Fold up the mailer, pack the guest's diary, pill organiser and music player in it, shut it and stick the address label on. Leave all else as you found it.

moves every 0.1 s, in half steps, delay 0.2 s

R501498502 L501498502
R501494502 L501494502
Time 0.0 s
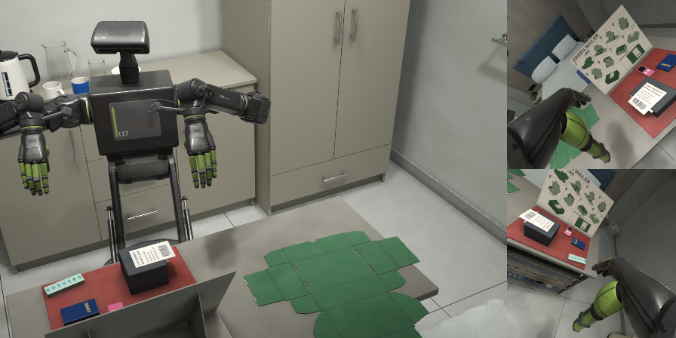C532 R344726604500600500522500403096t515488623i521606624m504606625r487607622l472604602e274714649 L454713590500600499478500598096t515512623i521394624m504394625r487393622l472396602e496700663

R501482504e500484500 L501482504e500484500
R501466504e500468500 L501466504e501468502
R501454502e503462497 L501454504e497460499
R501452502e504462494 L501454504e497462497
R503454503e503460497 L501454502e497458499
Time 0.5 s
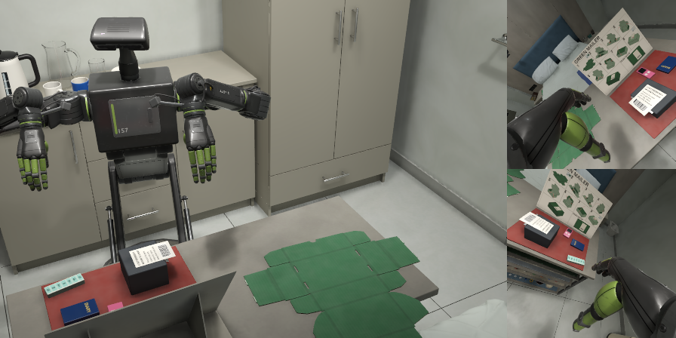C532 R344721604500600500522500403096t515488623i521606624m504606625r487607622l472604602e274711649 L454707590500600500478500598096t515512623i521394624m504394625r487393622l472396602e496696663

R503460503e502462499 L503460501e500462500
R501462502e500464500 L501462504e500464500
R501464502e498466501 L501464504e500466500
R501464504e500466500 L501464502e500466500
R501464504e500466500 L501464502e500466500
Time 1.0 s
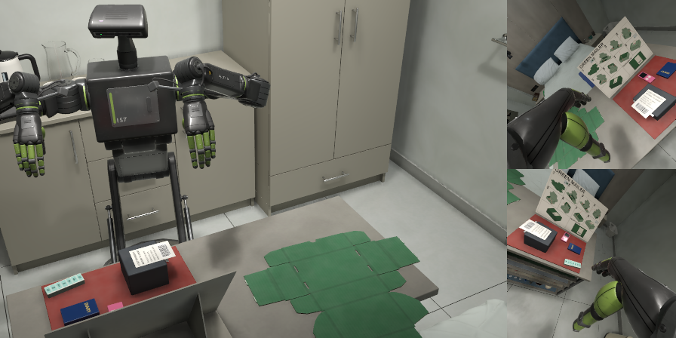C532 R344711604500600500522500403096t515488623i521606624m504606625r487607622l472604602e274700649 L454697590500600500478500598096t515512623i521394624m504394625r487393622l472396602e496686663

R501464502e500466500 L501464504e500466500
R501464502e500466500 L501466504e502468499
R501464504e498464501 L501466504e502466499
R501472504e497466503 L501474502e503470501
L501486502
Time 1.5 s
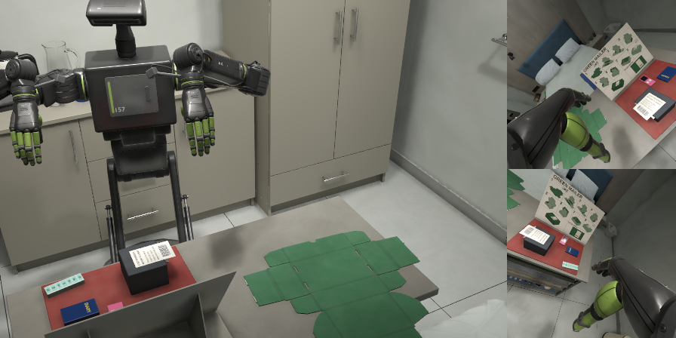C532 R344700604500600500522500403096t515488623i521606624m504606625r487607622l472604602e274691649 L454687590500600500478500598096t515512623i521394624m504394625r487393622l472396602e496676663

L501496504
hold
hold
hold
hold
B502504502
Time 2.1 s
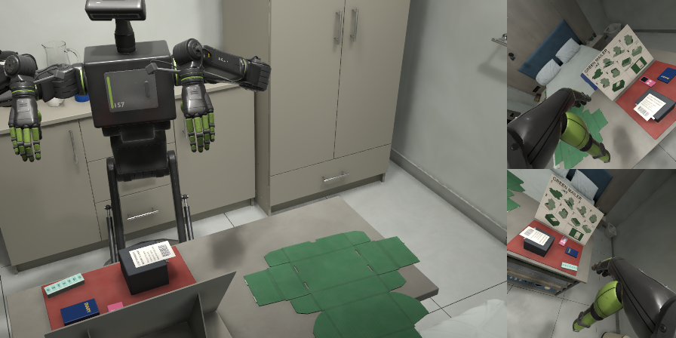C532 R344698604500600500522500403096t515488623i521606624m504606625r487607622l472604602e274686649 L454685590500600500478500598096t515512623i521394624m504394625r487393622l472396602e496672663

B504513504
B508523508
B511532511
B514540514
B516547517
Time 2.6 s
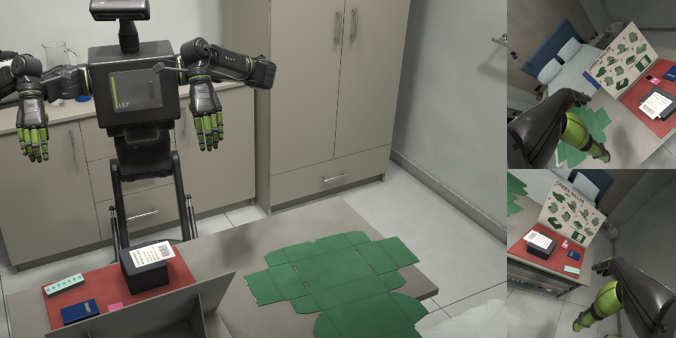C532 R349698603501600500524499403096t515488623i521606624m504606625r487607622l472604602e281686647 L460684590501600500477501597096t515512623i521394624m504394625r487393622l472396602e503672664

B518554519
B520558520
B521561521
B521564523
B521563523
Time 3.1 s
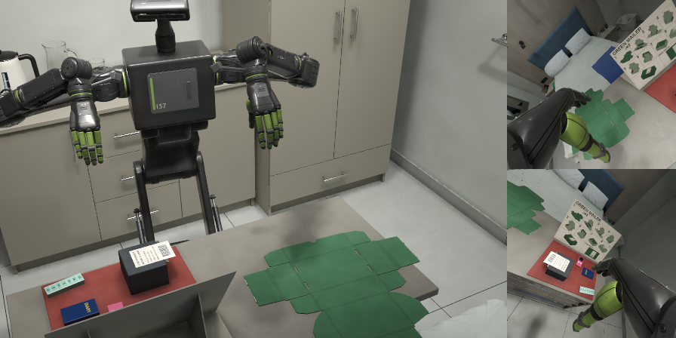C532 R391698598500600500531500405096t515488623i521606624m504606625r487607622l472604602e313686637 L503684593500600500470500595096t515512623i521394624m504394625r487393622l472396602e534672669

B521562522
B520560521
B518556520
B517549518
B515543515
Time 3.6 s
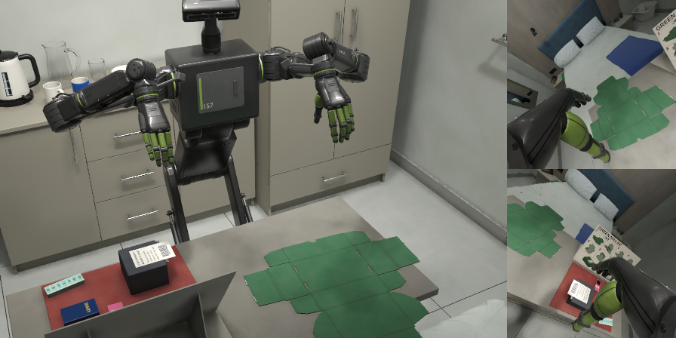C532 R433698595500600500538500407096t515488623i521606624m504606625r487607622l472604602e357686629 L545685599500600500463500593096t515512623i521394624m504394625r487393622l472396602e574672679

R494498500 L494496500 B512535512
B509525509
B506516506
B502507502
hold
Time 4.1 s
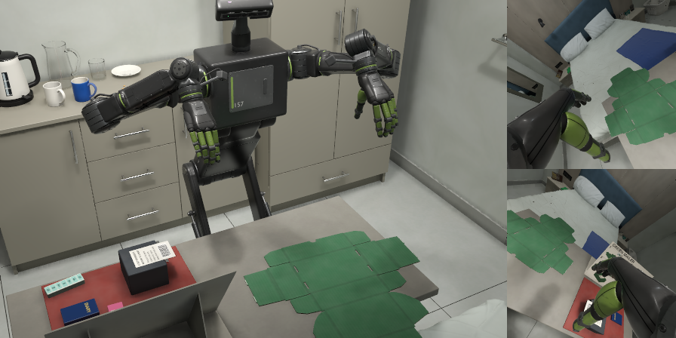C532 R465698596500600500543500410096t515488623i521606624m504606625r487607622l472604602e384686625 L576685606499600499458500591096t515512623i521394624m504394625r487393622l472396602e599672687

hold
hold
hold
hold
hold
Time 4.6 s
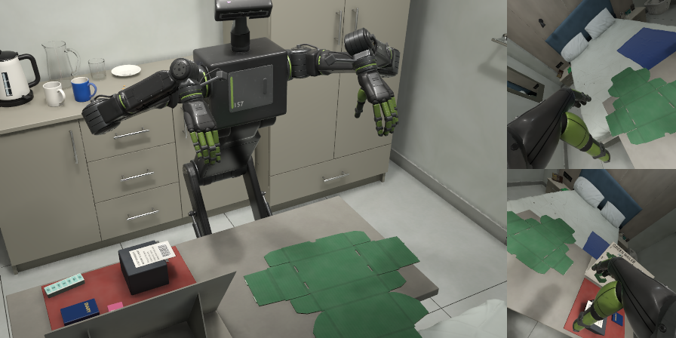C532 R464698596500600500543500410096t515488623i521606624m504606625r487607622l472604602e386686625 L575684606500600500457500590096t515512623i521394624m504394625r487393622l472396602e600672687

hold
hold
hold
hold
L503504501
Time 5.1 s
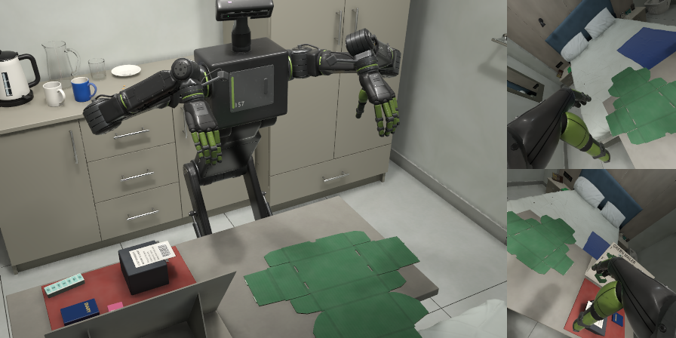C532 R465698596500600500543500410096t515488623i521606624m504606625r487607622l472604602e387686625 L576684606500600500457500590096t515512623i521394624m504394625r487393622l472396602e601672687

L507518497501504502500
L512536493501508504500
L520556490501510504500e512546504
L525576488501512504500e511562502
L532594488502514506500e515572511
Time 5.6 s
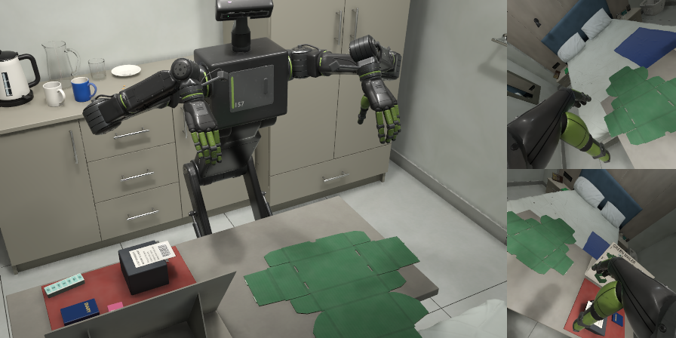C532 R465698596500600500543500410096t515488623i521606624m504606625r487607622l472604602e387686625 L577690604498600500461499592096t515512623i521394624m504394625r487393622l472396602e601675688

Re501502497 L535610491502516506500e515578516
L535618497501518502500e513578523
L536630505503516501500e509588529
L537624512501516502500e506580532
L536626520500514500500e505574541
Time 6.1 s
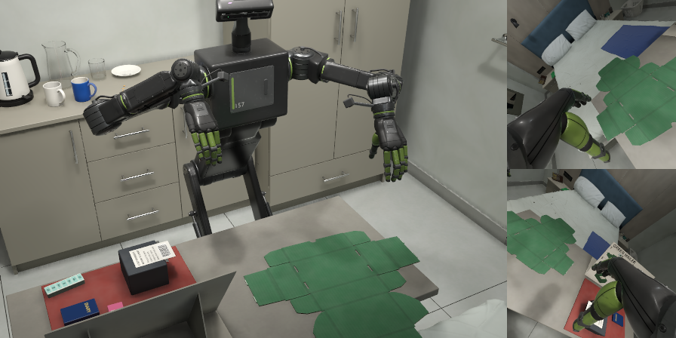C532 R465698596500600500543500410096t515488623i521606624m504606625r487607622l472604602e387687625 L586720602495600504475495597096t515512623i521394624m504394625r487393622l472396602e605695692

L534622527499512498500e503572546
L529606530499512496500e500562543
L525592531500510496500e498550539
L519572527500508496500e496538529
L515552522500506496500
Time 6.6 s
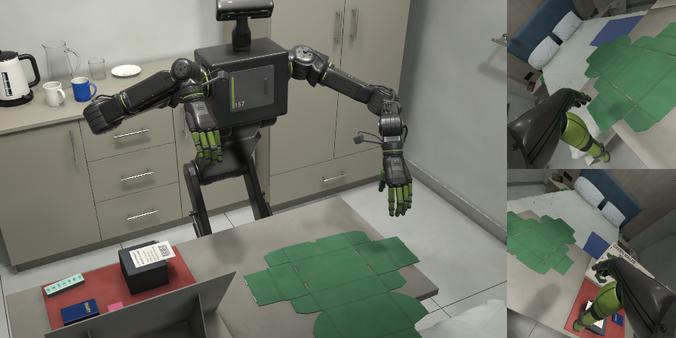C532 R465698596500600500543500410096t515488623i521606624m504606625r487607622l472604602e387686625 L595750607497600505487495599096t515512623i521394624m504394625r487393622l472396602e606715703

L508530514
L503510507
L500500504
hold
hold
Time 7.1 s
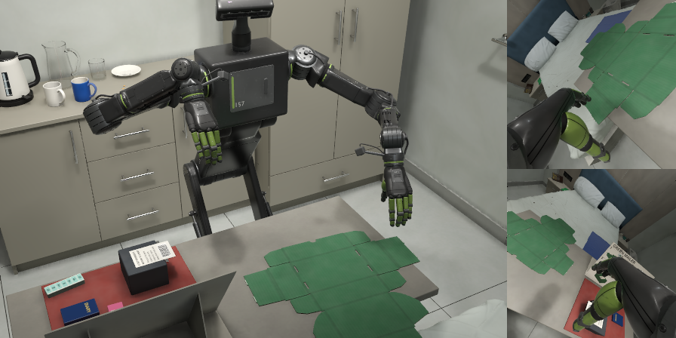C532 R465698596500600500543500410096t515488623i521606624m504606625r487607622l472604602e387686625 L598763611500600505491495599096t515512623i521394624m504394625r487393622l472396602e606720709

hold
hold
hold
L499496503
hold
L501496504
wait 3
R504500505503500497500
R514506508508500493500
R524510512515502488500
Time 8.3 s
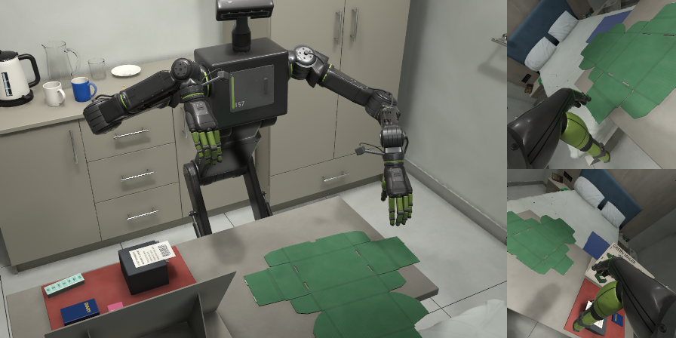C532 R465698596500600500543500410096t515488623i521606624m504606625r487607622l472604602e387686625 L598762612500600505491495599096t515512623i521394624m504394625r487393622l472396602e606720709

R535514519522502481500
R545516523533504474500e506506498
R554516528540508470500e507506495
R561514534548512464500e506510493
R566510537558516462500e510516492
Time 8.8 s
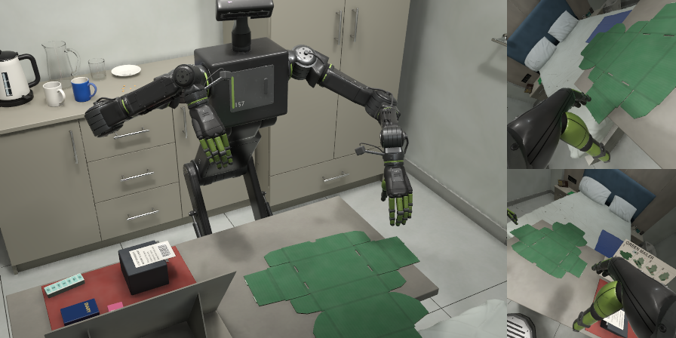C532 R473702600515597518542510410096t515488623i521606624m504606625r487607622l472604602e388688624 L598762612500600505491495599096t515512623i521394624m504394625r487393622l472396602e606720709

R569498535568520459500e512520491
R574490531580526456500e513524490
R574480520588534457500e512522493
R571470507598540460500e512522493 Le497500499
R567464485610546462500e512526493
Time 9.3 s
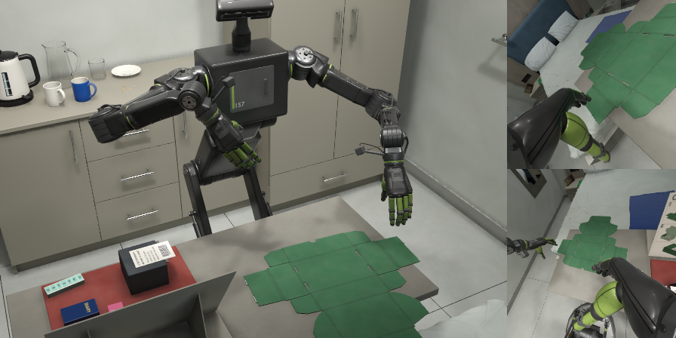C532 R494702611552560561538548421096t515488623i521606624m504606625r487607622l472604602e391692622 L598762612500600505491495599096t515512623i521394624m504394625r487393622l472396602e606721709

R558468456619550465500e511534496
R549474427627556468500e515530494
R537494398635558471500e512534498
R521518378635558471500e516534496
R509528374622556472500e514526497
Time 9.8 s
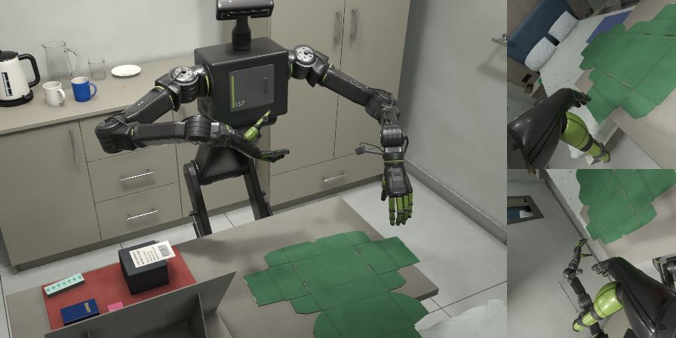C532 R513690602585469542540590484096t515488623i521606624m504606625r487607622l472604602e394699620 L599762611500600505491495599096t515512623i521394624m504394625r487393622l472396602e606720709

R500526384599550474500e515516494
R495514399579546476500e516504492
R489520406567544480500e517496489
R484534414563542486500e517496489
R480550420563544491500e515496490
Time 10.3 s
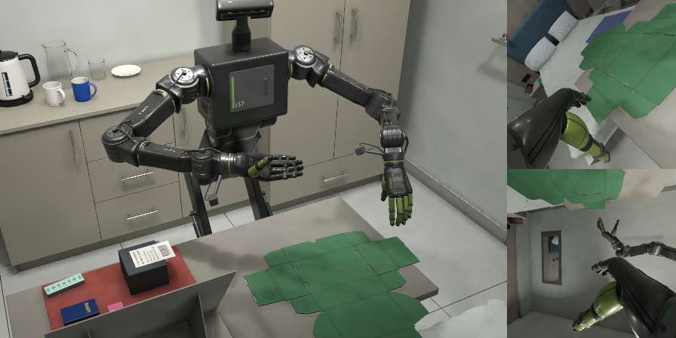C532 R515695566571450451570557543096t515488623i521606624m504606625r487607622l472604602e398705619 L598762611500600505491495599096t515512623i521394624m504394625r487393622l472396602e606721709

R476564432561542496500
R473576446561538502500
R471582460562536504500e517488489
R468584474559534507500e514496492
R470588488556532511500e516496492
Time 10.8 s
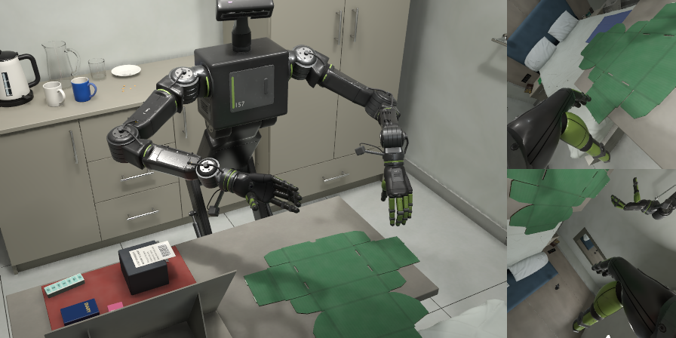C532 R509713543540490409589526536096t515488623i521606624m504606625r487607622l472604602e402703616 L598762612500600505491495599096t515512623i521394624m504394625r487393622l472396602e606721709

R470582501551528510500
R472576511549524511500
R473568519547522510500
R475558525540518510500
R478550526536514510500
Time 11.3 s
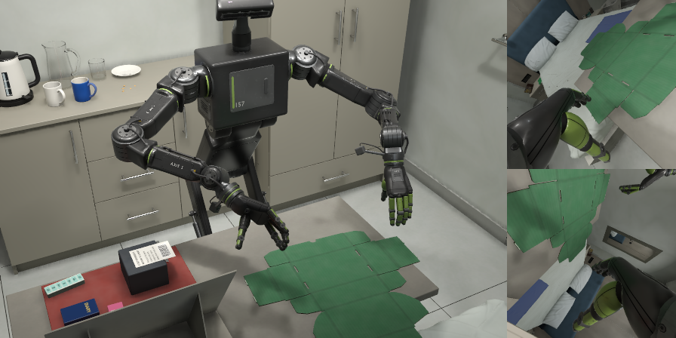C532 R499738539511541410596520521096t515488623i521606624m504606625r487607622l472604602e406701614 L599762612500600505491495599096t515512623i521394624m504394625r487393622l472396602e606721709

R482538524531512509500
R485530523524510508500
R489522521519506505500
R491514516514504503500
R495506510508504503500
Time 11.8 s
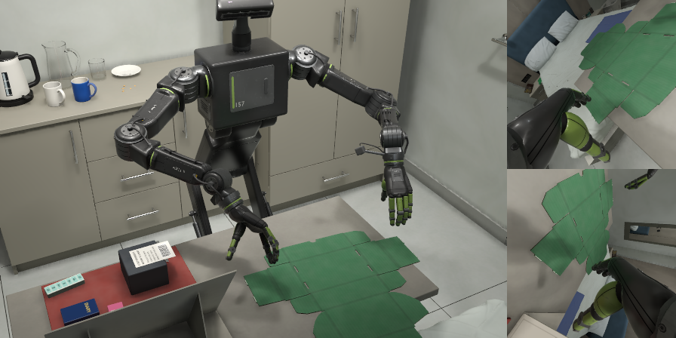C532 R494752545496567426596522515096t515488623i521606624m504606625r487607622l472604602e408700613 L598762612500600505491495599096t515512623i521394624m504394625r487393622l472396602e606721709

R498502505
hold
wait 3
R499496503
R500494504
hold
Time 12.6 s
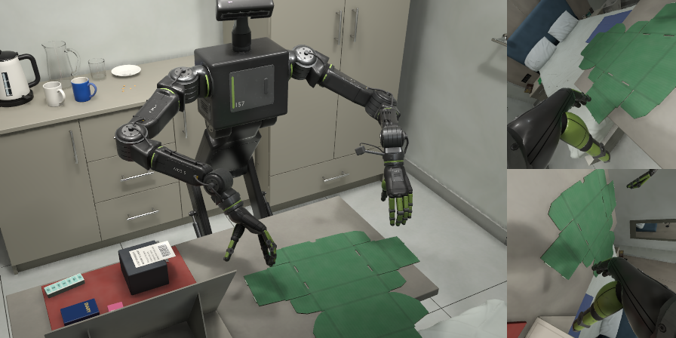C532 R492755548492573432596524514096t515488623i521606624m504606625r487607622l472604602e408700613 L599762612500600505491495599096t515512623i521394624m504394625r487393622l472396602e606721709

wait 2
Lt503498501i500498499
Lt530479502i501490496m500493499r500498499
Lt555449491i503474485m500482496r499488496l498497498
Lt555422471i505467477m500469489r497480491l494491493
Lt521412454i505472477m500463480r496468480l490485487
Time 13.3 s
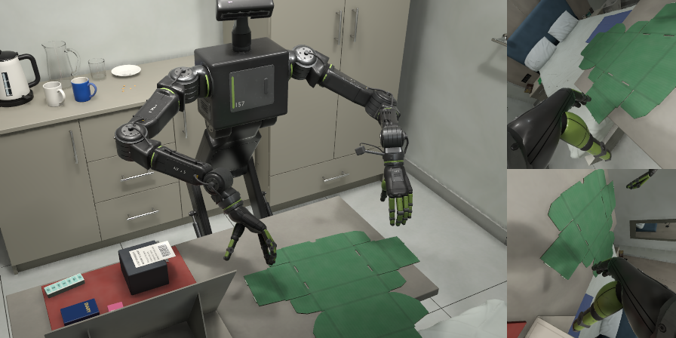C532 R492755549492573432596524514096t515488623i521606624m504606625r487607622l472604602e408700613 L599762612500600505491495599096t517511624i521394624m504394625r487393622l472396602e606721709

Lt489433460i503483483m500476485r496476482l490483483
Lt479463478i501492492m500488490l493489488
Lt485486492m501494494r499494494l497494493
Lt493494497i500498497l499496495
R505510490 L504510488t495496498l499497497
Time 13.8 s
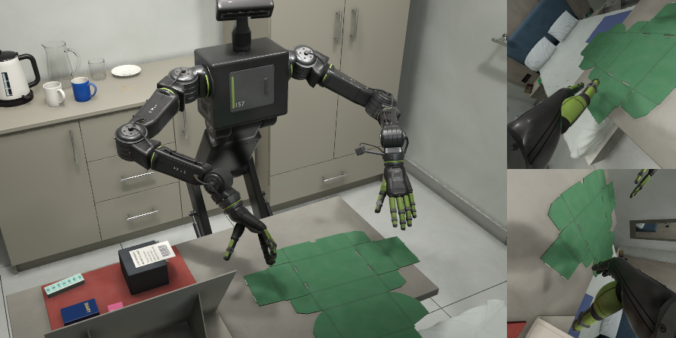C532 R492755549492573432596524514096t515488623i521606624m504606625r487607622l472604602e408700613 L598762612499600505491495599033t564403578i526359600m504351606r483358601l461380590e606721709

R514532464 L515534460t497498499
R521550445 L521554438500502500500r500500499l499497497
R523556437 L523560433
R520560447499498498500 L520564445
R513568467497498499500e555536498 L510570470l500499498
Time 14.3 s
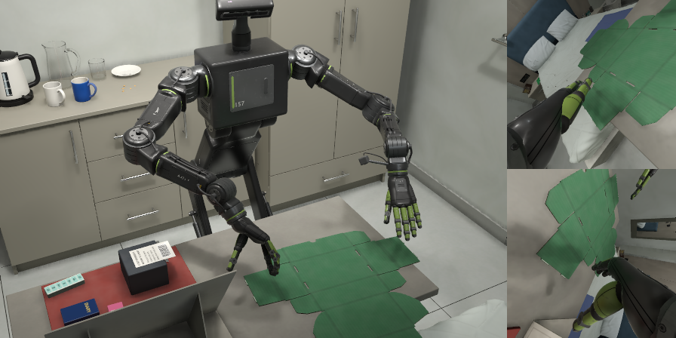C532 R495762541492573432596524514096t515488623i521606624m504606625r487607622l472604602e415704611 L601769604499600506491494599029t556396574i526357597m505347602r482355598l460377585e602723701

R503564486e541532501 L503562492l500499498
R499544498 L499546503r500500501l500499499
R495522510 L494524513l500499499
R491510527503500501500 L487508528502500499500
R483506539505498502500 L482500541504498500500l500499498
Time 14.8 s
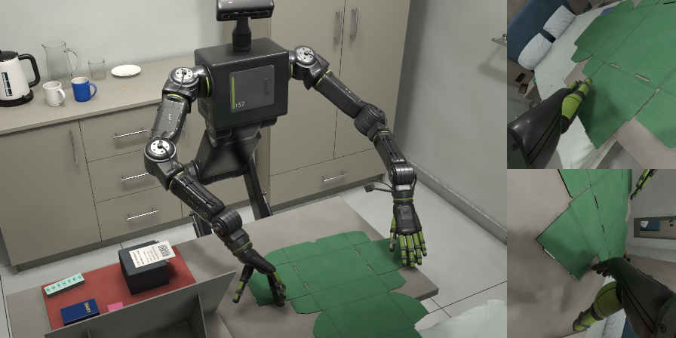C532 R498778532492573432596524514096t515488623i521606624m504606625r487607622l472604602e428712610 L605786596499600506491494599030t556396575i526357597m505347602r482355597l460378586e594727692

R481504544506498504500 L479498547504498500500m500502503r500500499
R479502547506498504500 L476496550506498500500m500503503
R476502550508498505500i504500500 L473494558509498501500m500503503r500501500l500499499
R473502553509498507500i505500500 L471494563510498503500m500504504e521496543
R473502558509496507500 L468492566510498503500l499498498e521494543
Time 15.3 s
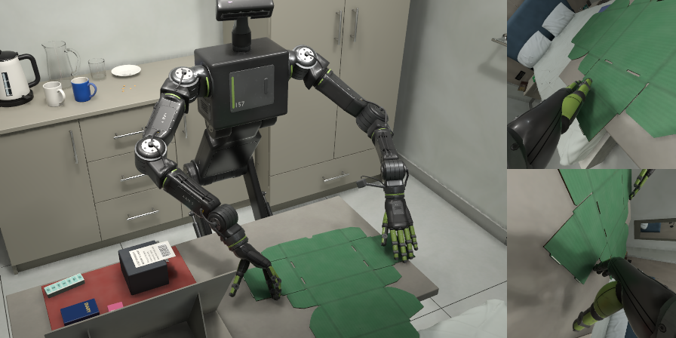C532 R495779541493575434596523516096t515488623i518606624m504606625r487607622l472604602e419711611 L600787606500600508490492599031t556396575i526356597m504345600r482355597l461378587e598730702

R471502558511496506500i506499501 L466492567510498503500r500499500l499498498e518494542
R469504559511496506500i506499501 L466494567511498502500m501504504
R469504559512496508500i506499501 L468494566511498502500
R472504560512498508500i506498501e471486509 L468492568511498502500m501504505l500501500
R472504560512498508500 L468492568511498502500l500501501
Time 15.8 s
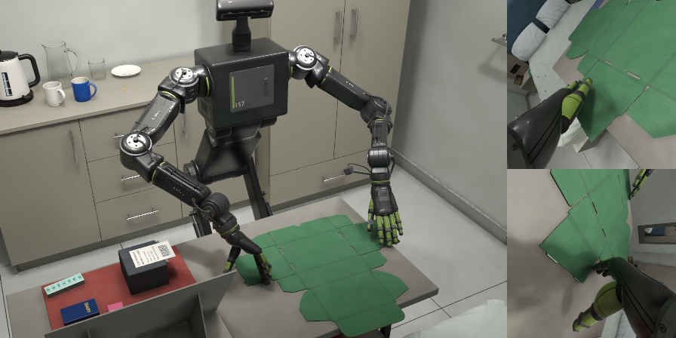C532 R488779555493580440595524520096t515488623i520607624m504606625r487607622l472604602e409709614 L591785623498599514488485598030t556396575i526356597m504346601r482354597l460376584e604728715

R471504558510496509500 L466494567511496502500
R470506561510496509500 L466494567512496504500
R470506561512496508500 L466494567512498504500
R469506559512496508500 L468494568513498501500
R470506557510496509500 L468494568513498501500m501504505
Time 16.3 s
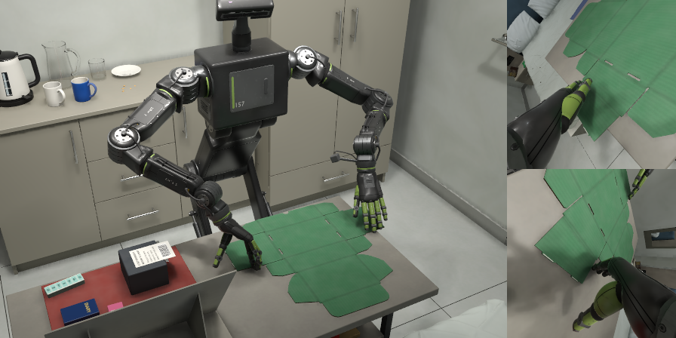C532 R482778570491584447593526525096t515488623i521606624m504606625r487607622l472604602e400706618 L582783641497598522485478596030t556396575i526356597m504346601r482355597l460377585e607726727

R472506556510498509500 L469494564511498502500m500505505
R475506551509498507500 L470494557510498503500
R476506548509496507500 L475496551510498503500
R478506543507496508500 L479498545510498503500m501504505
R483506532505498507500 L483498534510498503500
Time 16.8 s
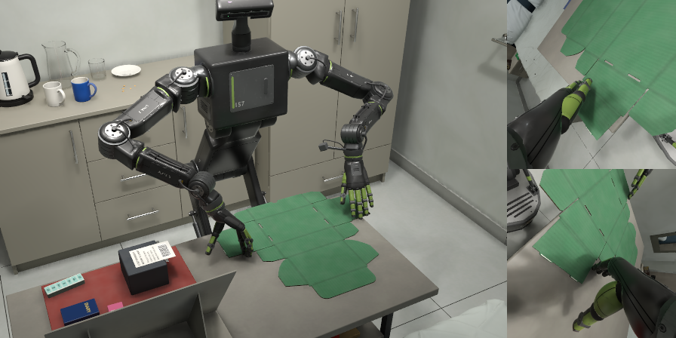C532 R475778584489588454592527529096t515488623i521606624m504606625r487607622l472604602e393704622 L574781658495596529484471594029t556396575i526356597m504347602r482355597l460377585e609723736

L492500518507500502500m501504505
R493506509502500506500
L499502503m501504505
hold
Lm501505505
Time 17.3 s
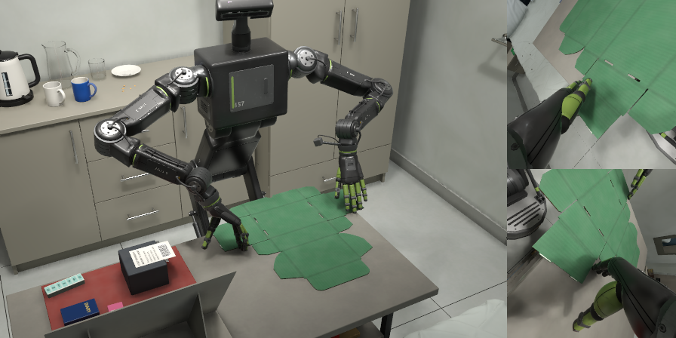C532 R472778590488589457591527531096t515488623i521606624m504606625r487607622l472604602e390703624 L571780665494594532483467593030t556396575i526356597m504346601r482355597l460377585e609722738

R497506503 L500502500m501508508 B499500500
R499506498 L502502495m501507507 B497500500
R500506494 L503502492m501505505 B494500500
R501506491 L506502489 B491500500
R504506488i503500500 L507502484 B489499501
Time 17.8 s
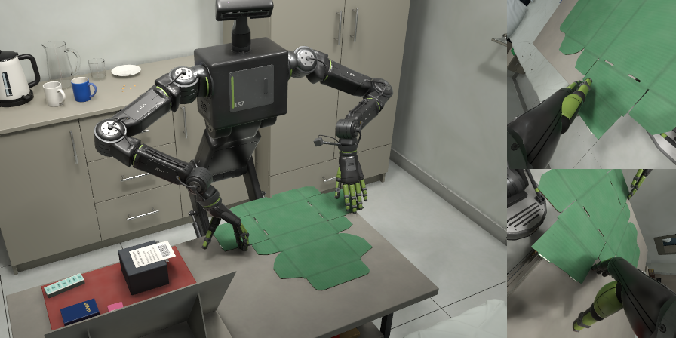C532 R473778590488590457591527531096t515488623i522605624m504606625r487607622l472604602e390703624 L571780665494594532483467593030t556396575i526356597m504347602r482355597l460377585e609722739

R507506484e518500486 L510502481 B488499501
R507506480e520500486 L512502476 B487499500
R507506478e522500485 L512502476 B486499500
R508506477 L512502476 B485499500
R507506478 L512502476 B485500500
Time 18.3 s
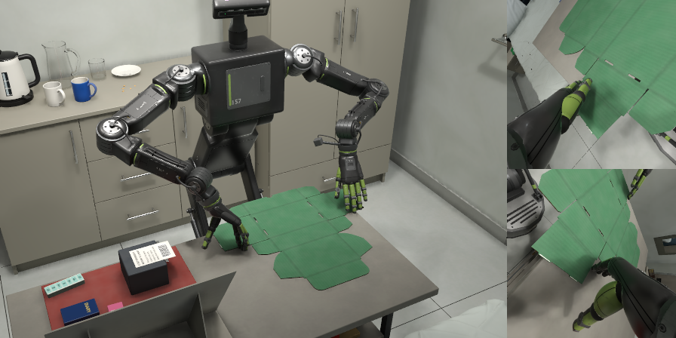C532 R473778590488590457591527531096t515488623i522605624m504606625r487607622l472604602e391703626 L571780665494594533483467593030t556396575i526356597m505347602r482355597l460377585e606723740

R507506480 L512502476 B486500500
R506506483i503500500 L511502479 B487499500
R504506483i503501500 L509502479 B489499500
R501506487 L507502484 B491500501
R501506491 L506502489e501496485 B493500501
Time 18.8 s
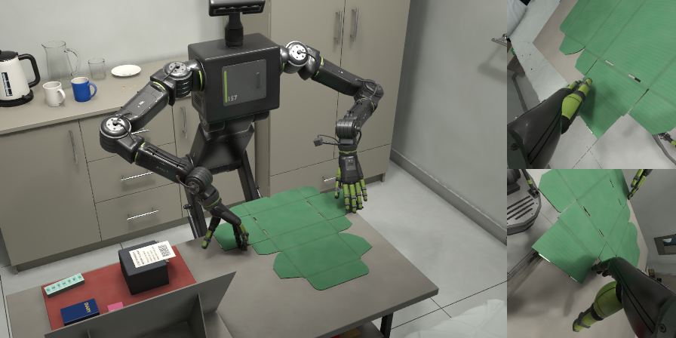C532 R472778590488589457591527531096t515488623i521605624m504606625r487607622l472604602e392704630 L570780666494594532483467593030t556396575i526356597m505346601r482355597l460377585e601725743

R500506496 L504502494m501505506 B495500500
hold
hold
hold
R510468515501500497500 L510476487496508501500m500505505
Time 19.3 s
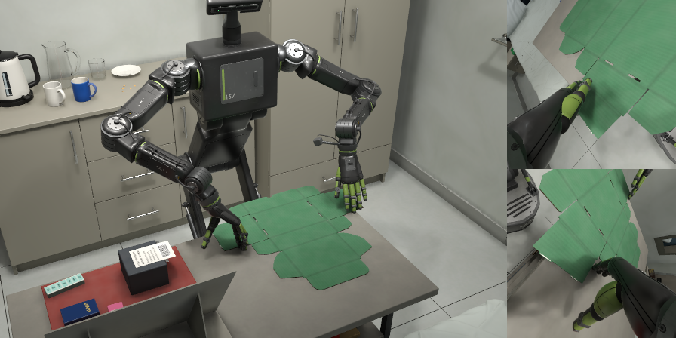C532 R472778590488589457591527531096t515488623i521606624m504606625r487607622l472604602e393704632 L570780666494594533483467593030t556396575i526356597m505346602r482355597l460377585e600725743

R524444534502498495500 L520460475490514502500
R537456556502496495500i499500500 L530474467484522504500m500500499
R546488579504496494500i497500500 L535502467482528505500m500496496
R551502587505496492500 L536516465481530505500m500496496
R550504586505496490500 L536518465481528505500m500497497
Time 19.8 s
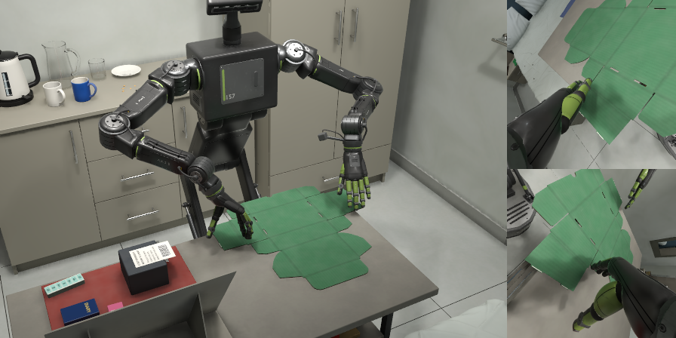C532 R477771597492591458591524533096t515488623i524606624m504606625r487607622l472604602e392703633 L574775661496596526493474596027t556396575i526356597m505351607r482355597l460377585e601722744

R550506586505496490500 L536518465480528503500
R551506587505496490500e525520492 L534518465478530504500
R549506588506494489500e529518491 L534518465478530504500
R548504586506494489500e532528494 L536518467480528503500
R548506586505496492500 L536518465480530503500
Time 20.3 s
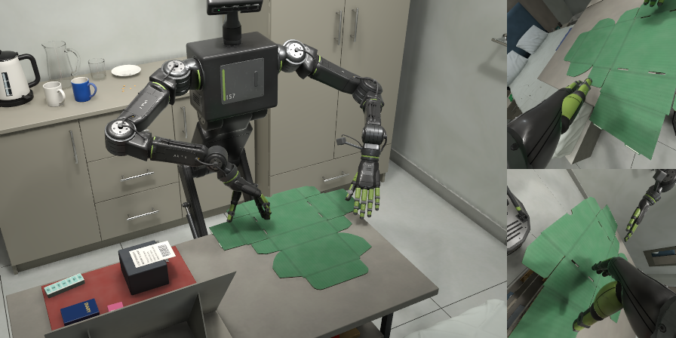C532 R492773621501593462592514537096t515488623i521606624m504606625r487607622l472604602e396708631 L584781650497600509521492597030t556396575i526356597m505347602r482355597l460377585e600723744

R548506586505496490500 L536516465478530504500
R548510584505496490500 L536518465480530503500
R543516578505496490500 L533520464482530503500
R527528552 L525520458484528504500
R506536521501498497500 L517520455489526504500
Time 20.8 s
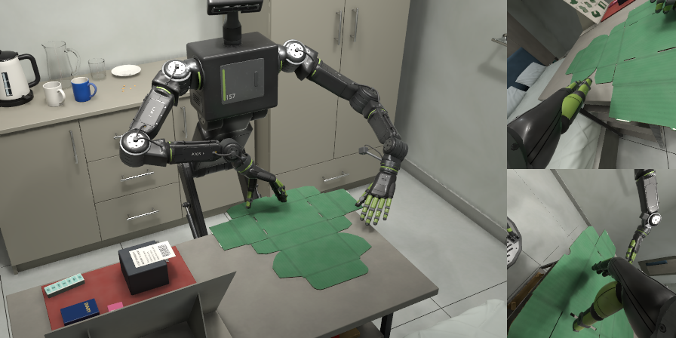C532 R506775645511594468591503542096t515488623i521606624m504606625r487607622l472604602e406718631 L595786639492599492547511588030t556396575i526356597m505347602r482355597l460377585e597729736

R496538506 L506518461493522503500
R496534501 L501508480496510500500
R496528501 L493502494
L476498492499500498500
L457498484
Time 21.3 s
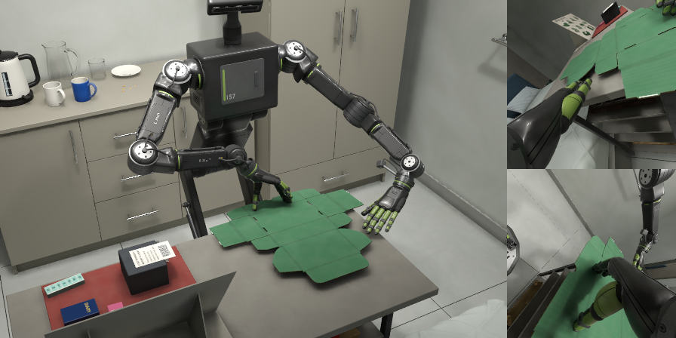C532 R510784652515594469590500543096t515488623i521606624m504607625r487607622l472604602e410726634 L598791629486598484563521574030t556396575i526356597m505347602r482355597l460377585e589730716

R498500501 L451498478
L451498478
L453498479
R500492500 L461498483
R501470497 L477496492
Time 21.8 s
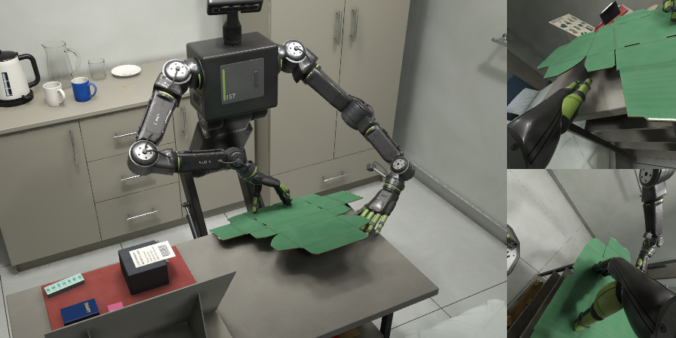C532 R510786652515594469590499543096t515488623i521606624m504607625r487607622l472604602e409727634 L588791624487598484564521574030t556396575i526356597m505347602r482355597l460377585e587733716

R505454485m500499501
R514456464m500499500
R524464441 L499498503
R529472426
R530488422m500501500e524464480
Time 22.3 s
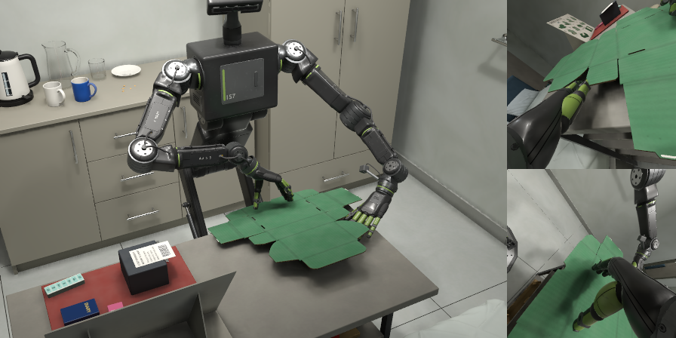C532 R511780649515594469590500543096t515488623i521606624m504606626r487607622l472604602e410722631 L583791622487598484563521574030t556396575i526356597m505347602r482355597l460377585e586734715

R526514434502498495500 Lm499500500
R516532453503498492500
R507536478
R500528496
R496520501 Lm501500500
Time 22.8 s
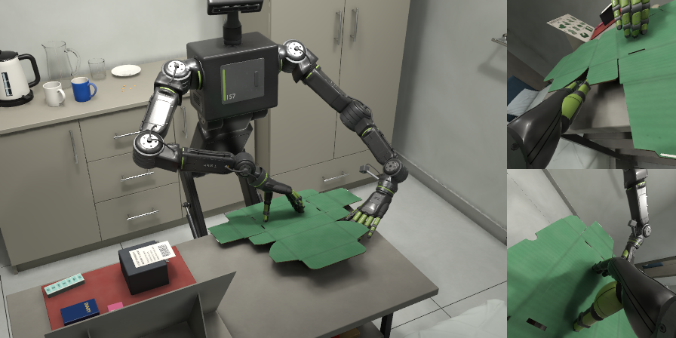C532 R518778631517594471590498544096t515488623i521606624m504606625r487607622l472604602e416716628 L583792622487598484563521574030t556396575i526356597m504347602r482355597l460377585e586734715

hold
Rt500502501 Lt501499499i501499499
hold
Rt501503501
Ri502500500 L497492499497502499500t502500498i500499498
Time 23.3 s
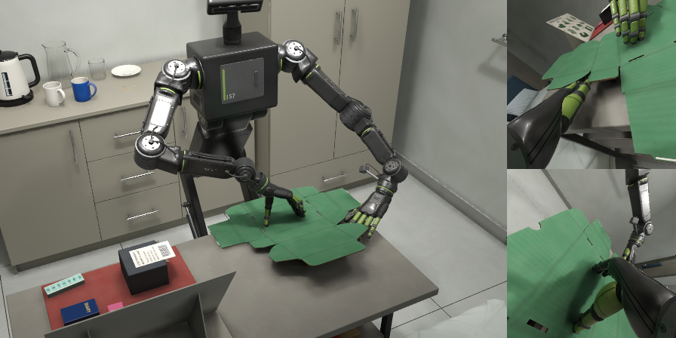C532 R519782629518594471590496544096t514486622i520606624m504607625r487607622l472604602e417718628 L583792622487598484563520575029t555396575i526357598m505347602r482355597l460377585e586734715

Rt501503501 L498482494490512495500
Rt501504501 L496472491482524492500
L493466488479528489500i501498498
Rt502505502 L491464488480528486500t501500500i502499499e505486492
Rt500505502 L488464492480528486500i502498498
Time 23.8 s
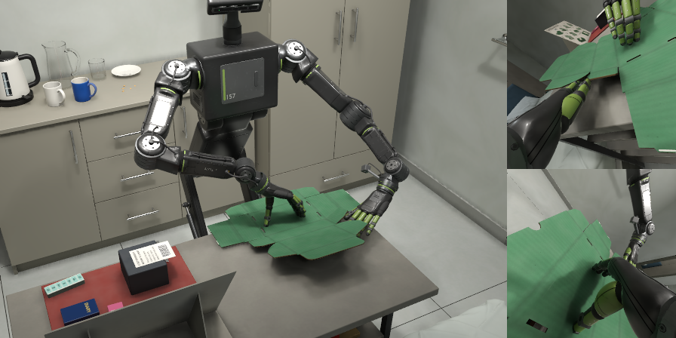C532 R519782629518594471590496544096t515486622i520606624m504607625r487607622l472604602e417718628 L584789620489597479570523567028t555396574i526358598m505347602r482355597l460377585e586733714

Rt501505502i503500500 L487462494481528484500t502500500i502497497
Rt501506502 L483462496481528484500
L482462498481526484500t503501499
L479462502480524482500t500499499i502497496
Rt501507502 L478462509479522480500t500499499i502496494
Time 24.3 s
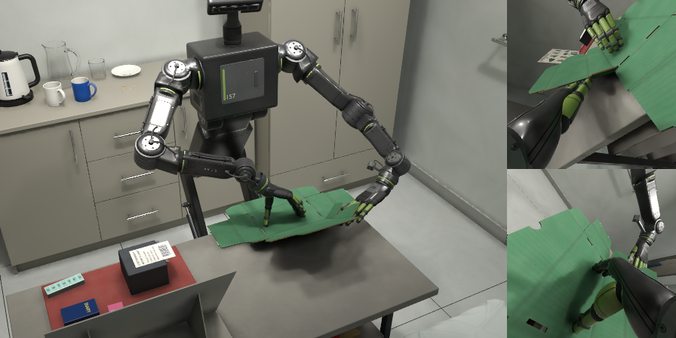C532 R519782629518594471590496544096t515486622i521606624m504607625r487607622l472604602e416718628 L582780617495593463588521543029t557396575i526357598m505347602r482355597l460377585e587730714

L476462520476516482500
Rt501507502 L476464533472508483500t499500500i501497496
Ri501498500 L475470542470504484500t499500501
Ri500497501 L474476544468502484500t499500501i500499499e519506583
Ri499495501 L475484546468502484500
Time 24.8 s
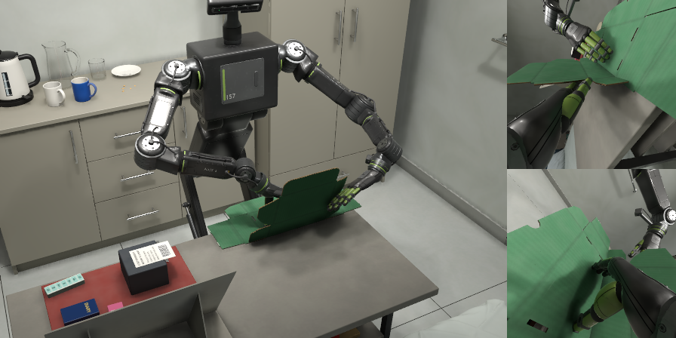C532 R519782629518594471590497544096t515487623i523607624m504607625r487607622l472604602e417718628 L578770620504583444596512525030t557396574i528355595m505347602r482355597l460377585e592731725

Ri499493502 L478490538473502487500t500501500
Ri498492502 L496498506497500499500t501501500i501500499
Rt502507502i499491503 L513508472521500509500t499500500
Rt502507502i499490503 L519514454529500514500t500499500i502500500
Ri499489503 L520520458532500516500
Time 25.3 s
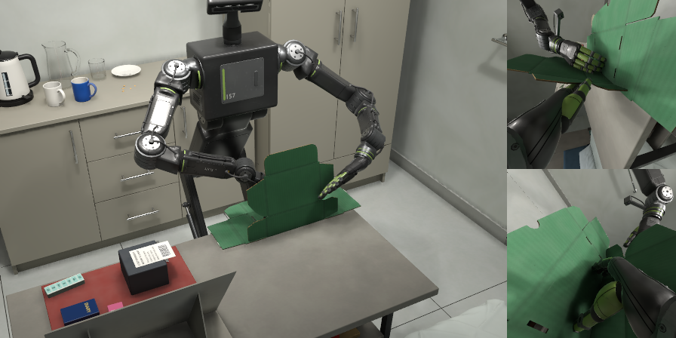C532 R519782629518594471590497544096t514487623i522605624m504607625r487607622l472604602e417718628 L574766629512568428597507522030t556397574i526356596m505347602r482355597l460377585e595733740

L524524467530496516500
Rt502508502i500490502 L528524478528492517500t501500500i501501501
Ri500490502 L533528491524486518500t499500500i500501501
Rt502509503 L539530500522482517500
Ri501492502 L539526511521480515500
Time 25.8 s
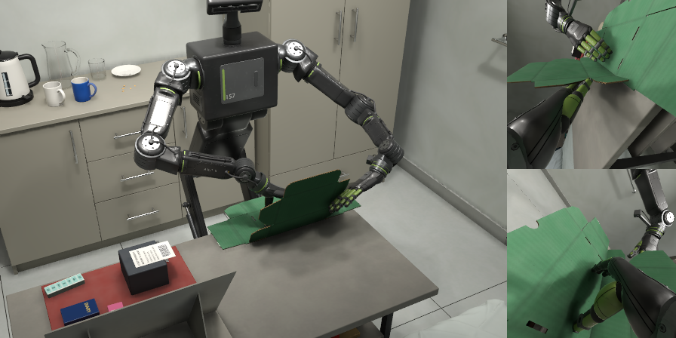C532 R519782629519594471590496544096t515487623i520601625m504607625r487607622l472604602e417718628 L580773619501587450595515528030t557396574i528356596m505347602r482355597l460377585e591730720

Ri501492502 L537520518520478514500i499500500
Rt502508502 L536512527521476511500
L534504532524474508500
L531502535524476506500
L529502536524476506500
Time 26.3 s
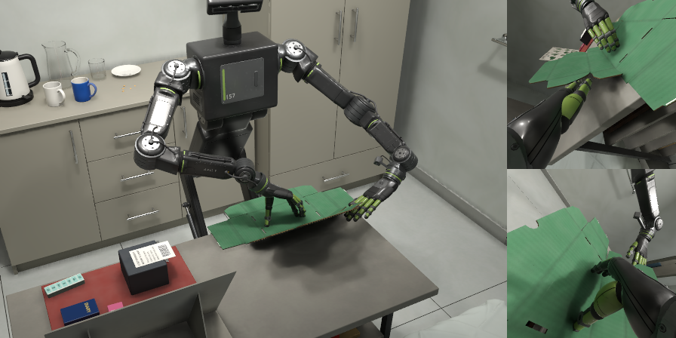C532 R519782629519594471590496544096t515488623i520599626m504607625r487607622l472604602e416718628 L590780623495595469584521550030t556396574i527357597m505347602r482355597l460377585e590729717

Ri502493501 L529502536524476506500
L526502535523474504500e518486523
Ri502494501 L512504532519472499500e520488535
L501506530516470496500
Ri501493502 L490508530512470493500
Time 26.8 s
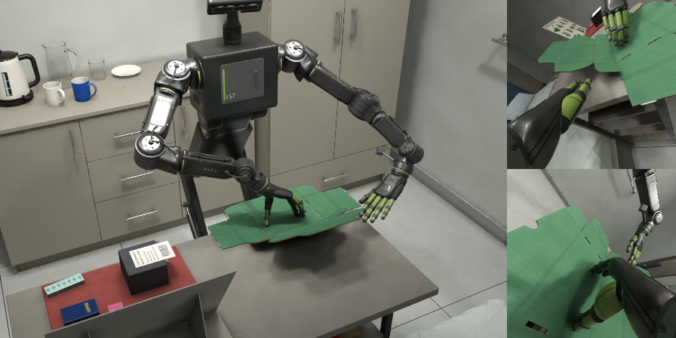C532 R519782629519594471590496544096t515488623i521599626m504607625r487607622l472604602e416718628 L598781634494599490569512572030t556396574i527357597m505347602r482355597l460377585e594726723

Rt502508502 L488506524510472492500
L491504514507484495500
L495500504
Rt502507501
Rt502506501i502494501
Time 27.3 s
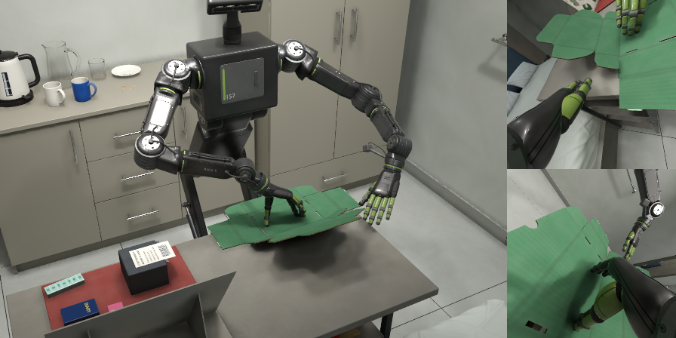C532 R519782629519594471590496544096t515488623i521599626m504607625r487607622l472604602e416718628 L598783641500600500549500587030t556396574i527357597m505347602r482355597l460377585e598725733

Rt502505501
Rt502503500i502495501
L497498499
hold
hold
Rt502504501i501494501
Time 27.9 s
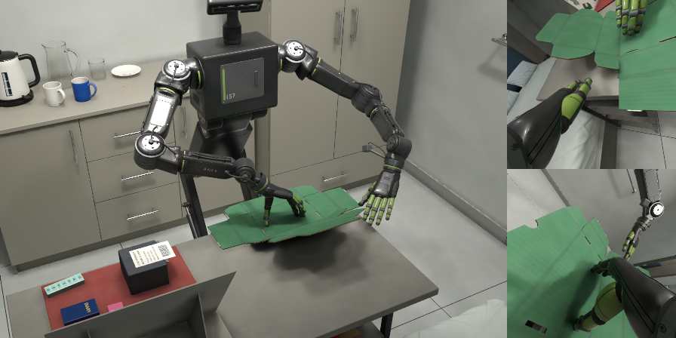C532 R519782629519594471590496544096t515488622i521599626m504607625r487607622l472604602e416718628 L597784640500600500549500587030t556396574i527357597m505347602r482355597l460377585e598725733

hold
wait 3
R494518502i501493502 L462510519500498500500
R494522502 L427522533
L417518517
Rt502505501 L424504491
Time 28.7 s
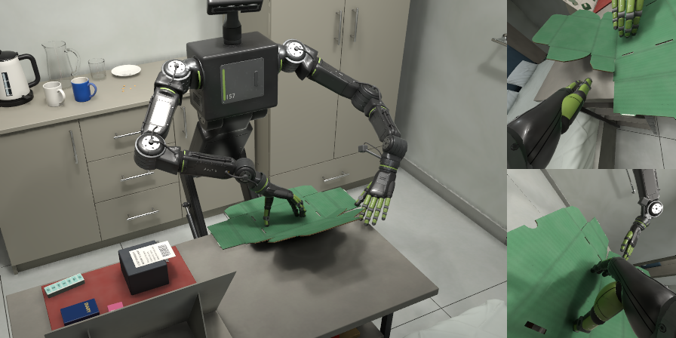C532 R520782629519594471590496544096t515487622i521599626m504607625r487607622l472604602e417718628 L592785643500600500549500587030t556396574i527357597m505347602r482355597l460377585e598725735

R494522500i501494501 L448488492
Ri501495501 L472478511500500500500t501500500
Rt503505501 L483478522t499500501i502500500
L485476523
Rt503504501i502496501 L475472514t498499500i502500500
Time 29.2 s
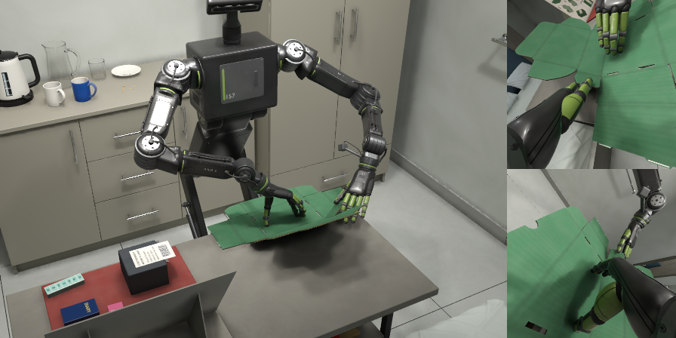C532 R519782629519594471590496544096t514488622i520598626m504607625r487607622l472604602e417718628 L578784645500600500548500588030t557397574i526357597m505347602r482355597l460377585e598727739

L473474508500500500500
L513488523498496501500
Rt504504501 L556504549497490503500t501500500
Ri502497501 L561512573495484504500e516460586
L542514587493480503500t499500500
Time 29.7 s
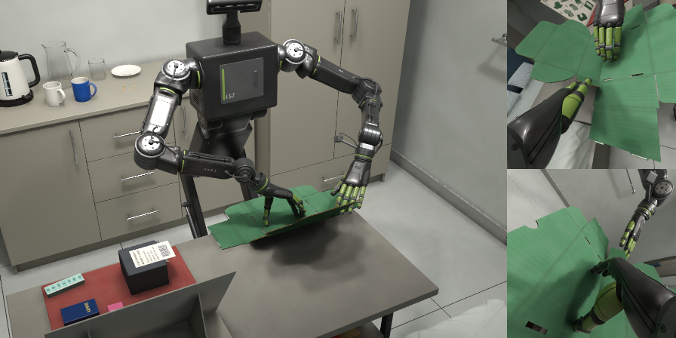C532 R519782629519594471590496544096t514488622i520599626m504607625r487607622l472604602e417718628 L577779651500600499546501589029t555396574i527357597m505347602r482355597l460377585e600724744

L506514592492478501500t497499500i499500500
Ri503498500 L473514592494478500500
Ri503499500 L462510585494482500500t499500500
Ri503500500 L463508576494484502500t501501500
L467508564496484501500
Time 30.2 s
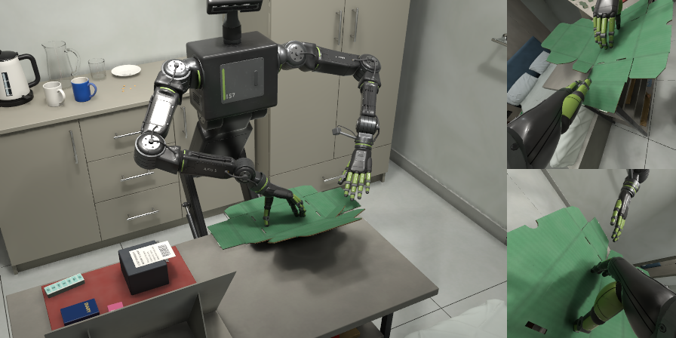C532 R520782629519594470590496544096t515488622i520598626m504607625r487607622l472604602e417718628 L582783673499600492530508595029t554395574i527357597m505347602r482355597l460377585e603710768

L473506553498486501500t501500500
L480506542498490501500
Rt504504501 L483506539498490501500
L481506540496490501500
L479506540496490501500
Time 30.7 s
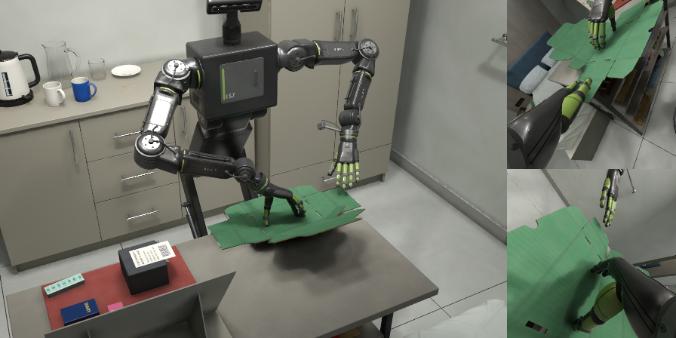C532 R519782629519594470590496544096t515488622i521599626m504607625r487607622l472604602e417718628 L573785691499599488516512598029t556396574i527357597m505347602r482355597l460377585e602699779

L478508543496488501500
Ri503500500 L478508543496488500500
L477510541496488500500
L471534535496480501500
L465564526494472500500e468598538
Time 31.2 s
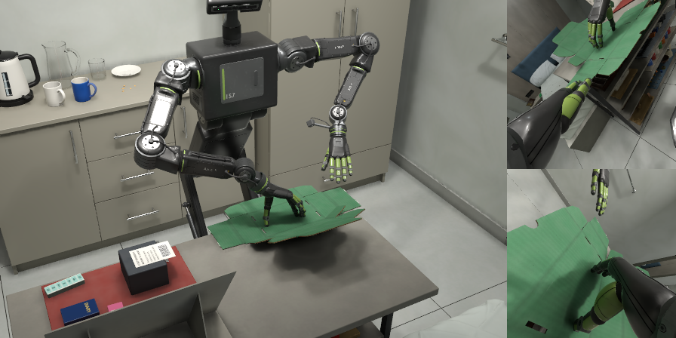C532 R519782629519594470590496544096t515488622i521599626m504607625r487607622l472604602e417718628 L568787702500599484507516599029t555396574i527357597m505347602r482355597l460377585e602692780

L463576497494470500500
L462572470497472499500
L461544433499484498500
L460514415
L472480434
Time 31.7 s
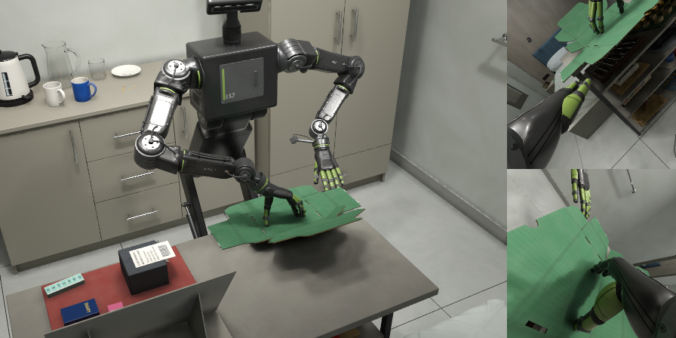C532 R519782629519594470590496544096t515488622i521600626m504607625r487607622l472604602e417718628 L558804702504598480482520596029t555396574i527357597m505347602r482355597l460377585e591717788

Ri502499500 L485454472
L493442492
L494440496e522472491
Ri502498501 L490448487498502501500
Ri502497501 L486460475498506501500i500498498
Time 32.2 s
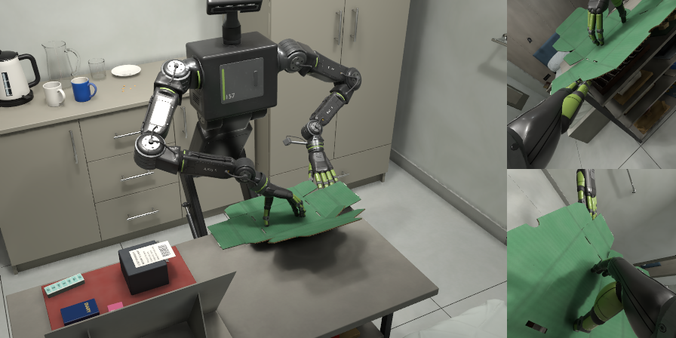C532 R519782629519594470590496544096t515488622i521600625m504607625r487607622l472604602e417718628 L552795691504598480481520596028t555396574i527358598m505347603r482355597l460377585e588728783

L483468468498508501500i501497497
L480470465500508500500i502496496
Ri504497501 L470472460500508500500t501500499i503497496
Ri504496501 L457478456500510500500
Ri505496501 L449492462i504496494
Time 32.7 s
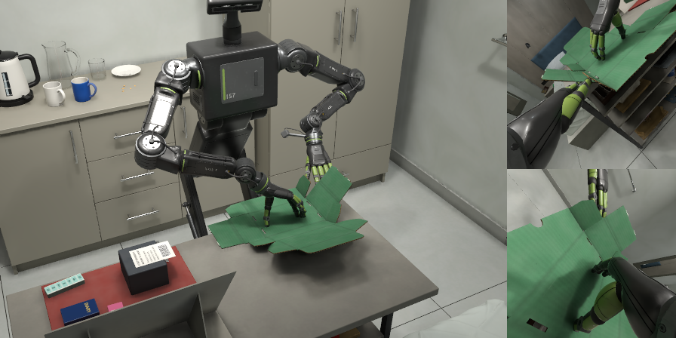C532 R520782629518594470590496543096t515488622i519600626m504607625r487607622l472604602e417718628 L549786686503598480486521597028t555396575i525358599m505347602r482355597l460377585e591728779

L450508470500504500500t502501500i504497496
Ri505495501 L493506494500512500500
L549494522502522499500i505499499
L581490537504528499500
Ri504493502 L586490544506532500500i503500500
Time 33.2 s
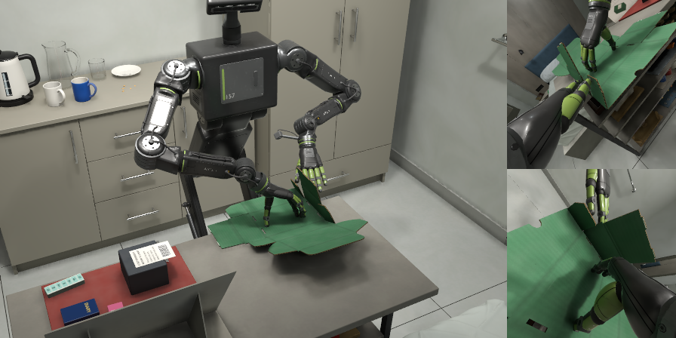C532 R520782629519594470590496543096t515488622i521600625m504607625r487607622l472604602e417718628 L543785680501598479494521598030t556396574i526355594m505347602r482355597l460377585e587737773

Ri504492502 L583490547509534501500t499500500i501501501
L579488544511532500500i498501502
L554490528506520500500i497501502
L521494509
Li499500500
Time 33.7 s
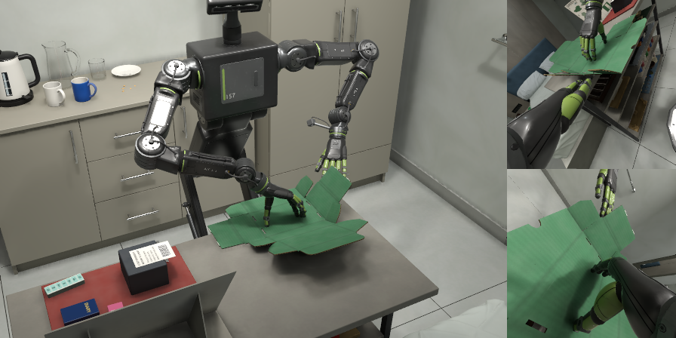C532 R520782629519594470590496543096t515488622i521599626m504607625r487607622l472604602e417718628 L565782692497599486522514596030t555396574i528355595m505347602r482355597l460377585e601699779

hold
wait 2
Li500501500
L497500499
Li500501501
L499500498
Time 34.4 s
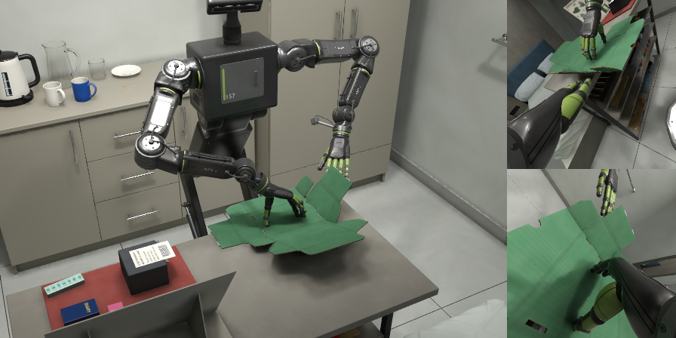C532 R520782629519594470590496543096t515487622i521599626m504607625r487607622l472604602e417718628 L566782693497599486523514596030t555396574i527356597m505347602r482355597l460377585e602696779

hold
Ri503492502
hold
hold
hold
hold
Ri504493501
Ri504494501
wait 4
Ri503493502
hold
hold
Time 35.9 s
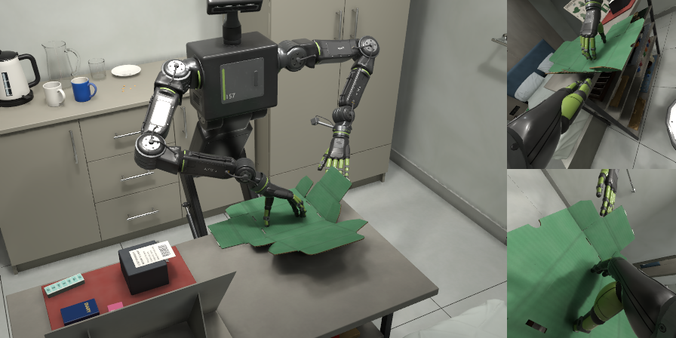C532 R520782629519594470590496543096t515487622i521599626m504607625r487607622l472604602e417718628 L566782693497599486523514596029t555396574i527357597m505347602r482355597l460377585e602696779

hold
hold
Ri504494501
Ri504495501
Ri504496501
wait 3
Ri504497501
hold
Ri504497500 Lt503501501i500501502
Ri504498500 Lt519518511i498509510m499506506r500502502l501501501
Lt521547530i496520518m499519515r502510509l502503504
Lt500575544i495528521m499533520r503520515l505507508
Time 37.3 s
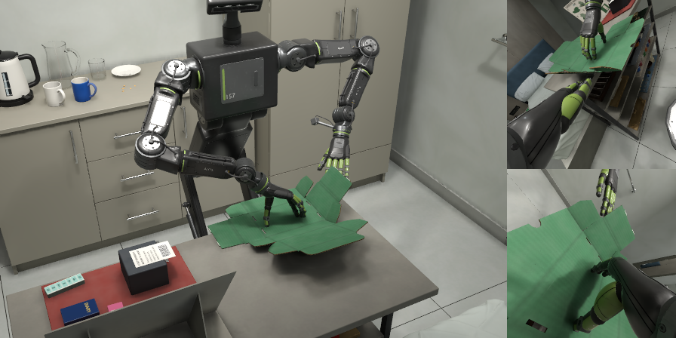C532 R520782629519594470590496543096t515488622i521599626m504607625r487607622l472604602e417718628 L566782693497599486523514596030t558397575i527357598m505347603r482355597l460377585e602696779

Lt457590540i496526516m500533514r504531519l509513513
Ri504496501 Lt446571522m500527508r503522513l510515513
Lt455541505i499510505r502513506l506510508
Lt479519497r501509503l503506504
Ri503495502 Lt490508497
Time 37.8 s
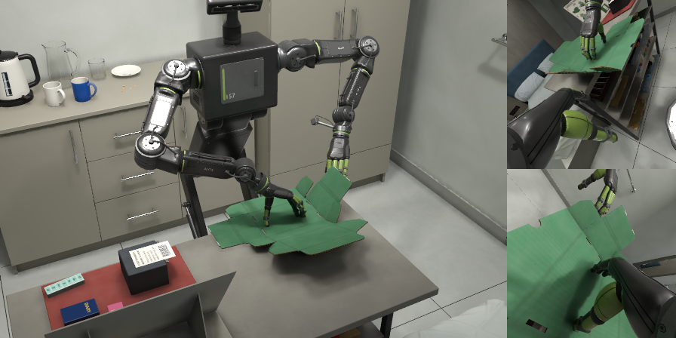C532 R520782629519594470590496543096t515488622i521600626m504607625r487607622l472604602e417718628 L566782693497599486523514596095t531500626i521391623m504389624r487386619l470392599e602696779

Ri503494502 Lm500501500r500504502l501501501
R488510502 L491486499500506500500
R477478500505502502500i503495501 L470454501500518500500t499501500
R458456493508508503500i503496501 L450428498500526500500
R436458478512514504500t499498501i500504499 L442422495500530496500
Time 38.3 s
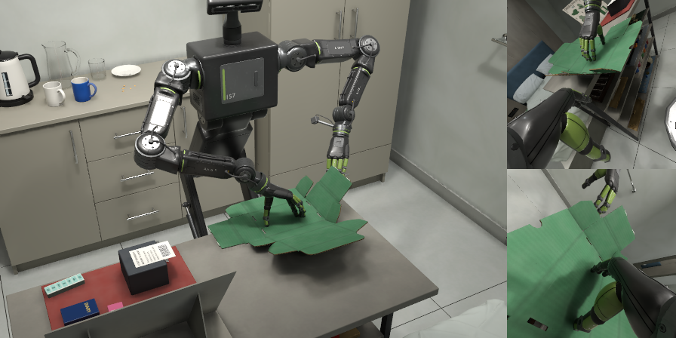C532 R519782629518594470590496544096t515489622i521599626m504607625r487607622l472604602e416718628 L565781693496599486525514596096t516512623i521396625m504393625r487393622l472395602e602695779

R417480470517518506500t497497500i498510497 L443438490497532493500
R412488466517522506500t497497500i497509497 L447464480496534489500
R413490465517522506500i498506498 L454484469495532487500
R413492465517522506500e440472521 L457490465492530486500
R415492464517520506500 L458494465492530486500
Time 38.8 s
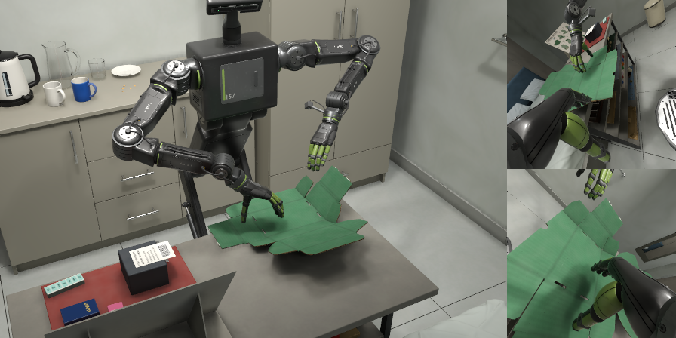C532 R499774621509598482596496528096t516488623i521604624m504607625r487607622l472604602e401711630 L550765689499599485554513583096t515512623i521396625m504393625r487393622l472395602e602695778

R416492460517522506500 L457494465494532485500e495578444
R419496452516524507500 L457494465492530484500e493568438
R430498441513524506500 L459494467492530484500
R445498429510524503500 L458494465492530484500
R462502418505524502500 L457496461492530484500
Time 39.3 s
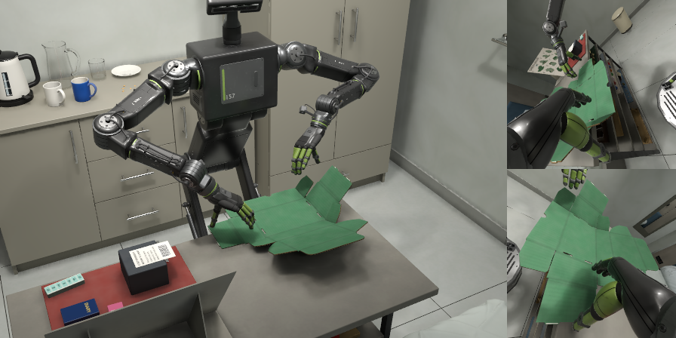C532 R478773611502600495600498509096t515488623i521606624m504607625r487607622l472604602e386705637 L540763679507597478575509565096t515512623i521396625m504393625r487393622l472395602e601718765

R474506411503524501500 L460500451494528485500
R484508410501522502500 L467508431496520491500
R488506425499518503500 L474514416496512495500
R494500462498510501500 L480518409497506497500
R499496492 L487524411
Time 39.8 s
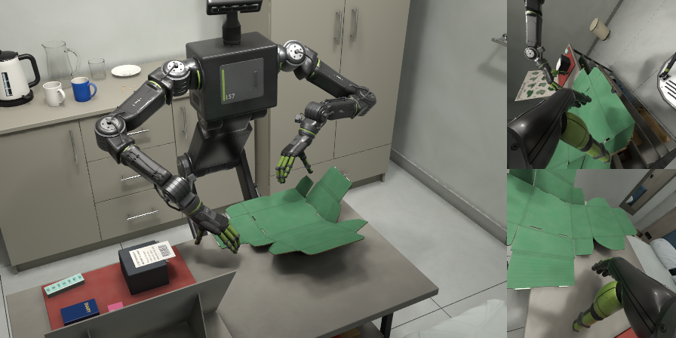C532 R467775586500600501599500484096t515488623i521606624m504607625r487607622l472604602e388706636 L529764663514594470590500543096t515512623i521396625m504393625r487393622l472395602e596732742

L495532414
L504544421497500503500
L514562437496502506500
L519570460498502505500
L511556485
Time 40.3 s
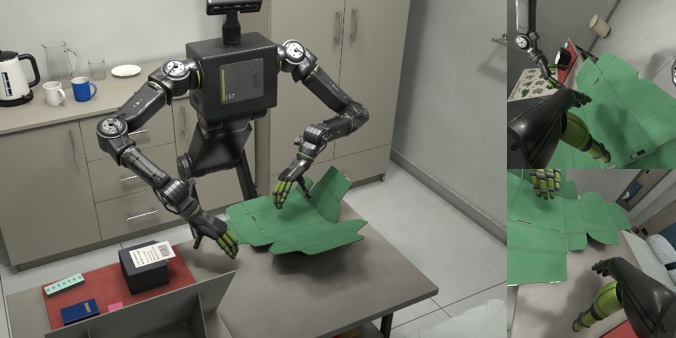C532 R467775583500600500598500482096t515488623i521606624m504607625r487607622l472604602e389706635 L527774638513594468591501540096t515512623i521396625m504393625r487393622l472395602e586738723

L504534500
L502518506498498501500i501498499
Lt501498501
Li503497499
Lt503497501i503496499
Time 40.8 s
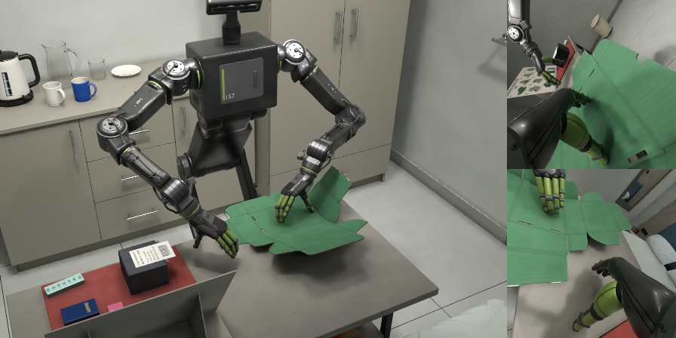C532 R467775584500600500598500482096t515488623i521606624m504607625r487607622l472604602e389706635 L528783635511594467592504540096t513514622i519396625m504393625r487393622l472395602e584741723

Li503495498
Ri500499501 Lt503496501i503495498
Rt511507502i500504498m500502500 Lt503495502
Rt542532499i502516493m500510498r499506498l499501499 Li503495498
Rt559563483i504530481m500522494r498514495l496506496 Lt504494502
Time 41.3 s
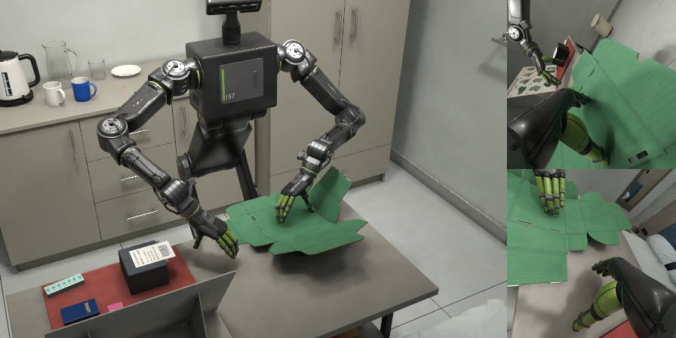C532 R467775584500600500598500482096t515488623i521606624m504607625r487607622l472604602e390707635 L528782634511594467591503540096t514515622i520396625m504393625r487393622l472395602e583741723

Rt545585463i505533477m500534486r497528485l492512490 Li503494498
Rt501586453i504526478m500532483r496529480l491515487 Lt504494502i503494498
Rt479557466i502512488m500518488r497520484l492513488 L504518505
Ri501504495m500510491r498510491 Lt504493502
Rt490508496i501503496m500506494r499505495
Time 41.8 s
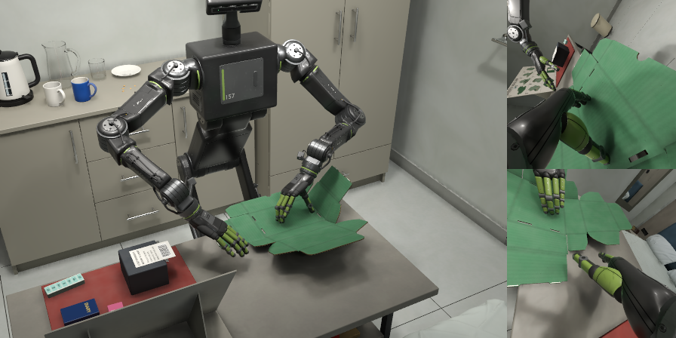C532 R467775584500600500598500482041t573588584i526641600m504646610r484638605l464615594e390707635 L528783634512594467591503540096t514514622i522392623m504393625r487393622l472395602e583741723

R503500501t496503499i501503496l499502497 Lt504492503i502500500
R504524499i500503496l499502497e510502494 L504520505i502501500
R509552496t499501499e519518495 L504524505t505492503
R522554517e516524498 Li501502501
R536544548t501500500e505516502 Lt505491503i501503502
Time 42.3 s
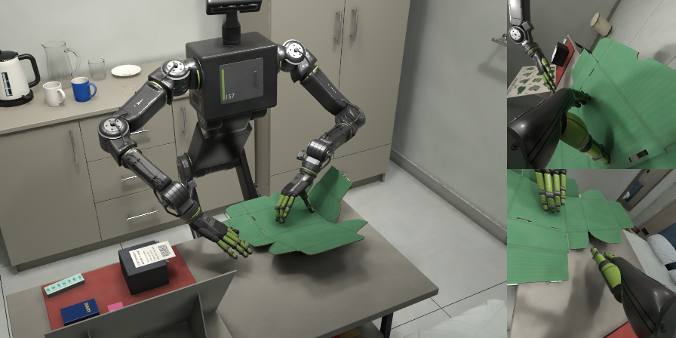C532 R467777583500600500598500482029t556604575i527641600m504653602r482645597l461620588e391707634 L528783634512594467591502540096t514514622i522391623m504393625r487393622l472395602e583741722

R550522556e507504497 L505524507
R557504547 Lt505490503i501504501
R539484539i501503497 Li501504502
R512468536t498501500i502503496 Li501505502
R508462531t499500500i502503496 Lt506489503i501506502
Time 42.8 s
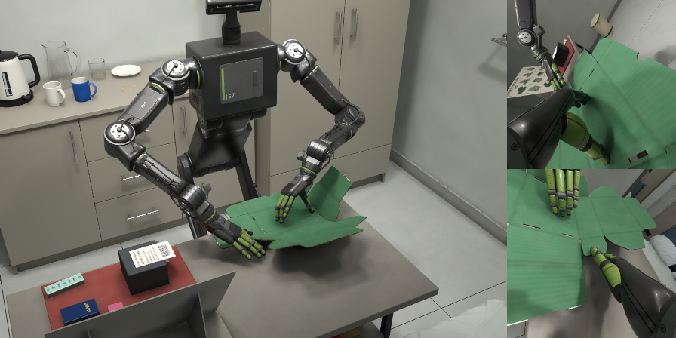C532 R477787593500600500598500481028t557603574i525640601m504653602r482645597l460620588e394710633 L528783634512593466591503540096t514514622i521391623m504393625r487393622l472395602e583741723

R516466526t501500500i502502497 Lt506488503
R483480511499504498500t499500500i502502496 Lt507488504i502507502
R430494497500510496500 Lt507487504i502507503
R403506505500514494500i501502497 Lt507486504i502508503
R404508524498518494500i500501500
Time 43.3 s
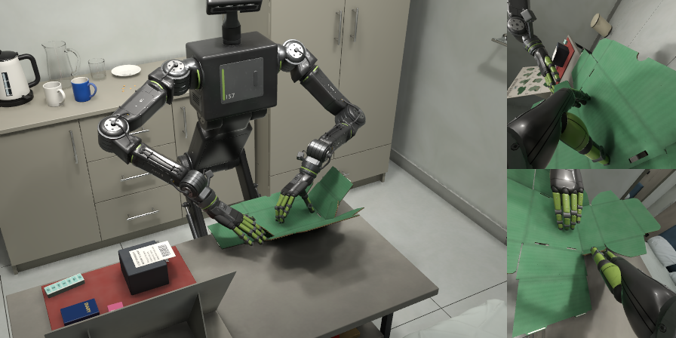C532 R478779600501600499598499480030t557604574i527643597m504653602r482645597l460621588e390706634 L528783634512593466592503540096t514515622i521391623m504393625r487393622l472395602e583741722

R421510552498520494500i499499502 Lt507486504i501509503
R440512577498522494500
R457512583498520494500 Li501510503
R468508577498516494500
R470508567499516496500 Lt508486504i501511503
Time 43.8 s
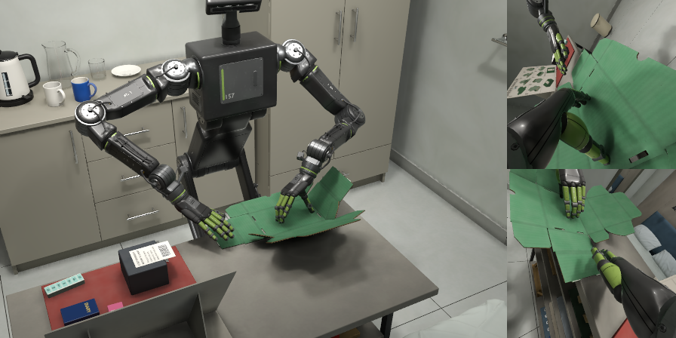C532 R454782613507600496592492462030t555604574i527643597m504653602r482645597l460621588e370701650 L528783634512593466592503540096t514515622i521392623m504393625r487393622l472395602e583741723

R473506558499514496500
R477506552499512496500
R478506549497512499500 Li502512503
R478508549497512499500 Li502513504
R477510552499512496500 Li501515504
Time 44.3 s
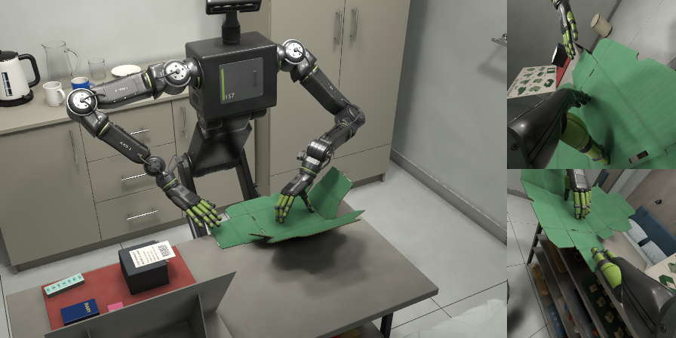C532 R446784630511599493586487450029t555604574i527643597m504653602r482645597l460621588e361695661 L528783634512593466592503540096t514515622i521392623m504393625r487393622l472395602e583741723

R476510554499514496500 Li501517505
R478512554499514496500 Li501516504
R489536549496522495500 Lt509486504
R503566546496530495500
R529576532496530495500e526608484
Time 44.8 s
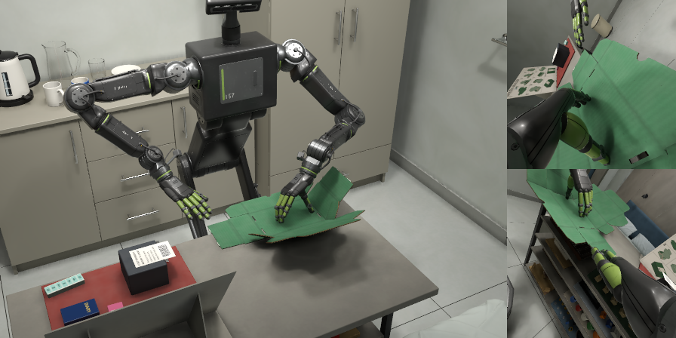C532 R439788644513599490578484439029t555604574i527643597m504653602r482645597l460621588e359691666 L528782634511593466592504540096t514515622i521394624m504393625r487393622l472395602e583741723

R553570509497526497500
R576548490498516501500
R592514473 Li502514504
R569480478500500500500 Lt509486504
R531454492 L507526506
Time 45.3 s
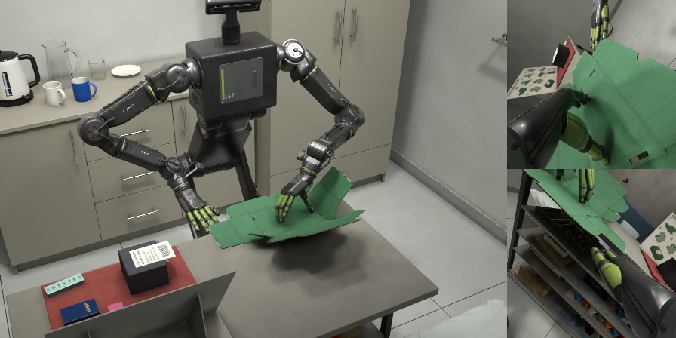C532 R452804648513598484562479424029t555604574i527643597m504653602r482645597l460621588e367717662 L528782634511593466592504540096t514515622i521395624m504393625r487393622l472395602e583741723

R511440500t499500500 Li502514503
R509438501t499501500m500501499
R517448500500498500500
R528460495500494500500i501501499m501500500
R536468494500492500500t501500499m501500500
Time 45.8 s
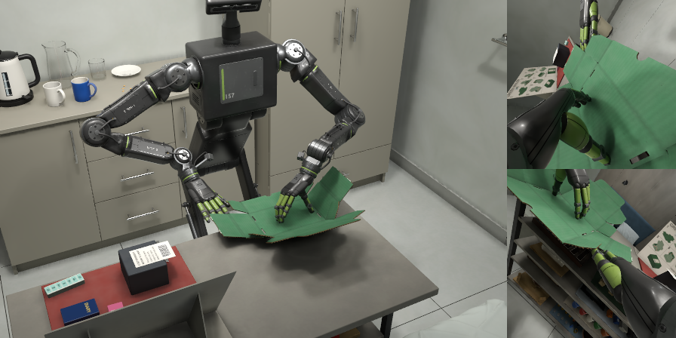C532 R459793646513598484562479424029t555604575i526642598m504653602r482645597l460621587e369718659 L528782634511593466592504540096t515515622i521395624m504393625r487393622l472395602e583741723

R540470493500492500500i503502498
R551476499500490500500i504503497m500499500e527518477 L507526508504500500500
R563480508500490500500t502500499i504503496m499500500e539532472
R561494515500492500500i504503497l500502497e545544478
R555508520 Li503514503
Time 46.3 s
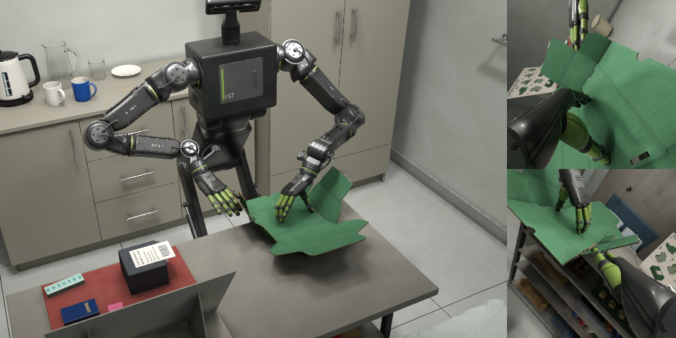C532 R469784646515598485567479428029t555604574i525643598m505653602r482645597l460621587e372719655 L528782634511593466592504540096t515515622i520396624m504393625r487393622l472395602e583741723

R509506501498488501500t502499500i505501498m500499500l500503496
R452496476501478502500i505502498l499503497
R419490463503472503500t501499501i504501499
R413488463504468505500t500500501i503501499 Li502513503
R416488466505468507500t499500500i501501498
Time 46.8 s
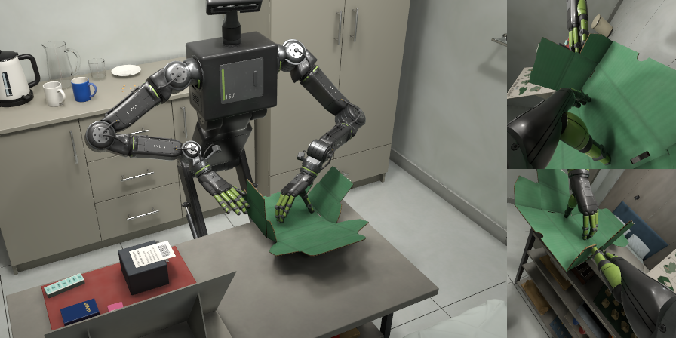C532 R469784644516598487575480437030t557604574i528645595m504653602r482645597l460623585e374719653 L528782634511593466592504540096t515515622i521396624m504393625r487393622l472395602e583741722

R423490472505472509500i498500500l500499501
R442492477504478505500t499500500i497499501 Li503513503
R474494489t498501500i497498503 Li503514503
R497498497t498501500 Lt507487503
hold
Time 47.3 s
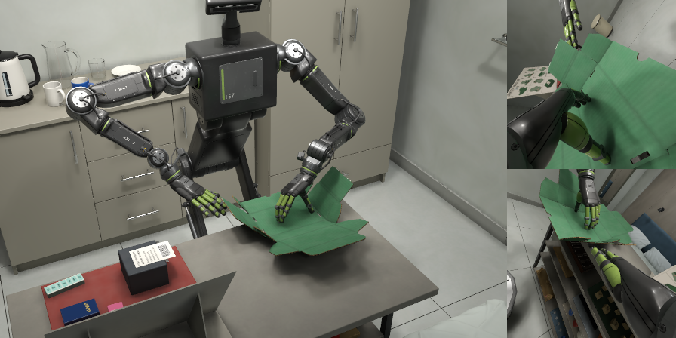C532 R449781637513599494589485457031t557603574i528645595m504653601r482645597l460623585e360694663 L528782634511593466592504540096t515515622i521396624m504393625r487393622l472395602e583741723

hold
Ri500500499
Lt507488503
R506502498i500500499 Lt506489503
Lt506490502
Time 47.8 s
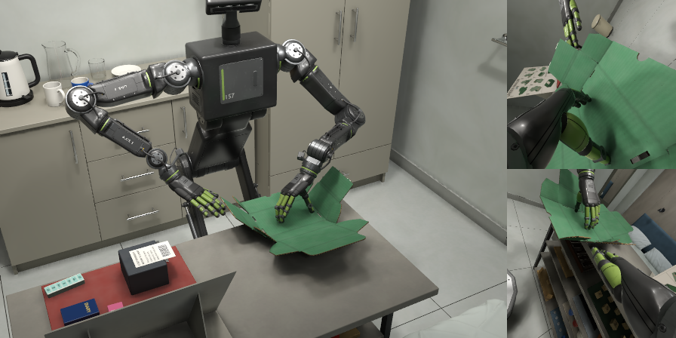C532 R449781637513599494589486457029t555604574i527643597m504653601r482645597l460623585e360693663 L528782634511593466592504540096t515515622i521396624m504393625r487393622l472395602e583741723

Ri500500501 Lt506492502
hold
Lt506494501
hold
hold
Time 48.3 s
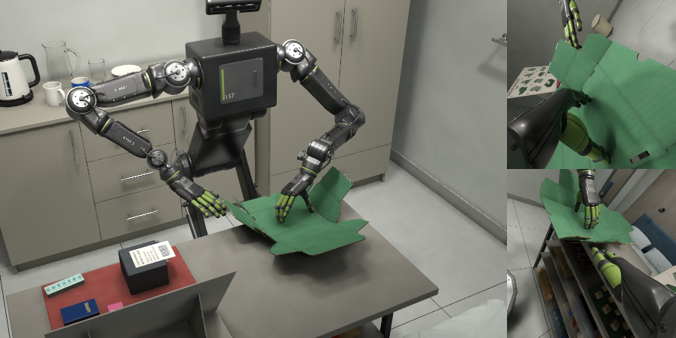C532 R449781637513599494589486457029t555604574i527644597m504653601r482645597l460623585e360694663 L528782634511593466592504540096t515514622i521396624m504393625r487393622l472395602e583741723

hold
hold
Lt507493502
Lt506494501
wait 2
Li502514504
hold
Li502512503
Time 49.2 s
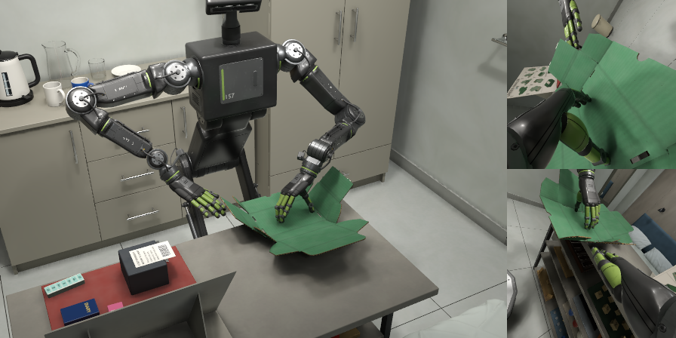C532 R449781637513599494589486457029t555604574i527644597m504653601r482645597l460623585e360694663 L528782634511593466592504540096t515515621i521396624m504393625r487393622l472395602e583741723

hold
Li503510502
Lt505493502i503508502
Li503506501
L507528508i503505501
Li503504501
Li503502500
hold
Li503500500
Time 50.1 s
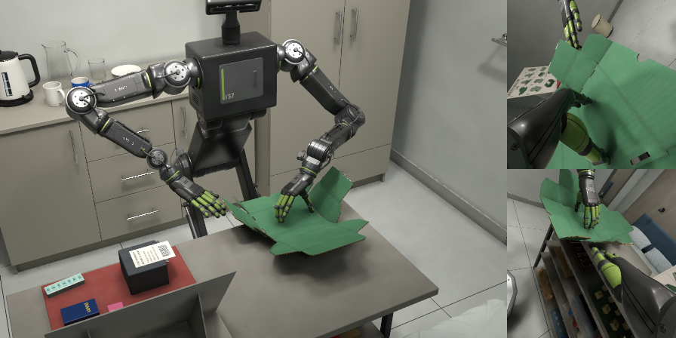C532 R449781637513599494589486457029t555604574i527644597m504653601r482645597l460623585e360694663 L528782634511593466592504540096t515515621i521399626m504393625r487393622l472395602e583741723

Lt505494501i503500500
Li503499500
Lt504494501i503499500
Li503499500
Li504499500
hold
Li504499500
hold
hold
hold
Li504499500
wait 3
Li504499500
hold
hold
Li504498499
hold
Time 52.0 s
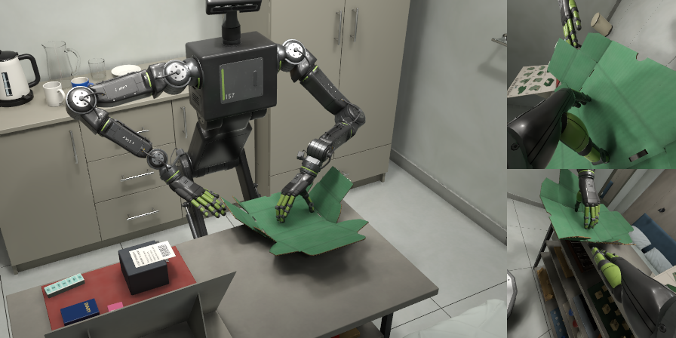C532 R449781637513599494589486457029t555604574i527644597m504653601r482645597l460623585e360694663 L529782634512593466591503541096t514512622i521395624m504393625r487393622l472395602e583741722

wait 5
Li504497499
hold
Li504496499
hold
hold
hold
Li503499500
hold
Li503500500
hold
Li502501500
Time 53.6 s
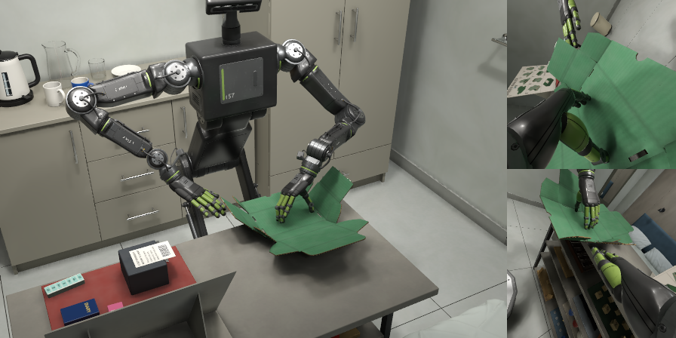C532 R449781637513599494589486457029t555604574i527644597m504653601r482645597l460623585e360694663 L529782634513593467591502541096t514512622i522393624m504393625r487393622l472395602e583741722

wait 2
Li502500500
Li502500500
R499498498501500502500 L504522505t505493502i502503501m500503500r500502500l500502501
R477492492503498507500 L501504513
R454484486504496511500 L498482518i502504501m500502500r500502500
R443478486507494512500 L494462528500498506500t504493502i502505501m500503500r500503500l500502501
R438476490507494512500 L485452540498494511500t499498502i500501500
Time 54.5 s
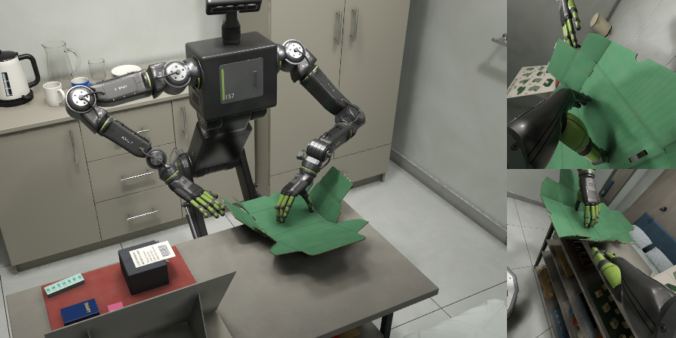C532 R447781636511599495590488457029t555604574i527644597m504653601r482645597l460623585e360692664 L528782635512594467592502540096t514511622i521396625m504396625r487395622l472397603e584741723

R443478492505494513500 L479456551498492516500t497499501i499499499m500505500r500504500
R466486496e498466507 L477466556496486523500i498497498m500503500r500503500
R491494499 L477480558496482529500t498497500i499496498m500504500r500504500
L478488560495482532500m500503500r500503500
L476490561495482532500t500496500i500501498m500505500r500505500l500504502
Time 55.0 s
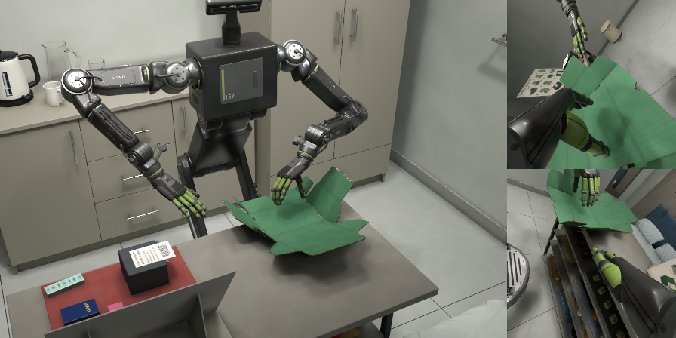C532 R432776633501600499592499461029t555604574i527644597m504653601r482645597l460623585e357681669 L523772646502594466588514546087t516505625i521405627m504401625r487400622l472399604e587741732

L476488559495482532500t500490501i500497499m500503500r500503500l500505503
L476488559495482532500t500497499i500495498m500504500r500504500l500499500
L476490559495482532500t500498499i500500499m500503500r500503500l501504502
L476492559495482532500t500499499i500509499m500505500r500505500l501503501
L475498552493480531500t500492500i500504500m500503500l501507503
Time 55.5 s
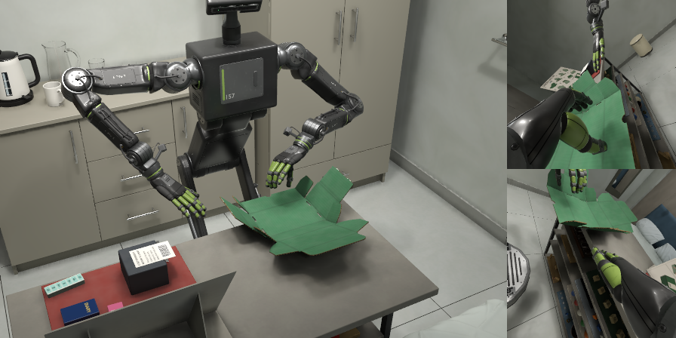C532 R432776633500600500592499461029t555604574i527644597m504653601r482645597l460623585e358681669 L516769662480590461570541559078t515497625i521402626m504406625r488405622l472402606e586743755

L478504543487480528500t501479500i500508501m500507500r500504500l500505502
L480516531482482526500t500497500i500501500m500501500r500503500l499503501
L482528520476482522500t500488499i500510500m500505500r500505500l500504501
L485534512475480518500t499507500i500500499
L487536510475480518500t499502500i500503499m500505500r500505500l500504500
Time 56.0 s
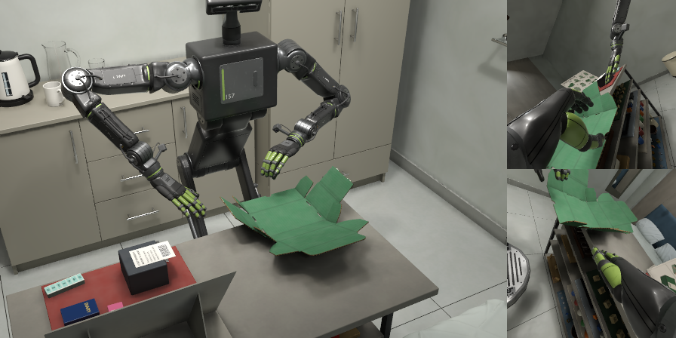C532 R432776633500600500592499461029t555604574i527644597m504653601r482645597l460623585e358681669 L509769674464577447544564563057t516484625i521411626m504413625r488411622l473410609e577744778

L486536508475480518500t500501500m500501500
L486536508475480518500t501487499i500506500m500502500r500504500l500504500
L486534508475482518500t500499500i500505500m500504500r500503500l500503500
L488532502474484516500t500493499i500506500r500505500l500505500
L496526495476488511500t501481496i500513499m500509499
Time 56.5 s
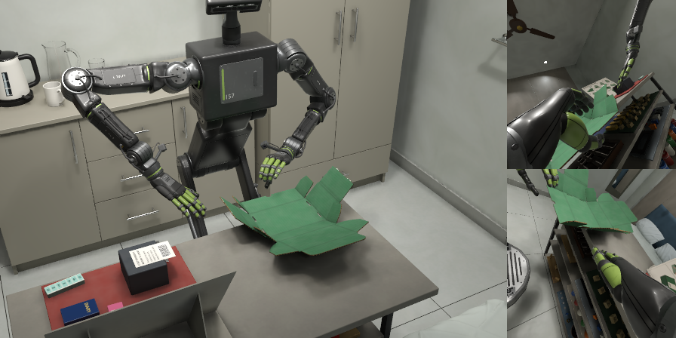C532 R432776633500600500592499461029t555604574i527644597m504653601r482645597l460623585e358681669 L504778676465555424519583552052t515484624i521416625m504417625r488418622l473416609e564749786

L506516487482494505500t500499500i500505500m500505500r500505500l500504500
L510512481486496501500t500504501i500500501m500501500r500504500l500503500
L511510479486498501500t500500501i500502500m500502500r500505500l500505500
L512510480487500501500t500502501i500503500m500504500
L511510479487500499500t500491499i500506499m500503500r500505500l500505500
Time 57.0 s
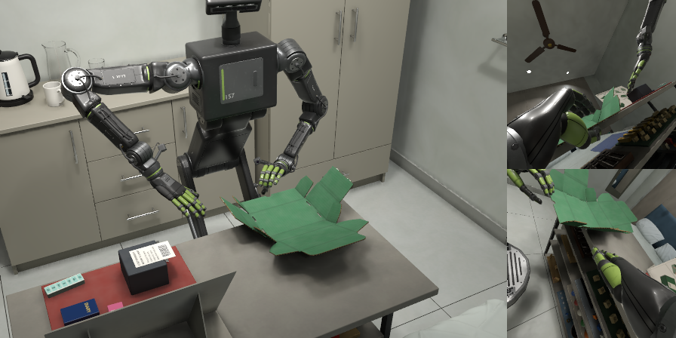C532 R432776633501600500592499461029t555604574i527644597m504653601r482645597l460623585e358681669 L503783675468537413508593536032t516473623i521427625m504425625r488424622l473422609e557756781

L513508478489500498500t499501500i500503500m500503500
L513504478491500499500t500497499m500501500r500505500l500504500
L515502477t501485496i500508499m500505499l500504500
L514502475498500501500t500498500i500504500m500504500r500505500l500505500
L513500473t499501502i500503501m500504501l500504500
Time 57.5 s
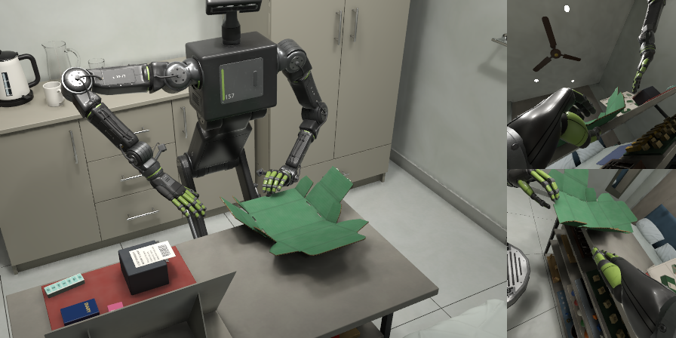C532 R432776633500600500592499461029t555604574i527644597m504653601r482645597l460623585e358681669 L506785668469525408508597524028t515473624i521431625m504429625r488431622l472429609e557759773

L514498475t499505503i500501501m500503501
L509500486t500502501m500504500
Lt501492498i500506499m500503499
Lt500500499i500501500m500502500
Lt500496500i500505500m500504500r500505500l500505500
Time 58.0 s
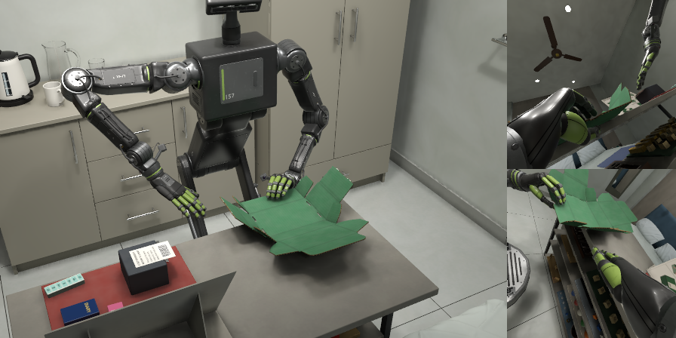C532 R432776633500600500592499461029t555604574i527644597m504653601r482645597l460623585e358681669 L509786662469524408508597523019t515470625i521436626m504434625r488436622l472434609e557761768

Li500504500
Lt500498501i500505500m500505500r500505500l500506500
Lt500497500i500505500m500505500r500505500l500506500
Lt500496500i500502500m500505500r500505500l500506500
Lt500495500i500499500m500505500r500505500l500506500
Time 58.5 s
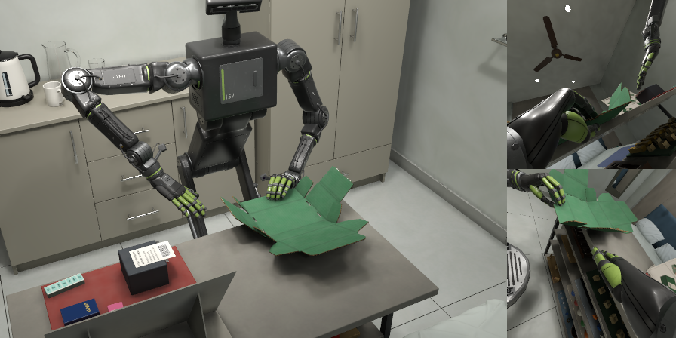C532 R432776633500600500592499461029t555604574i527644597m504653601r482645597l460623585e358681669 L509786662469524408508597523010t515465624i521442625m504439625r488440622l472438609e557761768

L502500499t500496500m500505500r500505500
Lt500495500i500499500m499500500r500501500
Lt501491497i500506498m500502498r500503499l501502500
Lt503475488i499515494m500507496r501505498
Lt505464478i499522490m501513493r501508496
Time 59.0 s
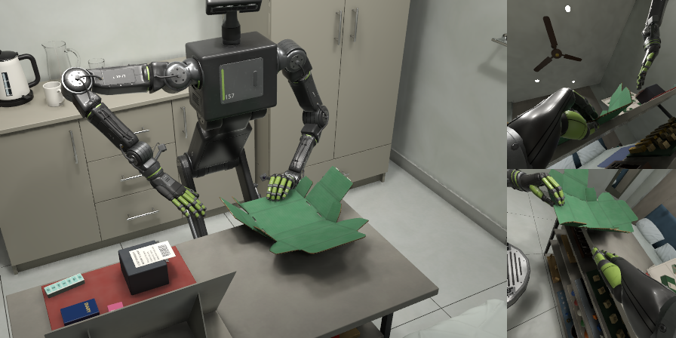C532 R432776633500600500592499461029t555604574i527644597m504653601r482645597l460623585e358681669 L509786662469524408508597523003t515461625i521442626m504445626r487446623l472447609e557761768

Lt506462476i499522489m501513493r501509496
Lr501508496
hold
Lt505463477
hold
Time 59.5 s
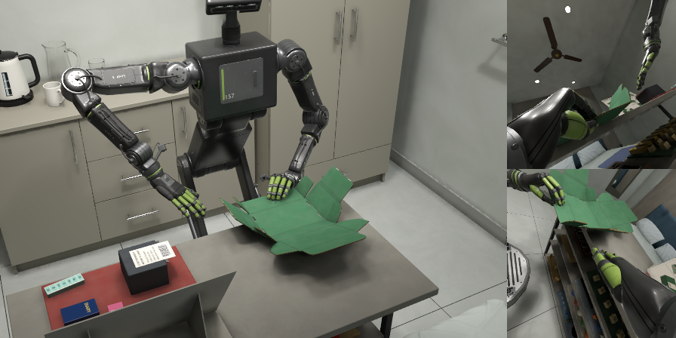C532 R432776633500600500592499461029t555604574i527644597m504653601r482645597l460623585e358681669 L509785662469524408508597522000t515458623i519446625m504445625r487446622l473448610e557761768

hold
R522494463503506503500 L503494501516500507500
R542488426505512507500 L504486499531500514500
R551486411505514509500 L505482496537500518500
R550486412504514509500 L505482496535498519500
R549486410504514509500 L504482494535498519500
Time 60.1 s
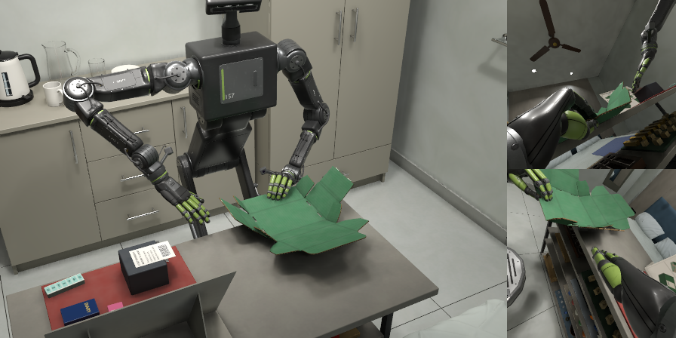C532 R438775623497600502590503456029t555604574i527644597m504653601r482645597l460623585e359687665 L509784661467534412503593535000t515458623i519446625m504445625r487446622l473448610e558759771

R548486413504514509500 L505482492534500517500l500502499
R548484415503514507500 L506482489534500517500
R550484414505516507500e567546440 L509482486535500519500
R551484416508518505500 L515484477534502517500
R552484424513520501500 L519486471536504516500
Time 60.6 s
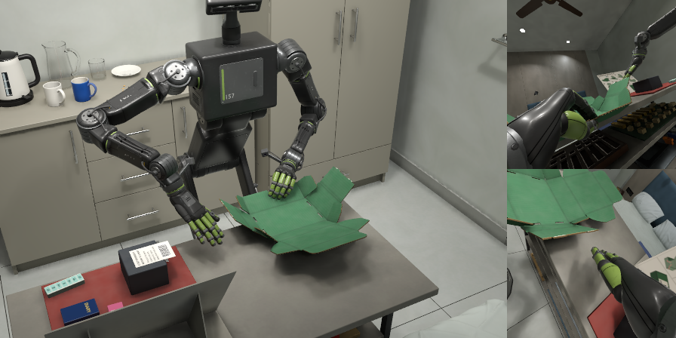C532 R451771599490599509582513444029t555604574i527644597m504653601r482645597l460623585e371707651 L510779659460554426489577563000t515458623i519446624m504445625r487446622l472449609e556758778

R545484444518522497500 L522486468536504516500e433528477
R536484465521522492500 L522488468536502516500e435530461
R529486480522520489500 L522490468536502516500e457526446
R528486485524520489500 L523490465536502514500
R528486485524522489500 L524492463536502514500
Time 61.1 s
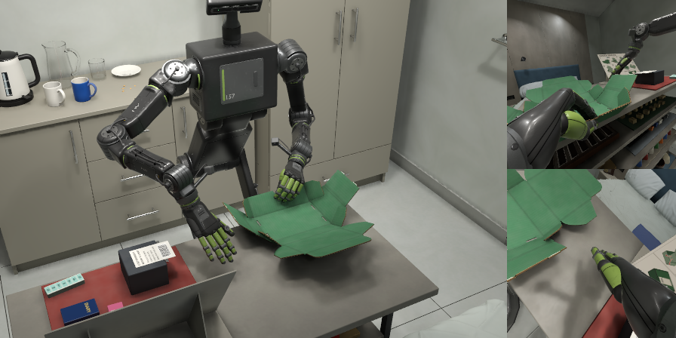C532 R463767583496596527570522432029t555604574i527644597m504653601r482645597l460623585e389714637 L515776651449568448481551584000t515458623i519446625m504445625r487446621l473449609e542763774

R528488485524520489500 L524492463537504513500
R527488485523520487500 L522494463537504513500e545502416
R527486485523522487500 L522496463537502513500e556494418
R527488485524522489500 L520498469537502513500
R527488487525520488500 L514498475536502514500
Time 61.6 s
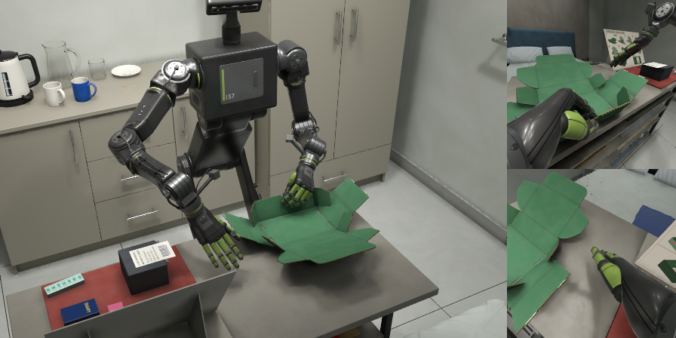C532 R471764580514586548559531426029t555604574i527644597m504653601r482645597l460623585e399716633 L521774642438573473479518596000t515458623i519446624m504445625r487446621l473449609e544767753

R527488487525520488500 L512500480536500514500
R527488487524520489500 L511502483535500512500
R527488487524520489500 L505506492523500508500
R527488487524522489500 L502510499
R528488489524522489500 L500512504
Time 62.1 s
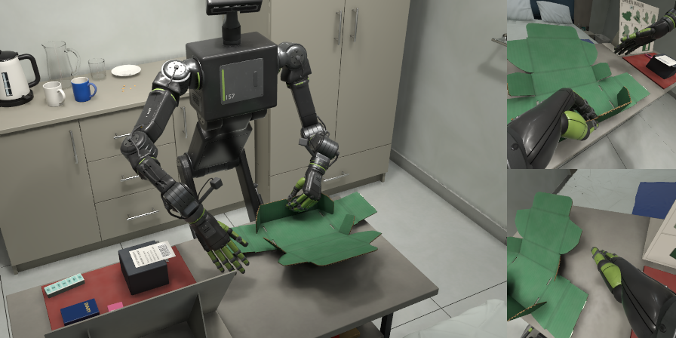C532 R478761577532572562550542424029t555604574i527644597m504653601r482645597l460623585e409717629 L523773636429570494480488597000t515458623i519446624m504445624r487446621l473449609e552764735

R524490491524520489500
R515494494514512492500
R506496498
Lt504462477i500520490m501511495r501506497l499500500
hold
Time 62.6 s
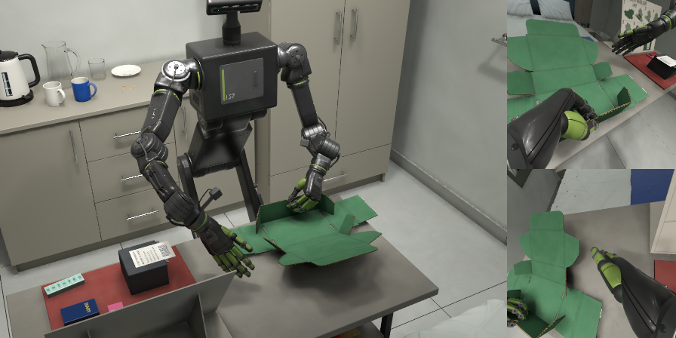C532 R485758573550554568542553426029t555604574i527644597m504653601r482645597l460623585e417717628 L524773635428569496480485597000t516459623i520446624m504446624r488447621l473449609e552764733

hold
hold
hold
R499496503
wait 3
Rt505498501i500499501m500500501
Rt524479509i498497503m500497503r501499501l501500500
Rt530446526i496492506m500491506r502497503l502500500 Lt503462477i499519491l501501500
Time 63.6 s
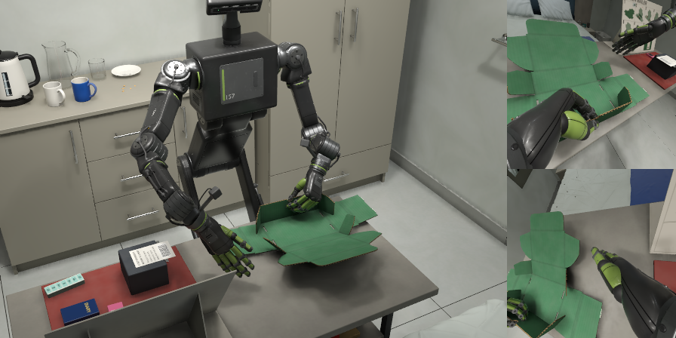C532 R485758573550554567542553426029t555604574i527644597m504653601r482645597l460623585e417717628 L524773636428569496480485597000t516459624i521446624m505446624r488447621l472449609e552764733

Rt509415537i495491506m500486505r503494504l505501499
Rt465398532i496492505m500482503r504489506l507502498
Rt434410509i498494503r503492503l507501499
Rt444444494m500493500
Rt468473488i500498501r501497500l502501500
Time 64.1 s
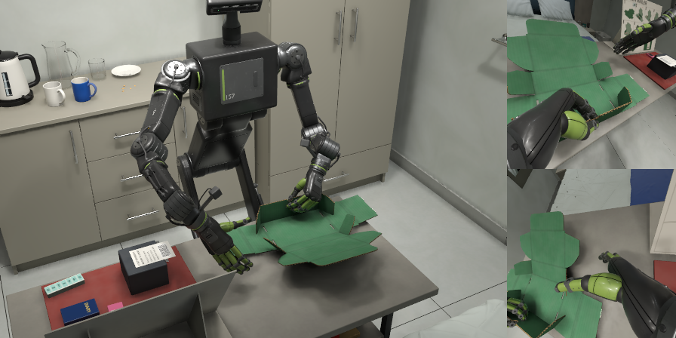C532 R485758573550555567542553426096t561504617i521633605m504634609r486635604l466624584e417717628 L524773636428569496480485597000t516458624i521446624m505446625r488447621l473449609e552764733

Rt491490494
Rt501496496
R506500504t497500498
R531512509501502497500
R557524514502502495500t498500499
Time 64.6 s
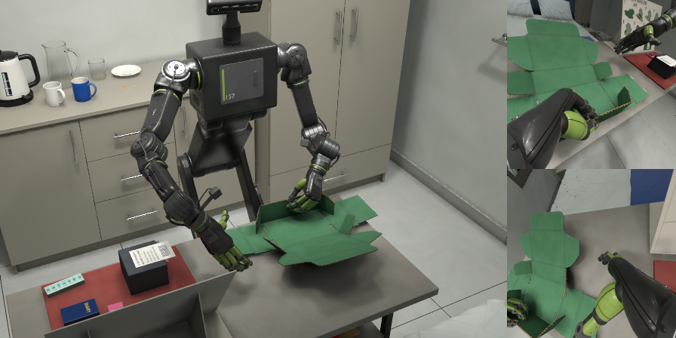C532 R485758573550554567542553426096t518463607i521630607m504630609r488631604l469624585e417717628 L524773636428569496480485597000t516458624i521446624m505446625r488447621l473449609e552764733

R569530518502502495500
R571532517502504495500
R571532517504504494500
R565524518502504495500e536510503
R534492526500504494500
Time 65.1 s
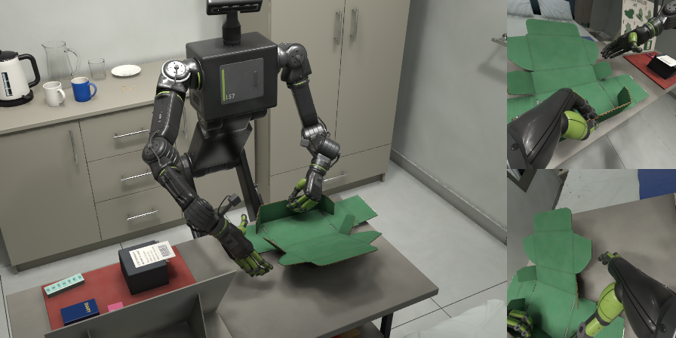C532 R501765577554550568543553427096t515464606i521630607m504630609r488631604l470624585e425722628 L524773636428569496480485597000t516458624i521446624m505446625r488447621l473449609e552764733

R500458534495502491500
R484446543492500490500
R484448547492496490500
R483456551490490491500
R485462555487486490500
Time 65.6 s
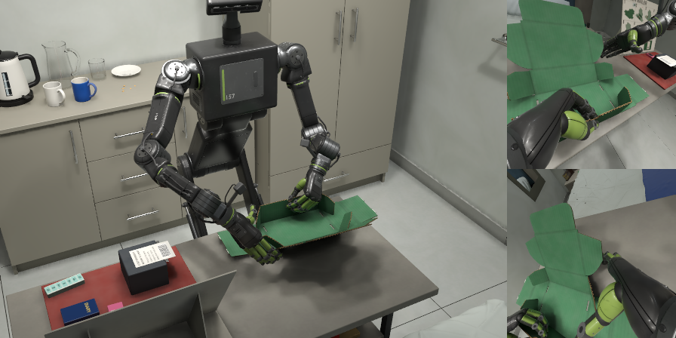C532 R505759586558549565545547424096t515464606i521630607m504630609r488631604l470624585e418725631 L524773636428569496480485597000t516458623i521446625m505446625r488447621l473449609e552764733

R487472561487486490500i501500501
R492484563490486491500
R506504560496492489500
R518522551499498487500
R514518531i501498501
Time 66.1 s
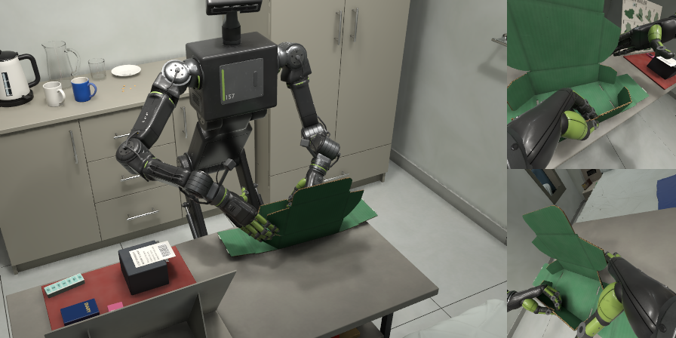C532 R501752601556550566556535425096t515463606i520631606m504630609r488631604l470624585e403726636 L524773636428569496480485597000t516458623i521446625m505446625r488447621l473449609e552764733

R506506510501498497500 Lr501505498l501501499
hold
hold
R505520509501504502500
R512544515501508502500
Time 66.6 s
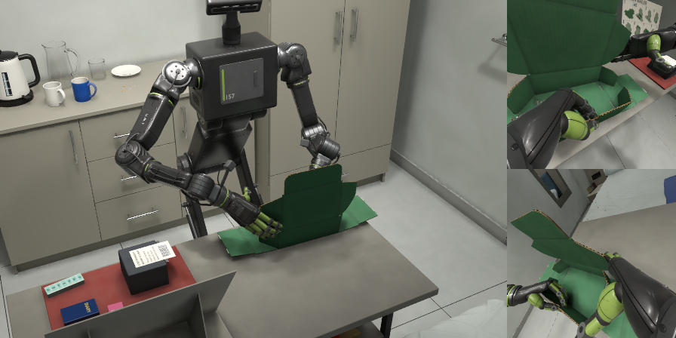C532 R504755606558547566558532426096t515463606i522629608m504630609r488631604l470624585e401730639 L524773636428569496480485597000t516458623i521446625m505446625r488446621l473449609e552764733

R514552518500510500500
R514544520500512500500i500501499e494514513
R517538521498516501500
R519532522498522501500
R522524524496530500500
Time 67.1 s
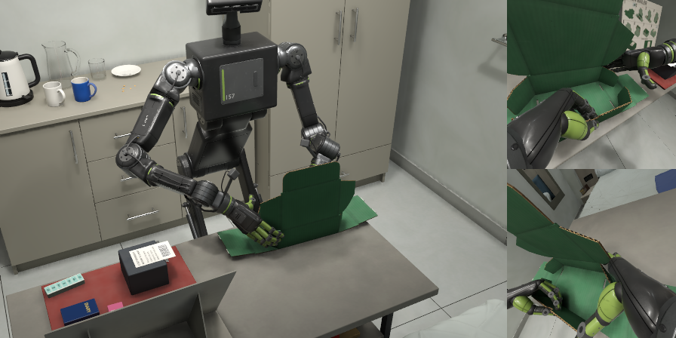C532 R507766609564547561551533421096t515463606i522630607m504630609r488631604l470624585e400734642 L524773636428569496480485597000t516458623i521446625m505446625r488446621l473449609e552764733

R519512522492532497500i499499501
R512514521484520491500
R506518515477508490500m499497501
R502514512483502494500i499497503
Rt499500500i499496503
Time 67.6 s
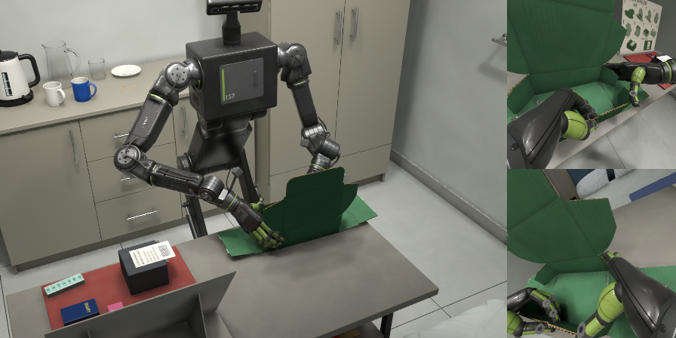C532 R511772612578549540534522408096t515463606i521632605m504632608r488631604l470624585e397738648 L524773636428569496480485597000t516458623i521446625m505446625r488446621l473449609e552764733

Ri500496504m500498501
Rt496501501i500495504
Ri501495504
Rt495501501i501494504m500498501 L499506503
L499502503t501470485i499515494m500508497r500504498
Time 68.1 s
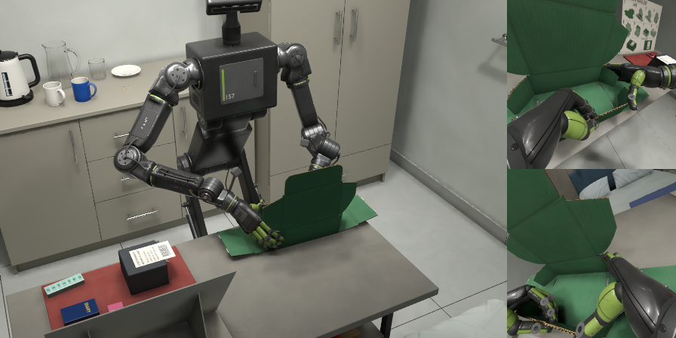C532 R511772612579549537533517407096t518463606i520632606m504631608r488631604l470624585e396740650 L524773636428569496480485597000t516459624i521446625m505446625r488446621l473449609e552764733

Rt494501500 L500500504t500489496i500505498m500503499r500501499
Ri501495503 Lt500501500i500499500m500499500r500499500l500499500
Rt493501500m501498500 Lt500503500i500497500m500497500r500497500l500497500
Lt500504500i500495500m500495500r500495500l499494500
Lt500511500i500487500m500488500r500490500l499487501
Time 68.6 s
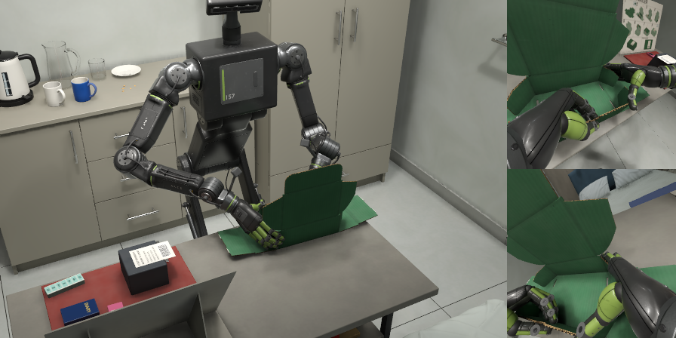C532 R512772612579549538533518407096t516463606i521629607m504630608r488631604l470624585e396740650 L524773636428569497480484597001t516461624i521445625m505445625r488446621l473449608e553763733

Rm500499501 Lt500513499i500490500m500491500r500490500
Rt494501501m499499501 Lt500508500l500491500
Lm499499500l500494500
Rt494502501 Li501500501
L501494502i501499500m499499500r500498500l500496500
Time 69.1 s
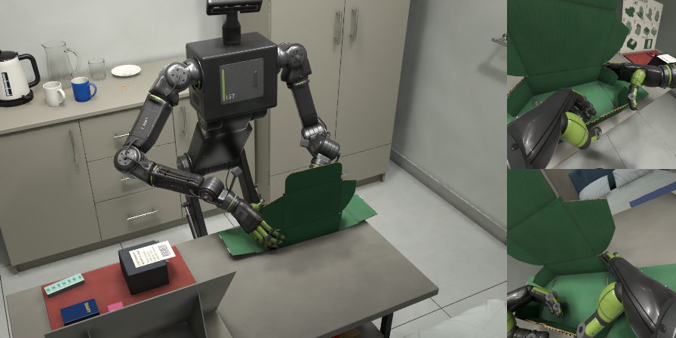C532 R512772613579549538534518408096t516463606i522629607m505630608r488631604l470624585e396740650 L524773636428569497480484597025t516474624i520434625m505434625r488434621l472435609e553764733

Ri499497502 L503472501497496497500i500499500
Rt493502501 L504446500494490496500t499501500i500498500m500498500l500498500e511494496
Ri499498503m499499501 L504434500492488497500e514492492
Ri499498502 L507438502492490497500t500504500i500497500m500496500r500497500l500496500
Rm499499500 L520460503490492495500
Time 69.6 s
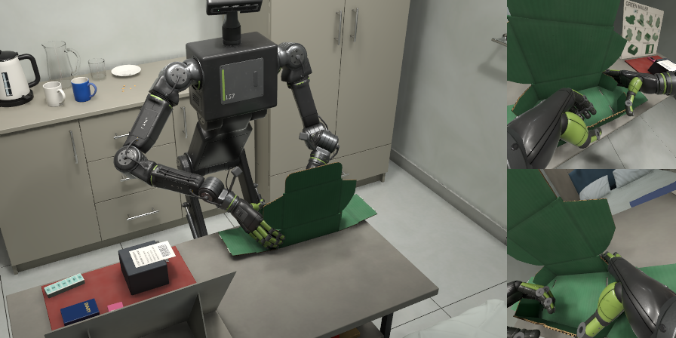C532 R512772613579549538534518408096t515463606i521629607m504630608r488631604l470624585e396740650 L524766635430571491475487596026t515474624i521432625m504432625r488432621l472430609e554763732

L536480505488496496500t500505500i500495500m500495500r500495500l500495500
L544492509489498498500
L544492509488498496500t500505500i500495500m500495500r500495500l500495500
L542492507488496496500
L542492507489496498500t500505500i500495500m500495500r500495500l500495500
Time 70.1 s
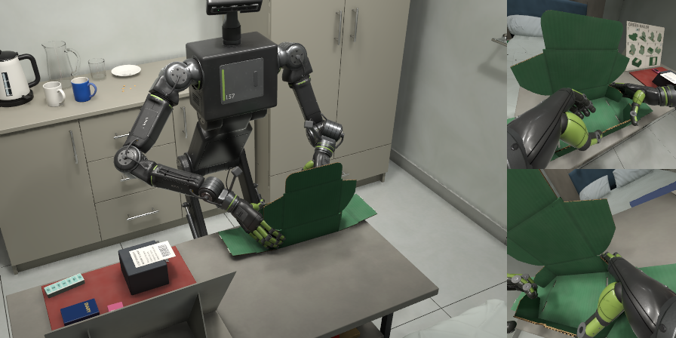C532 R512772613579549538534518408096t515463606i521630607m504630608r488631604l470624585e396740650 L533758636433572480469498595037t515479624i521427625m504427625r488427621l472424609e557762735

Rm500499501 L543494507488498496500
Ri500497502 L543494507488498496500t500505500i500495500m500495500r500495500l500495500
L542494509488496496500l500497500
Rt493502501 L542492509488496496500t500505500i500495500m500495500r500495500l500495500
L543492507488498496500t500504500l500497500
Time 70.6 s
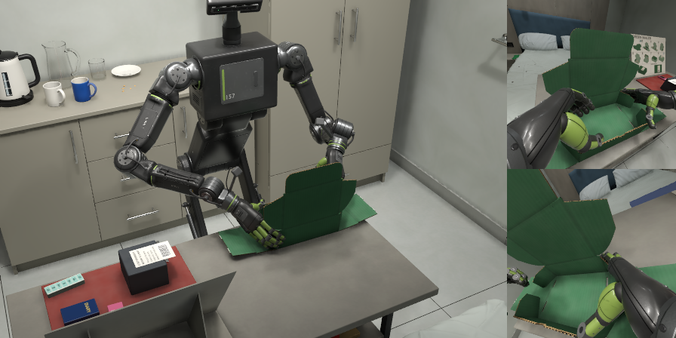C532 R512772613579549538534518408096t515463606i521630607m504630608r488631604l470624585e396740650 L544757637436571470467509594051t515486624i521420625m504420625r488420621l472417609e561761741

Rm500499500 L543494507490498497500t500505500i500495500m500496500r500495500l500496500
L542494507490496497500t500504500m500497500l501499500
L541492506488496496500t500505500i500496500m500495500r500495500l500496499
L545494500486498497500i500497500
L548494490488498496500t500503500
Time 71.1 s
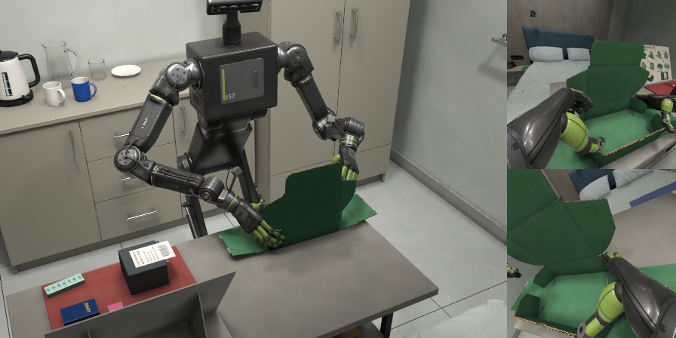C532 R512772613579549538534518408096t515463606i521630607m504630608r488631604l470624585e396740650 L555755638440570462465519591062t515492624i521414625m504415625r488414621l472412609e565760747

L542498469490498495500
L535500452490498495500i500499500
L530500443490498497500
Rt493503502 L527500447492500497500
R500506504m500499501 L516500468m501499500
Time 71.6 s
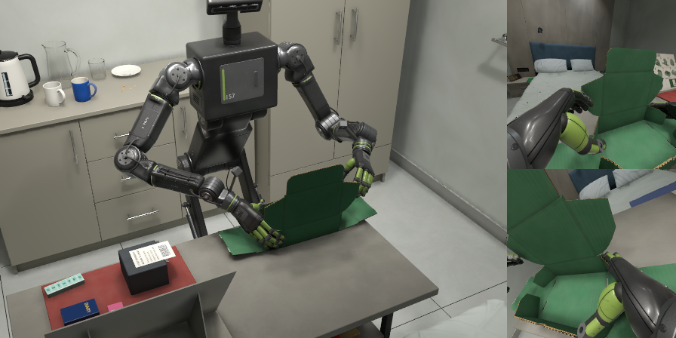C532 R512772613579549538534518408096t515463606i521630607m504631608r488631604l470624585e396740650 L568755630443567453464531588069t515496624i521411625m504412625r488411621l472409608e568758744

L503500497500500500500
Ri501495503 L495512526510498505500m501498501e496504512
L490526547523498510500t500501500i500499500m500497501r500499500l500499500e499504526
L487538550528500513500e504502526
L488548541530500512500t500503500i500497500m500497500r500497500l500498499
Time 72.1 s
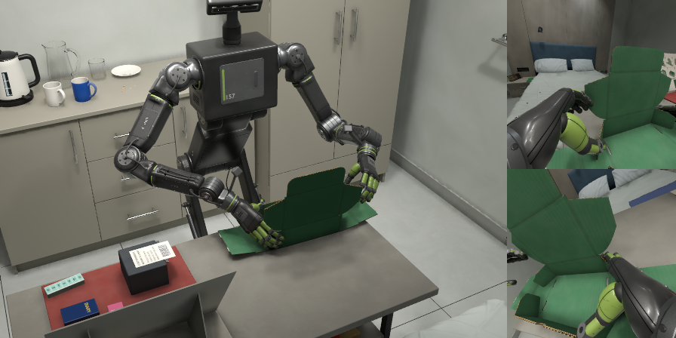C532 R512772613579549538533518407096t515463606i521630607m504631608r488631604l470624585e396740650 L570757628442568455463528589070t515496624i521411625m505411625r488411621l472409608e568757739

L489566526530500510500
L485572510525500510500l500498499
L467550493516502507500
L452516482
L446502478
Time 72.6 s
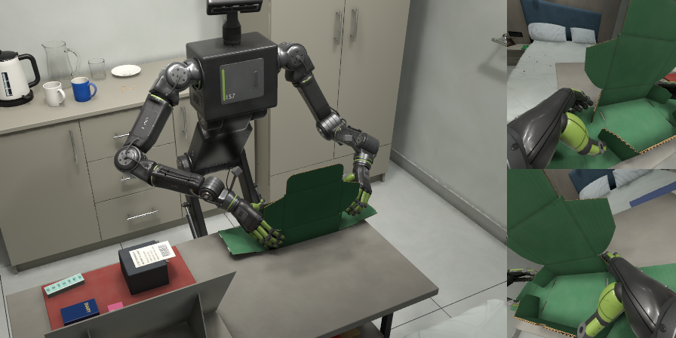C532 R512772613579549538534518408096t515463606i521629607m504631608r488631604l470624585e396740650 L566773635435571473462501592076t515498624i521408625m504407626r488408621l473409609e568758743

Rm500499500 L446498478
L449498479t501500500
Ri500498502 L450498481
L452498482t503500500
L457498484t503501500
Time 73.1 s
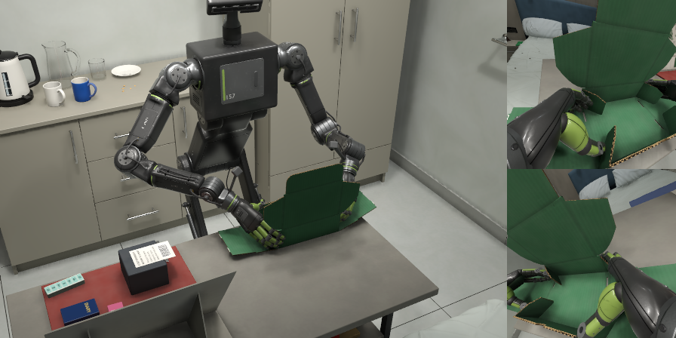C532 R512772613579549538533518408096t515464606i521629607m504630608r488631604l470624585e396740650 L553774630435571474462500593076t513499624i521408625m504407626r488408621l473409608e563760738

Ri501497503 L473498491
L496496500m500499499
Ri501496503 L531484514t501502500
L564468527
L577460532
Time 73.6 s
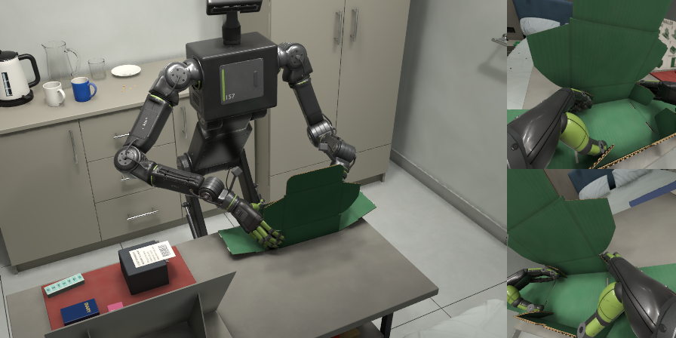C532 R512772613579549538533518407096t515464606i521631607m504630608r488631604l470624585e396740650 L546774627434571474462500593075t516498624i521408625m504409625r488408621l473409608e558762735

L578458534
L575456533498498501500t499499500
L572456532497498499500t499498500i500501500m500501500r500502500l500499500e534480515
L567470530495496498500t499490501i500505501m500503501
Ri499496502 L565484529492490497500t499495500i500505500m500505500r500504500l500501501
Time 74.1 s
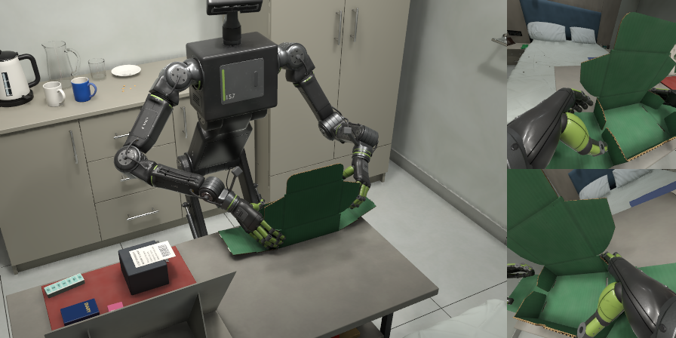C532 R512772613579549538534518408096t515464606i522630607m504630608r488631604l470624585e396740650 L567763635435571472461501592076t516499624i521408625m504407625r488408621l473409608e570757740

L555498526492488495500t500487500i500507500m500504500
L545506521489488494500t500499500i500502500m500504500r500504500l500503501
Rm499499501 L537510518489488494500t500493500i500504500m500503500l500502500
Ri500498502 L532510516490490495500t500504500i499500500
L519506510495494498500i500500499
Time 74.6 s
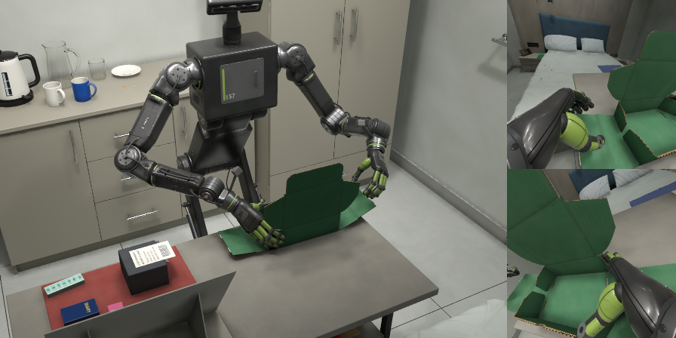C532 R512772613578549538534518408096t515464606i521629607m504630608r488631604l470624585e396740650 L582761642441571461453510588060t515489625i521414626m504413625r488413621l473412610e573755748

L506502504i500499500l499500500
Ll499500500
hold
Ll499495498
hold
Rm500499500 L500498504
Ri500498502
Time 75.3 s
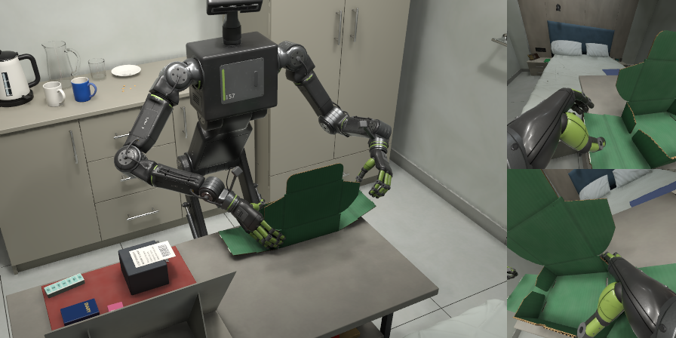C532 R512772613578549538534518408096t515464606i521630607m504630608r488631604l470624585e396740650 L586763643444570456450513586062t515492625i521415626m504414625r488414621l473418611e572756751

Ll500500499
hold
hold
Rm501499501 L521502511492488495500t500498500i500501500r500501500l498494498
L544510519483474489500t500492500i500504500m500502500l498494498
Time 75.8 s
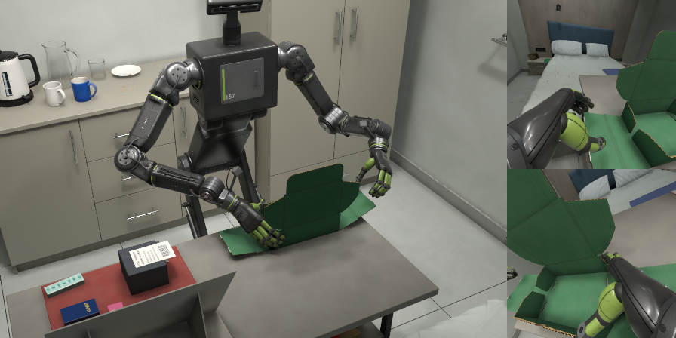C532 R512772613578549538534518408096t515464606i521630607m504630608r488631604l470624585e396740650 L586763643444570456450513586062t515492625i521415626m504414625r488414621l474419611e572756751

Ri500497501 L550516524482470486500t500496500i500502500
Rm500499500 L544524519482472486500t500501500i500499500m500501500l499496498
L519548510485478489500i500498500
L491568499491486493500
L465548488496494495500
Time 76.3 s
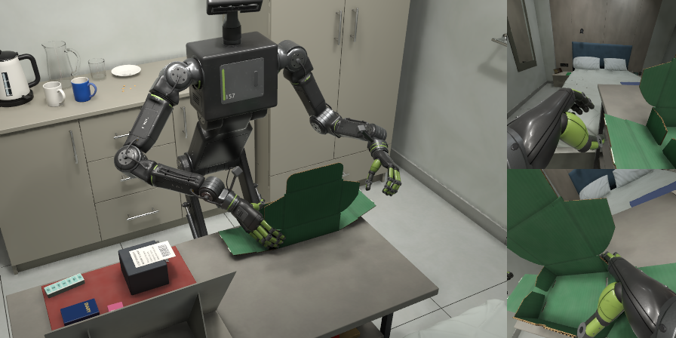C532 R512772613578549538534518408096t515464606i521629607m505630608r488631604l470624585e396740650 L597768647463567436435531569057t515488625i521416626m504416625r488414621l473417611e564760758

L454514481500500500500
L464490484508510505500e497504480
Rm499499500 L474482489515522511500
L484476491518526514500
L484478493518526514500
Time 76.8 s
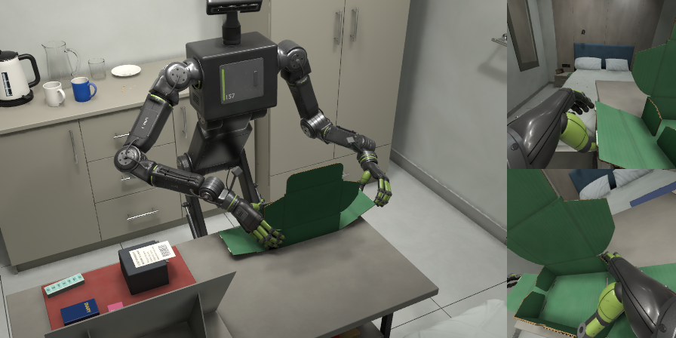C532 R512772613578549538534518408096t515464606i521629607m505630608r488631604l470624585e396740650 L589775644462568437436530571059t515490625i521416626m504416625r488414621l473417611e555764757

Ri500499502 L481478496515528511500
L478478500514530508500
Rm500499501 L477476500510534505500
L477476502507534502500
L482482505499532496500
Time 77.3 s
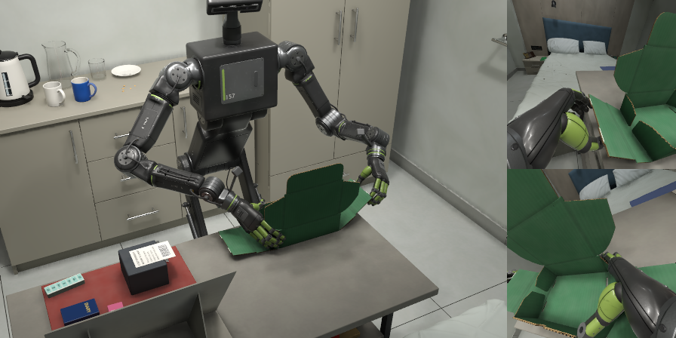C532 R512772613578549538534518408096t515464606i521631607m504630608r488631604l470624585e396740650 L583769643441571461455512589059t515490625i521416626m504416625r488414621l473417611e569758751

Ri500497502 L489486504491530493500
L493488505484528491500
L493490505480526488500
Ri500497501 L493492503480526488500
L494492502480526488500
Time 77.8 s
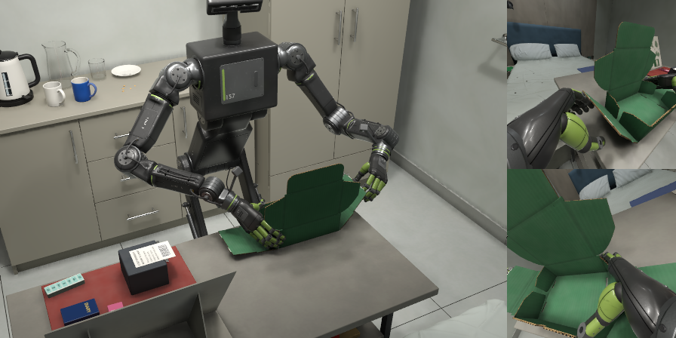C532 R512772613578549538534518408096t515464606i521630607m504630608r488631604l470624585e396740650 L579766644436573474481518597059t515490625i521416626m504416625r488414621l473417611e575754746

Ri500497501 L494492502480526488500
L495492504480526488500
Rt494504502 L493492503480528488500
L492490501480528488500
L494490500480526488500
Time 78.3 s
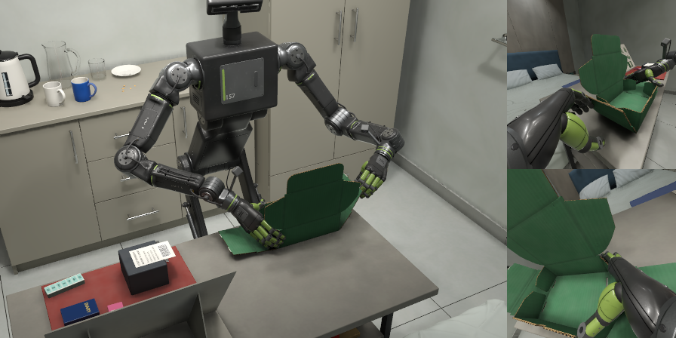C532 R512772613578549538534518408096t515464606i521629607m504630608r488631604l470624585e396740650 L578764645439575476508536593059t515490625i521416626m504416625r488414621l473417611e576753742

L493490498483526489500
L493490498483528489500
Ri499498502 L493490498480528488500
Rt494504503 L491490499480526488500i501500500
L490490497480526488500
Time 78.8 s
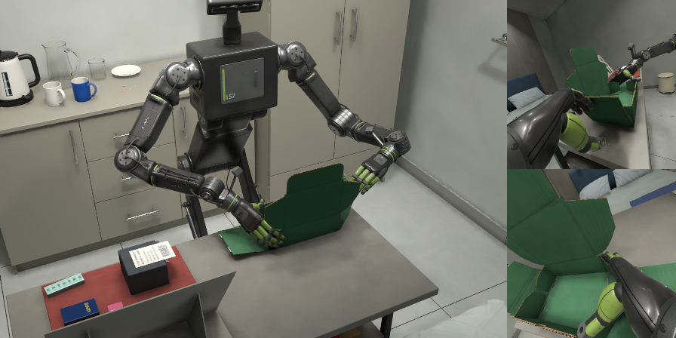C532 R512772613578549538534518408096t515463606i521629607m504630608r488631604l470624585e396740650 L576762644441578478538550577059t515490625i521416626m504416625r488414621l473417611e578750735

Ri500498502 L485488495480526488500
L480488493482526488500
L475486490482526488500i499500500
L470484488480528488500
L467484487481528490500
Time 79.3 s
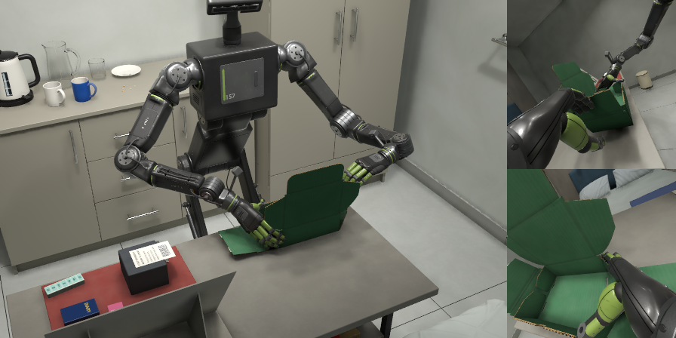C532 R512772613578549538534518408096t515464606i521630607m504630608r488631604l470624585e396740650 L573760643445580478559557557059t515490625i522416626m504416625r488414621l473417611e579747728

Rt494504503 L470484488483524489500
L483490494489514494500m500499501
Rm499499501
L499498503
Ri500497502 Lm499499500
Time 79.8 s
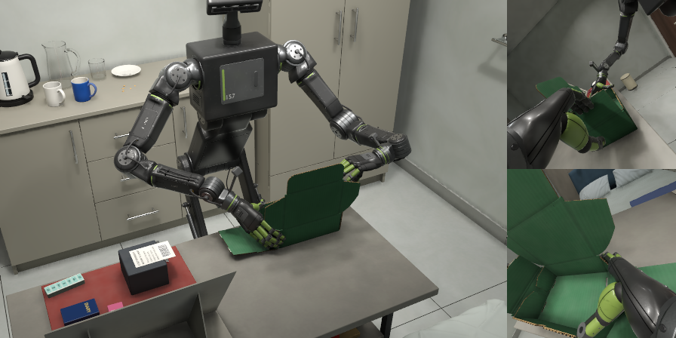C532 R512772613578549538534518408096t515464606i521630607m504630608r488631604l470624585e396740650 L566756639448582477575557533060t515490625i521416626m504416625r488414621l473417611e578745720

L496500500
L477506492
L457512484501500497500
Rm500498500 L450518483502500495500
L455520483503500492500
L461526487505500485500m501500500
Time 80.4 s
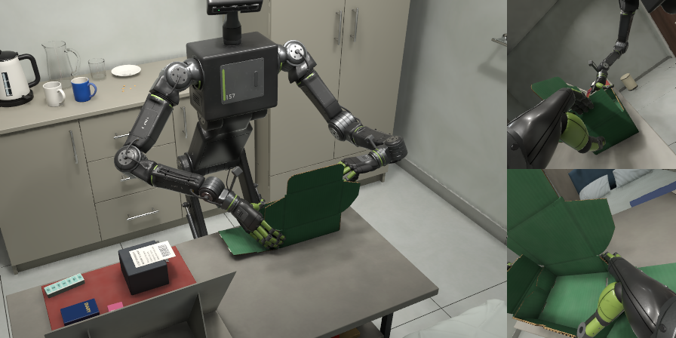C532 R512772613578549538534518408096t515464606i521630607m504631609r488631604l470624585e396740650 L561758637448582477575557533060t515490625i521416626m503415626r488414621l473417611e576746719

Ri501497501 L465528488507500480500m501500500r500502500l499497498
L472532489511500474500t500494500i500503500m501502500l499497498
Rt493504502 L479532491514500471500t501486499i500507500m500503500r500504500l499500498
Ri500498502 L486528497514500469500t502472495i500515498m500507499
Rm500499501 L494522500513500472500t502469492i500518497m500511498r500504500l499503498
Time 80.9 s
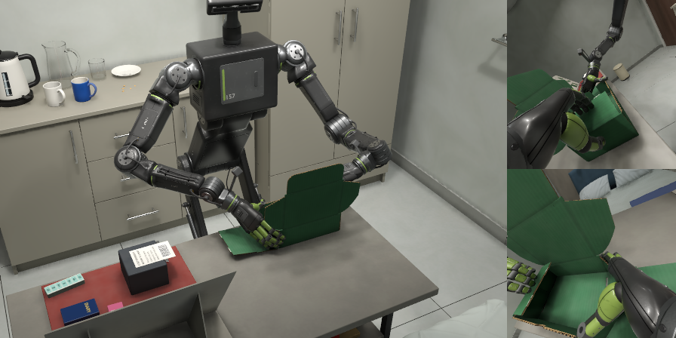C532 R512772613578549538534518408096t515464606i521629607m504630608r488631604l470624585e396740650 L552765634459589481582545536059t515490625i521416626m504416625r488415621l473417611e573748717

L498520501513500472500t499506500i500499500m500502500
L496520500513500472500t499510502i500497501m500501501r500505500l500504500
Ri501498502 L494520500513500472500t499514502
L498518501511500472500t500502501m500499501r500505500l500506500
L501514502511500474500t501491499i500504500m500501500r500505500
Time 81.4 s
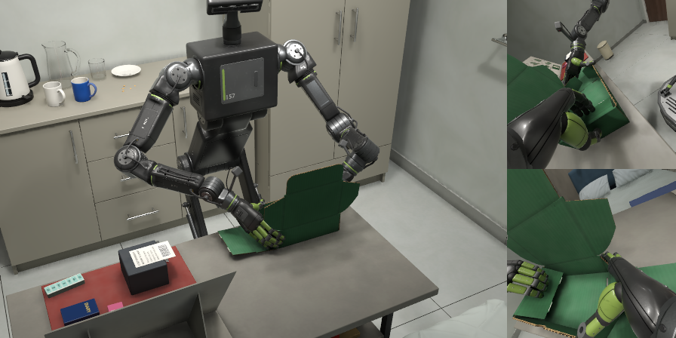C532 R512772613578549538534518408096t515463606i521630607m504630608r488631604l470624585e396740650 L551772633488599495591513540041t515479624i521424625m504423625r488421621l472420609e574745714

Rt494504503 L501514504510500477500t501489499
L501516504508500482500
L503516501505500485500t500495499i500504499m500502499r500503500l500502500
L503516503505500490500i500504500m500502500l500503500
L503518503504500494500t500497500i500504500m500502500
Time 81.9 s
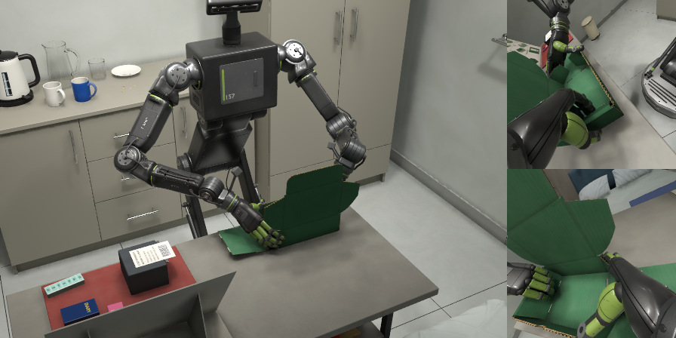C532 R512772613579549538533518408096t515464606i521630607m504630608r488631604l470624585e396740650 L551777633510599505591489540035t516474624i521425625m504424625r488427621l472426609e573743710

L503512503501500497500i500503500m500502500
L503504503t500498500i500504499m500502500l500502500
Rm500500499 L506500504t500497499m500502500
L506500504t500496499i500504499m500502500l500502500
Rt493504502 L506500504t500495499i500505500m500502500
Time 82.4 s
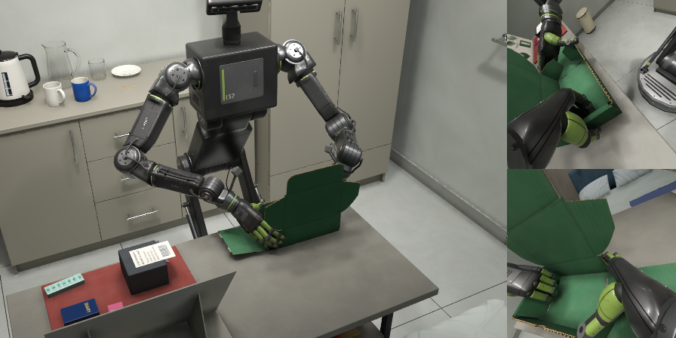C532 R512772613579549538534518408096t516464606i521630607m504630608r488631604l470624585e396740650 L552780633516599507590483540030t516472624i521428625m504426625r488429621l472429609e573743709

Ri499498501 L506500504t500494499
Rm500499501 L508500505495500510500t500493498i500507499m500503499r500501500
L512500508491500521500t500492498i500508498m500504499l500501500
Rt492504502 L514498508488500524500t500491498i500509498r500502500
L514498508488500524500i500510498m500504499
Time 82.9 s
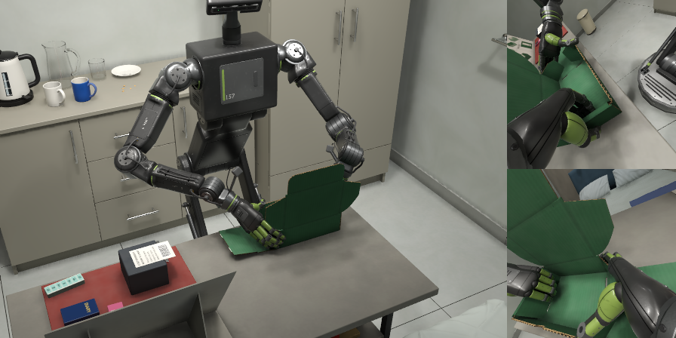C532 R512772613579549538534518408096t516464606i521630607m504631607r488631604l470624585e397740650 L552780634513599506591486540027t516470623i521428626m504427625r488429621l472431609e573743711

L516498507489498526500t500492498m500505499r500503499
L515498505490498523500t500492498i499512498r500504499l500501500
L510498505492500514500t500491497i499513497m500506498
Rm500501500 Lt500490497i499513497m500507498r500504499l500501500
Lt500489497i500514497r500504499l500501500
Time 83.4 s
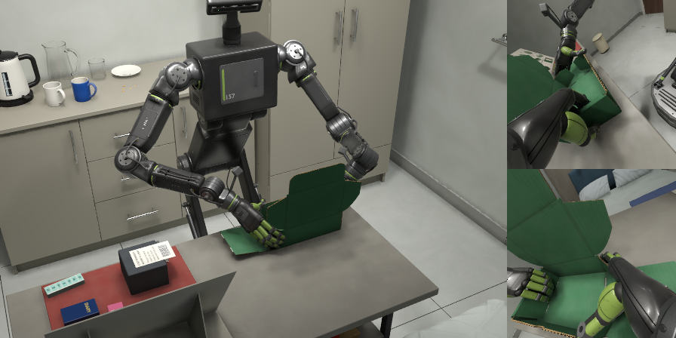C532 R512772613579549538533518407096t516464606i521630607m504630608r488631604l470624585e397740650 L554780635490599496591511540022t516466622i521429626m504428625r488429621l472432609e574746716

Lt501488496
Ri499498500 Lt501487495i499515496m500507498r500504499l500501500
Rt492503501 Lt501485495r500504499l500502500
Lt501485495i499514496m500506499
Rt491503501
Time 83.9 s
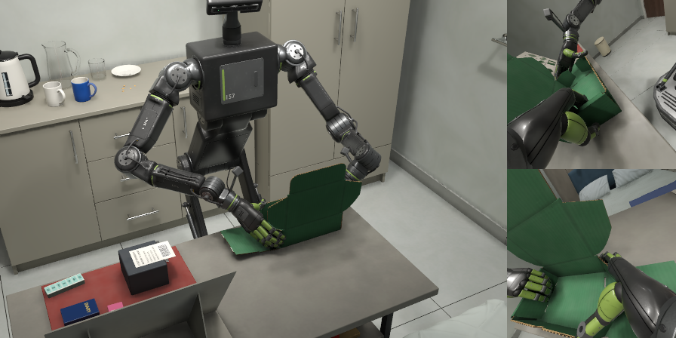C532 R512772613579549538533518407096t516464606i521630607m504631608r488631604l470624585e397740650 L555780635488599494591513540018t516464622i521432625m504431624r487432621l472433609e574746717

Ri499498502 Lt501495498i500505499m500502500r500501500l500499500
Lt500502500i500498500m500498500r500498500
Rt492503502m500499500 Lt500504500i500496500m500496500r500496500l500497500
Ri500498502 Ll500497500
Lr500499500
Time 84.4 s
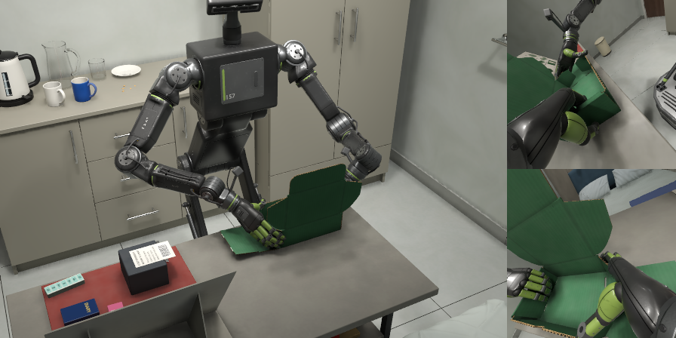C532 R512772613579549538533518408096t515464606i521630606m504631608r488631604l470624585e397740650 L555780635488599494591513540016t516463622i521433625m504433625r487433621l472433609e574746717

Lt500505501m500501500l500496500
L496498500503500492500t500507502r500500501
L490498497510500481500t500507502i500501500
Ri500497502 L485498495511500474500t500505502m500500501
L485500495513500472500t499504501
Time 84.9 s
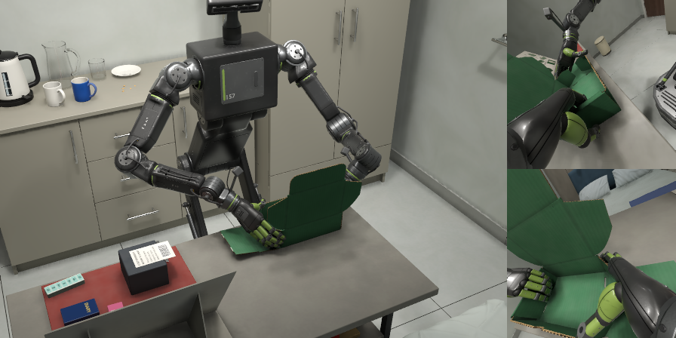C532 R512772613579549538533518407096t515464606i521630607m504630608r488631604l470624585e397740650 L555780635490599495591511540024t516470623i521430625m504431624r487430621l472428609e574746717

L487500494513500472500
L488498496511500472500t500499500i500501500m500502500r500503500l500503500
L490498497508500482500t500494499r500506500l500506500
L498498501t501487497i500505499m500503499
Lt501486497i500505499
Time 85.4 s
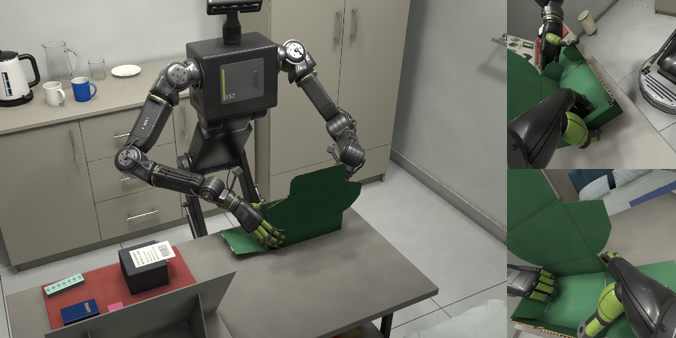C532 R512772613579549538533518407096t515464606i521630607m504630608r488631604l470624585e397740650 L552781634516599507590483540030t515476625i521431625m504431625r487430622l472428609e573743710

L501498502499500503500t501486497i500506499m501503499r500502500
Lt501487497i500505499m501503499l500501500
L499498503499500503500t501486496i500506499m500503499r500502500l500502500
L499498503497500503500t501485495i500507498m500504499r500503500
L501496502t501484495i500508498r501504499
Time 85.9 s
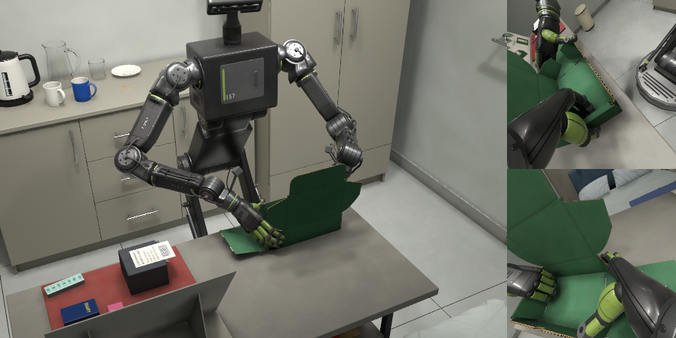C532 R512772613579549538533518407096t515464606i521630607m504630608r488631604l470624585e396740650 L553781634518598508590480540021t515470624i521434625m504434625r487435622l472434609e573742709

L503496503495500510500t502483495i500508498m500504499r501505498l500501500
L506496504491500521500i500508498m500504499
L507498506490500523500t502482494i499509498m500504499l500501500
L508496505488500524500t501482494i499510497m500505499l500501500
L508496505489500526500t501482494i499510497l500501500
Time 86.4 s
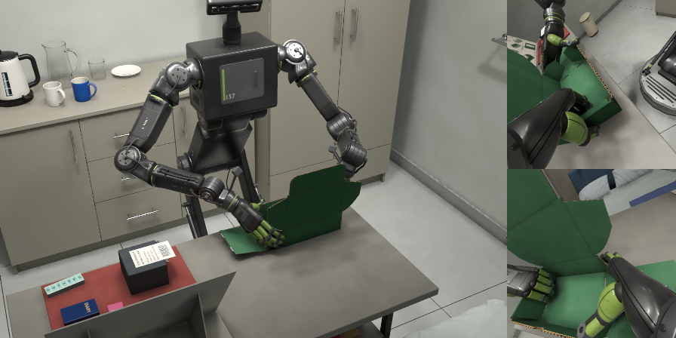C532 R512772613579549538533518408096t515464606i521630607m504630608r488631604l470624585e396740650 L553781634509599504591490541015t515467623i521436624m504436624r488438621l472436609e574744712

L508498503489500526500t502482493i500511496m500506498r500504499l500502500
Ri499496503 L505498502492500518500t502483494i500512496m500506498
Lt502483494i500512496m500506498r500504499l500502500
Rt491503502 Lt502484493i499511496
Lt502481492i499513495m501506498l500502500
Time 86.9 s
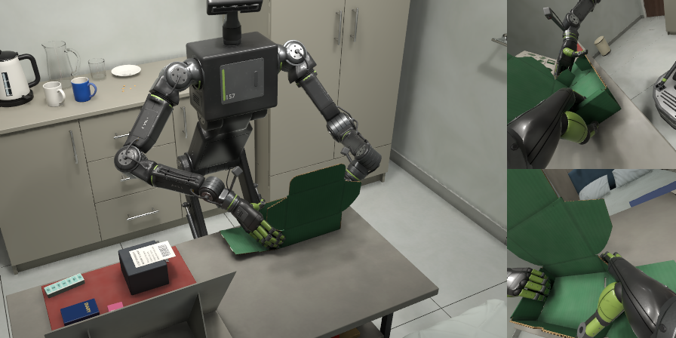C532 R512772613579549538533518407096t515464606i521630607m504630608r488631604l470624585e396740650 L555780635488599495591514540004t516460622i521441624m504440624r488440621l472438609e575746717

Lt502480491
Lt502479491i500514495m500506498r500503499
Rt494505503i500496502m500498502r500498503l501498502 Lt502480492i500513496l501501500
Rt498508506i500494504r500494506l501496504 Lt501491497i500506498m500503499r500501500
Rt500519512i500488507m500494503 Lt500501500i499499500m501499500r500499500l500499500
Rt501532517i500481510m500490504 Lt500502500i499497500m501497500r500497500l499497500
Rt499533516i499481509 Lt500504500i500495500m500495500r500495500l499495500
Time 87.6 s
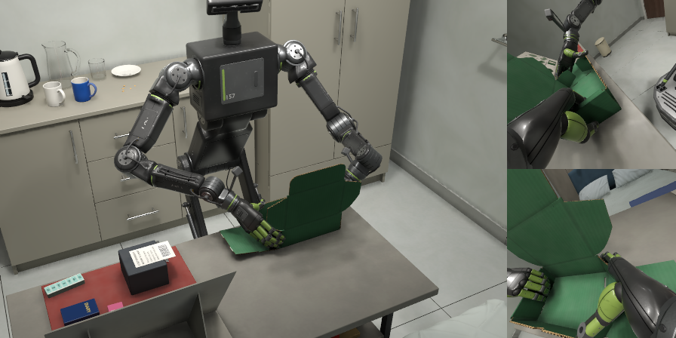C532 R512772613579549538533518407096t515464606i521630607m504630609r488630606l470622587e396740650 L555780635487599495591514540004t515460622i521441624m504441624r487441621l472440609e574746717

Rt497529511i499484507m500492503r500498501l500501499 Lt499508500i500492500m500493500r500493500l500491500
Rt498478488i501513494m500506499r500502498l499504496 L501498504t500511501i501495501r500494500l500493500
Ri501518492 Lt500509501i501497501m500496501l501495500
Ri501514494l499504496 Lt500504501
Rt500491495i500503499 L497474503502500493500
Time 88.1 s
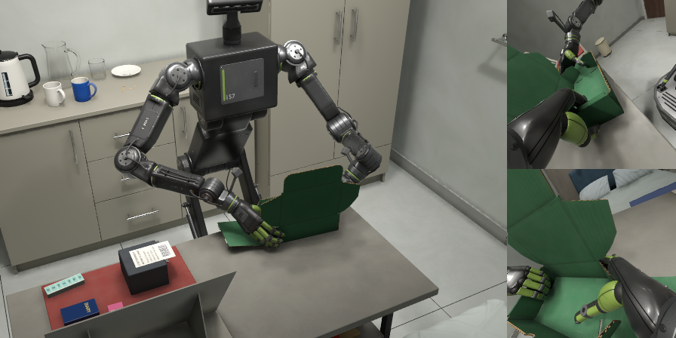C532 R512773613578549538534517407096t517493622i520613616m504620613r488624610l471618591e396740650 L555780635487599494591514540021t515470623i520433625m505434624r487433621l472431609e574746717

Rl500501499 L495438504507498484500l500501500
Ri500499500 L495416504510496481500m500501500
L495414504510496481500
L508438510506498487500
L525472516499500498500
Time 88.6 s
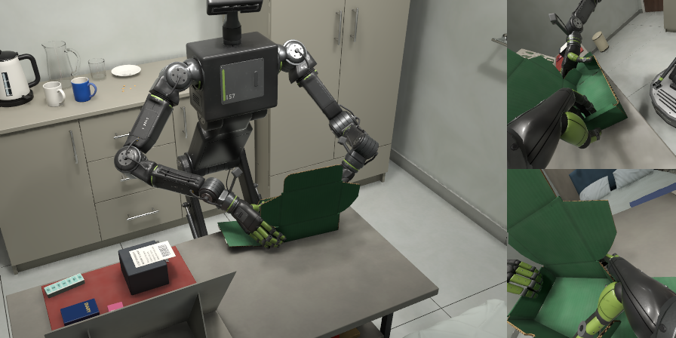C532 R512773613579549538534517407096t515468610i521626611m504627611r488627608l470622587e396740650 L554769635496600498591504542026t515474624i521433625m504432625r487432621l473430609e577743715

L525494514498500505500
L512500508
hold
hold
L501510497500512500500
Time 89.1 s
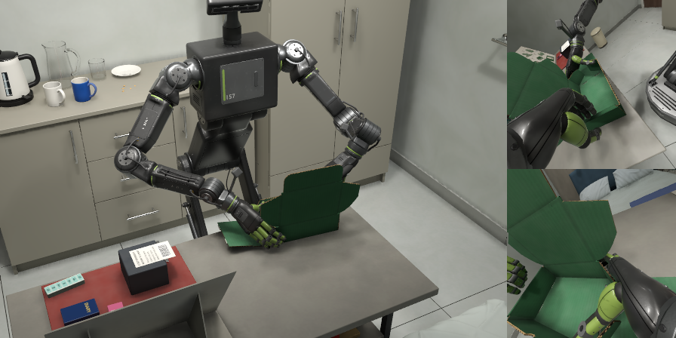C532 R512773613579549537534517407096t515468610i521626610m504627611r488627608l470622587e396740650 L558761638500600500590500543026t515474624i521433625m504433625r487432621l473430609e580739715

L505522496500522500500
L505522496500516500500
L503520501
L503528503501502497500
L503534503i499498501
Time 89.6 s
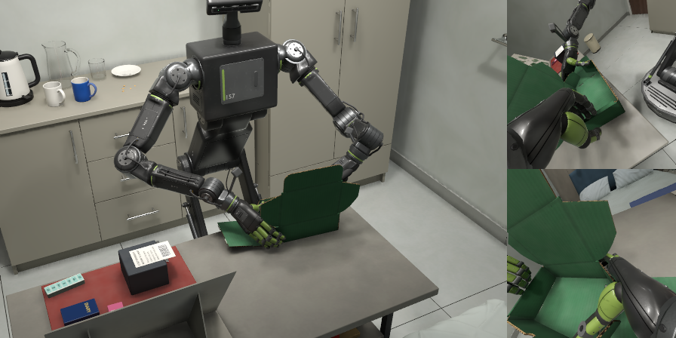C532 R512773613579549537534517407096t515468610i521626610m504627611r488627608l470622587e396740650 L559764637499600499594501533025t515474624i522434625m505433625r487432621l473430609e580738712

L506534504i499497502m499497501
L508534503503498497500i499495502
Li499494503m499495502
hold
Li499493503m500495502
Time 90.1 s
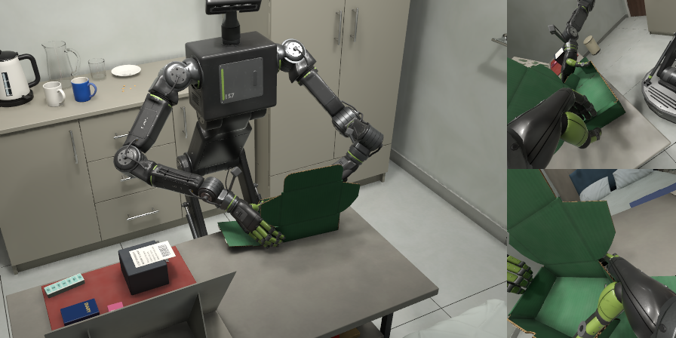C532 R511773613579549537534517407096t515468610i521626610m504627611r488627608l470622587e396740650 L558764636498600499595503532023t515474624i521436624m504435624r487432621l473430609e579738712

Lm500495502
Li499492503m500494502
Li499492503
Li499491503
hold
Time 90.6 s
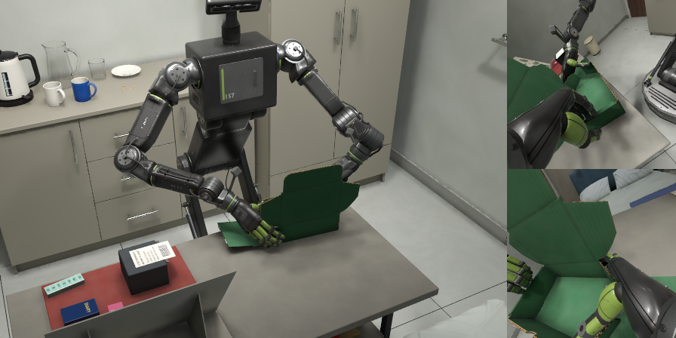C532 R511773614579549537534517407096t515468610i521626610m504627611r488627608l470622587e396740650 L558764637497600499595503532024t515474624i521435625m504434625r487432621l473430609e579738712

Li500490502m500496502
hold
L503528501t500503500i499487501m500494501r500498501l500497500
L494506500i499486501m500494501
L479488495t500505500i499483501m500491501r500496500l500495500
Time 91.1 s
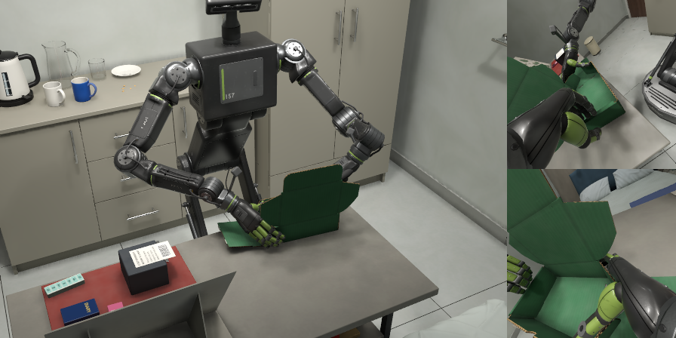C532 R511773614579549537534517407096t515468610i521626610m504627611r488627608l470622587e396740650 L558764637497600498595503532026t515474624i521434625m504432625r487432621l473430609e579738712

L449484485i500491500
L431484482t500505500i501501499m500497499r500495500l500495500
L424490482i501505499m500501499l500497500
L429502483t500504500i500503499m500500499r500496500l500496500
L442532484i500501500l500498500
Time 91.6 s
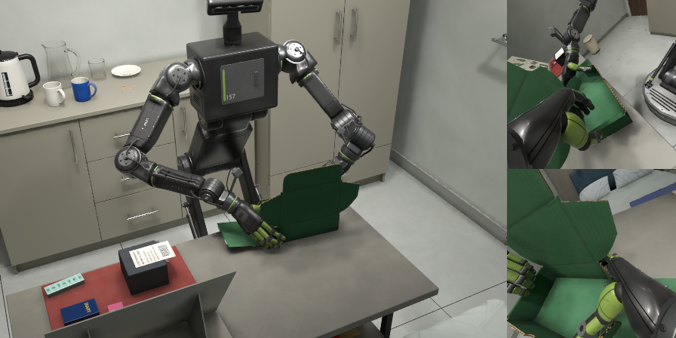C532 R512773613578549538534517407096t515468610i521626610m504627611r488627608l470622587e396740650 L552762634499600500595501532043t515479624i520419626m504423626r487428621l473425609e576739708

L459562488
L479586495
R501496504503502501500 L494588502
R504486509515506505500 L500564504
R495476510524510508500 L501536504
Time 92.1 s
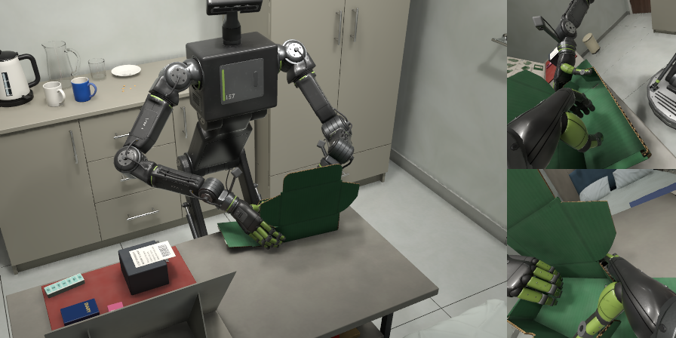C532 R512773613579549537534517407096t515468610i521626610m504627611r488627608l470622587e396740650 L536771629500600500595500532045t515483624i521423625m504423625r487423621l473421609e568743706

R464474497517510506500 L503518503
R435480482 L503518503
R417482474497502499500
R419482474495500498500 Lt500500501m500500501
R454490486
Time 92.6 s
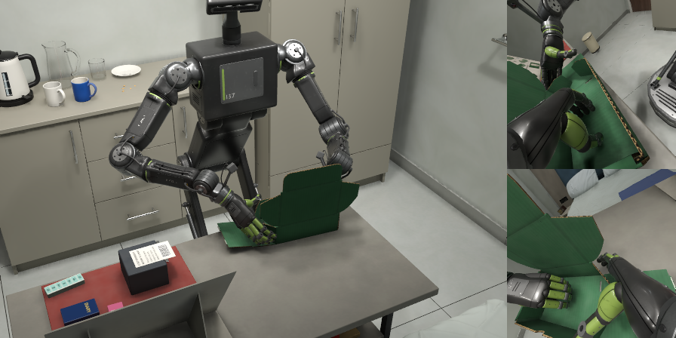C532 R506769613579548538526530408096t515467610i521626610m504627611r488627608l470622587e391737651 L535782629499600499595501532045t515483624i521424625m504423625r487423621l473421609e567745707

R489496498
R503500501 Li499498501
Lt500499500i499497500
Lt500499500
Li499497500
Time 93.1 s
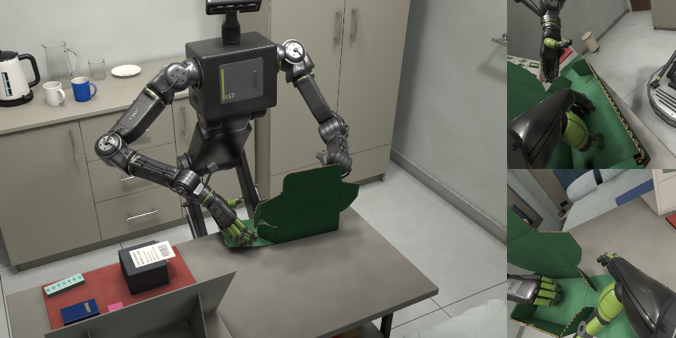C532 R493766609580548537527527408096t515467610i521626610m504627611r488627608l470622587e382730652 L535782629500600499595500532045t515484625i521424625m504424625r487423621l473421609e567745707

R502500499
Lm499499501
Lt499498500
R503500501 Li500498501
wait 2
R502500499t500501501i500498502m500499501
Rt500505505i500493507m500496504r500498501
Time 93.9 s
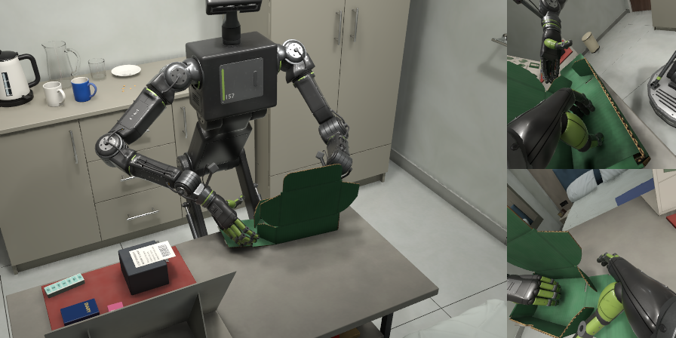C532 R493766609580548537527528408096t515467610i521626610m504627611r488627608l470622587e382730652 L535782629500600499595501532045t515484624i521424625m504424625r487423621l473421609e567745707

Rt501512509i500486511m500489508r500493506l500496504 Li500497500
Rt499517511i500484511m500485511r500486511l501491509
Rt502515508i500487507r500484511l500489510 Lt499498500m500498500
Ri500492504m500489506l501488510
Rt500504502r500493504 Lt499498500
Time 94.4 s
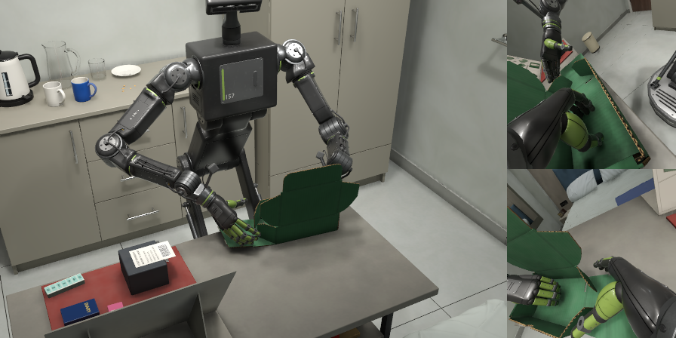C532 R493766609580548537527528408096t515481620i521612622m504615621r488617616l471616593e383730652 L535782629500600499595501532045t515484624i521423625m504423625r487423621l473421609e567745707

Rl501494504
Rr500498501 Li500498501
hold
Lt498498500
hold
Lm500500501
hold
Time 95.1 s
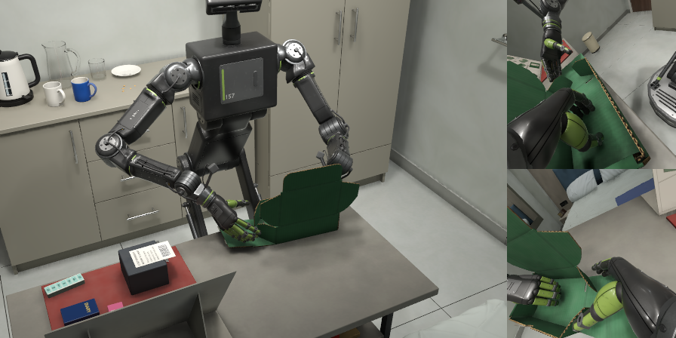C532 R493766609580548537527528408096t515488623i521606624m504606625r488607622l472605602e383730652 L535782629499600499595501532045t515483624i521423626m504422625r487423621l473421609e567745707

hold
hold
hold
hold
Lm500501500
hold
Li500497500
Lt497497500
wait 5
R495490504491498505500t500502501i500497501m500498500r500498500l500498501
R488482507480496510500t500504501i500495501m500495500r500495500l500497502 Lm500502500
R484478508476494511500t500509503i500495502m500499501
R487478510478494511500t500504501i500496500m500496500r500497500
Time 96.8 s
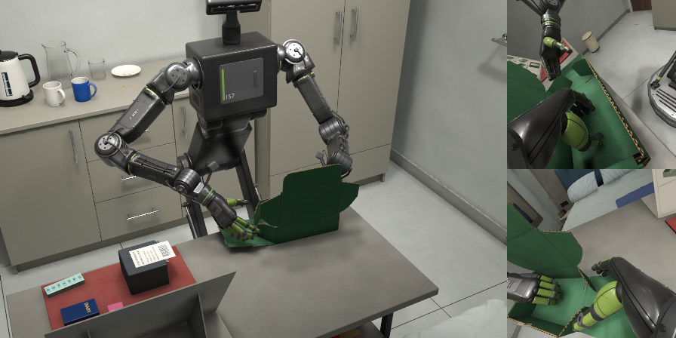C532 R493766609579550536527526407096t515488623i521606624m504606625r488606622l472604602e382729652 L535782629500600499595500533045t515483625i521423625m504422625r487423621l473421609e567745707

R487478510478494511500t500509502i500495501r500497500l501497502 Lt497497499
R487480510478494511500t500521503i500489502m500493500r500496500l501496502
R487480510478494511500t500501500i500498500
R489478511478494509500t500495498i500499499m500495500r500496500l500498501 Lt497497500
R501482513477496502500r500496500l500497501
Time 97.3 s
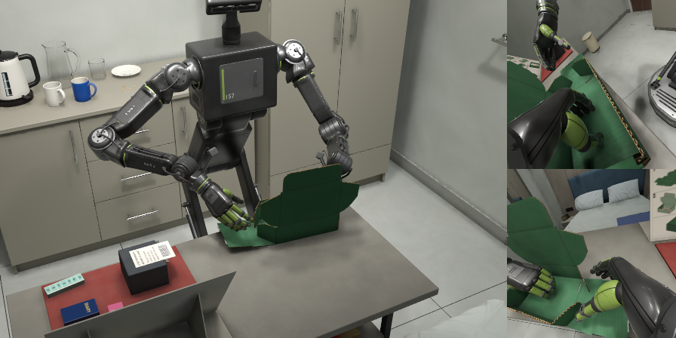C532 R488761611571565528530508405082t515501626i521596626m504600625r488600622l472600605e377724654 L535782629500600499595501533045t515483624i521423625m504423625r487423621l473421609e567746707

R515484516477498496500t500501498i500498499m500496500r500496500l500497501 Lm500502501
R522484517476500494500t500502500i500497500r500496500l500497502
R523484515476500492500t500516502i500489501m500493500r500495500l500496502
R523486504477500492500t500503500i500497500m500496500
R526488490477500492500t500499499e518530508
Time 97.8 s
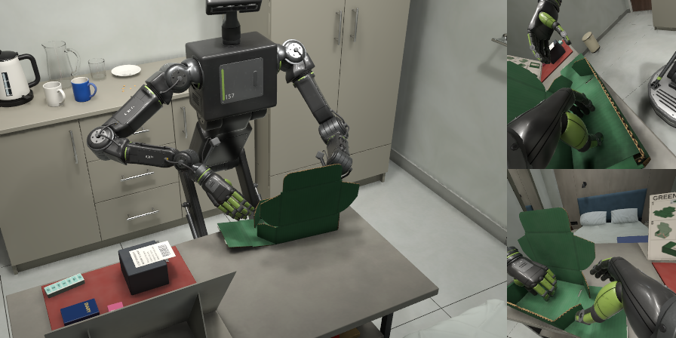C532 R488756614570570514532487406078t515500625i521593625m504593626r488594622l472595607e375726657 L535782629500600499595501533045t515483624i521423625m504423625r487423621l473421609e567746707

R526494466483500494500 Li501497500
R522500446490500495500t500497500i500499500
R518504437492500497500t500514500i500491500m500496499 Lt498497500
R518502442493500498500t500502500i500501500m499500500 Li500499500
R512500463t500509500i500496500m500498500
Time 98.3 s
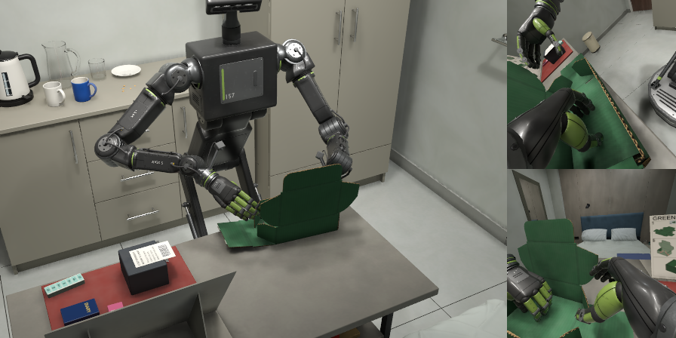C532 R495754606574567502531468410071t515502625i521588625m504589626r488590622l473592608e380733657 L535782629500600499595501533046t515483624i522421625m504423625r487423621l473421609e567745707

R502502493502500499500t500494499i500506500m500503500 Li499500500
R489512521512502504500i500506500
R479528545523502508500t500494499i500508499m500503500r500501500l500501500 Li499501500
R476540548530500510500t500497500i500505499 Lm500501500
R482550543530500512500t500496500i500503500m500503500r500503500l500503499 Li500502500
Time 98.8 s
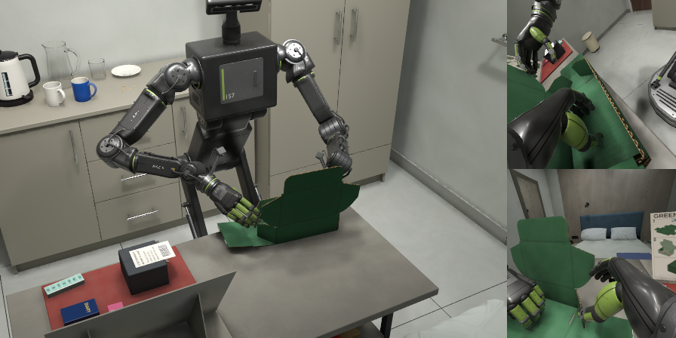C532 R495756603573568504531472409069t515506624i521589626m504589625r488590622l473592608e383732654 L535782629500600499595501532046t515484624i521421625m504423625r487423621l473421609e567745707

R494564530530500510500t500497500i500501500
R507574519527500509500
R531550514516500507500i500499500 Li500503501
R553516514e541532489
R560502515e543532490
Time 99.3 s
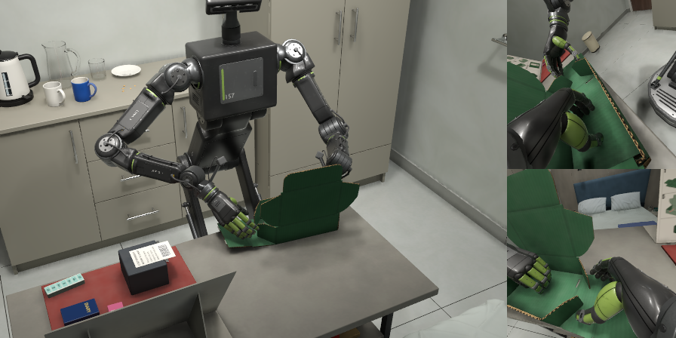C532 R493773612567570522532499405076t515502624i521593625m504592625r488593622l472594607e381731655 L535782629500600499595500533046t515484624i521422625m504424625r487423621l473421609e567745707

R557500514e545534495 Lt499496499i500503500m500499500
R553500516e543534500
R550498517
R550498517 Li500504500
R547498516t502500500
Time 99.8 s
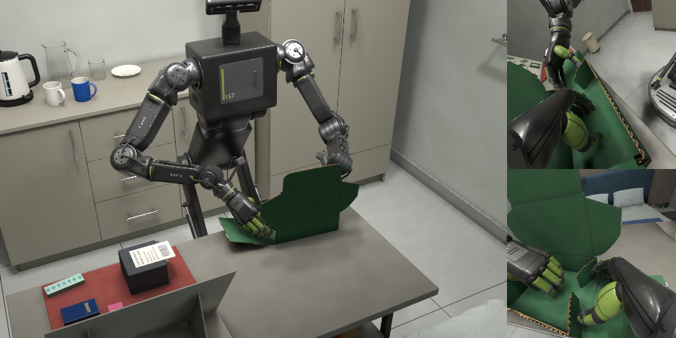C532 R507774616567571523532500405076t513501624i521592625m504592625r488593622l472594607e393740653 L535782629499600499595501532045t514483624i521422626m504424625r487423621l473421609e567745707

R530500510t502499500 Lt499497500
R505496502t502499500 Li500504499
R468484489
R436470478 Lt500497501i500505499
R423462474 Lt500498501
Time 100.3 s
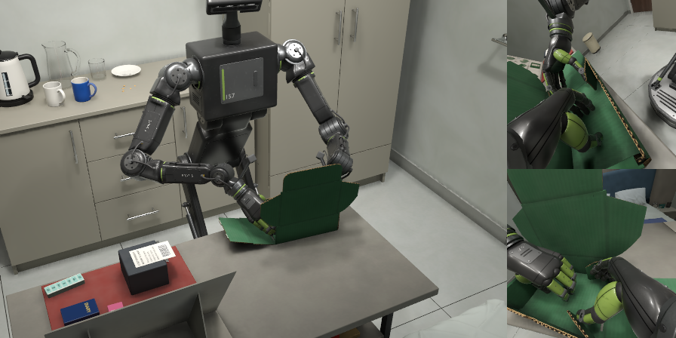C532 R514774619567571523532500405074t515502624i521592625m504591625r488593622l472594607e400745653 L535782629499600499595502533045t514483624i521422626m504423625r487423621l473421609e567745707

R423458474l500499500
R426456475t499500500 Li500499500
R429458476497500499500t499502500i500499500r500498500l500498501 Lt500499500i500498500
R429470478495504498500t500508500i500495500m500498500 Li500497501
R434484480493510498500t500504500i500496500m500495500r500496500l500497501e448446520 Li500497501m500501501
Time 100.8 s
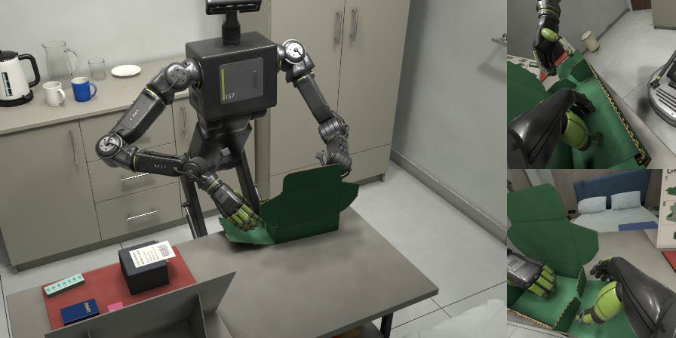C532 R492763611567571522532499405076t515501624i521592625m504592625r488593622l473593607e383730652 L535782629500600499595500532042t515482625i521426625m504423625r487423621l473421609e567745707

R446496482490512497500t500513500i500492500e460464524 Lt500500501
R456506487488512496500t499502500i500497500m500496500r500496500l500497501 Li500496501
R462512491489510498500t500508500i500495500r500497500l500498501 Lt500501500
R467512491489510498500t500496500i500501500m500498500 Li499496500
R481508495 Lm500501500
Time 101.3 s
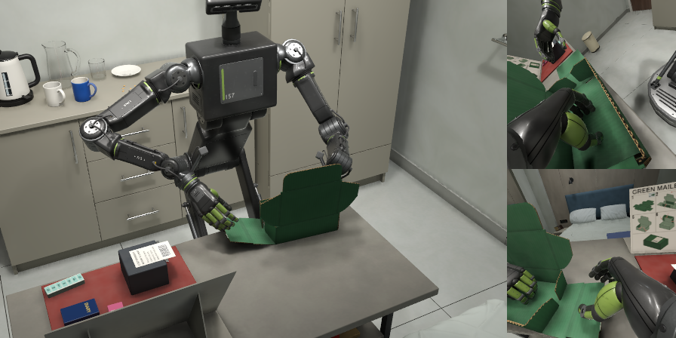C532 R477760606570570511523491403059t515512624i521584625m504588625r488588622l472590609e370719658 L535782629500600499595500532043t515482625i521425625m504423625r487423621l473421609e567745707

R496502500l500501499 Lt500501500
Li500496500
Lt500502500
R499502498498502501500t500501500i500499500r500499500l500500499 Li500496501
R483508489491512499500m500499500l499502499
R464514480482522498500m500500501l499501499 Lt501502501
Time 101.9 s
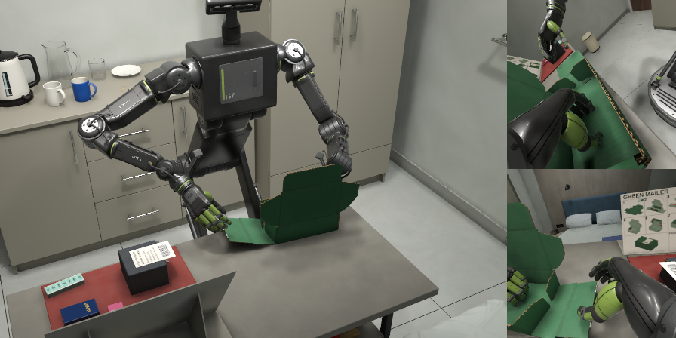C532 R472762605571570504519486403062t515508624i521585625m504586625r488586622l473586610e367719662 L535782629500600499595500532044t515482624i521423625m504423625r487423621l473421609e567745707

R457522478478526498500m500499500l499503499
R462530478478526498500l499502499 Li501496501
R483552489482520498500l499504499
R512566504487514501500 Lt501503500i501496500
R537542513
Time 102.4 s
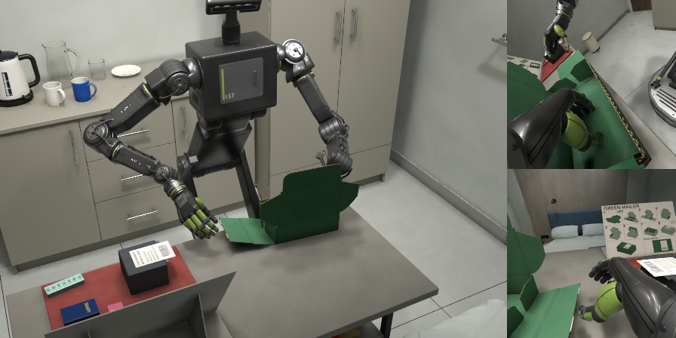C532 R463767599571568480501471404061t515509624i521584625m504585625r488586622l473584611e368733677 L535782629500600499595501532044t515482624i521423626m504423625r487423621l473421609e567745707

R550512517500500500500
R541490512509488501500
R529480508518478502500 Lt500504501
R519476505522474502500
R519476505522474502500
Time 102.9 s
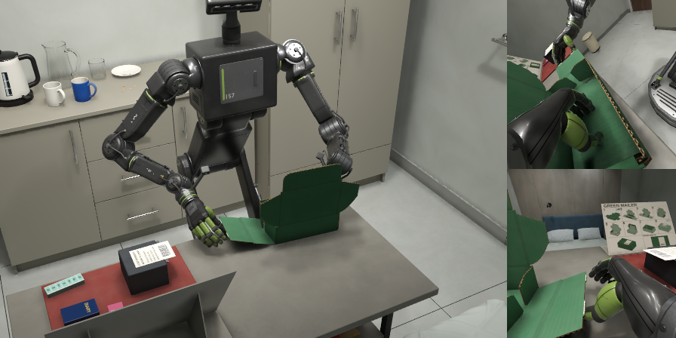C532 R471776601570567477499469405060t515509624i521584625m504585625r488586622l473586610e378746682 L535782629500600499595501532044t515482624i521423625m504423625r487423621l473421609e567745707

R518476508520472503500 Lt500504501
R518476512517470504500 Li500496501m499499501
R514478514513468506500
R513480516508468505500
R507482512499472503500 Lt500505500
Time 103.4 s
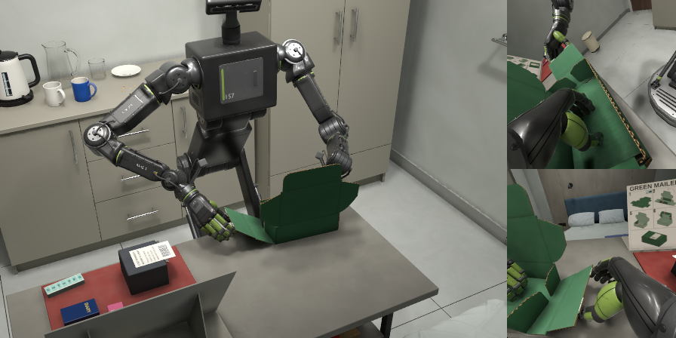C532 R477770605571570508524487404060t515509624i521584625m504585625r488586622l473586610e371723659 L535782629500600499595500532044t515482625i521423625m504424625r487423621l473421609e567745707

R506486510491474499500e505458474 Lm500499500
R505492507489478498500e504472483
R504494505489482498500e503486490 Lt500505500m500498500
R504494505487484499500
R504494505487486499500 Lt500505500
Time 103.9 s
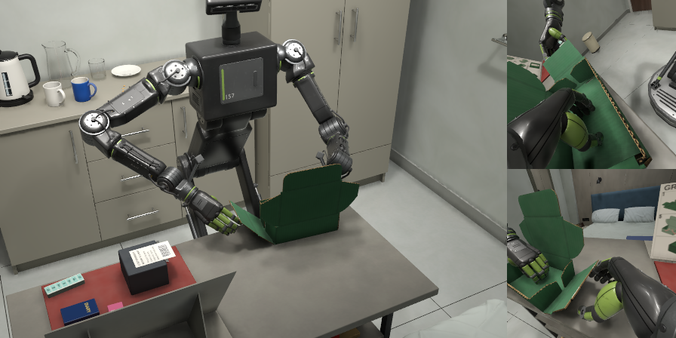C532 R479766608565572524547486413060t515509624i521584625m504585625r488586622l473586610e373708649 L535782629499600499595501532044t515483624i521423626m504424625r487423621l473421609e567745707

R505494507486482497500 Li500496500
R507492508481474495500 Lt500506501
R505492509477472496500
R505492507477474496500
R507490506476474494500
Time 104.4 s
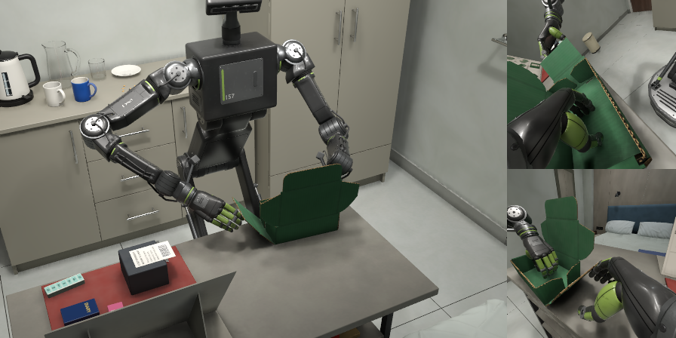C532 R479765609563574525562472426060t515509624i521584625m504585625r488586622l473586610e372714652 L535782629499600499595501532045t515483624i521423625m504423625r487423621l473421609e567746707

R507490506478472493500
R508492503479472495500 Lm501500501
R510492503477472496500
R510490505477474496500
R508490505479474495500
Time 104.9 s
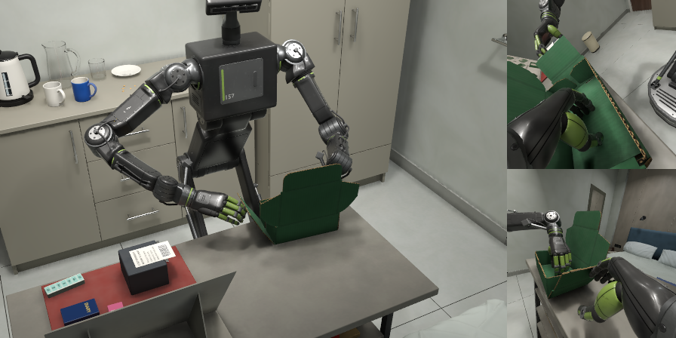C532 R480763610560576524576456452060t515509624i521584625m504585625r488586622l473586610e375723654 L535782629500600499595500532045t515483624i521423625m504423625r487423621l473421609e567746707

R508490503479474495500
R510490503477474496500e520508486 Li500498501
R515488505477474496500
R520488507479472495500
R525488510480472497500 Lt499506500m500499500
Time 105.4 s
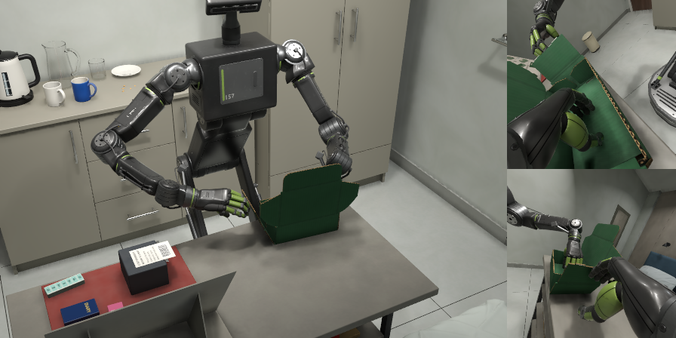C532 R481761611558579523582446479060t515509624i521584625m504585625r488586622l473586610e380727652 L535782629500600499595500532045t516483624i521422625m504423625r487423621l473421609e567746707

R532484511477474496500
R535484512477474496500 Li500498500
R533486513480474497500
R523488508484482498500 Lm499499500
R510494505493492498500
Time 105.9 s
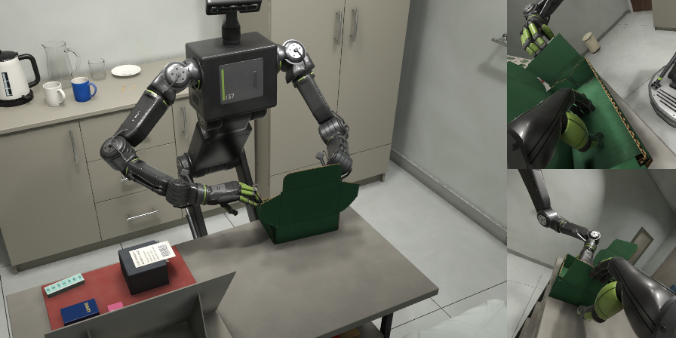C532 R489757613555581520580442516060t515509624i521584625m504584625r488586622l473586610e389730647 L535782629499600499595501532045t515483624i521423626m504423625r487423621l473421609e567746707

Lt499506501
Li500499500
hold
R517504506
R540510515m500500501
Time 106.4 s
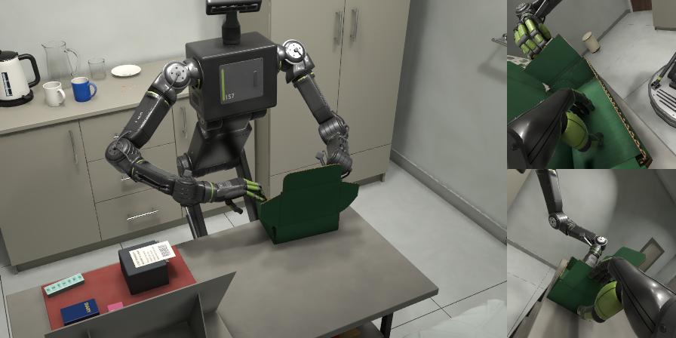C532 R492756614554582519577442527060t515509624i521584625m504584625r488586622l473586610e392731645 L535782629500600499595501533046t515483624i521422625m504423625r487423621l473421609e567746707

R552516518500502504500e526508490
R552518518497502508500e525502488
R544522515494500513500 Lm501500500
R538528515494500517500t500501500m500500499r499498500l500500499
R533532513492500523500i500499500l501497500 Li500500501m501500500
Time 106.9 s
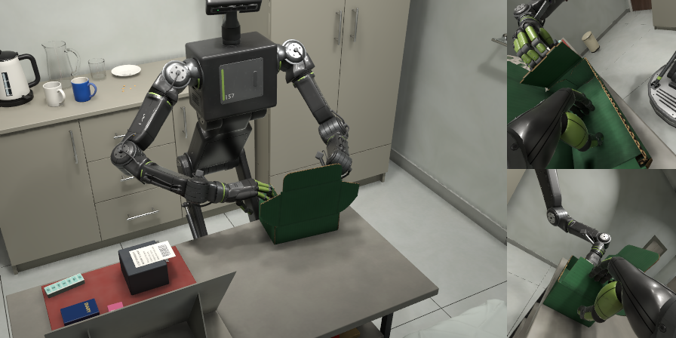C532 R501759617552583518579445527059t515509624i521583625m504584626r488586622l473586610e397732643 L535782629500600499595500532046t515483625i521422625m503423625r487423621l473421609e567745707

R526534511490500530500t500502500i500497500m500498500r500498500l500502499 Lm500500501
R518530508489500532500t500507500i500496500r500497500l499500498
R510526505489500532500t501520498i500490500m500495500r500495500l499500498 Lt499505500
R505522502491500531500t502531493i499484498m500491499 Li501499500
R503520501490500530500t503533490i499482496m500489498r500493500l499495499
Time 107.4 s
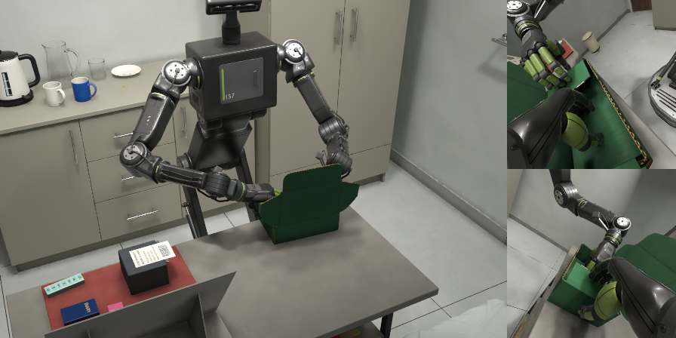C532 R508768620532594511589466530055t515512624i521581625m504582625r487583622l473583611e405730637 L535782629499600499595501532046t515484625i521423626m504423626r487423621l473421609e566745707

R501518502490500530500t501516496i500490498m500493499 Lm499500500
R506518504490500530500t500507499i500492499m500495500r500491500l500491500
R508518503489500528500t499498502i500497501m500498501 Lt499503500
R505516502490500525500t499496502i500500501m500500501e530484484 Lt499502500m500499500
R501516502493500522500t500500501 Lm500499500
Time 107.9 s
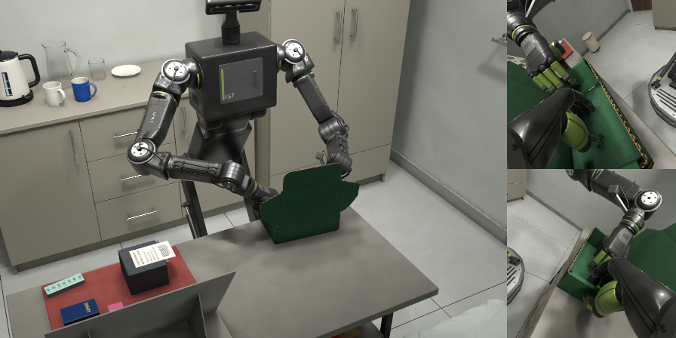C532 R507773619504600502595496532022t516532621i521568624m504571624r487574622l472576609e413725632 L535782629500600499595501533046t515485624i521424625m504424625r487423621l473421609e567745707

R498516501494500517500t500501500 Lt499502500
R498518501496500512500t501503499i500498500 Li500498500
R498520501497500508500t500501500i500499500r500499500
R496516500t500506499i500493499m500495500r500498499l500495500
R494514500 Lt499502501
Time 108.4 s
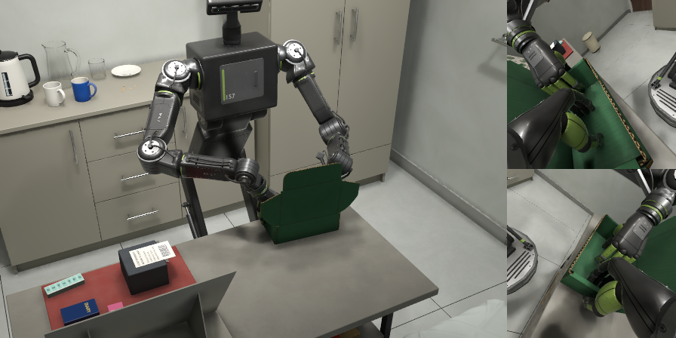C532 R507778619486599495594515531025t516530623i521570625m504571625r487570622l473571609e420723629 L535782629499600499595501533046t515484624i521423625m504423625r487423621l473421609e567746707

R491512499
R489512498t501508498 Lt500499501i500501500m501500500
Rt501509498i500493499 Lt501493500i500504500m500502500
R489510498501500504500t501509497m500495499 Lt501487498i500507499m500504499
R486510497503500497500t501510497i500492499 Lt501489498m500503499
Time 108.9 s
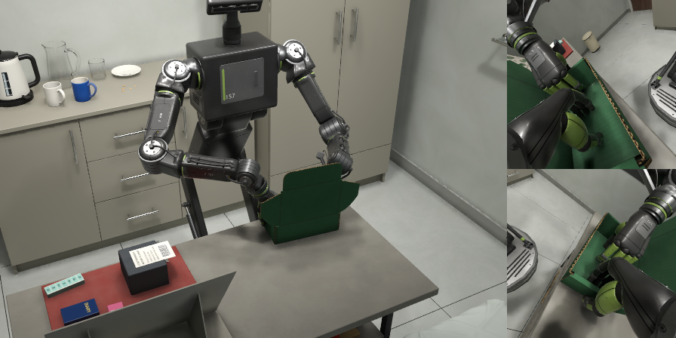C532 R507779619485599494594516531024t515531623i521569625m504570625r487568621l473567609e420723630 L536782629500600499594500533045t515483624i521422625m504423625r487423621l473421609e567746707

R481510496507500484500t501511496i500491498m500494498 Lt501491499i500506500m500501500
R479510495508500477500m500493498 Lt500496500i500503501m500498501
R479510495510500477500t501511497i500489497 Lt500499500i500502500
R479508495510500477500i500488497m501492498r501498500 Lt500501500i500501500
R481506495508500476500t501511497i499487497r501497500 Lt500503500m500499500
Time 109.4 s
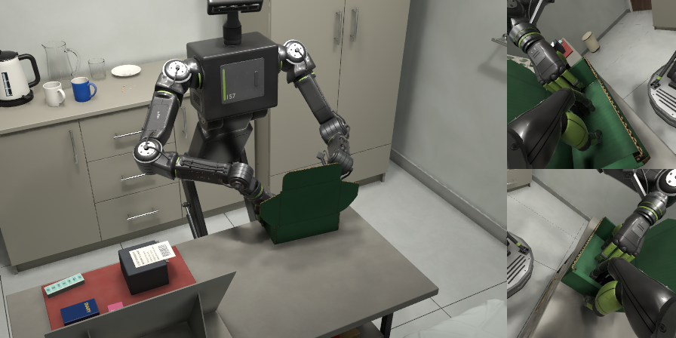C532 R506779619496600498595504532022t516533622i521570625m504570625r487569621l473566609e414725632 L536782629499600499595501533038t515478624i521424625m504426625r487423621l473421609e567746707

R485504495506502483500t501511496i499485496m501491497
Rt500511496r500495499l500498500 Lt500504501i500501500
Rt501513496i500483496m500489497r500495499
Ri500484495m500490497l500497500 Lt500505501
Rt501514495i500484495m500491497r500496499
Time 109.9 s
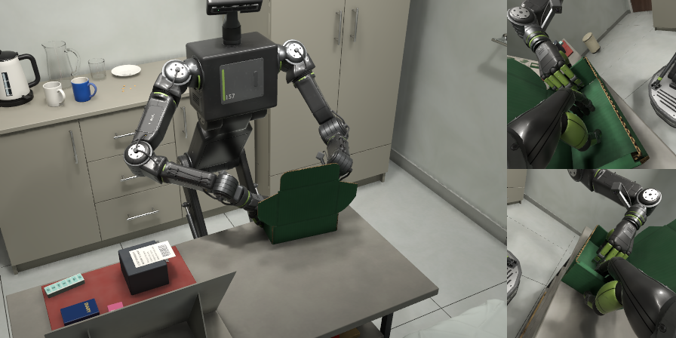C532 R504780619513599505594486532017t516537621i521568625m504569625r488569622l473567609e408728635 L535782629499600499595501532038t515477623i521424625m504425625r487423621l473421609e567746707

Rt501515494i499484495m500491497l500497499 Li500500501
Rt501515494r500497500l501497499
Rt501515494i499487496r500499500l500499500
Rt502516493i500486495m500494498r500499500 Li500499500m500499500
Rt501514494i500488496r500499500
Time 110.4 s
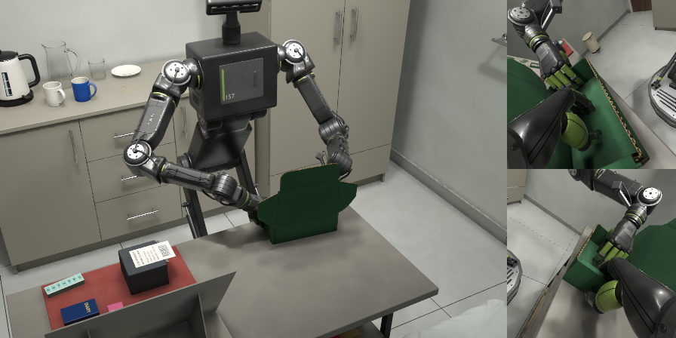C532 R503780618513599505594486531004t516542620i521561624m504561623r488563620l473563609e407728636 L535782629499600499595501532038t515478623i521425625m504425625r487423621l473421609e566746707

Rt500505498i500495498m500498499
Rt500499500i499501500m500501500r500501500l500501500
Rt500497500i499503500m500503500r500504500l500503500
Rt500497500i499503500m500503500r500504500l500504500
Ri500502500
Rm500501500
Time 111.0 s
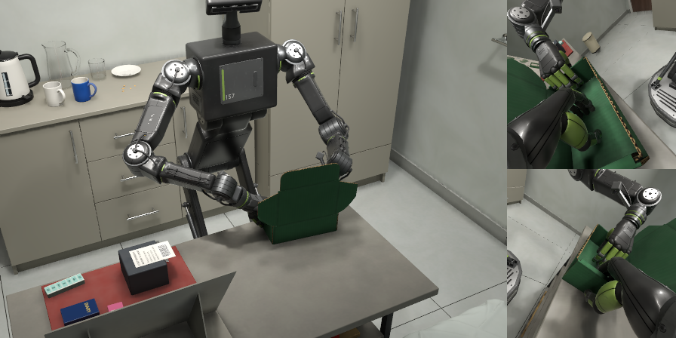C532 R503780618513599505594486532008t516540621i521563624m504563624r488564621l473564609e407728636 L535782629499600499595501532038t515477623i521424625m504424625r487423621l473421609e567746707

Rt500495501m500501500r500501500l500503500
R501494504t499492503i500502501m500502501
R503466503497500508500t499491503m500502501r500501501
R503432503494500517500t499493502
R504414505493502520500i500501500
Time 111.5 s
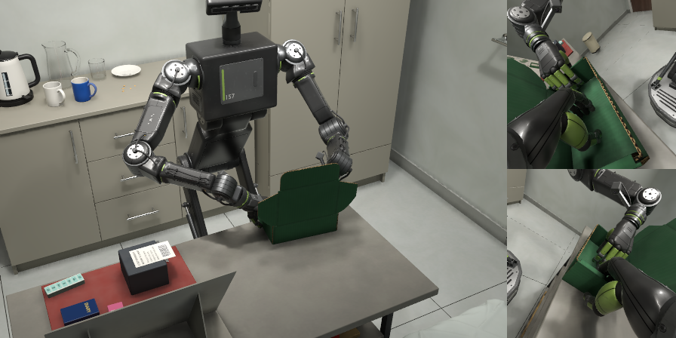C532 R503779618512599505594487531018t515533623i521565625m504566624r488567621l473569609e407728636 L535782629499600499595501532038t515477623i521424625m504424625r487423621l473421609e567746707

R501418504493502520500t500497501e515450473
R486446497e496460484
R471478492502500499500e475484501
R476496494
R491500499
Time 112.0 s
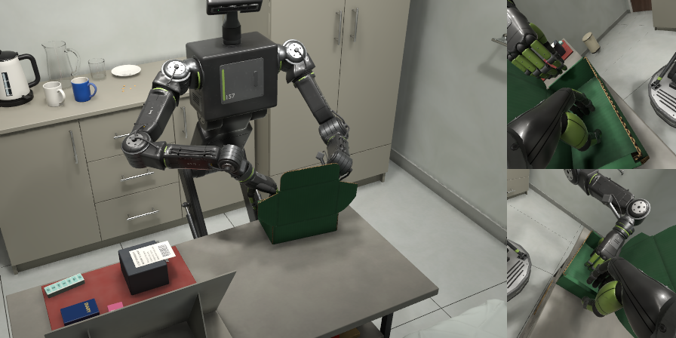C532 R501761618499600499595502531025t515526624i521567625m504567625r488568622l473570609e409717630 L535782629499600499595501532038t515477623i521424625m504424625r487423621l473421609e566746707

hold
hold
R503498501
hold
hold
R503496501
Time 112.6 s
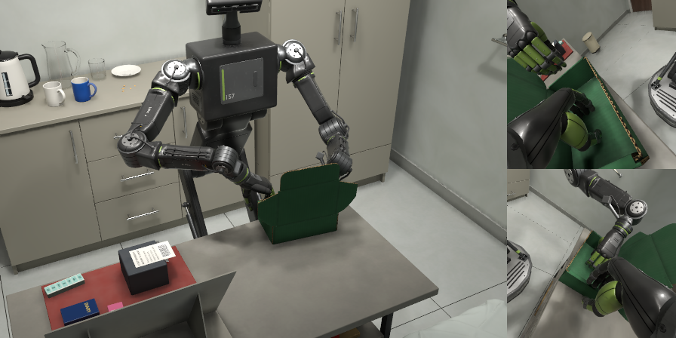C532 R499761617500600500595500531026t515526625i521567625m504567625r488568622l473570609e406717630 L535782629499600499595501532038t515477623i521424625m504424625r487423621l473421609e567746707

hold
hold
hold
R503512501
R504524499
R504524499
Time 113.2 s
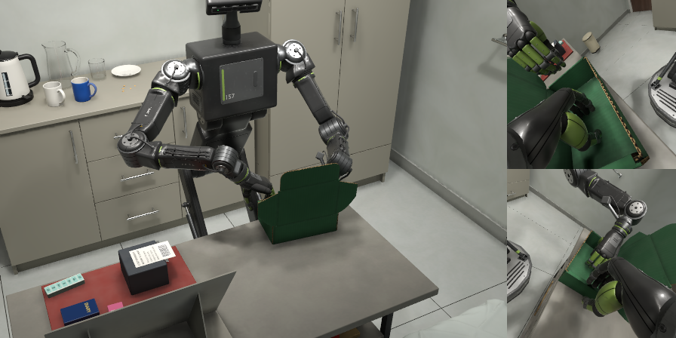C532 R499761617500600500595500531026t515526625i521567625m504567625r488568622l473570609e406717630 L535782629499600499595501532038t515477623i521424625m504424625r487423621l473421609e567746707

R503518501
R501520502i500502501m500501501
R499524503i501504501
R497524503i501506502m500503503
R496524501i501508502m500504503
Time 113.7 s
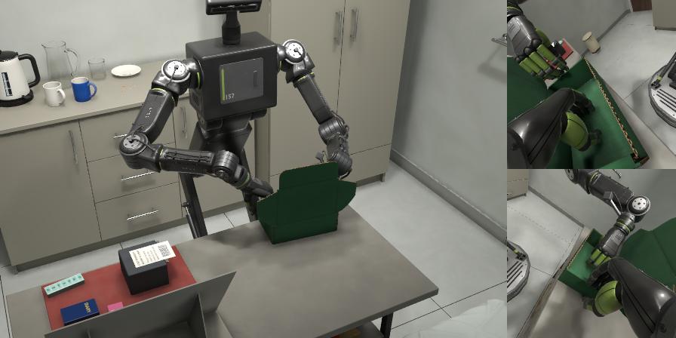C532 R500765617502600500595498531022t515526625i521562624m504565623r488568622l473570609e407719631 L535782629499600499595501532038t514477623i521424625m504424625r487423621l473421609e567746707

Ri501509502m500505503
hold
Ri501510503m499506504
Ri500511503m499506504
Ri500512503
Rm499507504
R497522503t500499500i501514502m499508504r500502500l500501500 Lt501505501
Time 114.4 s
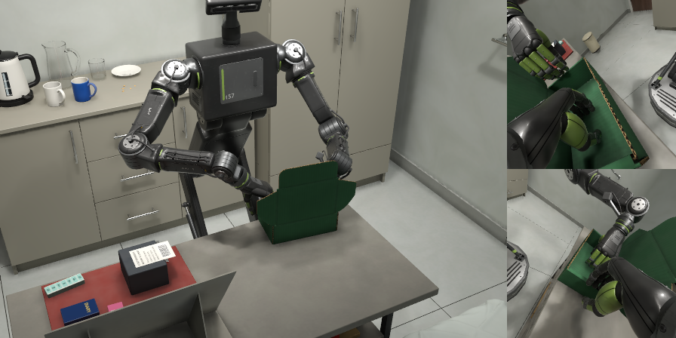C532 R500764617503600500595497531023t515526625i521563624m504565624r488568622l473570609e406719631 L535782629499600499595501533038t514477623i521424625m504424625r487423621l473421609e566746707

R493498509503506503500i501515502 L507514506t501506501i500499501m500499501r500499500l500499500
R488474513507514502500t500498500i501516502m499510504r500502500l500502500 L507510506t501509501i500496501m500496501r500496500l500496500
R489470511511520496500i501513501m500507502 L507508506t501511501i500494500m500494500r500495500l500495500
R486478503513528490500t501498500i500498499m501501498r500502500l500503500 L505504507i500494500m500494500
R483488500515530490500i499492499m501496497 L503500507t500512500i500491500m500491500r500495500l500496500
R482490498515530490500t500497500i499493499r500502500l500502500 L502498506t500512501i500492501m500493501r500497500
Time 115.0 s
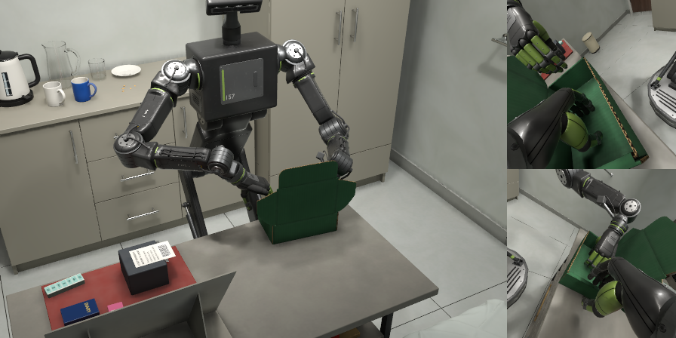C532 R497761618504600505597495522038t514525625i522580627m503575629r488570622l473571609e402718632 L535782629499600500595501532044t515481624i521423625m504422625r487420621l473417609e567746707

R484492498515530488500t500498500i500496499m500498499 L500494504t500510500i500489500m500491500r500495500
R484492498515530488500t500497500i500500499m500501500r500502500l500502500 L499492503t500504500i500490499m500491500r500495500l500496499
R482492498515530490500m500501500 L496494501t500502500i500495500m500494500r500495500l500495499
R482492498515532490500t500498500i500502500m500502500r500502500l500502500 L496494500t500503500i500498500r500494500l500494498
R485492499515530488500 L495494498l500496499
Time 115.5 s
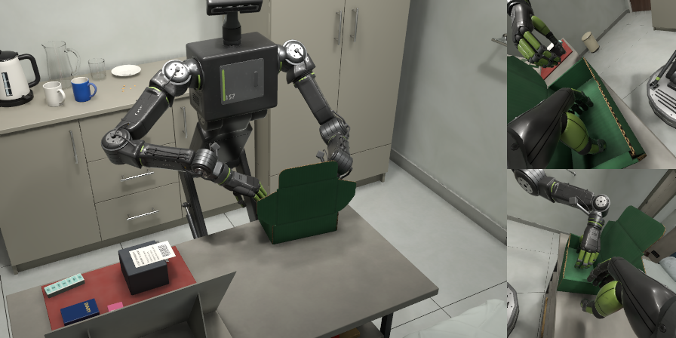C532 R493758617518597516598483492035t515522625i521572625m504572626r488572622l473574609e391718638 L536781629500600500595500532071t515496624i521409625m504410625r487413622l473412609e567746707

R485492499515530488500t500498500i500502501m500502500r500502500l499502500 L495496498t500505500i500498500m500498500r500495500l500496498
R485492499515530490500i500502500 L495498498498502501500
R485492499515530490500t500498500i500502500m500502500r500503500l500503500 L495498498t500505500i500495500m500496500r500495500l499494498
R485492499515530488500t500498500r500502500l500502500 L494496500i500497500
R485492499513530489500t500498500i500502500m500502500r500502500l500502500 L494496500501500502500t500504500i500495500m500495500r500495500l499494497
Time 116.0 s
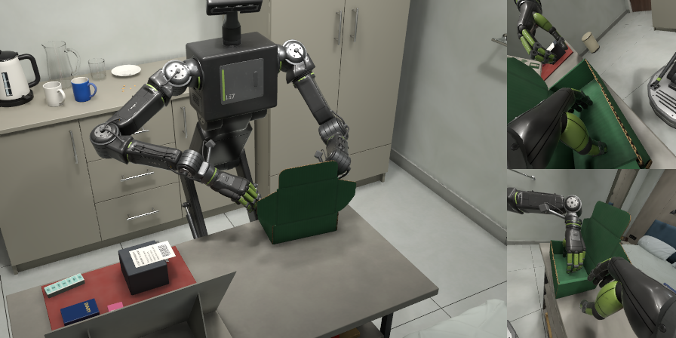C532 R489756617533592522590477464040t515519625i521575626m504574626r488575622l473577609e381716644 L534781628500600500595500532079t515500624i521406625m504406625r487406622l473407608e566745706

R483494500515532490500t500498500 L493498498t500503500
R485494499515532490500t500498500i500502500m500503500r500502500l500502500 L495498498t500505500i500496500m500495500r500495500l500496498
R485494499515530490500t500498500 L493498498l500498499
R485492499515530490500t500497500i500502500m500502500r500503500l500502500 L493500498498502501500t500503499i500497499m500496500r500496500l500497499
R486492501515530488500r500502500 L496506500i500498500
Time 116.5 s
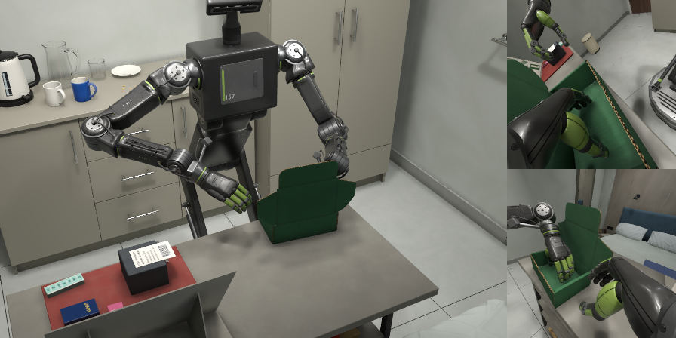C532 R485754615551583523570476433046t515516625i521577625m504577626r488578622l472580609e374712650 L532780627499600500595501532093t515507624i521399625m504400625r487399622l472399604e565745705

R485492499515530488500t500498500i500503500m500502500r500502500l500502500 L498514501
R490492487515530488500i500502500 L499522503
R498492468513528490500 L501526502
R513494439510520494500e525524482 L501526504
R528496412e542522460
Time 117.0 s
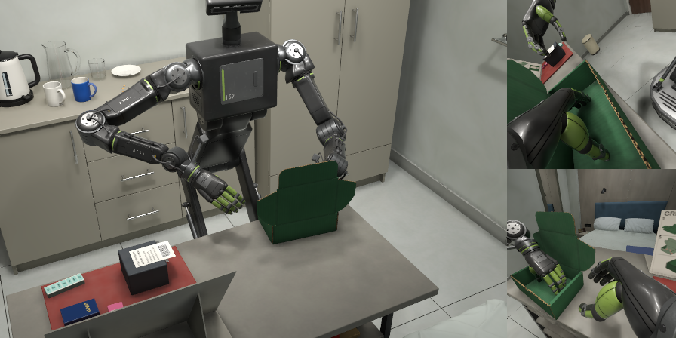C532 R481752614565574518546480414052t514513625i521580625m504580626r487581622l473583609e369712655 L530782626498600498595502531096t515511623i521396625m504396625r487395622l472398604e564746704

R535496403502502499500e554520451 Lm499498501
R537496402500502500500e558518452 Lt500498501m499497502
R541496407 Lt500497501m499496502
R547496417
R568498459
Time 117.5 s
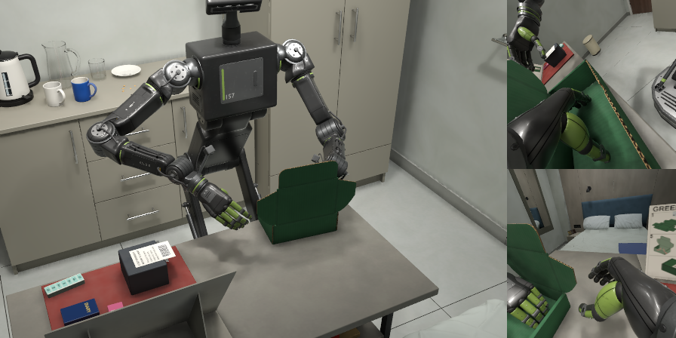C532 R488751591569571515537483409052t514513625i521581625m504581626r487581622l473583609e380717646 L530782626497600497595503531096t515512623i521396625m505398624r487395622l472398604e564745704

R581498505 Lt500497500m498495501
R549498548 Lt499496501
R509498574 Lm497495501
R504500582 Lt499496501m497495501
R524500579t501499500 Lt499495500
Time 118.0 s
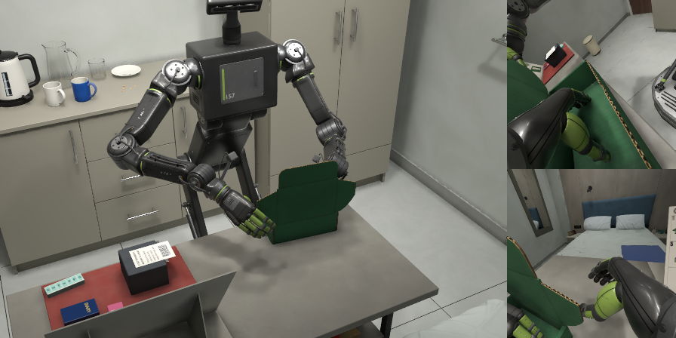C532 R504750585569571515537483409052t514513625i521581625m504581626r488581622l473583609e395724639 L530782626497600497595504530096t516512623i521396625m505397625r487395622l472398604e564745705

R550500562 Lm497494501
R564500544t505496500
R548498524t506495500 Lt499495501
Rt506496500 Lt499495501
Lt500495502
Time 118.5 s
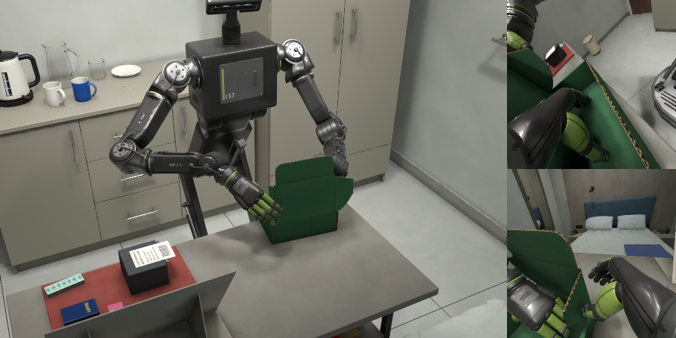C532 R511750603569571514537483409051t512514624i521581625m504581626r488581622l473583609e397732643 L531782626497600497595504530096t515511622i521396625m505396626r487395622l472398604e564745705

Lm497495500
Rt503501500
Lt499495501
Rt502502501
hold
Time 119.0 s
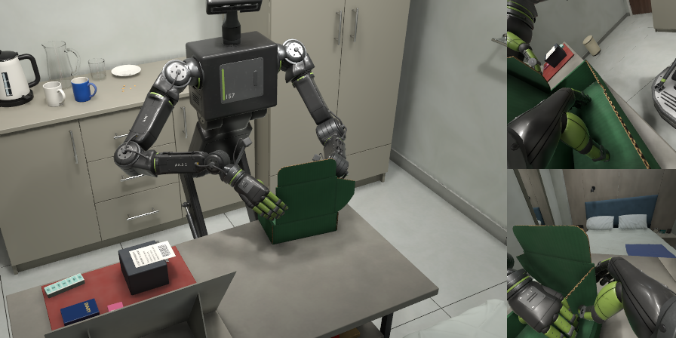C532 R514750604569571515537483409055t516511624i521581625m504581626r488581622l473583609e399733642 L531782626497600497595504530096t515510623i521396625m504396626r487395622l472398604e564745705

R500500500t501502501 Lm497494500
R471500492t501502500
R429500478e435458508
R404500473500498500500 Lm497495500
R397500473t499498500i500502500m500502500r500503500l500503500 Lm497496500
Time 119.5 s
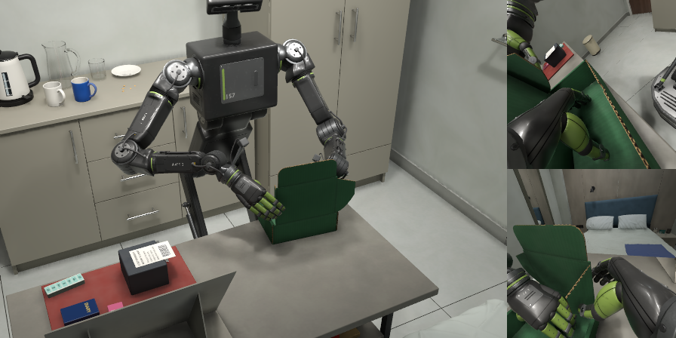C532 R511750604569571515537483409054t516512625i521581625m504581626r488581622l473583609e397732643 L531782626497600498595503530096t515510623i521396625m504395625r487395622l472398604e564745705

R422502492493492505500 L499494503
R451502512485482510500i500502500 L499448503m498498501r500501500l500499500
R480500531481474512500t499497500i500503500m500503500r500502500l500502500 L500406500t501499500m500502500e523468482
R495498543479472512500 L507392506t501500501i500503501m502507500r500503500l500501501e533458481
R498500546479472512500t499496500i500504500m500504500r500503500l500503500 L517416515501500502500t501501501m503507500e529470493
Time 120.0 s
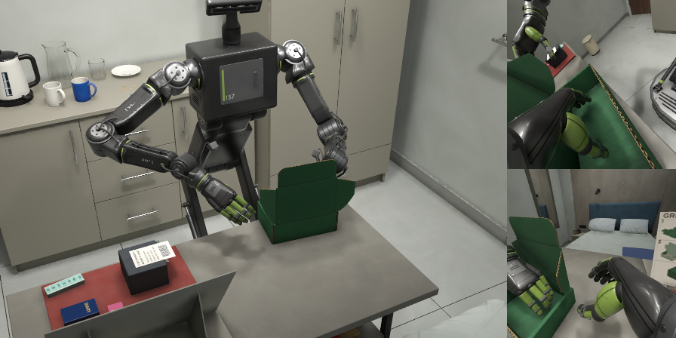C532 R489751601564575515547478414057t516511625i521583625m504583626r487584622l473586609e378717647 L530775626498600499595502531096t514506624i521396625m501391625r487396622l472398603e565744704

R500500545479472512500r500503500 L530448523500500504500t500498501i500504501m502502500l499500500e524486508
R500500543479472512500t500496500i500503500m500503500r500504500 L537476524498500507500t500498500m501500500r500503500l500502501e525496520
R501500542479474512500i500503500m500503500r500503500l500502499 L539490523498500507500t500486502i500506501m500503500r500505500l500503501e523502525
R500502543479474512500t500496500i500504500m500504500r500504500l500503499 L540494525498500507500t500497500i500504500m500505500
R500502543480472514500 L538494526m500505500r500505500l499503501
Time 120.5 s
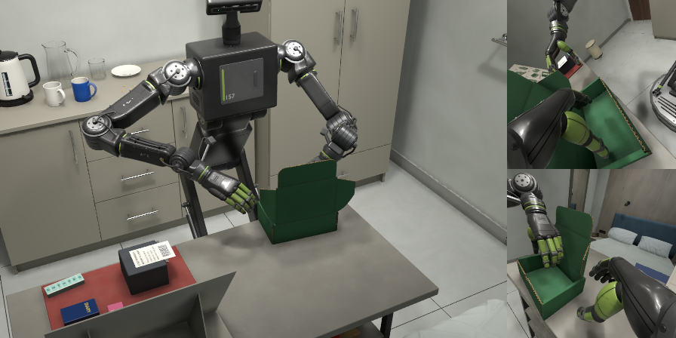C532 R488752611552584515568470433065t515507625i521587625m504587626r487588622l473590609e375711648 L536759630496600498595505531093t515506625i521400626m504397625r487399622l472400605e573738704

R500500543479472512500t500496500i500503500m500503500r500504500l500503499 L538494526500500504500i500501499m500505500r500504500
R500502545479472512500t500496500i500503500m500503500r500503500l500503499 L538496526498500507500t500500498i500502499m500505500r500505500l499501501
R500502543479474512500t500496500i500503500m500504500r500503500l500503499 L538496526498500505500t500495499i500503500m500505500r500504500
R500500543479474512500t500497500i500504500m500504500r500503500l500503499 L540496525498500505500t500496499i500504500m500505500r500505500l500501501
R508502542482474514500t500497500i500504500m500504500r500504500l500503499 L538496526498500507500t500495500i500505500m500505500
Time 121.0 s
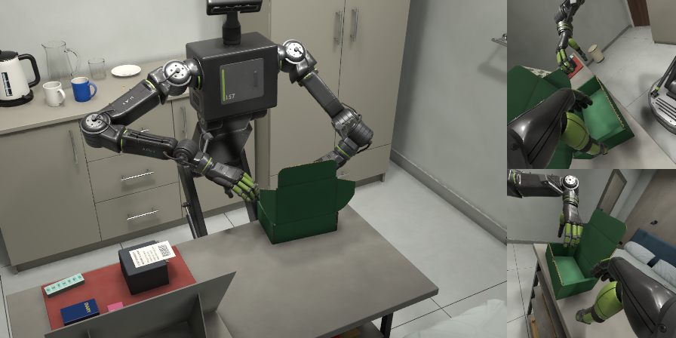C532 R487753623537593507587468462077t515501625i521593625m504593626r487593622l472594607e375709647 L547758637490599496595511531080t515501625i521406625m504405625r487407622l473408608e578739711

R518504542483474517500t500496500i500504500m500504500r500504500l500503499 L540494525500498506500t500495500m500505500r500505500l500504501
R540504536488480520500t500496500i500504500m500504500r500504500l500503498 L541494523500494506500t500495500i500504500m500505500l500503500
R565504529493488520500t500496500m500503500r500504500l500503499 L539494523502490510500t500493500i500503500m500502500r500503500
R584504519498496522500t500496500i500503500m500504500r500504500l499504498e611536438 L532496517505482513500t501481499i500510500m500505500
R594504515500500523500t500497499i500503499m500504499r500504500l499505498 L523496508508474516500t500498500i500501500m500501500r500501500l499498499
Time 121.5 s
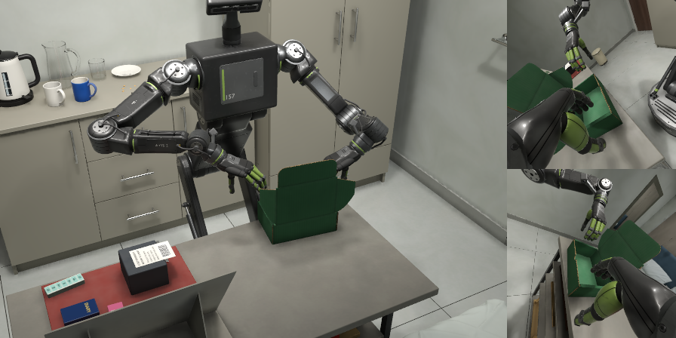C532 R492755633521598499597479486090t515494625i521599625m504599626r487599622l473597606e381712643 L558757643483599495593517534065t515493624i521412625m504413625r487414622l474415610e583739719

R598508505502502521500t500497499i500503499m500504499r500504500l499504498 L517496504509470518500t500503500i500501500m500502500l499497499
R598514494501502519500l500502499 L514494503508468516500m500501500r500502500l500501500
R593524479 L514494503508468516500r500501500l499497499
R582536462 L512494504509468518500t500501500r500501500
R553560465 L510494505511468517500
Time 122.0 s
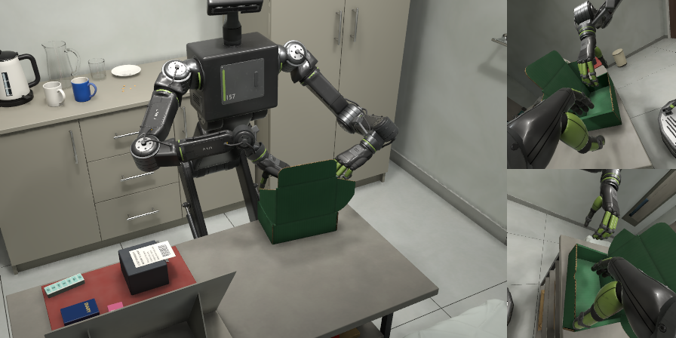C532 R518758634501600500599499486096t515490624i522603625m504604625r487605622l472603603e415719629 L563756645469595496577527558058t515490624i521416625m504416625r487415622l474419611e585741726

R522584481 L510494505510468515500i500501500m500501500r500501500l498493498
R502588495 L512494504508470516500l499496499
R496574500e498528516 L512496504508470516500t500499500l499495498
R496554500 L510496503510468515500l499499499
R496538501 L511496502511468517500i500501500m500501500r500501500l499496499
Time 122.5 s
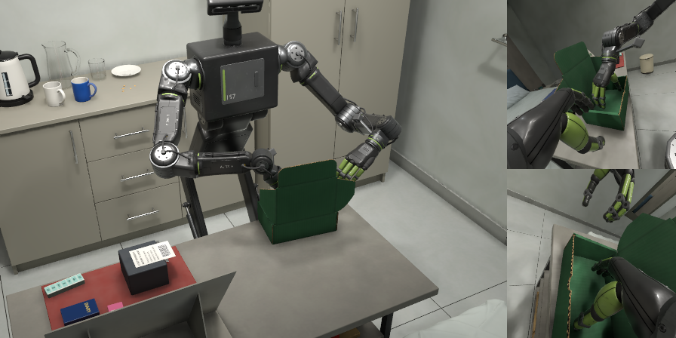C532 R528778628501600500599499486096t515490624i522603624m504604625r487605622l472603603e427727631 L567755645455589493551532580058t515490624i521417625m504417625r487416622l473416611e584744733

R496524501 L512496504509470518500l499499499
Rm501502501 L514496503508468516500t500499500l499496499
Rm501502502 L513496501510468515500l500504500
Rt501502501m501503502 L511496502511470517500t500499500i500501500m500501500r500501500l499496499
L511496502509470518500l499498499
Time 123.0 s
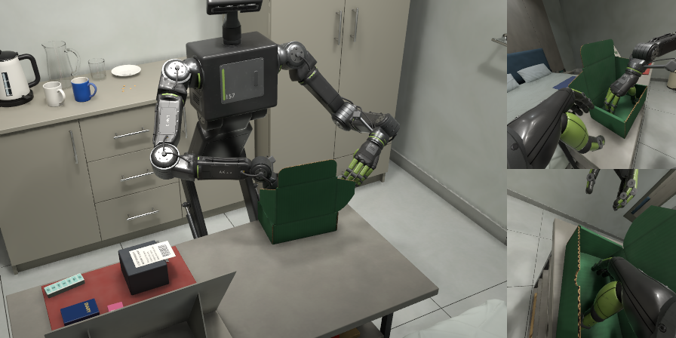C532 R529782628503600499599496486096t515488623i522604624m504602624r487605622l472603603e427730633 L570754646445583487523530593056t515489624i521418625m504418625r487417622l473416611e583747741

Rm500504501 L511496502508468516500t500499500i500501500m500501500r500501500l499495498
Rt500503501m500505501 L516496496510468515500l499499499
L518496486511470517500l499498499
Rm500506501 L523496455507476512500l499498499
Rm500506501 L527496421503486507500l499497498
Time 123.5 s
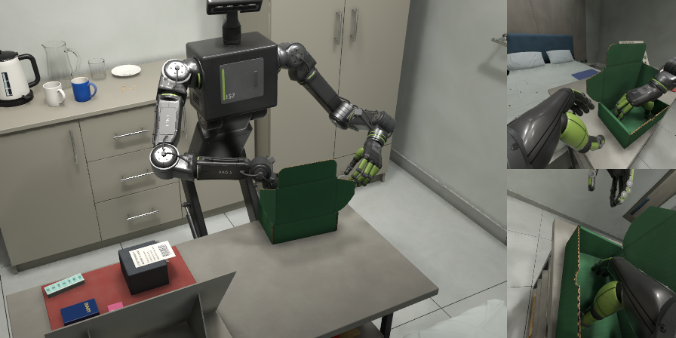C532 R529782628504600498599496486096t515489623i522603624m504602625r487605622l472603603e427730633 L574752645437574476486520597054t515488624i521419625m504419625r487418622l473418611e581749747

Rt501503501m500506501 L532496400
Rm500507500 L533496397l499497498
L527496397l499497498
Rm500508500 L520496398l499497498
L485496418499498498500l499497498
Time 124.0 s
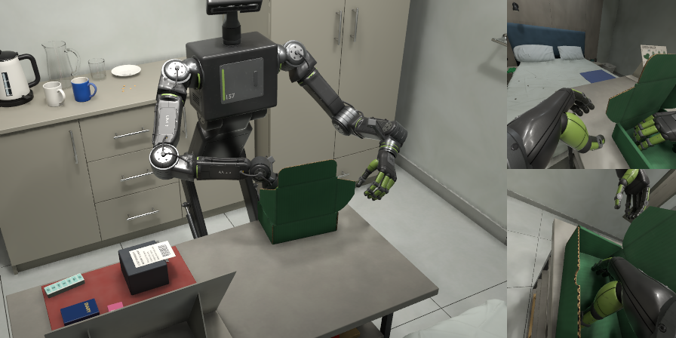C532 R529782628504600498599495486096t515489623i522603624m504602626r487605622l472603603e427730633 L581752625435571472477517596054t515488624i521419625m504419625r487418622l473419611e581745729

L439498442l499497498
Rt500504501m499509500 L429500493l499496498
L447498546l499496498
L450500564l499496498
Rm499507499 L439500554
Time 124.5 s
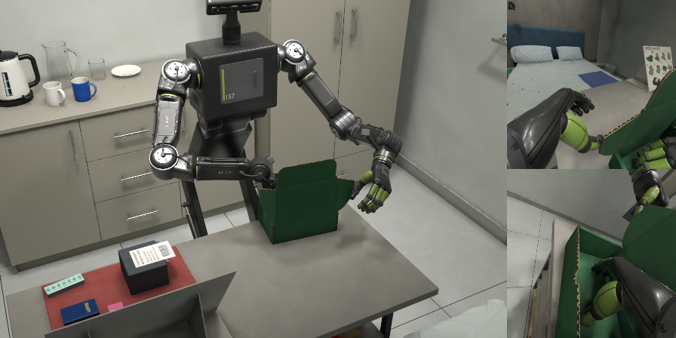C532 R529782627504600499599495486096t516489623i522603624m505604626r487605622l472603603e427730633 L573751608435571472477517596054t515488624i521419625m504419625r487418622l474420611e577742714

Rt500504501 L428500530
Rm500505499 L422498504
Rm500503500 L441498493t504505501
Rm500501500 L473500496t505504501l499497498
Rt500505502m500500501 L495500498t504502500l499497498
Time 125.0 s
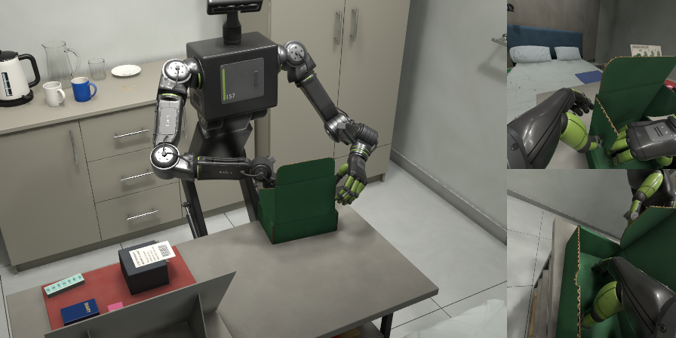C532 R529782628503600499599496486096t515488623i522604624m504608625r487605622l472603603e427730633 L555751618436571471476518596053t513487624i521419625m504419625r487418622l474419611e574751725

Rm500499501 Ll499497498
Rt500506501m500498501 L502498499t503499500l499496498
Rm500498501 L528498511l499496498
Rm500497501 L568500527l499496498e521492522
Rm500496502 L594500537t501498500
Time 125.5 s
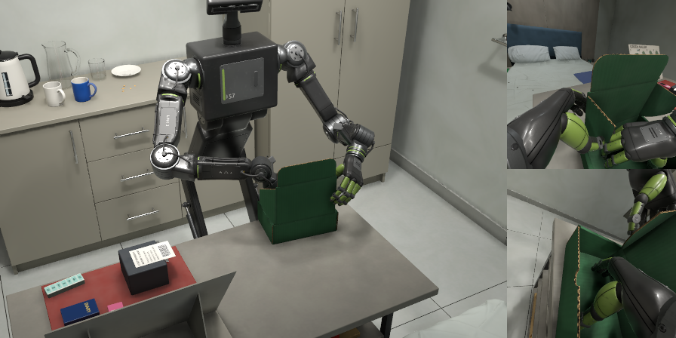C532 R529782628503600499599497486096t515489623i522604624m504608624r487605622l472603603e427730633 L554751618436571471477517596056t515490624i521419625m504419625r487418622l474420611e572751725

Rm500495502 L595498540t499498500l499493498
Rt500507501m500494502 L581494554502500493500t498498500l499497498
R493520503t500506501m500494502 L559494574502502484500t498499500l499498498
R493492503m500493502 L539490590503502480500l499498499
R493450505m500492502 L525488598504504477500i500501500m500501500r500501500l499495498
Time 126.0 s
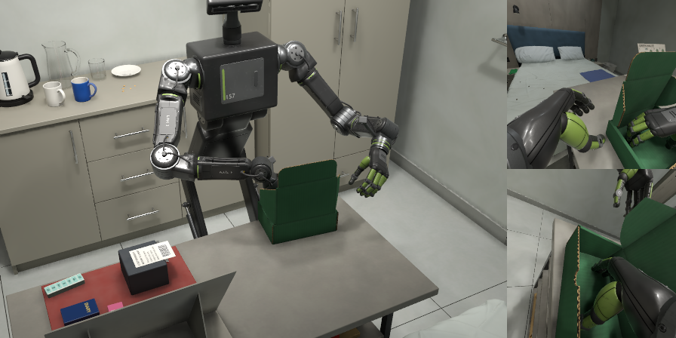C532 R529782628503600499599497486096t515488623i522604624m504608625r487605622l472603603e427730633 L577751630438573472477518596053t516487625i521419625m504419625r487418622l474418611e580748733

R499412503t500501500 L517488600503504475500l499500499
R498400505t500499501i499499501m500499500r500498500l500498501 L516488601503504475500l499501499
R484410515t500498501m500501499l500499501 L516488601503504475500l500502500
R468424529501502502500t500500501i500497501m500499499r500496500l500498501 L516488603503504475500t500499500i500501500l500501500e498476589
R453448540t500502500i500497500m500499499 L515488599504504477500e488480584
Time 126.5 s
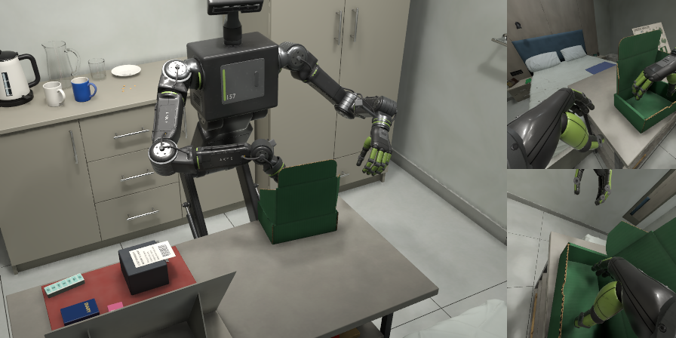C532 R528765629502600499599498486095t515492624i521604625m504601626r487604622l472602604e427724629 L586749658456586475483520597052t515487625i521419626m504420625r487419622l472417609e586743758

R443468546501504502500r500499500l500498501 L515488599506504476500e482482580
R433478539501506502500t500506502i500498501m500499500r500497500l500499501e447486501 L516490601505506474500
R429482521501506502500t500499500i500500501m500499500r500499500l500498501 L517490600503506475500m500501500r500501500
R424484504501506502500t500502500i500495500m500495500r500496500 L517490600503504475500
R420490492503508501500i500498499r500496500l500497501 L517490599506504476500
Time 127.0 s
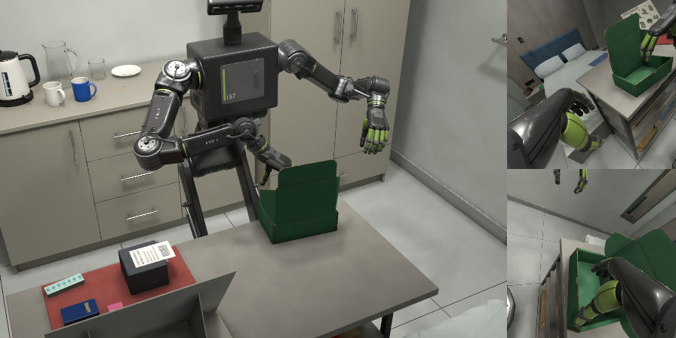C532 R514754639501600499598499482089t515496625i521600626m504600625r487600622l473598606e417719628 L592747686477595479492520598051t515486625i521420626m504420625r487419622l473418609e582738782

R418490487503508501500t500502499i500498499m500495500l500497501 L517492600506504476500
R419490484500508500500t500503499i500497499m500495500r500496500 L519492600503502475500
R419490484500508500500t500504500i500495500m500495500r500496500l500498501 L512494570504502481500
R419490484501508502500t500506500i500495500m500497500r500496500 L503498531
R444494488501506502500t500511501i500495501m500497500 L502500506
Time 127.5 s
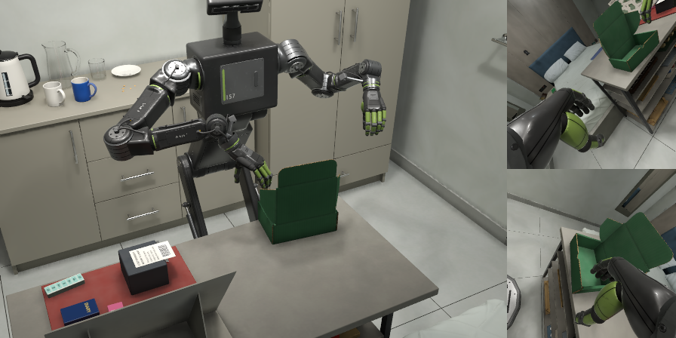C532 R492751636501600500597499475080t515498624i521594625m504592625r487594622l473594607e395713634 L598744712499598482498518598051t515486625i521420626m504420625r487420622l473418609e566740797

R478496493t500501500i500498500m500499500r500500499
Rt500499500r500499500
Rt500497500m500501500
hold
hold
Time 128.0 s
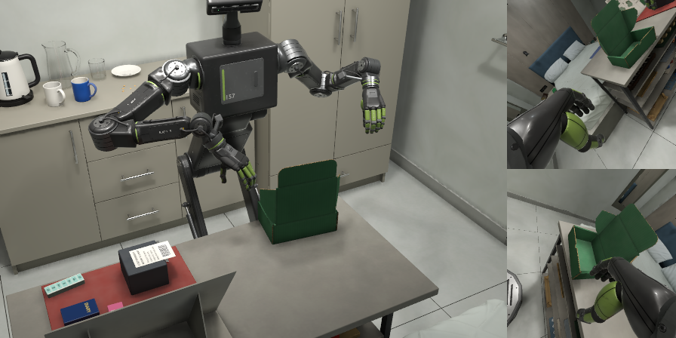C532 R483749634500600500596500472072t515503625i521590625m504590625r487591622l473593608e383708640 L598744714501599483499517599051t515486625i521420626m504420625r487420622l473418609e564740798

R497500499
R495500498
L499500498
hold
R500500500
hold
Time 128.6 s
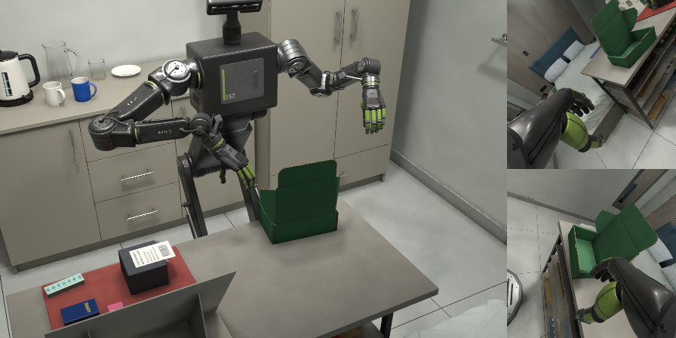C532 R482750634500600500596500472072t515503625i521590625m504590625r487591622l473593608e382708640 L598745714500599483499517599051t515486625i521420626m504420625r487420622l473418609e565740798

B500499501
B501492504
B504482510
B507471517
L491494493 B509461523
B511452528
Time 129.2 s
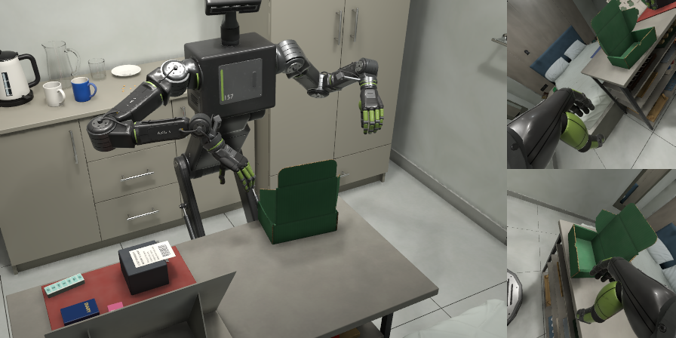C532 R481749631500600500596500474072t515503625i521590625m504590625r487591622l473593608e381708636 L595745714500598482497518598051t515486625i521420626m504420625r487420622l473418609e561740797

B513445532
B515441534
B515440536
B515440536
B514442534
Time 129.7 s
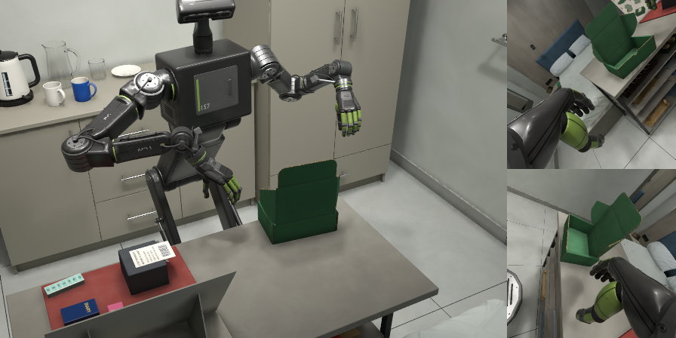C532 R469750613500600500599500485072t515503625i521590625m504590625r487591622l473593608e371708609 L573744708503598483486517597051t515486625i521420626m504420625r487420622l473418609e532740788

B513446531
B512452528
B510460524
B507470518
B504481511
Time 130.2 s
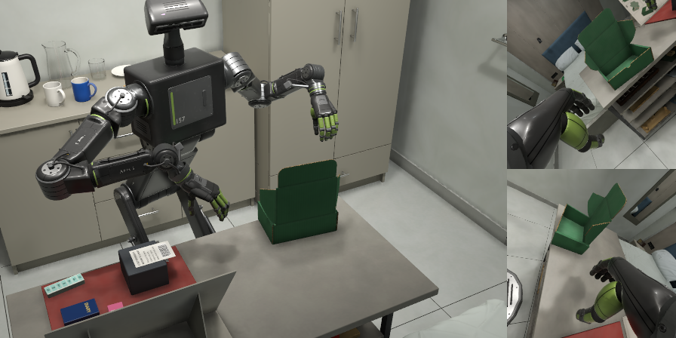C532 R461750592500600500600500497072t515503625i521590625m504590625r487591622l473593608e364708576 L552744700505599484474517595051t515486625i521420626m504420625r487420622l473418609e501740774

hold
hold
hold
hold
L496496495500500500500
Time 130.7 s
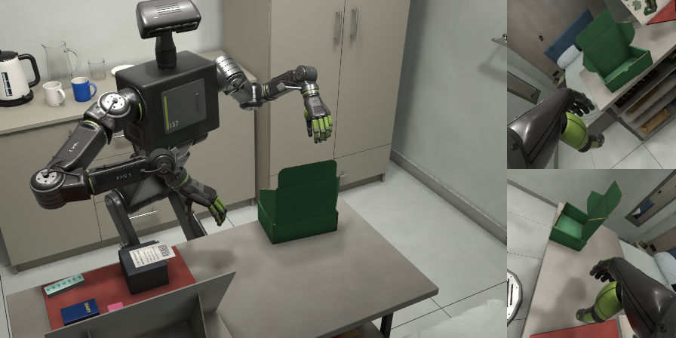C532 R460750588500600500600500500072t515503625i521590625m504590625r487591622l473593608e363708566 L549745698505599484471517594051t515486625i521420626m504420625r487420622l473418609e492740769

hold
hold
hold
hold
R466502474500514500500i500501500r500501500
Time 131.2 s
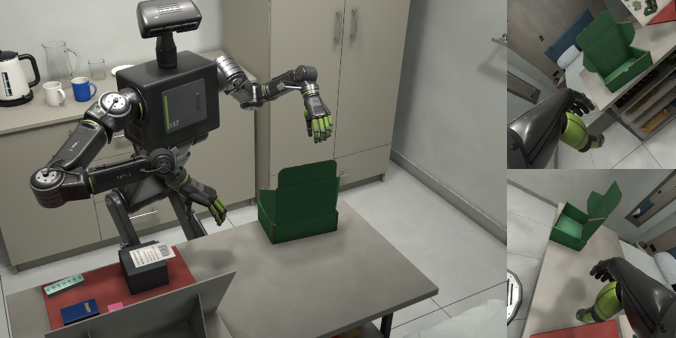C532 R460750588500600500600500500072t515503625i521590625m504590625r487591622l473593608e363708566 L548744698505599484471517594051t515486625i521420626m504420625r487420622l473418609e493740769

R431504449500528500500t500499500m500501500
R417504440500532500500
R419504439500532500500i500501500m500501500r500501500l499501500
R421506440500532500500m500501500
R421506440500532500500t500499500i500501500m500501500r500501500
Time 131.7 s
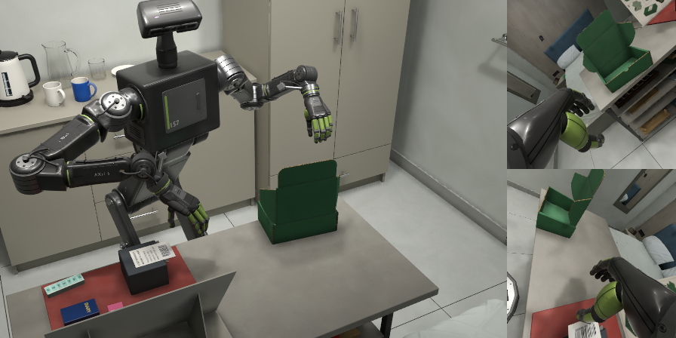C532 R448751579500600500599500483074t515502625i521591625m504591625r487591622l473593608e349701572 L549744698505598483471517594051t515486625i521420626m504420625r487420622l473418609e493740769

R421506440500534500500m500501500
R424504442500532500500i500501500m500501500r500501500l500501500
R422504438498532501500
R422506438499532503500t500499500i500501500m500501500r500501500
R423506440501532502500i500501500m500501500
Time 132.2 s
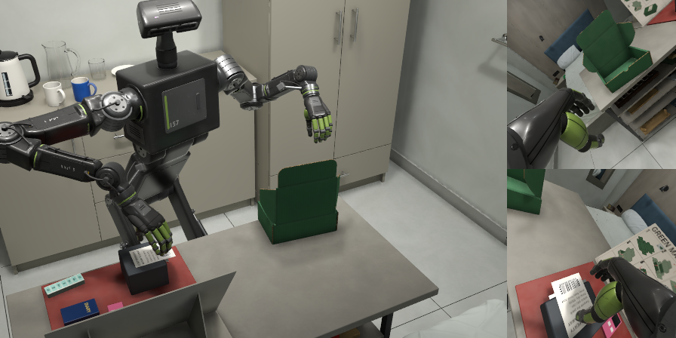C532 R424752561501600500587500451076t515501625i521592625m504592625r487593622l472594607e331686586 L548744698505598483471517594051t515486625i521420626m504420625r487420622l473418609e493740769

R423506440500532500500t500499500i500501500m500501500r500501500l500501500e478474537
R421506440500532500500i500501500m500501500
R421504440500532500500t500499500i500501500m500501500r500501500
R424504442500532500500m500501500
R426504441498532501500t500499500i500501500m500501500r500502500l500502499
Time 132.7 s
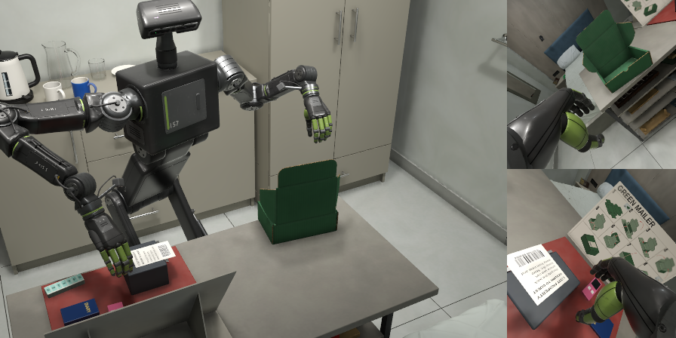C532 R402754544500600500568500427078t515500625i521593625m504593625r487594622l472595607e325676596 L548744698505598483471517594051t515486625i521420626m504420625r487420622l473418609e493740769

R423506440499532503500m500501500
R429506444501530502500
R457502465500520500500
hold
R500498500
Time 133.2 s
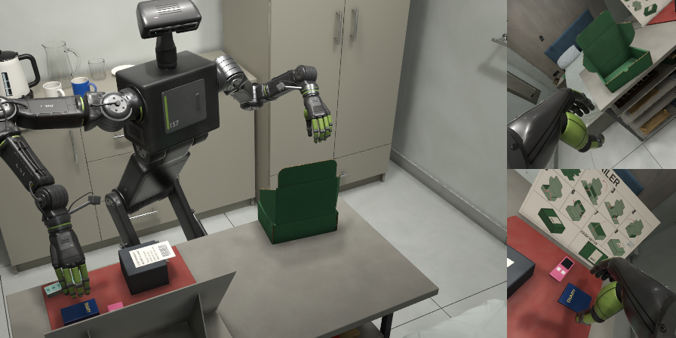C532 R383756530500600500546500411081t515499625i521594625m504595625r487596622l473594607e324673599 L548744698505598483471517594051t515486625i521420626m504420625r487420622l473418609e493740769

hold
hold
hold
R504498499
R506498500
hold
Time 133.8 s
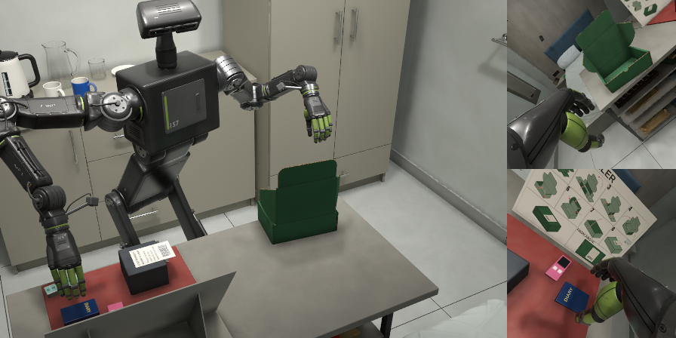C532 R381756529500600500544500410081t515499625i521594625m504595625r487596622l473594607e324673599 L548744698505598483471517594051t515486625i521420626m504420625r487420622l473418609e493740769

hold
hold
R500542496t500503500i500498500m500499500r500498500l500501500
R497584493t501513501i500493501m500496500r500497500l500499500
R497594493t500505500i500497500m500498500
R500582496t501518500i500490501m500494500r500497500l500499501
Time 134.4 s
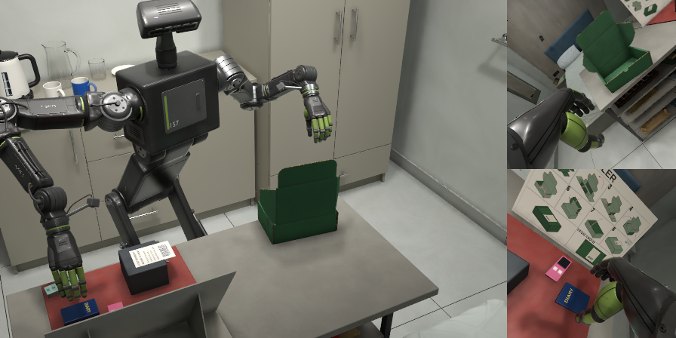C532 R382757528500600500543500410081t515499625i521594625m504595625r487596622l473594607e324674598 L548744698505598483471517594051t515486625i521420626m504420625r487420622l473418609e493740769

R502562499t500501500i500499500m500498500
R500540500t500494499i500502499m500499500
R500520500i500505499m500502500
Rt500492499
Rt500497500
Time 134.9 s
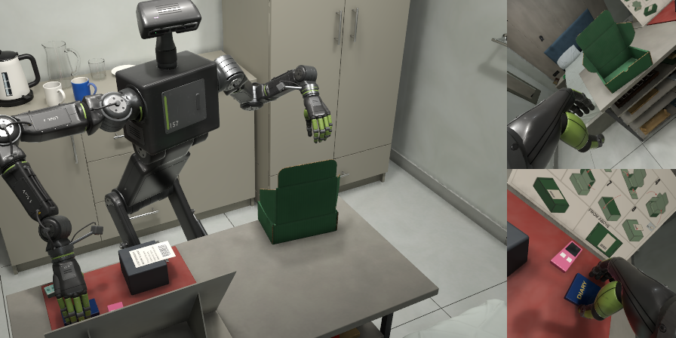C532 R381779528500600500544500410065t515509625i521588626m504590625r487591622l473593608e328683590 L548744698505598483471517594051t515486625i521420626m504420625r487420622l473418609e493740769

Rt500506500i500494500m500494500r500495500l500493502
Rt500513500i500488500m500488500r500489500l500491501
Ri500488500m500488500r500489500
Rt500503500i500498500m500499500l499495500
Rt501518498i500492499m500497499r500496500l499495500
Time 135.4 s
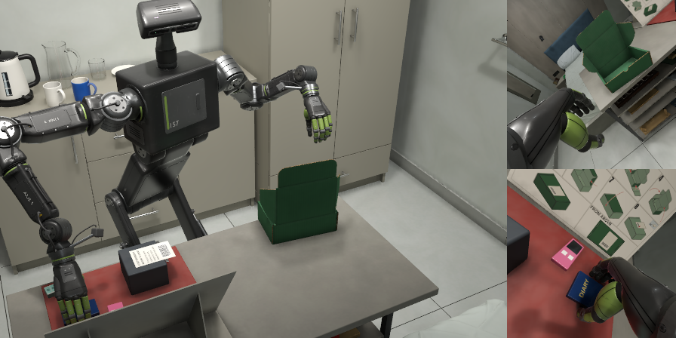C532 R381781527500600500544500410067t515505624i521587625m504587625r487588622l473589609e328684590 L548744698505598483471517594051t515486625i521420626m504420625r487420622l473418609e493740769

Rt502535492i500484497m500493498r500496499
R502496499t503545486i499477495m500488497r501494499
R503476501t503543487i499476496r501493499
R503452501t502544485i500473494m501485497l500497500
R500432500t502543486
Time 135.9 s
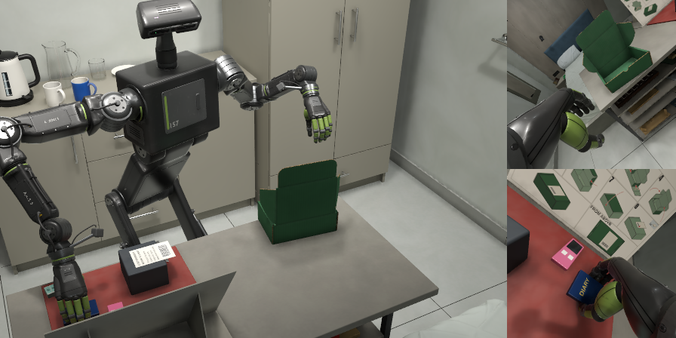C532 R381781527500600500544500410052t516514624i521581625m504581625r487581622l472580609e328684590 L548744698505598483471517594051t515486625i521420626m504420625r487420622l473418609e493740769

R500418500t501538489i500477496m501486498r500494499e486466529
R502412499t500532492i499480497m500489498r500495499e484470532
R504416500t499526495i499484498m500492499r500496499
R503448501t498520497i500488499m500493499r500497500
Rt498516497i500490499m500494499
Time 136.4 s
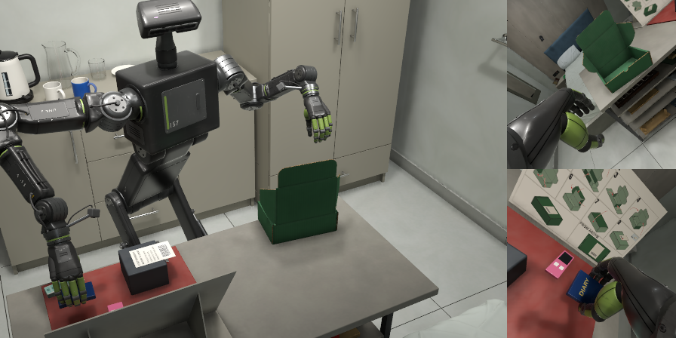C532 R381762527500600500544500410052t516514625i521581625m504581625r487580622l472577609e324676597 L548744698505598483471517594051t515486625i521420626m504420625r487420622l473418609e493740769

Rt499514498i500491499m500495499r500498500
Rt500519497i500489499m500494499
Rt501529494i500484498m500491499r501496499
Rt503543487i499477495m501487497r501494499
R522498513500494500500t503545486i499476495
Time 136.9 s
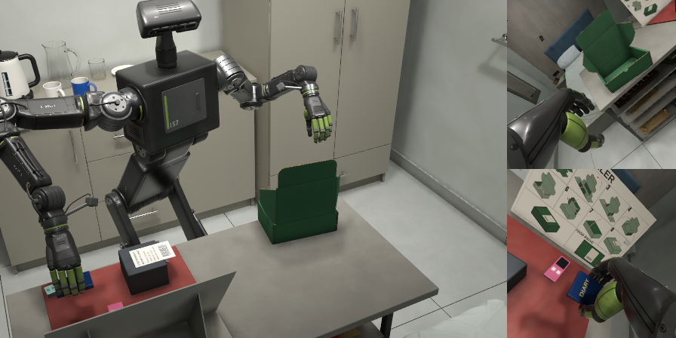C532 R381756528500600500544500410053t515512624i521580625m504581625r487581622l472577609e324673599 L548744698505598483471517594051t515486625i521420626m504420625r487420622l473418609e493740769

R558496538500484500500t503544486i499475495m500486497l500499500
R581496554501476502500t502541488i500476495m500487497
R589496558500474500500t502536491i500479497m500488498
R589498558500474500500t501530493i500483497m501490498r500496500l500499500
R587498558500474500500t500523496i500487498m501492499r500497500
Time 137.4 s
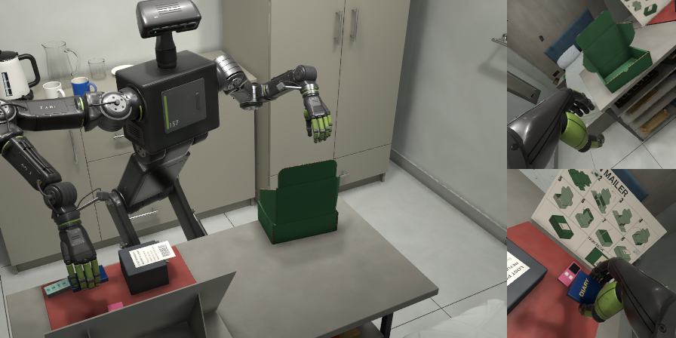C532 R392755535500600500553500415052t515513624i521580625m504580625r488580622l472576609e324674598 L548744698505598483471517594051t515486625i521420626m504420625r487420622l473418609e493740769

R587498558500474500500t499518497i500489499m500494499r500498500
R588498560502474499500t499515498i500491499
R587496558502474499500
R587496558500474500500t501523497i499487499m500493499
R589498558500472500500t502534492i499482497m501490498r500496499
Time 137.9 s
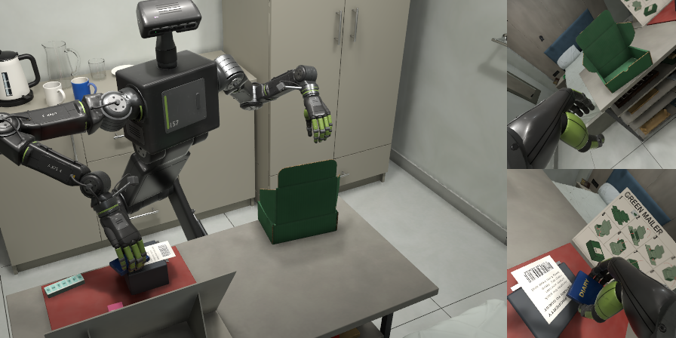C532 R413755549500600500571500429053t515512624i521580625m504580625r488581622l472575609e329682589 L548744698505598483471517594051t515486625i521420626m504420625r487420622l473418609e493740769

R589498558500472500500t503542488i499477495m501487497r500494499
R585498559500474500500
R584496562500474500500t503540489e572556453
R582496567502474499500t502537490i500479496m500488497r500495499e575550456
R575496572501474497500t502532493i500482497m500490498r500496500e581546464
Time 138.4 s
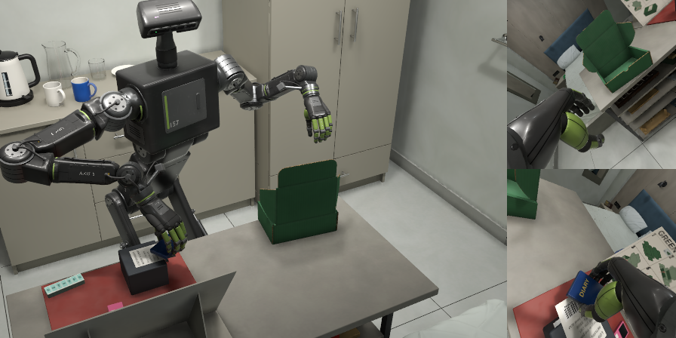C532 R440754567500600500587500451052t515513624i520580625m504580625r487580622l472575609e342697576 L548744698505599484471517594051t515486625i521420626m504420625r487420622l473418609e493740769

R567498579499474498500t501527495i500485498m500492499e581546471
R558496583500476500500t501523496i500487498m500493499r501497500e582540475
R548496591500476500500t500520497i500489499
R539496596500476500500t500518498i500490499m500494499r500498500
R534496598500476500500t500521497i500488499m500493499
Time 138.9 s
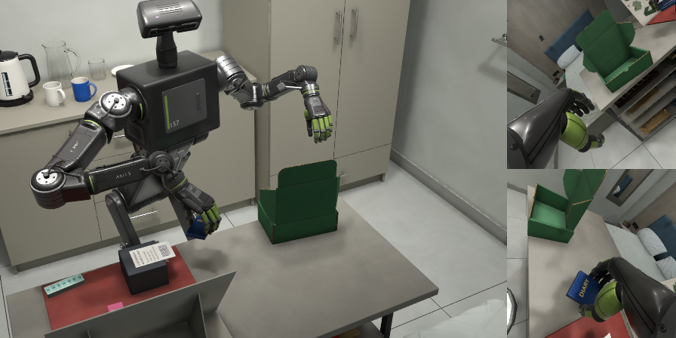C532 R460754588500600500597500474052t515513625i521580626m504580626r487580622l472575609e364710566 L549744698505599484471517594051t515486625i521420626m504420625r487420622l473418609e493740769

R530498600500478500500t501530494i500484498m500491498r500496499
R534498598502480499500t502537490i500480496m501489497
R542498593502480499500t502538490r501495499
R556498583500484500500i499480496
R571500571500488500500t502536491r500496500e619514529
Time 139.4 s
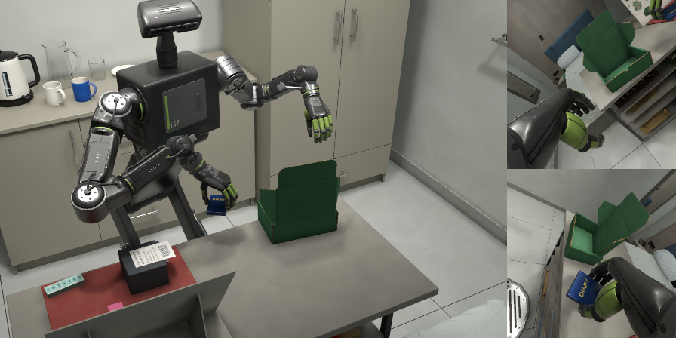C532 R470753616500600500600500495052t515513624i521580626m504580625r487580622l472575609e390721565 L549744698505599484471517594051t515486625i521420626m504420625r487420622l473418609e493740769

R584500557t502533492i499482497e609506533
R592502544499496498500t501529494i500484497m500491498e598504537
R594502532t501526495i500486498m500492498r500497500e586500540
R596502527t500523496i500487498e578496541
R598502514t500522497m500493499
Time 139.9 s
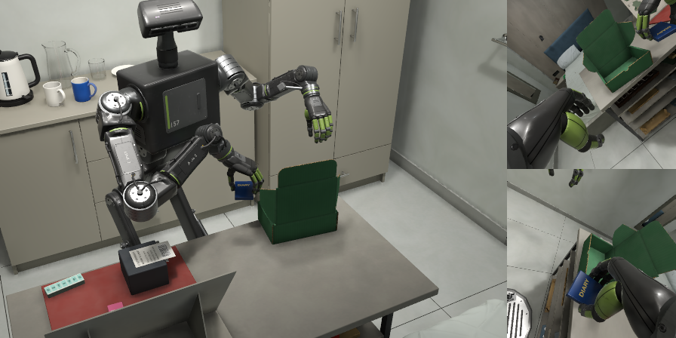C532 R491754634500600500600501505052t515513625i521580626m504580625r487580622l472575609e420725574 L549745698505599484471517594051t515486625i521420626m504420625r487420622l473418609e493740769

R600504491i500488499
R595508468t501526495i500486498m500492498
R587512449t501531493i499484497m500491498r500496499
R571528445t502534492i499482497m500490498
R551558454t502538490i499480496m500489497r500495499
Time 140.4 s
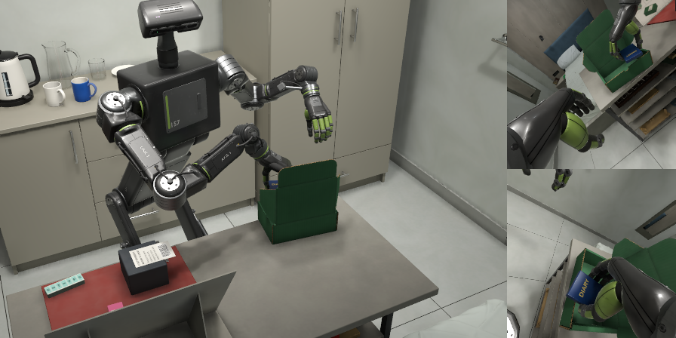C532 R518756636499600500600501506053t515512625i521580626m504580625r487580622l472575609e437723583 L549745698505599483471517594051t515486625i521420626m504420625r487420622l473418609e493740769

R530582471t502537490
R509594486t502536491m501489498r501496500e489536515
R498582494t501534492i500481497
R494558496t501531493i500483497m501490498
R495532498t500527494i500485498m500491498r500497500
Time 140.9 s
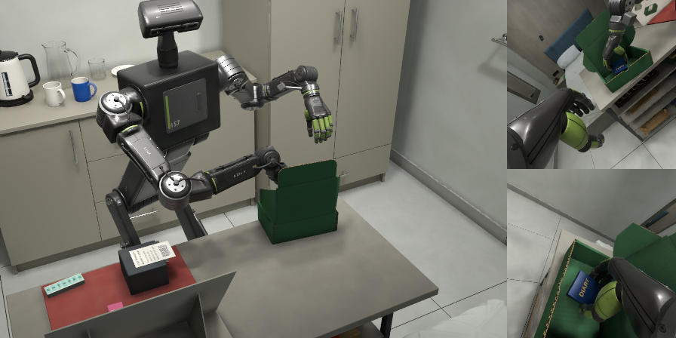C532 R531773627499600500600501506052t516513625i520580625m504580625r487580622l472575609e439728588 L549745698505599484471517594051t515486625i521420626m504420625r487420622l473418609e493740769

Rt500524495i500486498m500492498
Rt500522496i500487498
Rt500523496
Rt500528495i500485498
Rt500514498i500492499m500496499r500498500
R497500499t500499500i500500501m500500501r500500501
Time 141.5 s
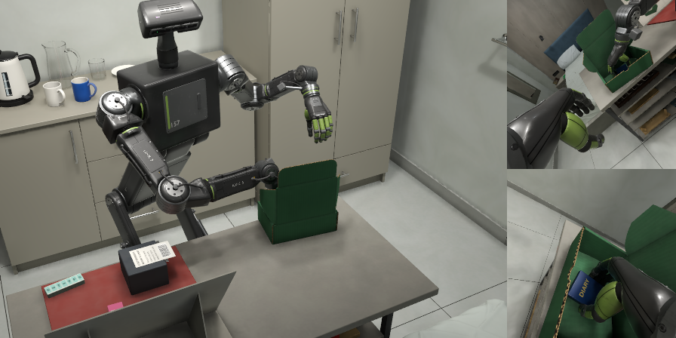C532 R530781626500600500600500506053t515512624i521580625m504580625r487580622l472575609e437731589 L549745698505598483471517594051t515486625i521420626m504420625r487420622l473418609e493740769

Rt500498500i500502500m500502500r500502500l500502500
Rt500496500i500504500m500504500r500505500l500505500
Rt500491500i500511500m500511500r500510499l500513500
Rt500492500i500512500m500512500l501512500
Rt500496500i500511499m500511500
Rt500501500i500503499r500501500
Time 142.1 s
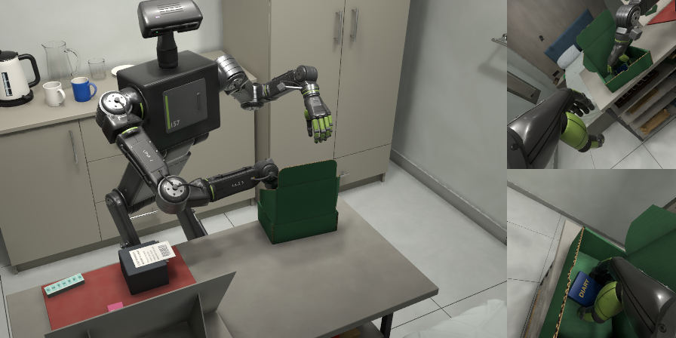C532 R530781626500600500600500506062t515507624i521583626m504584625r487585622l472582609e437731589 L549745698505598483471517594051t515486625i521420626m504420625r487420622l473418609e493740769

R497476499i500498500m500505500l499502499
R499432498i500496500
R496402501m500497500
R488396509m500495500l500499501
R468414523m500495500e508462482
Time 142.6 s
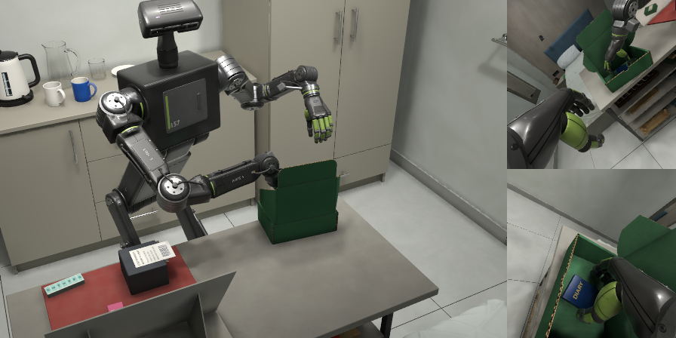C532 R530772626501600500600500505074t515504624i521590625m504595625r487590622l472591608e438729588 L549745698505599483471517594051t515486625i521420626m504420625r487420622l473418609e493740769

R443442541m500497500l501499501
R421468550501500502500l500501500
R409482548
R405490531
R399492505
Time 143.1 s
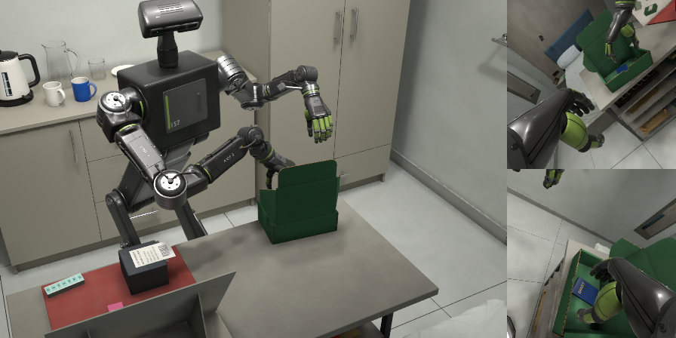C532 R517755635500600500600500505071t515504624i521589625m504590625r487590622l473590609e437723583 L549745698505598483471517594051t515486625i521420626m504420625r487420622l473418609e493740769

R395494485
R397496473e424500459
R399498466
R402498458
R408498450501498502500
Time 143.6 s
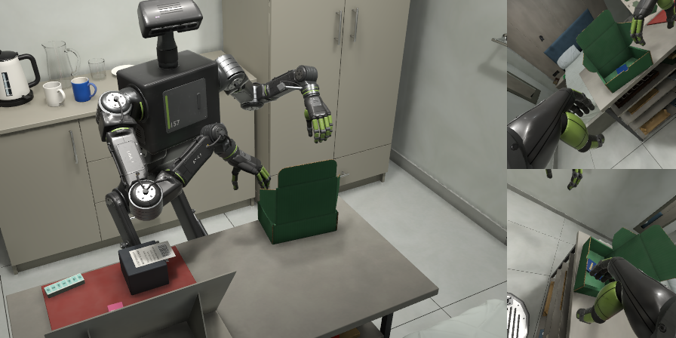C532 R490753634501600500600499505071t515504624i521589625m504589625r487590622l472591608e421726574 L549744698505598483471517594051t515486625i521420626m504420625r487420622l473418609e493740769

R413498442501496502500
R422500432501494502500t500501500
R430502424501492502500
R437500419500492500500
R441500415500492500500
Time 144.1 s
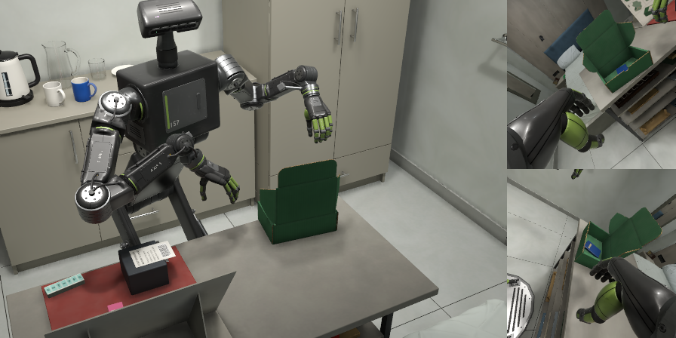C532 R468753620500600500600500508070t515504624i521589625m504589625r487590622l472591608e389721565 L549745698505598483471517594051t515486625i521420626m504420625r487420622l473418609e493740769

R443502413501492502500i500499500m500499500r500499500
R444500412502492499500
R444500410502492499500
R444502412500492500500
R444502412500492500500t500501500l500499500
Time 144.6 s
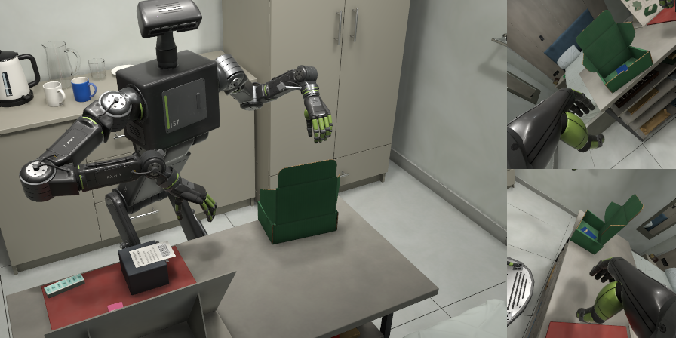C532 R450754594500600500599500517069t515505624i521589625m504589625r487589622l472591608e355705569 L548744698505598483471517594051t515486625i521420626m504420625r487420622l473418609e493740769

R445502414500492500500
R444502412500492500500
R444502412500492500500l500499500
R444500412498490501500m500499500
R445500414499490503500l500501500
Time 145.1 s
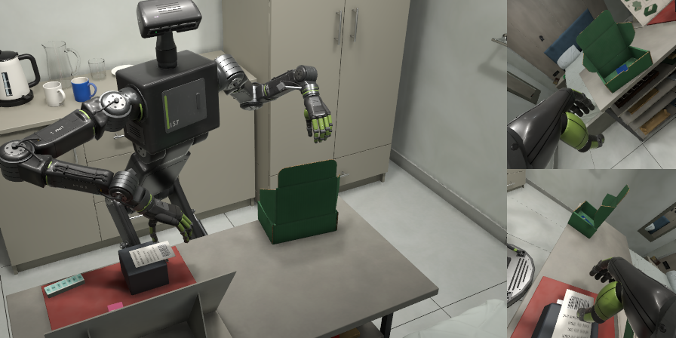C532 R436754572501600500597499523068t515505624i521588625m504589625r487589622l472590609e340695577 L548744698505598483471517594051t515486625i521420626m504420625r487420622l473418609e493740769

R444502412501492502500l500501500
R445502414500492500500
R445502414500490500500t500501500i500499500r500499500
R445500414498490501500
R445500414498492501500
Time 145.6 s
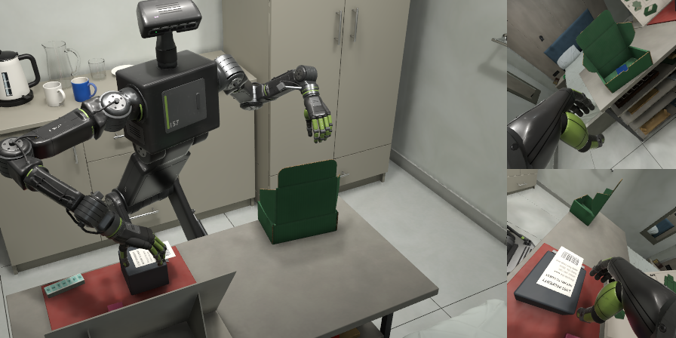C532 R419755545500600500595499531068t515505624i521588625m504588625r487589622l473590609e338693579 L548744698505598483471517594051t515486625i521420626m504420625r487420622l473418609e493740769

R444502412498492501500
R459500432e528510478
R482500470501498502500
R496498495
hold
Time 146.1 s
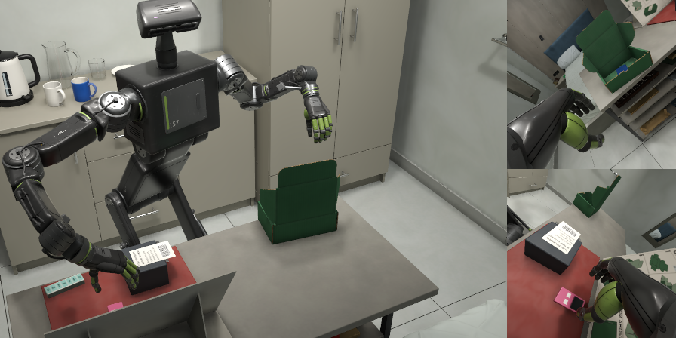C532 R406756524501600500593499538067t515506624i521588625m504588625r487588622l473590609e345697574 L548744698505599484471517594051t515486625i521420626m504420625r487420622l473418609e493740769

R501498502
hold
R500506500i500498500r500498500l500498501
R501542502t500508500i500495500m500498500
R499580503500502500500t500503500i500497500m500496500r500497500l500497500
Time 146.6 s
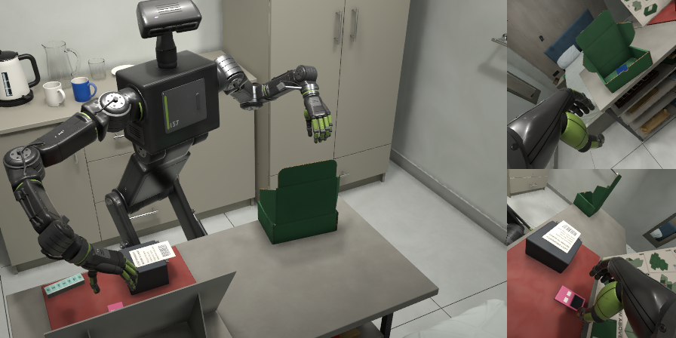C532 R406756524500600500593500538067t515506624i521588625m504588625r487588622l473590609e345697574 L548744698505598484471517594051t515486625i521420626m504420625r487420622l473418609e493740769

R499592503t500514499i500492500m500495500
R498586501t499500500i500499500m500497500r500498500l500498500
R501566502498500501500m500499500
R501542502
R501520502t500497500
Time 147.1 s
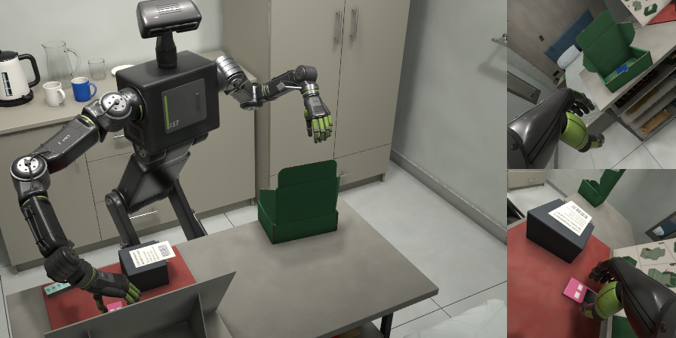C532 R405777525500600501593500537053t515514624i521581625m504583625r487585622l473587609e348703572 L548744698505599484471517594051t515486625i521420626m504420625r487420622l473418609e493740769

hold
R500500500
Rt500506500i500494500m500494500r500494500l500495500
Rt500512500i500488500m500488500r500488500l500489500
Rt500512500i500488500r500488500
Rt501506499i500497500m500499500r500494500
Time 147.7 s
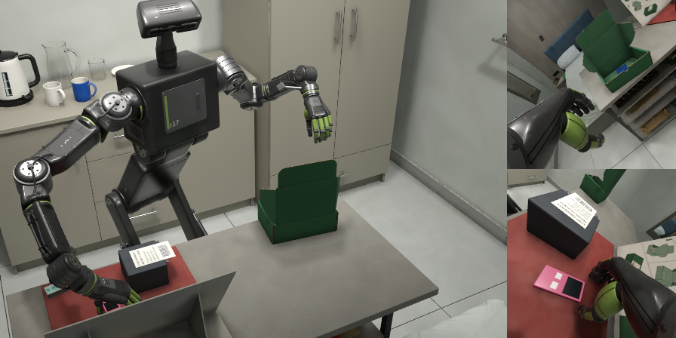C532 R406781525500600500593500537056t515511624i521582625m504583625r487583622l473585610e350705572 L548744698505598483471517594051t515486625i521420626m504420625r487420622l473418609e493740769

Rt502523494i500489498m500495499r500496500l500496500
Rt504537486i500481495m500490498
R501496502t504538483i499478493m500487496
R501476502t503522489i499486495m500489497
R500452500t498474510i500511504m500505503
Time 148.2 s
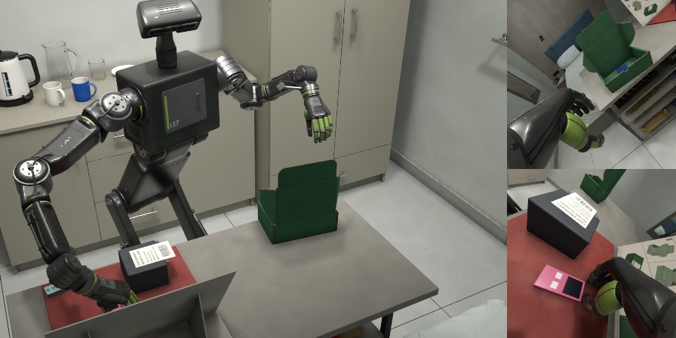C532 R405781525500600500593500537011t517540619i521562623m504569624r487571622l473573610e350705572 L548744698505598484471517594051t515486625i521420626m504420625r487420622l473418609e493740769

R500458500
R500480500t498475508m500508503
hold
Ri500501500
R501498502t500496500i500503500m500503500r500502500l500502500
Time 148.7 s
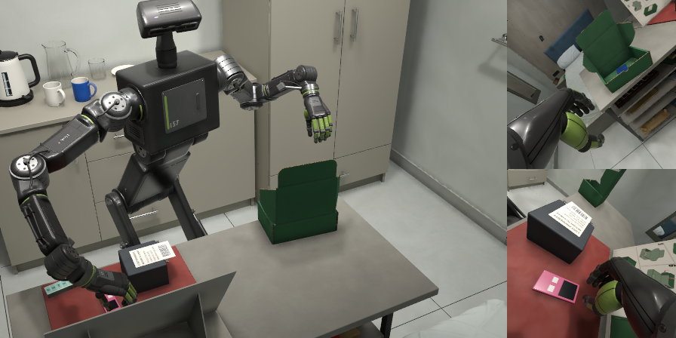C532 R405774525500600500593500537026t515528624i521568626m504568625r487570622l473573610e348703573 L548744698505598483471517594051t515486625i521420626m504420625r487420622l473418609e493740769

R496498506500498500500
R490496513500496500500t500495500i500505500m500505500r500504500l500504500
R487496516500494500500m500503500
R489496515500494500500t500495500i500505500m500504500r500505500l500504500
R488496513500494500500m500503500
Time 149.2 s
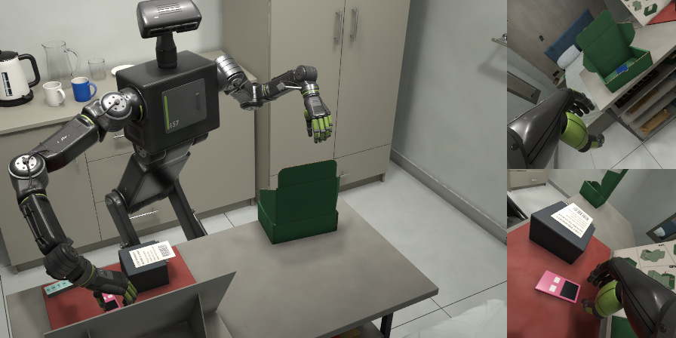C532 R404774526500600500592500538035t515522624i521572626m504572625r487572622l473575610e347702573 L548744698505599484471517594051t515486625i521420626m504420625r487420622l473418609e493740769

R488496513500494500500t500495500i500504500m500505500r500505500l499505500
R489496515500494500500
R489498515500494500500t500495500i500504500m500504500r500504500l500505500
R488498513500494500500m500503500
R488496513502494499500t500495500i500505500m500504500r500504500l500504500
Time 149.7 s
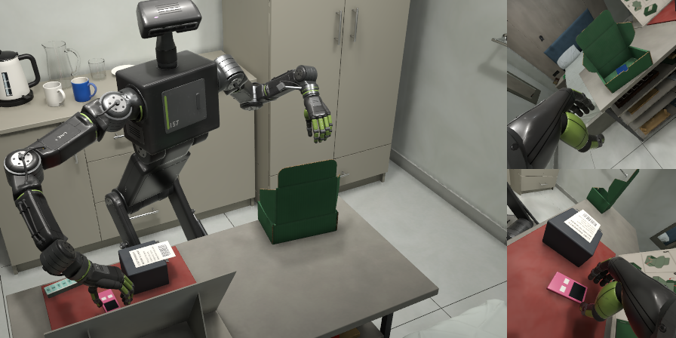C532 R401773529500600500590500543047t515516624i521578626m504578625r487578622l473580610e344700575 L548744698505599484471517594051t515486625i521420626m504420625r487420622l473418609e493740769

R488496513502494499500
R488496513500494500500t500496500i500505500m500505500r500505500l500504500
R489496515500494500500
R491500514500494500500t501497500r500503500
R490516513l500501500
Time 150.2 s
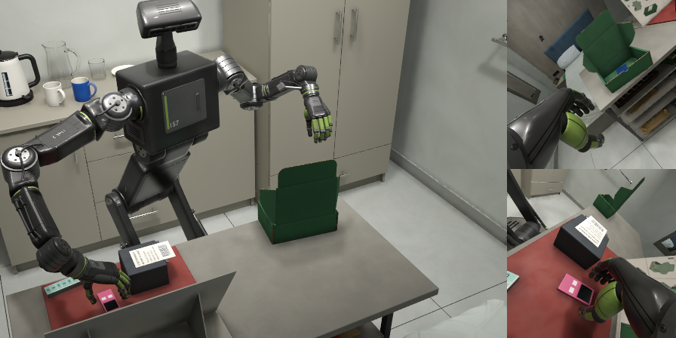C532 R397772533500600500587500549060t514509624i521584626m504584625r487584622l472587610e341698577 L548744698505599484471517594051t515486625i521420626m504420625r487420622l473418609e493740769

R491532510501496502500t501500500l500499500
R496538506l500499500
R501536502l500501500 L502500499
R502520499
hold
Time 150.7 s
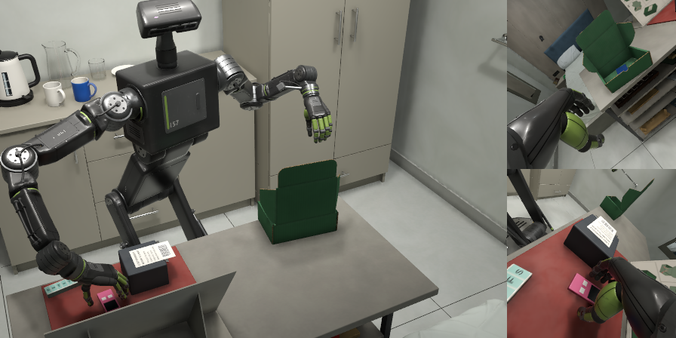C532 R395778536500600500585500552064t515507624i521586626m504586625r487587622l473586610e341699577 L548744698505598484471517594051t515486625i521420626m504420625r487420622l473418609e493740769

hold
Rt500506500i500496499m500494500r500495500l500497500
Rt500513500i500490499m500488500r500489500l500490500
Ri500489500r500488500
Rt500511500i500488500m500488500r500488500
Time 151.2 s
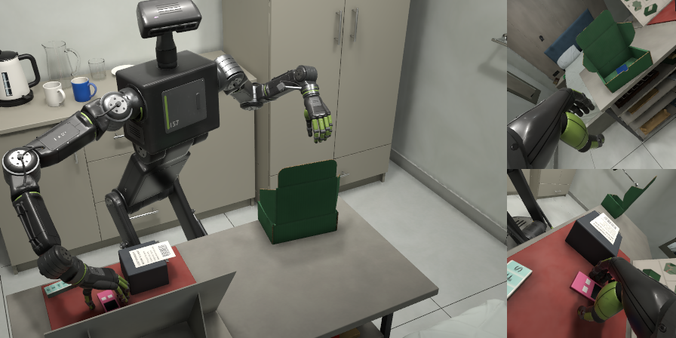C532 R395781536500600500585500552059t515510624i521584625m504585625r487584622l473586610e342700577 L548744698505598483471517594051t515486625i521420626m504420625r487420622l473418609e493740769

Rt500506499i500496500m500498500r500495500l499496499
Rt502523494i500487497m500494498r500496500l500494500
Rt504538486i500481495m500491497l500494500
Rt504540484i499477494m501489497r501492498
R500496500t503539484i499475493m501487497l500497500
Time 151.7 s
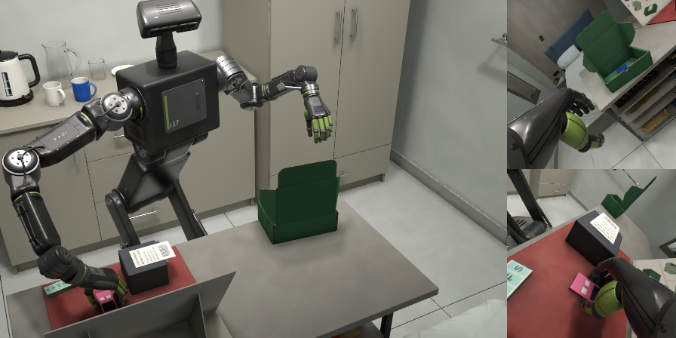C532 R395781536500600500585500552036t516522624i521574625m504574625r487573622l473575609e342700577 L548744698505598483471517594051t515486625i521420626m504420625r487420622l473418609e493740769

R500476500t503539483i499474492m501486496r501491498l500497500
R500450500t502539483r501493498
R500426500t501536486i500477494m500489497
R503412501t499531488i500481495m500490497r500495499
R503408501t499528491i500483496m500492498r500496499
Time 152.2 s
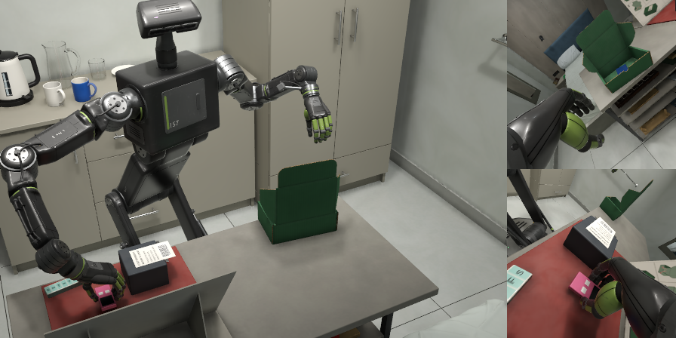C532 R395776536500600500585500552033t518524624i520573625m504572625r488571622l473570609e340698578 L548744698505599484471517594051t515486625i521420626m504420625r487420622l473418609e493740769

R501414502t498523493i500486497m501493498
R501446502t498520494i500487497m501494498
Rt497518495i500489498m500495499r501497499
R502498499t497517496m500495499
Rt498523493i500486497m500494498
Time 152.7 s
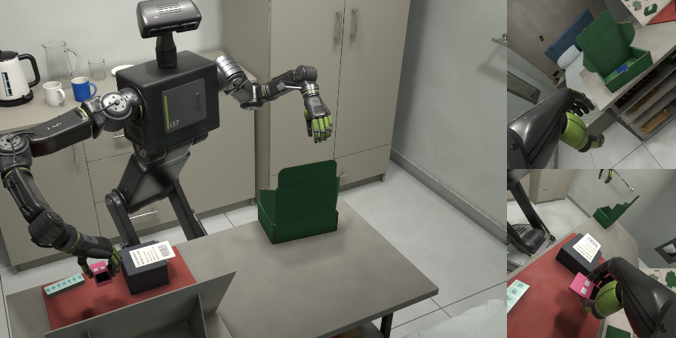C532 R395755536500600500585500552035t517523624i521573625m504572625r487571622l473569609e336691581 L548744698505598483471517594051t515486625i521420626m504420625r487420622l473418609e493740769

Rt500528491i500485496m501492497r500496499
Rt501530490i500484496
Rt502533489i500482496m500490498r500495499l500498500 L503500501
Rt502534488i499481495 L503500503
L503500501
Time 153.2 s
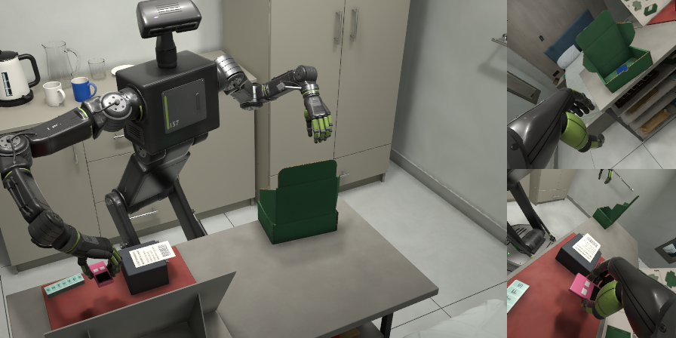C532 R395755536500600500585500552034t515523624i521572625m504572625r487572622l473569609e336691581 L548744698505599484471517594051t515486625i521420626m504420625r487420622l473418609e493740769

Rt502531490i499483496
Rt501527492i500485497m501492498
Rt501524493i500486497r500496499
R519498516500502500500t501520495i500489497m501494498r500497499
R552498546500508500500t500517496i500490498m500495498
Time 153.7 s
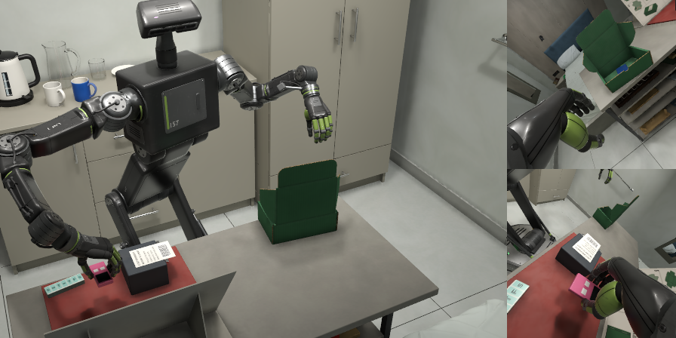C532 R395755536500600500585500552034t515523624i521572626m504572625r487571622l473568609e336691581 L549745698505598484471517594051t515486625i521420626m504420625r487420622l473418609e493740769

R573496566500510500500t500516496i500491498
R578496573500510500500t500517496m500495499r501498500
R580498574499512498500t501523494i500488498m500494499r501497500
R579498572499512498500t502528491i499485496m500492498
R579496572500510500500t502529491r500495499
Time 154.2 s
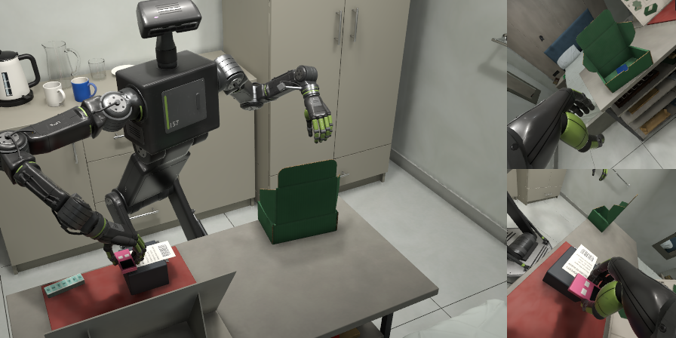C532 R411755551499600500589501546035t515522624i521572625m504572625r487572622l473568609e335690582 L549745698505598484471517594051t515486625i521420626m504420625r487420622l473418609e493740769

R579496570500510500500t502527492
R579496570499510498500t501526493
R577498571501510497500
R579498572502512499500t501525493i500486497m501493498e542532469
R579498572500512500500t501524493i500487497e553534465
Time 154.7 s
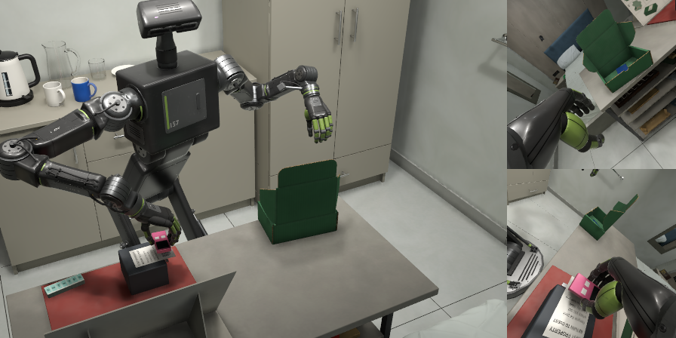C532 R430754569500600499593501538034t515522624i520572625m504572625r487571622l473568609e339694579 L549745698505599484471517594051t515486625i521420626m504420625r487420622l473418609e493740769

R579496570500512500500t501522494i500488497r500497499
R575498572500512500500t500521494m500494498
R576496574500510500500
R572498575500510500500t500522494
R565498580499512498500t501525493i500487497m500493498
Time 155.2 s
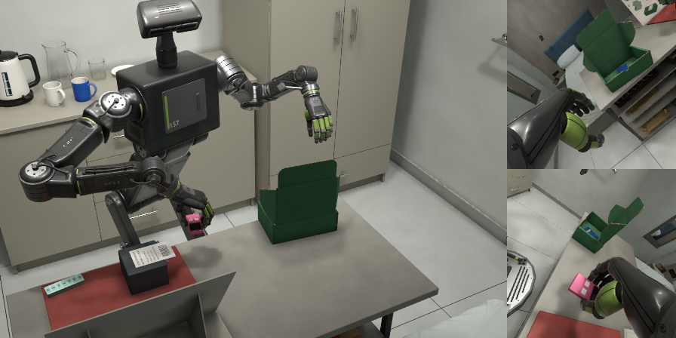C532 R452754589500600500596500528035t516522624i521572625m504572625r487571622l473568609e355705569 L549745698505599484471517594051t515486625i521420626m504420625r487420622l473418609e493740769

R557496585499512498500t501528492i500485497
R547496593500510500500m501492498
R533498597500508500500
R538498593499506498500t501526492
R555500582499506498500t500524494i500486497m500493498e622532526
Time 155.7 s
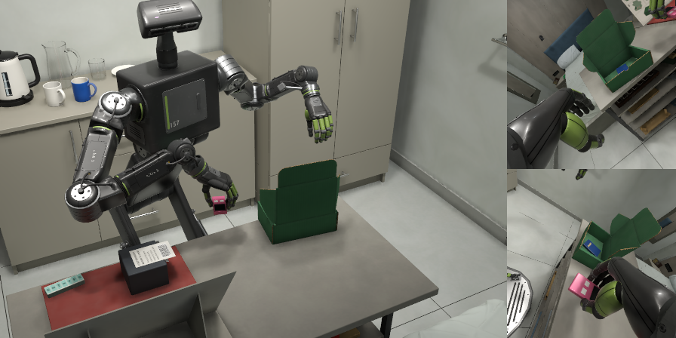C532 R469753612500600500598501518034t516523624i521572626m504572625r487571622l473568609e383719565 L549745698505599484471517594051t515486625i521420626m504420625r487420622l473418609e493740769

R575500567t500522494i500487497e622520532
R588502550t500521494i499488497m500494498e611510536
R594502539t500520495i499489497
R598502531t500519496r501497500
R600502519t500521494i500488497
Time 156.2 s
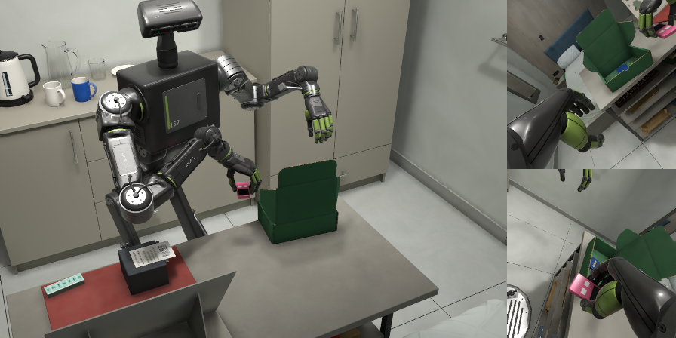C532 R489754634500600499599500514035t515522624i521572626m504572625r487571622l473568609e415727572 L549745698505599484471517594051t515486625i521420626m504420625r487420622l473418609e493740769

R600504502t501525493i500487497m500493498r500497499
R596506478t501526492i500487497r500496499
R589508453t501528492i500485497m500492498
R578520442
R564542445t501527492
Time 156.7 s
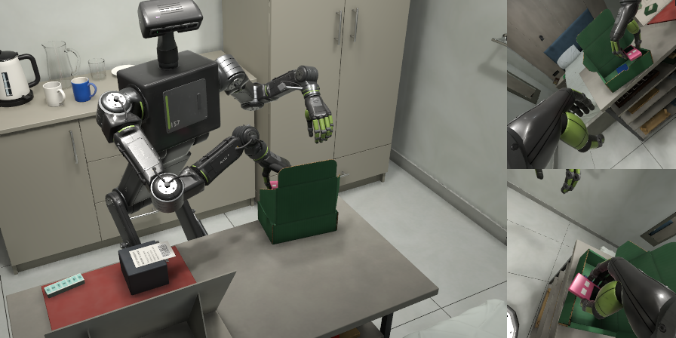C532 R517756635499600499599501514034t516522624i521572625m504572625r487571622l473568609e435725582 L549745698505598483471517594051t515486625i521420626m504420625r487420622l473418609e493740769

R544566459t501525493i499486497m500493498
R517586478t501523494i499488497r500497499e493530516
R502582493t500520494i499489497m500494498e488530513
R496560495t500519495
R495534498t500518496i500490498m501495499
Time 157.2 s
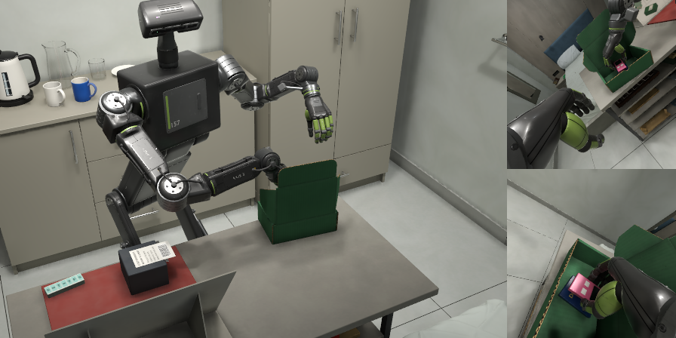C532 R530772626499600500599501514035t516522624i521572626m504572625r487571622l473568609e438727587 L549745698505599483471517594051t515486625i521420626m504420625r487420622l473418609e493740769

Rt501524493i500487497m501494498
Rt501527492i500486497m501493498
Rt501528492
Ri500485497m500492498
Rt500515497i500492499m500496499r500498500
Rt500499500i499500500m500499500r500499500
Rt500498500i500502500m500502500r500502500l500502500
Rt500496500i500505500m500504500r500505500l500505500
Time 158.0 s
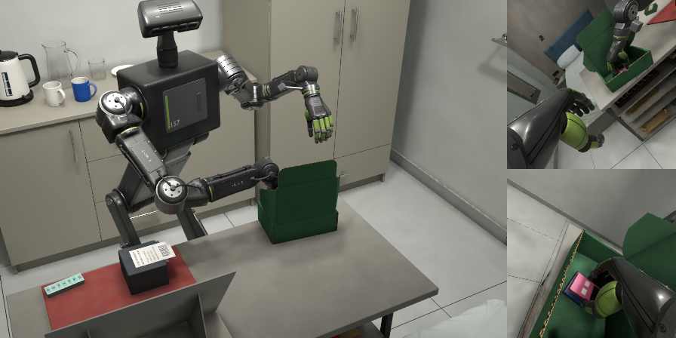C532 R530778625501600500599499514034t515522624i521572625m504571625r487571622l473568609e436731588 L549745698505598483471517594051t515486625i521420626m504420625r487420622l473418609e493740769

Rt500491500i500511500m500511500r500511500l500516500
Rt500490500i500513500l500515500
R497502497t500494500i500512500m500508500
Rt500499500i500502500m500502500
R497498499i500498500
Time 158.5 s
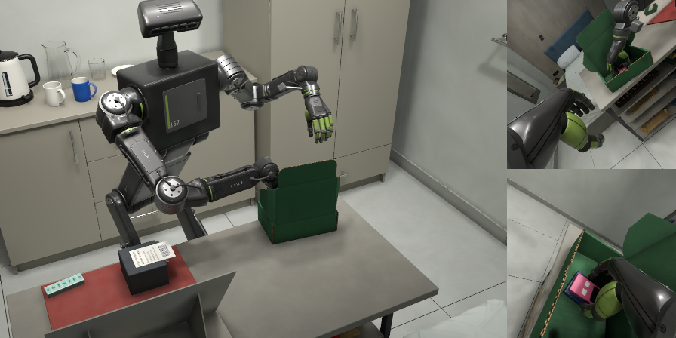C532 R530778625500600500599500514053t515512625i521581625m504581625r487580622l473582610e436731588 L549745698505598483471517594051t515486625i521420626m504420625r487420622l473418609e493740769

Ri500496500m500499500
R498474501m500499500
R498430501
R490404506
R474404516
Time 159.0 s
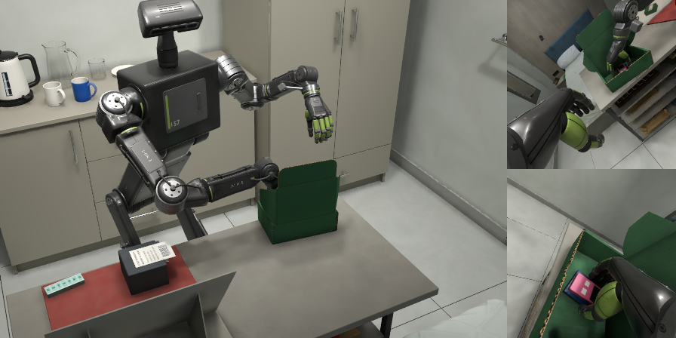C532 R530777625500600500599500514056t515511625i521582625m504582625r487582622l473584609e436730588 L549745698505599483471517594051t515486625i521420626m504420625r487420622l473418609e493740769

R453426533
R431456550e490492485
R415478552
R404488541501500502500
R398492520
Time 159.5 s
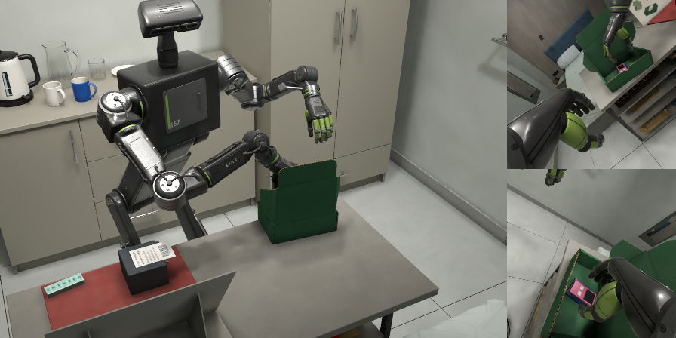C532 R520756632501600500599499514056t515511625i521582625m504582625r487582622l473584609e436724583 L549745698505599483471517594051t515486625i521420626m504420625r487420622l473418609e493740769

R395494494
R396496476
R397496467
R401498459501502502500
R404498447501506502500e393484462
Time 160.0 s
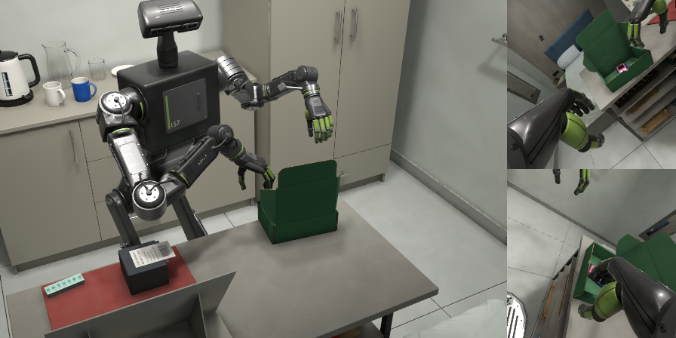C532 R494754635501600500599499514056t515511625i521582625m504582625r487582622l473584609e421727575 L549745698505598483471517594051t515486625i521420626m504420625r487420622l473418609e493740769

R416498434501510502500
R428500420501514502500
R443502413501518502500i500501500
R454502404501520502500
R462500401500522500500
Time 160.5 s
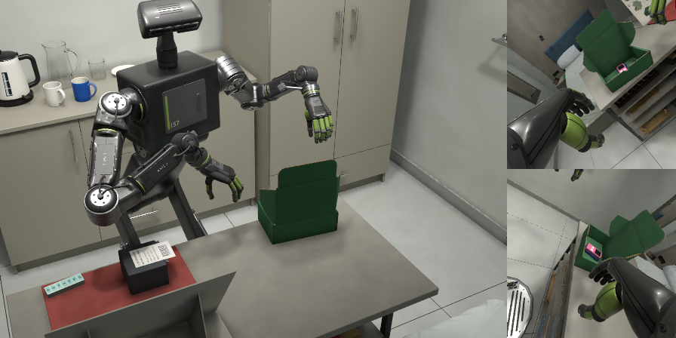C532 R472753622501600500600499508056t515511625i521582625m504582625r487582622l473584609e390723566 L549745698505598483471517594051t515486625i521420626m504420625r487420622l473418609e493740769

R464500400500524500500
R456502403500524500500m500501500r500501500
R446502410500524500500
R434500418498526501500t500499500l500501500
R423500429500526500500
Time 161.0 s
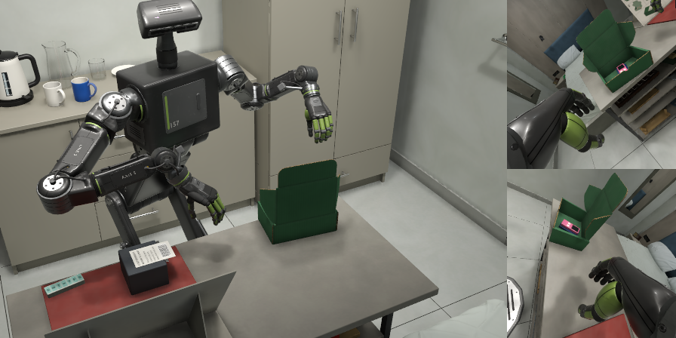C532 R458754593500600500599500485056t515511625i521582625m504582625r487582622l473584609e363712567 L549745698505598483471517594051t515486625i521420626m504420625r487420622l473418609e493740769

R413502442500526500500
R407502453498526501500
R402500463500524500500i500501500r500501500
R400500470500524500500
R401500472500524500500e447414574
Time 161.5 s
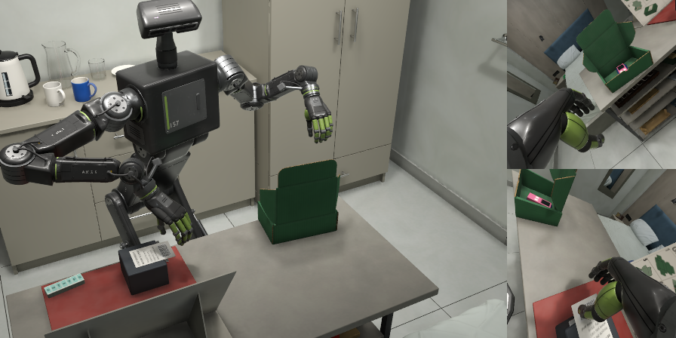C532 R436755574500600500592500462057t515511625i521583625m504583625r487583622l473586609e338695579 L549745698505598483471517594051t515486625i521420626m504420625r487420622l473418609e493740769

R399502473501524502500e456420575
R399500471501524502500t500499500m500501500l500501500e467426575
R399502471500522500500
R401502472500522500500
R399500471501524502500
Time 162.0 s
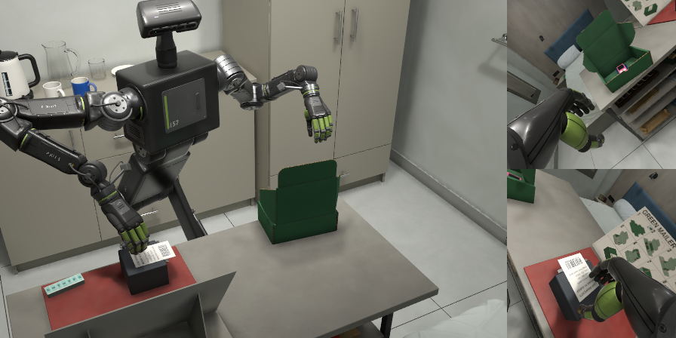C532 R408755566500600500581500442058t515511625i521583625m504583625r487584622l473586609e324671599 L549745698505598483471517594051t515486625i521420626m504420625r487420622l473418609e493740769

R399502471501524502500i500501500r501501500
R399502471500524500500
R400500470500524500500r500501500
R400500470501524502500
R424500476501518502500
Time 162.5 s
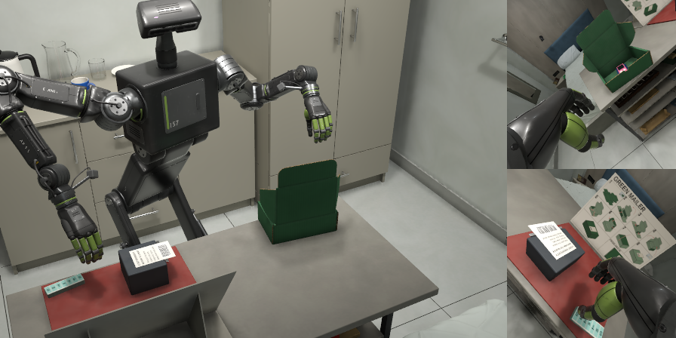C532 R380756558501600500567499425059t515510625i521584625m504584625r488584622l473587609e324655613 L549745698505598483471517594051t515486625i521420626m504420625r487420622l473418609e493740769

R465500488
hold
hold
hold
R499540496t500503500i500498500m500499500r500498500l500499500
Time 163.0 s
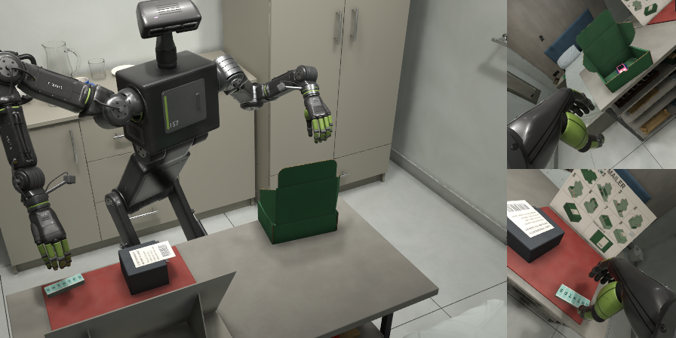C532 R364756554500600500557500418059t515510625i521584625m504584625r487585622l473587609e330646611 L549745698505598483471517594051t515486625i521420626m504420625r487420622l473418609e493740769

R495582493i500497500m500497500r500497500l500497500
R499596492t500512499i500493500m500496500
R500588496500500500500t500502500i500498500m500498500r500498500
R504568499t500508499i500495500m500497500l499499500
R504544500t500496500i500501500m500499500
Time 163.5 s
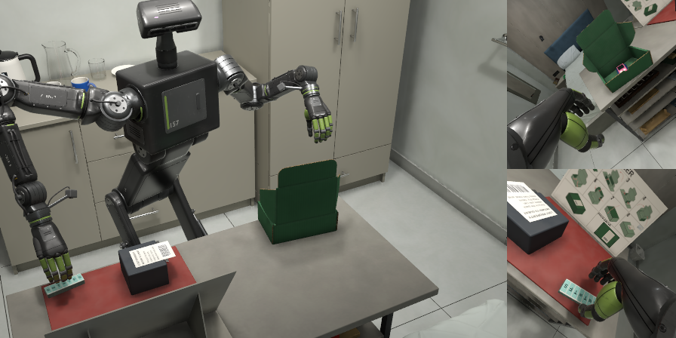C532 R363770553500600500557500418052t515514625i521581625m504581625r487582622l473584609e319666613 L549745698505598483471517594051t515486625i521420626m504420625r487420622l473418609e493740769

R504520500m500501500
Rm500501500
R500502500t500511500i500490500m500490500r500489500l500490500
Rt500512500i501488500m500488500r500488500l500489500
Rt500511500m500488500r500488500l500490500
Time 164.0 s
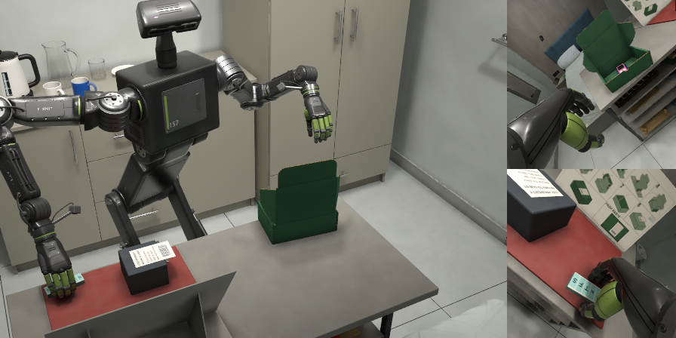C532 R364781552500600500557500418048t515515624i520578625m504579625r487581622l472583609e316679614 L549744698505598483471517594051t515486625i521420626m504420625r487420622l473418609e493740769

Rt501514497i500493498m500497499l500494500
R500504500t503530490i499487496m500495498r500496500
Rt505544480i499479493m500491496r501493498
R499492498t505541482i499479493r501492498
R499470498t504541481i499477492m501488496l500497500
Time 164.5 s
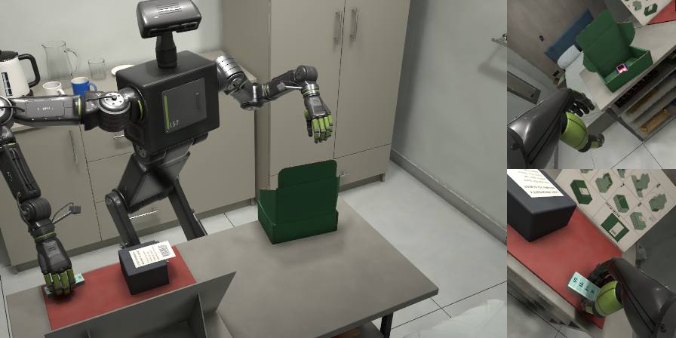C532 R364781553500600500557500418029t515525624i521569625m504569625r487569622l472569610e316679613 L549745698505598483471517594051t515486625i521420626m504420625r487420622l473418609e493740769

R499444498t503539482i499475492
R502424499t501536484i500477492m501489496
R502412499t500532488i501481495m500491497r500494498
R504410499t499527491i501483496m500492498r500495498
R506428498t498523492i500486496m500493498
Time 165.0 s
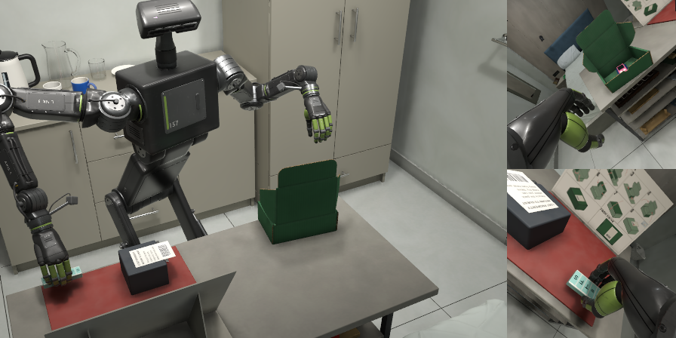C532 R363773552500600500557500418027t517527624i520570625m504569625r487567622l472567610e319666613 L549744698505598484471517594051t515486625i521420626m504420625r487420622l473418609e493740769

R506466498t497519494i499488497m501495498r501496499
R502492499500500500500t497516496i500490498m501496499r501498499
hold
Rt499523493i500487496m500494498r500496499
R519500505500496500500t500526492i499487496r500496499
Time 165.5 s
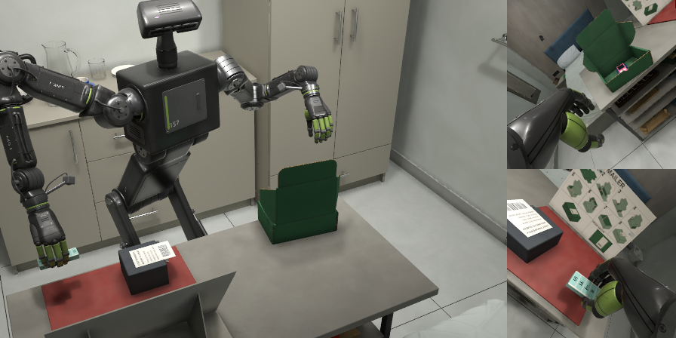C532 R364756552500600500557500418029t516525624i521569625m504569625r488567622l472566610e331646610 L549745698505598483471517594051t515486625i521420626m504420625r487420622l473418609e493740769

R560498517500486500500t501527492i499485496m500492498l500498500
R591498525500478500500t501531490i499484496m500491498
R603498529500474500500t502531489i500483495
R601498527500474500500t501529490i500483495
R601496527500474500500t501525492i500486496m501492497
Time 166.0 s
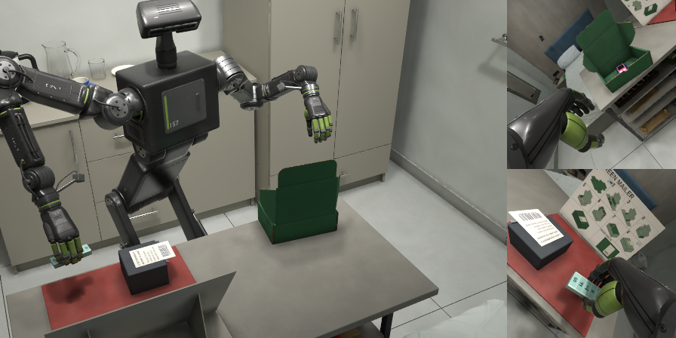C532 R375756556500600500564500423028t515525624i521568625m504568625r487568622l472565610e326651612 L549745698505598483471517594051t515486625i521420626m504420625r487420622l473418609e493740769

R599498528500476500500t500522494i499487497m501493498
R599498528502476499500t500519495i499489497m500494498r500497499
R601498527502476499500t500517495i499490497m500495498
R601498529500476500500t500515496i500492498
R601496527500474500500
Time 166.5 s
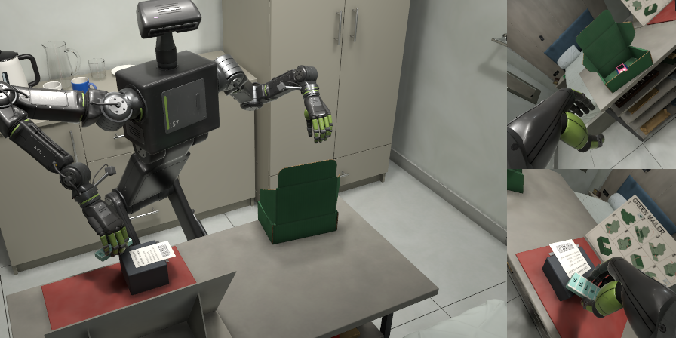C532 R402755564500600500581500441029t515525625i521568626m504568625r487568622l472564610e324666603 L549745698505598483471517594051t515486625i521420626m504420625r487420622l473418609e493740769

R599498528500474500500t500521494i500489497
R597498529500476500500t501527492i499486496m500493498
R598496531499476498500t501528491i499485496r501497499
R594496539499474498500
R590498549500474500500
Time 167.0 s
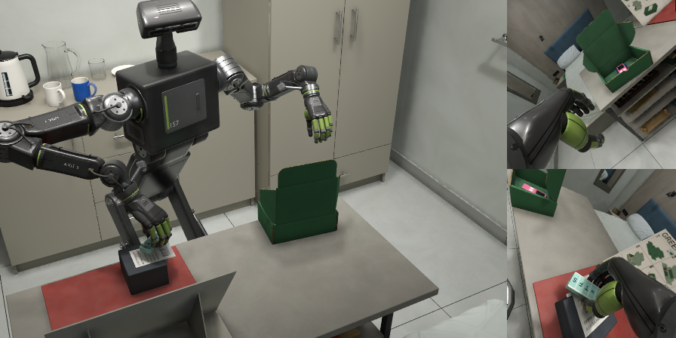C532 R429755572500600500592500461029t515524624i521568625m504568625r487568622l472564610e333688584 L549745698505598483471517594051t515486625i521420626m504420625r487420622l473418609e493740769

R583498558500474500500t501526492e588574455
R574496568500472500500t501524492i500486496e589560463
R563496581499472498500t501523493i500487496e588552472
R553498587499474498500t501522494i500487497m501493498
R544496592500476500500t501521494i500488497m501494498r500497499
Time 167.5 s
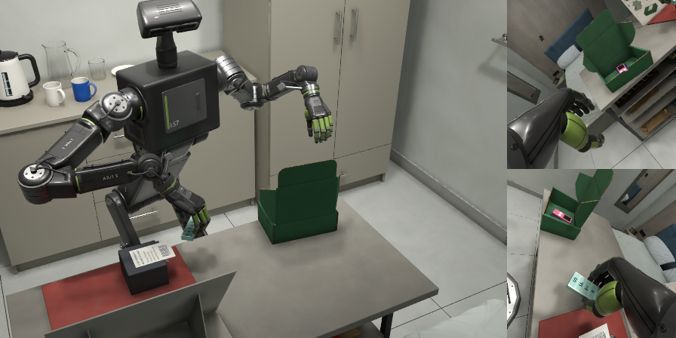C532 R453754587500600500599500486028t515525624i521568625m504568625r488568621l472564610e355710570 L549745698505599484471517594051t515486625i521420626m504420625r487420622l473418609e493740769

R537496595502476499500
R539498594502476499500m500494498r500498500
R542498593500478500500t500520494i499489497
R552498585500480500500
R566498575500484500500
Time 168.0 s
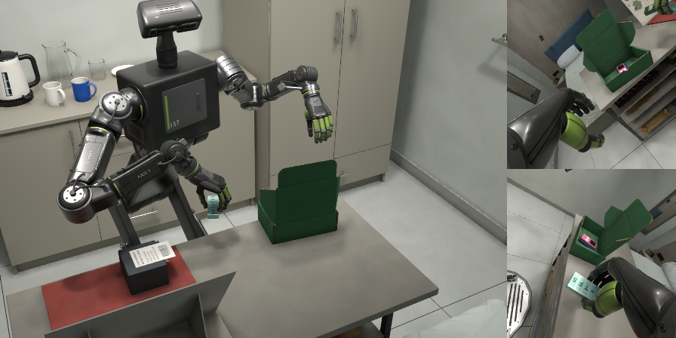C532 R466754612500600500600500509029t515525624i522568626m504569625r488569621l472564610e380723567 L549745698505599484471517594051t515486625i521420626m504420625r487420622l473418609e493740769

R578500562500490500500t501522494i499487497m500493498r500496499
R586500550501494497500t501524493i499486496
R591502540e596500531
R595500534e590494534
R596502525500500500500
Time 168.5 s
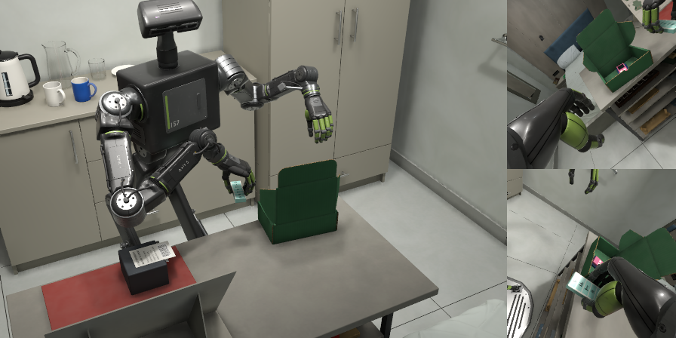C532 R485754632500600500598500522029t515525624i521568626m504568625r487568622l472564610e412730573 L549745698505599484471517594051t515486625i521420626m504420625r487420622l473418609e493740769

R596504510
R596504488
R591506463
R580514446t501523494i500487497
R573530439
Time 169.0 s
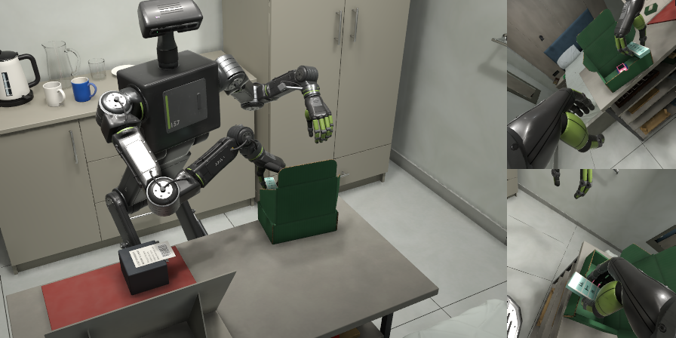C532 R512755637499600500597501523029t515525624i520568626m504568625r487568622l472564610e433728583 L549745698505599483471517594051t515486625i521420626m504420625r487420622l473418609e493740769

R556550450
R528572472t501521494i500488497 L498498501
R506578489t501518495i500489497m500494498r500497499
R498558494t501517495i500490497m500495498
R494534496t500515496i500491497r500498500
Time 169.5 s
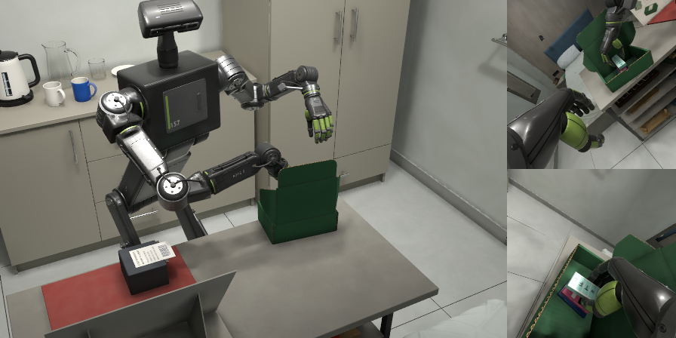C532 R530767626499600500597501523029t515525625i521568626m504568625r487568622l472564610e438728587 L549745698505599484471517594051t515486625i521420626m504420625r487420622l473418609e493740769

R497514497t500516496
R497502497499500498500t501522494i500489497m501494498
Rt502530490i499484496m501492498r500496499
Rt502532488i499483495r500495499
R497502499t501518496i500490498m500495499r500497499
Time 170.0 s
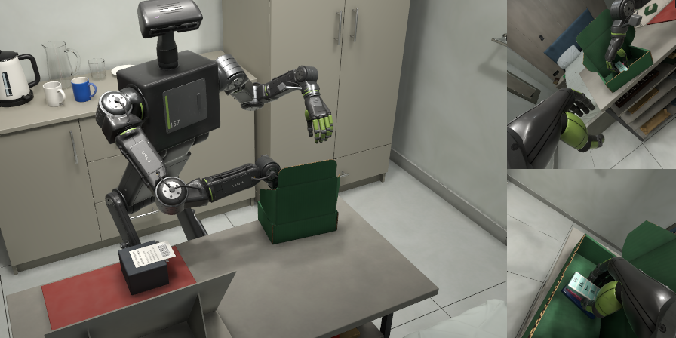C532 R530775625500600500597500523029t515524625i521568625m504568625r487568622l472564610e436732589 L549745698505598483471517594051t515486625i521420626m504420625r487420622l473418609e493740769

Rt500501500i500499500m500499500r501500500
Rt500497500i500502500m500502500r500502500l500502500
Rt500496500i500504500m500504500r500505500l500505500
Rt500491500i500509500m500510500r500510500l500514500
Rt500491500i500511500r500510500l500513500
Rt500495500i500506500l500511499
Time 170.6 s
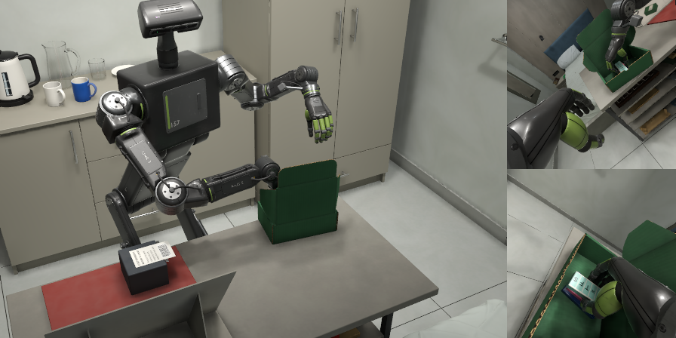C532 R530776625500600500597500523035t515521625i521571625m504571625r487571622l472568610e436732589 L549745698505598483471517594051t515486625i521420626m504420625r487420622l473418609e493740769

hold
hold
hold
R497478499
R497438499e511468485
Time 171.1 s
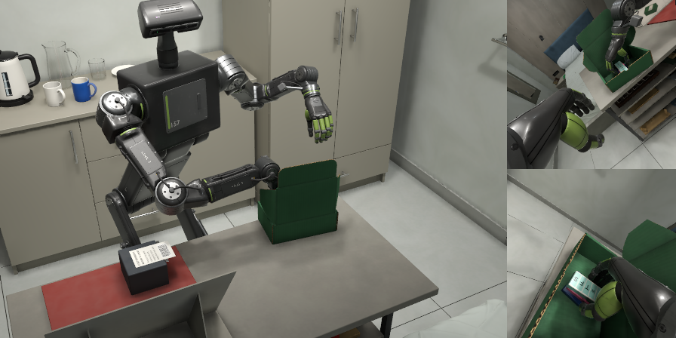C532 R530776625500600500597500523050t515514625i521579626m504579625r487580622l472581609e436732589 L549745698505599483471517594051t515486625i521420626m504420625r487420622l473418609e493740769

R490412506
R470416522
R447436540
R430460551
R419480544
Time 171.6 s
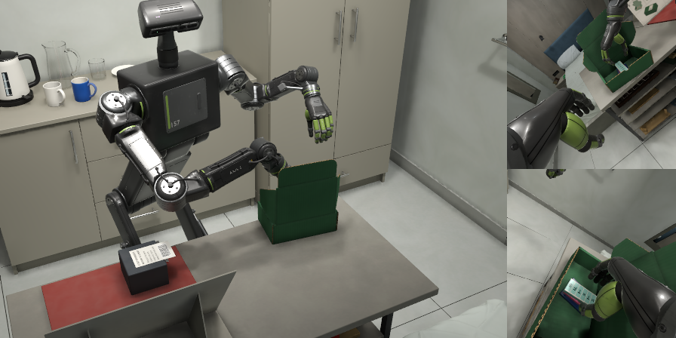C532 R527761627500600500597500523050t515514625i521579626m504579625r487580622l472581609e437726585 L549745698505599483471517594051t515486625i521420626m504420625r487420622l473418609e493740769

R409488520502500499500
R410490488503500497500
R417490453502500495500
R426490432502500493500
R431492426502500493500
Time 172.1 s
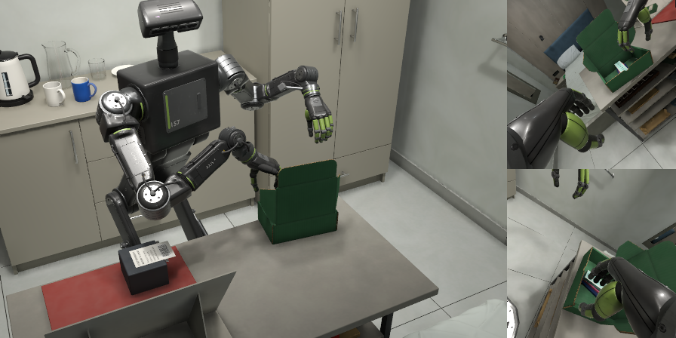C532 R503754633503600501597497522050t515514625i521579626m504579625r487580622l472581609e426729579 L549745698505598483471517594051t515486625i521420626m504420625r487420622l473418609e493740769

R431492422502502495500e390482461
R432492424502502493500e384474468
R432492425502500493500
R430492424503500492500
R429490422503502492500
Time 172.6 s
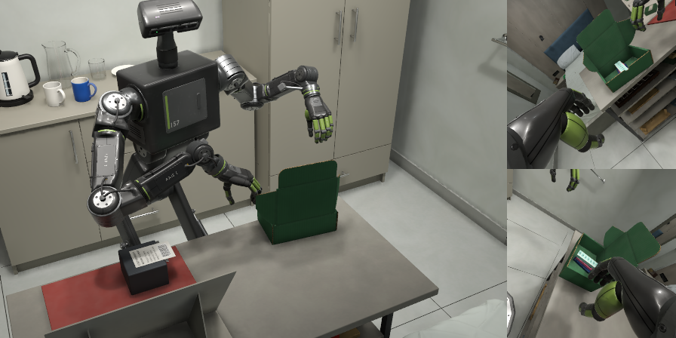C532 R487752614510599502597490521050t515514625i521579626m504579625r487580622l472582609e396726568 L549745698505598483471517594051t515486625i521420626m504420625r487420622l473418609e493740769

R432490424502502493500
R446492439502500495500
R473496470501500497500
hold
R502500499
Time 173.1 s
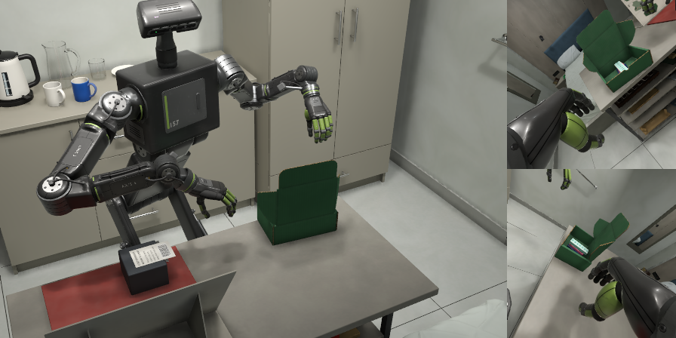C532 R469749594517598504596482521050t515514625i521579626m504579625r487580622l472582609e365715568 L549745698505598483471517594051t515486625i521420626m504420625r487420622l473418609e493740769

hold
B499502499
B498508494
B495517487
B492527480
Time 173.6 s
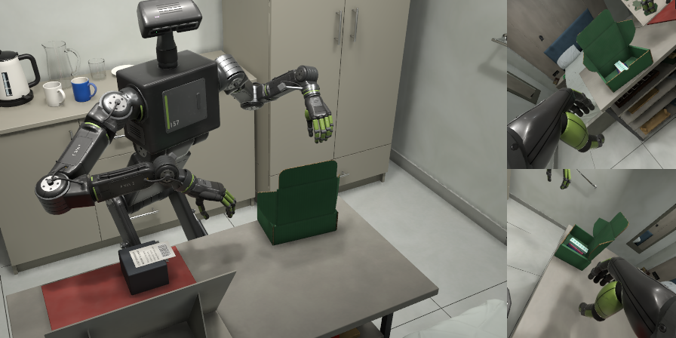C532 R469750594517598504596482520050t515514625i521579626m504579625r487580622l472582609e364715568 L549745698505599484472517594051t515486625i521420626m504420625r487420622l473418609e493740769

B490537474
B489544468
B487550463
B485555460
B485559458
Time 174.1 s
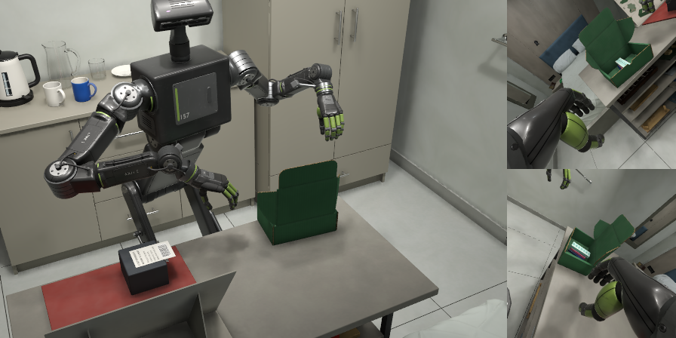C532 R471749606517598502598482511050t515514625i521579626m504579625r487580622l472582609e365715587 L561745702503598483481517597051t515486625i521420626m504420625r487420622l473418609e509740777

B485561456
B485561456
B485559457
B485556459
B486552461
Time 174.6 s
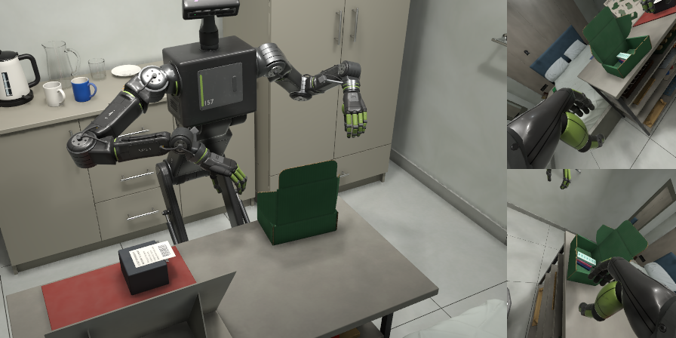C532 R478749627517598499598483495050t515514625i521579626m504579625r487580622l472582609e369715626 L583745707501598483497517598051t515486625i521420626m504420625r487420622l473418609e543740789

B488546467
B490539472
B492531478
B494521484
B496512491
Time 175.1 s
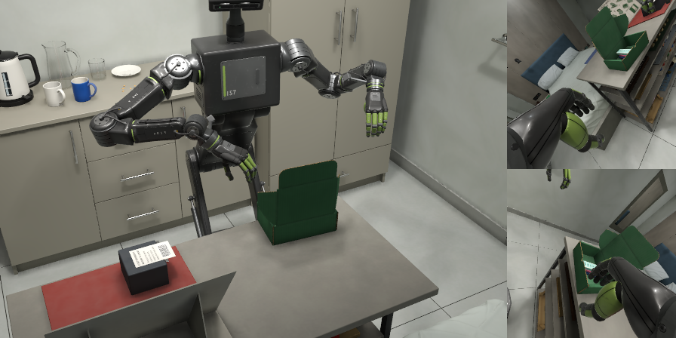C532 R486749643517598496597483482050t515514625i521579626m504579625r487580622l472582609e378715657 L600745708498598483510518598051t515486625i521420626m504420625r487420622l473418609e573740795

hold
hold
hold
hold
hold
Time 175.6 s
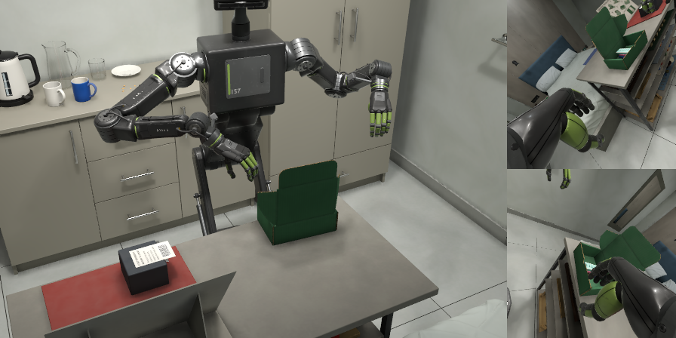C532 R487750645517598496596483480050t515514625i521579626m504579625r487580622l472582609e380714664 L602745708498598483512517598051t515486625i521420626m504420625r487420622l473418609e580740796

hold
hold
hold
R493498483509506490500 L481500462497502514500t500499500r500501500l500501500
R490496468518512480500t500501500i500499500r500499500 L464502424493504531500
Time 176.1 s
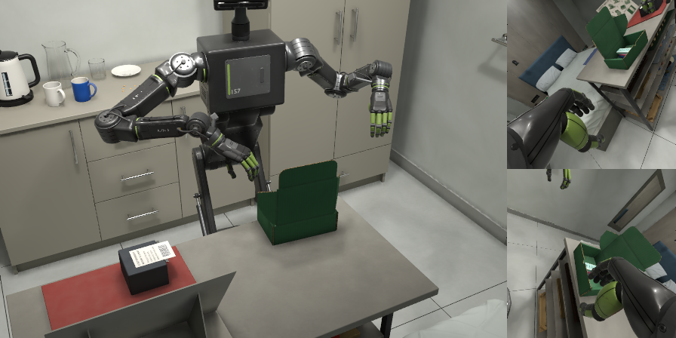C532 R487749645517598496596483480050t515514625i521579626m504579625r487580622l472582609e381715663 L603745708498598483512517598051t515486625i521420626m504420625r487420622l473418609e580740796

R487496460521516477500 L457502412493504537500t500494499i500503499m500502499r500501500l500501500
R487496460521516477500m500499500l500499500 L457502412493504537500t499500500i500501500m500501500r500501500l500501500
R487496462521516477500 L458504413492504535500t500492499i500504500m500503500
R487496462521516477500t500501500i500499500 L458504413490504536500t499500500i500500501m500499500r500501500l500501500
R487498462521516477500 L457502412491504538500t500501500i500501500m500501500r500501500
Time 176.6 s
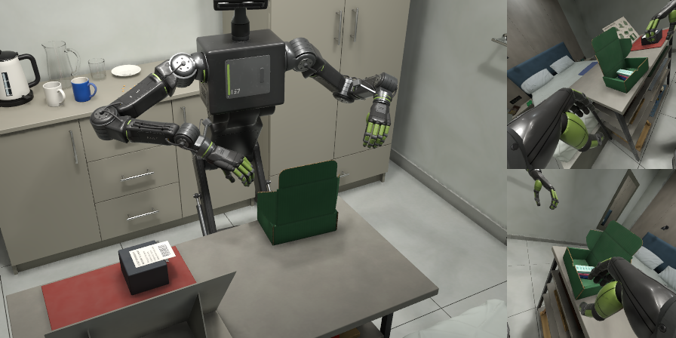C532 R485749637533594508590472467048t515515625i521578626m504579625r487579622l472581609e377714667 L593745690473594479510525596046t515483624i521422625m504422625r488421622l473419609e588740786

R487498462521516477500t500502500m500499500r500499500l500499500 L457502412490504536500t500503500r500501500l500501500
R487498462521516477500t500501500 L457504412490504536500r500501500
R488496464521514477500t500501500i500499500r500498500 L457504412490504536500r500501500l500501500
R488496464521514477500 L461502406491502533500m500501500e475538409
R490496463519516478500t500501500l500499500 L471498402492502529500
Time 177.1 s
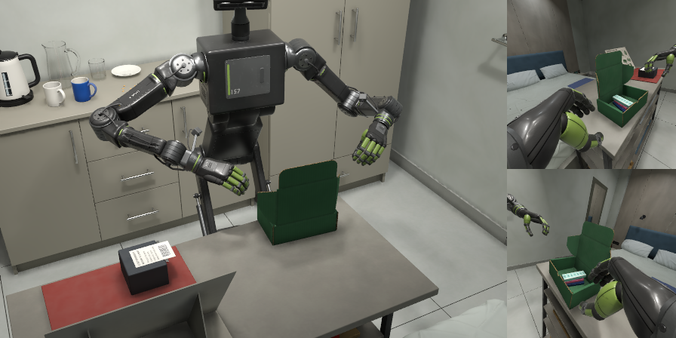C532 R482748626556580521574462445046t515517625i521577626m504577625r487578622l472580609e375716671 L579746663439575474504535594045t515483624i521423625m504423625r488422622l473420609e591746767

R497494454519516478500m500499500 L484492399495502519500
R507492441518514480500 L499486397495500510500
R526488428512508487500 L510482398
R540482420506504493500e563516448 L513480405
R548480419e571504440 L509486441
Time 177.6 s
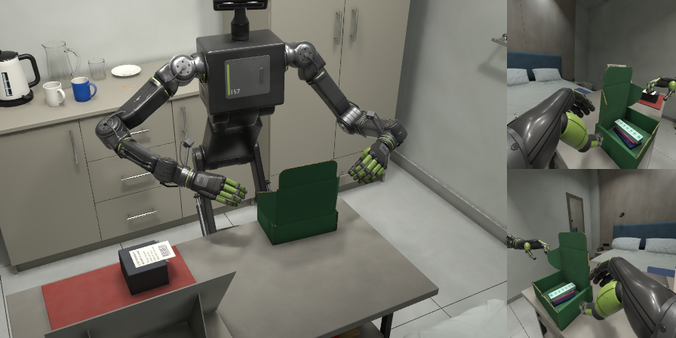C532 R483746612574562525558460429044t515517625i521577626m504576625r487577622l473579609e379724671 L574745635425560473499540592045t515483624i521423625m504424625r488423622l473421609e588750740

R546480424500502500500e571500445
R528486457
R509492490
hold
hold
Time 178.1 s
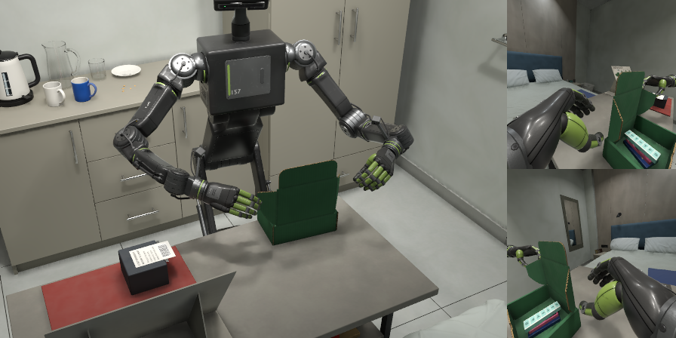C532 R493742594575560526557461428044t515517625i521577626m504576625r487577622l473579609e396727658 L576743624426561472498540592045t515483624i521423625m504424625r488423622l473421609e587746727

L500498500
hold
R499498503
R497498503
hold
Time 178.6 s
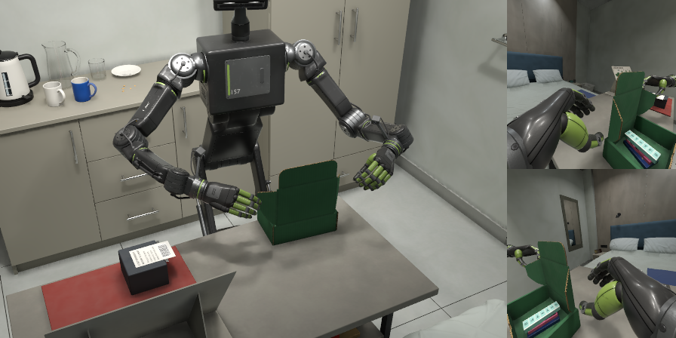C532 R493742594575561526557460428044t515517625i521577626m504576625r487577622l473579609e396726658 L576743624426561472498540592045t515483624i521423625m504424625r488423622l473421609e587746727

hold
hold
R536500505 L464498486
R571500511 L432500473
R573498521497500499500 L428500474
R553498531495502498500 L440498483496500500500
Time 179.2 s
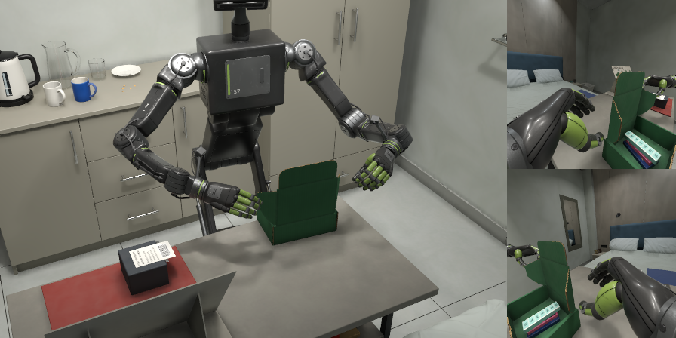C532 R496742595575561525556460428044t515517625i521577626m504576625r487577622l473579609e397727657 L573742623426561472498540592045t515483624i521423625m504424625r488423622l473421609e586747726

R538500537492500497500 L448498494491502499500
R527502537489498494500 L457502504487502499500
R511508534482496488500e502534523 L469510514478502498500
R498514533475494484500 L482516524471506496500t500499501
R492518529472494483500t501499500 L489518528466508496500
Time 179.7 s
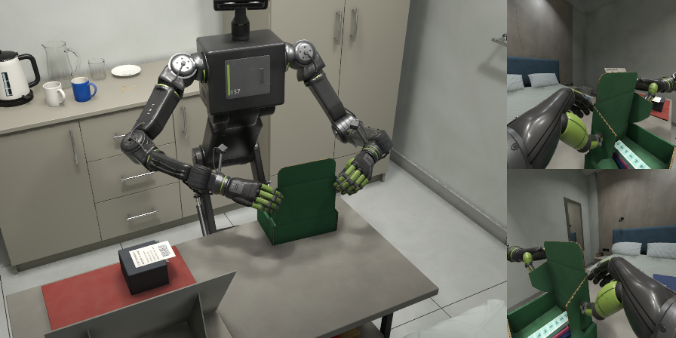C532 R510743602577560522555455430044t514518625i521577626m504576625r487577622l473579609e402730657 L557743619426560469499545589045t515484624i521423625m504424625r488423622l473421609e580751725

R491520527471494481500 L491518527466506496500t501499501
R491522527471492481500 L490522525466508496500i500501500
R492522524472490483500i500499500 L492522524466510496500t501499500i501502500
R493522520472488483500 L493522522468510495500
R495524519472488483500i500498500 L493524520468512495500i500503500
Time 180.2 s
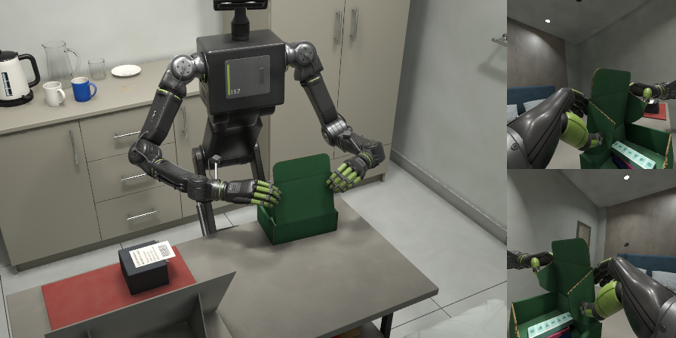C532 R508748609585551512550430449045t515517625i521578626m504576625r487577622l473579609e405746669 L554748625426551457507570571045t515483625i521422625m504424625r488423622l473421609e571759731

R495522519472488483500t500501499i500498499 L492524518468514495500i500504500
R494520517472486483500i500498499 L494520517468514495500t500500499
R494518517473484485500i500498500 L494518517468516495500
R495514515473486487500 L495516515470516494500i500504499
R497508510484490491500t500501500 L497508510481510496500
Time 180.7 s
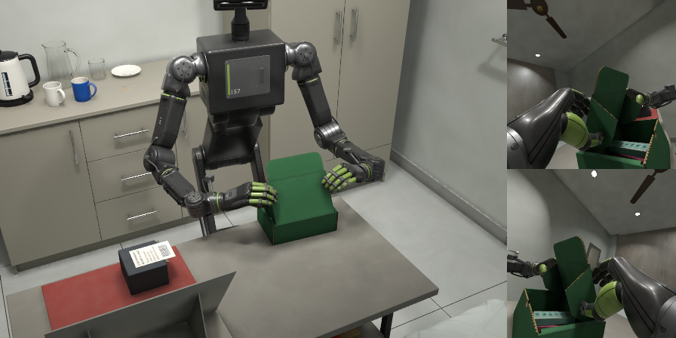C532 R506754614591540510541413475045t515517624i521577625m504576625r487577622l473579609e415755676 L552754630423540451517587546045t515483625i521422626m504424625r488423622l473421609e565761730

Lt499499500i500505499
hold
L499498503
Rt500501501
hold
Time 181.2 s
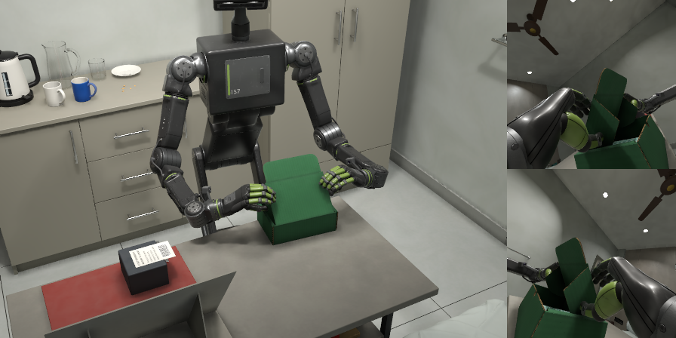C532 R506756616593536512537408489045t515517624i521576626m504576625r487577622l473579609e419755675 L551756632420535451522592532045t515483624i521424625m504424625r488423622l473421609e564760726

R479488495t500505500i500496500m500498500r500493499l500493500e483492494
R444472483499502503500t501516497i500491498m500495499e460484490 Lt500498500
R436460484499506509500t503530492i499484497m500491498r500498500l500498500e443482496
R458454501500512517500t503532489i499482495m500489497e431482510 Li499503500
R482452515499516526500t499490503i500505502m500500501r500501500l500501500
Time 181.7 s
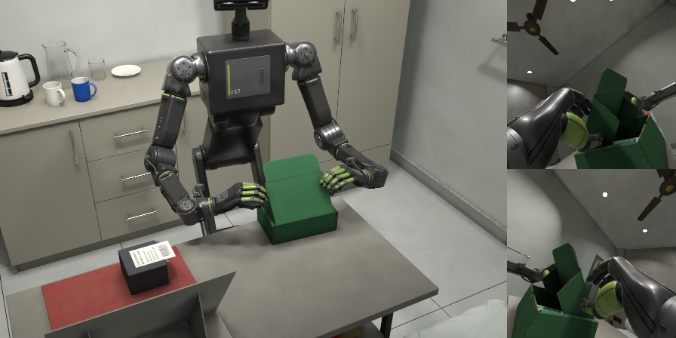C532 R498752613592538511539409489029t515527623i521570625m504573625r487571621l473573609e415753674 L552756632420536451522592532044t515483624i521424625m504424625r488423622l473421609e564760726

R498454522498518529500i501511503
R505456524500520528500t498479507i501510503m500504502r500498500l500498500
R505458524501520530500t499493501 Li501503500
R505458524499518530500t500500499i500498500m500498500r500497500l500497500 Lt500498501
R505458524498518529500t500501500
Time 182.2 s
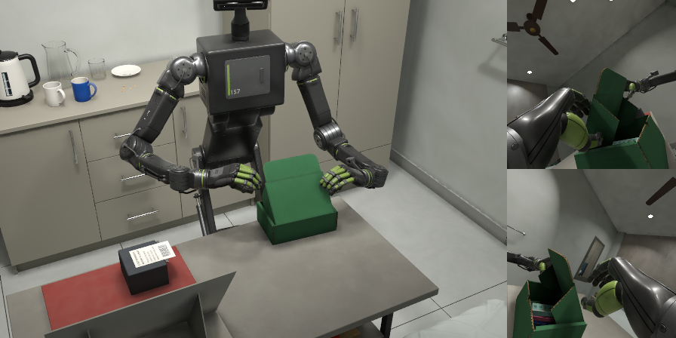C532 R495741617580559497558421481031t515524625i521570626m504570625r487572622l473574609e395745676 L551756632420536451522592532044t515483624i520424625m504424625r488423622l473421609e564760726

R502460523499518526500t500505500i500498500m500499500r500497500l500497500 Li500504500
R502460523500516523500t501515497i500493498m500498499e473422470 Lt500499500
R507462523500516523500t500503500i500497500m500499500r500497500l500497500e498462477
R512466521499520526500t501510497i500493498m500495499
R519468521501522525500t499497502i500499501m500496501r500496500l500496500 Lt500499499
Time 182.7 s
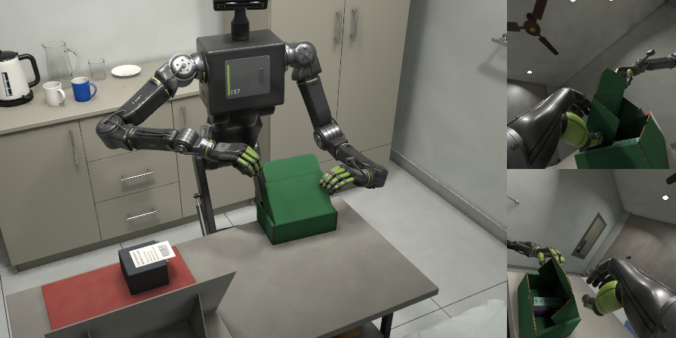C532 R495731622561578485573438471018t515533623i521565625m504568625r487568622l473570609e381722668 L551756632420536451522592532043t515482625i521424626m504424625r488423622l473421609e564760726

R533476519502524521500t500496501i500501500m500499500
R547486521501526514500t500506498i500497499m500499499r500495500l500495500 Li500504499
R557496521501526508500t500501500i500497500m500496500 Lt500499500
R561500519502524506500t501510497i500495499m500496499r500496500l500495500
R562504521504524505500t500498502i500499501m500497501r500497500
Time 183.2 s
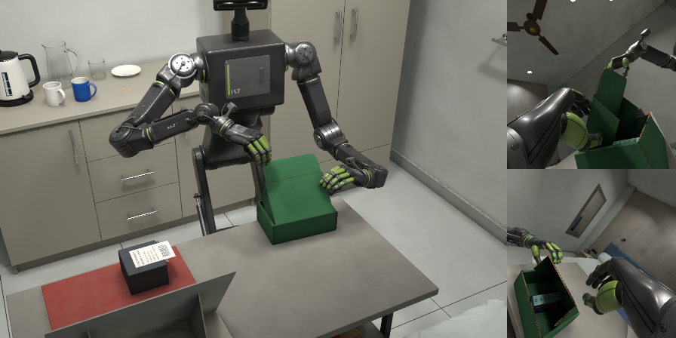C532 R503726627541588475575452454012t515536623i521561624m504564624r487562622l473564609e393725659 L551756632420536451522592532044t515482624i521424626m504424625r488423622l473421609e564760726

R559504520501524504500t500499502i500498501m500496501r500495500l500496500
R559504520501522504500t499498502r500495500l500496500 Lt500500499i501504499
R555508526501520504500t500503501i500496501m500495500r500495500l500496500
R533524541501516504500t500505500i500495500m500494500r500495500l500496500 Lt500500499
R508542555501510502500t500505500i500494500m500494500l500496500e526528518 L508496503t500501500i500503499m500499500
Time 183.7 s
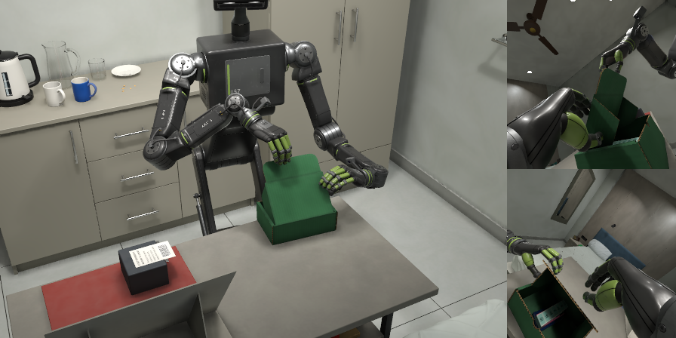C532 R520727632532590470564456437007t515536625i521558626m504558626r487556622l473558609e420733652 L551756632420536451522592532044t515483624i521424625m504424625r488423622l473421609e564760726

R493554554t500505499i500495499m500498499l500496500e495532526 L543486511t500501501i500503500
R487558544t502514495i499490497m500496498 L576476513501500497500t500502501i500498500m500498500r500498500l500498500
R487560533t504528486i498483492m500492495l500499500 L581476505503500492500t500501501i499496501
R489564528t504529485i498482492 L564482493505502485500t500501500i499495501m500498500r500498500l500498500
R492568523t504519491i499486494m500494497 L521488483510506475500t500501500
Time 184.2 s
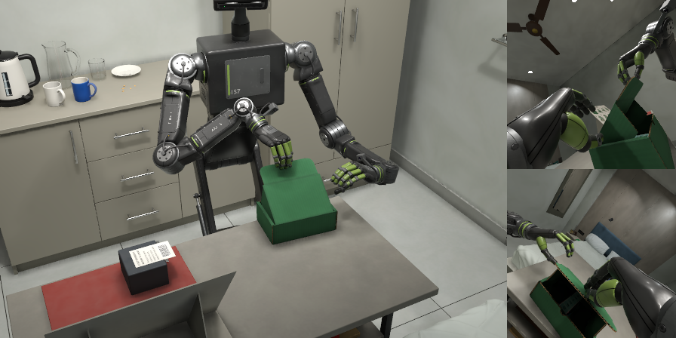C532 R521739643529590468560457433000t514544624i521553626m504553625r487551622l473553609e426741657 L561754633421537452523592532045t515484624i522426625m504423625r488422622l473420609e570758726

R492566518t503508496i500491497m501497499e474522532 L484494481514508469500t500502500i500497500m500498500r500498500l500498500
R492568514t501499500i500497499m501500500e474516527 L468496478513506467500
R495562508t501497500i500498499 L467496476513506467500t500502500i500498500m500498500r500498500l500498500
R495536504 L467498476513508467500
R497510503 L467498476513508467500t500502500i500498500m500498500r500498500l500499500
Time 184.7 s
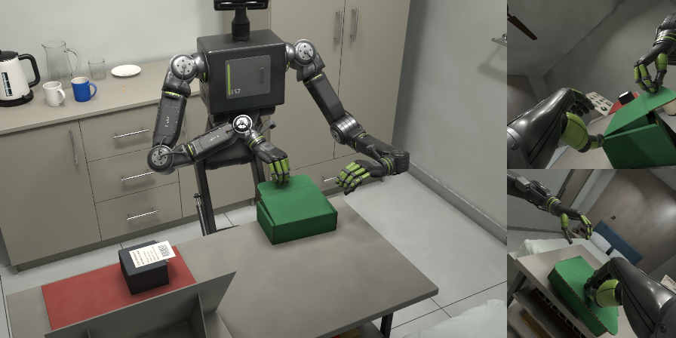C532 R520757649529590468561457433000t514546622i522553626m504552625r487551622l473553609e418748666 L566752629429558460544581539051t515486625i521420625m504420625r487420622l473417609e579750721

L467498476513506467500i500499500m500499500
L468498478513506467500t500502500i500498500m500498500r500498500l500498500
L468498478513506467500i500499500m500499500
L468498478514506469500t500502500i500498500m500498500r500498500l500498500
Rm500499500 L465498477514508469500r500499500
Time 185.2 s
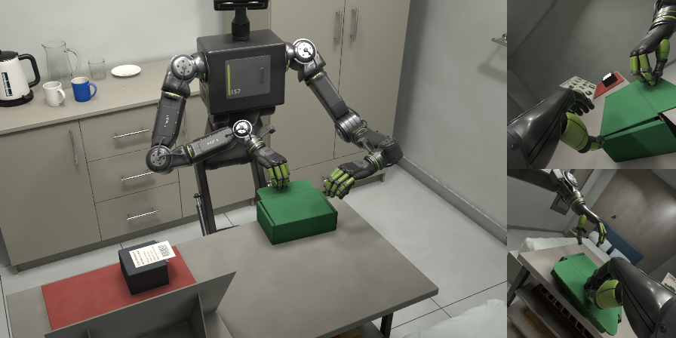C532 R520762649529590469561457433000t514544622i522553626m504552625r487551622l473553609e417750668 L557754622452584475571554544056t515489625i521418626m504417625r487417622l473415609e581744713

L462500478513508467500t500503500i500497500m500497500r500497500l500498500
L452502482513508467500
L442504488511510468500t500504500i500496500m500496500r500496500l500497500
L429504495512512470500r500497500
L423510500511510472500t500504500i500496500m500496500r500496500l500497499
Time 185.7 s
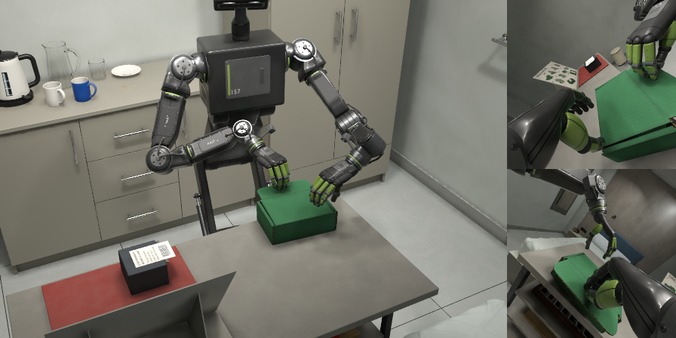C532 R520762649529590469561457433000t514544622i522553626m504552625r487551622l473553609e417750668 L547755617478597490587524543062t515492625i521414626m504414625r487414622l473412609e580736702

L432526501510510477500l500498499
L445536502508508482500
L471522503
hold
L501498502500500500500
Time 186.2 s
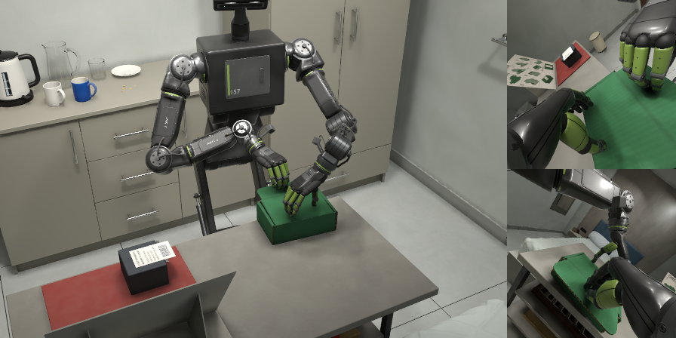C532 R519762649529590469561457433000t515544622i522553626m504552625r487551622l473553609e417750668 L530762617500600500593500536071t515496625i521410626m504410625r487409622l473408608e571732693

hold
hold
hold
Ri499497500
L499496503
L497496503
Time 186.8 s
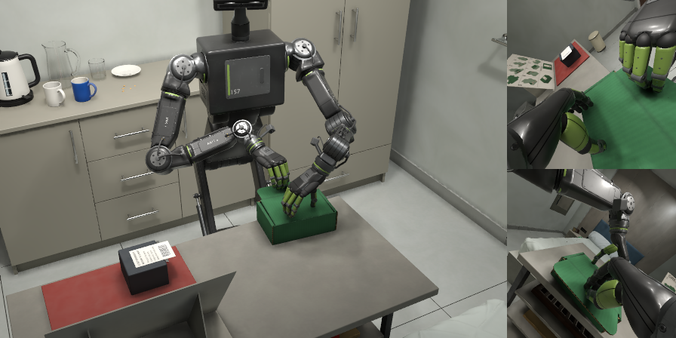C532 R519762649529590469561457433000t514544622i522553626m504552625r487551622l473553609e417750668 L530762617500600500593500536071t515496625i521410626m504410625r487409622l473408608e570733693

hold
hold
L499500503
Ri500498499 L499510503
R499502503 L498520501
R495514510 L498516501
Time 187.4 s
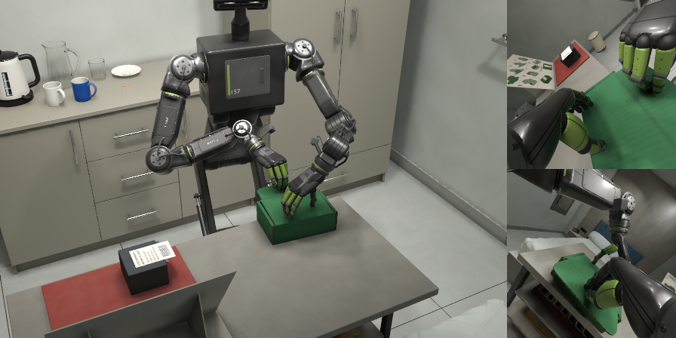C532 R519762649529590469561457433000t514544623i522552626m504552625r487551622l473553609e417750668 L530762617500600500593500536071t515496625i521410626m504410625r487409622l473408608e570733693

R494528517
R496538512497500497500
R499544503493500494500t502508497i500497498m500498499 L501510502m500498501
R499544496487500488500t504524489i499488494m500493497 Lt501501500i500498500
R499542492479500480500t507538478i498481489m501490495e471514535
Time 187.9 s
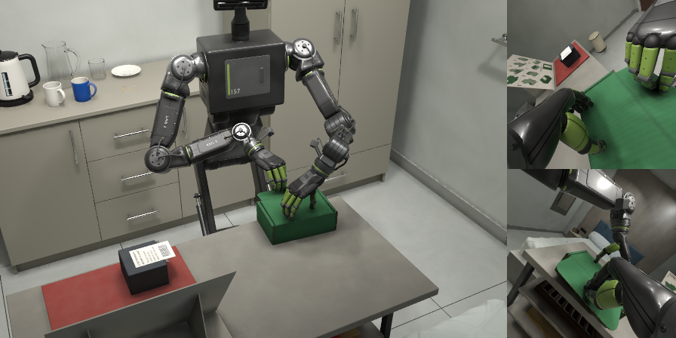C532 R519766651529590468560457433000t513543622i522550626m504552625r487551622l473553609e415752672 L530764617499600499593501536070t515496625i521411626m504411625r487409622l473408608e569733693

R500538489476500477500t507538476i497481488m501490494e471514537
R500534489479500480500t507534478i497484489
R501528491489500487500i498483490 Li500498499
R500516494t508531480m501488495 Lm500498500
R496484506509500507500t507527482i499484492m501489496 Li500498499
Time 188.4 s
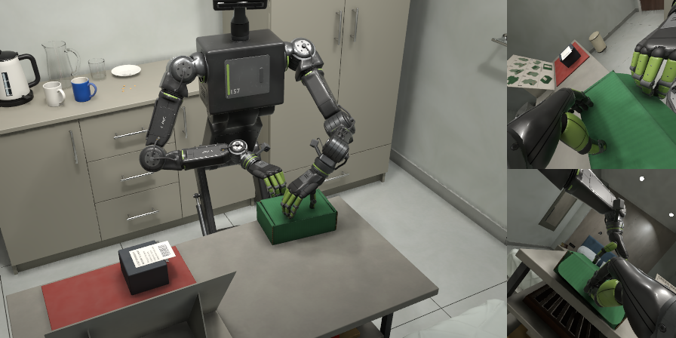C532 R519773650544576451551435444000t512551620i520546623m504553624r488548620l473553609e408755681 L530764617499600499593501536071t515497625i521411626m504410625r487409622l473408608e569733693

R493446520517500515500t505520488i499488495m501491497 L501508497502500499500i500500501
R492414524513500510500t504512492i501493497m502494498r500502501e515486466 L507486484501500502500i500501501m500497501
R494404524503498501500t503505496i503496499m501496499e516488470 L513464467498498507500
R491408527490498491500t502497500i504502501m501498500e508498493 L515470445493498516500m500499500
R486422531478502483500t500493501i500505502m500500501e495508515 L518492435491498521500m500501500
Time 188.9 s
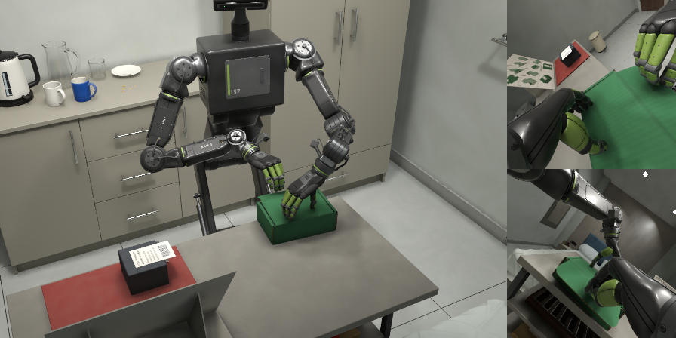C532 R518764654540580456554441440000t511551620i519547624m502553625r487551622l473553609e410754678 L530763615499600500593501536074t516497624i521409626m504409625r487409622l473408608e569732692

R483452524475508480500t499494501e489514532 L510500460492498514500t499499500m500502500
R484482513475514480500i501503501e488518541 L502500489
R486498508474518482500i501503501e491518542 L501500502
R486502508475520484500m500499500e496516538
R485502506475520484500t501505498i499497499m501497498
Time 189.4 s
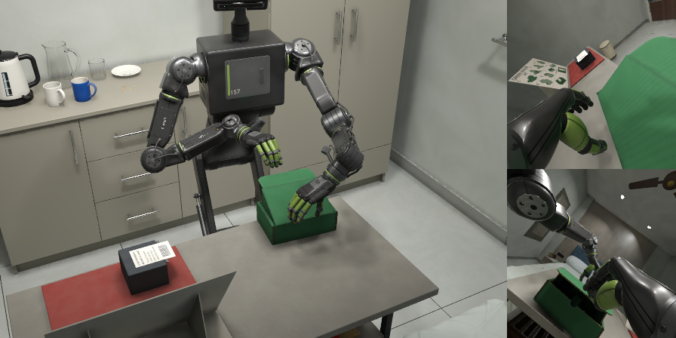C532 R515747659547568443544426448000t512547620i523549625m503553626r488551621l473553609e409756683 L533760603487599495592514538073t515497624i521410626m504409626r487409622l473408608e565725685

R486502503474520482500t502521490i498487495m501493496 L501498502
R486504503474518482500t505533480i497480490m501489494
R487502505477518485500t503526485i496486493m501491495
R493500503486510491500t501511494i499495498m502493497
Rt502501500i504499499m503496498
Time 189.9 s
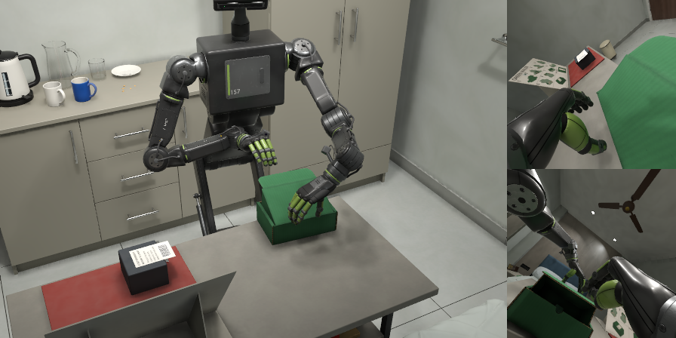C532 R510747659543541419520409464000t513555617i523544623m502552625r488551621l473553609e409760692 L533760603487599495592514538072t515497624i521410626m504410626r487409622l473408608e565725685

R498498501t501493504i505503500m502498499
R499498503t498486507i501507502m501500500
Rt497486507i501507502
hold
Rt496487505
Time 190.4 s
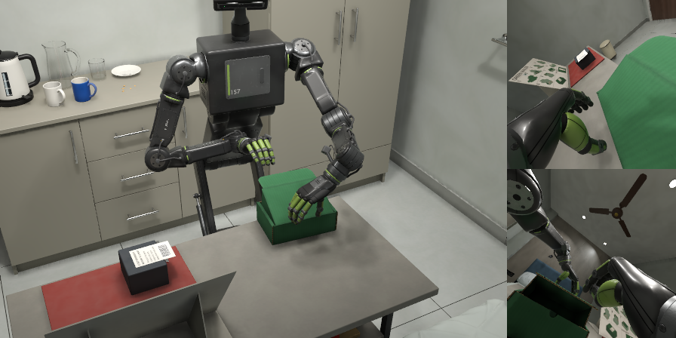C532 R509747659541534415514406469000t514556617i523546623m503552625r488551621l473553609e409761693 L533760603487599495592514538072t515497624i521410626m504410626r487409622l473408608e565725685

R500498504i502504502
Rt496487504
hold
Rt495488504
Rt495488504
R504506494 L498520501
R508522482500502500500 L496558495
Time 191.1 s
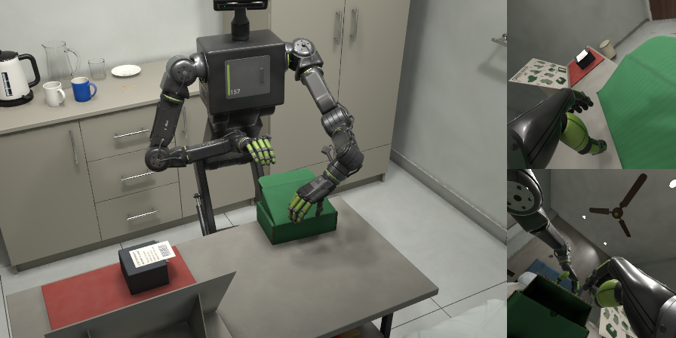C532 R509747659541534415515406469000t514554618i525549624m503551625r488551621l473553609e410761693 L533760603487599495592514538072t515497624i521410626m504410626r487409622l473408608e565725685

R511526474 L494564500
R510518475 L492532512500502500500
R510510475i502503502 L493506516
R511512472501500502500 L496498512
R512516465503500503500
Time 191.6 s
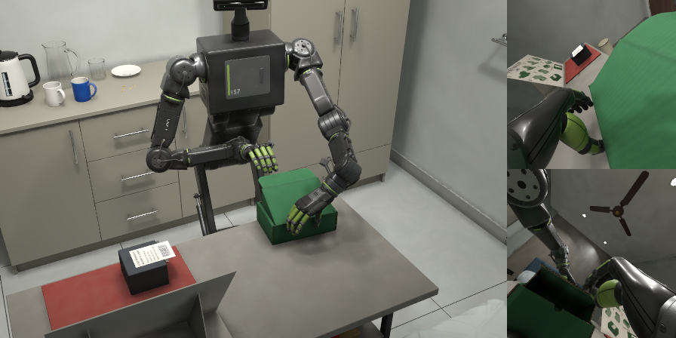C532 R511752654540534415514406469000t514554617i525549625m503551625r488551621l473553609e411761692 L532771603487599495592514537072t515497624i521410626m504410626r487409622l473408608e563728686

R514518458505500502500t494489503e512494476 Lt502500500
R515518456505500502500t494490503e513492473 Li502500500
R515520456506500504500 Lt503501500
R512518463508500503500t494489504i500503501 Lt503501500i503500500
R508512476510500505500t494486504i501505501m500505501r500503500l500503500
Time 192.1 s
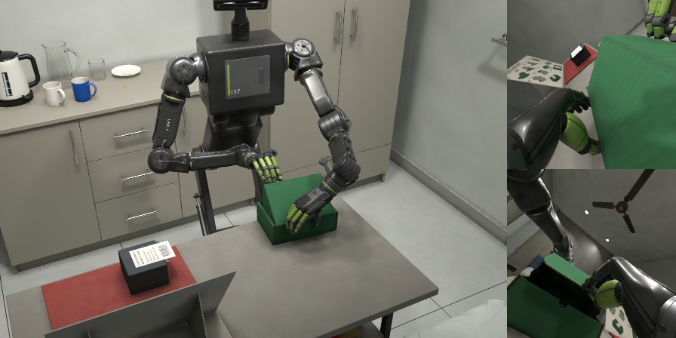C532 R514756645539538416516407466000t514552618i526551626m503549624r488551621l473553609e414760687 L532771604487599495592514537072t513496624i520409626m504410626r487409622l473408608e563729687

R503506490514500508500t494481505i502511502m500509501r500507500l499507500
R499502498516500507500t494479505i502511502m500509501r500508500 Lt502501500i502501500
R498502501516500507500t495482503i499510499m500509501r500509500l500507500
R499500503514500508500t500492501i497513499m500506501l500506500
R498500501514502508500t502495501i497514497m500506500r500506500l500507500
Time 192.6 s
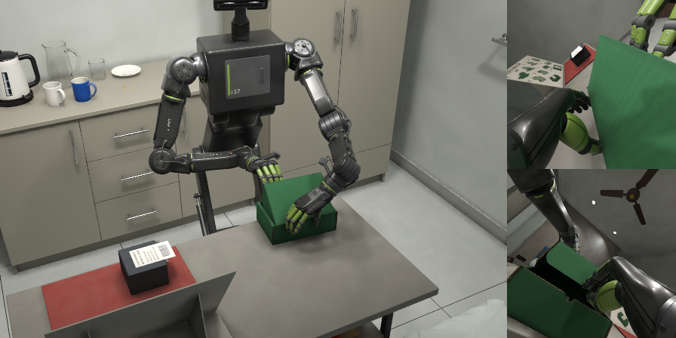C532 R516760639537549421521413456004t510537622i526555627m503557625r488557621l472559609e415760686 L532771604487599495592514537072t515497624i521410625m504410626r487409622l473408608e563729687

R498502501516502507500t503498501i497514497l500505500
R499502503516500507500t503496501i497513498m501507500r500505500l500505500
R501502502514500508500t502498500i495509498m501506500 Li501500500
R501504502513500506500t502496500i495508499m501508500r500504500l500504500 Lt500500499
R499508503513500506500i496504500l500503500 Lt499500500
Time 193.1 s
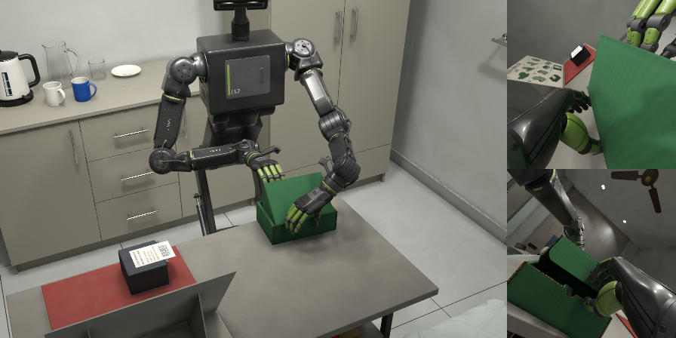C532 R516761640533562429526421444026t511527624i522571623m504565625r488566621l472567609e416760686 L532771604487599495592514537072t516497624i522410625m504410626r487409622l473408608e563729687

R499518503510500505500t501498501i498500502m500505501 Li500500499
R500530500t501500501i499497502
R498536501i500497503e496500501
R496536506i502495502m500501501 Li501500500
R497526508t501501500i503494501 Li501500501
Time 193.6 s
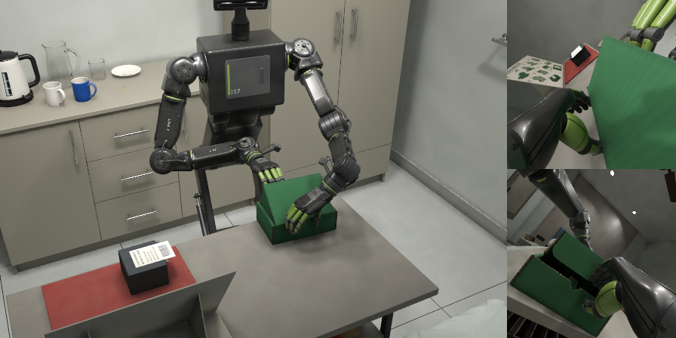C532 R516766641531569435529428437036t513523624i517576624m504572625r488570621l472572609e416760686 L532771604487599495592514537072t515497624i521410625m504410626r487409622l473408608e563729687

Ri503495500m500499500
Rr500499500
Ri501497500m500499500
Ri501497499m500499500
R501500502i501496499r500498500
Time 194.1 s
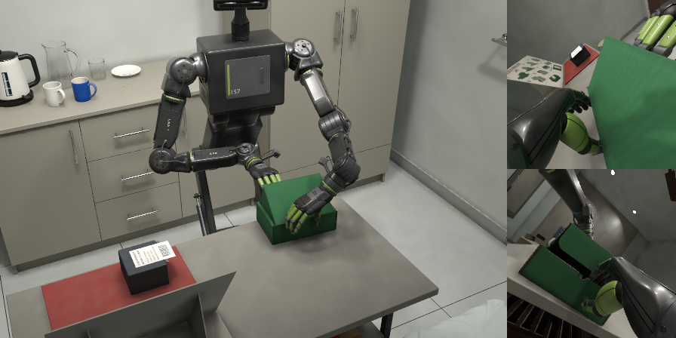C532 R515771641531569435529428437032t514524624i520571626m504571625r487571622l472572609e415761687 L531771604487599495592514537072t515497624i521410625m504410626r487409622l473408608e563729687

L501488502
Rr500499500 L506456498500498500500
L506424500500498496500
Ri500496500r500501500 L496418529504500488500e529486504
Rm499501501 L484426564507500484500i499500500
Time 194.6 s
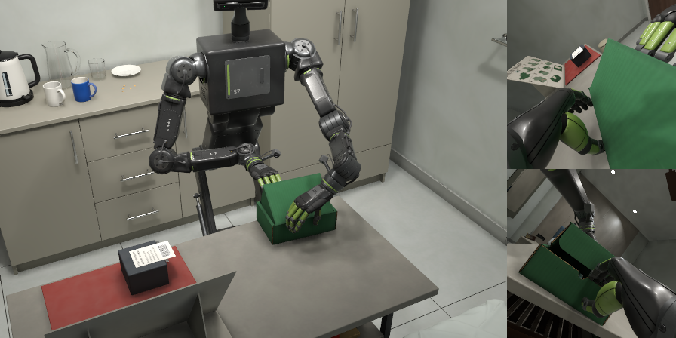C532 R515772641531569435529428437030t514525624i522570625m504569625r487569622l472572609e415761688 L532767604487599495592514538072t515497624i522410625m504410626r487409622l473408608e564728687

Ri499496500 L477440584507500484500
Ri499496499 L473458586506502489500
L477492569504502494500
L482522552
Rm500502500 L488536535
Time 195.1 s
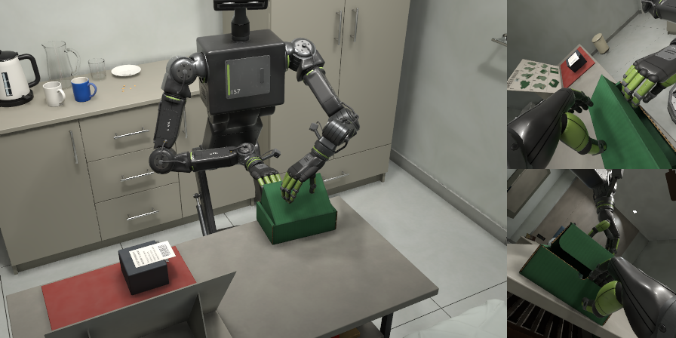C532 R515771642531569435529428437030t514525624i521570626m504569626r487570622l472572609e415761688 L528749620499600499593501538072t515497624i521410625m504410626r487409622l473408608e573730692

L490536525
Rm500505500 L495520515i502500500
Rm500506501 L497508508
Ri500498499
Rm500507502 Li503500500
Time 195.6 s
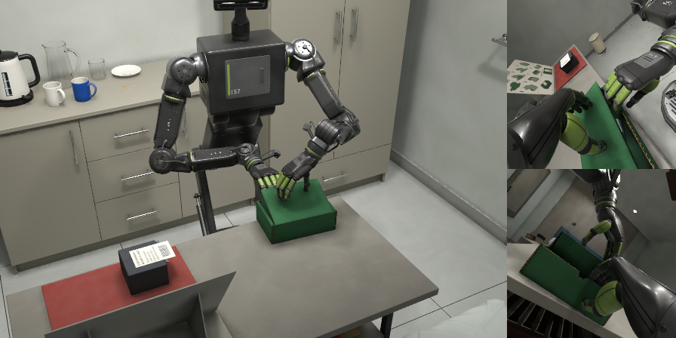C532 R515772642531569435529428437028t514525624i521568625m504566624r487570622l472572609e415761688 L526755628500600499593500538072t515497624i519410625m504410626r487409622l473408608e574736699

R499492503i500499500m500508502
R495478510 Lt500499500
R489464521501498502500m500508502 Li503501501
R473464536501492504500m500508501
R458472540505484507500i501500500m500506501r500499500e443478492
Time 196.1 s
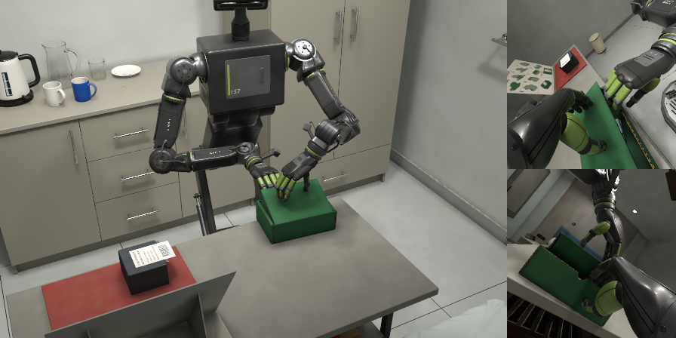C532 R515770642531569435529428437029t514525624i521569625m504568625r487570622l472572609e415761688 L525755628500600499593501538073t515497624i521409625m504410626r487409622l473408608e574736699

R450476521510476509500i500501500m500499500e424456469
R450472498513470512500t501501500m500499499l500499500 L499502503i500501500
R450470487513468512500t501507499i500497500m500497499 L498512507500502500500
R450470487513468512500t500501500i500501500r500499500 L496522512
R450470487513468512500t500507498i500497499m500496499 L496524512i499500500
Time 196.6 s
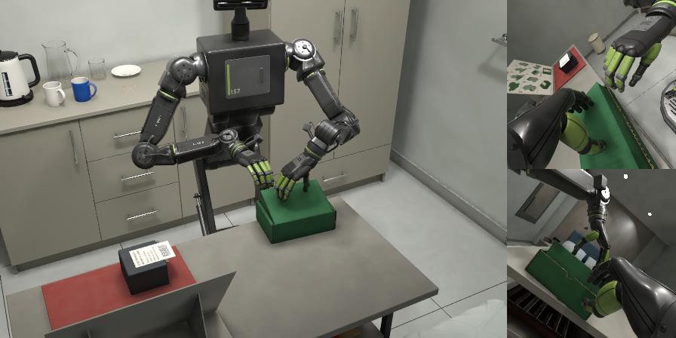C532 R504762648536576445545435439031t515525624i521568625m504573626r488569622l472571609e399752683 L525756629500600500593500538072t515496624i523410626m504410626r487409622l473408608e574737699

R450468487513468512500t500497500i500501500m500496500 L497520510
R451470489513468512500
R453470488513468512500t500496501i500502501m500501501l500499500
R454472488513470512500t500505500i500498500m500500499 L501500502
R457474489513474512500t500500501i500499500m500499500
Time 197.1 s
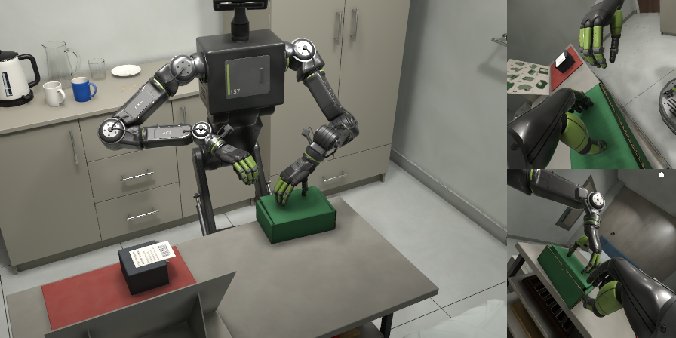C532 R491755645540585467569448450025t515527624i521567625m504568625r488568622l472571609e377724673 L524761631500600500593500537071t515496624i521410626m504410626r487409622l473408608e574739702

R474480493509482507500t500499500 Li500500499
R493490498503494501500i500501500
R501500502 Li500499499
hold
Lm500500499
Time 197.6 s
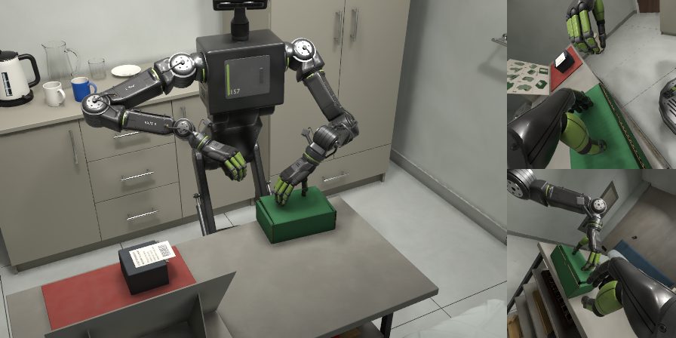C532 R482749643538591481582458461025t515527624i521567625m504568625r488568622l472570609e369705674 L524762630500600500593500537071t515496624i521410625m504410626r487409622l473408608e574739702

Li500500501
hold
R503498503 L503498503
hold
hold
L501506504
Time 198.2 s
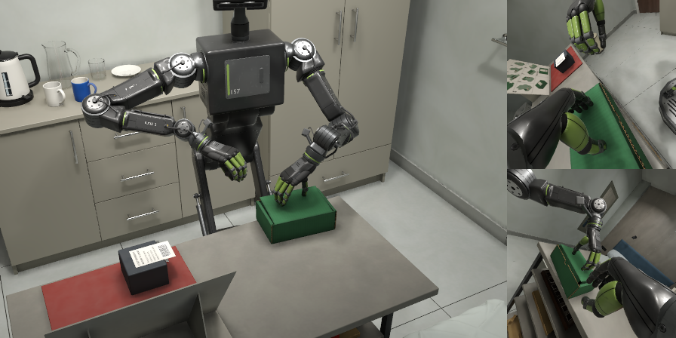C532 R482750643538591481582458461026t515526624i521567625m504568625r488568622l472570609e369705674 L524761631500600500593500537072t515496624i521409625m504410625r487409622l473408608e574739702

L501512504
L501516504i500501500
L501516504
hold
Lm500500501
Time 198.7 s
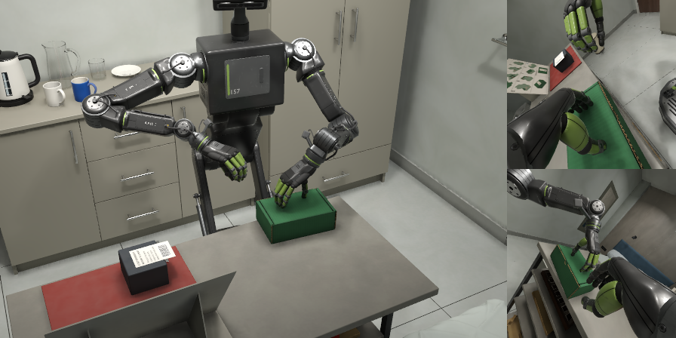C532 R482750643538591481582458461026t515526624i521567625m504568625r488568622l472570609e369705673 L524764631500600500593501537072t515496624i521409625m504410625r487409622l473408608e574740702

hold
hold
R489496478501492513500 L501480504t500496500i500502500m500501500r500502500l500502501
R477494453500484523500 L501460504t501484500i500508500m500504500r500505500l500504501
R471490442500482528500 L506452504t501471498i499514500m500508500l500504501
R471490441501480530500 L514456509500498500500t500499500i500502500m500502500r500502500l500504501
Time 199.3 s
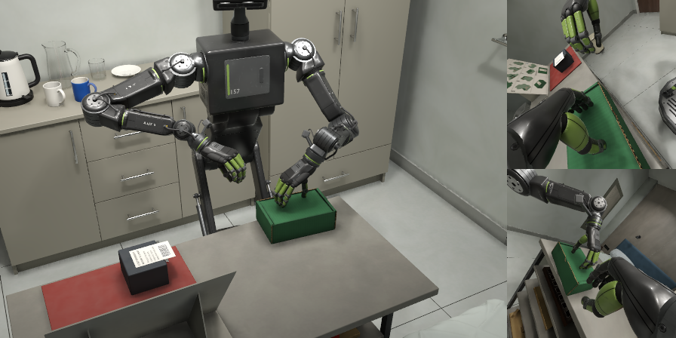C532 R480750639533593483586463464026t515526624i521567625m504568625r488568622l472570609e370703672 L525762631500600500593500537069t515494624i521411625m504410625r487410622l473409608e574740703

R472490444501478530500 L525466516499494503500t499507500i500500499m500504500r500504500l500503500
R472492444501478530500 L535474523497490503500t499510500i501500500m500505500r500506500l500505500
R472492444502478532500e530482462 L541484527497490503500t500502500i500503500
R471492442500478532500 L548488529498488505500t500498500i500503500m500503500l500503500
R471492441499480530500 L548492529498488505500t500496500r500503500l500503500
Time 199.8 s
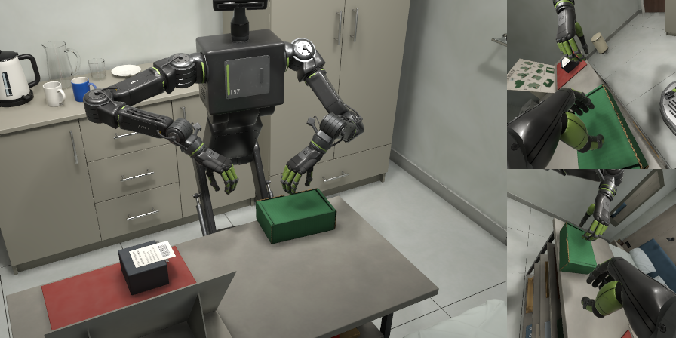C532 R471748623509599488598489482026t515526624i521567625m504568625r488568622l472570609e374696665 L530753634498600498591502542053t515487624i521419625m504418625r487418622l473416609e579738704

R471492442499480530500 L548492531498486505500t501485498i500508499m500503499r500505500l500505500
R471492442499480530500 L548492529498486505500t500496500i500505500m500505500
R471492442500480532500 L550490530498488505500t500497500i500504500r500505500l500505500
R472492444499480530500 L548492529498488505500i500502501m500504501r500504500
R469494441499478530500 L548492531497488503500t500498500i500501500m500501500r500505500l500505500
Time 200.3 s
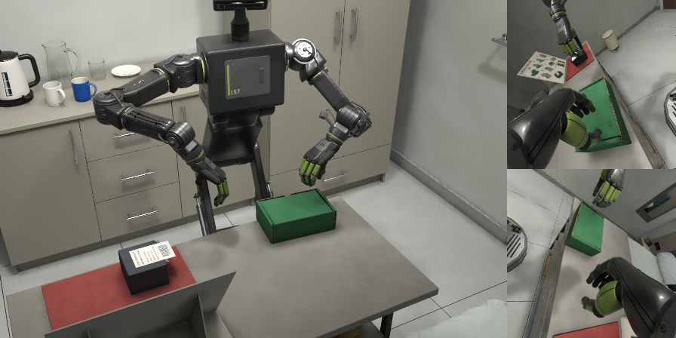C532 R462747606482598487598518501026t515526624i521567625m504568625r488568622l472570609e385693655 L543751642494600495585508553038t515478624i521426625m504423625r487424622l473422609e588740716

R469494441500478532500 L548492531497488503500t501484497i500508499m500504499r500504500
R471494442500480532500 L548492529498486505500t500497500i500505500m500505500r500505500l500505500
R471494442499480530500 L548492529498488505500t500499500
R469496443499480530500 L548490529497488503500t499502502i500503501m500504501r500505500l500505500
R469496441499480530500 L548490529497486503500i500504500m500505500
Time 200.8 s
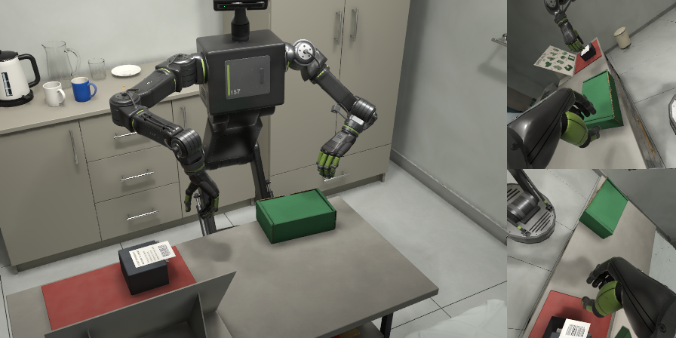C532 R453746591460590482588543518026t515526624i521567625m504568625r488568622l472570609e399690645 L555749648490599492578513561024t516469623i521432625m504428625r487430622l473428609e595740729

R470496445499480530500 L546492529498488505500t500498501m500505500
R480494465499486520500 L529494521497492503500t501489497i500507498m500504499
R491496488 L510496509t500499500i500501500m500501500
R496498500 L499498503500500500500i500499500
R496500501498500501500 Li500497501
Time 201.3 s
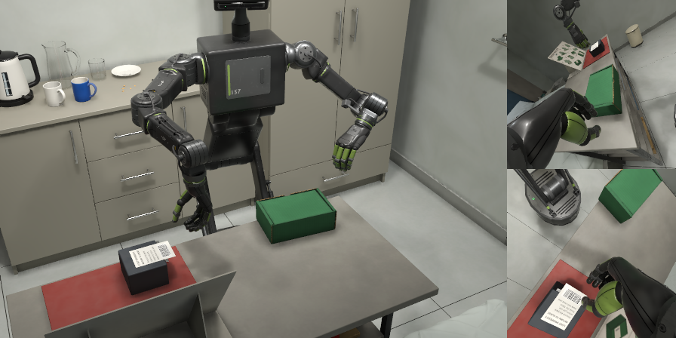C532 R445744576442577474570563533026t515526624i521567625m504568625r488568622l472570609e416688639 L567748655488598487570518569015t516467624i521438624m504436625r487435622l473433609e599739742

Lt500502500
hold
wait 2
R497496503
hold
hold
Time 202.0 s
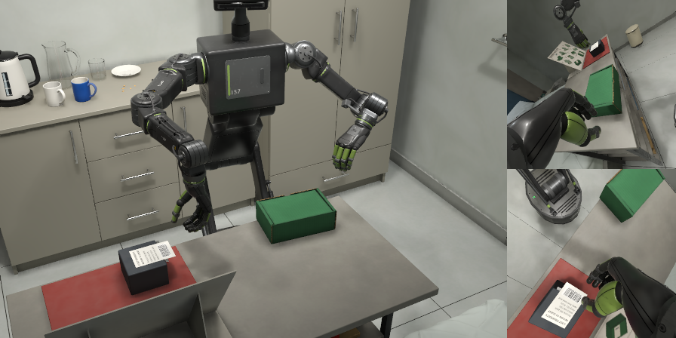C532 R445745576442577473570564532026t515526624i521567625m504568625r488568622l472570609e416688639 L567748655488598488570517569020t515471624i521436625m504435625r487435622l473433609e599739742

hold
R503544503497500508500e512512498
R505588502493500516500
R499594498492500518500 L498500501
R489576494492500514500
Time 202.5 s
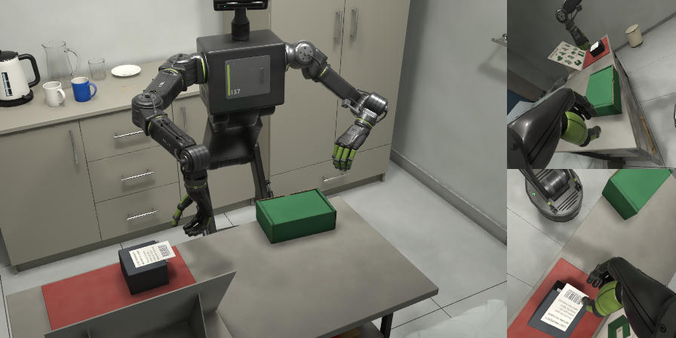C532 R445751576439574472567567531026t515526624i521567625m504568625r488568622l472570609e416689639 L567747655488598488570517569020t515471624i521436625m504435625r487435622l473433609e599739742

R477542492
R466512490499498503500
R460498485
R463498487
R478498493
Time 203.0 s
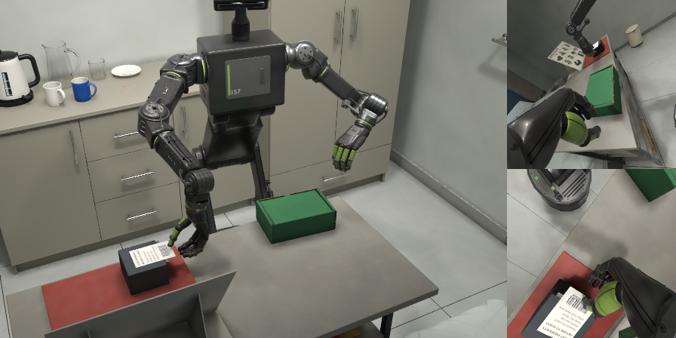C532 R440765573433567469561574529026t515526624i521567625m504568625r488568622l472570609e420697639 L567748655488598488570517569020t515471624i521436625m504435625r487435622l473433609e599739742

R493496498
hold
hold
hold
hold
Rt500504500i500496500m500495500r500495500l500495500
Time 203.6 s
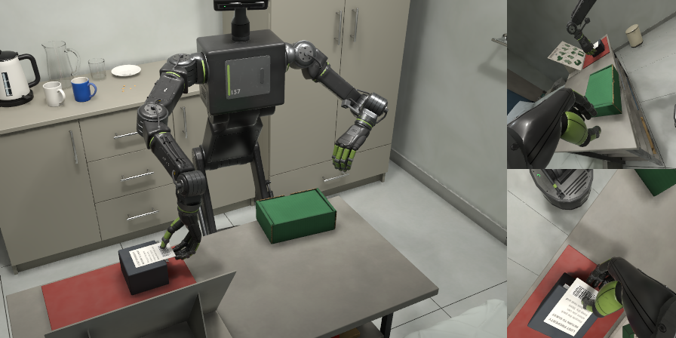C532 R436764571433567469561574529026t515526624i521567625m504568625r488568622l472570609e419697639 L567748655488598488570517569020t515471624i521436625m504435625r487435622l473433609e599739742

hold
Rt500504500i500495500m500495500r500495500l500495500
Rt500503500i500495500m500495500r500495500l500495500
Rt500503500i500495500m500495500r500495500l500495500
Rt500503500i500495500m500495500r500495500l500495500
Rt500504500i500495500m500495500r500495500l500495500
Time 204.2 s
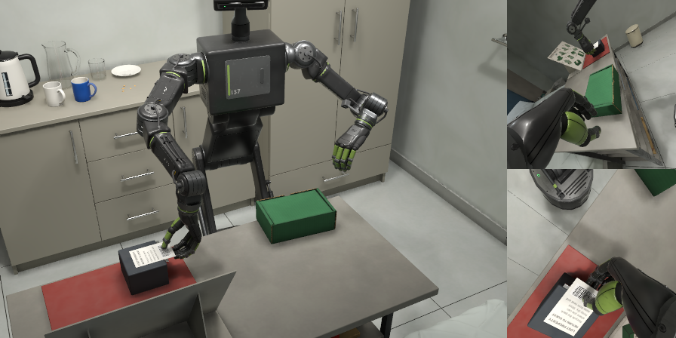C532 R436764571433567469561574529016t515531624i521562625m504561625r488562622l472564609e419697639 L567748655488598488570517569020t515471624i521436625m504435625r487435622l473433609e599739742

Rt500504500i500495500m500495500r500495500l500495500
Rt500504500i500495500m500494500r500495500l500495500
Rt500504500i500495500r500495500l500496500
Rt500501499i500498499m500499499r500494500l500495500
Rt500505498i499497498l500496500
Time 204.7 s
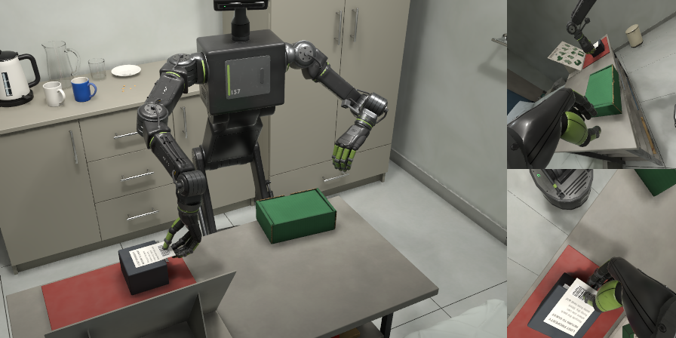C532 R436764571433567469561574529004t515535624i521555626m504553626r487554622l472556609e419697639 L567748655488598488570517569020t515471624i521436625m504435625r487435622l473433609e599739742

Rt501510497i499496498m500499499
Rt501511497m500498499
R501490502i500495498l500499500
R501474502t501510497i500493498m500497499r500499500l500499500
R501460502i500494498
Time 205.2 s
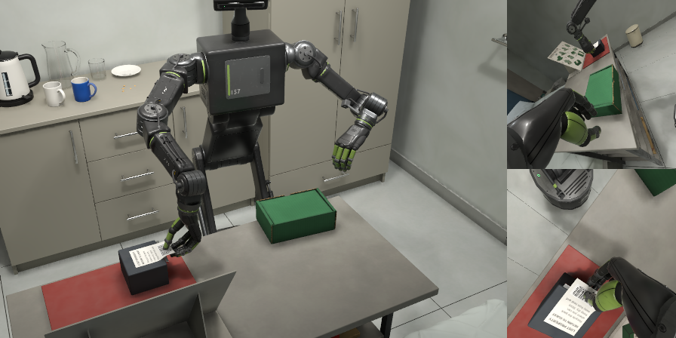C532 R436764571433567469561574529001t515537624i521553625m504552625r487548622l472551609e419697639 L567748655488598488570517569020t515471624i521436625m504435625r487435622l473433609e599739742

R501454504m500496498l500499500
R501446504r500499500e494470502
R499438503m501496498e499466498
R499432503500502500500e500468500
R499432503e501470502
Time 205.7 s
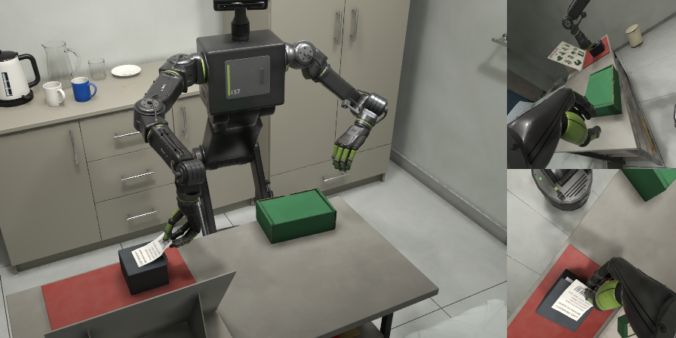C532 R436754571433567468561574529000t516540623i521551625m504551625r487547622l472549609e417692639 L567748655488598488570517569020t515471624i521436625m504435625r487435622l473433609e599739742

R499430503
R499430503
R499446503
R501474502
hold
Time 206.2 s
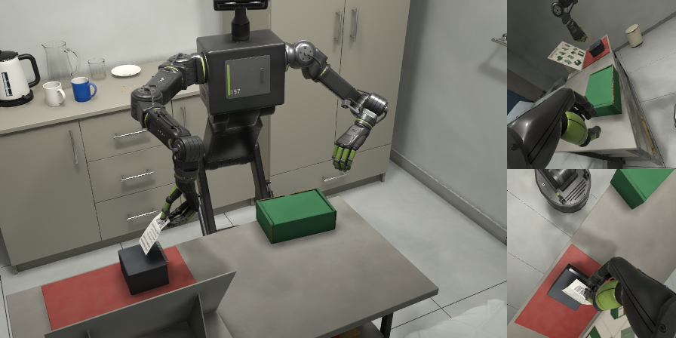C532 R436736571433567469561574528000t516540623i521551625m505551625r487547622l472549609e416683640 L567748655488598488570517569020t515471624i521436625m504435625r487435622l473433609e599739742

hold
hold
hold
R525498520506486493500
R551496538512474487500
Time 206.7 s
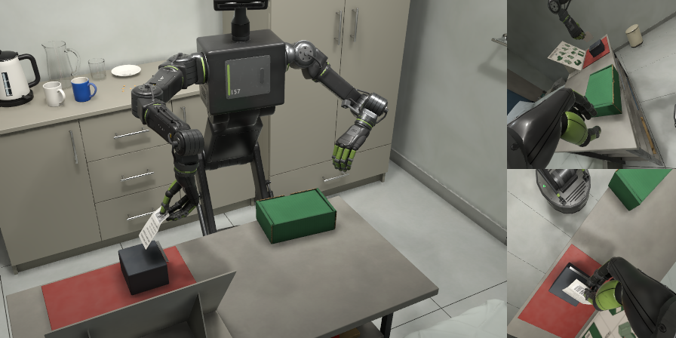C532 R436733571433567469561574528000t516540623i521551625m505551625r487547622l472549609e417682640 L567748655488598488570517569020t515471624i521436625m504435625r487435622l473433609e599739742

R560496545516470485500
R558498544516470485500e504496499
R560498543515470483500
R559498541515470483500
R559498541516468485500
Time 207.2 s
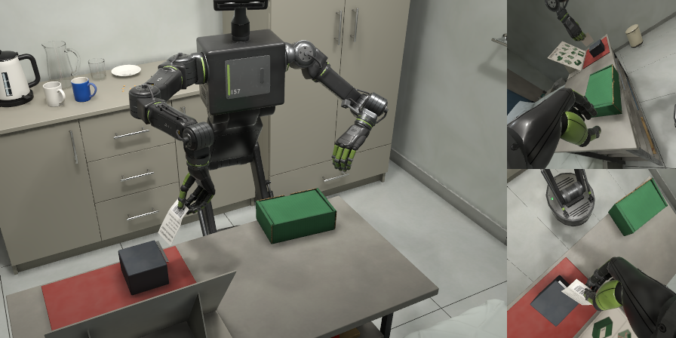C532 R449733579447577463559564549000t516540623i521551625m505551625r487547622l472549609e415682640 L567748655488598488570517569020t515471624i521436625m504435625r487435622l473433609e599739742

R559498541516470485500
R559498541516470485500
R559500541516470485500
R562498543512468487500
R565500546506466489500e528502494
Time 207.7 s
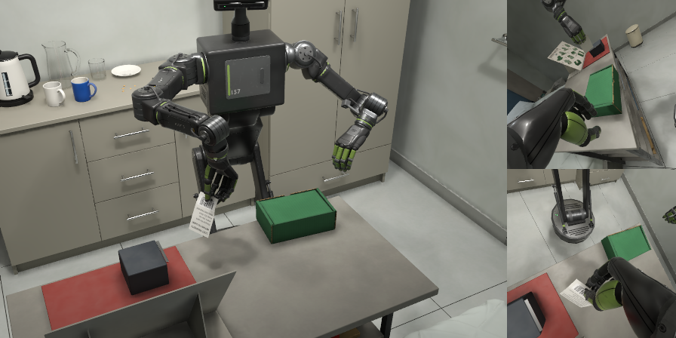C532 R466733590470588463549547573000t516540623i521551625m505551625r487547622l472549609e418684639 L567748655488598488570517569020t515471624i521436625m504435625r487435622l473433609e599739742

R567500547499466492500e525498497 Le496504495
R568500549492466495500e525498497
R564502548484468498500e521498498
R560500545480468499500
R558502544481470501500
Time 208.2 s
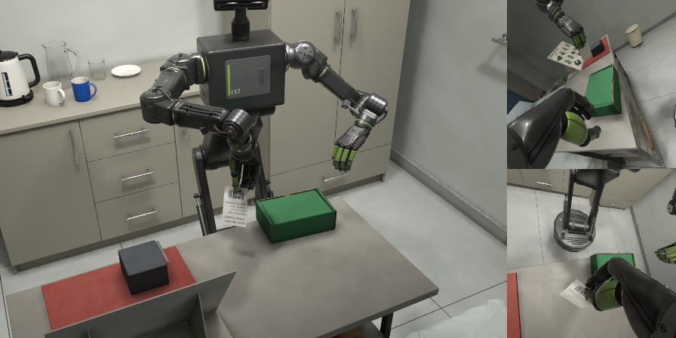C532 R486734603490591459526542587000t516540623i521551625m505551625r487547622l472549609e424685638 L567748655488598488570517569020t515471624i521436625m504435625r487435622l473433609e599739741

R560500543480470499500
R560502543478470500500
R558502544478470500500
R557500542480470499500
R559502541480468499500e544488502
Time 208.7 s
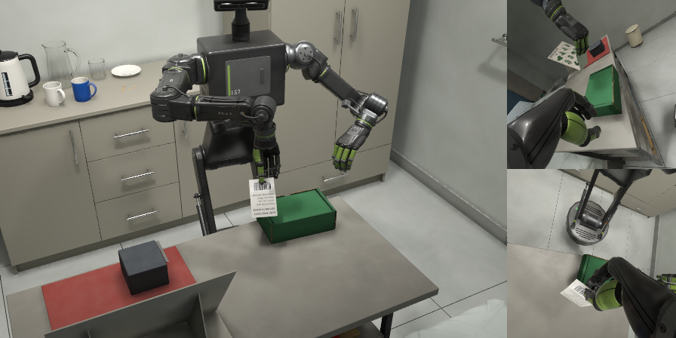C532 R504735614505581441501559581000t516540623i521551625m505551625r487547622l472549609e432683638 L567748655488598488570517569020t515471624i521436625m504435625r487435622l473433609e599739741

R557502542478468500500
R555502541480472499500
R532502526489484500500
R508498510496494500500
hold
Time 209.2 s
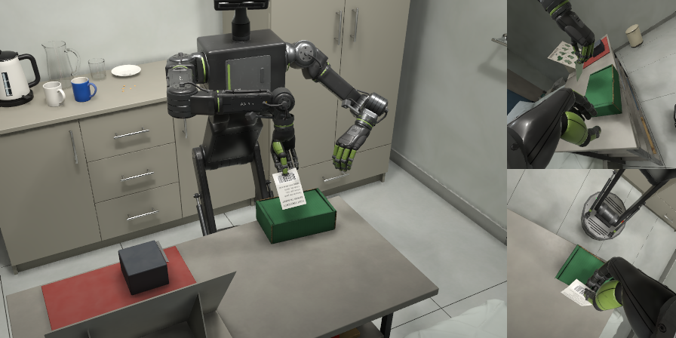C532 R521735625523568431480573565000t516540623i521551625m505551625r487547622l472549609e444681638 L567748655488598488570517569020t515471624i521436625m504435625r487435622l473433609e599739741

hold
hold
hold
R498498501
R496498500
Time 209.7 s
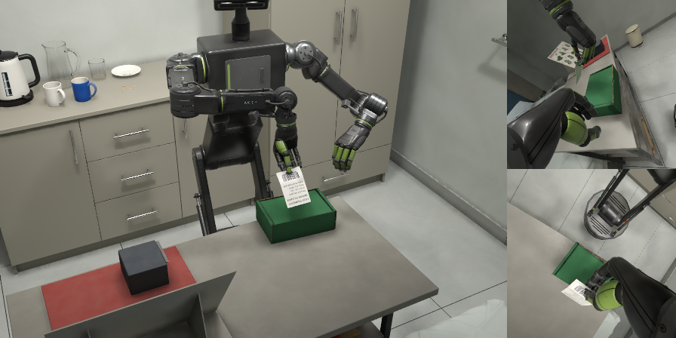C532 R522735626525567430478574563000t516540623i521551625m505551625r487547622l472549609e445681639 L567748655488598488570517569020t515471624i521436625m504435625r487435622l473433609e599739741

Rt500508498m500496498
hold
hold
hold
R493538516 L481498469503508497500t500496499i500502499m500501499r500503500l499503500
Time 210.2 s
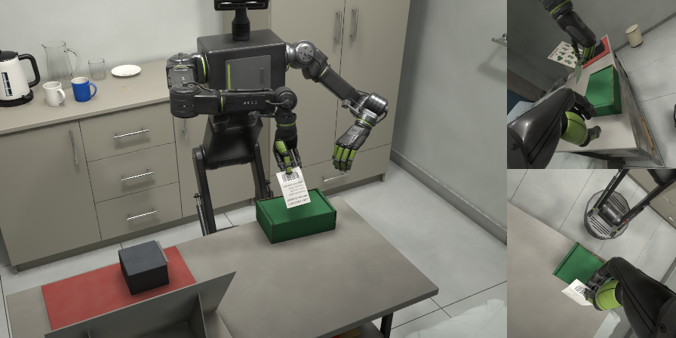C532 R522735626525567430478574563000t516540624i521551625m504551625r487547622l472549609e445681639 L567748655488598488570517569020t515471624i521436625m504435625r487435622l473433609e599739741

R487574528 L465498436505518492500t501485496i500508498m500504499r500505500l499505500
R488572520 L457498422506520489500t500496500i500504500m500505500l500505500
R493552509498500501500 L457500422506520489500t500500501i500502501r500505500l500505500
R493542516490500497500 L458500424507520491500t499503502i500501501m500504501l500504500
R490540525483500494500 L455500427505520492500t500499501i500504500m500505500r500506500l500505500
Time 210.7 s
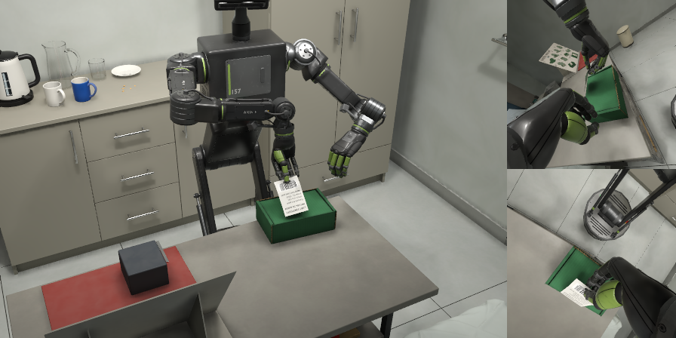C532 R521747629525567430478574563000t516540624i521552625m504551625r487547622l472549609e444687638 L562748644491599493578511562006t516461622i521441624m504439625r487439622l472437609e596737726

R489540528483500494500 L443500430505518492500t500497500i500505500m500505500r500506500l500505500
R492538523487500494500e503518501 L428504431503514492500t500496500i500505500m500505500r500506500l500505500
R494524513e500508500 L416506443502508495500t500496500i500505500m500505500l500504500
L408512456499504498500t500496500i500505500m500504500
L412522467t500496500i500503500
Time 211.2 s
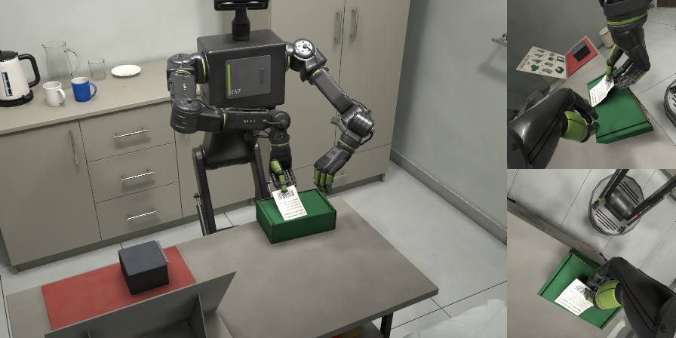C532 R519758634527557422481582554000t516540624i521552625m504551625r487547622l472549609e445693638 L548749624499600500588501547002t515462624i521445625m504445625r487447622l472445609e583730700

L422534477497500499500t501491497i499506498m500503499
L453548490t502478491i499513495m500506497
L485556499t503474488i498515493m501507496
L499548503t502483493i499511495m501504498
L501532502t502494498i500506498m500501500
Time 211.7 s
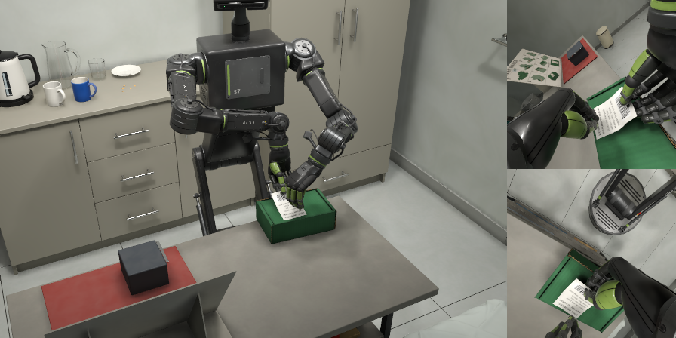C532 R519759634527557422482582553000t516540624i521552625m504551625r487547622l472549609e445693638 L527758615501600500589499545000t515457624i521449626m504450625r487449622l472447609e570731692

L501516502t502492497i503508497m500502499
Lt504476488i499516493m500507497
Ri500497499m500494497 Lt507463477i498523488m501510494
Lt507462475i497524487m501511493
Lt507464477m500510494
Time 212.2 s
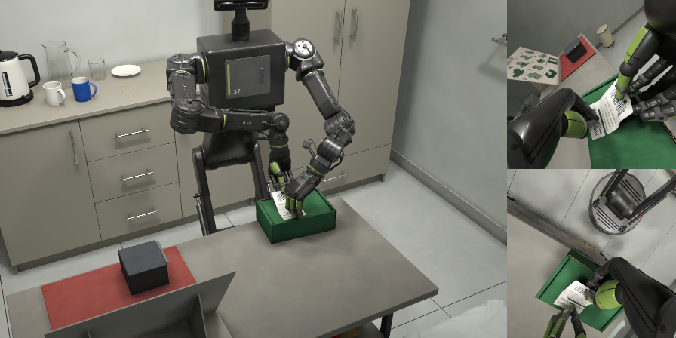C532 R519759634527556422482583553000t515540624i521551625m504551625r487547622l472549609e445693638 L527764615500600499589501546000t514456623i521449625m504451625r487449622l472447609e569734693

hold
Lt505474484i498518491m501508496
R499500498498500501500 Lt503486492i499511495m501504498
Lt503491495i500508497m501502499
Lt502495497i500506499m500501500
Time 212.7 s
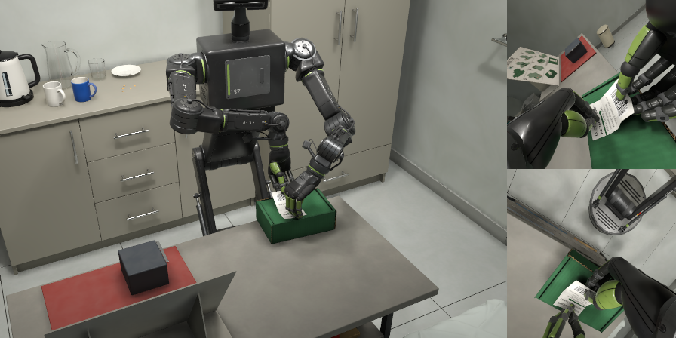C532 R519759634527557422482582554000t515540624i521551625m504551625r487547622l472549609e445693638 L527764614500600499589501546000t513451621i521450625m503451624r487449622l472447609e569734693

Lt500500499i499501500m500500501
Lt500503500i499499501m499499501
Rt500504499i500498500m500497499 Lt500502500
Rt501500500i500499500m500499500 L502512506m499498501
Rt500498500i500502500m500502500r500502500l500502500 Li500499500
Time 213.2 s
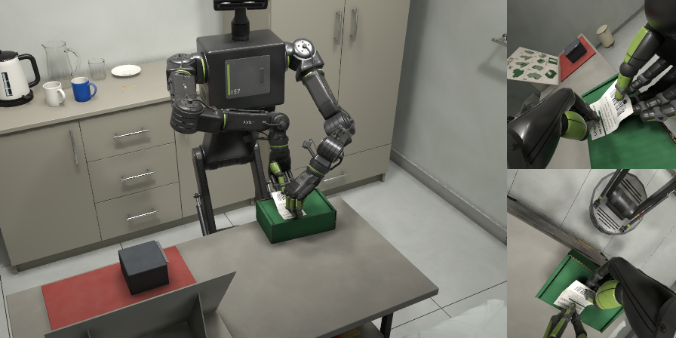C532 R519759634527556422481583553000t515540624i521551625m504551625r487547622l472549609e445693638 L527764615500600499589501546000t514456622i523451625m503452624r487449622l472447609e569734693

Rt500496500i500505500m500504500r500505500l499504500
Rt500491500i500514501m500511500r500511500l500513500
Ri500511500m500513500r500515500l500515501 Li501499501
Rt500495500i499506499m501512499l500511500 Lt499501500
Ri499501499m501508499l500506500
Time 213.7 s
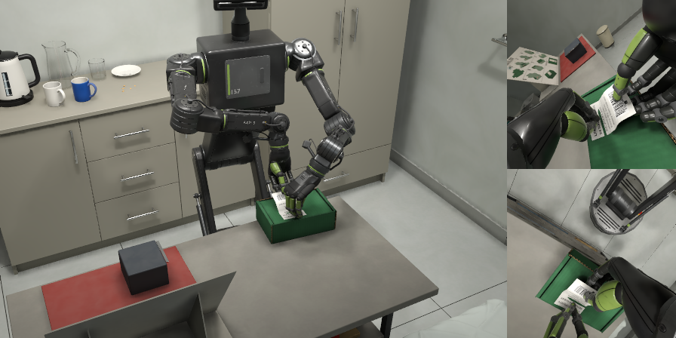C532 R519760634527556422481583553003t515537624i522555625m503554625r487550622l472552609e445693638 L526764615500600499589501545000t514456622i523450625m503452624r487449622l472447609e569734693

Rm501505500
Ri500499500m501502501
R501498502507500502500
R501496497520500507500m500501501
R503496492528500511500m499500501
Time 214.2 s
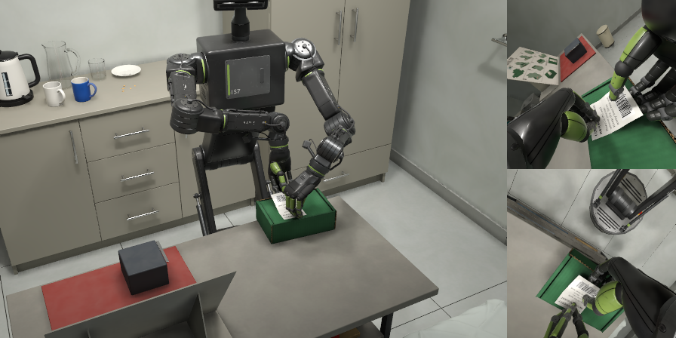C532 R519759634527556422481583553020t515530624i521564625m504566624r487564622l472566609e445693638 L527764615500600499589501546000t513457622i523451625m503452624r487449622l472447609e569734693

R505496490530500510500i500500501m499498501
R503498492531500509500m500497500
R502500495532500511500m500497500
R502502495530500512500
R504504494530500510500
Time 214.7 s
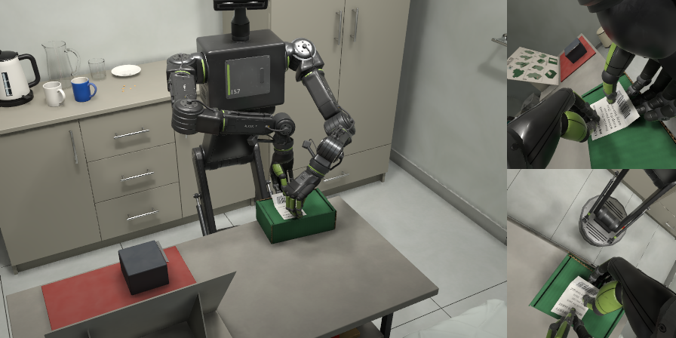C532 R519760633522576438475565571019t515530624i521563626m504565625r487564622l472566609e446694639 L527764615500600499589501546000t513457622i523451625m503452624r487449622l472447609e569734693

R502504495529500508500
R502504499527500509500i500500499
R497504510520500507500
R494502517510500505500
R490500523505500502500
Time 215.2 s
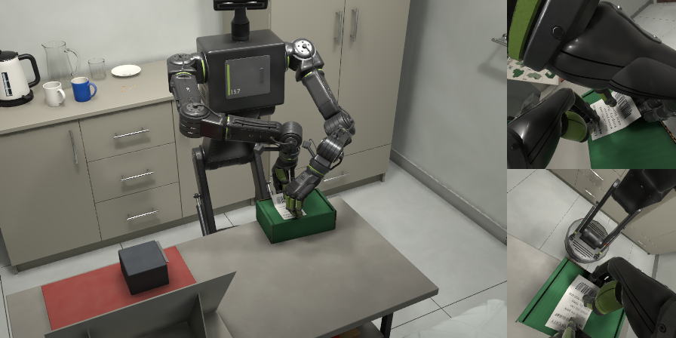C532 R519761632514591460470542586018t515530624i521563626m504564625r487564622l472566609e452698640 L527764615500600499589501546000t513457622i523451625m503452624r487449622l472447609e569734693

R487498528e492494497
R490498525e490494497
hold
hold
hold
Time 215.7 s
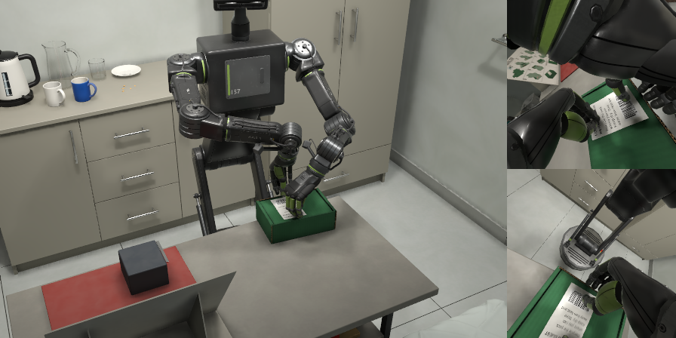C532 R517762639511594468469534589018t515530624i521563625m504564625r487564622l472566609e450698640 L527764615500600499589501546000t513457622i523451625m503452624r487449622l472447609e569734693

hold
R486476501501508497500i500501500r500501500
R473458502504518494500 Lm500498501
R471468498506528489500 Lt499500500
R476488494508534488500t500499500m500501500l500501500 L501508508i500499500
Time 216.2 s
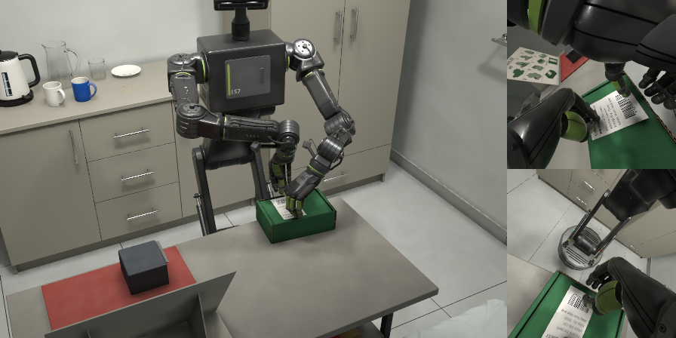C532 R516760639511594468471534590018t515530624i521563625m504564625r487564622l472566609e448697639 L527764615499600499589501546000t513457622i523451625m503451624r487449622l472447609e569734693

R480498493508534488500 L495492526
R480498493508534488500i500501500r500501500 L488476546
R479498495508534488500 L485484551t499500500
R479496495508534488500e448506503 L486508546
R481498495508534488500 L491522527
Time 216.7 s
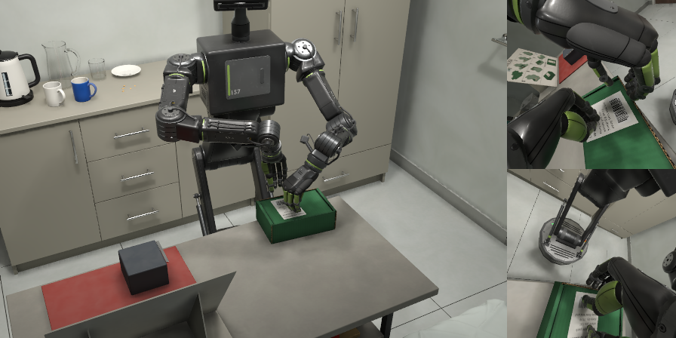C532 R510756637512595472503528596020t515529624i521564625m504564625r487565622l472567609e434699638 L525762619500600500589500546000t513457622i523449626m503450625r487449622l472447609e571736696

R480498493508534488500t500499500m500501500l500501500 L497520510t499499500i499501500m501501500
R480498493508534488500 L499512503
R482498492508534486500i500501500r500501500 L500508506
R482500492508534488500 L495490521
R480498493508534488500 L489474539
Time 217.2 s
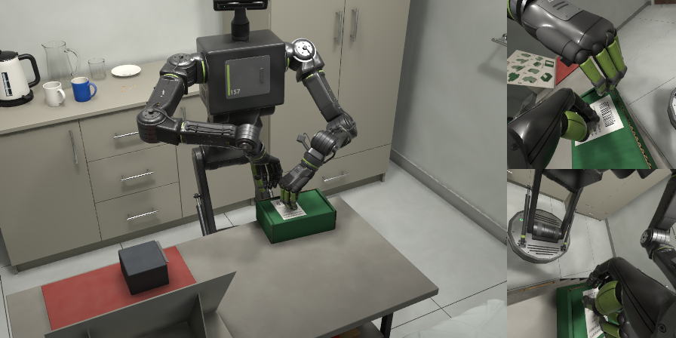C532 R504756635515596475540517590022t515528624i521565625m504565625r487565622l472568609e419701640 L523764625500600499589501546000t513458622i522451625m504451625r487449622l472447609e572740700

R481496495506534489500 L486482542
R481498495506534489500t500499500m500501500l500501500 L488508541
R481498495508534486500e453500518 L492522524
R482496492508534486500i500501500r500501500e454500520 L495522510
R482498492508534488500 L501512502i499501500
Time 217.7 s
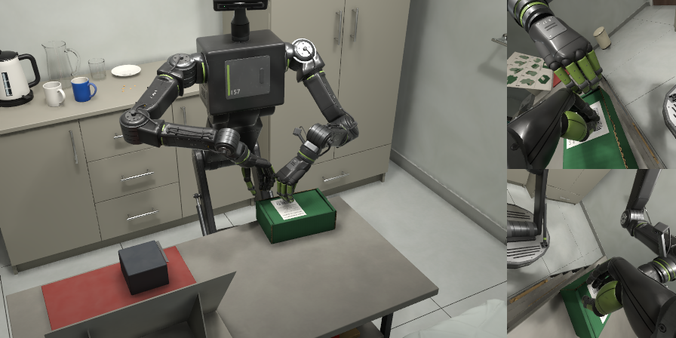C532 R499756633517596477565506575023t515528624i521566625m504566625r487566622l474568609e406704644 L521763633500600499589500546000t513457622i522450626m504450626r487449622l472447609e575742704

R482498492508534488500 L503502503i499501500
R481498495508534488500 L506468504m500499501
R481498495508534488500t500499500m500501500l500501500 L513432506500498500500t500499500
R481498495508534488500 L536430510497494503500t500501500i500499500m500498500r500498500l500499500
R481496495506534489500i500501500r500501500 L558454518498490505500t500507501i501494501m499494500r500494500l500494500
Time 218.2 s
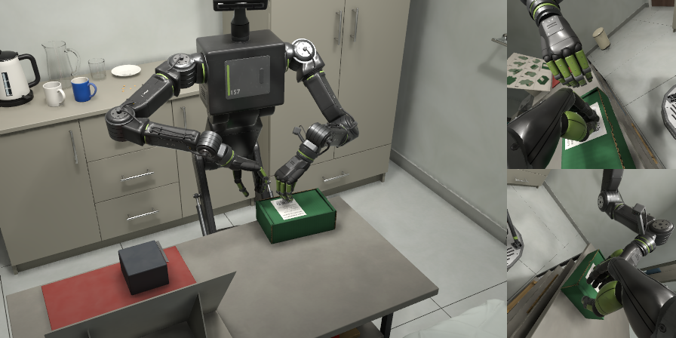C532 R493755630522595478588490547024t515527624i521567625m504566626r487567622l472569609e393705650 L521760634500600500589500546000t512457622i522450626m504449626r487449622l472447609e575742705

R483496496506534489500 L571472522498488505500t499510501i501489502m499491500r500492500l501494500
R483498496508534488500t500499500l500501500 L573482521496486506500t500509501i500491501m500492500r500493500l500494500
R483498494508534488500 L573486521496486506500t501507501i499493500m501493500r500493500l500493500
R481498495508534488500 L569486523497488508500t502505501i499496499m501495500r500494500l499493500
R481498495506534489500 L568486521496488506500t501504501i499496499m500496500r500495500l500494500
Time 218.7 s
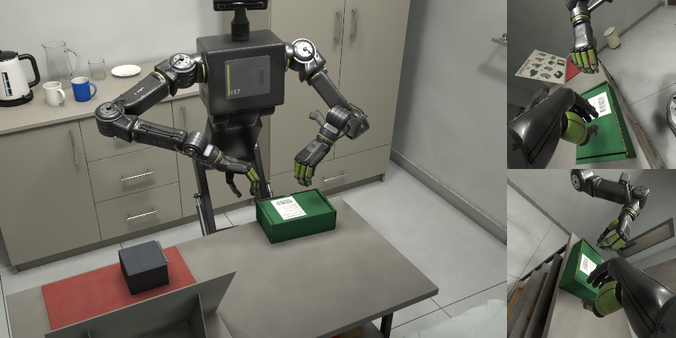C532 R488755628526594478596477515026t515526624i521568625m504567626r487568622l473570609e383705657 L537750639495600496583506555011t512467623i522440627m503440626r487441622l473440609e585740711

R481500495506534489500i500501500m500501499r500501500 L570486520496488506500t501505500i500495499m500496500r500495500l500495500
R483498494508534486500 L571488522496488506500m500496500l500496500e524498546
R483496494508536488500t500499500m500501500l500501500 L571488522496488506500t501504500i500496500m500495500r500496500l500495500e522498545
R481498495508536488500 L571486522496488506500t501503500i500497500r500497500e523494543
R480498493508534488500 L566488520496488506500
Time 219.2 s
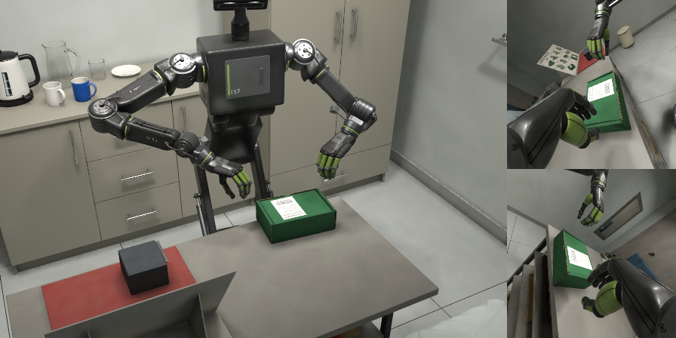C532 R483755625529593476592466482027t515526624i521568625m504568625r487569622l473570609e376705664 L556747644490599491576514564025t514473624i521433626m504433626r487433622l473431609e594739724

R481498495508534488500m500501500 L539492513
R480498493506534489500t501499500i500501500r500501500 L510496505500498500500
R480498493506536489500
R483498494506532489500 L498498501
R490498497505520492500
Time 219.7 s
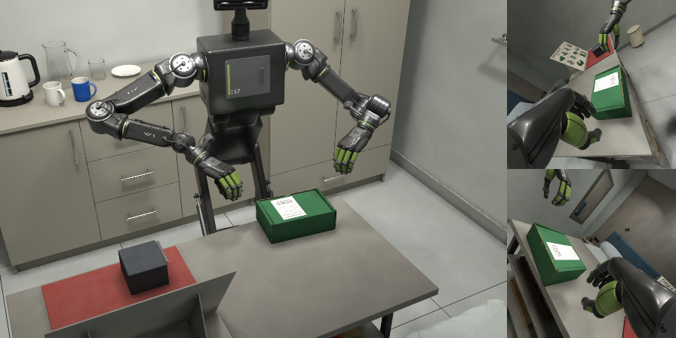C532 R478755623531591473577459451029t515525624i521569625m504569625r487570622l473571609e372710671 L567745647487598488571518569030t515476624i521431626m503431626r487431622l473428609e598738732

hold
hold
hold
hold
hold
R500498504
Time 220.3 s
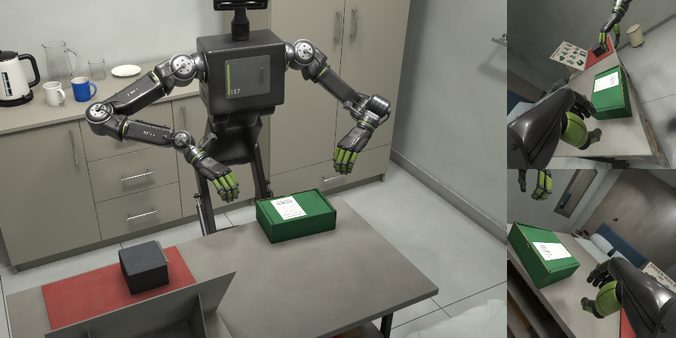C532 R476755622532591473568458441030t515524624i521570625m504569625r487570622l473571609e371713674 L567745647488599488571517569030t515476624i521431626m503431626r487431622l473428609e598738732

hold
hold
hold
hold
hold
hold
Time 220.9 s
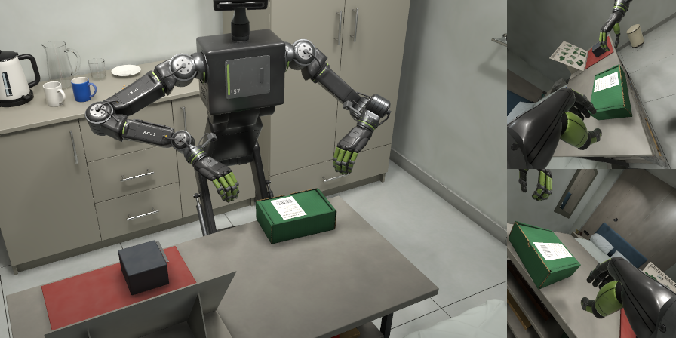C532 R476755623532591473568458441030t515524624i521570625m504569625r487570622l473571609e371713674 L567745647488599488571517569030t515476624i521431626m503431626r487431622l473428609e598738732

hold
hold
hold
hold
hold
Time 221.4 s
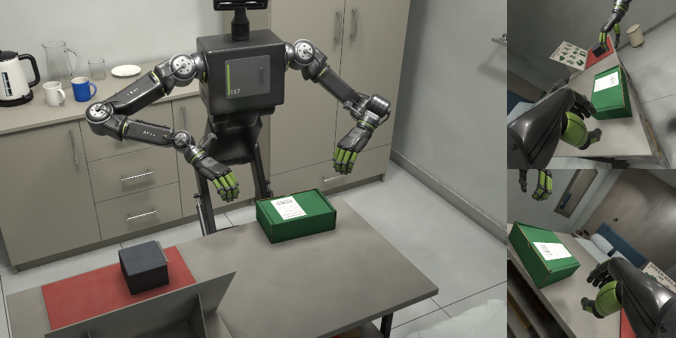C532 R476755623532591473568458441030t515524624i521570625m504569625r487570622l473571609e371713674 L567745647488599488571517569030t515476624i521431626m503431626r487431622l473428609e598738732

done
